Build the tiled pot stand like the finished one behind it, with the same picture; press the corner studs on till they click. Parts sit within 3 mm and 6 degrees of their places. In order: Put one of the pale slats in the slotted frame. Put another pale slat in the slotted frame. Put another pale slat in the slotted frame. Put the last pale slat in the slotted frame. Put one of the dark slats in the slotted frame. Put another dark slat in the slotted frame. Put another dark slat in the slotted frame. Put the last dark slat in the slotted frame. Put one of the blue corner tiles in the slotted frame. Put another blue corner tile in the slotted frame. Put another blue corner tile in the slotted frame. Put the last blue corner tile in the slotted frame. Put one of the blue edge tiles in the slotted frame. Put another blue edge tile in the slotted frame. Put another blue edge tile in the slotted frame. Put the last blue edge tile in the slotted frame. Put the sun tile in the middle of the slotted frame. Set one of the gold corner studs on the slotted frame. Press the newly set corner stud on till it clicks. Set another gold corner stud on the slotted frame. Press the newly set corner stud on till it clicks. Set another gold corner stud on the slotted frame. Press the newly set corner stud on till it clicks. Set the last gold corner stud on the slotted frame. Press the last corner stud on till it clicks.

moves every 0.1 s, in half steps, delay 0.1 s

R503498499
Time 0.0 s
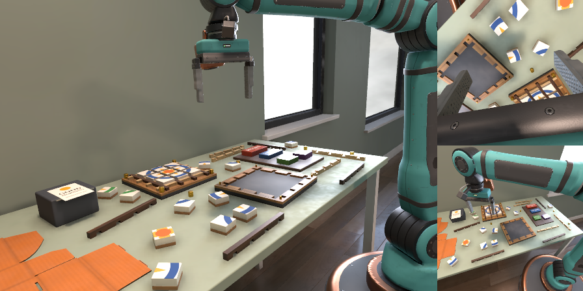C513 R504514425500600500407500464110

E510504
E535512
E569524
E599534
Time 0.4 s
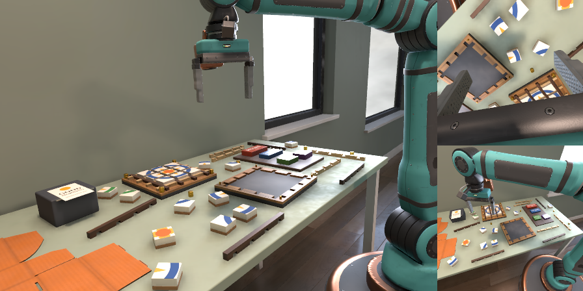C513 R503514425500600500407500463110

E613539
E608537
E584529
hold
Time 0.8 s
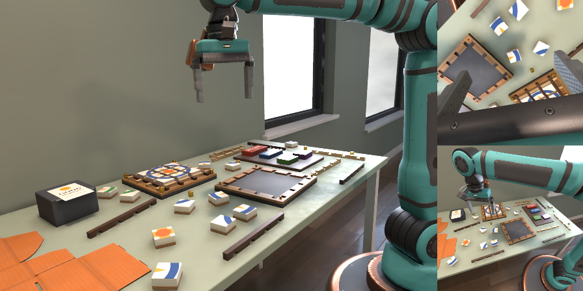C513 R503514425500600500407500463110

hold
hold
hold
hold
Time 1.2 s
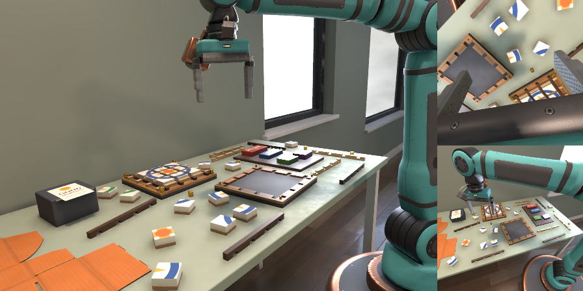C513 R503514425500600500407500463110

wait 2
E495500
E473500
E442500
E414500
E402500
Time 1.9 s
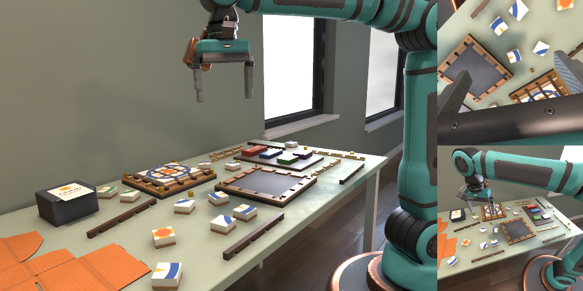C513 R503514425500600500407500463110

E413500
E442500
hold
hold
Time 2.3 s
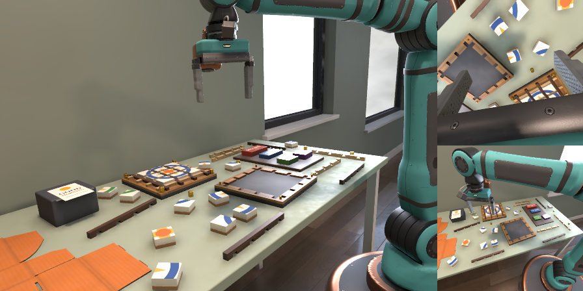C513 R503514425500600500407500463110

hold
hold
hold
hold
R512500509500498500460
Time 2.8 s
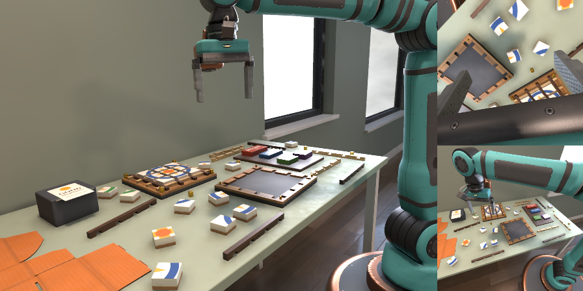C513 R503514425500600500407500463110

R525502523500498500460
R548508547500496500460
R569514571500494500460
R589520594500490500475
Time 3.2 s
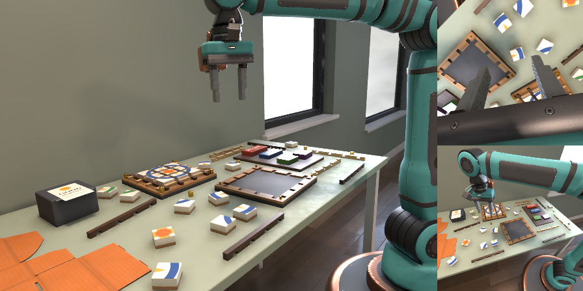C513 R507515429500600500407500462045

R604526610502490501500
R610528618502488501500
R614530622502488501500
R613530622502488501500
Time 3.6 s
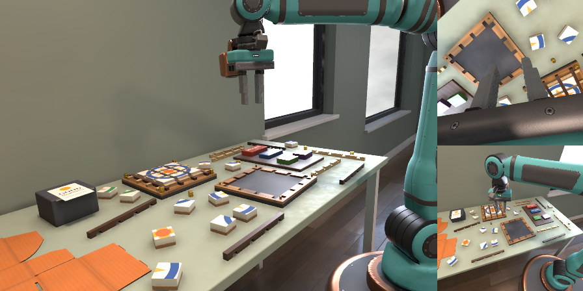C513 R523519447500600500410500457030

R614532621502488501500
R615532622502488501500
R614534622500488500500
R615534623501488498500
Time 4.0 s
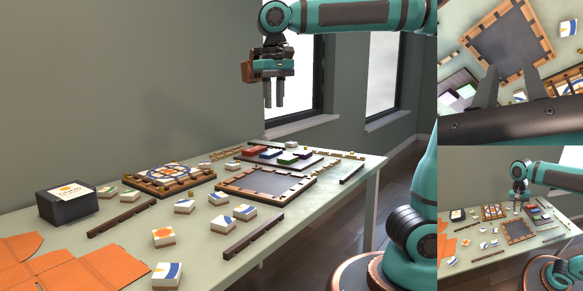C513 R541525466500600499413499451030

R615536622503488499500
R614538622503488499500
R614538620503488499500
R611540619503488499500
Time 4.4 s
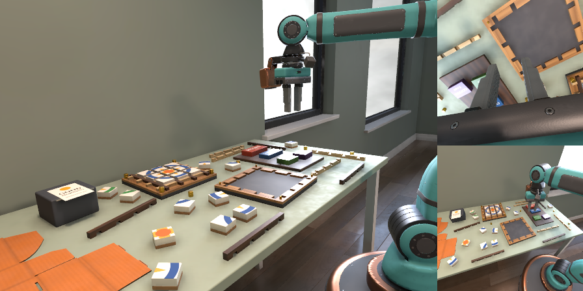C513 R559531486500600499416499445030

R609540618503488499500
R607542616503488499500
R605544615503488500500
R604546615503488500500
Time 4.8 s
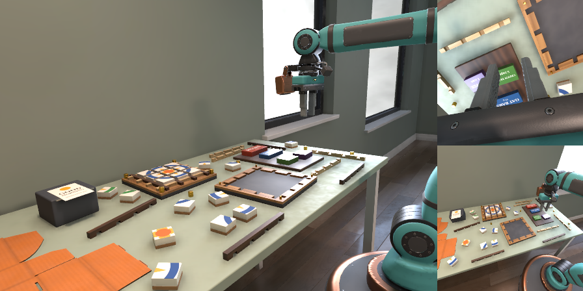C513 R576538505499600499420499440030

R605548613503490500500
R606552615504490498500
R607556616503490497500
R605562617503488497500
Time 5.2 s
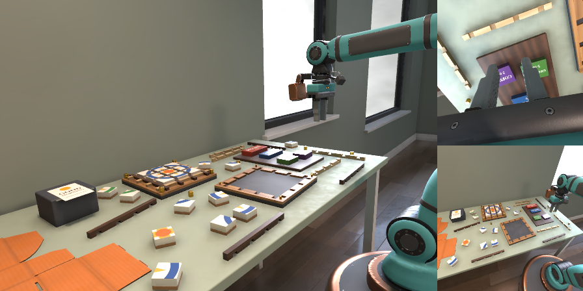C513 R592546522499600499424499435030

R605570614501488498500
R601580612501488499500
R596592605501490499500
R581602589503492497500
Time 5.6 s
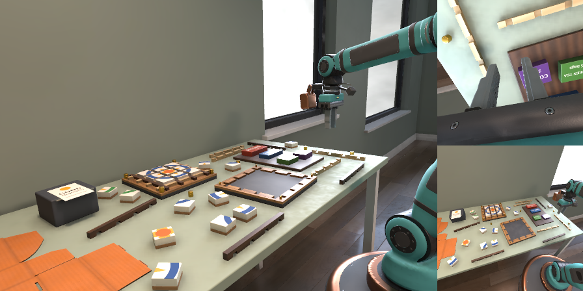C513 R608557540499600499428499431030

R561610566503494497500
R538598541
R520576520
R508546509
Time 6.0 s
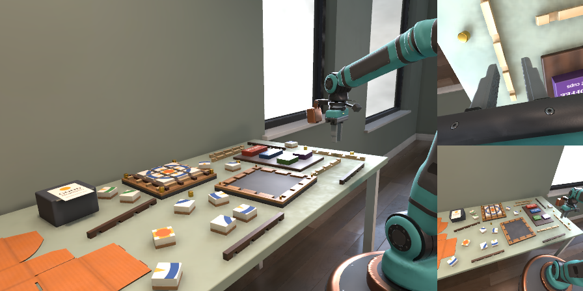C513 R617574551500600499430499428030

hold
hold
R500502500
hold
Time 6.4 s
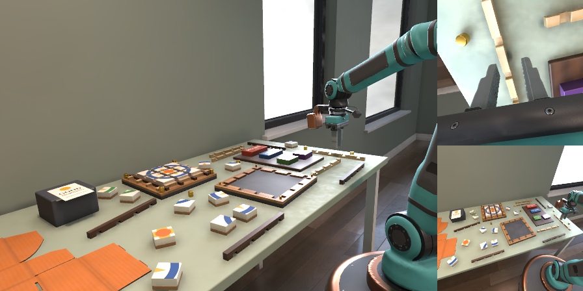C513 R618578551500600500430500428030

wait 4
R500496497
hold
hold
hold
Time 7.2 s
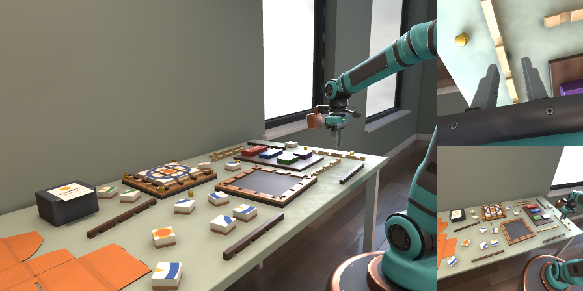C513 R618578551500600500430500428030

R506508503
R510518507
R513532510
R511540511
R507540507
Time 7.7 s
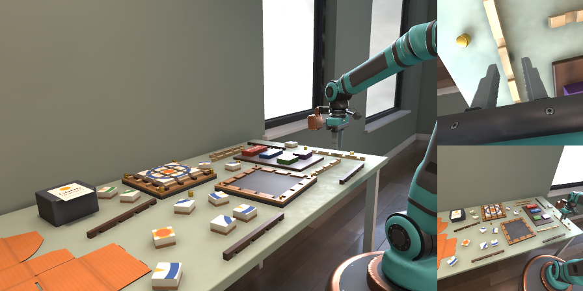C513 R619581552500600500430500428030

R506532503
R503518500
hold
hold
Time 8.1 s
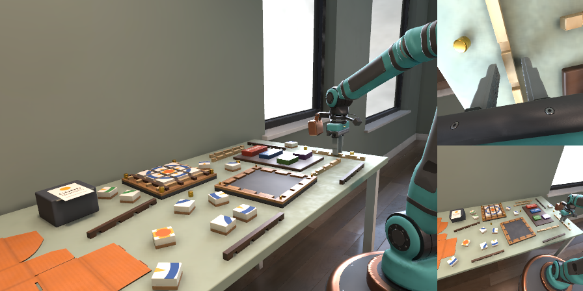C513 R620586553500600500430500428030

R500500500501500501469
hold
hold
R500498497500500500500
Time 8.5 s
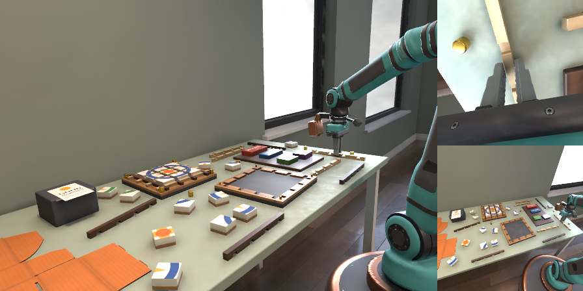C513 R620587554500600500430500428011

hold
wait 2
R501484499
R500466497500498500500
R492436489500494500500
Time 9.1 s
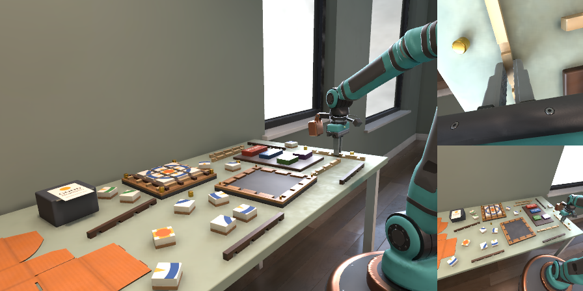C513 R620587553500600500430500428011

R479412473499486501500
R455410441497470503500
R433424412496454504500
R416448388495442504500
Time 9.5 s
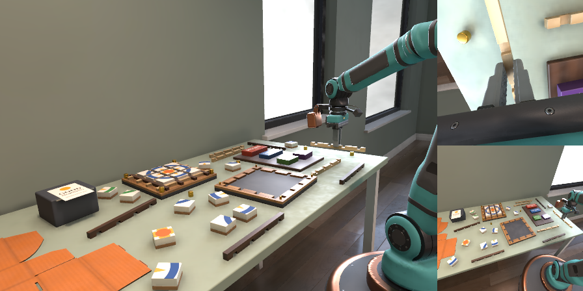C513 R617575550500600500435500424011

R407470377494436505500
R404484374492434502500
R403494372490432503500
R405496372491434504500
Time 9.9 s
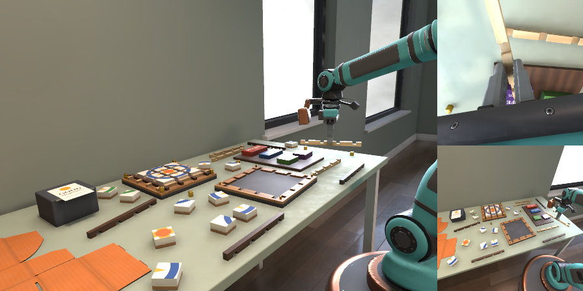C513 R603569532499600497464497407011

R406498373490434503500
R407498375493436503500
R408500376492434501500
R409500377492436500500
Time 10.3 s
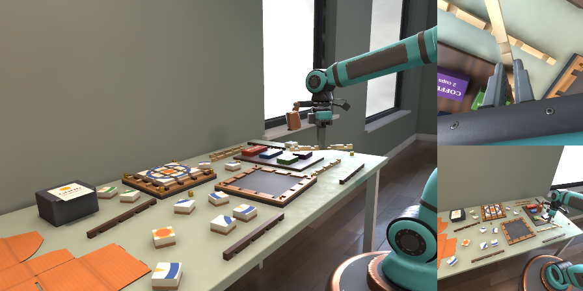C513 R588568513501600493499493400011

R410500376490436499500
R408502374490434498500
R405502374490434499500
R404506372492432499500
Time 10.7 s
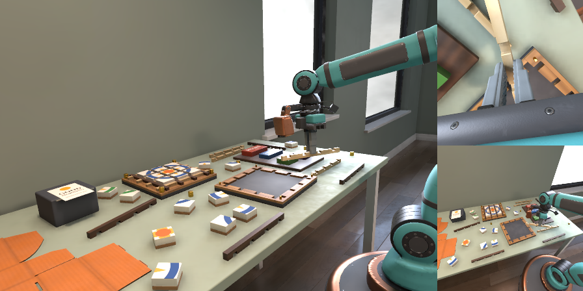C513 R574568494504599490534489406011

R405510373492434498500
R412526381493438496500
R424542398494446495500
R445552426494462498500
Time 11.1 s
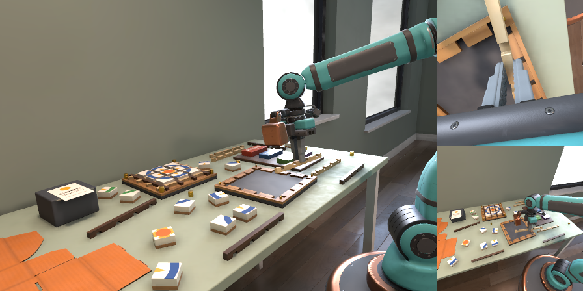C513 R559570474510599490565486425011

R468552456496478499500
R487538479
hold
R500508497
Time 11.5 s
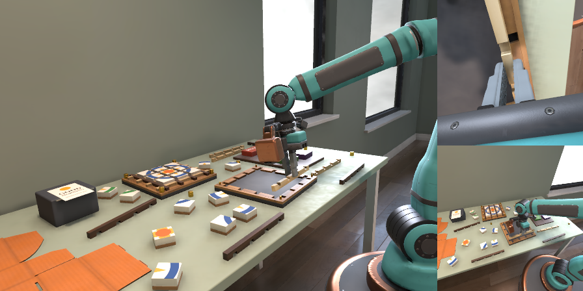C513 R552578465513599489576483437011

hold
hold
hold
R502508499
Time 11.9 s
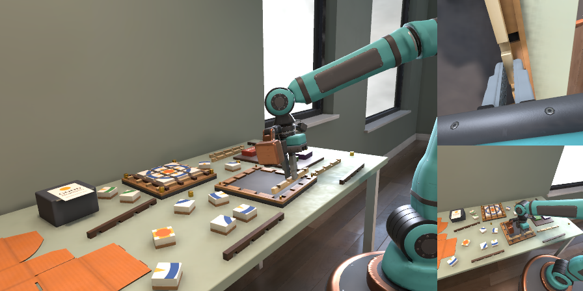C513 R552579465513599489576483438011

R500514500501500502500
R500518500
R500514500
R503510500
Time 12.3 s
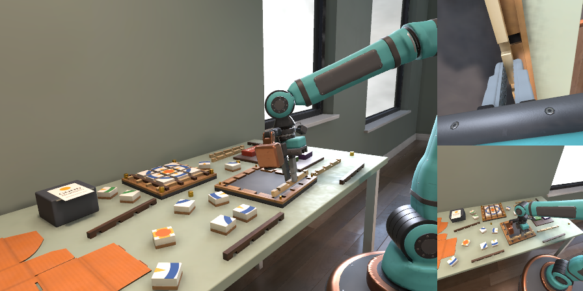C513 R551581465513599489576483438011

R504506502
R505502503
R505502503
hold
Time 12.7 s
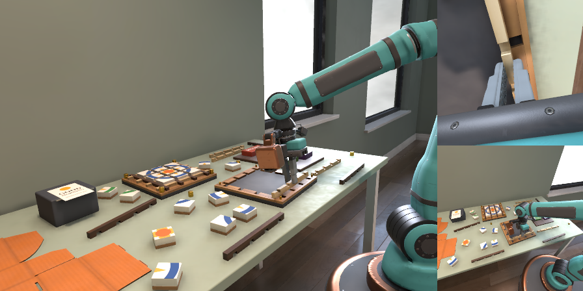C513 R552582465512599489576484437011

R500500500
R498502501
R496502501
R497504500505500506500
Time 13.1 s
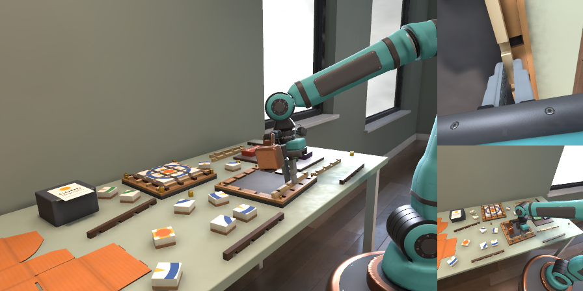C513 R551582465513599489576483437011

R499504498510500512500
R503506497516500520500
R503508497519500523500
R503508497515500519500
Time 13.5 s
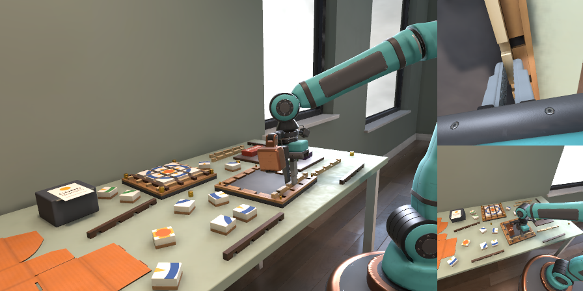C513 R551583465506600495577492437011

R503502497
hold
hold
hold
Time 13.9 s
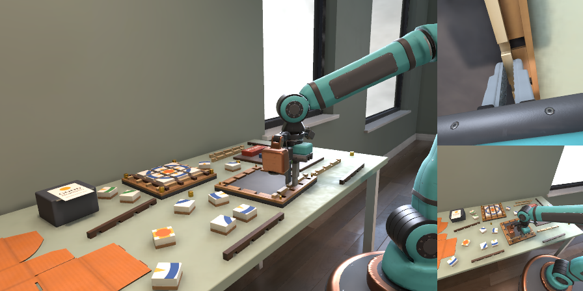C513 R552584465500600500577500437011

R502498499
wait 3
R502498499500500500510
R502498499500500500509
hold
hold
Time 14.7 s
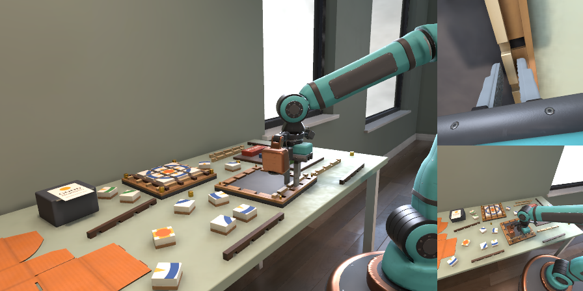C513 R552584465500600500577500437020

R500494497
R500484497
R508466504
R521446519
R543436543501502502500
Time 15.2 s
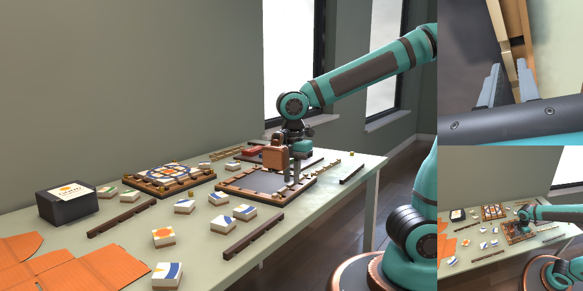C513 R552581466500600500577500437020

R568442574501504502500
R589458596500506500510
R599476607
R601488611502506499500
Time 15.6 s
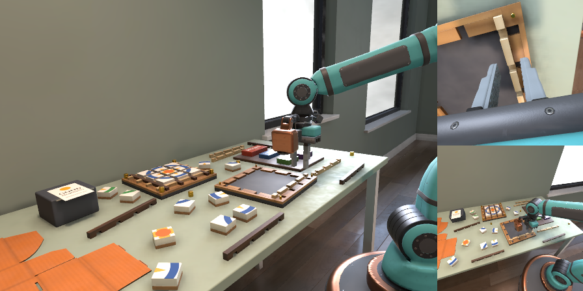C513 R562573477499600499576500435030

R601494609
R599498608502506499500
R598500605502506499500
R595502603
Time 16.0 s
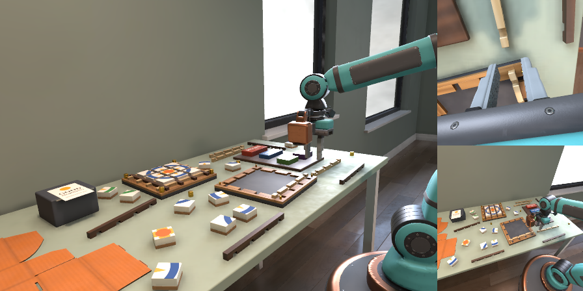C513 R578572494499600499574500433030

R591508601503506497500
R585518593
R569528577503504497500
R544536549
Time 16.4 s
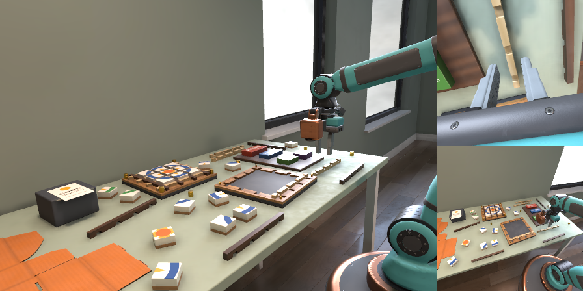C513 R592573510499600499572500431030

R523532525
R508522509
hold
hold
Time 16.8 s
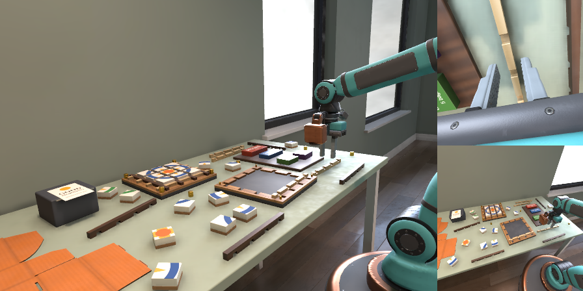C513 R596578515500600500572500431030

hold
hold
R501510499
R499520499
R499534499
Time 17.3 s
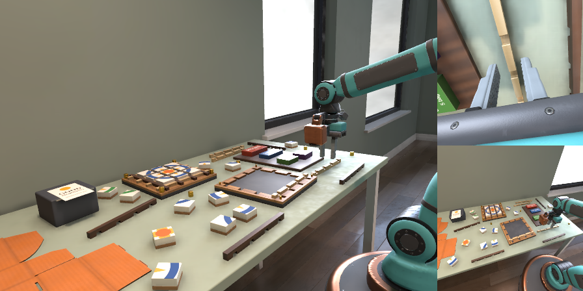C513 R596578515500600500572500431030

R497540500
R500538500
R500532500
R501520499
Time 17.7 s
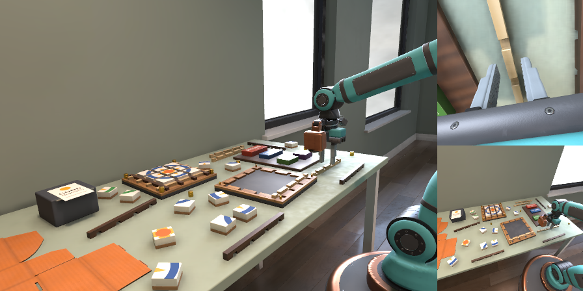C513 R596584515500600500572500431030

hold
hold
R499500499500500500470
hold
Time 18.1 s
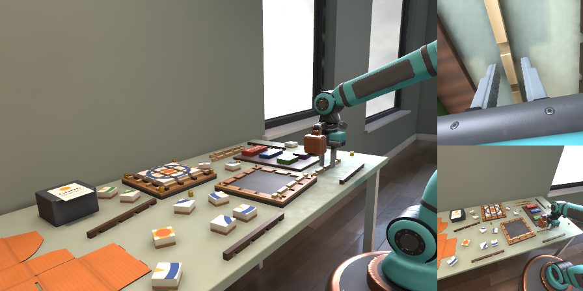C513 R596587515500600500572500431030

hold
hold
R501498499
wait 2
R501484499
R497464497
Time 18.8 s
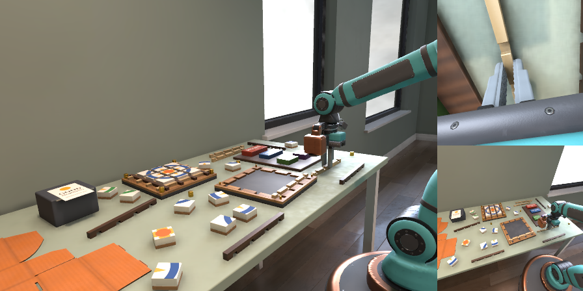C513 R596587515500600500572500431011

R486432488
R469410477499498499500
R441412457497498497500
R418428437494496494500
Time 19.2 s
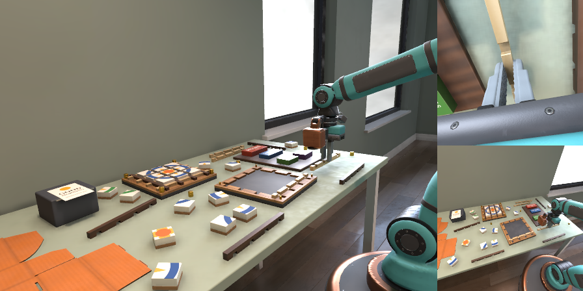C513 R594579513500600500572500431011

R396452423493496493500
R382470413490494493500
R373484405490494493500
R366492398490494493500
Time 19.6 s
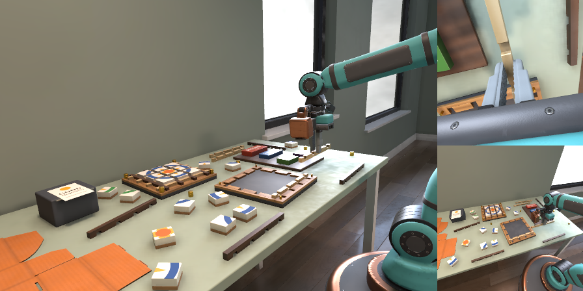C513 R579570503504600498573495432011

R361500394490494492500
R359508392491494492500
R365520397491494492500
R378538407492494494500
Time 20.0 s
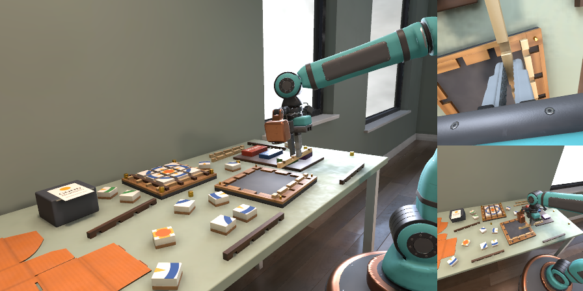C513 R558569487509599494575489435011

R405552428493496495500
R442554455
R473546476
R492528491
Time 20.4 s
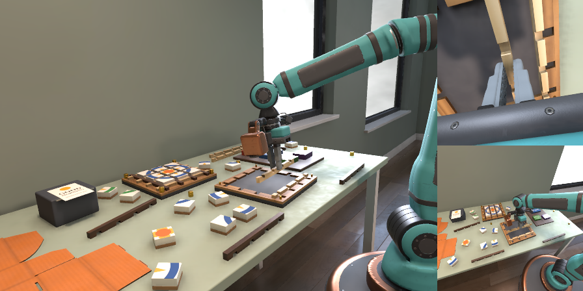C513 R541576475513599491577484438011

hold
hold
hold
hold
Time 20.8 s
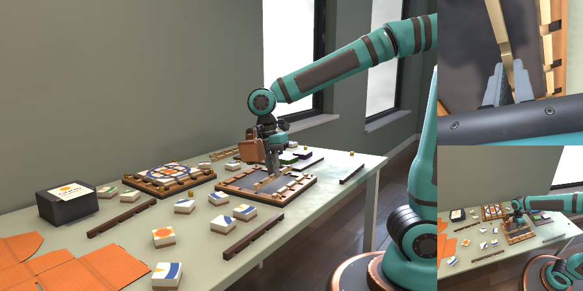C513 R540579474513599490577484438011

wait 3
R503498500
hold
hold
R503506500
R502514499
R502516499
R502514499
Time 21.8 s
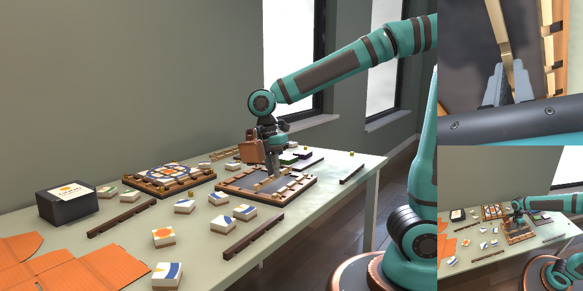C513 R540580474513599490577484438011

R504510502
R505506503
hold
R505502503
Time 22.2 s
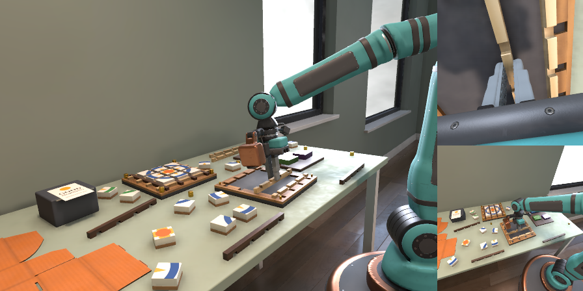C513 R540583474513599490577484438011

R504500502
R501500502
R498502501
R497502503
R497504503505500506500
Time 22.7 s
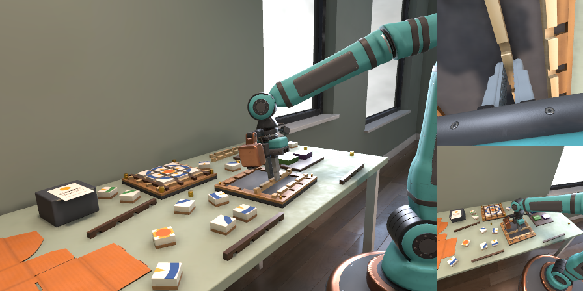C513 R540583475513599490576483437011

R500504500510500512500
R502508499516500520500
R503510497519500523500
R503508497515500519500
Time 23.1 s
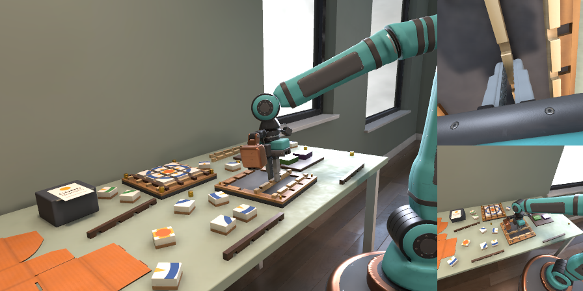C513 R540584475507600495577491437011

hold
R503502497504500505500
hold
hold
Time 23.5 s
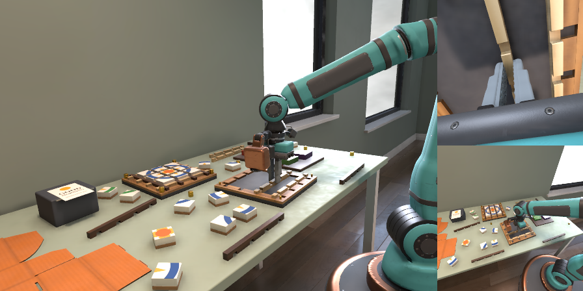C513 R540584475500600500577500437011

hold
R502498499
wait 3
R502498499500500500510
R502498499500500500509
hold
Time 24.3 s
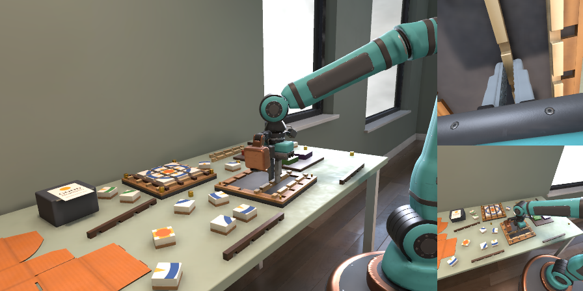C513 R540584475500600500577500437016

hold
R502494499
R503482497
R501466507
R494444528
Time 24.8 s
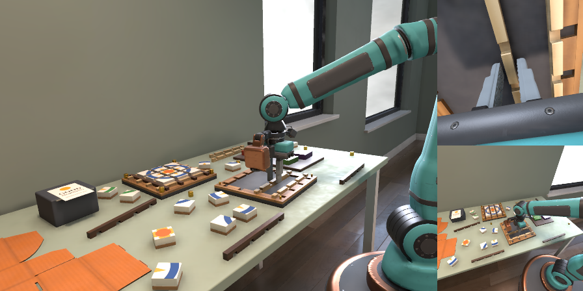C513 R540584474500600500577500437020

R483434558
R470440596
R459458627500502500510
R454476646
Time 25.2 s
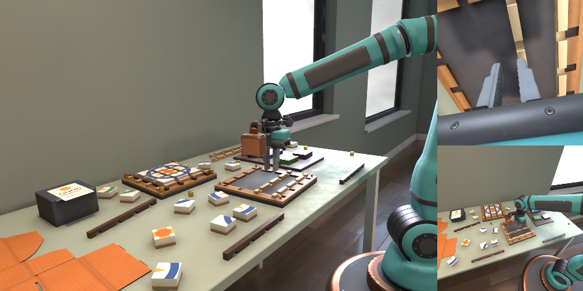C513 R538575482500600500578500437020

R450486654
R452492659503502500500
R451496660
R451498660
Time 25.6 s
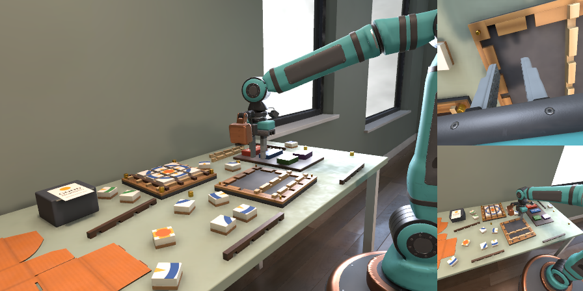C513 R530572505500600499577499436030

R450500659
R451498659
R451498659503502500500
R451498659
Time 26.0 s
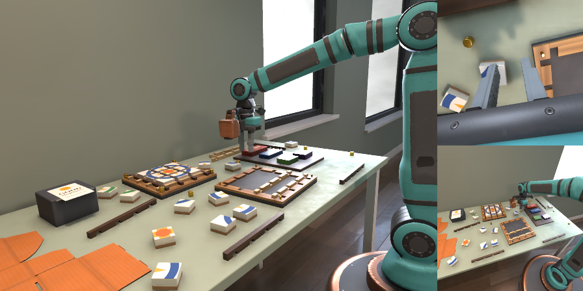C513 R522572530500600499577500436030

R451500659
R452502659500502500500
R452506654
R458516639
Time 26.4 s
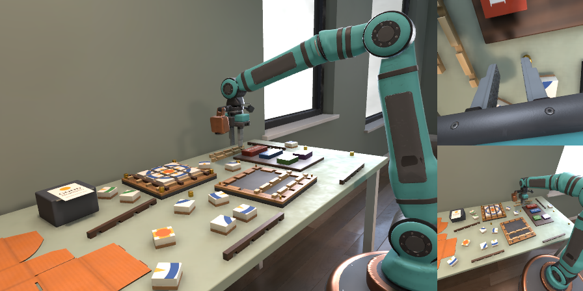C513 R514572556500600500576500435030

R466524611
R481532569
R491530532
R498520510
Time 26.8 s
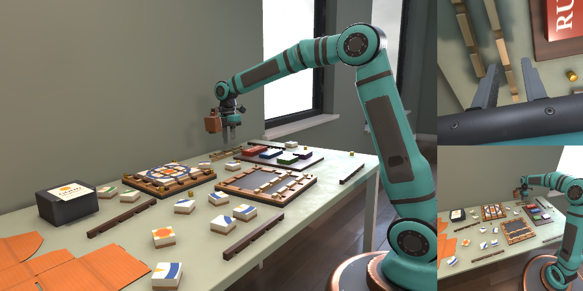C513 R508575575500600499576499434030

hold
hold
hold
hold
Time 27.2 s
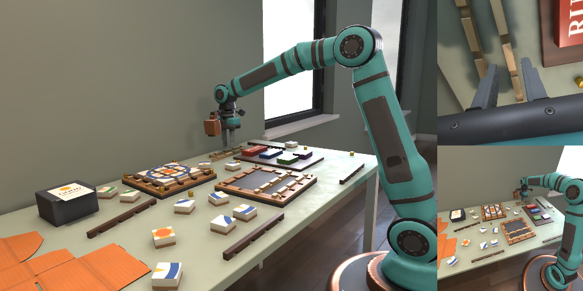C513 R507578576500600500576500435030

R502508499
R502518499
R502532499
R502540499
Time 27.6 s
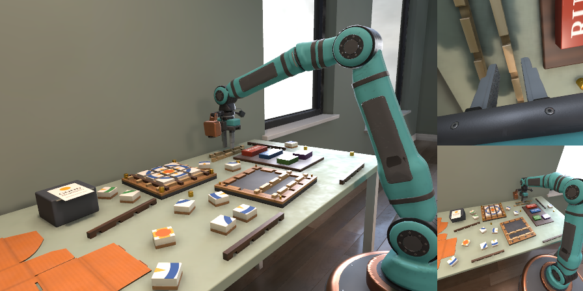C513 R507580576500600500576500435030

R502538499
R502530499501502502500
R503518500
hold
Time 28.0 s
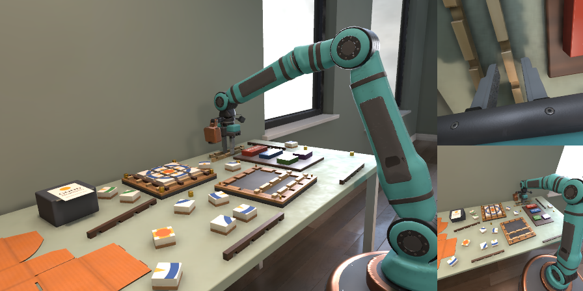C513 R507586576500600500575500434030

R503500500500500500500
R502498499500500500470
hold
hold
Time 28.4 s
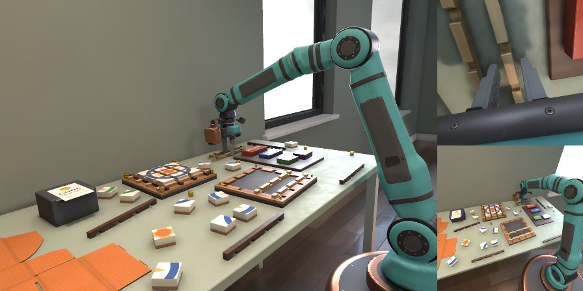C513 R507587576500600500575500434017

hold
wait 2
R503482500
R503464497
R507430483
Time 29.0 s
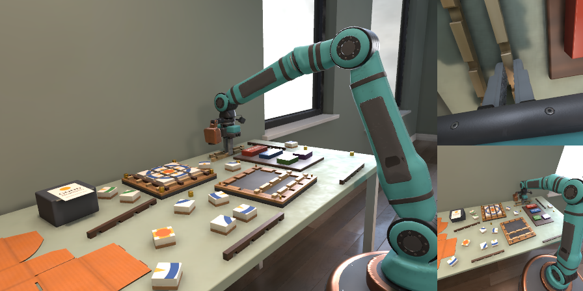C513 R507586576500600500575500434011

R511408461501500502500
R521408421503498503500
R530424380504498505500
R537450351505498506500
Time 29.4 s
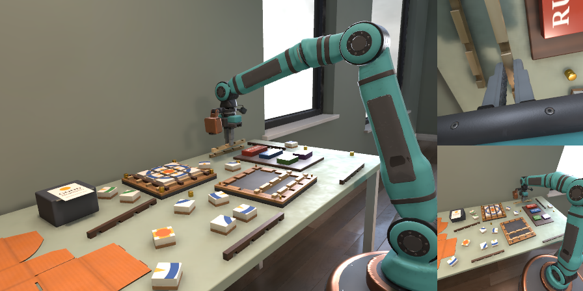C513 R509574569499600501575501434011

R541468337505498506500
R542484332504498507500
R542492332504498507500
R543496329504498507500
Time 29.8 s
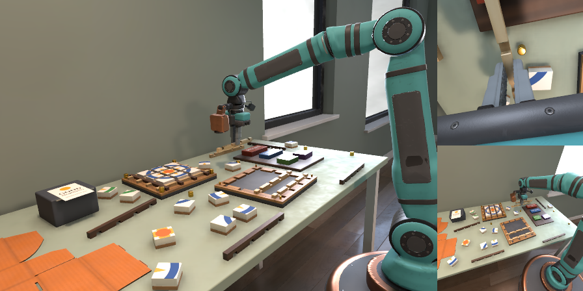C513 R514569544495600504576506435011

R544498329504498507500
R543498328504498507500
R542500329504498507500
R542504329504498507500
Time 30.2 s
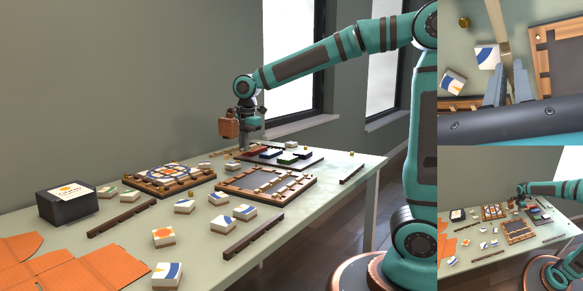C513 R521569517492599507576511436011

R542512332505498506500
R538528349504498507500
R532544372502498506500
R523552414
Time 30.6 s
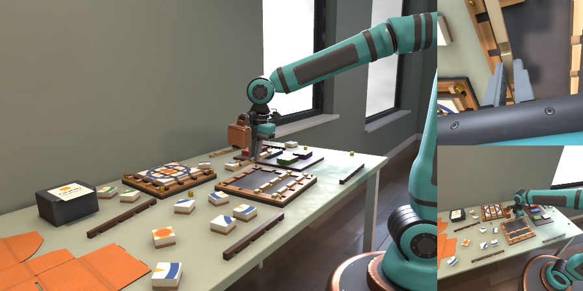C513 R527572491488599511576516437011

R513550453500500503500
R505534481
hold
hold
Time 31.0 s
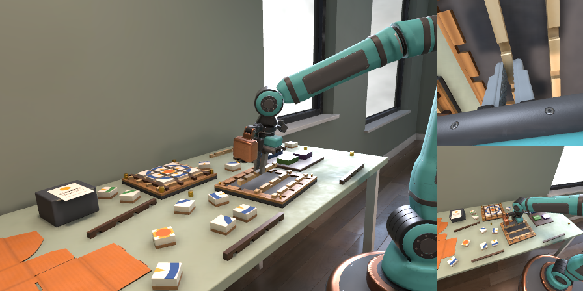C513 R529579483487599511576517438011

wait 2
R502506499
R500512500
R500516500
R502514499
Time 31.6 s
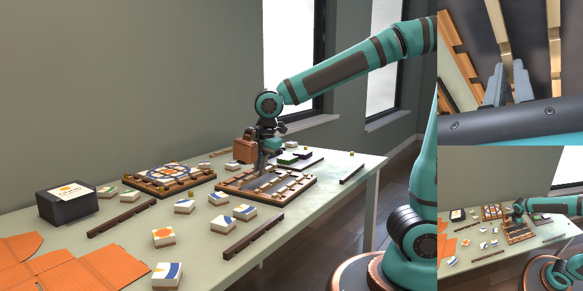C513 R529580483486598511576517438011

R503510500
R504506502
R505502503
R505502503
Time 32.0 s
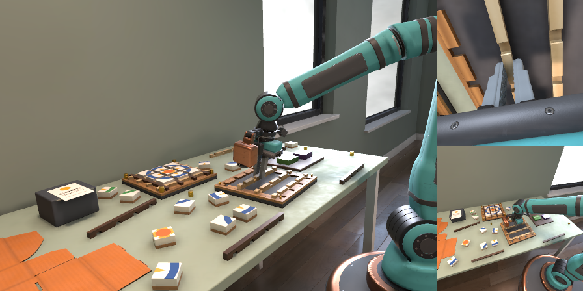C513 R529582483486598510576517437011

hold
R503500497
R505502496
R506502495499500498500
R506504495495500494500
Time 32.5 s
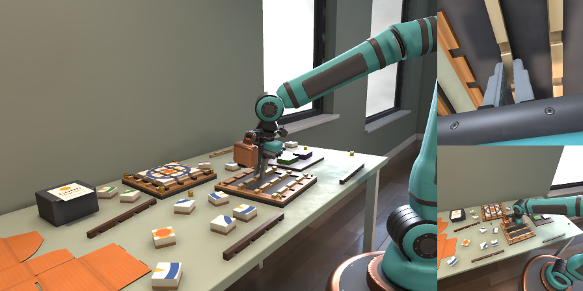C513 R529583483486598511576518438011

R503506497490500488500
R500508500484500480500
R498510501483500475500
R500508500485500481500
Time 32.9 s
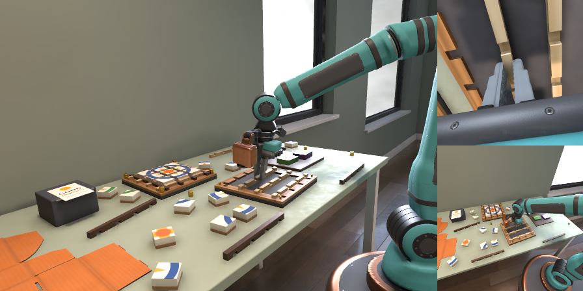C513 R529583483491599507577511437011

R500502500
hold
hold
R502500499500500500500
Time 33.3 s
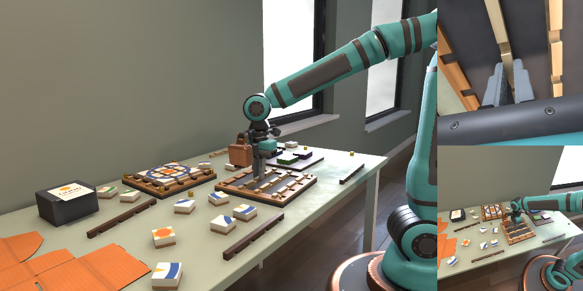C513 R529584483500600500578500437011

hold
hold
R502498499
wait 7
R502498499500500500510
R502498499500500500509
hold
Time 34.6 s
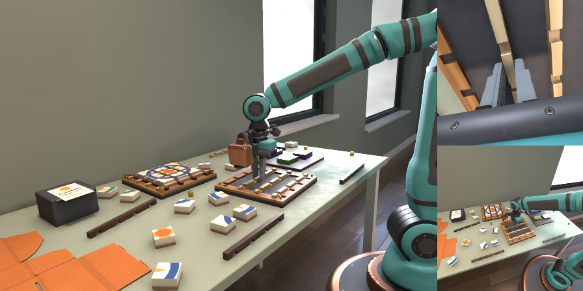C513 R529584483500600500578500437021

R503490500
R503478500
R498456517
R493436539501502502500
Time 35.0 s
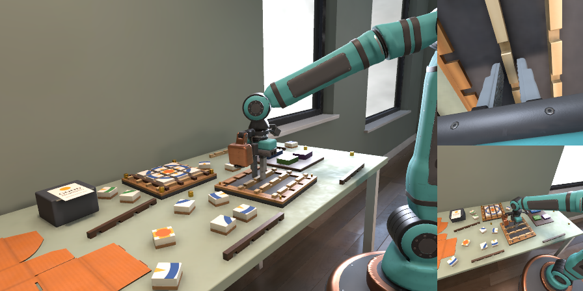C513 R529583483500600500578500437020

R485434577
R478446616500504500510
R470466643500506500500
R468480659502506499500
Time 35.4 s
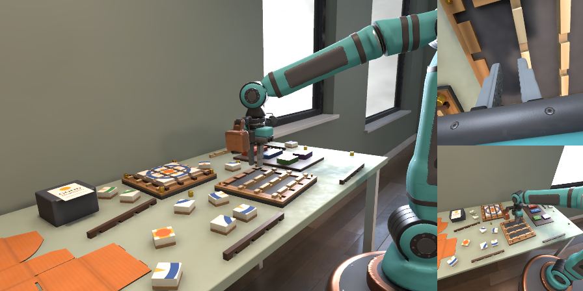C513 R527574493499600500577501436030

R469488665502506499500
R468494668502506499500
R469498668
R467498668503506500500
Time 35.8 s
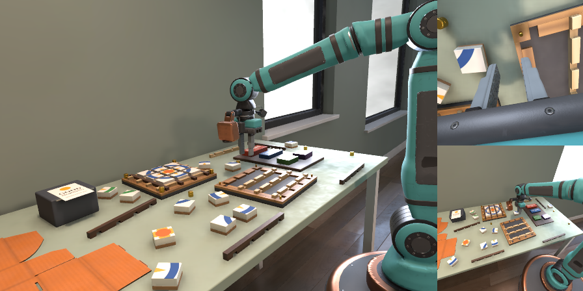C513 R521572519500600499575500434030

R469498668503506500500
R467498668503506500500
R467498667501506501500
R467498669501506501500
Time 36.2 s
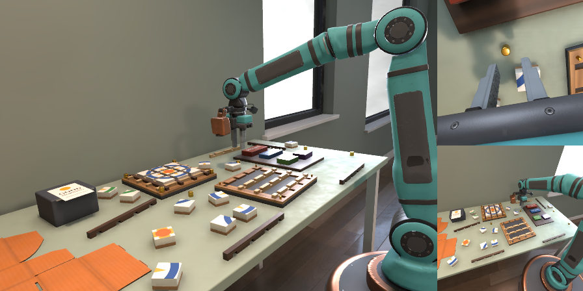C513 R516572545500600499573500431030

R467500668
R468502668503506500500
R470508657
R473516643501504499500
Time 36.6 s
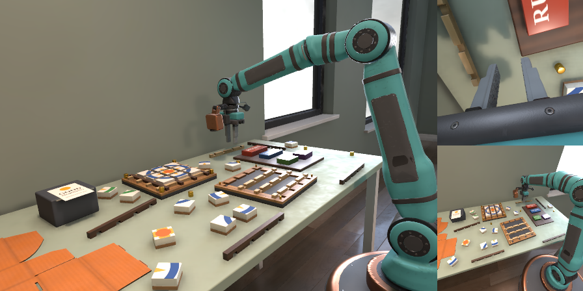C513 R510572572500600499571500429030

R480526606
R490534562
R496530527501502501500
hold
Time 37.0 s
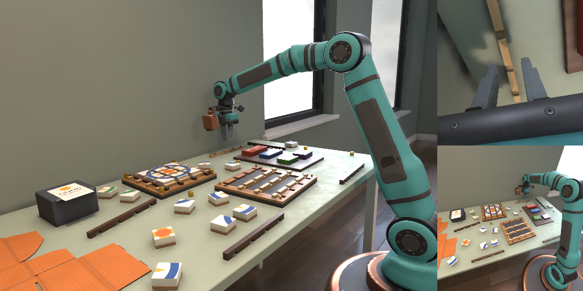C513 R506576591500600499569499428030

hold
hold
hold
hold
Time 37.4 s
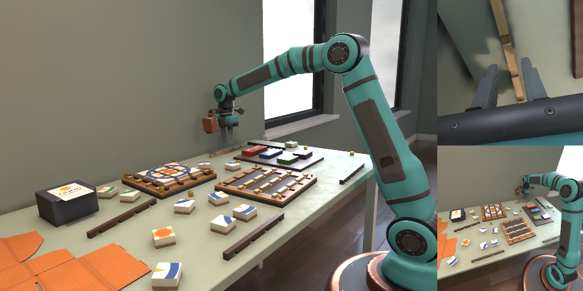C513 R506578592500600500569500427030

R501508499
R501518499
R501532499
R501540499
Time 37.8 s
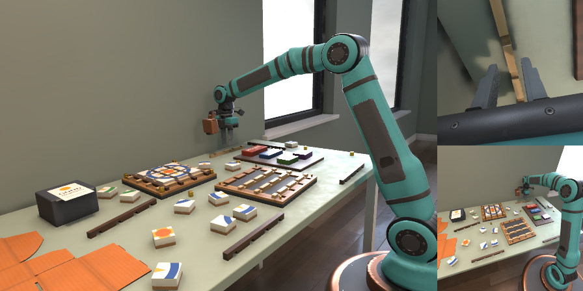C513 R506580592500600500569500427030

R501536499
R501530499
hold
hold
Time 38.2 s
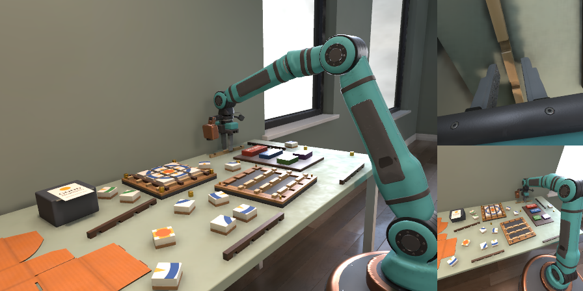C513 R506586592500600500569500427030

R503500500
R503498500500500500470
hold
hold
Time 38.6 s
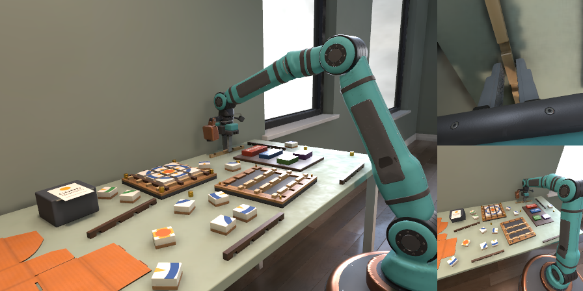C513 R506587592500600500569500427011

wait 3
R501484499
R501466496
R504436487
R506414470501498501500
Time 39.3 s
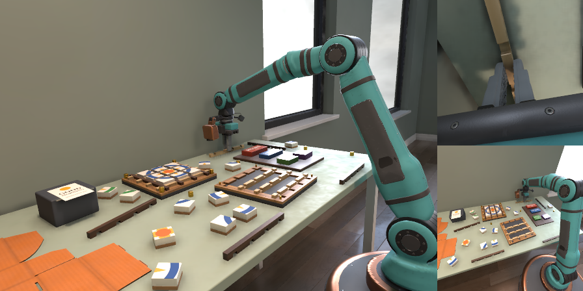C513 R506586592500600500569500427011

R511410433503498503500
R514422395504496504500
R518444362504496504500
R521464345506494506500
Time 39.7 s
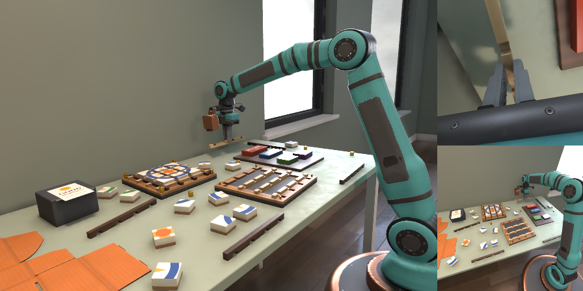C513 R507573584499600501569502428011

R521482339506494506500
R521490337504494507500
R522496338503494506500
R522496336503494506500
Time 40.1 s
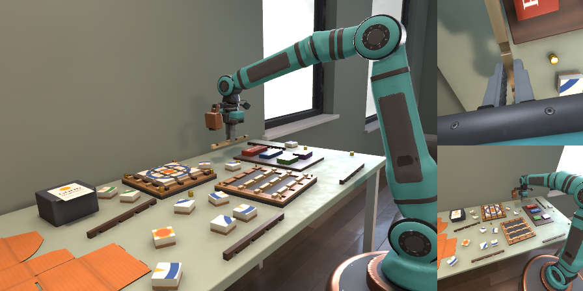C513 R510569559496600505572506430011

R522498338504494507500
R522498337504494507500
R522498338504494507500
R522500337504494507500
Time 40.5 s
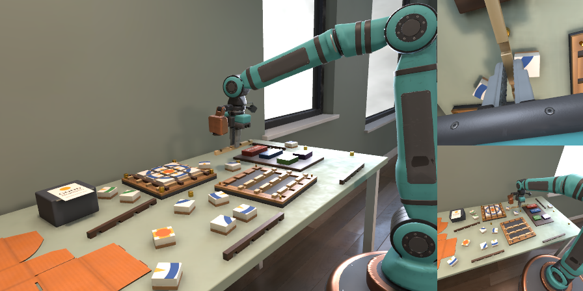C513 R513569533492599507574511433011

R520504337504494507500
R522512340504494507500
R519530360502494506500
R515546385501494504500
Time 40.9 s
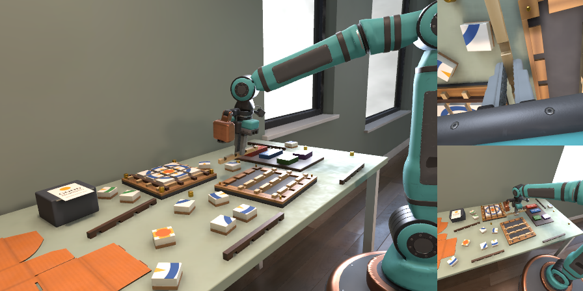C513 R516570508489599510575515436011

R511552426
R505546459
R505528483
hold
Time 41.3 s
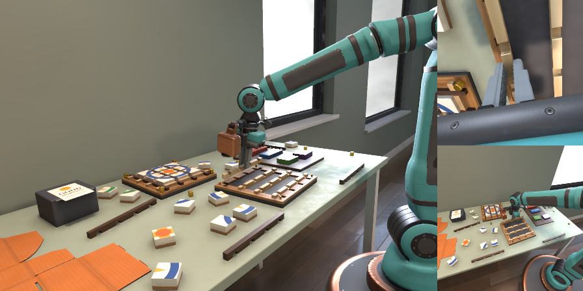C513 R518577493487599511576517438011

hold
hold
hold
R502506499
R502514499
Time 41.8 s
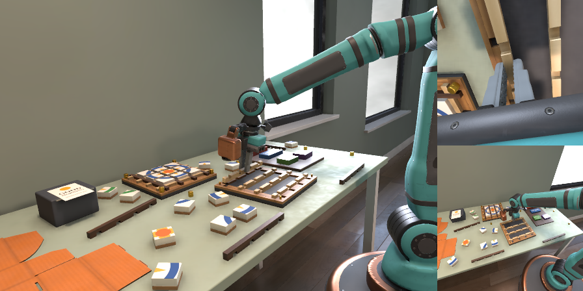C513 R518579492486599510577517438011

R502516499
R503514500
R504508502
R505506503
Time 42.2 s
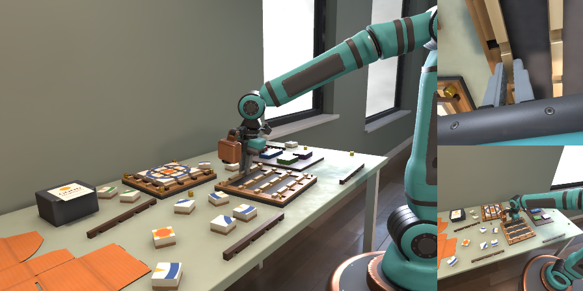C513 R518582492487599510577517438011

R505502503
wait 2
R504500499
R505502496
R506502495
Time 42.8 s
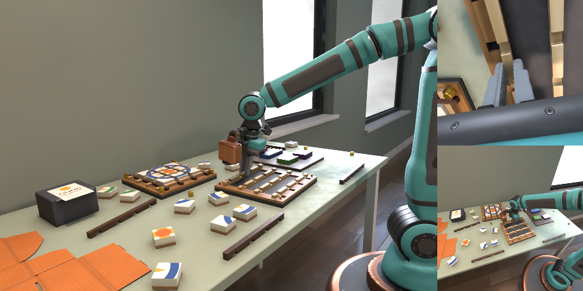C513 R518583493486599510577517438011

R505502496495502494500
R503504497490502488500
R502508499484500480500
R500510500481500477500
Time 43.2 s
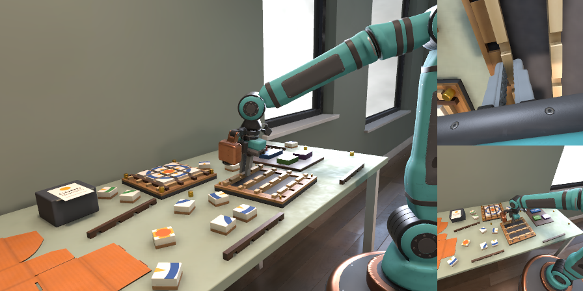C513 R518583493488599509577515437011

R500508500485500481500
hold
hold
hold
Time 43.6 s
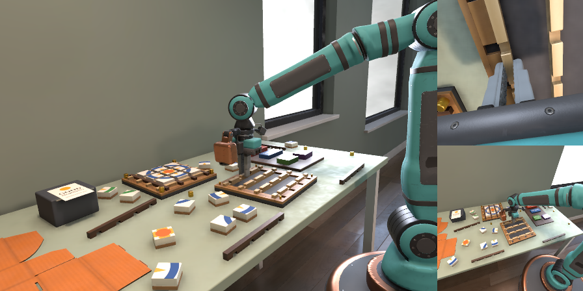C513 R518584493499600500578501437011

hold
R502498499
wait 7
R502498499500500500510
R502498499500500500509
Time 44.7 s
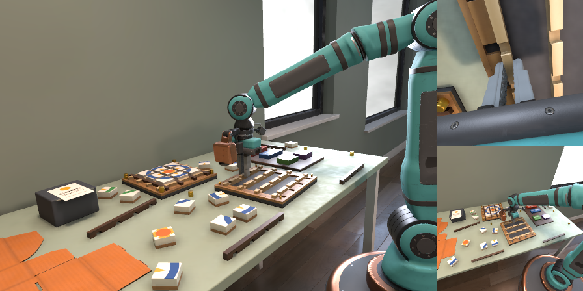C513 R518584493499600500578500437014

hold
R503490500
R503478500
R503460487
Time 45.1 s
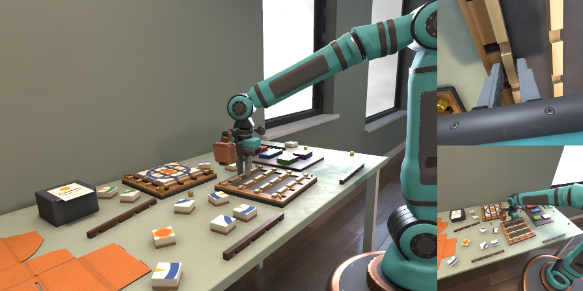C513 R518584493500600500578500437020

R502440467
R502434429
R501444391500502500510
R503462361
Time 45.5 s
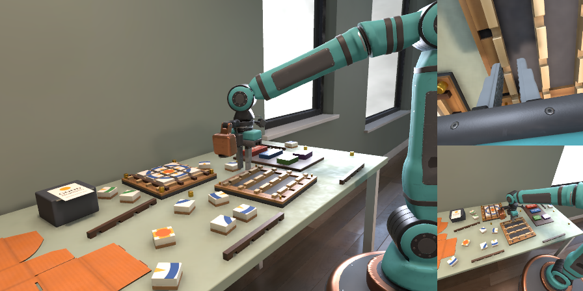C513 R518575486500600500577500437020

R503478345500502500500
R503488340500502500500
R502494337
R502498337
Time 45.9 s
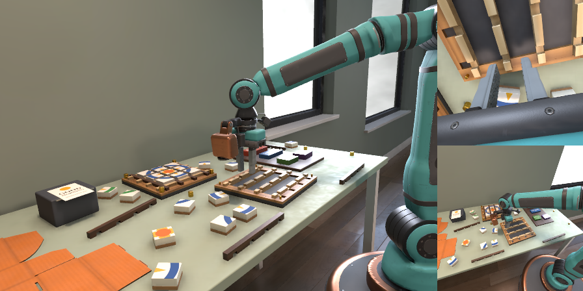C513 R518572463500600501577501436030

R503498336498502501500
R503498336
R503500336497502500500
R502500336497502500500
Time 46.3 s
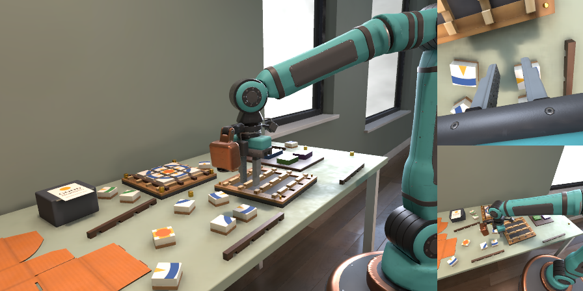C513 R518572437499600501576501435030

R502502336
R502510346
R502520364499502498500
R503528400
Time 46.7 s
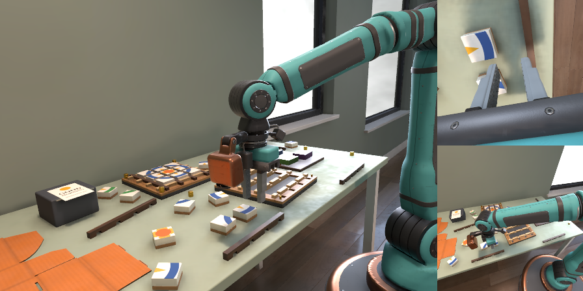C513 R518573412500600501576501435030

R501534441
R503530473
R503518492498500501500
hold
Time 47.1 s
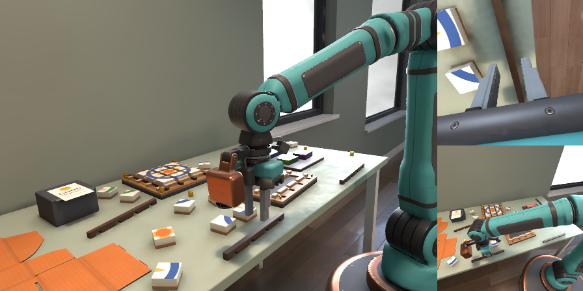C513 R518578402501600501575500434030

hold
hold
R502508499
R500520500
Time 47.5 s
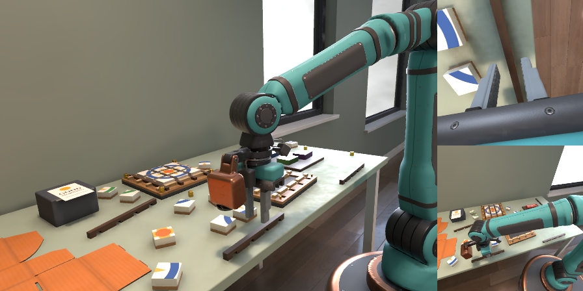C513 R518578402500600500575500434030

R499534498
R499540498
R502538499
R503530500
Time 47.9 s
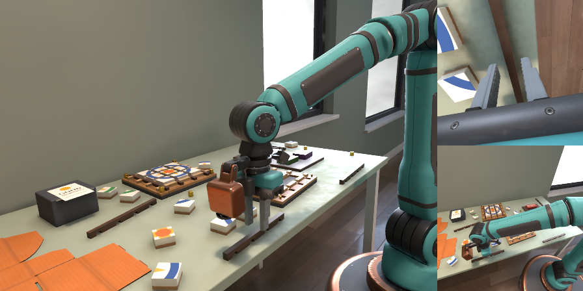C513 R517584402500600500575500434030

R503518500
hold
hold
R502498499500500500470
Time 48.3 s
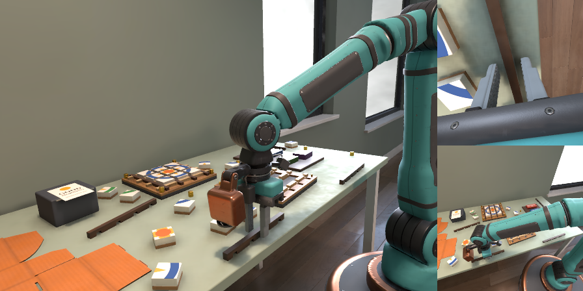C513 R517587402500600500575500434030

hold
hold
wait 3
R503484500
R504464502500502500500
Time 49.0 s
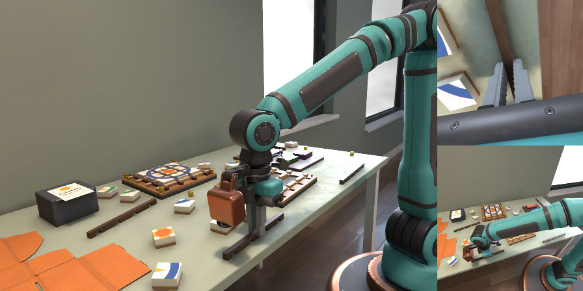C513 R517587402500600500575500434011

R505434514500512500500
R505412533499524498500
R505412563497546497500
R508428589496566496500
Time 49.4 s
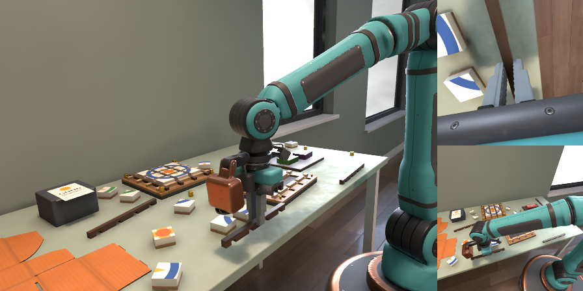C513 R518579404500600500572500430011

R509450609493580496500
R511470618492588497500
R511482620492590498500
R511490622494590498500
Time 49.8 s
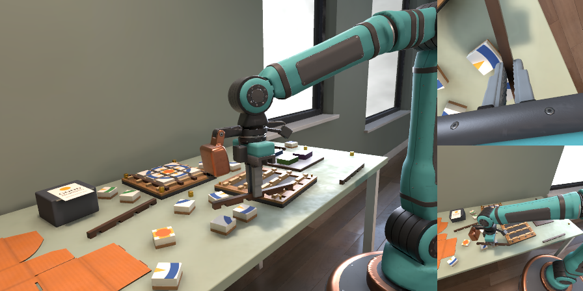C513 R519570419502600495539495408011

R509496621494590498500
R509502623494590499500
R508508622492590502500
R507512622492590503500
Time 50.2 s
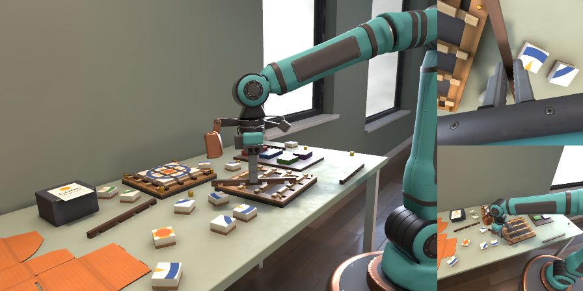C513 R520569439500600490491490401011

R507526615495584503500
R506538600497572503500
R505546569499550503500
R505544537
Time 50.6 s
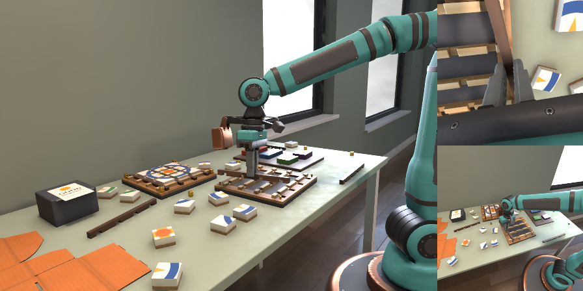C513 R521572457493599487447486416011

R503532515
hold
hold
hold
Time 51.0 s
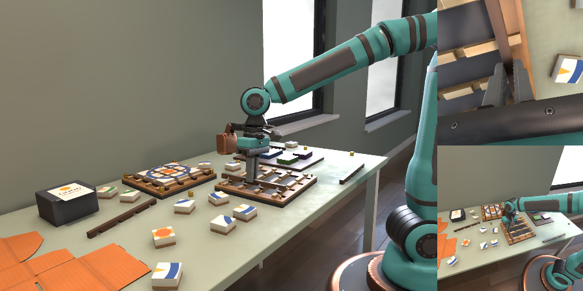C513 R521578462491599489438485423011

hold
R502508499
R502516499
R502522499
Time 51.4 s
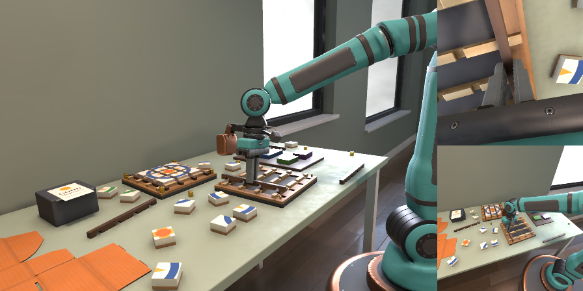C513 R521579462491599489438485423011

R502520499
R500514500
R500508500
R502502499
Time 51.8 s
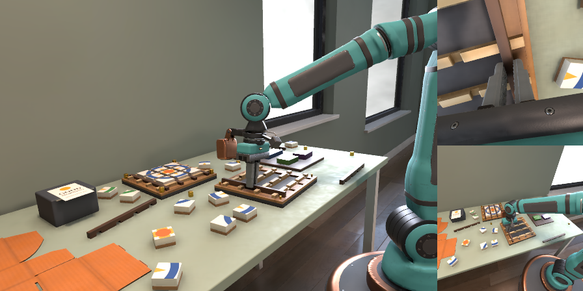C513 R521583462491599489438485423011

R505502496
R504502499
R506504501502500499500
R505504503505500496500
R505504503508500494500
R504506502511500491500
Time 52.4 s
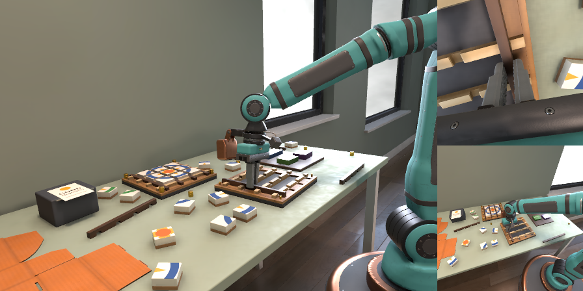C513 R521583462492599489438487423011

R503504500515500490500
R502504499517500489500
R500506497514500489500
R500504497511500491500
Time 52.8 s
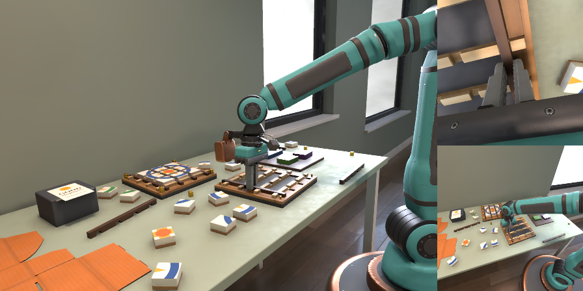C513 R521584462497600497437496423011

hold
hold
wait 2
R502498499
hold
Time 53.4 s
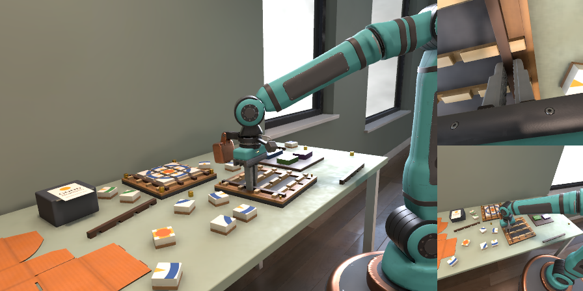C513 R521584462501600500437501422011

hold
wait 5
R502498499500500500510
R502498499500500500509
hold
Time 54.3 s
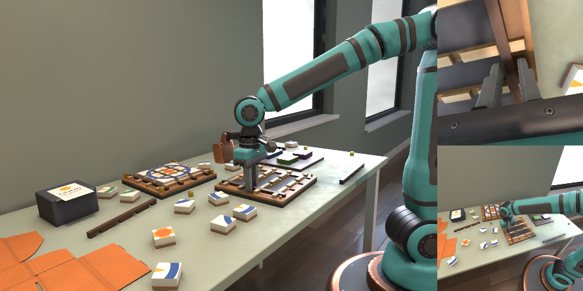C513 R521584462501600500437501422021

hold
R503494500
R503484500
R507470499498502501500
R525450505498512501500
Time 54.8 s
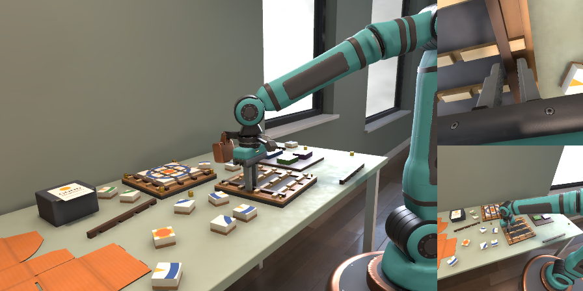C513 R521583462501600500437501422020

R549436516501524502500
R584440529501542502500
R611454540500556500510
R632472546500564500500
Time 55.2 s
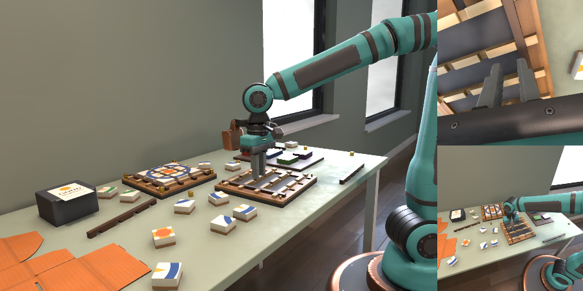C513 R529575465500600500426500432020

R638484548500568500500
R641492550501570498500
R642496550501572498500
R641498552501572498500
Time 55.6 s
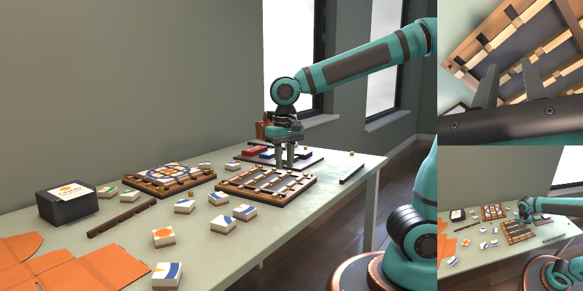C513 R550572473500600499407500464030

R643498552501572498500
R642498550502572500500
R641500549502570500500
R641500549502570498500
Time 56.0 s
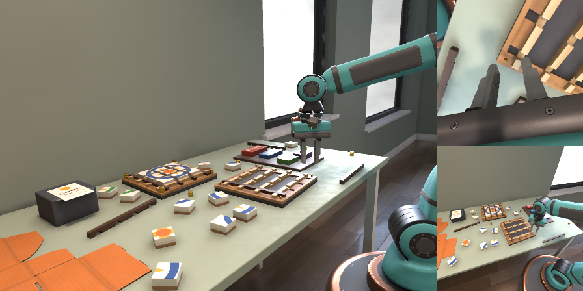C513 R573572481499600499400499503030

R638502550502570498500
R630502546502566498500
R622504543501562498500
R611508539501556497500
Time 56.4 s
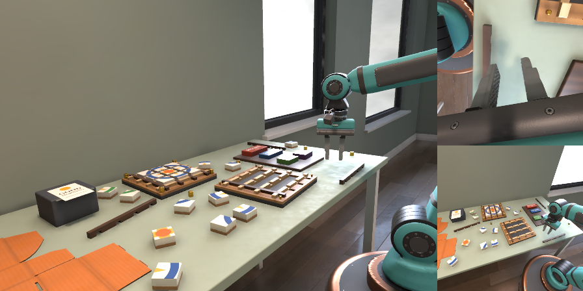C513 R594572489499600499408499539030

R602518538501552497500
R583526531501542497500
R552534520
R526532510
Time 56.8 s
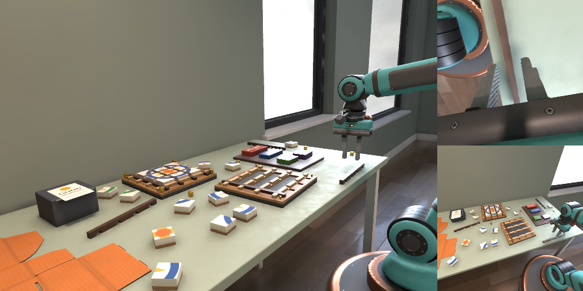C513 R609575494499600499422500563030

R509520505502504499500
R503510503
hold
R498500501502500499500
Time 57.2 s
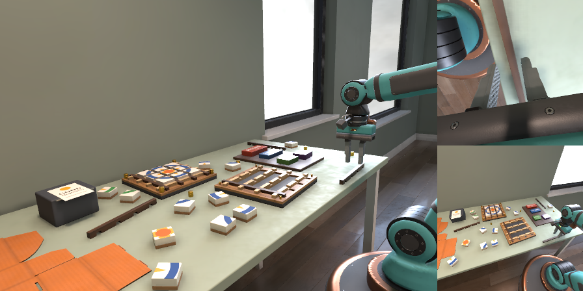C513 R612578495499600500424500565030

hold
hold
hold
R500510500
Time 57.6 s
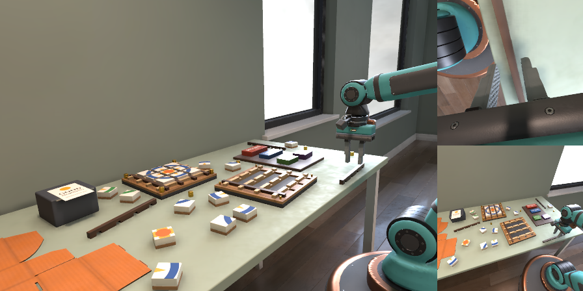C513 R611578495500600500424500565030

R500520500
R500534500
R497540500
R497540500
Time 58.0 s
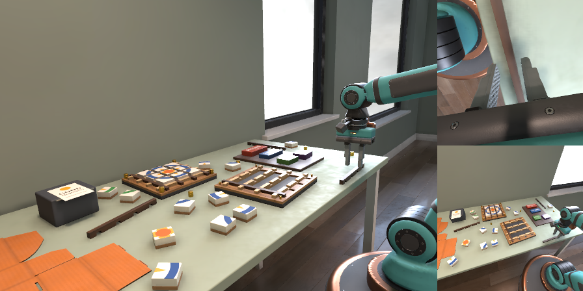C513 R612582495500600500424500565030

R497532500
R500520500
hold
hold
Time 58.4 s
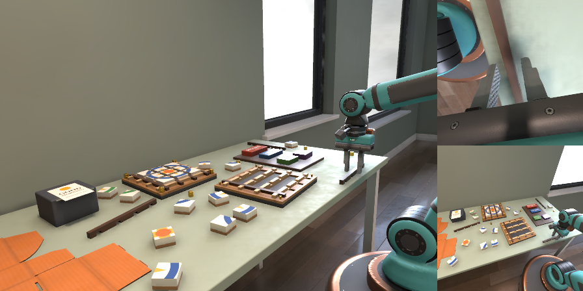C513 R611587495500600500424500565030

R500500500500500500470
hold
hold
hold
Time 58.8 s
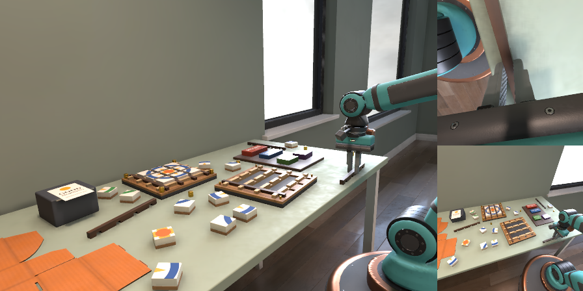C513 R611587495500600500424500565011

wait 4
R497500500
hold
hold
hold
R500484500
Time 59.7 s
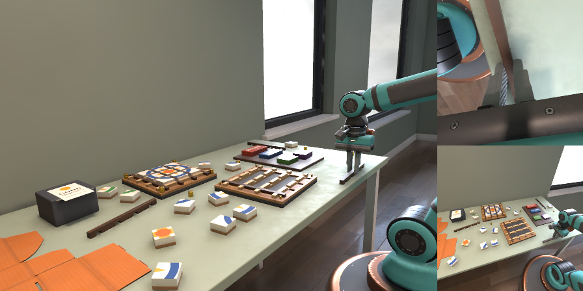C513 R611587495500600500424500565011

R496466498500498500500
R483434496501490502500
R464412492501480502500
R436414483503464503500
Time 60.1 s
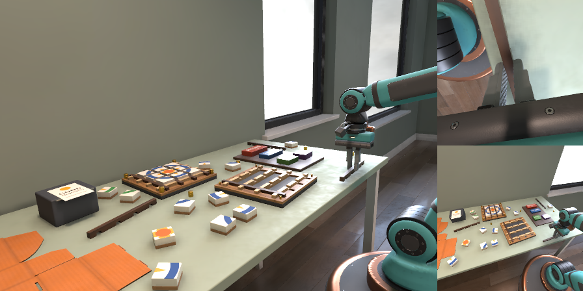C513 R610583495500600500424500564011

R411432478501452504500
R391454472501440504500
R372470468500430507500
R360482463500422509500
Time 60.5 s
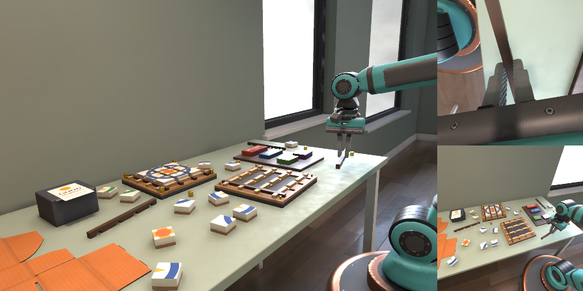C513 R599571492498600502411498545011

R354492461499418509500
R352498457500418508500
R352500458499418508500
R352500458498418510500
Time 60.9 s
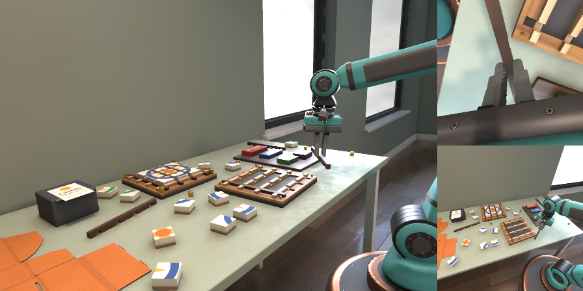C513 R577569487495600501400494504011

R353500457497418510500
R354504456496418509500
R352510456495418509500
R361520459495422507500
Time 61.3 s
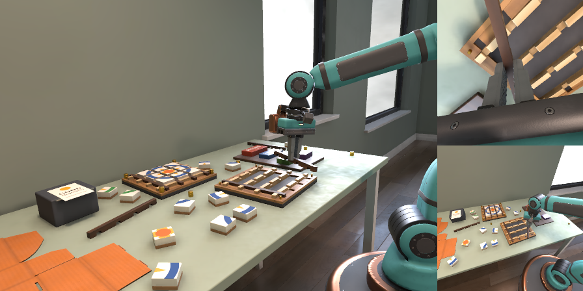C513 R554569480491600497409490460011

R373534463494428506500
R403546470496444505500
R441550482496466504500
R473540492
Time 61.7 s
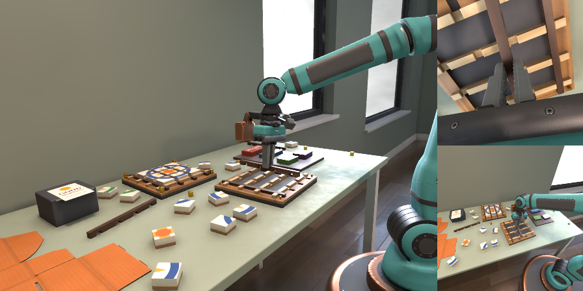C513 R533573474491599490432487428011

R493524498
hold
R502504499
hold
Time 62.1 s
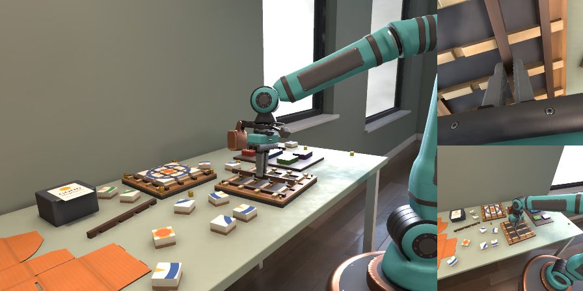C513 R530579473491599489437485424011

hold
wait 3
R504496499
hold
hold
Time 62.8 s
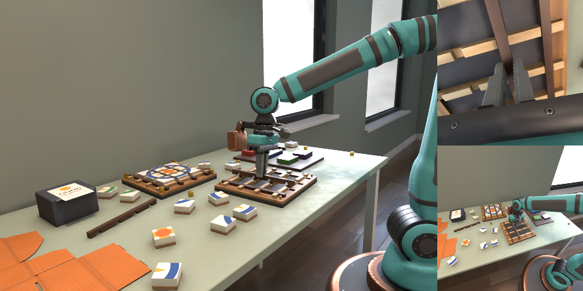C513 R530579473491599489437485424011

R503506497
R503516497502498499500
R503520497
R502518499
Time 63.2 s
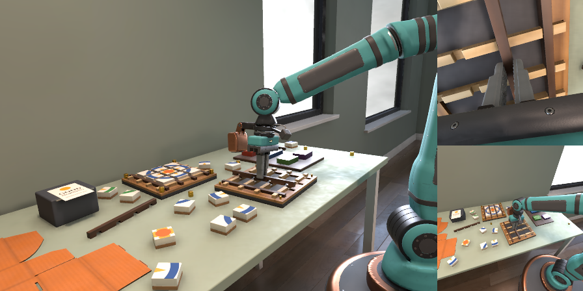C513 R530580473491599489437486423011

R501514502
hold
R502504499
R505502496
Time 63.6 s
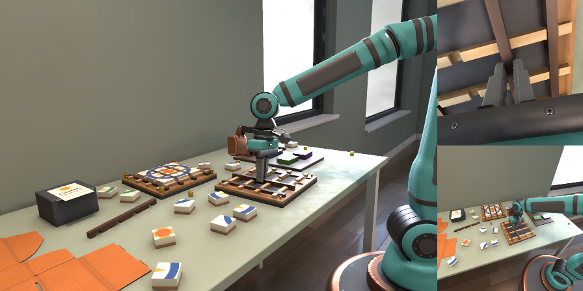C513 R530583473491599489438486423011

R506502498
R506502501502500499500
R504500502502500496500
R505502503505500493500
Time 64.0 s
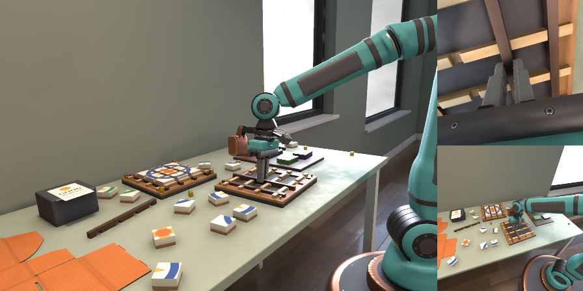C513 R530583473491599490438486423011

R504502502511500491500
R503502500514500489500
R502506499516500487500
R500506497516500487500
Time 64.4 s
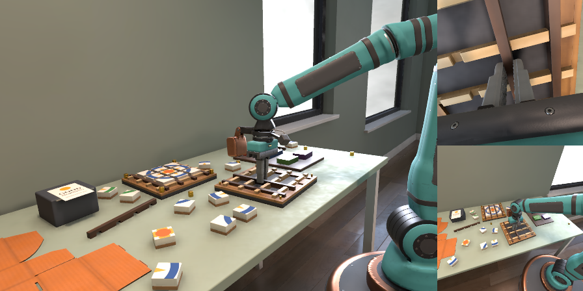C513 R530583473496600495437493423011

hold
hold
R502500499
hold
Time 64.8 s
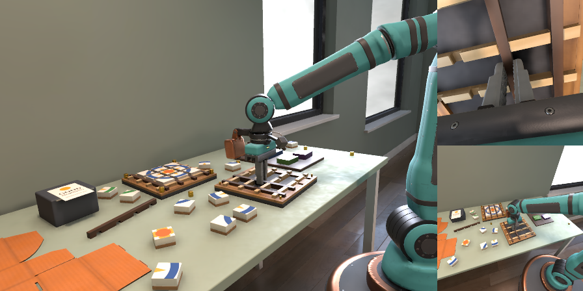C513 R530584473501600500437500423011

hold
R502498499
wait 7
R502498499500500500510
R502498499500500500509
hold
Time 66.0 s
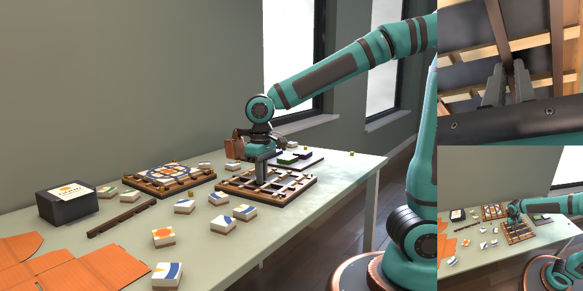C513 R530584473501600500437501422021

hold
R503494500
R503484500
R504468505
R506446526
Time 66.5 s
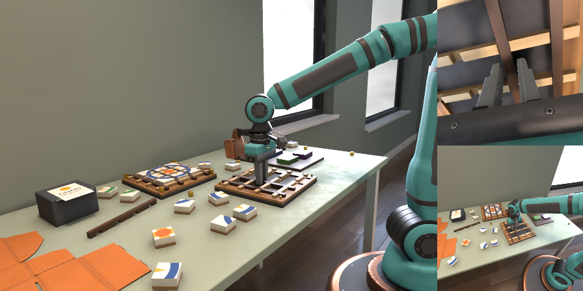C513 R530584473501600500437501422020

R513432557501502502500
R518438599
R526454631500502500510
R529474652500502500500
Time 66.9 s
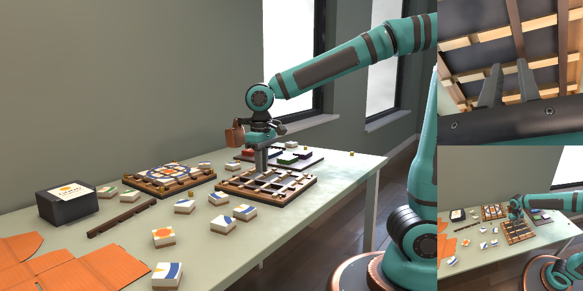C513 R531575481500600500436500423020

R531486663500504500500
R532494666
R532496669
R533498669503502500500
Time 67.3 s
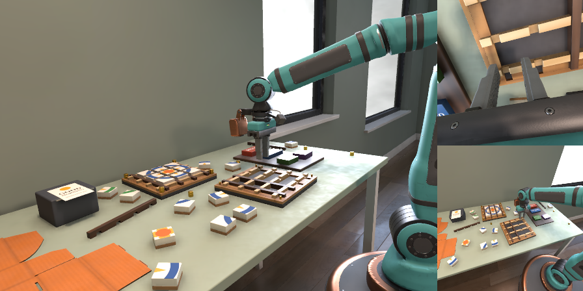C513 R535572505500600499435499424030

R534498669503504500500
R533498670
R533498670502504499500
R532500669
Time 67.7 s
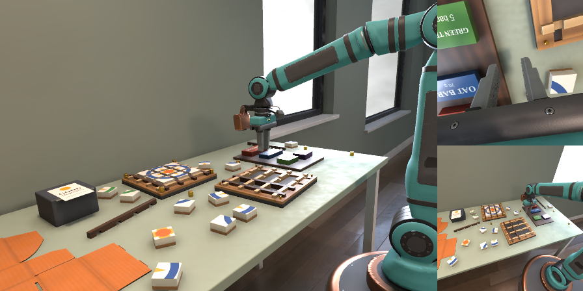C513 R540572532500600499434499425030

R533500669501504499500
R533500669
R532498670
R532498668503502500500
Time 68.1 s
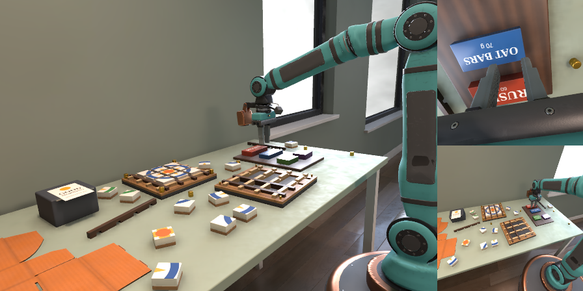C513 R545572559500600499432499426030

R531500670503502500500
R532502670503504500500
R531506665
R528514652
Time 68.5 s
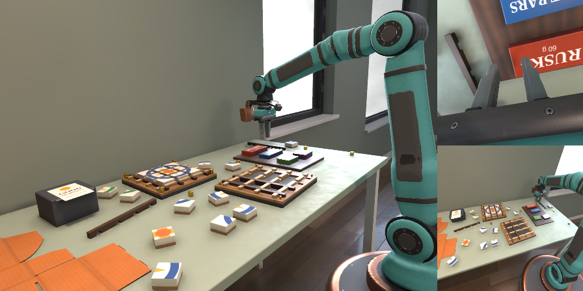C513 R550572585500600500431500427030

R525522628501502499500
R517530587
R510534545
R504526516
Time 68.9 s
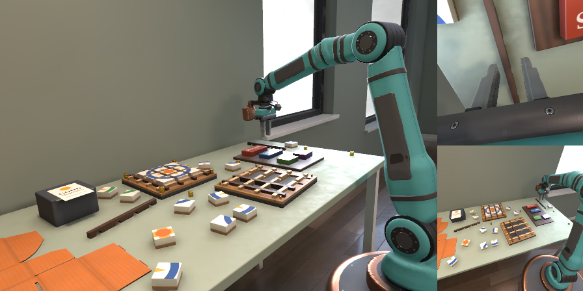C513 R554575607500600500430500428030

hold
hold
hold
hold
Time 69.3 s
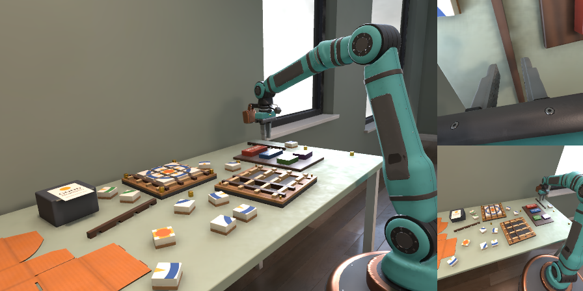C513 R554578609500600500430500428030

hold
R500508500
R500518500
R499532499
R499540499
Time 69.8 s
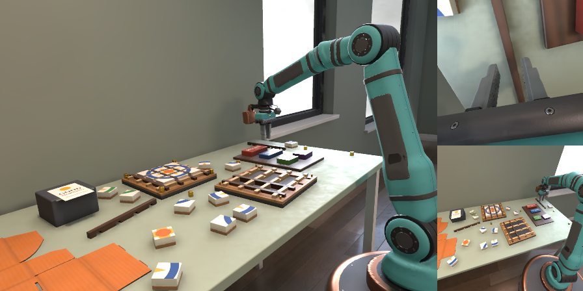C513 R554579609500600500430500428030

R500538500
R500530500
R501518499
hold
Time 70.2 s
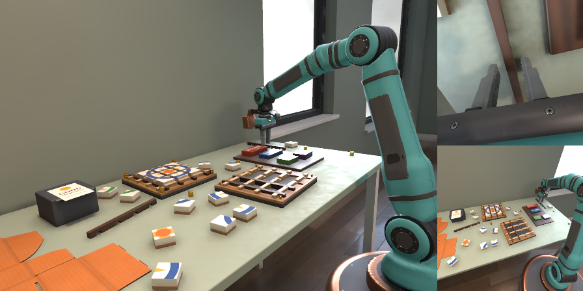C513 R554586609500600500430500428030

hold
R501498499499500501470
hold
hold
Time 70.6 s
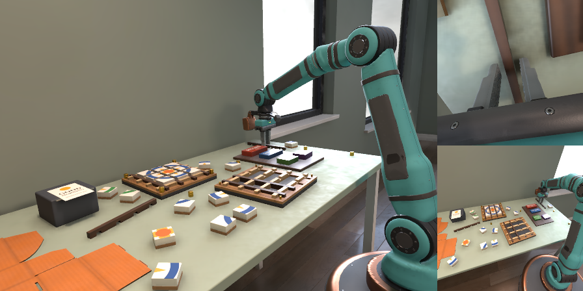C513 R554587609500600500430500428015

hold
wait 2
R501482499
R501462496
R499430482503500500500
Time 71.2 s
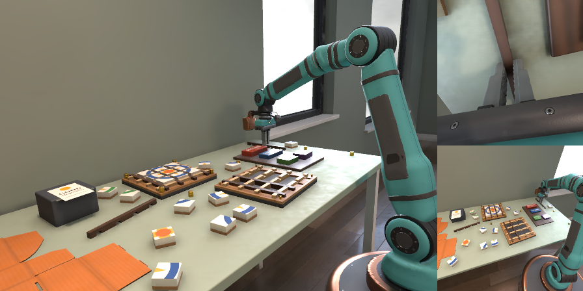C513 R553587609500600499430500428011

R496408459
R491408416503498497500
R489424377503498497500
R484452346503496497500
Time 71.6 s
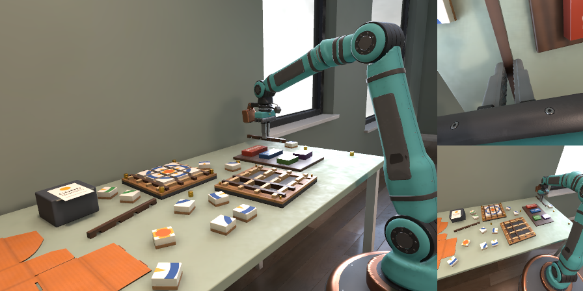C513 R553575604500600501430501428011

R484472333504496496500
R482486327
R482494325502496496500
R483496322502496496500
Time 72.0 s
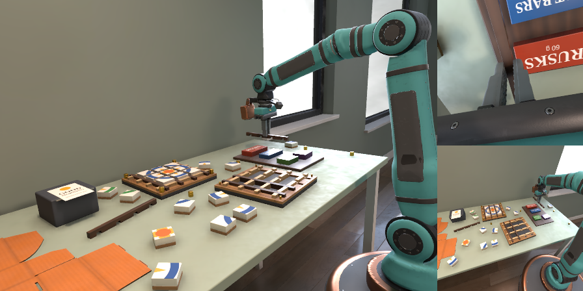C513 R550569579502600503432504427011

R483498322504496496500
R482498322
R481498323503498497500
R483500325502498496500
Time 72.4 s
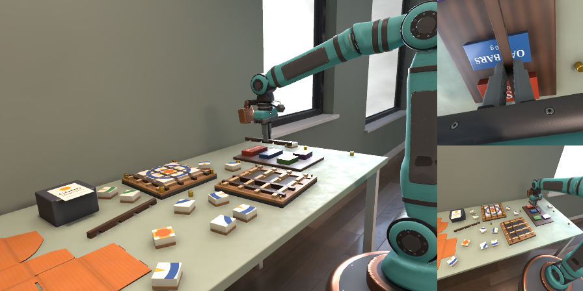C513 R547569551505600506434508426011

R482500323502496496500
R483500323503496497500
R483498322503496497500
R482502323503496497500
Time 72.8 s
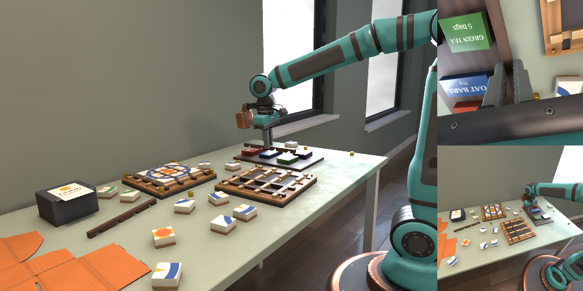C513 R544569523507599508435511425011

R483508326502498496500
R484526341502498496500
R487540362
R490548407500498497500
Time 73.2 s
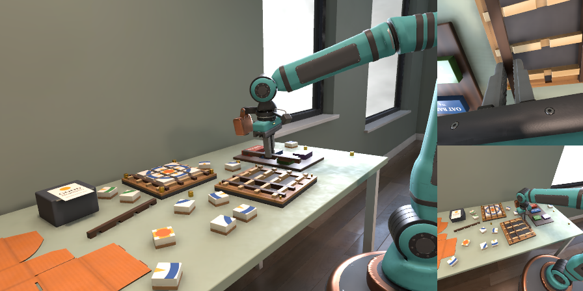C513 R541570496509599511437514424011

R495546447
R498532478
hold
hold
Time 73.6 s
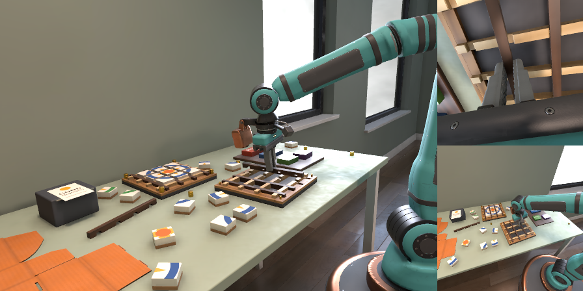C513 R539578485510599511438515423011

R502500499
hold
hold
R502508499501500502500
R502516499
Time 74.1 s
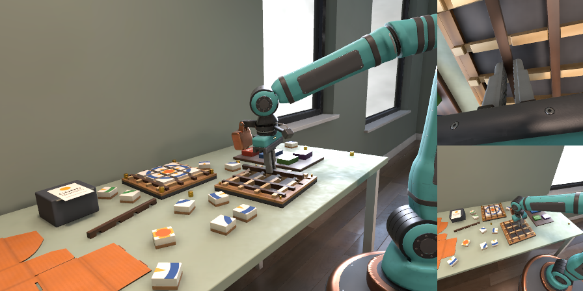C513 R539578484510599511438515423011

R502520499
R502518499
R501512502
R500508500
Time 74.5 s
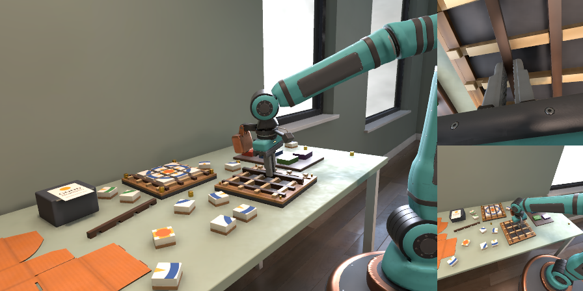C513 R539582484510599512438515423011

R502504499
R505502496
R503502495
R502502496497500503500
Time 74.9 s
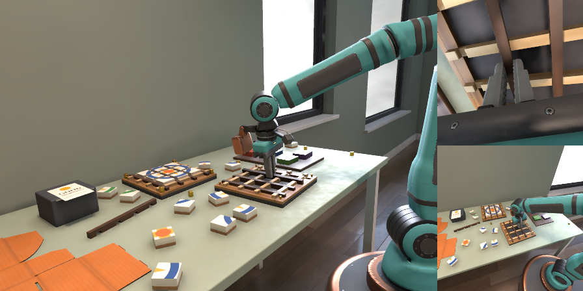C513 R539582484510599512438515423011

R499502496495500504500
R499504496492500506500
R500504497489500509500
R502504499487500513500
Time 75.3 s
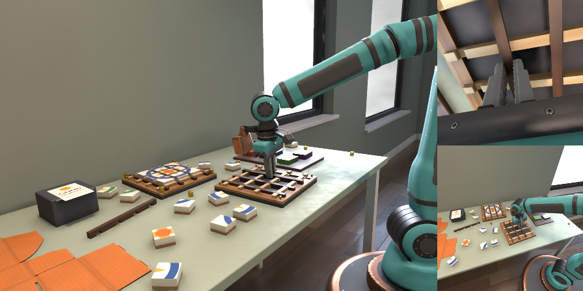C513 R539583484508599509437512423011

R503504500486500514500
R503506500486500511500
R503504500489500509500
hold
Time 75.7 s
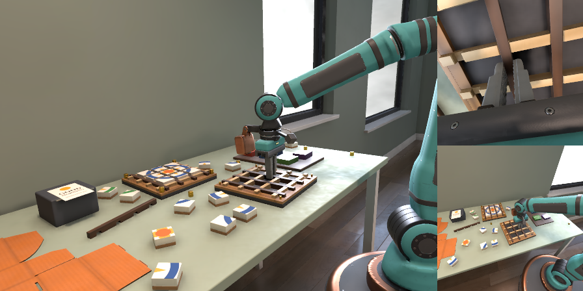C513 R539584484501600502437502423011

hold
hold
hold
R502500499502502499510
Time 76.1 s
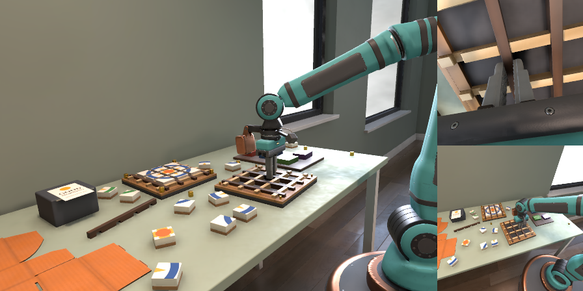C513 R539584484500600500437500422011

R502500499502502499509
hold
hold
R503490500
R503476500
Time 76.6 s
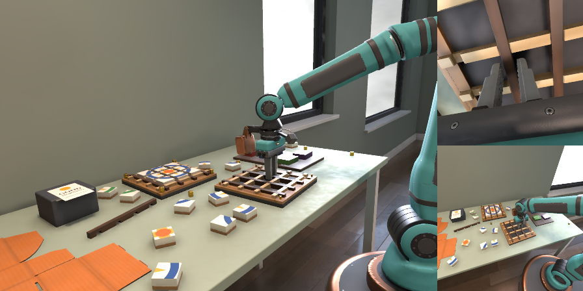C513 R539584484500600500436500423020

R489458493498494501500
R468438483498484501500
R435436465500468500500
R402446449500454500500
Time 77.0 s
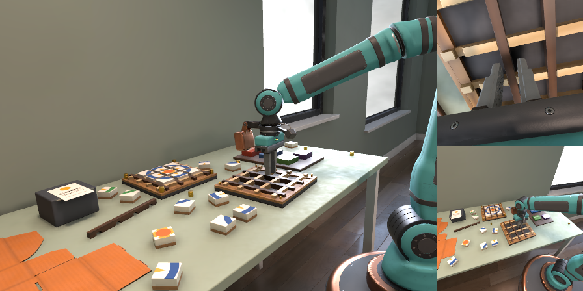C513 R538579484500600500438500421020

R379464437500442500510
R365480430500436500500
R360488428500434500500
R359494427500434500500
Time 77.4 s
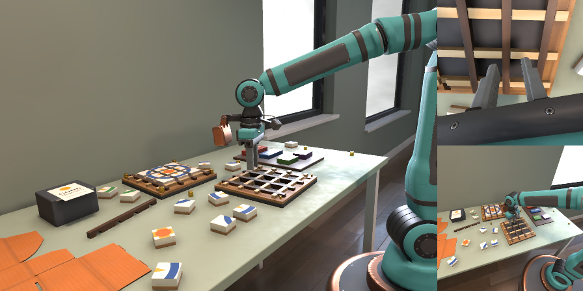C513 R521572475500600500463500407030

R358496427498434501500
R359498426498434502500
R359498426498434502500
R359498426500434502500
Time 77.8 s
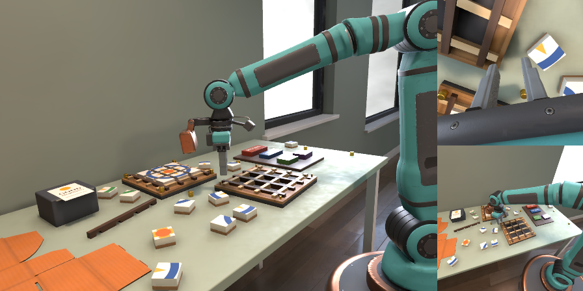C513 R498572464501600500499500400030

R359498427500434502500
R358500427500434502500
R358500427498434501500
R359500427498434499500
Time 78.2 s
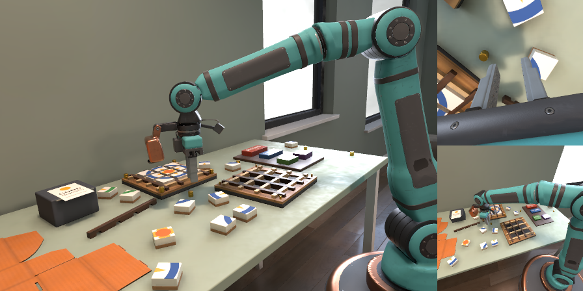C513 R475572452500600501534501406030

R359500428500434500500
R359500428500434500500
R367506431499436502500
R378514436499442502500
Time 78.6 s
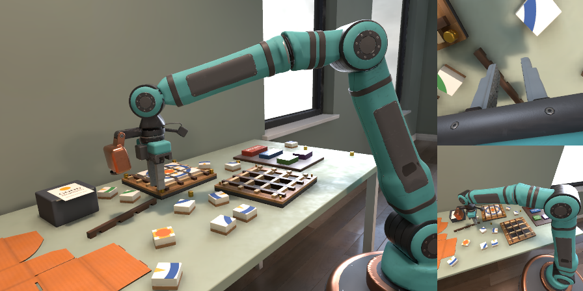C513 R452572441500600501566500425030

R406526451499456501500
R445532470
R476530487500488500500
hold
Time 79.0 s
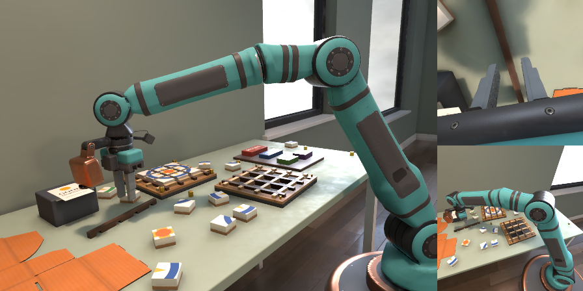C513 R435576433500600500584500445030

R501508497
hold
hold
hold
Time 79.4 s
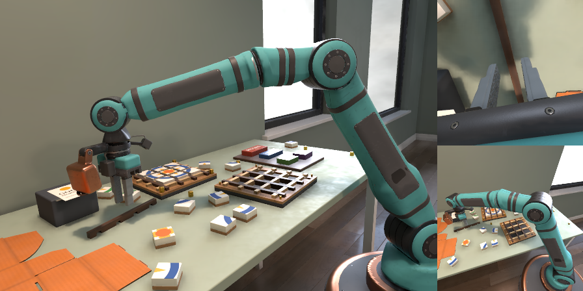C513 R434578432500600500585500447030

R502508499
R502518499
R500532500
R500540500
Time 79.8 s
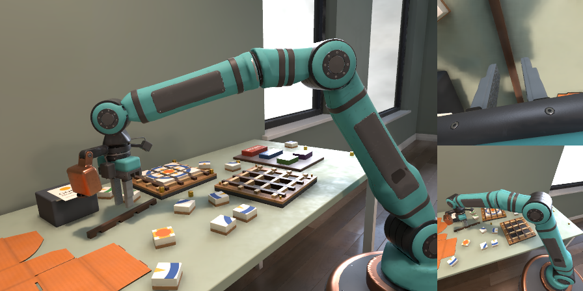C513 R434580432500600500585500447030

R502536499
R502530499
hold
hold
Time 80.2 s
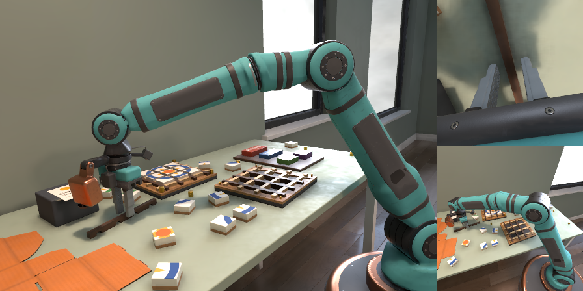C513 R434586432501600500585500447030

R502500499
R502498499499500503470
hold
hold
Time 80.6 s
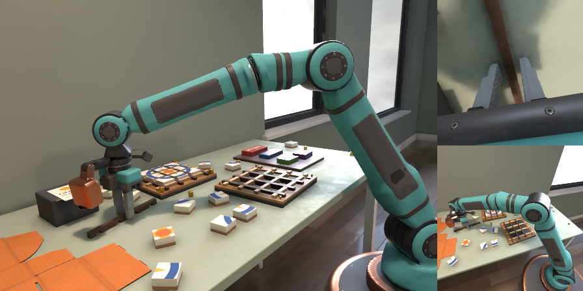C513 R434587432500600500585500447015

R502496499500500500500
hold
hold
hold
R502482499
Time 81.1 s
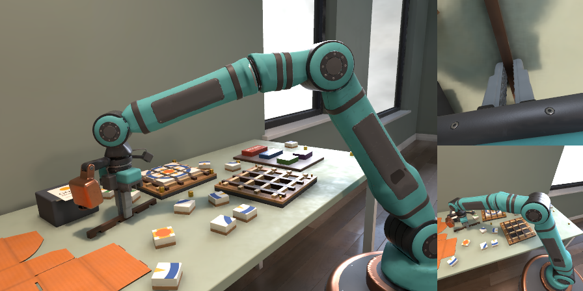C513 R434587432500600500585500447011

R504464500
R516432507501506502500
R534410516501514502500
R569408537501528502500
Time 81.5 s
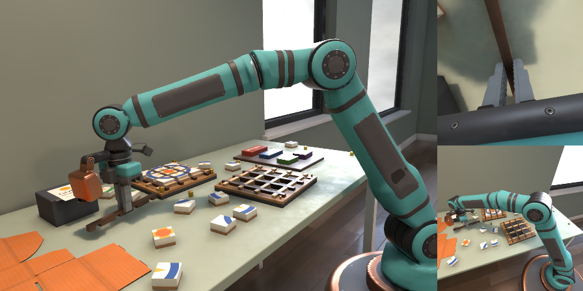C513 R435581432500600500584500445011

R602424555502542503500
R626448569502552503500
R640468577505558503500
R644484578506560503500
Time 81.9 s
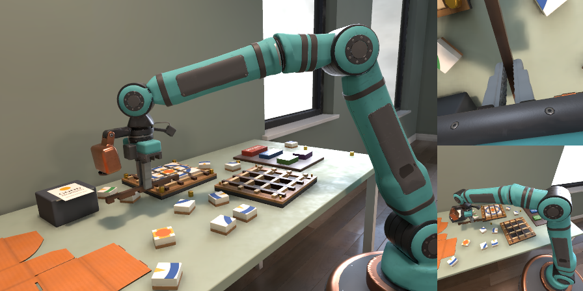C513 R450570441498600501569502428011

R645492581506562502500
R647496580506562502500
R646496579506562501500
R648498580506562501500
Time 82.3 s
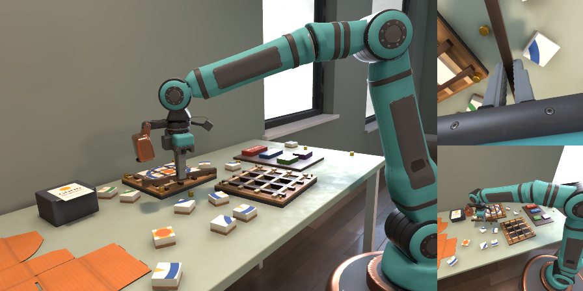C513 R473569454497600505541505409011

R646496581506562500500
R647498581506560500500
R646496580506560499500
R647498579506562499500
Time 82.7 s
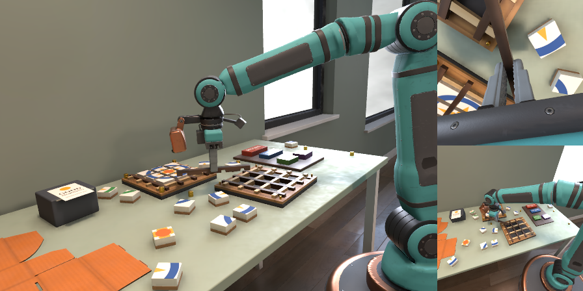C513 R496569467499600508509508401011

R649496579506562500500
R649498580506562500500
R648498580506562497500
R649504580505562497500
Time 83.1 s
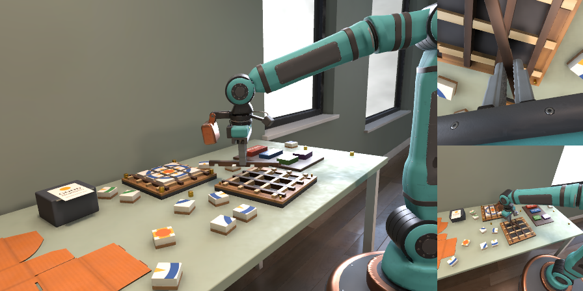C513 R519569480502599510475510404011

R644510579507560496500
R633526571507554495500
R613538559505546497500
R576546540503530498500
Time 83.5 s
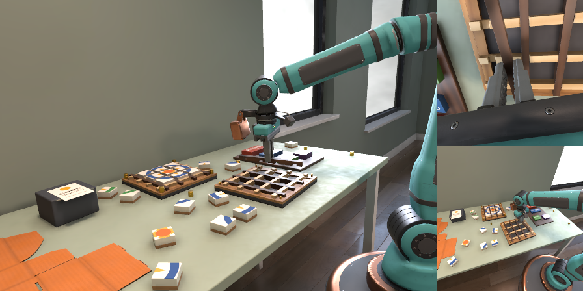C513 R541572492507599511445513417011

R542544522
R516530508502506499500
hold
hold
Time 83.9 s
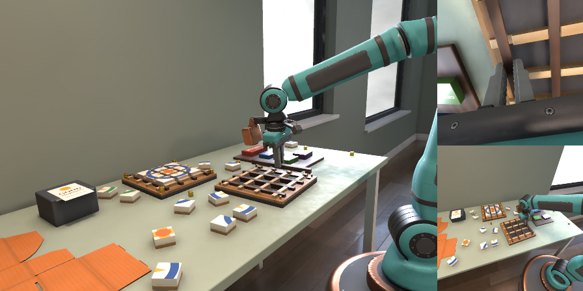C513 R548578496509599512437515423011

R502500499
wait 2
R502508499
R502516499
R502520499
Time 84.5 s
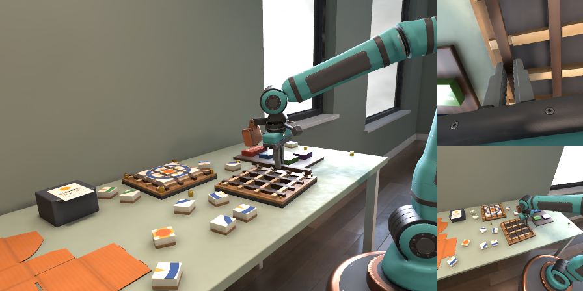C513 R548579496509599512437515424011

R500518500
R500512500
R498508501500500500500
R502504499
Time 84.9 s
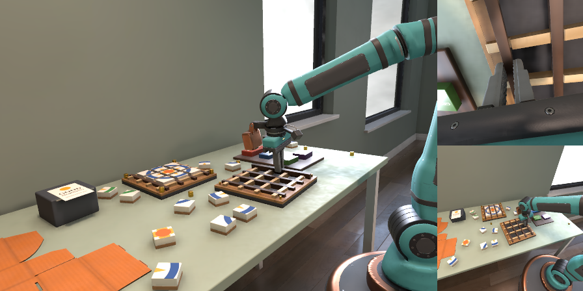C513 R548582496509599512437515424011

R505502496
R502502496
R501502494498500501500
R499502496495500504500
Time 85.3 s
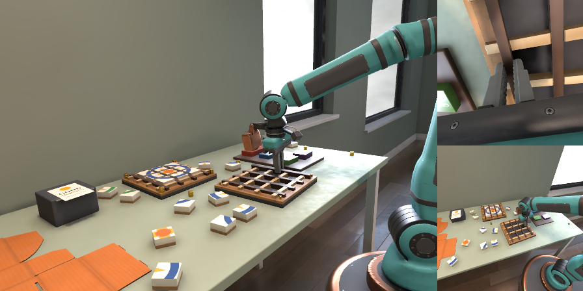C513 R548583496509599512437515424011

R499504496492500506500
R500504497489500509500
R502504499486500511500
R502504499484500513500
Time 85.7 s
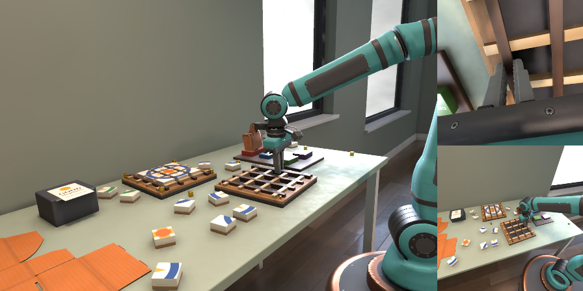C513 R548583496506599508437510423011

R503506500486500511500
R503504500491502508500
hold
hold
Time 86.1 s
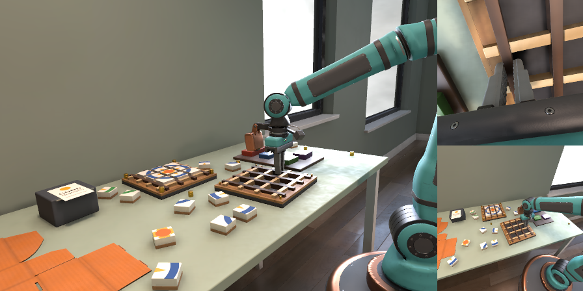C513 R548584496501600500437501423011

hold
hold
R502498499500500500500
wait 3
R502498499500500500510
R502498499500500500509
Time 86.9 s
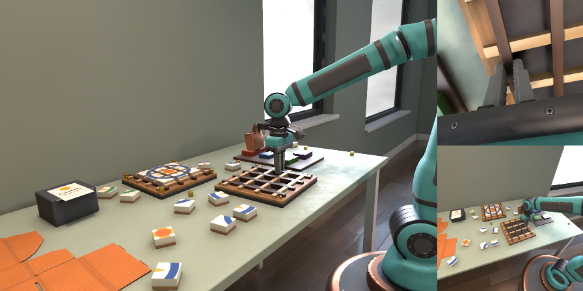C513 R548584496500600500437500423011

hold
hold
R502494499
R502482499
R493466495
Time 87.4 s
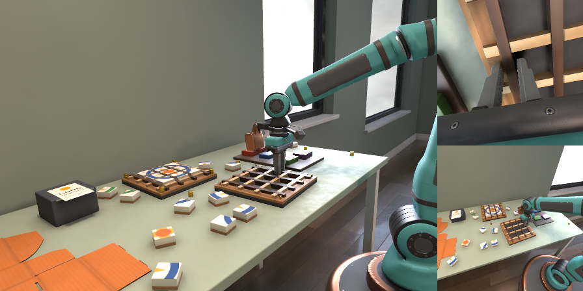C513 R548584496500600500437500423020

R478444482500496500500
R452434464500492500500
R420442439500488500500
R395458420500484500540
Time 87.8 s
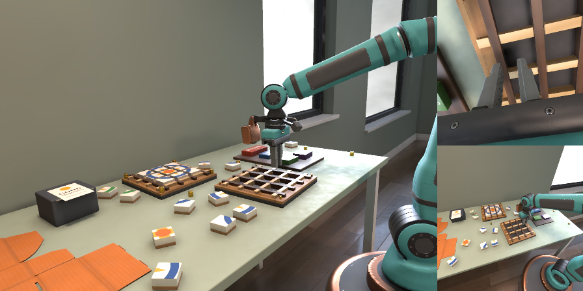C513 R544576493500600500438500421020

R378476407500482500540
R371486401498480501532
R367494400498480501500
R368496400498480501500
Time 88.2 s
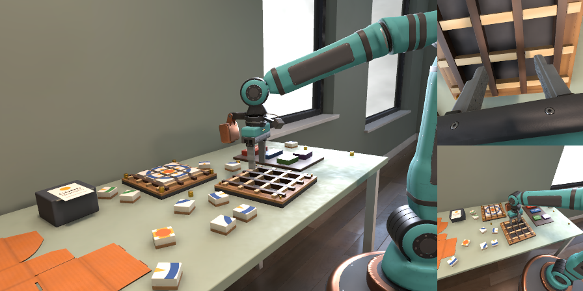C513 R525572479501600500446501416062

R367498398498480501500
R368498398499480503500
R368500398499480503500
R369500400499480503500
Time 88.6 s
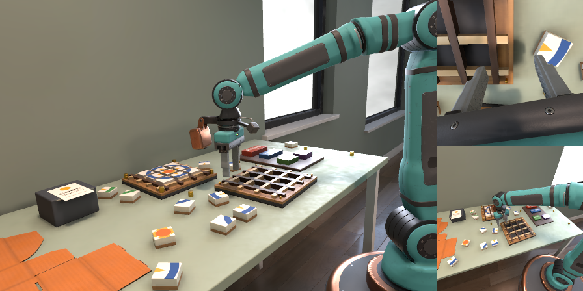C513 R504572463500600500456501410062

R369500400498480501500
R372502403498480501500
R384506411500482500500
R407512428500484500500
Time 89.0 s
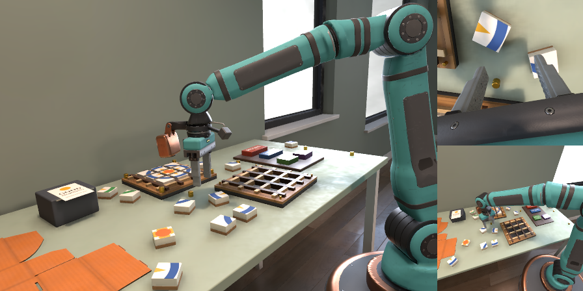C513 R483572448500600500466500406062

R441520452
R472524477
R491518492
R499508498499500502500
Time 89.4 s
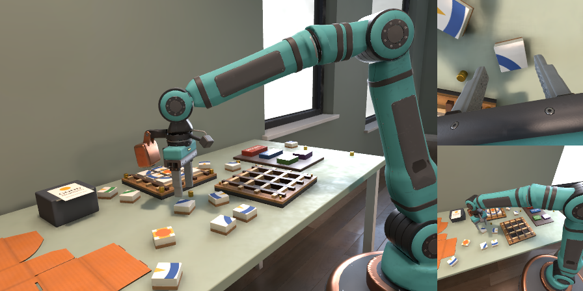C513 R473575440501600501472501404062

hold
hold
hold
E500505
E500526
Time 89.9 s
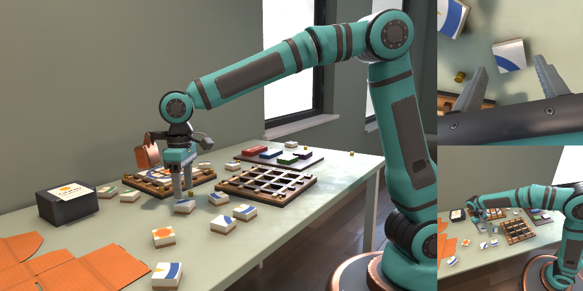C513 R473576440500600500472500404062

E500553
E500575
E500576
E500554
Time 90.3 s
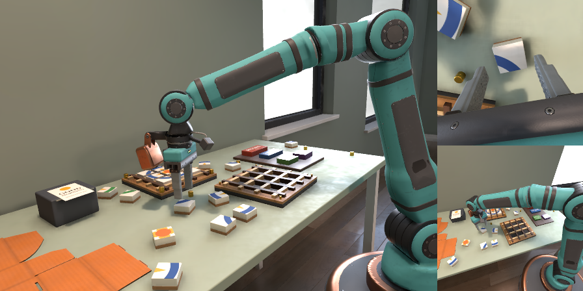C513 R473576440500600500472500404062

hold
hold
hold
hold
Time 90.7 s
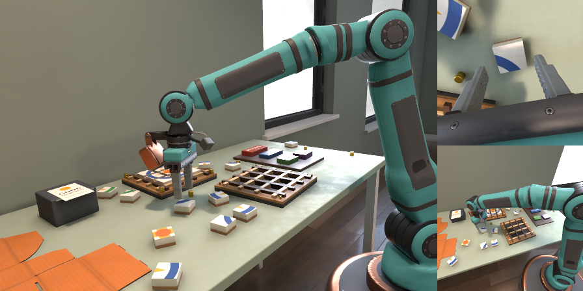C513 R473576440500600500472500404062

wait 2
R502508499
R501518498
R499532498
R499540498
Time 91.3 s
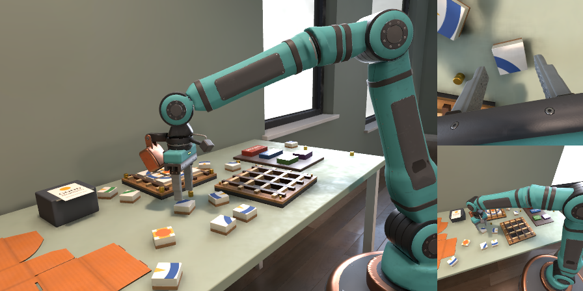C513 R473578440500600500472500404062

R502538499
R502530499
R502518499
hold
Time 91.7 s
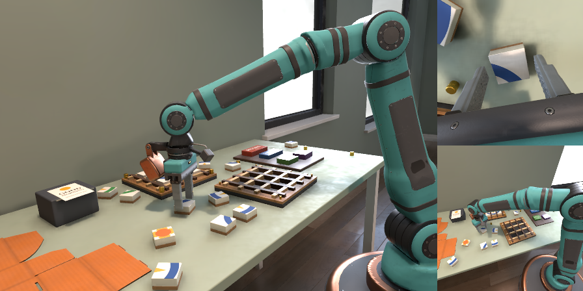C513 R473584440500600500472500404062

hold
R502498499500500500460
R502496499500500500460
R502496499500500500460
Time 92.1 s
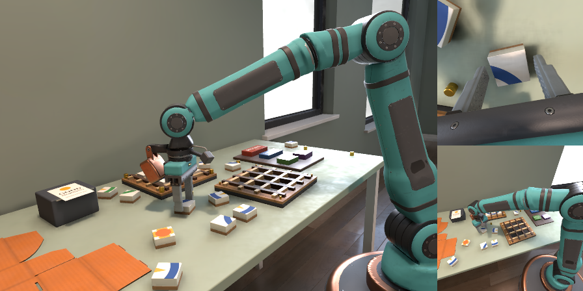C513 R473585440500600500472500404050

R504496499500500500460
R504496499500500500490
R502496499500500500490
R502498499500500500490
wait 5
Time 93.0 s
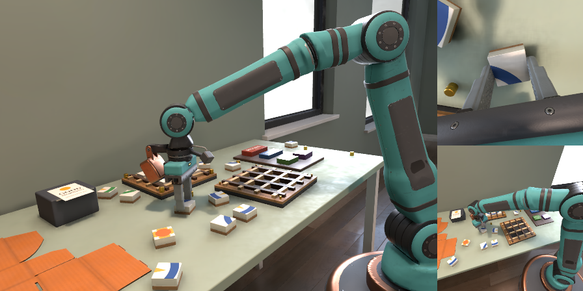C513 R473585440500600500472500404044

R501484498
R504466499
R518438503500504500500
R538416510501508502500
R577416521501514502500
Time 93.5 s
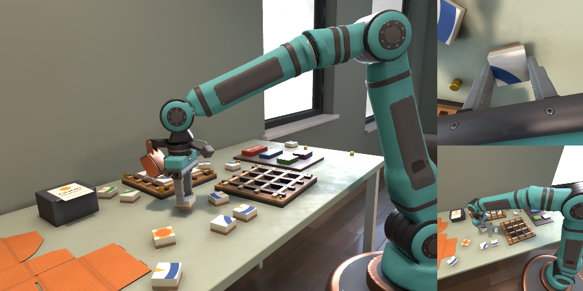C513 R474580440500600500471500404044

R615430531500520500500
R642456541500524500500
R656474543500526500500
R661488545502528499500
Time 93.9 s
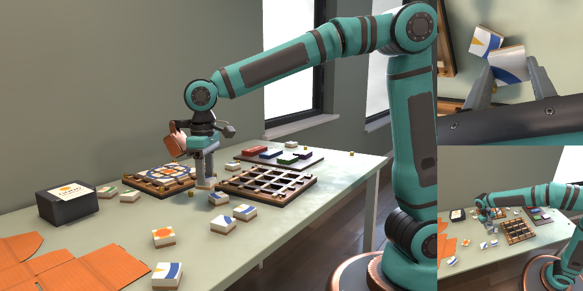C513 R491570445499600500461499408044

R663494545501528497500
R664500546501528497500
R662504546499528498500
R649514544500526500500
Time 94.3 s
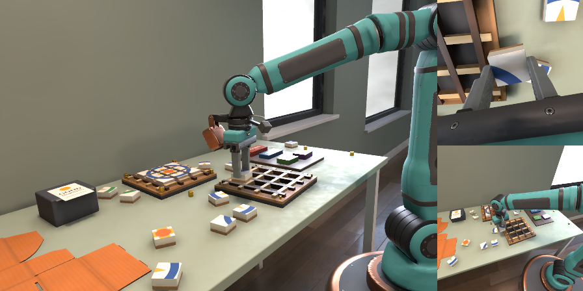C513 R516569453500600500447500415044

R628522536500522500500
R588530524502516499500
R550534513
R521526504
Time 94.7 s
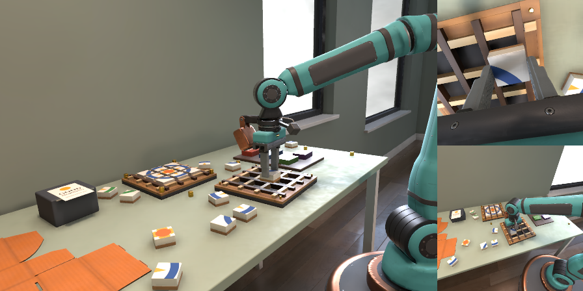C513 R535573458500600500437499422044

hold
hold
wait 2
R502500499
R502504499
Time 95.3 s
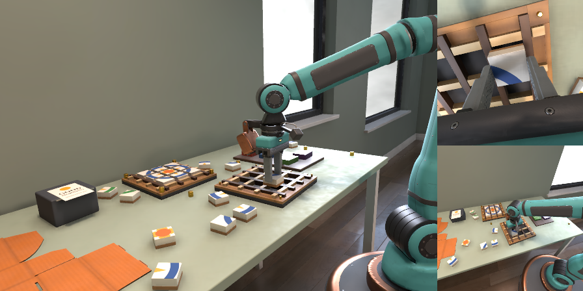C513 R537576459500600500437500423044

R500508497
R502512499
R502512499
R502512499
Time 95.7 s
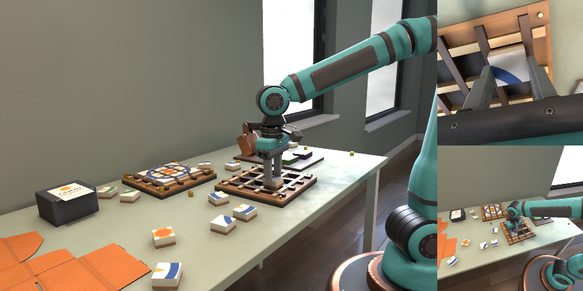C513 R536577458500600500437500423044

R502512499
R502512499
R502512499
R502512499
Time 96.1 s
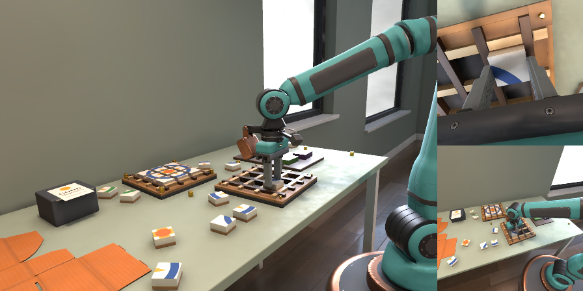C513 R536580458500600500437500423044

R502512499
R502510499
R503506500
hold
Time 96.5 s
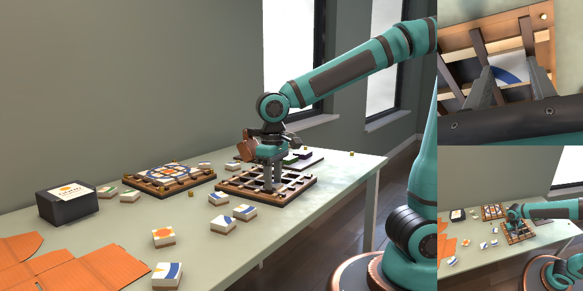C513 R536582458500600500437500423044

hold
R502500499500500500510
R502500499500500500508
hold
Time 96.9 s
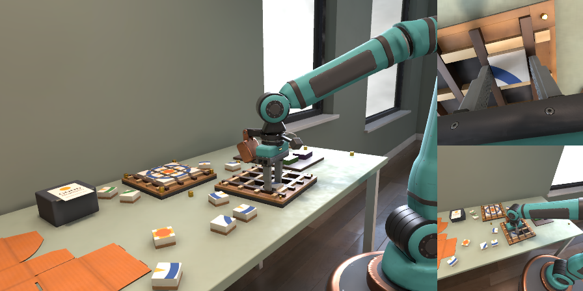C513 R536582458500600500437500423054

hold
R502496499
R502486499
R501470504
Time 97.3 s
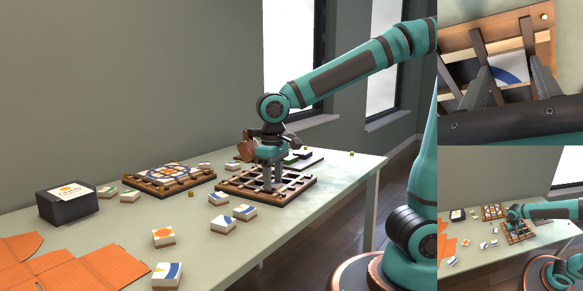C513 R536582458500600500437500423052

R491452528500502500500
R478442559500504500500
R462448598500508500500
R451464629500510500510
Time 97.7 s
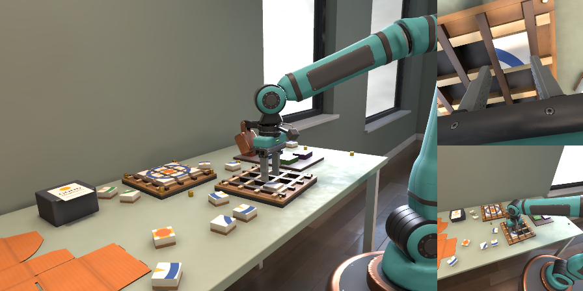C513 R534575464500600500436500423052

R444480647501512502500
R441490658501512502500
R439494660503512500500
R439496663503512500500
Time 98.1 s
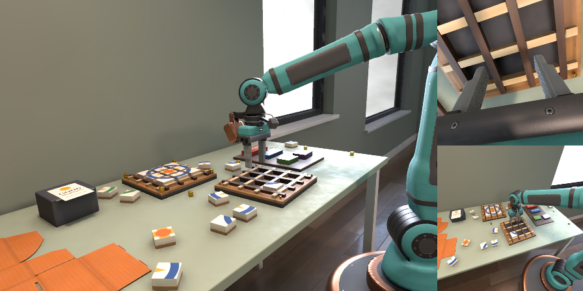C513 R525572486500600499431499427062

R437498663503512500500
R440500661503512500500
R444504649503510500500
R452508633501510501500
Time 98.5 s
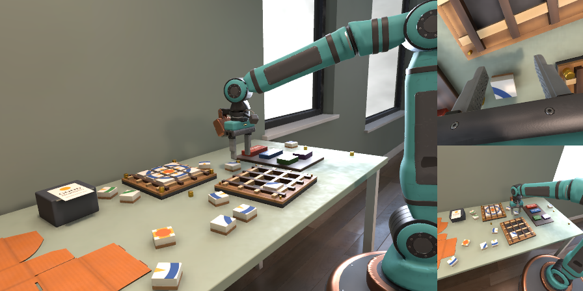C513 R515572512500600499427500432062

R466518591
R482526551
R494524519
hold
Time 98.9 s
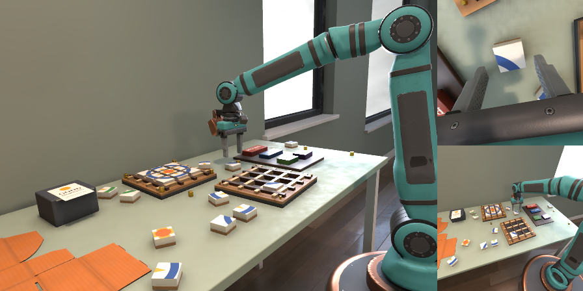C513 R510575526500600499424499435062

hold
hold
hold
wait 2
R501508498
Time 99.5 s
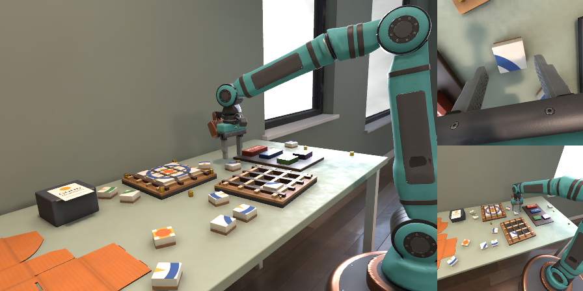C513 R510576527499600500424500435062

R501518498
R501532498
R500538500
R501536498
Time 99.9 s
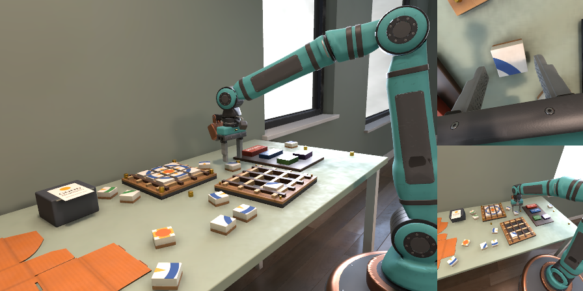C513 R509580527499600500424500435062

R501530498
R501518498
hold
hold
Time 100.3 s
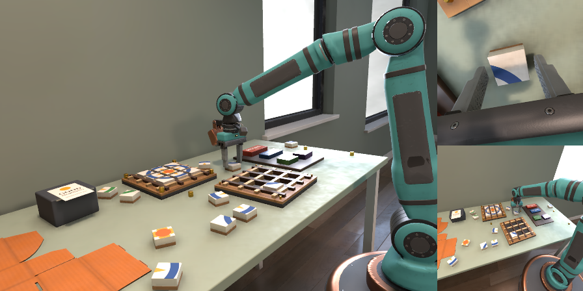C513 R509585527499600500424500435062

R503498500500500500460
R503498500500500500460
R503498500500500500460
R501498498500500500490
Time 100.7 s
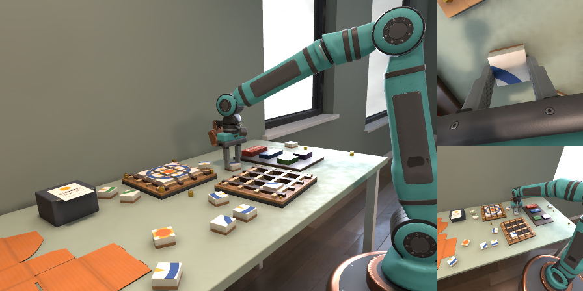C513 R509585527500600500424500435044

R501498498500500500490
R501498498500500500490
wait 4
R503486500
R503470497
R504442490500508500500
R505422476500518500500
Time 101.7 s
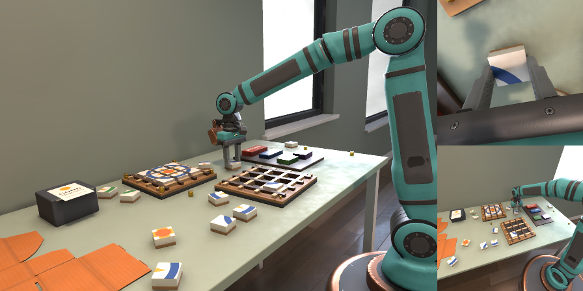C513 R509583527500600500424500435044

R507420451500540500500
R509432425500558500500
R511452407500574500500
R512470398500580500500
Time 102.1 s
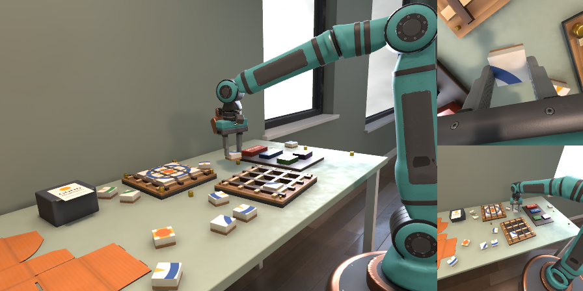C513 R510572519500600500412500453044

R513482396500584500500
R514490395500584500500
R514494395500584500500
R513498395498584500500
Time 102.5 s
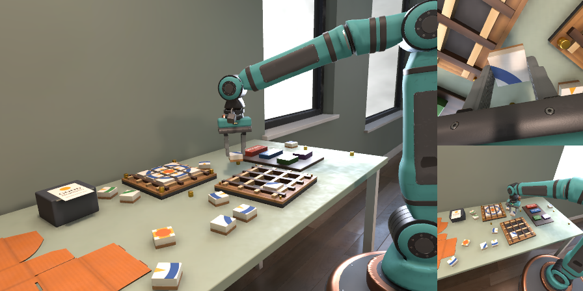C513 R512569502500600501400500497044

R511500394498584500500
R511506395498584500500
R512514404500578500500
R511520418500566500500
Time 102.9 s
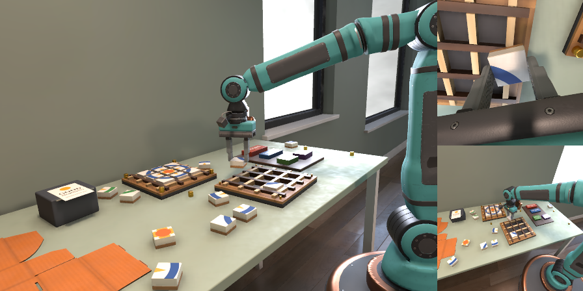C513 R513570486500600501409500542044

R510528445500544500500
R505530471498524501500
R503522488
R502512496
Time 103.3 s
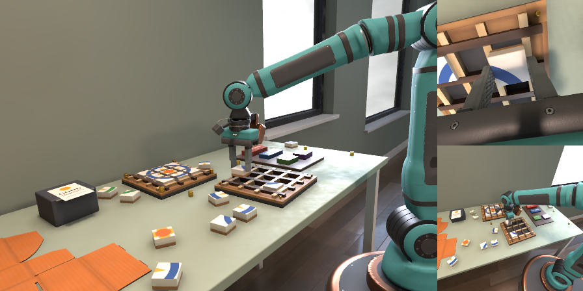C513 R514574477500600501422500563044

hold
hold
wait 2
R503502500
R503506500
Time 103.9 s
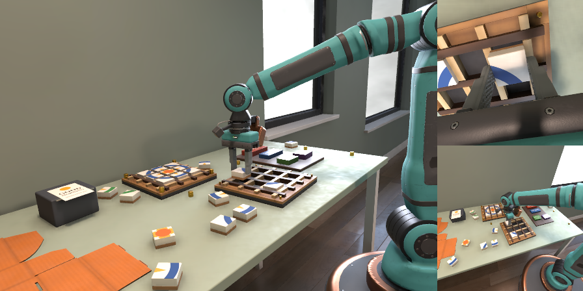C513 R514576477500600500422500563044

R502510499
R502512499
R502512499
R502512499
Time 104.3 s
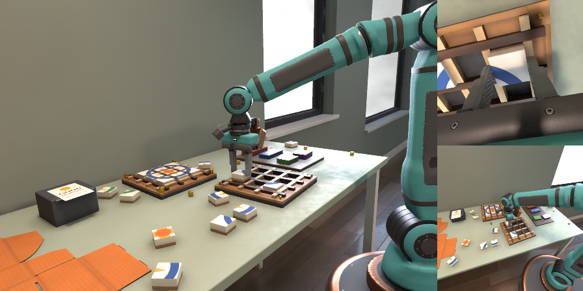C513 R514578477500600500422500563044

R502512499
R502512499
R503512500
R503512500
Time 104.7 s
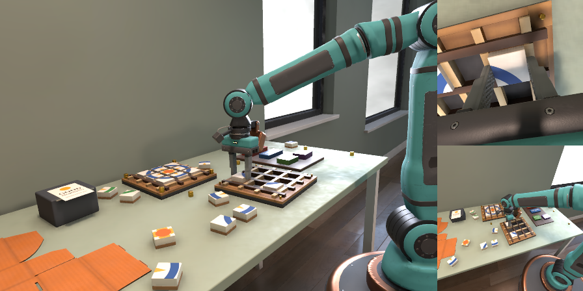C513 R514580477500600500422500563044

R503510500
R502508499
hold
hold
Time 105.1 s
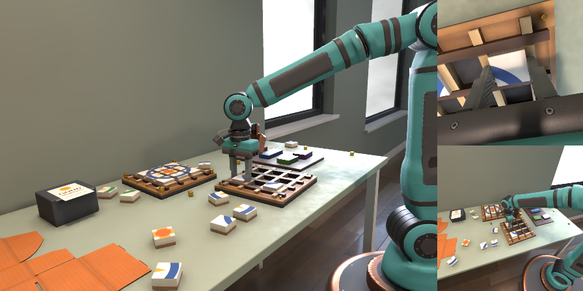C513 R514582477500600500422500563044

hold
R502500499500502500510
R502500499500502500508
hold
hold
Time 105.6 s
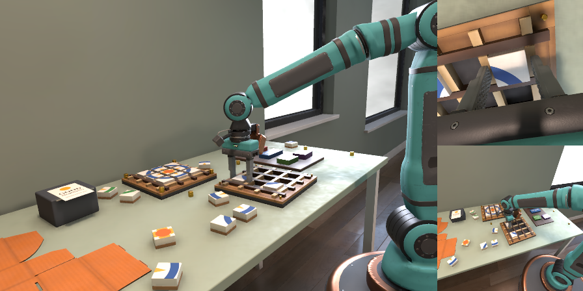C513 R514582477500600500423500564052

R503490500
R503478500
R500462490500492500500
R496448470500478500500
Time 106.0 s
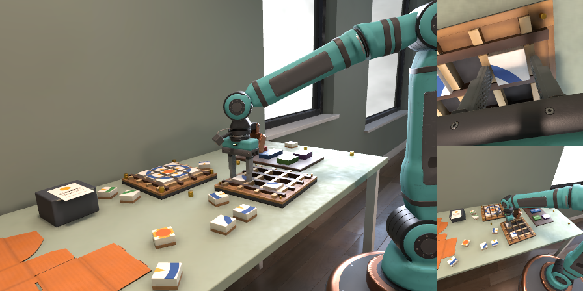C513 R514581477500600500423500564052

R490448444500460500500
R484456419500442500500
R479470401500428500510
R477482391500422500500
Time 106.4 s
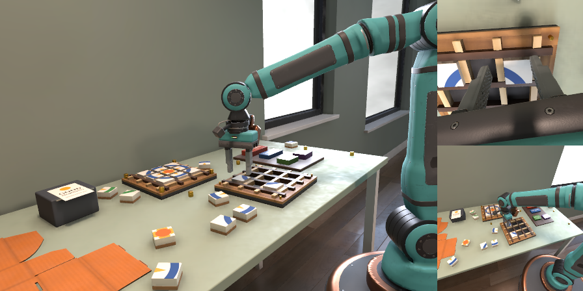C513 R512573468500600501411500545052

R476490386498418501500
R477494386498418501500
R476496386498416500500
R475498386498416500500
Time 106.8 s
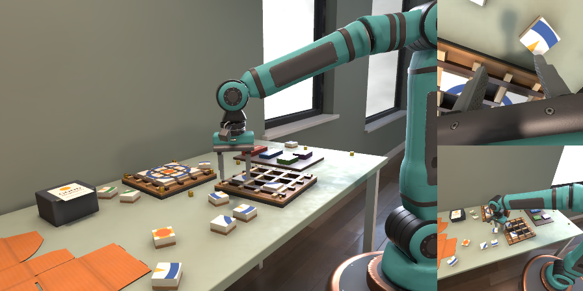C513 R508572451500600501400500502062

R475498385498416500500
R476498385500418500500
R476498385499418502500
R475498386499418502500
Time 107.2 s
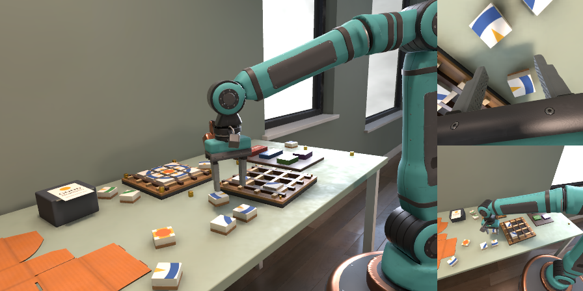C513 R504572433500600501410501457062

R477502392497422501500
R481506403498430499500
R486514426499446499500
R493522454
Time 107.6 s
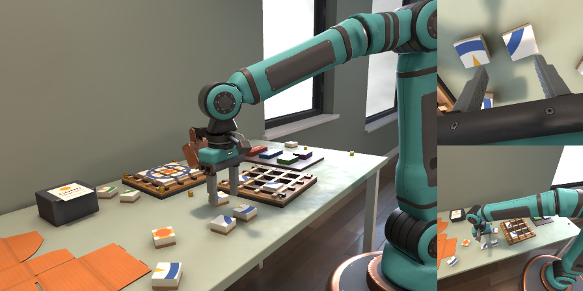C513 R500573416500600501435501424062

R498524478498484501500
R500516493
hold
hold
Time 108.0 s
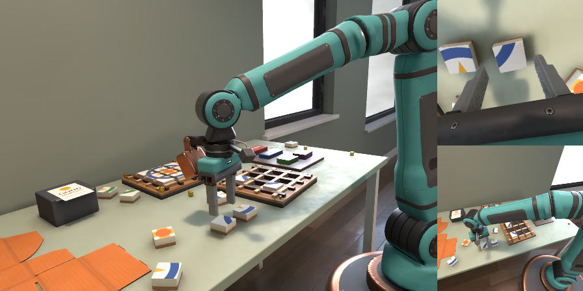C513 R499576412500600500444500417062

hold
hold
R502508499
R502518499
R502532499
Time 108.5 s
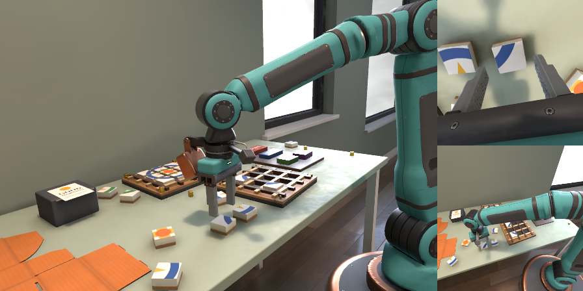C513 R499577412500600500444500417062

R502540499
R502538499
R502532499
hold
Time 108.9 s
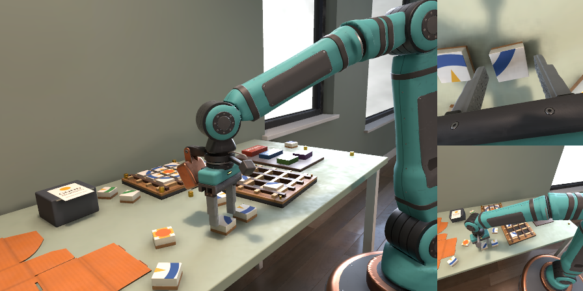C513 R499583412500600500444500417062

hold
hold
R502498499500500500460
R502498499500500500460
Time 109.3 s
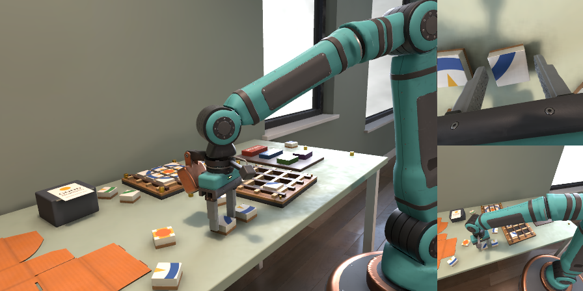C513 R499585412500600500444500417061

R502498499500500500460
R502498499500500500490
R502498499500500500490
R502498499500500500490
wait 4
R503484501
R504468502500502500500
R507440514500508500500
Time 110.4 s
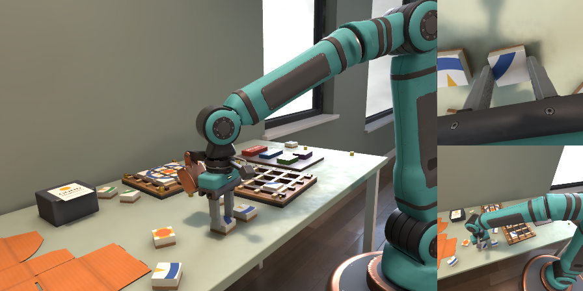C513 R499585412500600500444500417044

R514420531501518502500
R527420564500536500500
R540432595500552500500
R550454619500564500500
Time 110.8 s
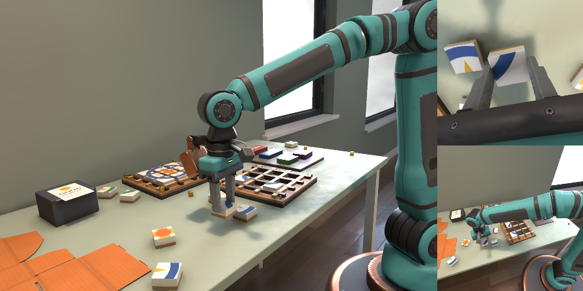C513 R500575416500600500437500422044

R553472632500570500500
R555484634503574500500
R555492636503574500500
R556496636503574499500
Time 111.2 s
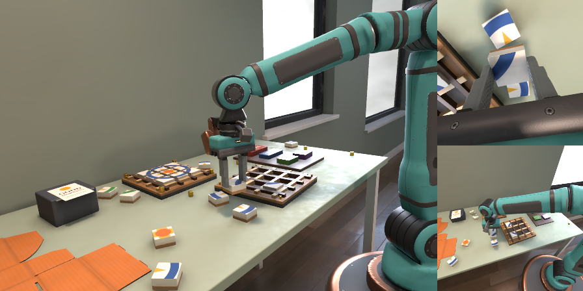C513 R508569436500600499413499450044

R556498636503574499500
R556498636503576499500
R556498637502576500500
R555498637502576500500
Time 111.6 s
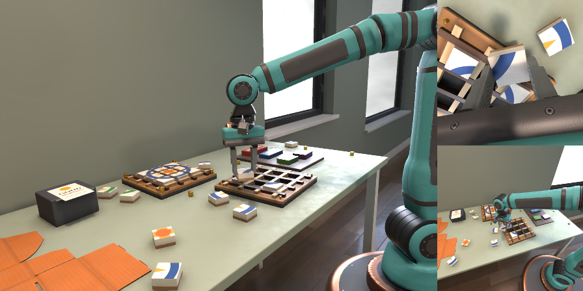C513 R516569458500600499401500489044

R555500636502574500500
R556502637502574500500
R554506636502574500500
R552514626502568499500
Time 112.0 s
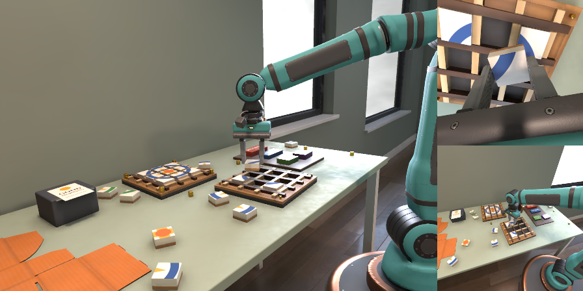C513 R525569479500600499405500530044

R545520609502560499500
R531530574502540499500
R518534541502522499500
R508526517
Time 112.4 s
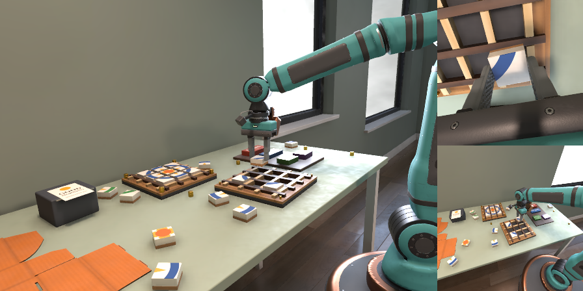C513 R532572497500600499420500560044

hold
hold
hold
hold
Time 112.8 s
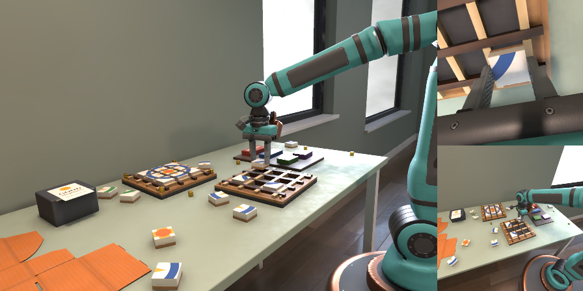C513 R532575499500600500422500563044

R502500499
R502504499
R502510499498502501500
R503512497
R503512497
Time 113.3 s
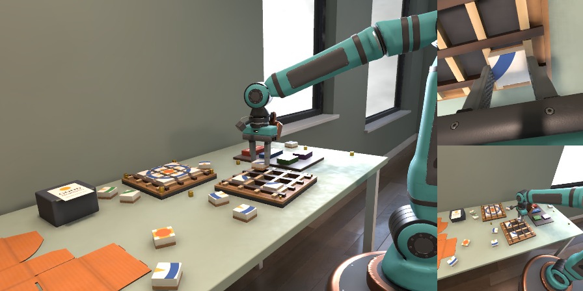C513 R532576499500600500422500563044

R502512499500500500500
R502512499
R503512500
R503512500
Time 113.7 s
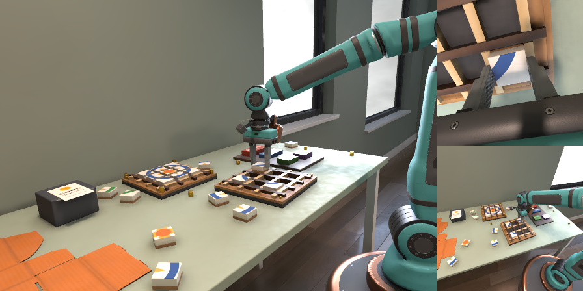C513 R532579499500600500423500563044

R503512500
R502512499
R502510499
R502506499
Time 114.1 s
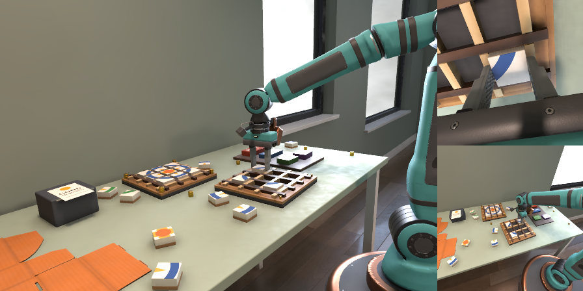C513 R533581499500600500423500563044

hold
hold
R502500499500500500510
R502500499500500500508
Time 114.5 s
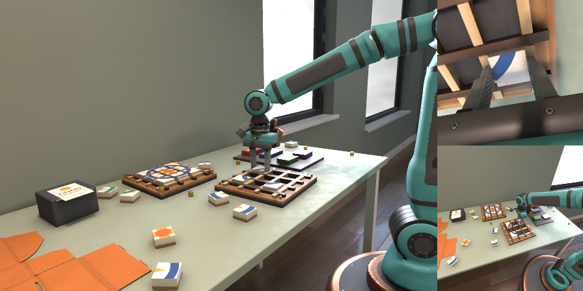C513 R532582499500600500423500563044

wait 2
R502496499
R502484499
R505468503
R518450529500502500500
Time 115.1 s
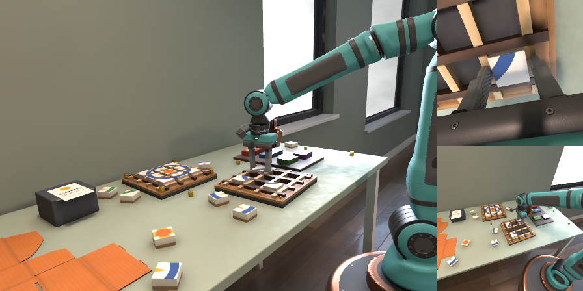C513 R532582499500600500423500563052

R534442560500504500500
R551450600500506500500
R565464628500508500510
R573480645500510500500
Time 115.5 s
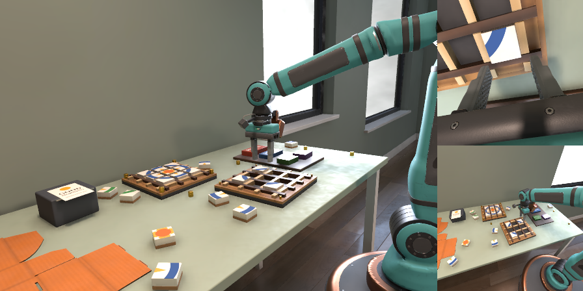C513 R536574507500600499424500565052

R578488655501510502500
R580494656503512500500
R582496658501512499500
R582498657501510499500
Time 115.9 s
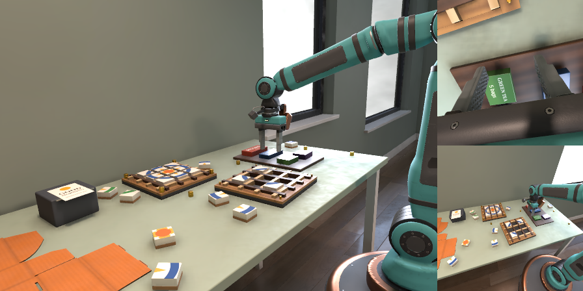C513 R548572530499600499427500569062

R580500659501510499500
R582500658503510500500
R580500659504512499500
R581498659504512498500
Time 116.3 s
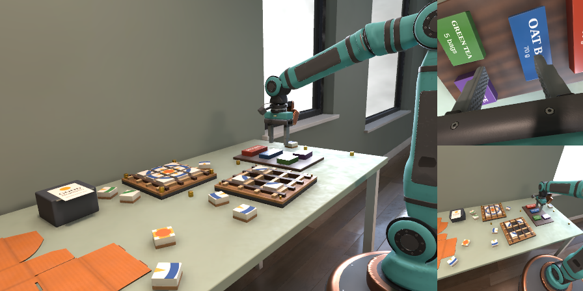C513 R560572555499600499431500573062

R581498658503510497500
R582500658501510499500
R580500656501510498500
R575504647501510498500
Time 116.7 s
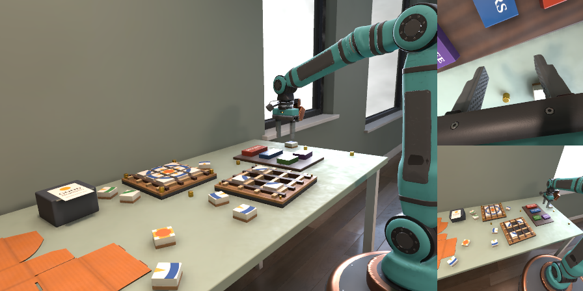C513 R572572580499600499436500577062

R566508631501510498500
R548518591
R527526551
R511524518
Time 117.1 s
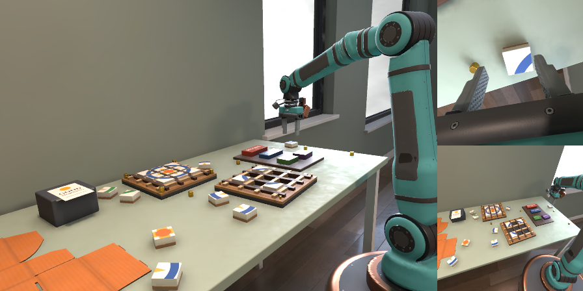C513 R583573602500600499440501580062

hold
hold
hold
hold
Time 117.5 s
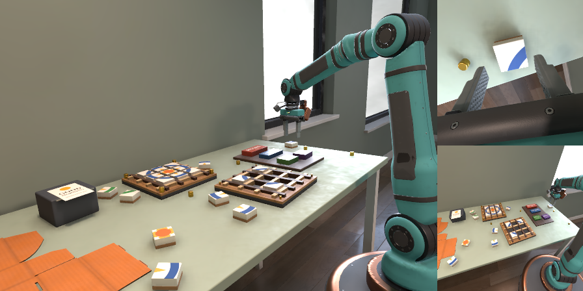C513 R584576604500600500440500580062

hold
hold
hold
R498498499
R497498498
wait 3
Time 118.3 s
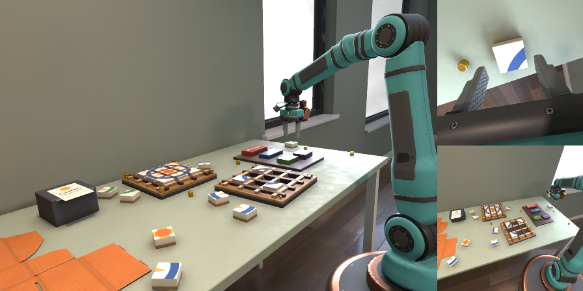C513 R584577604500600500440500580062

R501508498
R500518500
R500532500500498500500
R500540500
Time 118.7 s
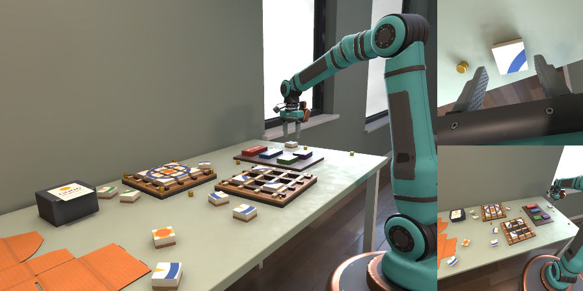C513 R584578604500600500440500580062

R498538499
R500530497
R500518497
hold
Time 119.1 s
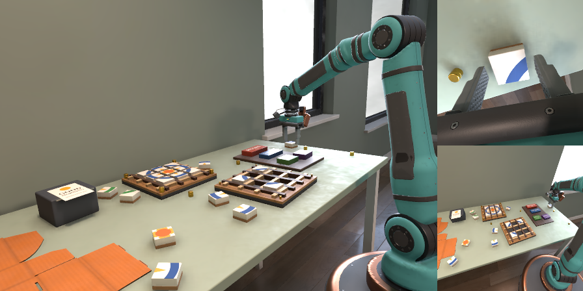C513 R584584604500600499440501580062

hold
R501498498502500501460
R501498498502500501460
R501496498502500501460
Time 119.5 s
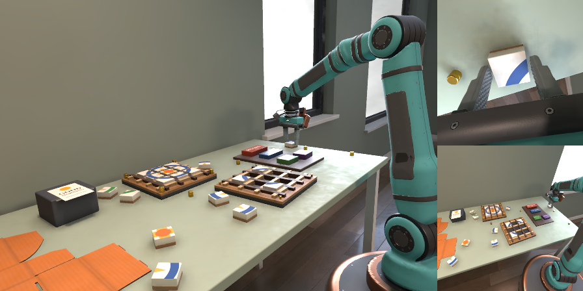C513 R583585604500600500440500580044

R501496498500500500490
R501498498500500500490
R501498498500500500490
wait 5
R500484500
R500466497
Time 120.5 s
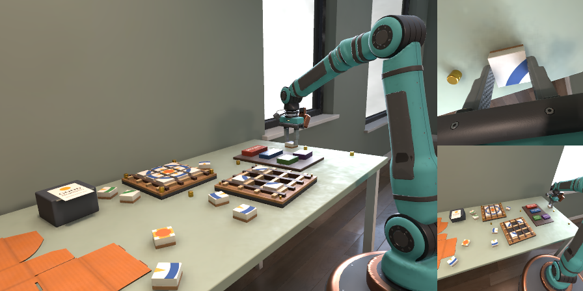C513 R584585604500600500440500580044

R496436482500494500500
R492416461500484500500
R484418422500468500500
R475434387500454500500
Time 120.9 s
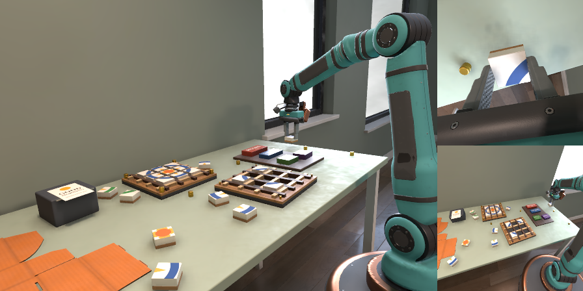C513 R583576601500600500436500577044

R470456362500444500500
R466474350500438500500
R466488345500436500500
R466494345498434501500
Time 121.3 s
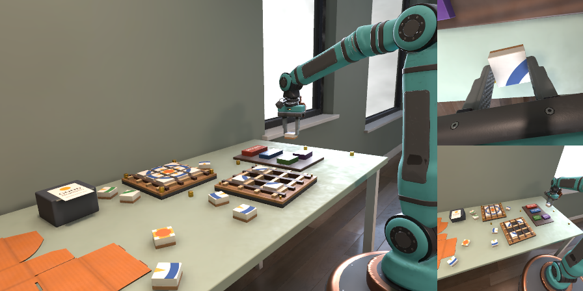C513 R578569580500600501416500554044

R467496344498434501500
R466498343498434501500
R465498343498434501500
R465498344498436501500
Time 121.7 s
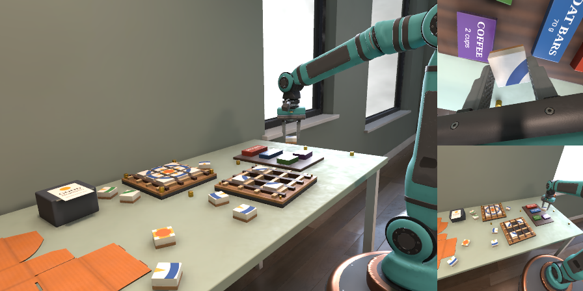C513 R572569556500600501402500521044

R466498343498436500500
R466500342498436500500
R466500344500434502500
R465498344500434502500
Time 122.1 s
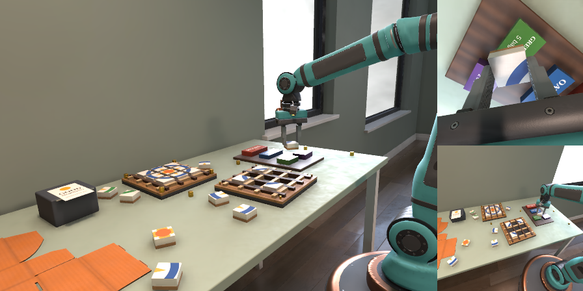C513 R566569531501600501401501486044

R465498343498434502500
R465498342498434499500
R465502342498434499500
R466506344497436501500
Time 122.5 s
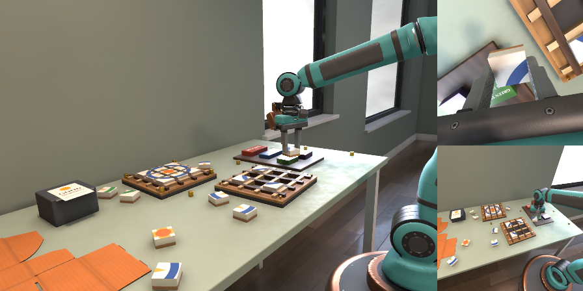C513 R561569507501600501413501451044

R469514356497440501500
R472524374497448500500
R481530413499464501500
R489534452
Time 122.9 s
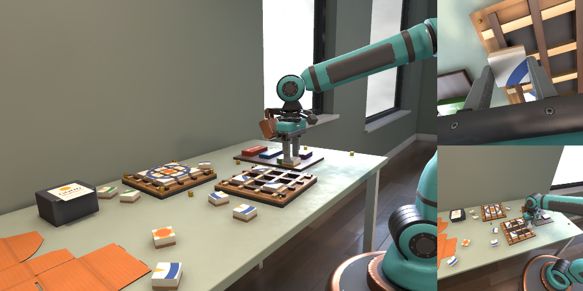C513 R556571485500600501433501426044

R496526480
hold
hold
hold
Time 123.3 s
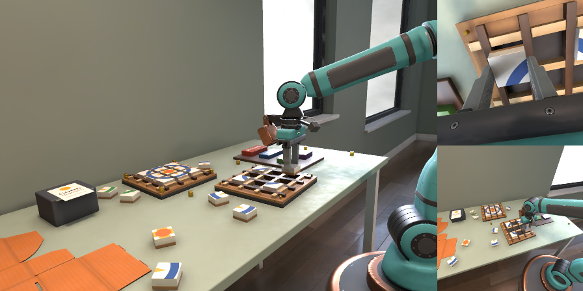C513 R555576481500600500437500423044

hold
R502500499
R503504497
R502508496
R502510496
R500512497
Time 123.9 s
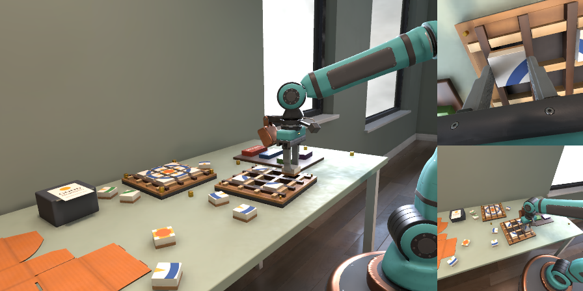C513 R555576481500600500437500423044

R502512499
R502512499
R502512499
R500514497
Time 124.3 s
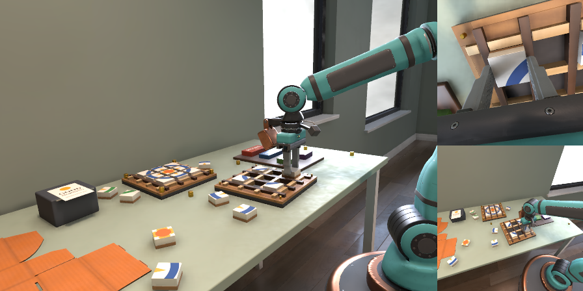C513 R555579481500600500437500423044

R500514497
R502512499
R502510499
R502508499
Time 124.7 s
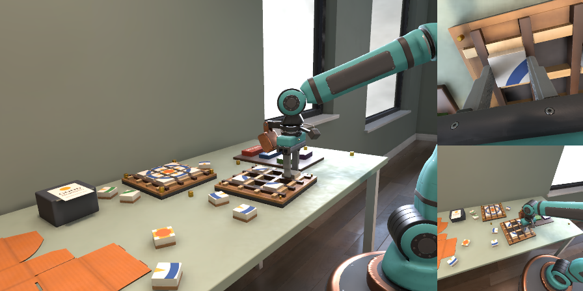C513 R555581481500600500437500423044

R502506499
hold
hold
R502500499500500500510
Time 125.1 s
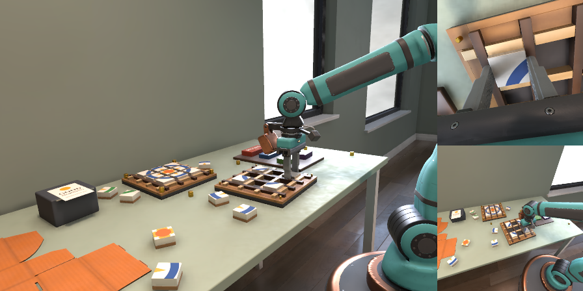C513 R555582481500600500437500423044

R502500499500500500508
hold
R499500498
hold
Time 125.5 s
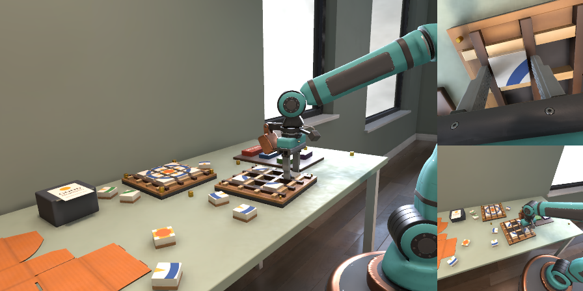C513 R555582481500600500437500423054

R499490498
R497476497
R483456488500504500500
R460442476500508500500
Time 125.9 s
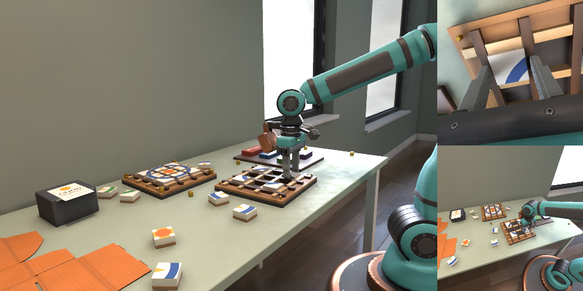C513 R555581481500600500437500423052

R424446459500514500500
R393460444500520500510
R371476432500524500500
R361488427500526500500
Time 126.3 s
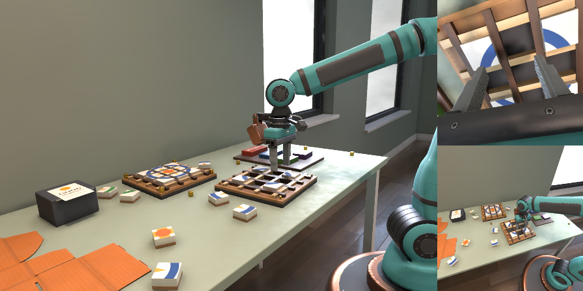C513 R543573474500600500431500428062

R357494425500526500500
R357498424499526501500
R359498425499526502500
R360500425499526502500
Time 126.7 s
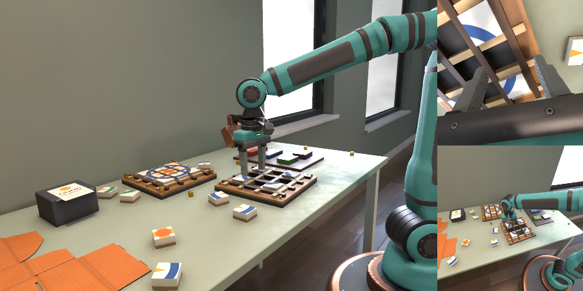C513 R520572463501600501421501439062

R372504431499524502500
R387510441499520502500
R423518460499514502500
R460524478
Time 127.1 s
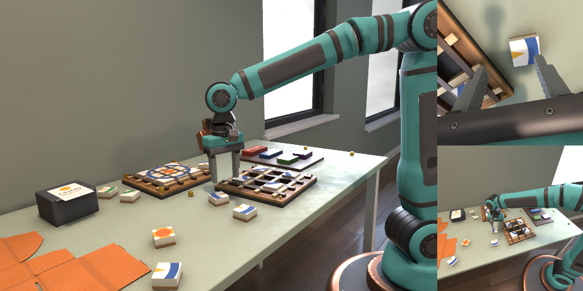C513 R499573453500600500414501449062

R487520490
R498512496
R501504498
hold
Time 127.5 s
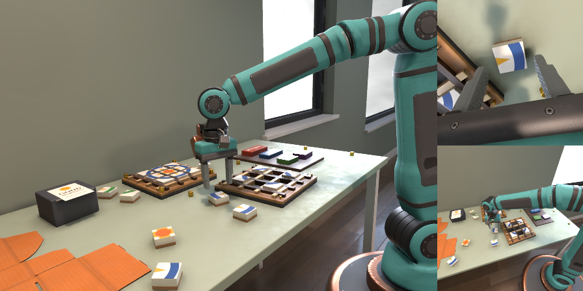C513 R496576451500600500413500451062

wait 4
R504496500
hold
hold
R503498499
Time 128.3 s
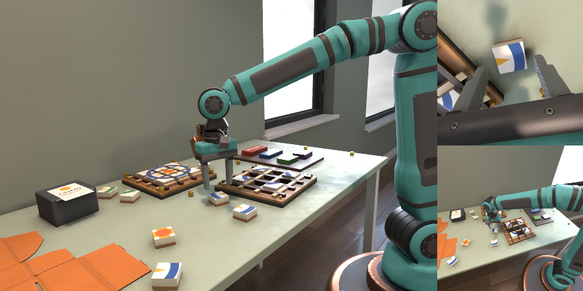C513 R496576451500600500413500451062

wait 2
R501508498
R501518498
R500532500
R500540500
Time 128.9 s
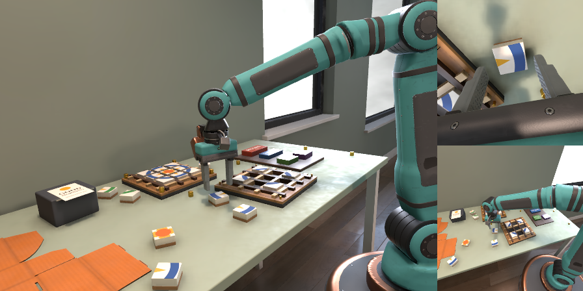C513 R496578451500600500413500451062

R500538500
R501530498
R503518499
hold
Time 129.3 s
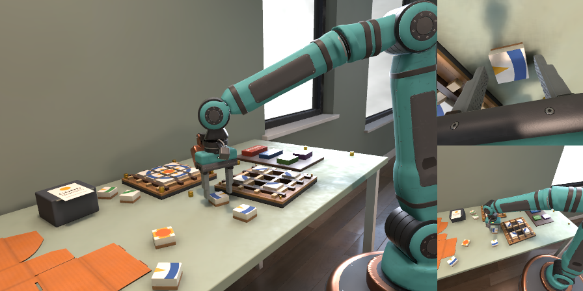C513 R496584451500600500413500451062

hold
R503498499500502500460
R501496498500502500460
R501496498500500500460
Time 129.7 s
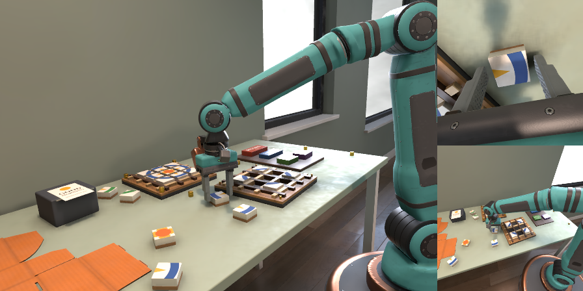C513 R496585451500600500413500451061

R501496498500500500460
R503498499500500500490
R503498499500500500490
R503498499500500500490
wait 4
R503484499
R503468499
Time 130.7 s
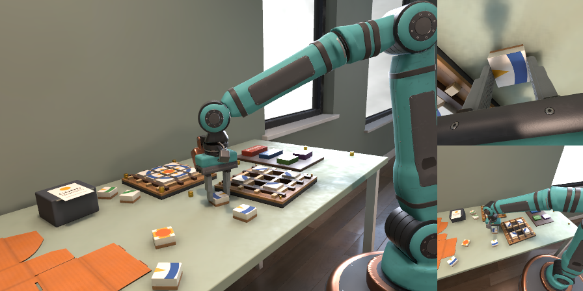C513 R496585451500600500412500452044

R510440503502498501500
R522418510502492501500
R552414529500480500500
R588428548500468500500
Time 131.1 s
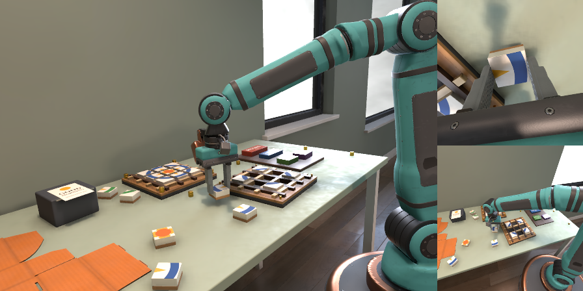C513 R497578451500600500413500451044

R616454563500458500500
R627478569500454500500
R621504565500458500500
R603522555500464500500
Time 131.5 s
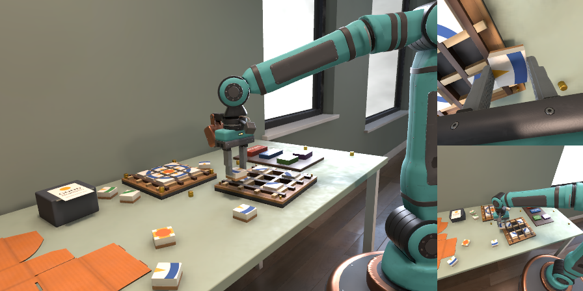C513 R512569460500600500425500434044

R571534536501476499500
R539534519501486499500
R515526505
hold
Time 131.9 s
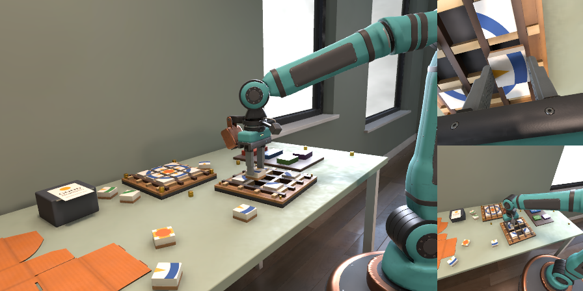C513 R525574467500600500436500423044

hold
R503498500
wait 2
R502500499
R502504499
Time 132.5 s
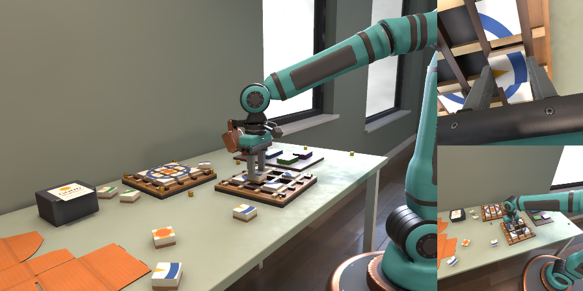C513 R526576468500600500437500422044

R502508499
R502510499
R502512499
R502512499
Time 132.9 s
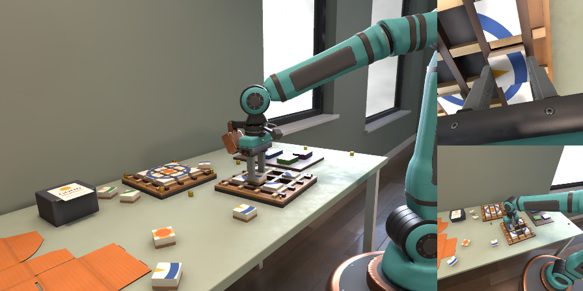C513 R525577467500600500437500423044

R502512499
R502512499
R502512499
R502512499
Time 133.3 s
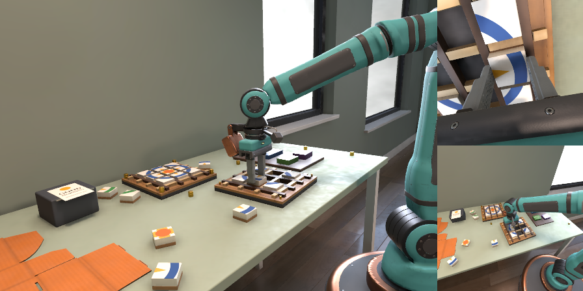C513 R525580467500600500437500423044

R503512500
R503510500
hold
R502502499
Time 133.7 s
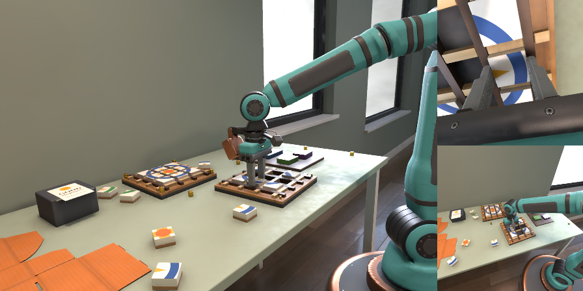C513 R525582468500600500437500423044

hold
hold
R503500497500500500510
R503500497500500500508
hold
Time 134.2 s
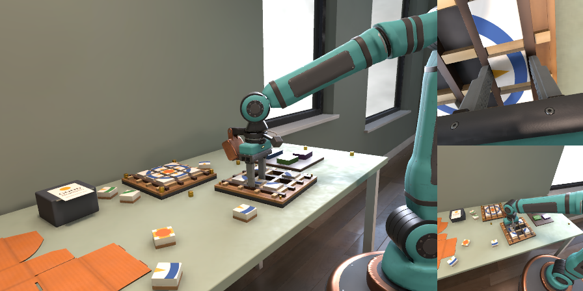C513 R525582467500600500437500422054

hold
R503492500
R503480500
R499464493500492500500
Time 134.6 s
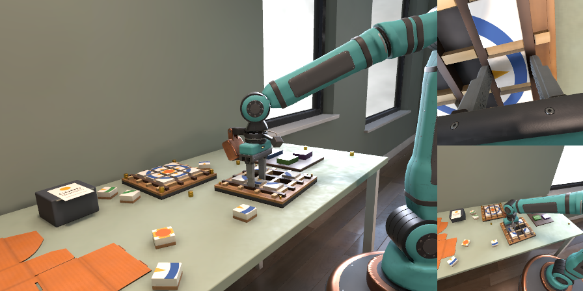C513 R526582467500600500437500422052

R495448478500478500500
R490446459500458500500
R484454439500438500500
R480470427500424500510
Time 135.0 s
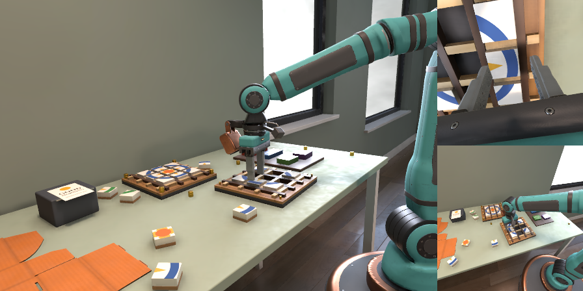C513 R524575464500600500448500415052

R477482419500416500500
R477490417500412500500
R478494415498412501500
R477494416498412502500
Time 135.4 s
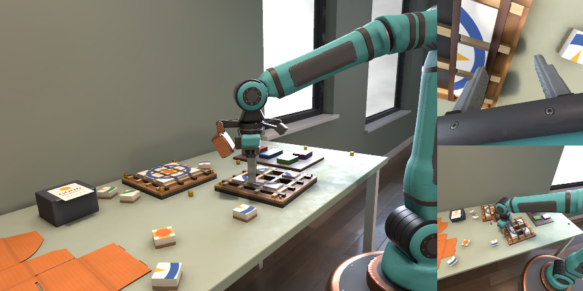C513 R520572451501600501491501400062

R478496417498412502500
R478498416498412500500
R478500415500412500500
R478502420500416500500
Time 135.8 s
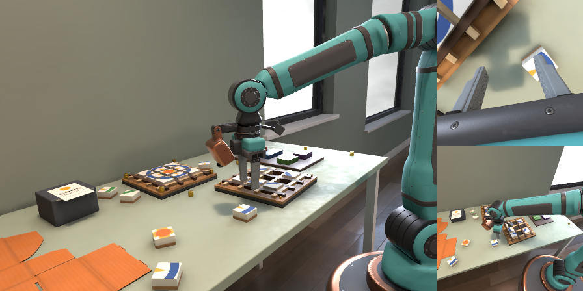C513 R517572438500600500539500408062

R480504428499424502500
R486512445497442501500
R492522465497464500500
R498524484
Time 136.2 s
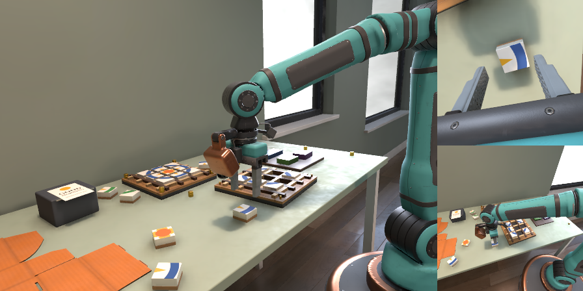C513 R513573427500600500572500430062

hold
R501508499500500500500
hold
hold
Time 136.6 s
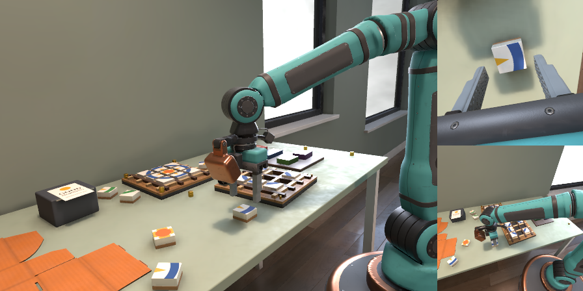C513 R513576426500600500575500434062

hold
hold
R501508499
R501518499
R501532499
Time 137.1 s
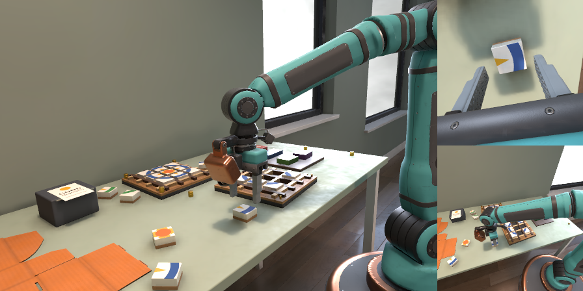C513 R513577426500600500575500433062

R503540497500498500500
R504538499
R501530499
R503518500
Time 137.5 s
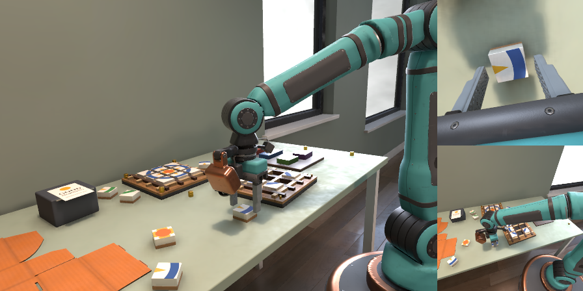C513 R513583426500600500575500434062

hold
hold
R502498499500500500460
R502498499500500500460
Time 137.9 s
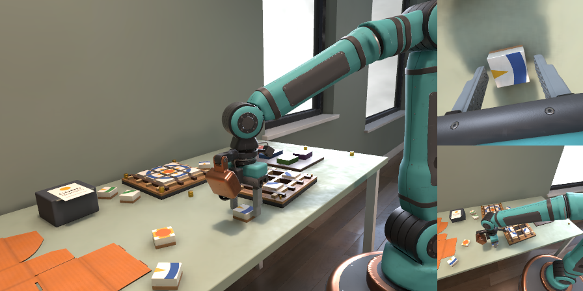C513 R513585426500600500575500434060

R502498499500500500460
R502498499501500502490
R502498499501500502490
R502498499500500500490
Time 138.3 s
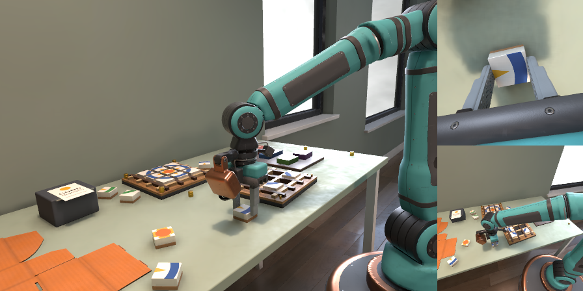C513 R513585426500600500575500434044

hold
hold
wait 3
R503484500
R504466502
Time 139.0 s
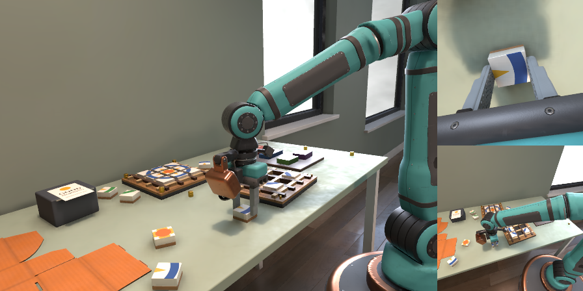C513 R513585426500600500575500434044

R513436512
R526416530
R550416563
R574432594500498500500
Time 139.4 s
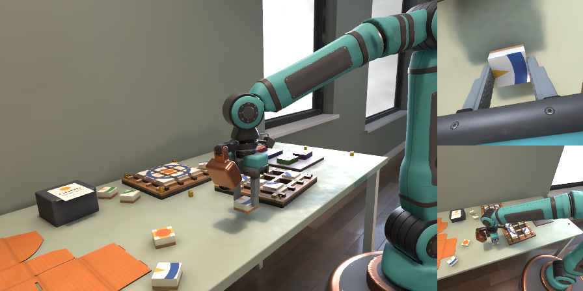C513 R514578428500600500575500434044

R593456618
R602476629501496502500
R605492634
R603500633503496500500
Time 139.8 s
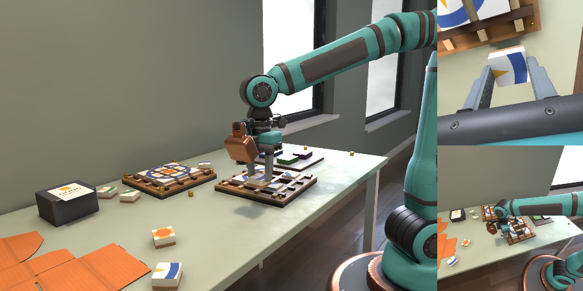C513 R527569444500600499576500435044

R598512624
R586522608502496499500
R560532575502498499500
R534536542
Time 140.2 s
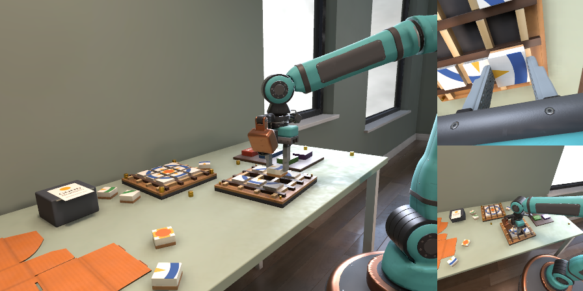C513 R542570464499600499577500436044

R513528515
hold
hold
R502500499
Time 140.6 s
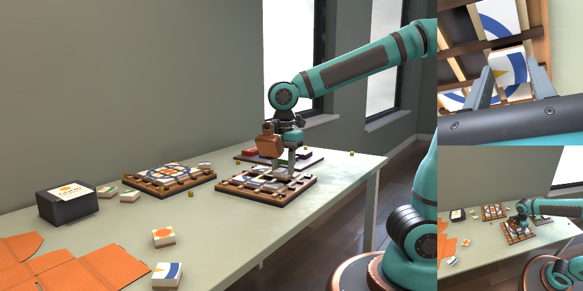C513 R546575470500600500577500437044

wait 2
R502500499
R503504497
R503510497
R503512497
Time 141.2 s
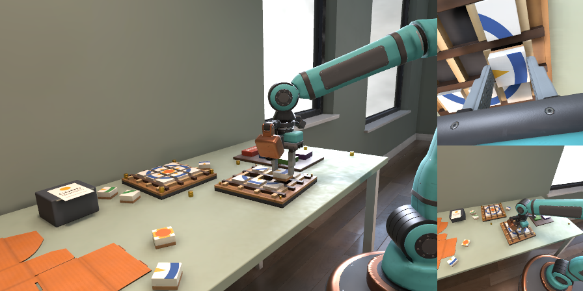C513 R546576470500600500577500437044

R502514499
R503512500
R503512500
R502512499
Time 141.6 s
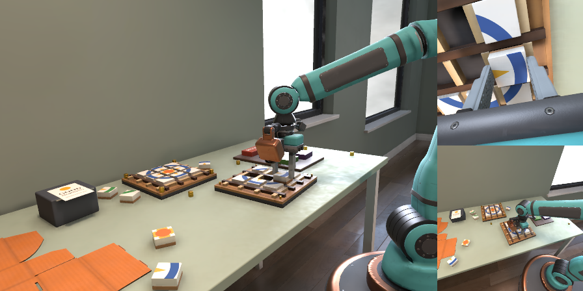C513 R546578470500600500577500437044

R502516499
R502518499
R502512499
R502508499
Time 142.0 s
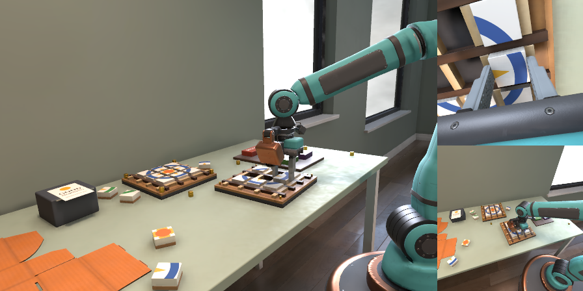C513 R546581470500600500577500437044

R502506499
hold
hold
hold
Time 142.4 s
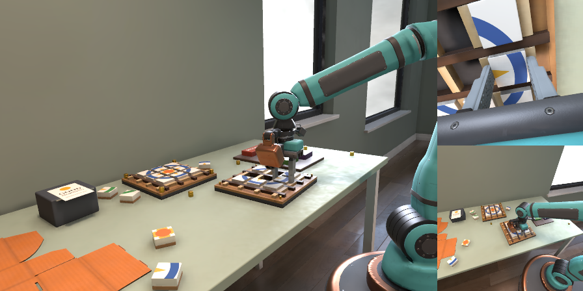C513 R546582470500600500577500437044

R502500499500500500510
R502500499500500500508
hold
hold
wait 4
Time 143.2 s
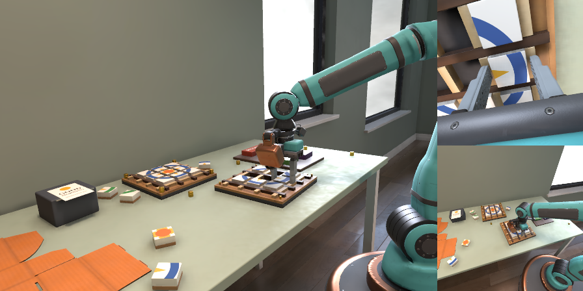C513 R546582470500600500577500437052

R502492499
R502480499
R494464508500504500500
R476446525500510500500
R450444549500518500500
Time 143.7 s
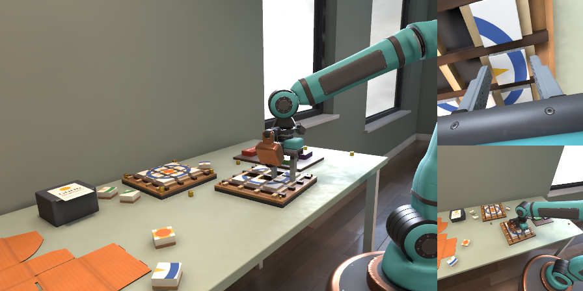C513 R546580470500600500577500436052

R426454576500528500500
R404470596501536501510
R393484608501542501500
R389492613501542501500
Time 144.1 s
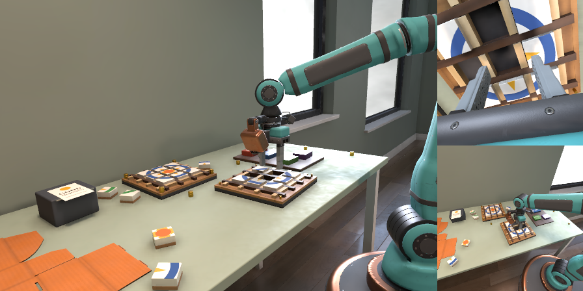C513 R536573480500600499568500427062

R390496614500542500500
R389498614503542500500
R390498614503544499500
R389498614502544501500
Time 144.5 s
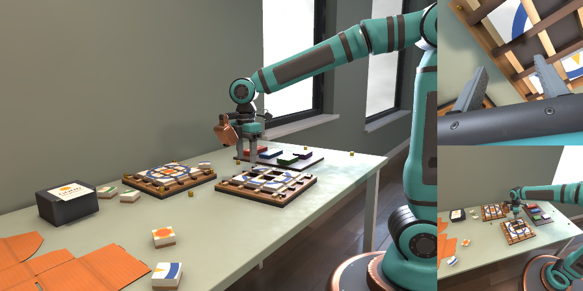C513 R518572498500600499549499413062

R391498613502544501500
R389500614502542501500
R390500614502542501500
R395502607502540501500
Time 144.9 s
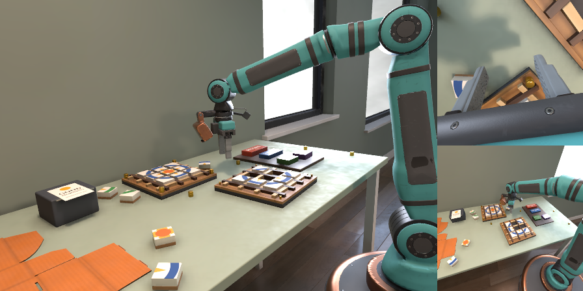C513 R500572516500600500527500404062

R407506596502538502500
R429514574502528502500
R459522544
R483522519500508500500
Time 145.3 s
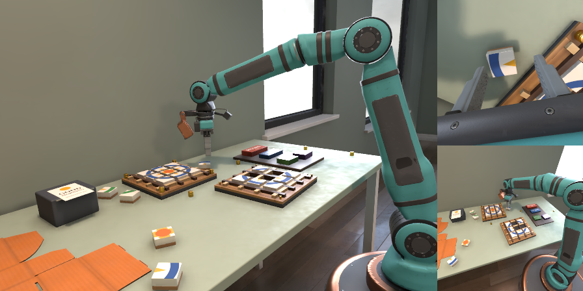C513 R485573532500600500507500400062

R496514504
hold
hold
hold
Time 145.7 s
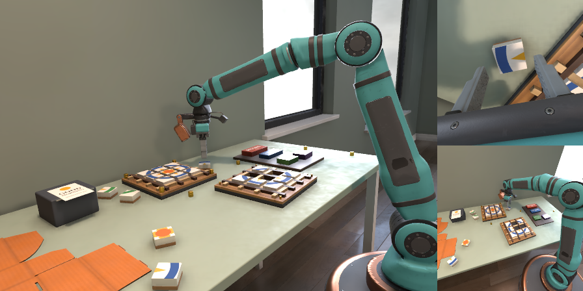C513 R482576535500600500503500400062

hold
R500508498
R500518498
R500532498
R500540498
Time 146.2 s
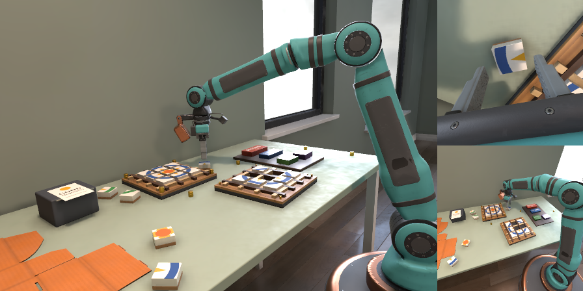C513 R482578535500600500503500400062

R502538498500498500500
R502530500
R502516500
hold
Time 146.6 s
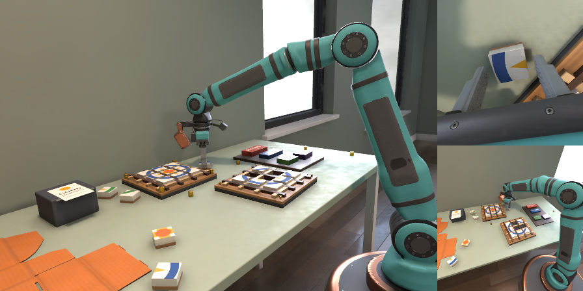C513 R482584534500600500504500400062

hold
R502498498500500502460
R502498498500500502460
R502498498500500500460
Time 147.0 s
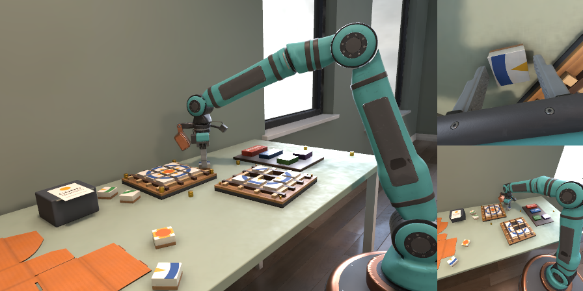C513 R482585535500600500504500400049

R502498500500500500490
R502498500500500500490
R502498500500500500490
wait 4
R502484498
R504468496
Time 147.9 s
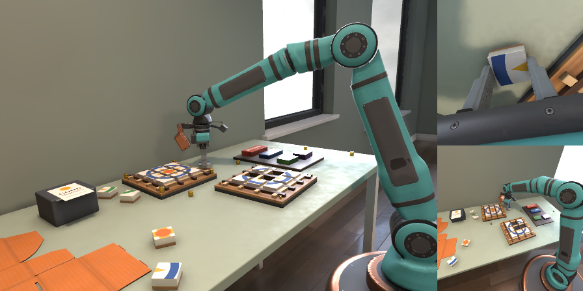C513 R482585535500600500504500400044

R513438486500494500500
R525418473500486502500
R551416444500472502500
R576430417500458500500
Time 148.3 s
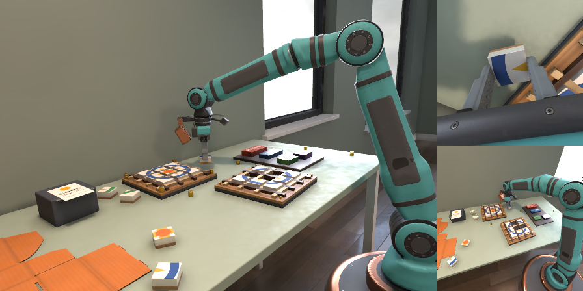C513 R484576532500600500508500400044

R593454397500448500500
R604472388500442500500
R607486384500440500500
R609494382500438500500
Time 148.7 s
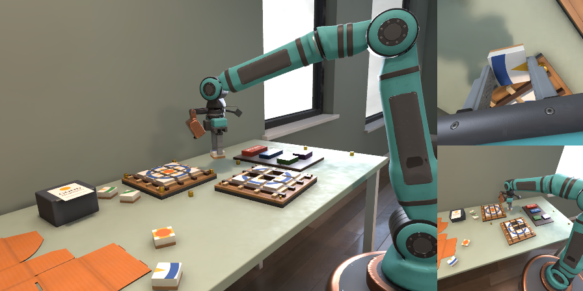C513 R498569517500600500535500406044

R608500381498438499500
R605504384498440499500
R597512391498444499500
R585520407498452499500
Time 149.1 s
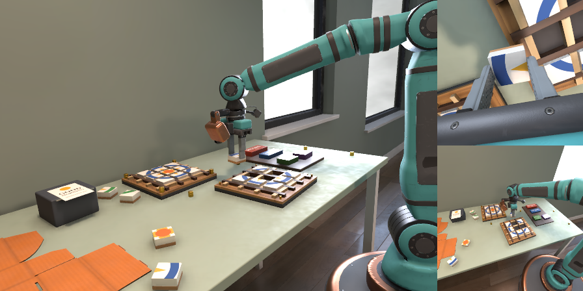C513 R514570498500600500564500424044

R559530435499466499500
R533534465
R514526485
hold
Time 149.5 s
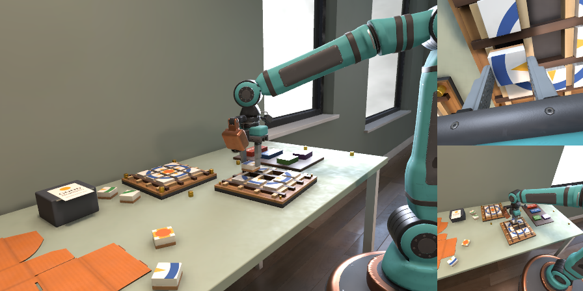C513 R523574488500600500577500437044

hold
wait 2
R502498499
R502502499
R502506499501500502500
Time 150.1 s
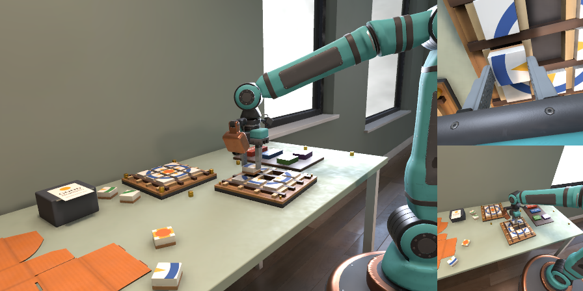C513 R523576488500600500578499437044

R502510499
R502512499
R503512500
R503512500
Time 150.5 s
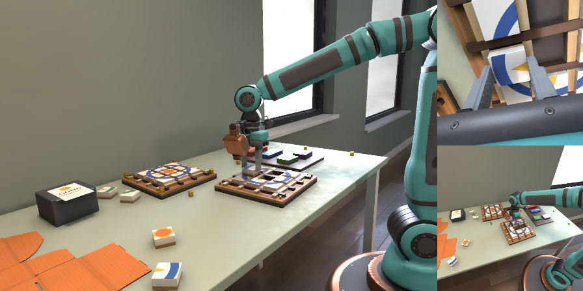C513 R523578488500600500578500437044

R503512500
R502512499
R502512499
R502512499
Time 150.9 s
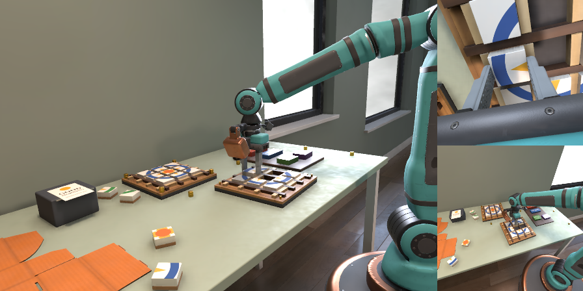C513 R523580488500600500578500437044

R502510499
R502508499
hold
hold
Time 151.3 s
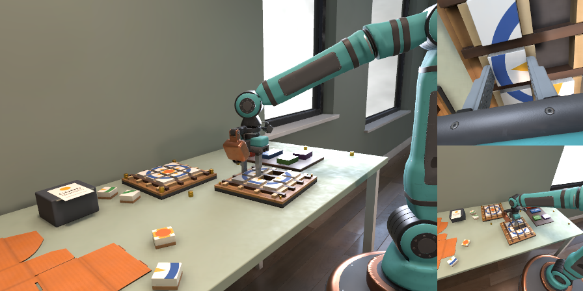C513 R523582488500600500578500437044

hold
R502500499500500500510
R503500500500500500508
hold
hold
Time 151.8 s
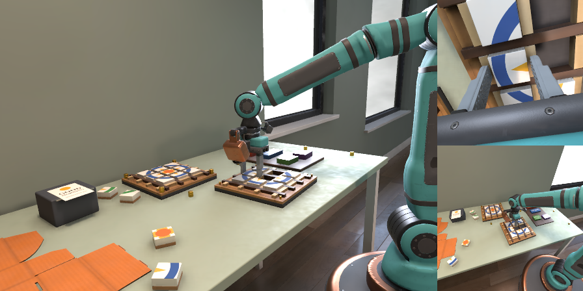C513 R523582488500600500578500437052

R502490499
R502476499
R496458483500498500500
R483444454500494500500
R468444416500488500500
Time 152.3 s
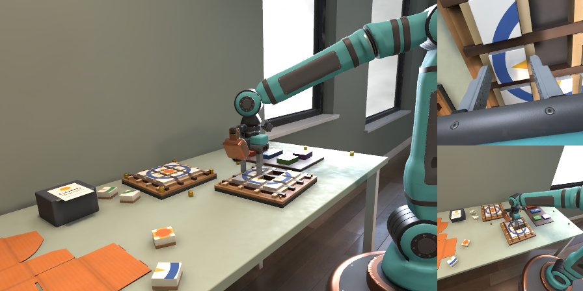C513 R523580488500600500578500437052

R452458379500484500500
R442474356500480500510
R437486343500478500500
R436492337498476501500
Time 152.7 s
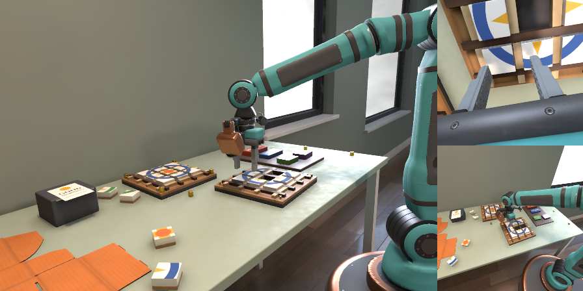C513 R517573472500600500582500443058

R437496336498476501500
R436498335498476501500
R435498335498476501500
R435498335498478501500
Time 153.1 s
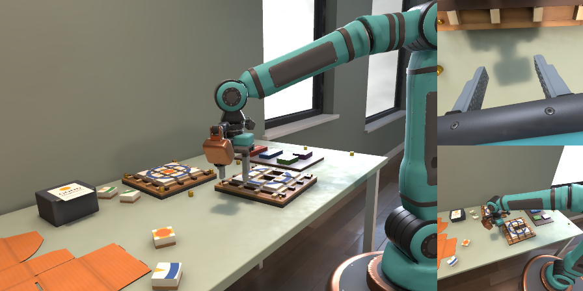C513 R506572447500600501589500454062

R434498334498478501500
R434498335498476501500
R433500335498476501500
R436500336498476501500
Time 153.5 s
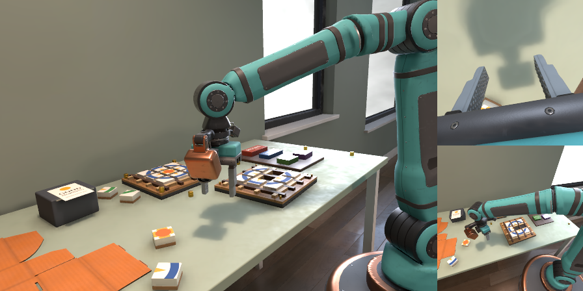C513 R495572421500600501594500466062

R436500336498476501500
R435500336498476501500
R435500335500476500500
R436502342500478500500
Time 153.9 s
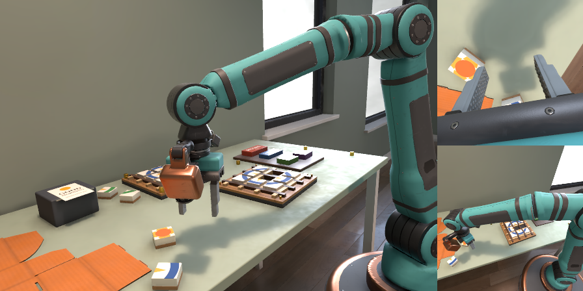C513 R485572395500600500598500478062

R440504353498480500500
R454512384498484500500
R472524427
R488526465
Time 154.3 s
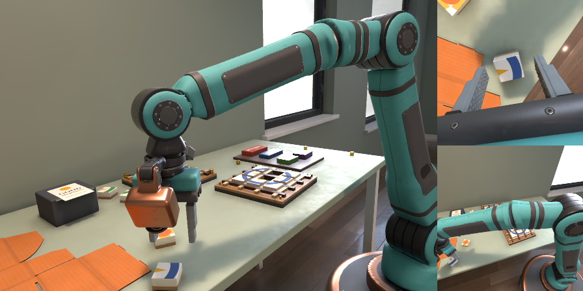C513 R475573372500600501599500489062

R497518488
R500508498
hold
hold
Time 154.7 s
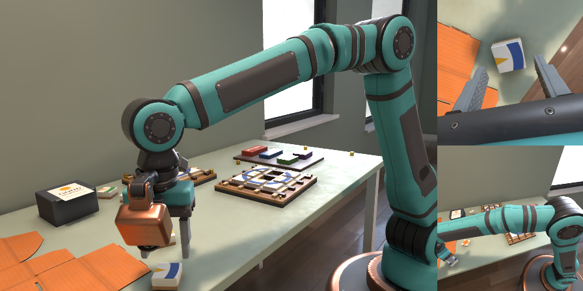C513 R473576367500600500600500492062

hold
R502508500
R502520500
R502534500500498500500
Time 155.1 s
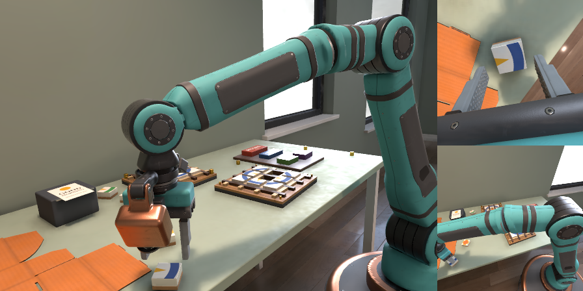C513 R473577367500600500600500492062

R502540498
R502538500
R502530500
hold
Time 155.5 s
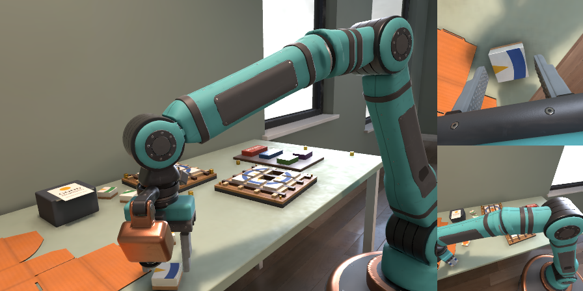C513 R473583367500600500600500492062

R502508500
hold
R502498500500500502460
R502498500500500502460
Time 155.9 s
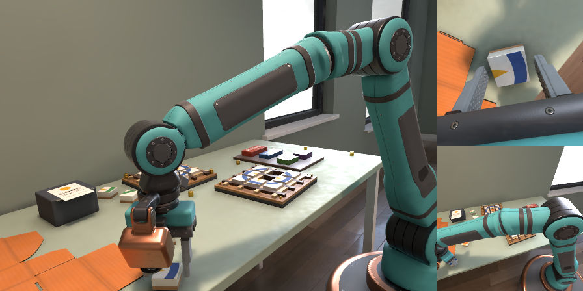C513 R473585367500600500600500492061

R502496500500500500460
R502496500500500500490
R502496500500500500490
R502496500500500500490
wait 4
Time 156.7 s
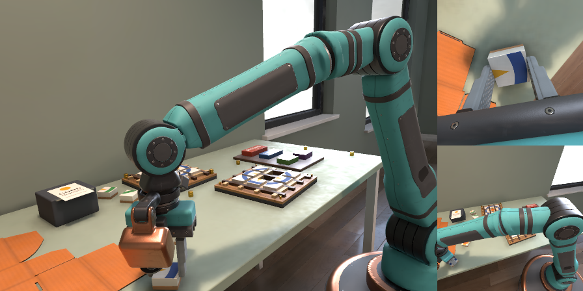C513 R473585367500600500600500492044

R502482500
R504464502
R513434517500496500500
R525414540500492500500
R546418577500482502500
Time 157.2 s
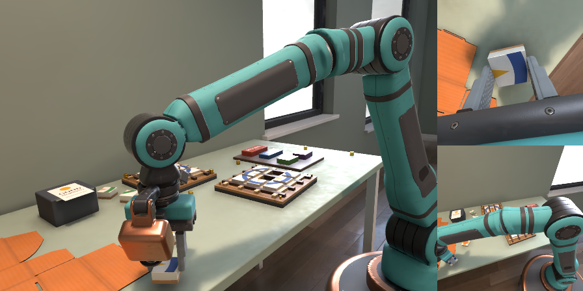C513 R474581368500600500600500493044

R565434610500474500500
R581460635500470500500
R586476648500468500500
R589488650502466500500
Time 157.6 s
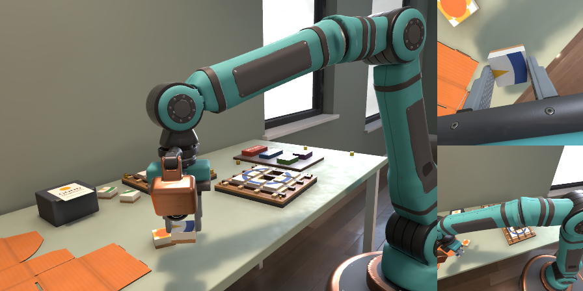C513 R482570383500600500600500505044

R589494653502466500500
R590498652502466500500
R592498652502466498500
R592498651502466499500
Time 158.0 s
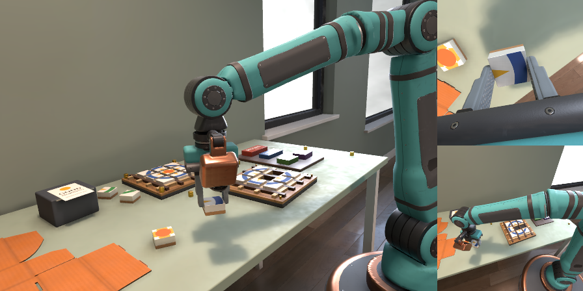C513 R496569407499600499597501523044

R589498653502466499500
R590498653502466501500
R590498654500466500500
R591498653500466500500
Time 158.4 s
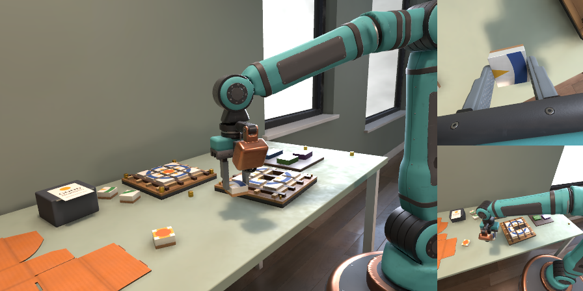C513 R510569431500600500591500541044

R591498652503466499500
R591498653503466499500
R589498651503466499500
R589500652503466500500
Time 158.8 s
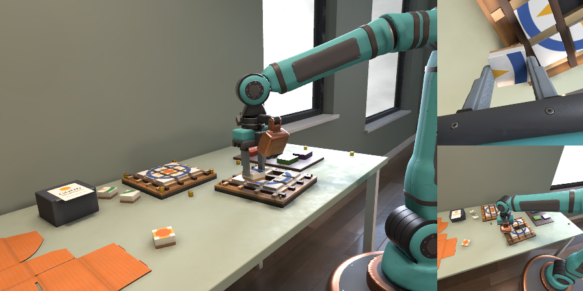C513 R524569455500600499582501557044

R589504650503466500500
R584512642503468500500
R575522625503472500500
R551530587503480500500
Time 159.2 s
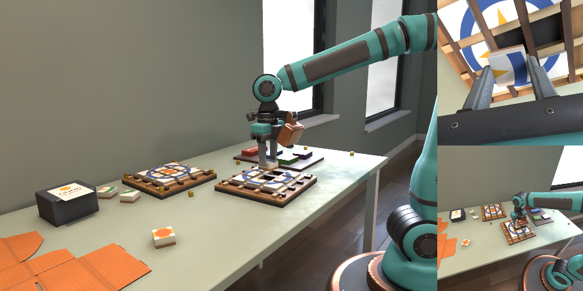C513 R537570479499600499570501572044

R529536550
R513526521
R505516506
hold
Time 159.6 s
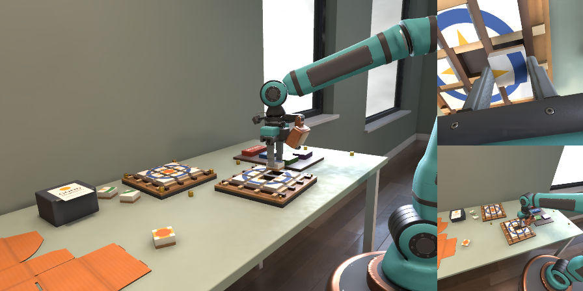C513 R544575490500600500563500577044

hold
hold
hold
R500502500
R500506500
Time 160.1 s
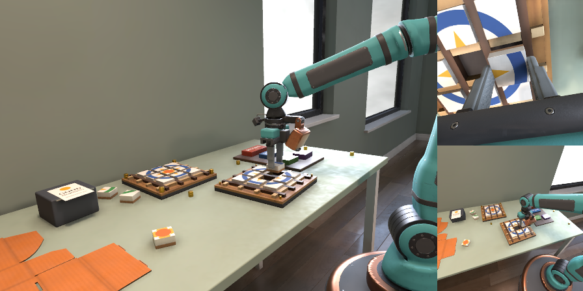C513 R544576490500600500563500577044

R500510500
R502512499
R502512499
R502514499
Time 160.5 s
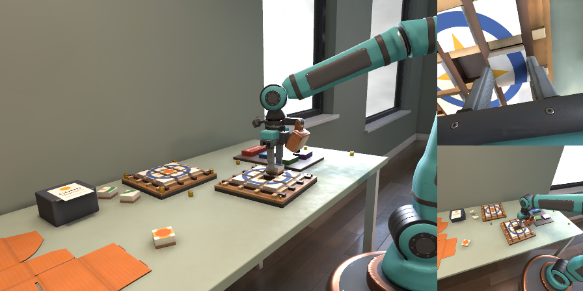C513 R544578490500600500563500577044

R502514499
R502514499
R502512499
R502512499
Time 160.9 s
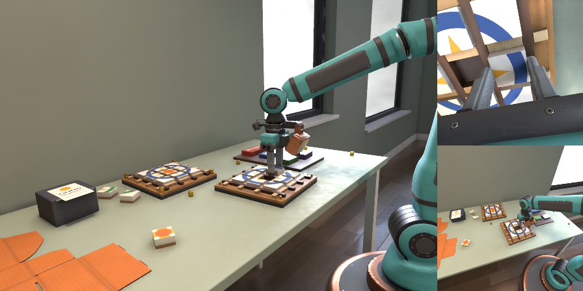C513 R544580490500600500563500577044

R502510499
R502508499
hold
hold
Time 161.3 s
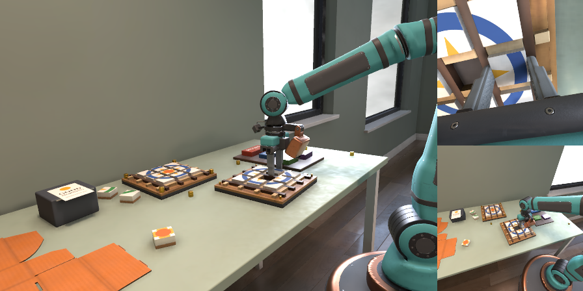C513 R544582490500600500563500577044

R502500499500500500510
R502500499500500500508
hold
hold
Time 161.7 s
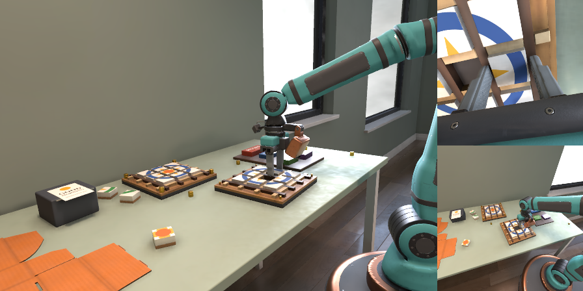C513 R544582490500600500563500577052

R502498499
R502486499
R498470494
R478450474500504500500
R456440446500508500500
R427448415500514500500
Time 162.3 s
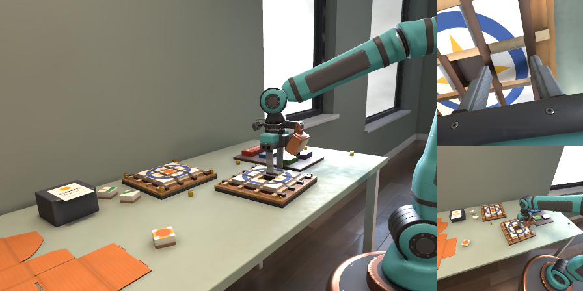C513 R543579489500600500564500577052

R406464389500518500510
R392480374500522500500
R386490365500522500500
R385496363499522501500
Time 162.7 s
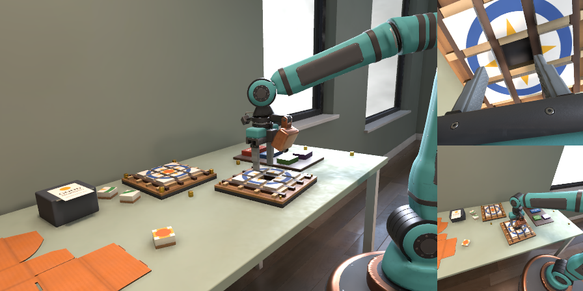C513 R530572474500600501570499571062

R385498363499522501500
R383498363499522501500
R383498362499522502500
R384498363499524502500
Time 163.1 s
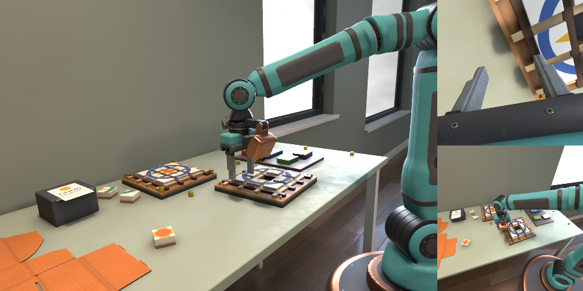C513 R511572453500600501579499562062

R384498364499524502500
R385500364499524502500
R383500363497522501500
R384500363497522501500
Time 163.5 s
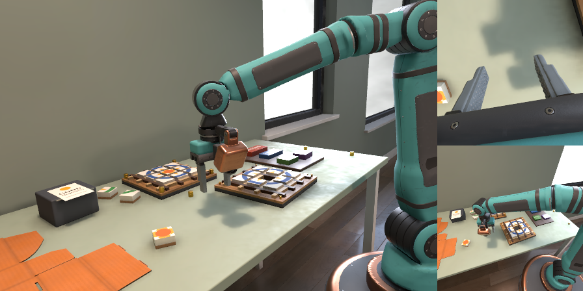C513 R492572432500600501586499551062

R385500365499522502500
R391502371499522502500
R403506387499518502500
R433518420499514502500
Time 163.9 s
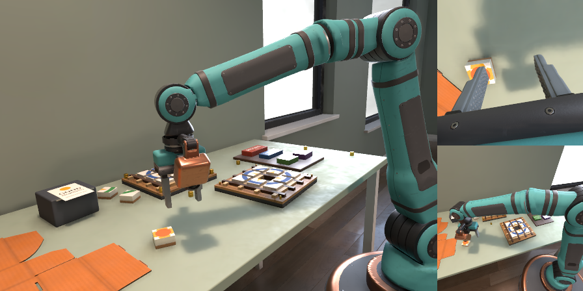C513 R474572411501600501591499540062

R464528455
R488524482
hold
hold
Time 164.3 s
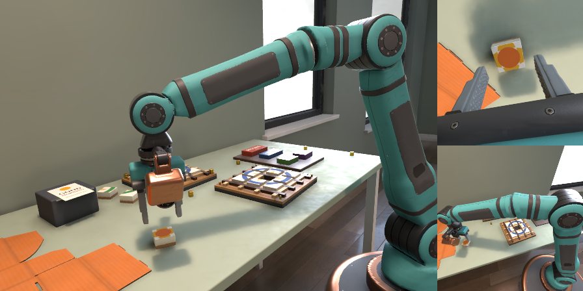C513 R466576401500600501594500535062

hold
hold
hold
R502508501
R502520501
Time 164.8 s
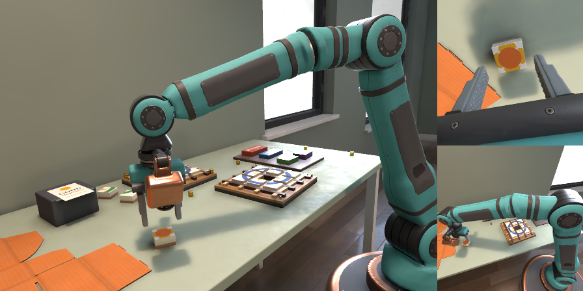C513 R465576401500600500594500535062

R503534499
R501540498
R501538498
R503530499
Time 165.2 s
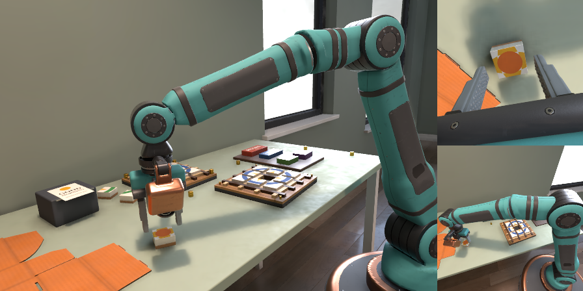C513 R465581401500600500594500535062

R503516499
R503506499
hold
R503498499500500500460
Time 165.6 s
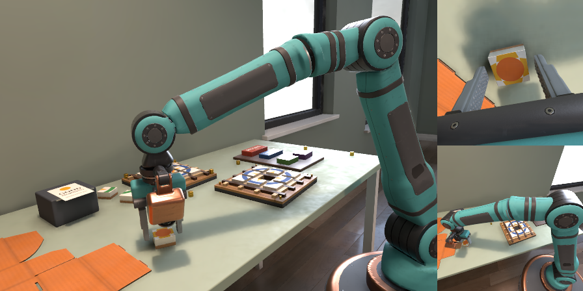C513 R465585401500600500594500535062

R503498499500500500460
R503498499500500500460
R503498499500500500490
R503498499500500500490
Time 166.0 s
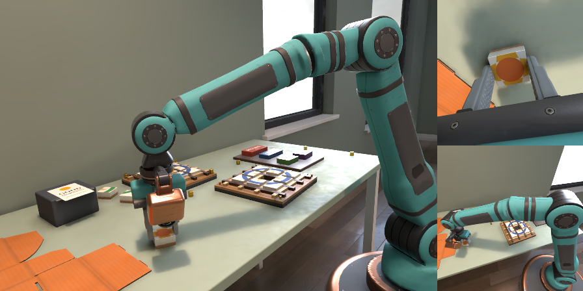C513 R465585401500600500594500535044

R503498499500500500490
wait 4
R502484501
R504468501
R513438511500504500500
R526418527500510500500
R552416555500522500500
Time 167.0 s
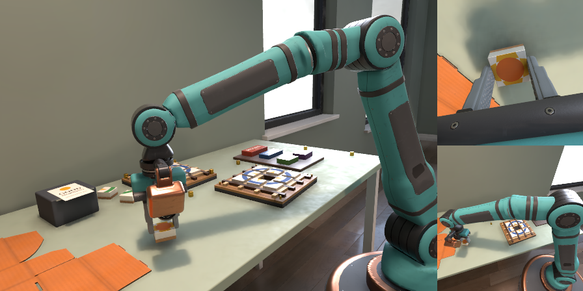C513 R466580402500600500594500534044

R578432585500534500500
R598454607500542500500
R607472617500544500500
R608486620500546500500
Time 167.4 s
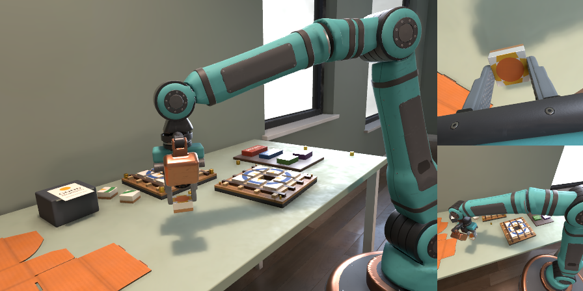C513 R478570415500600500599500517044

R610494622502546500500
R611496621502546500500
R613496623502546500500
R613498622500548500500
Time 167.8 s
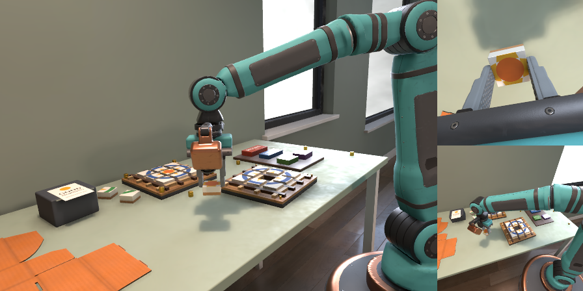C513 R495569434500600500600500491044

R611498622500548500500
R610498622502548500500
R612498622502546500500
R611500621502546499500
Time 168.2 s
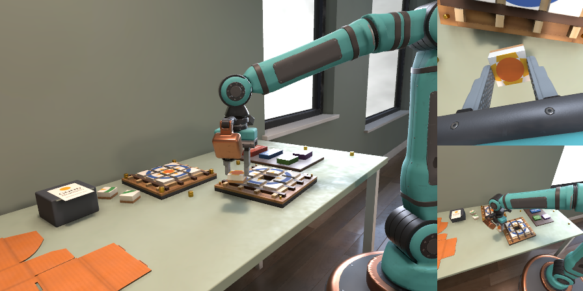C513 R512569454499600499594500466044

R610504620502546499500
R602512611502542499500
R588522597502538499500
R561530566502526499500
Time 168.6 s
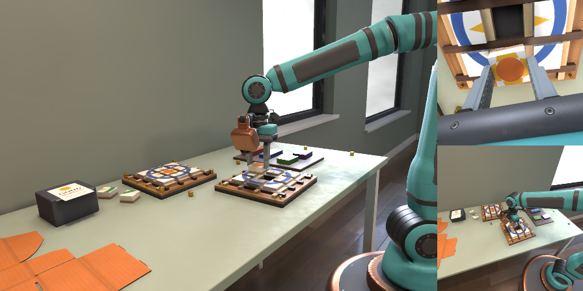C513 R529570473499600499583500444044

R533532536
R513524513
hold
R503504500
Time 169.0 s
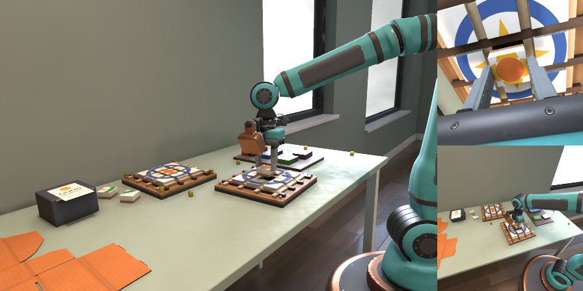C513 R534575479500600500578500437044

hold
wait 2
R502500499
R502504499
R502508496
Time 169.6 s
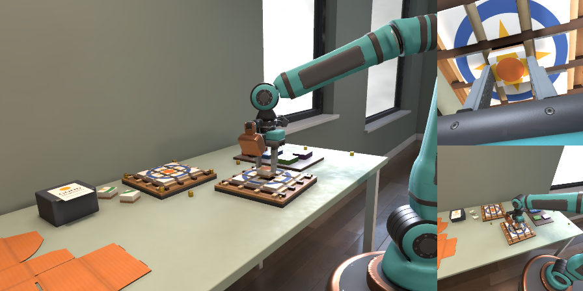C513 R535576479500600500578500437044

R502510496
R503512497
R502512499
R502512499
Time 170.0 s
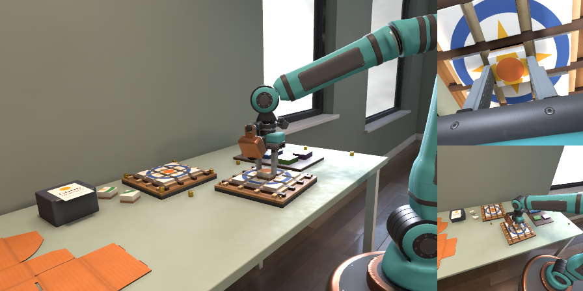C513 R535578479500600500578500437044

R502512499
R502512499
R503512500
R503512500
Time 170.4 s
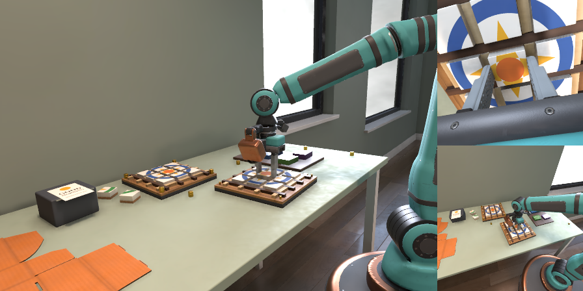C513 R534580479500600500578500437044

R502510499
R502506499
hold
hold
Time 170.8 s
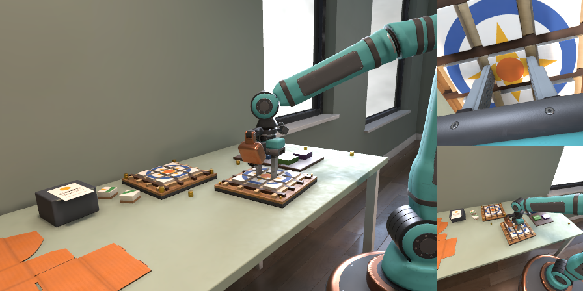C513 R535582479500600500578500437044

R502500499500500500510
R502500499500500500504
R502496499
R502484499
R496468498
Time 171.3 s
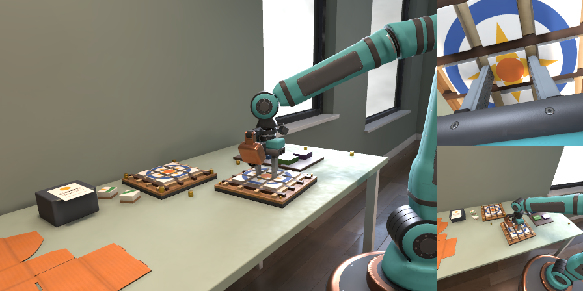C513 R534582479500600500578500437048

R470450491
R435442483
R392450475
R360466467500500500486
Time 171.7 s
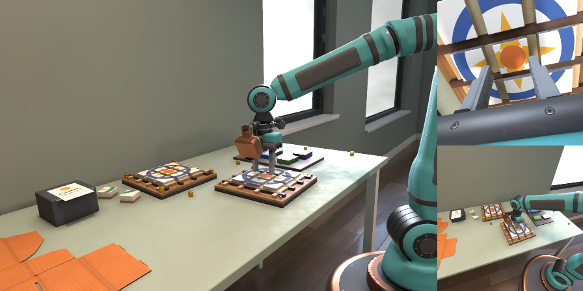C513 R531576478500600500578500437048

R339482463
R331492460
R329498458
R331502460
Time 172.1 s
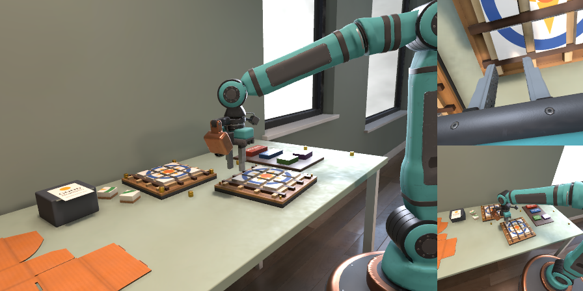C513 R507572473501600500578500437034

R343508463
R360516467
R404528477
R449534488
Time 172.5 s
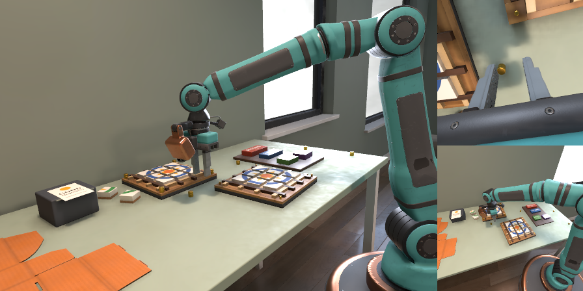C513 R481573467501600500578500437034

R483526495
hold
hold
hold
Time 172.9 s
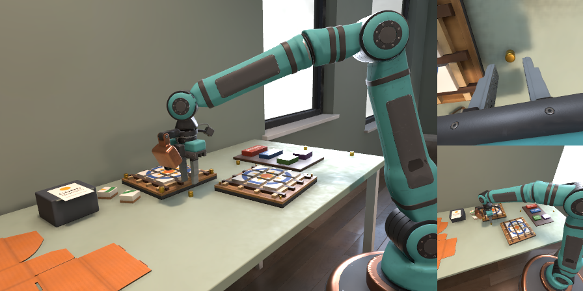C513 R474578465500600500578500437034

R502498499
hold
R502498499
R502508499
R502518499
R502532499
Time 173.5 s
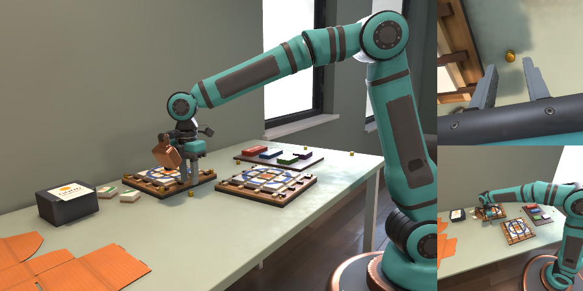C513 R474578465500600500578500437034

R502538499
R503538500
R503530500
R503518500
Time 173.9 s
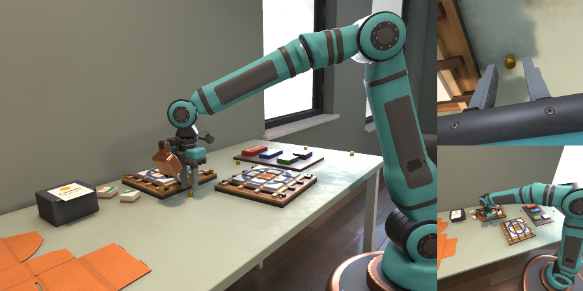C513 R474584465500600500578500437034

hold
hold
R502498499500500500466
hold
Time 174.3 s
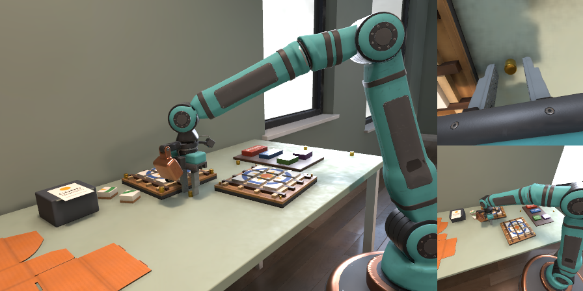C513 R474587465500600500578500437034

hold
hold
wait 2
R502482499
R506464498
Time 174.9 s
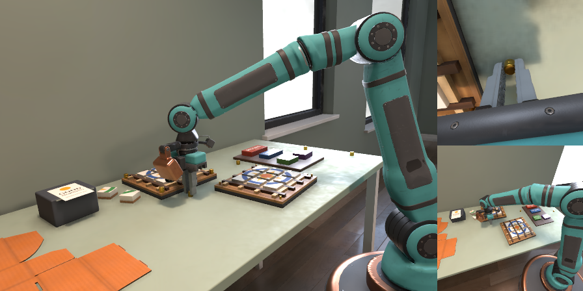C513 R474587465500600500578500437014

R521432501
R546408506
R587406515
R627424523
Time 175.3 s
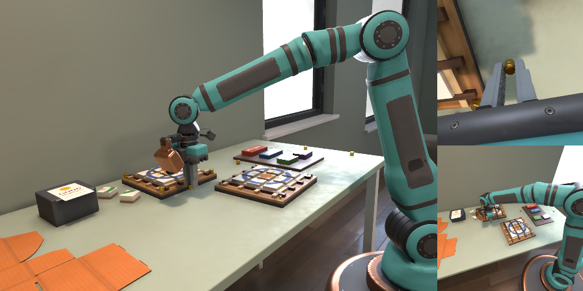C513 R476579466500600500578500437014

R656452528
R670472529
R675486528
R676494530
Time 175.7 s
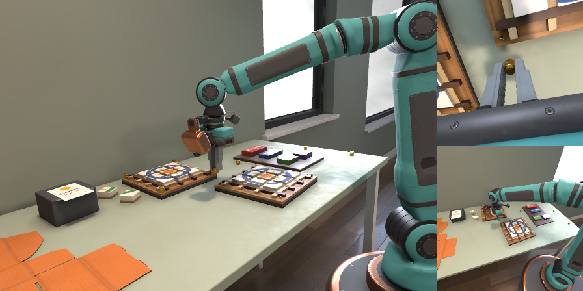C513 R498569470500600500578500437014

R679498530
R679498530
R679500530
R679500530
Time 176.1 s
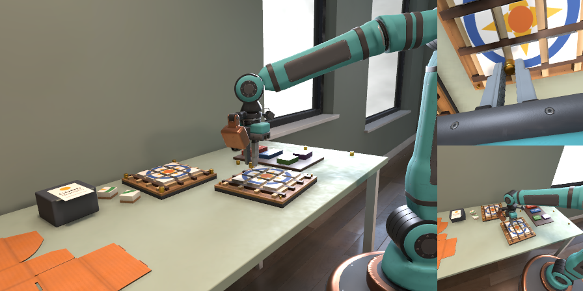C513 R526569475500600500578500437014

R679504530
R676510530
R661526527
R639540522
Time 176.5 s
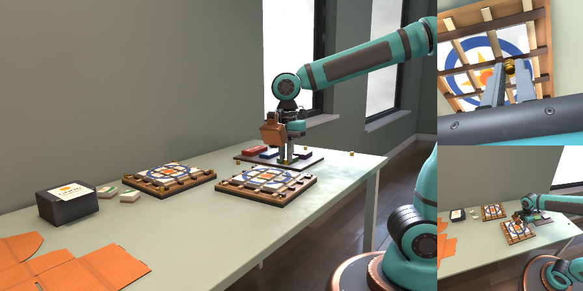C513 R554569479500600500578500437014

R595548516
R553546508
R520532502
R506518501
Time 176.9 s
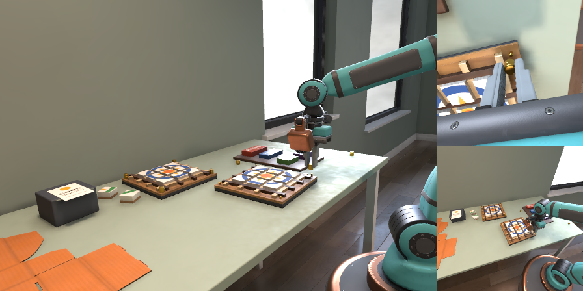C513 R572576482500600500578500437014

hold
hold
hold
hold
hold
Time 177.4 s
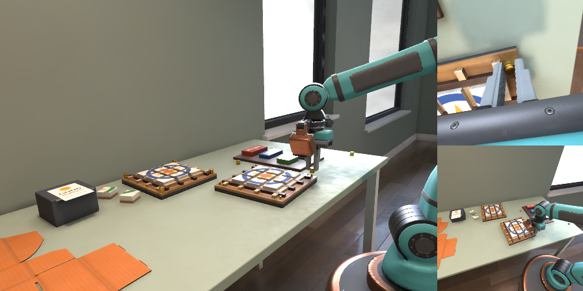C513 R572579483500600500578500437014

R499500498
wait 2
R499502498
R499504498
R499506498
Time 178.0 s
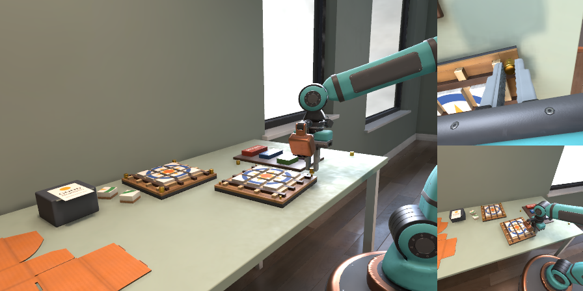C513 R572579483500600500578500437014

R499508498
R499510498
R499512498
hold
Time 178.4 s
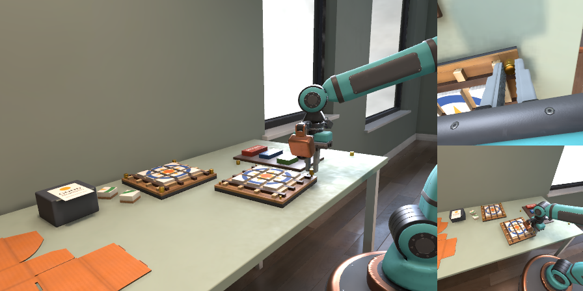C513 R572580483500600500578500437014

hold
hold
hold
R499504498
R499508498
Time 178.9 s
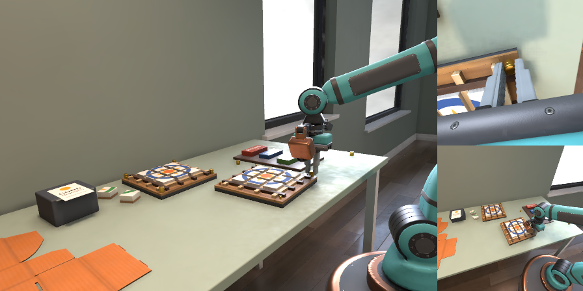C513 R572581483501600500578500437014

R499512498
R499512498
R499514498
hold
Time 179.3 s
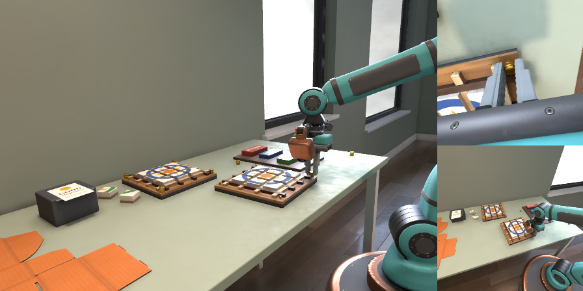C513 R572582483500600500578500437014

R499514498
hold
hold
R499506498
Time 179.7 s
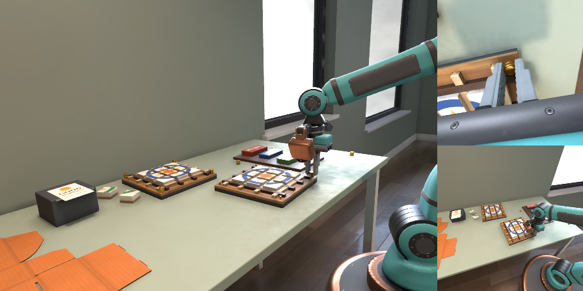C513 R572582483500600500578500437014

R499500498
hold
R499500498500500500510
R499500498500500500508
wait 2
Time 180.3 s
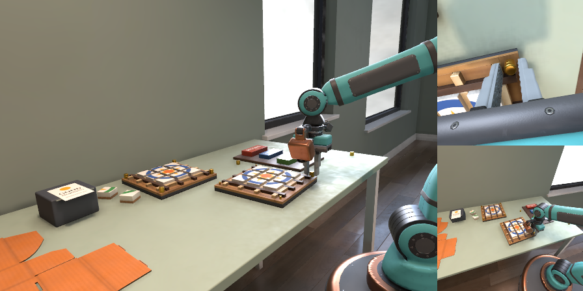C513 R572582483500600500578500437022

R502496499
R502488499
R502482499
R500480500
R499484498
hold
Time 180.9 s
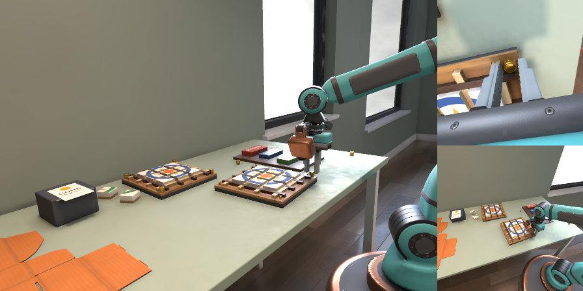C513 R572580483500600500578500437022

hold
R502498499
R502498499500500500478
hold
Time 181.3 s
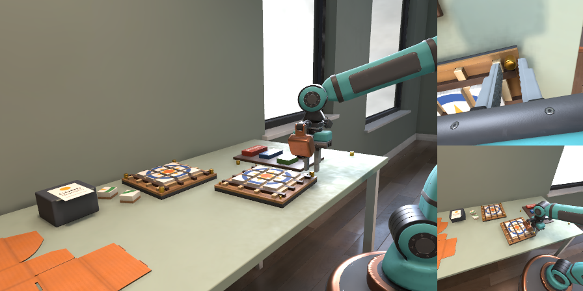C513 R572579483500600500578500437022

hold
hold
hold
R500502500
R500506500
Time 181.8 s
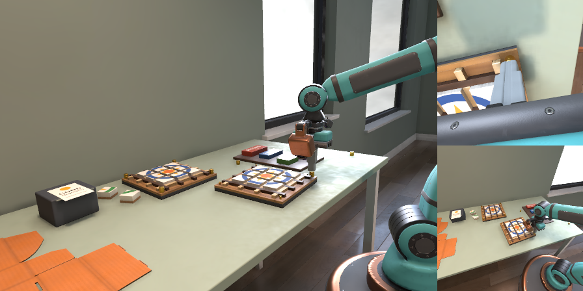C513 R572579483500600500578500437000

R499510498
R500512497
R500512497
R500516497
R500520497
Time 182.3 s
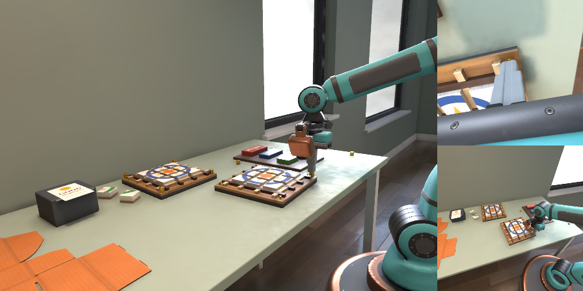C513 R572580483500600500578500437000

R502524499
R502526499
R500526497
hold
hold
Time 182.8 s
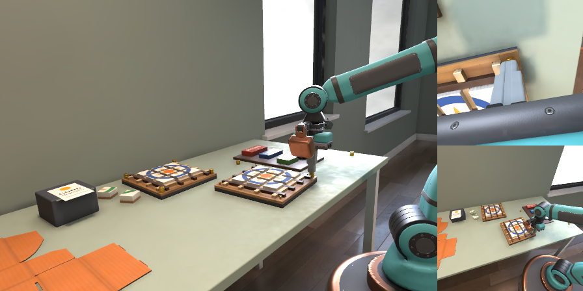C513 R572580483500600500578500437000

R500518497
R500510497
R500502497
R500496497
hold
R500494497500500500522
hold
R500496500
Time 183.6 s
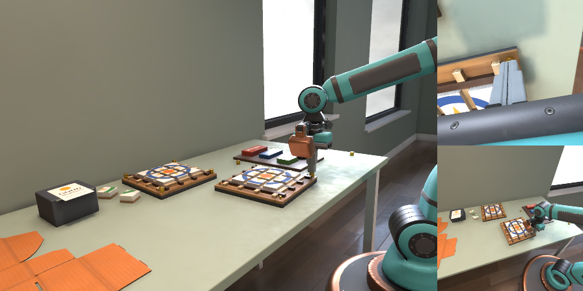C513 R572580483500600500578500437010

hold
R500500500
R500506500
R500512497
R500514497
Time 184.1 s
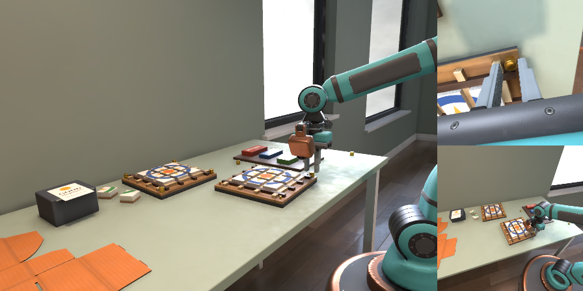C513 R572580483500600500578500437022

R500510497
hold
R500502500
R500500500500500500478
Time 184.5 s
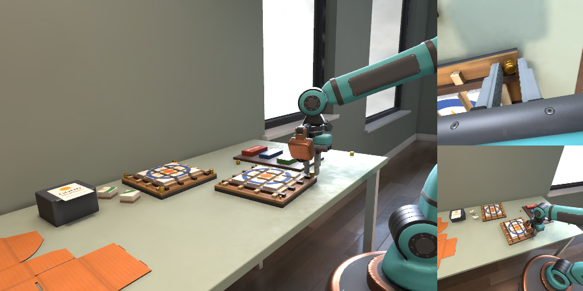C513 R572582483500600500578500437022

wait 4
R500496500
R500494500
hold
hold
R502498499
hold
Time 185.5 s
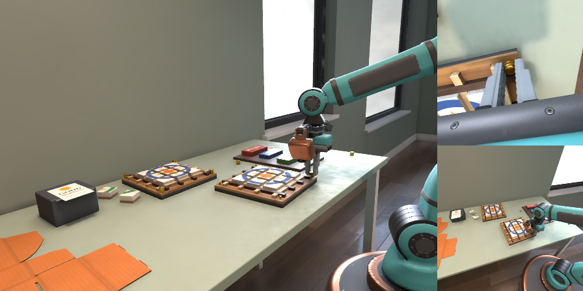C513 R572582483500600500578500437014

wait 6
R502498499500500500510
hold
hold
R499490498
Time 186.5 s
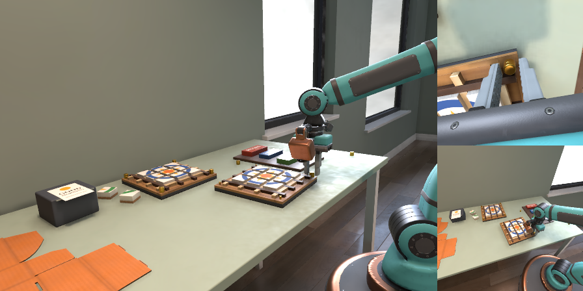C513 R572582483500600500578500437024

R499474498
R486456511
R468444534
R440450562
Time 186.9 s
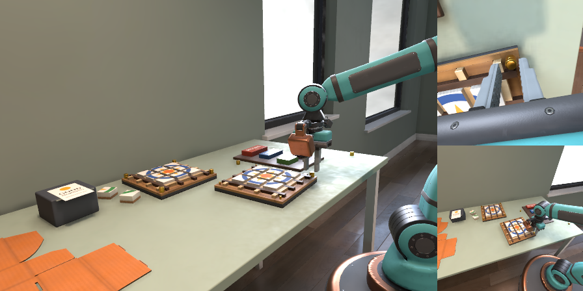C513 R571578483500600500578500437024

R415462589500500500510
R398478609
R390488618
R387496620
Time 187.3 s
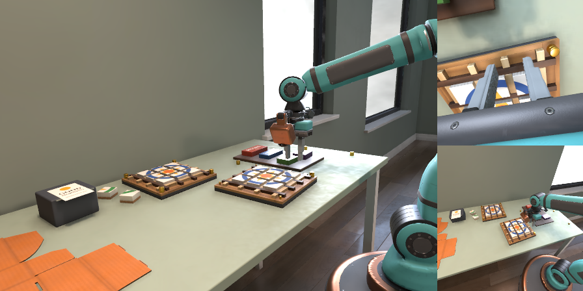C513 R558572497500600499578499437034

R388498622
R388500622
R388498622
R388500622
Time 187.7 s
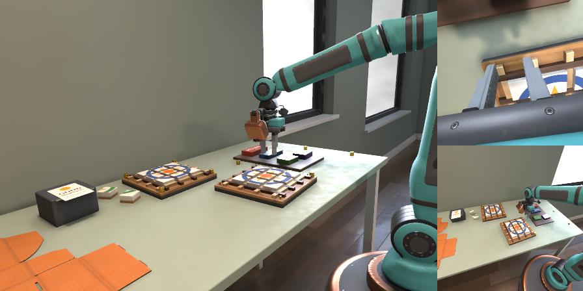C513 R540572517501600499578499437034

R388502622
R394508614
R406516603
R431524577
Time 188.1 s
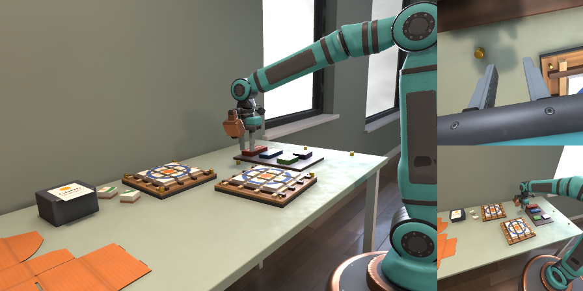C513 R522573536501600499578499437034

R461532544
R484528518
hold
hold
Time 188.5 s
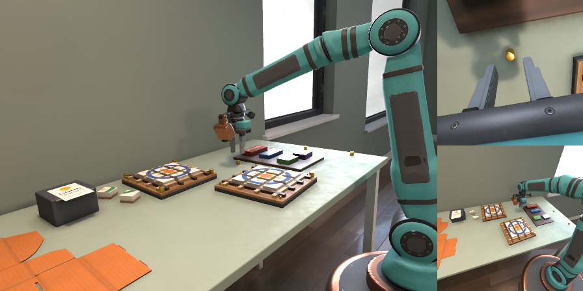C513 R515578543501600500578499437034

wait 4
R504496499
hold
hold
hold
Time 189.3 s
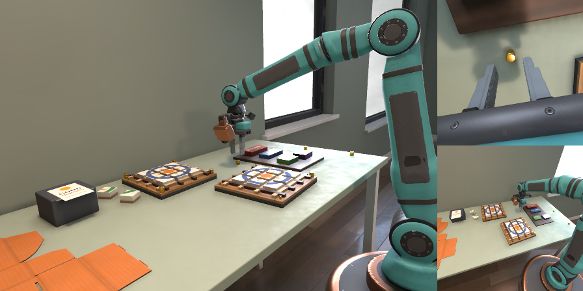C513 R515578543500600500578500437034

R503498500
R503506500
R502518499
R502532499
R502540499
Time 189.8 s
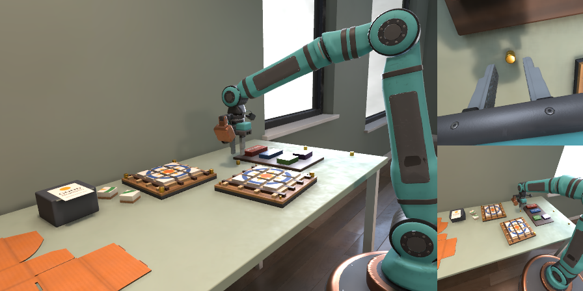C513 R515579543500600500578500437034

R503538497
R503530497
R502518499
hold
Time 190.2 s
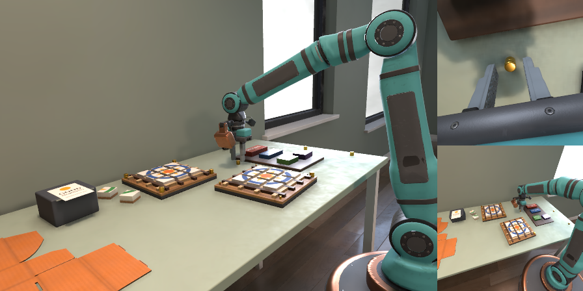C513 R515586543500600500578500437034

hold
R502498499501500502466
hold
hold
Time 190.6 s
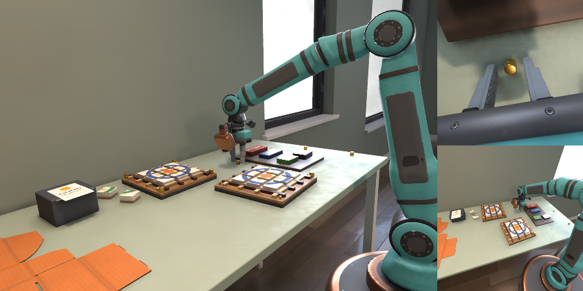C513 R515587543500600500578500437026

hold
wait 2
R504484499
R503466497
R506436485
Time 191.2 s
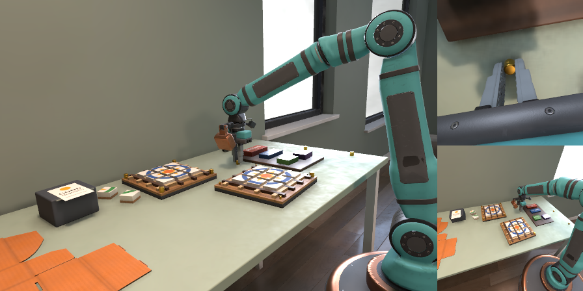C513 R515587543500600500578500437015

R509412467
R519410428
R527422390
R535448359
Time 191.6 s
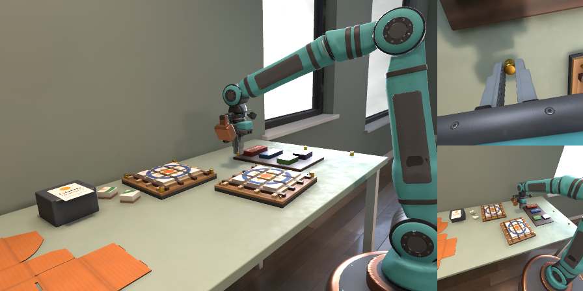C513 R516576539500600501578501437015

R538468343
R538484338
R539492335
R539496335497500500500
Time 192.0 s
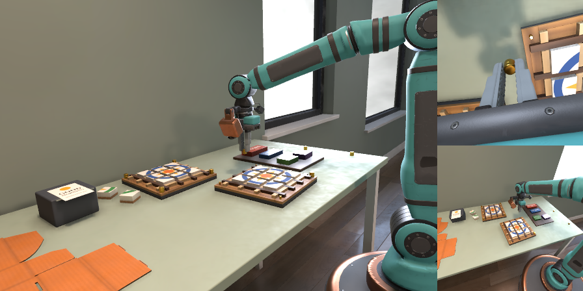C513 R521569516500600501578501437015

R540498334
R540498334
R540498334
R540500334
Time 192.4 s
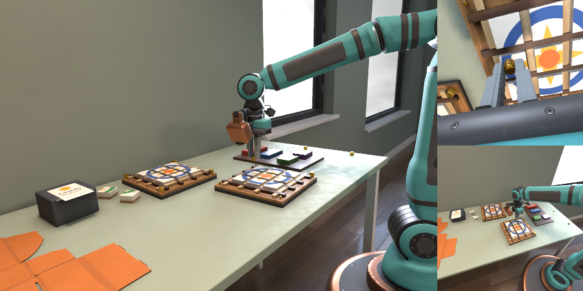C513 R527569490500600501578501437015

R540500334
R540506334
R538512338
R535528353
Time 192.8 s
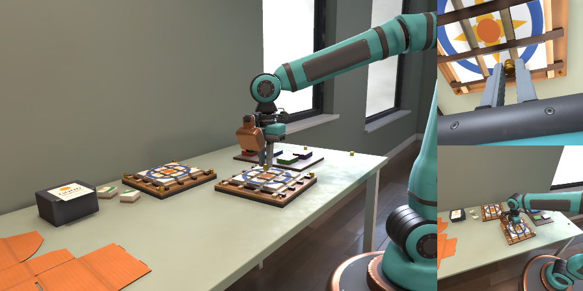C513 R533569464500600501578501437015

R529540376
R520548417
R512544454
R506532482
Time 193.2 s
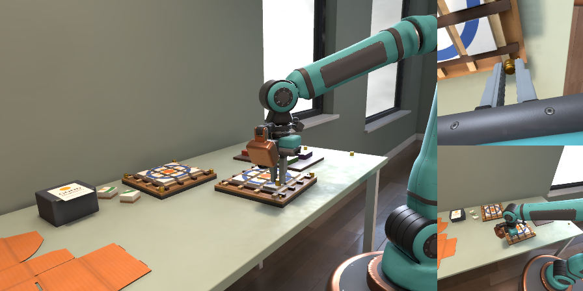C513 R538574443500600501578501437015

hold
hold
hold
hold
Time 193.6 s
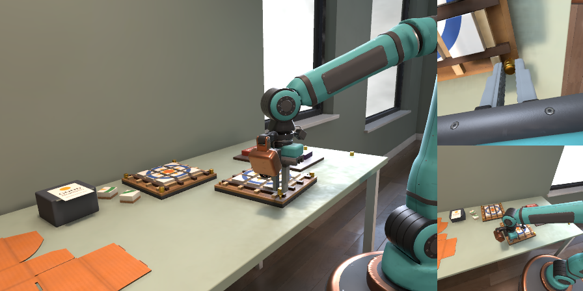C513 R538578441500600500578500437015

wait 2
R502500499
R502504499
R502506499
R502508499
R502510499
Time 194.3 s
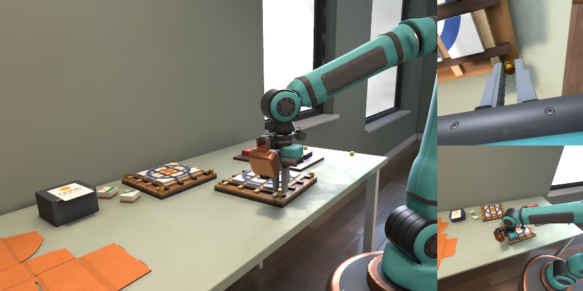C513 R538579441500600500578500437015

R503510497
R502510499
hold
hold
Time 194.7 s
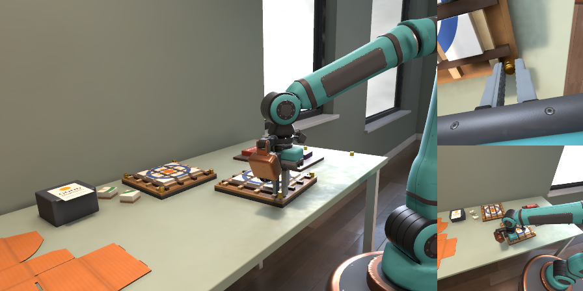C513 R538581441500600500578500437015

hold
R502498499500500500510
R502498499500500500507
hold
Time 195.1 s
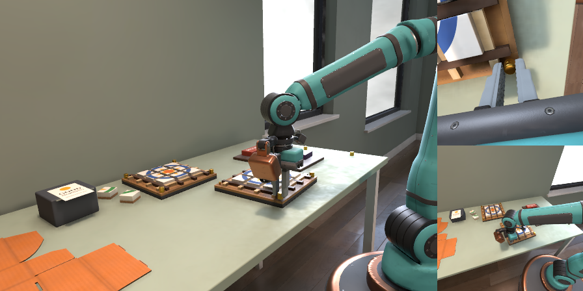C513 R538581441500600500578500437024

hold
R503496497
R503490497
R503486497
R502484499
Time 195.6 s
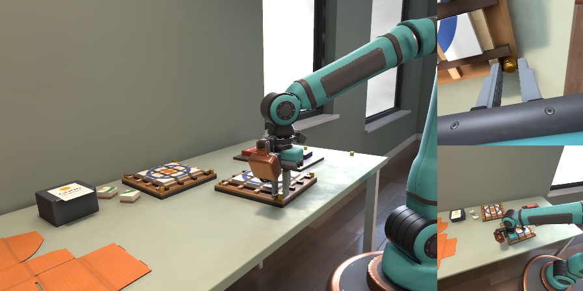C513 R538581441500600500578500437022

R502486499
hold
hold
hold
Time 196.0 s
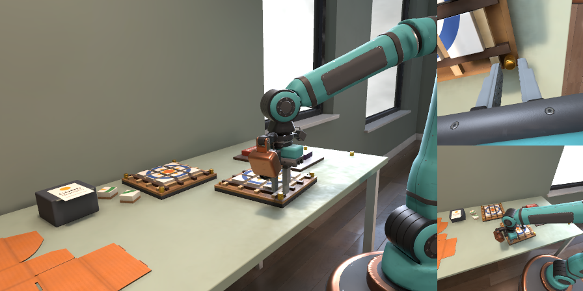C513 R538579441500600500578500437022

R503498500500500500478
hold
hold
R502498499
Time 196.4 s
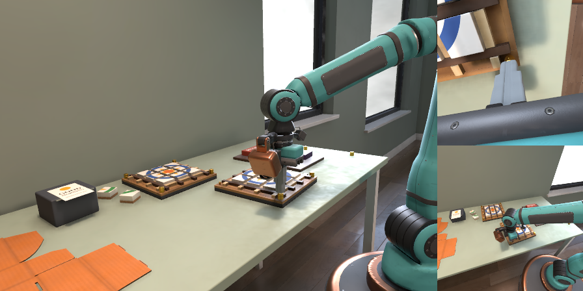C513 R538579441500600500578500437000

R502500499
R502504499
R502506499
R502510499
R502510499
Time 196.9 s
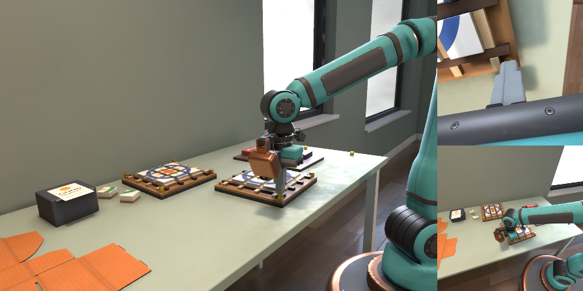C513 R538580441500600500578500437000

R503512497
R503516497
R503522497
R502524499
R502526499
hold
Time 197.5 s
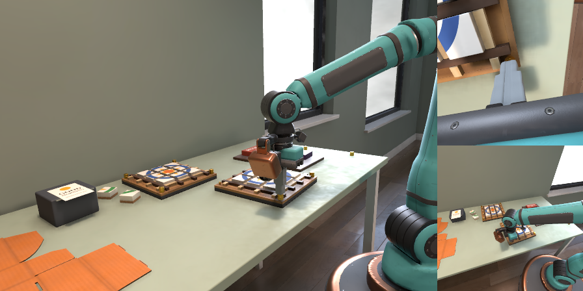C513 R538580441500600500578500437000

hold
R503516497
R503508497
R503500497
R503494497
hold
R502492499500500500522
R503494500
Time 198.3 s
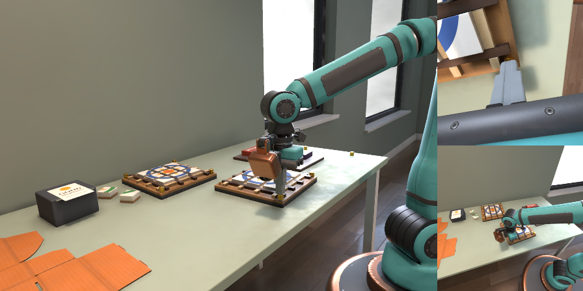C513 R538580441500600500578500437000

hold
hold
R502498499
R502506499
R502512499
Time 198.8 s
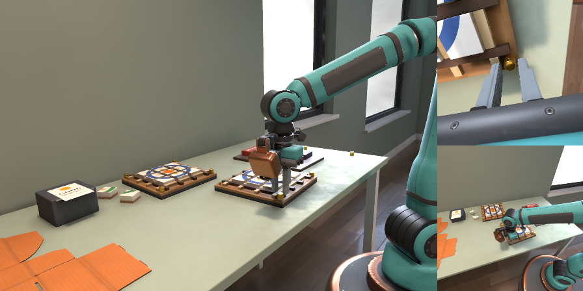C513 R538580441500600500578500437022

R502514499
R502510499
hold
hold
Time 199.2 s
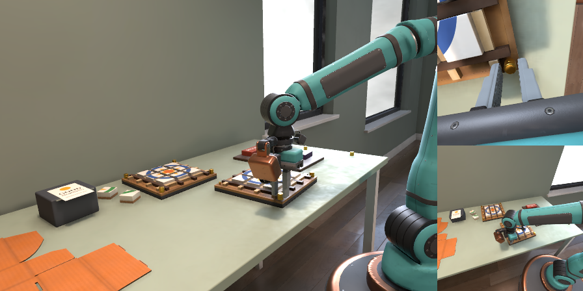C513 R538582441500600500578500437022

hold
R502498499500500500478
hold
hold
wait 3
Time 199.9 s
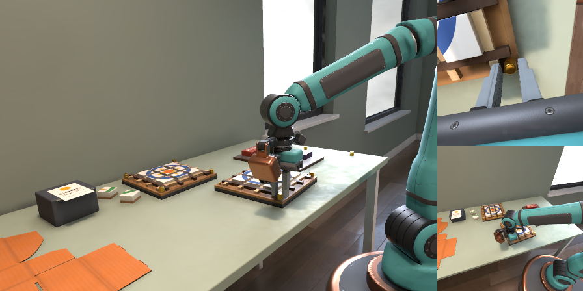C513 R538582441500600500578500437016

hold
hold
R502496499
R502494499
hold
R502492499
hold
hold
R502498499
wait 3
R502498499500500500510
R502498499500500500509
hold
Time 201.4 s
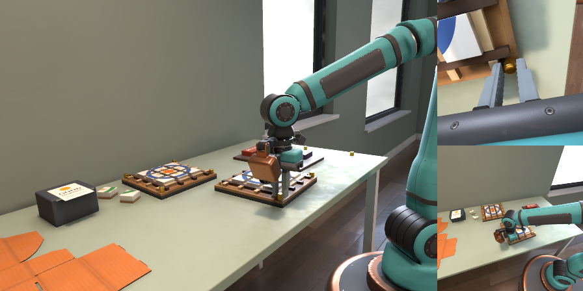C513 R538582441501600500578499437025

hold
R503492500
R503476500501500502500
R508458509
R517446537501506502500
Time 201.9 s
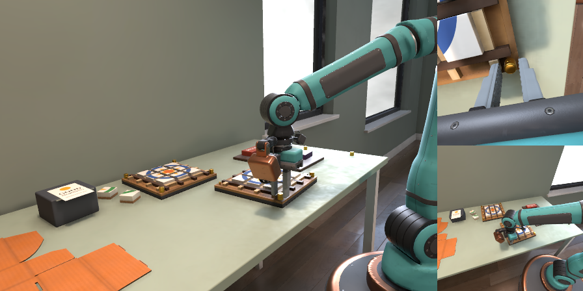C513 R538581441501600500578500437024

R531446573500512500500
R546458613500518500500
R557472638500522500510
R564486652500524500500
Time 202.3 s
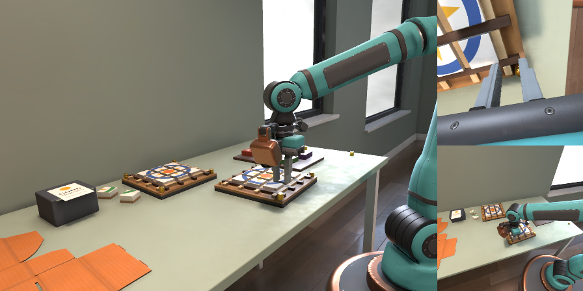C513 R542573450500600500574500433024

R565494659503524500500
R565498659503524500500
R565498660503524500500
R566498660503526500500
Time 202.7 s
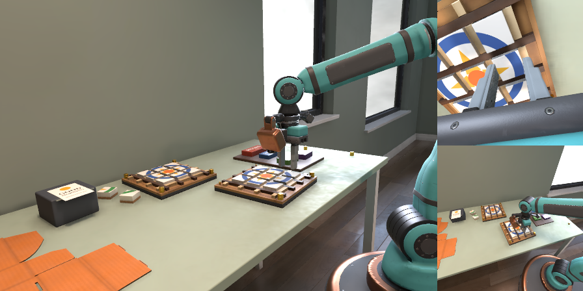C513 R551572475500600499565500424034

R566498661503526500500
R566500662503526500500
R565500662503526499500
R567500662502526497500
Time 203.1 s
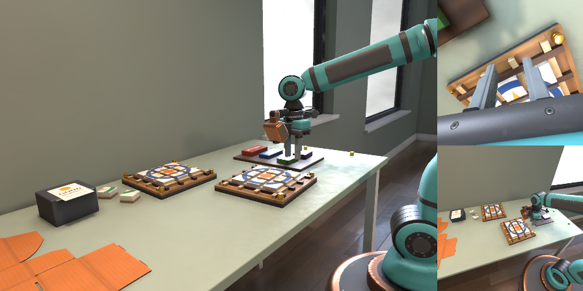C513 R561572500499600499554500416034

R566500663502526497500
R566500663504524497500
R566500663503524499500
R566500662503524499500
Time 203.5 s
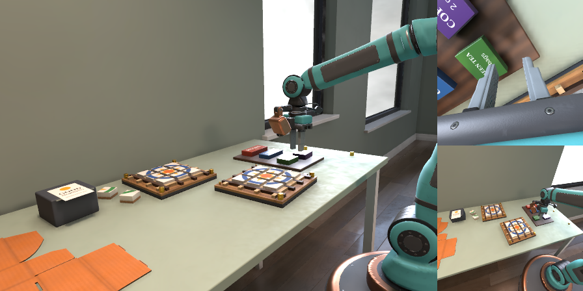C513 R571572526500600499542499409034

R566498662503526499500
R566500662503526499500
R565500662503526499500
R566502662502526499500
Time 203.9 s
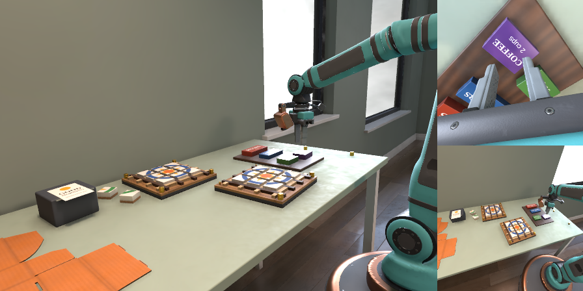C513 R581572551499600499529499404034

R564506657502524499500
R559514645502522498500
R549522619502518498500
R530532578
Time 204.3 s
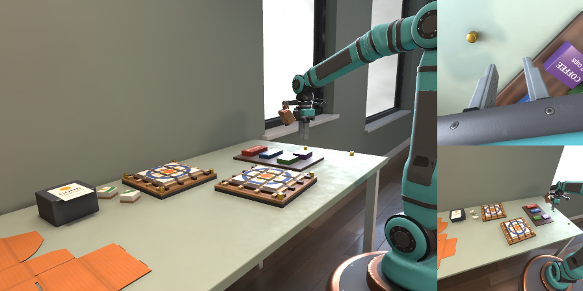C513 R591573576499600499516500401034

R515534538
R507524513
hold
hold
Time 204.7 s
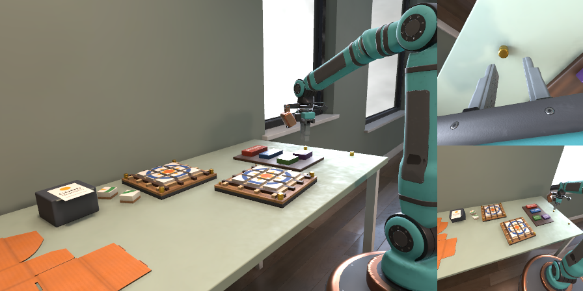C513 R595578586500600500511500401034

hold
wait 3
R498500498
hold
hold
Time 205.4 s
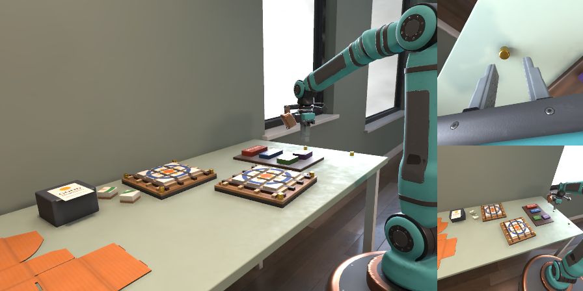C513 R595578586500600500511500401034

hold
R504508504
R507518509
R509532511
R509540509
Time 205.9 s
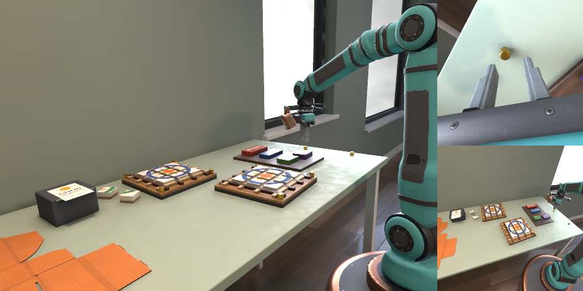C513 R595579587500600500511500401034

R505538507
R504532502
hold
hold
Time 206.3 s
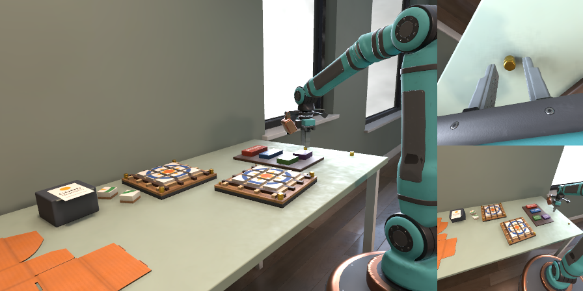C513 R596586588500600500511500401034

hold
R500498498500500500466
hold
hold
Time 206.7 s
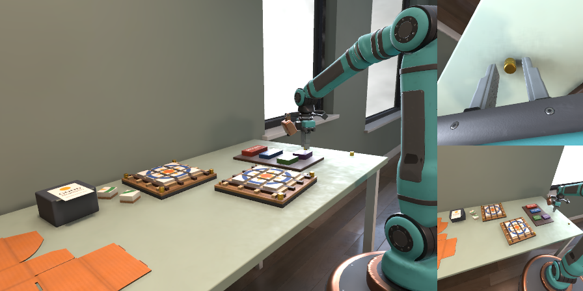C513 R596587588500600500511500401021

hold
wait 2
R500484498
R498466498
R489434487
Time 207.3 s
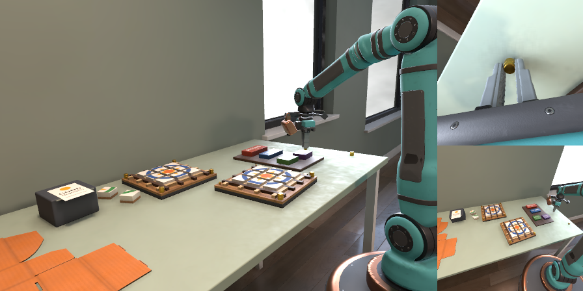C513 R596586588500600500511500401014

R475410471
R448410438
R421426409
R402450385
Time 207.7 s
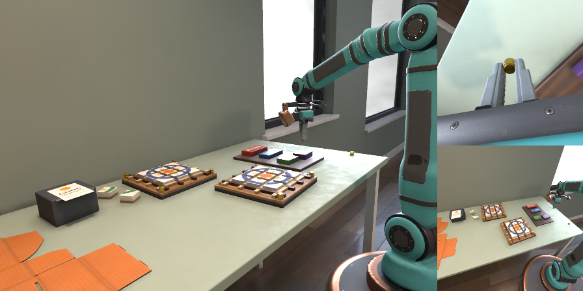C513 R591574583500600501511501401014

R393472374
R388486369
R386494369
R386498367
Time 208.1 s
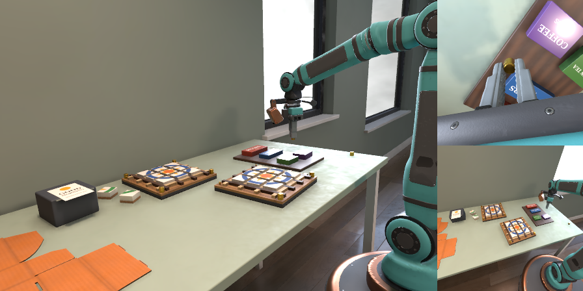C513 R574569563501600501511501401014

R386498367
R386498367
R386498367
R386500367
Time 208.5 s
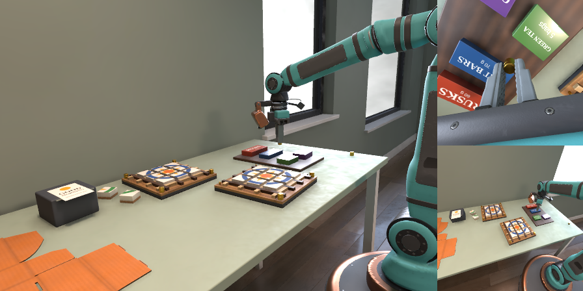C513 R556569543501600501511501401014

R386500367
R386500367
R386500367
R386500367
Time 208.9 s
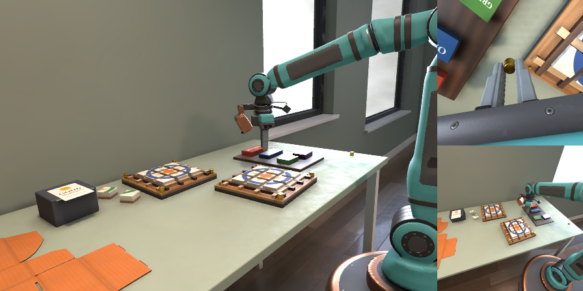C513 R538569522501600501511501401014

R384498366
R384500366
R384500366
R386504367
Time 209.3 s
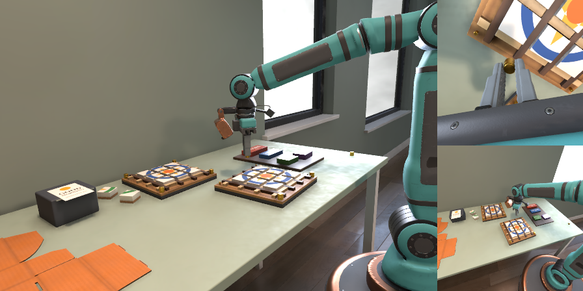C513 R519569501500600501511501401014

R388512369
R399528380
R413542398
R443550431
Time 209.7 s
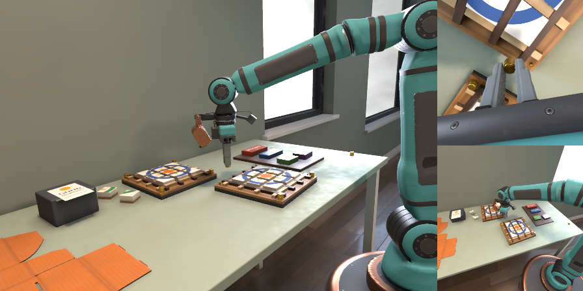C513 R502571481500600501511501401014

R470546462
R490530485
R498516496
R500506498
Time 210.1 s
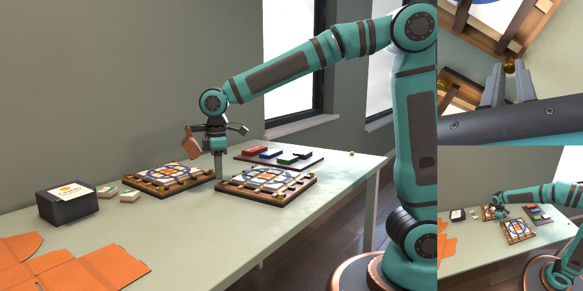C513 R496578475500600500511500401014

hold
hold
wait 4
R504496500
hold
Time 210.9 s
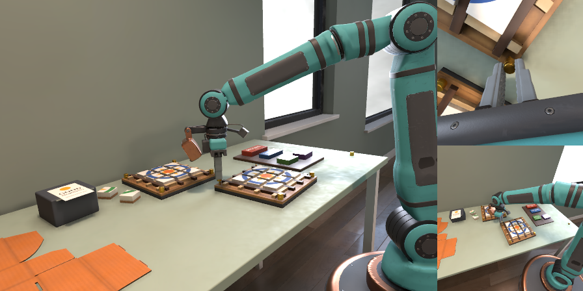C513 R496579475500600500511500401014

hold
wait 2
R502500498
R502504498
R502506498
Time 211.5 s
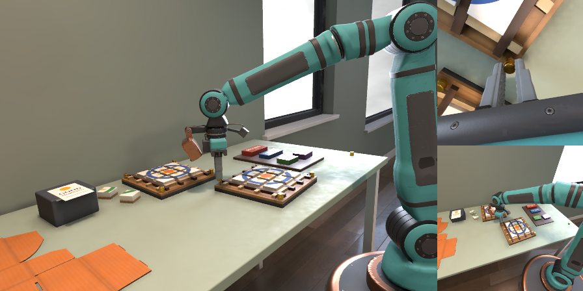C513 R496579475500600500511500401014

R502508498
R502508498
R502510500
hold
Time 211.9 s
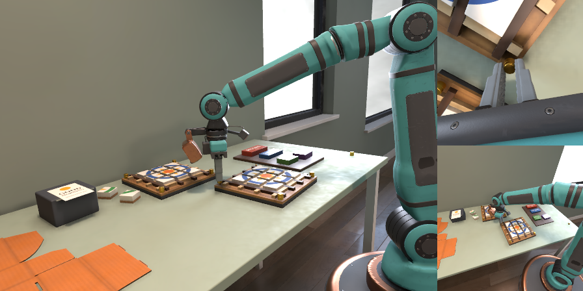C513 R496580475500600500511500401014

hold
hold
hold
R502498498500500500510
R502498498500500500507
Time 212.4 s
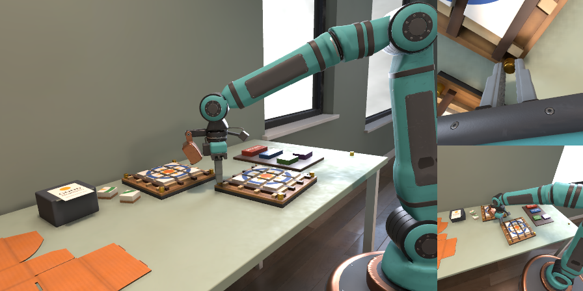C513 R496581475500600500511500401014

hold
hold
R502494500
R502486500
R502482500
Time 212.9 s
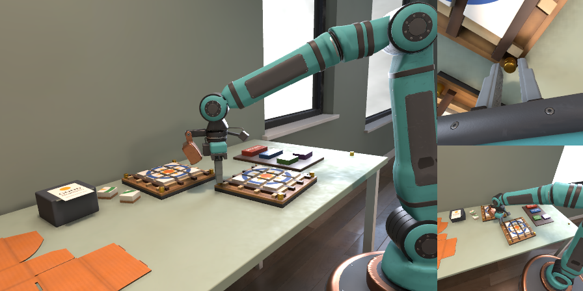C513 R496581475500600500511500401021

R502484498
R502488498
hold
hold
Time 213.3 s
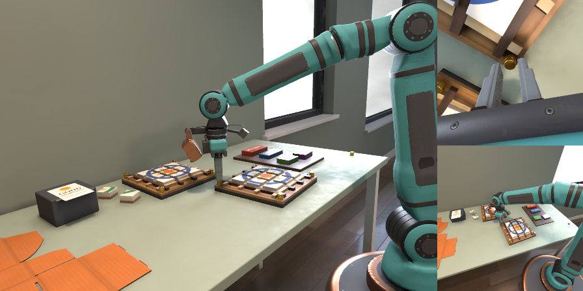C513 R496579475500600500511500401021

hold
R502498498500500500478
hold
hold
hold
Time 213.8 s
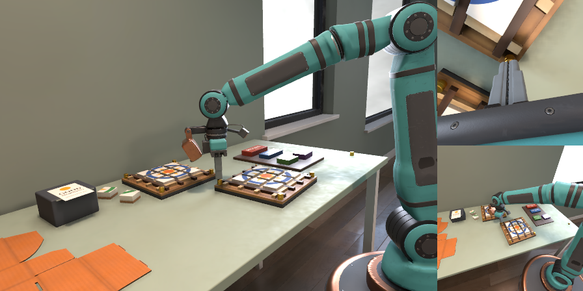C513 R496579475500600500511500401000

R502498500
R502502500
R502506500
R502510498
R502510498
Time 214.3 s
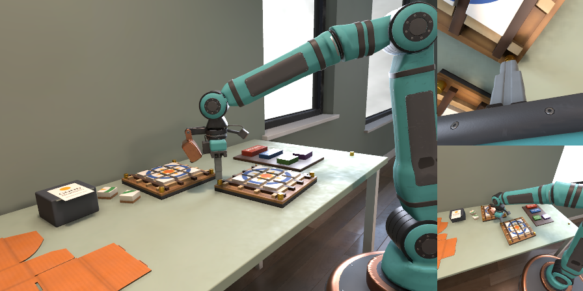C513 R496580475500600500511500401000

R502512498
R502516498
R502520498
R502522498
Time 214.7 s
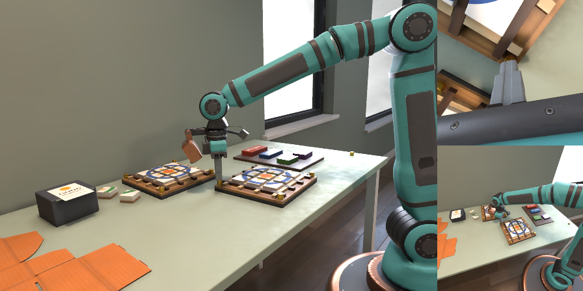C513 R496580475500600500511500401000

R502524498
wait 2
R502516498
R502508498
R502500498
R502494498
R502492498
R502492498500500502522
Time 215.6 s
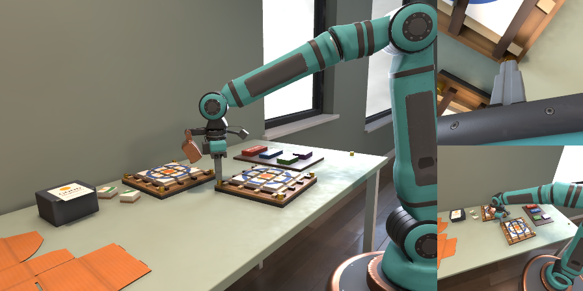C513 R496580475501600500511500401000

hold
hold
hold
R502498500
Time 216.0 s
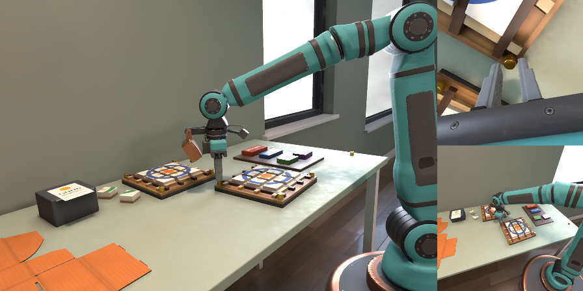C513 R496580475500600500511500401022

R502506500
R502512500
R502514498
R502510498
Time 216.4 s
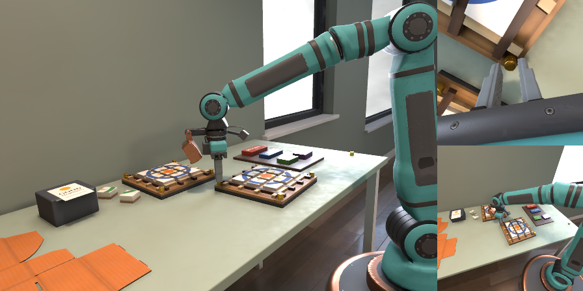C513 R496581475500600500511500401022

hold
hold
hold
R502498500500500500478
hold
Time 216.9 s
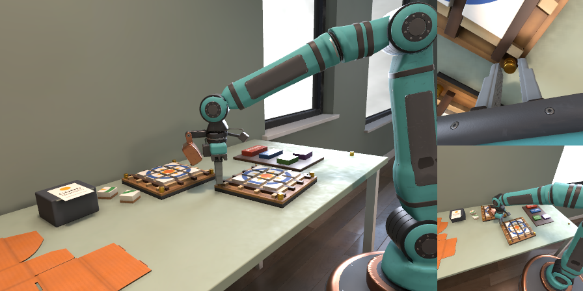C513 R496582475500600500511500401022

hold
hold
R502496500
R502492500
hold
hold
R502496498
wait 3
R502496500500500500510
hold
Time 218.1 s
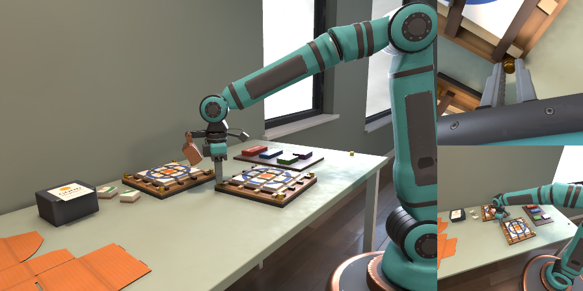C513 R496582475500600500511500401014

hold
R502498498
R502498498
R502484498
R504466500
R527448515500502500500
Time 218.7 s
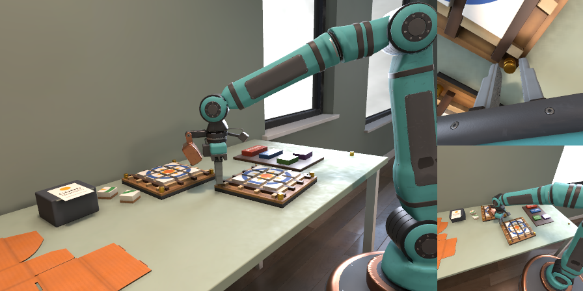C513 R496582475500600500511500401024

R559442533500506500500
R597452555500508500500
R628466571500510500509
R646480581500512500500
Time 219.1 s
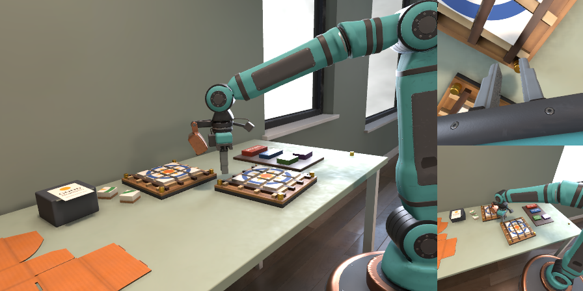C513 R503574479500600500509500400024

R654490586502512500500
R655496587502512500500
R657498586502512500500
R656498588500512500500
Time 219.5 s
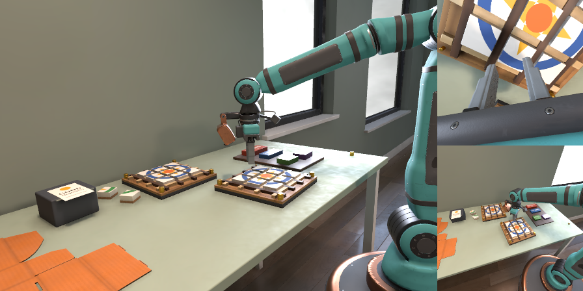C513 R526572492499600500502500400033

R657498587502512498500
R659498588502512498500
R658498588502512498500
R658498587502512498500
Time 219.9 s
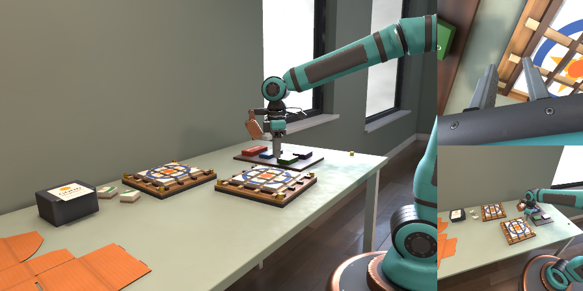C513 R551572506499600499495499400033

R658500589502514498500
R655500586502512498500
R653500586502512498500
R649500583502512498500
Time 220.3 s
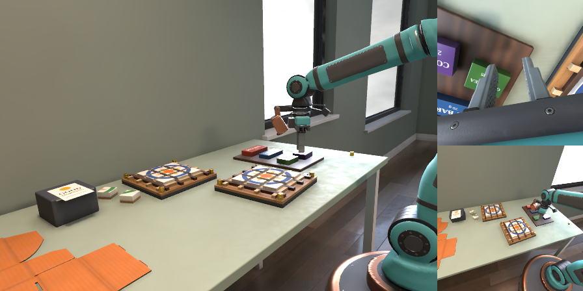C513 R575572521499600499488499401033

R646498582502512498500
R646498582502512498500
R643498582502512498500
R645500581502512498500
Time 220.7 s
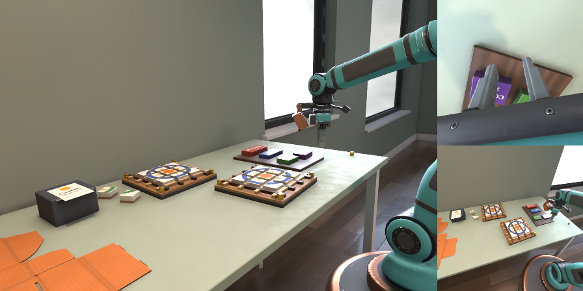C513 R598572534499600499482499402033

R645500583502512498500
R647504583502510498500
R640510578501510498500
R620520567501508498500
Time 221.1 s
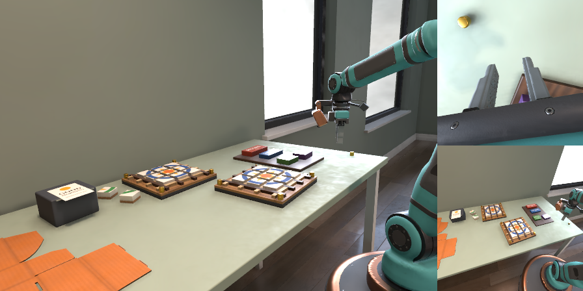C513 R621572547499600499476499403033

R582530545501506498500
R544534523
R517526508
hold
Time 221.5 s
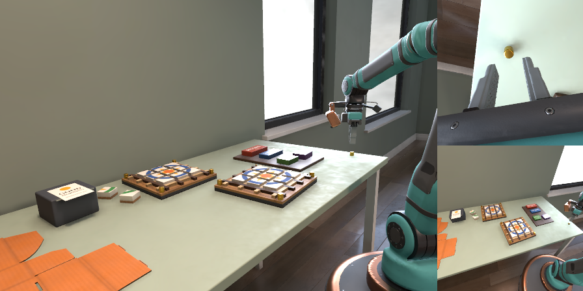C513 R636576555499600500472499404033

hold
hold
hold
R502498499
hold
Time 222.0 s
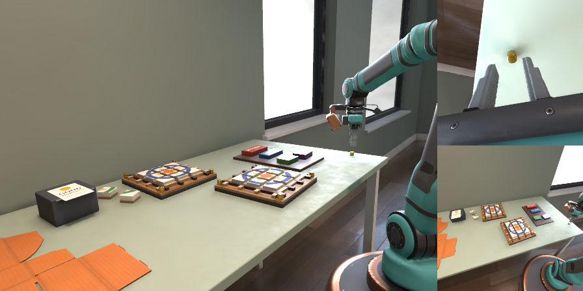C513 R636578556500600500472500404033

R499506498
R497516497
R497528497
R497538497
R497540497
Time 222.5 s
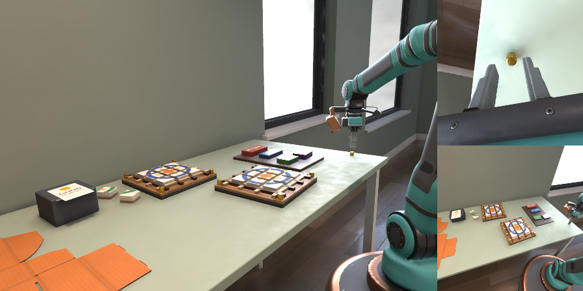C513 R636581555500600500472500404033

R499534496
R499522498
hold
hold
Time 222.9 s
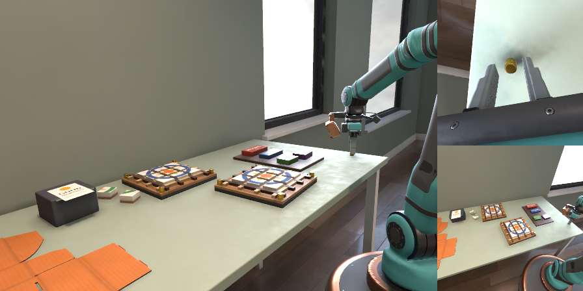C513 R636587555500600500472500404033

R499500498500500500466
hold
hold
hold
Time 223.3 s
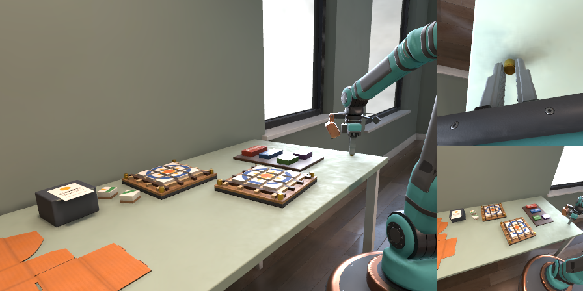C513 R636587555500600500472500404015

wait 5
R499498498
hold
hold
R499484498
R497464497
R483434492
R462410484
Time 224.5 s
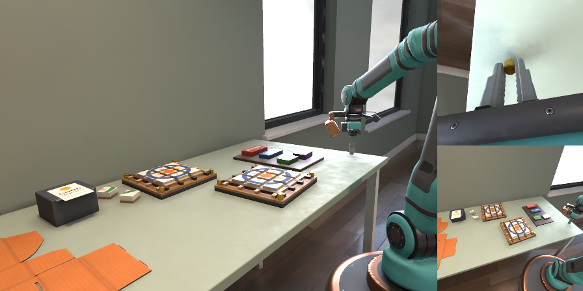C513 R635584555500600500472500404015

R423410471
R385426455
R355452445
R340472438
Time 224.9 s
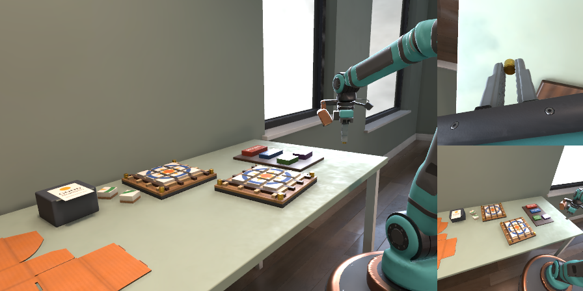C513 R623571551500600500472500404015

R336486438
R333494436
R333498436
R333500434
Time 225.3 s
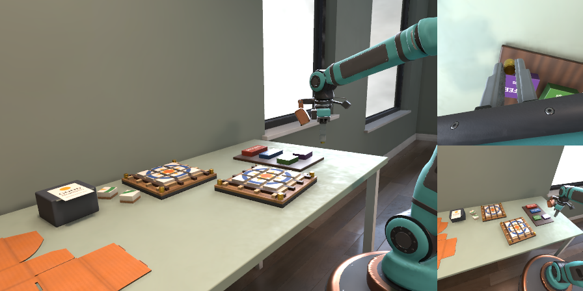C513 R597569541501600500472501404015

R333500434
R331500435
R331500437
R331500437
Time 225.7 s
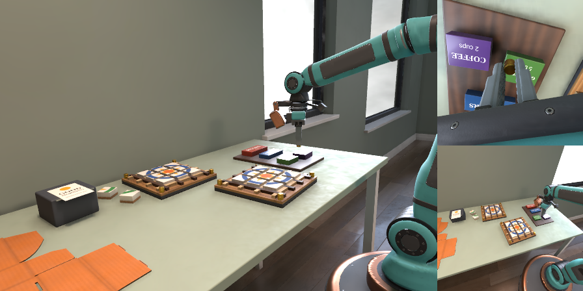C513 R571569531501600500472501404015

R332504437
R335512436
R349528440
R370542448
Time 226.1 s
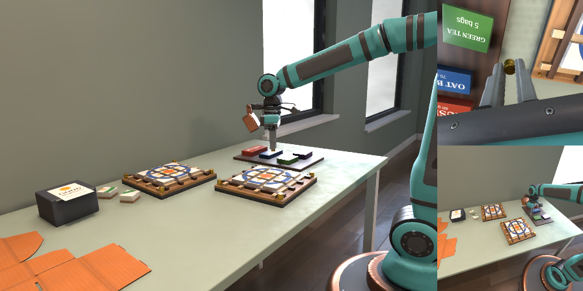C513 R545570522501600500472501404015

R413550465
R453548480
R483534492
hold
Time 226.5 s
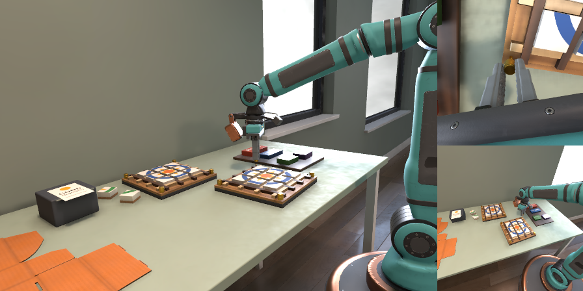C513 R531577517500600500472500404015

hold
hold
hold
hold
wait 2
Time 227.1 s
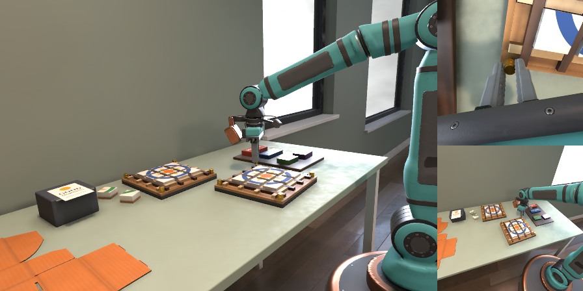C513 R530579516500600500472500404015

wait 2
R502500499
R502502499
R502506499
R504508499
R504510499
R502510499
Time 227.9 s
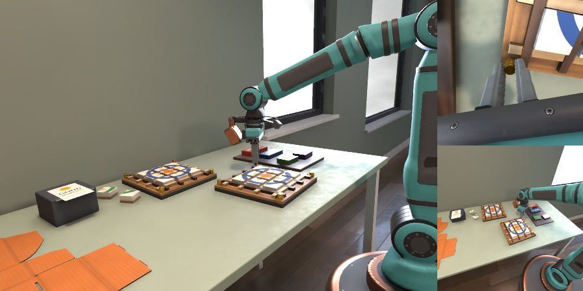C513 R530580517500600500472500404015

R502508499
hold
hold
hold
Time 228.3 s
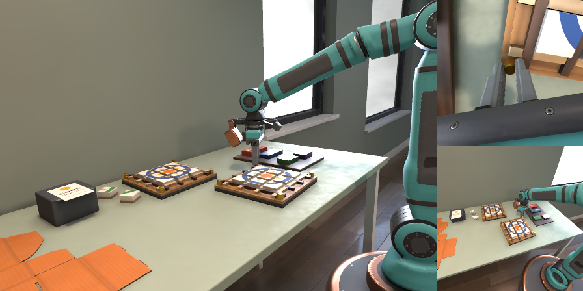C513 R530581517500600500472500404015

hold
R502498499500500500510
R502498499500500500507
hold
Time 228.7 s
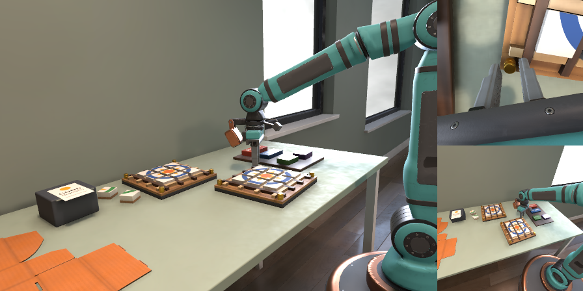C513 R530582517500600500472500404025

hold
R502494499
R502486499
R502482499
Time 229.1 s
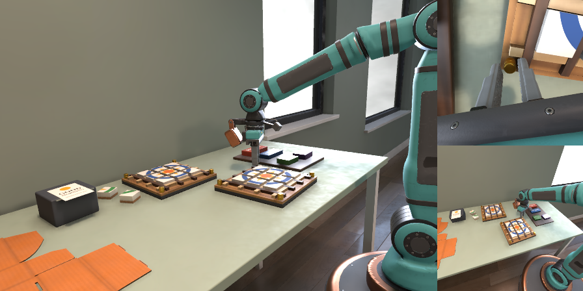C513 R530581517500600500472500404022

R502484499
R502488499
hold
hold
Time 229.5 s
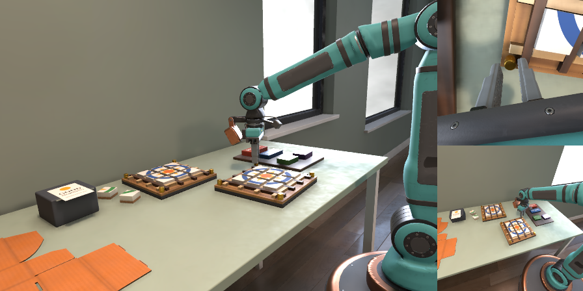C513 R530579517500600500472500404022

R501496498500500500478
hold
hold
hold
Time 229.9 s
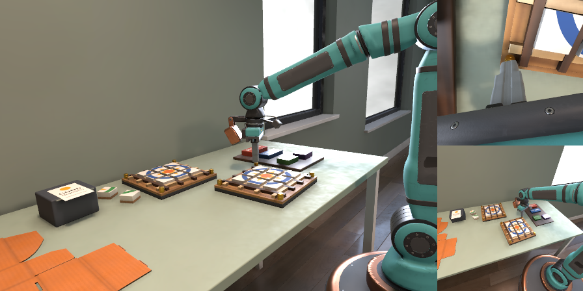C513 R530579517500600500472500404000

R504498499
R504500499
R502504499
R502508499
R502510499
R502512499
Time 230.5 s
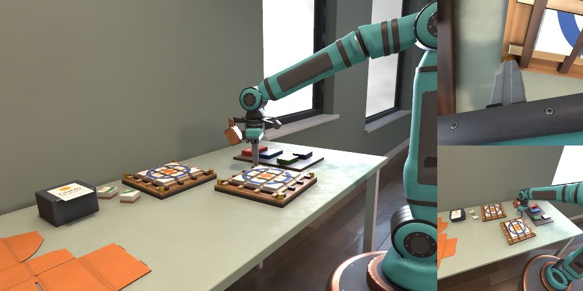C513 R530580517500600500472500404000

R502516499
R502520499
R502524499
hold
R502524499
hold
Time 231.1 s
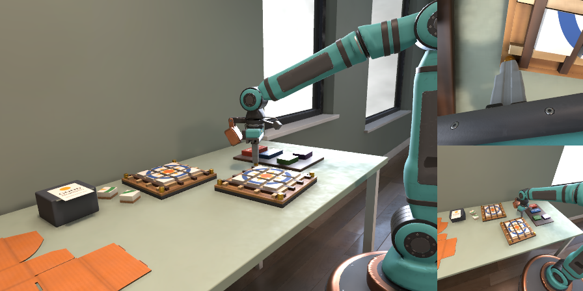C513 R530580517500600500472500404000

hold
R502516499
R504508499
R504500499
R504494499
hold
R504494499501500502522
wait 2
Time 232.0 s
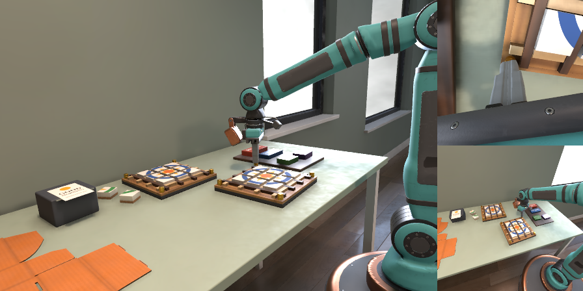C513 R530580517500600500472500404008

R502496499
R502498499
R502504499
R502512499
R502514499
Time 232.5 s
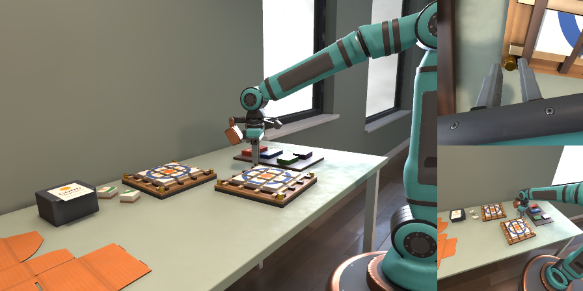C513 R531580517499600500472500404022

R502510499
hold
R501500498
R501500498500500500478
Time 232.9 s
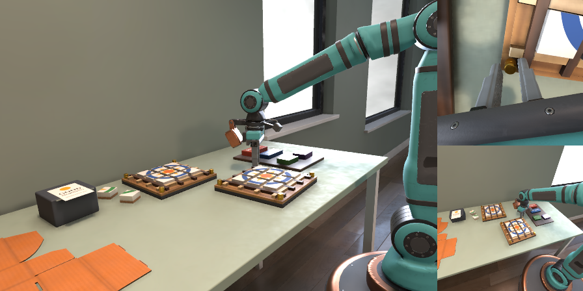C513 R530582517499600500472500404022

hold
R502498499
hold
hold
R502496499
R502494499
hold
R502492499
hold
hold
R502498499
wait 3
R502498499500500500510
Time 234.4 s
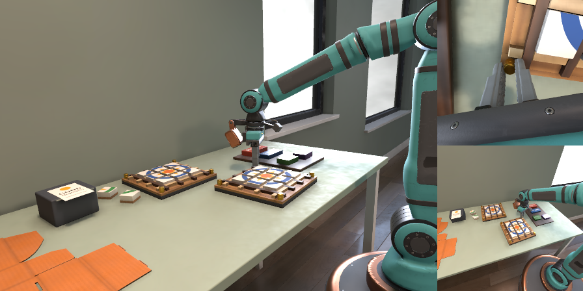C513 R530582517499600500472499404015

R502498499500500500509
hold
hold
R502492499
R502478499
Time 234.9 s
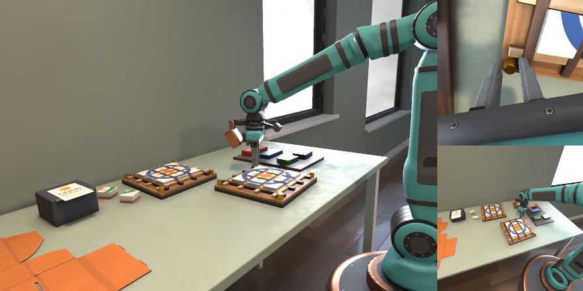C513 R530582517500600500472499404024

R502458499
R504428499
R503400497
R503372497
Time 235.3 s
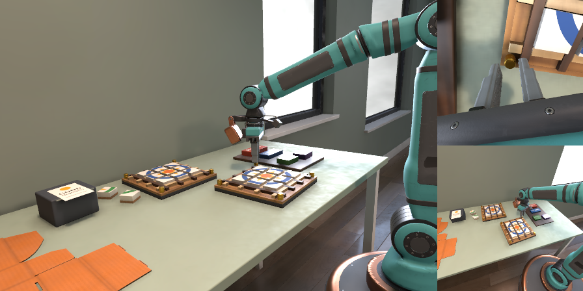C513 R530577517500600500472499404024

R505354494502500499540
R510346493502500499540
R518354484500500500540
R535378471500500500533
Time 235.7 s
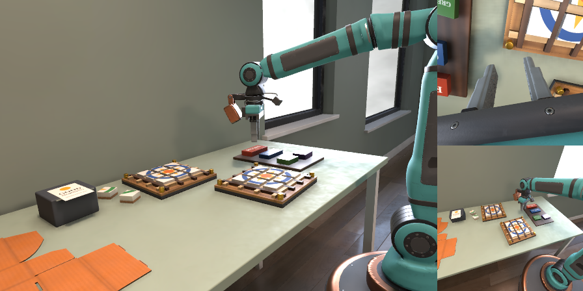C513 R531556516499600500472500404047

R545414462
R545450462
R535476469
R522492481
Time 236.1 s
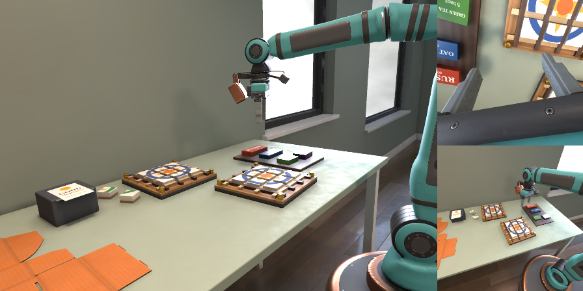C513 R536540511499600500472500404080

hold
R505498496
hold
hold
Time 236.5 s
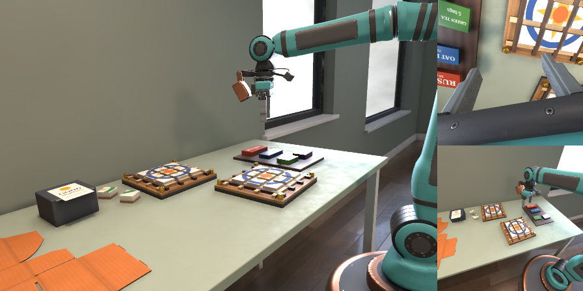C513 R539539509500600500472500404080

hold
hold
hold
hold
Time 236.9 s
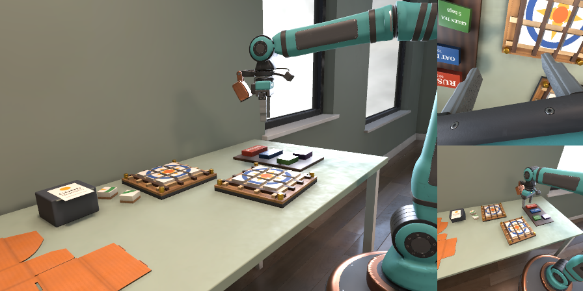C513 R539539509500600500472500404080

hold
hold
hold
hold
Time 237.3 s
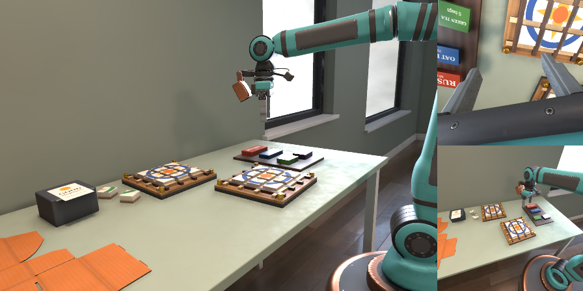C513 R539539509500600500472500404080

done
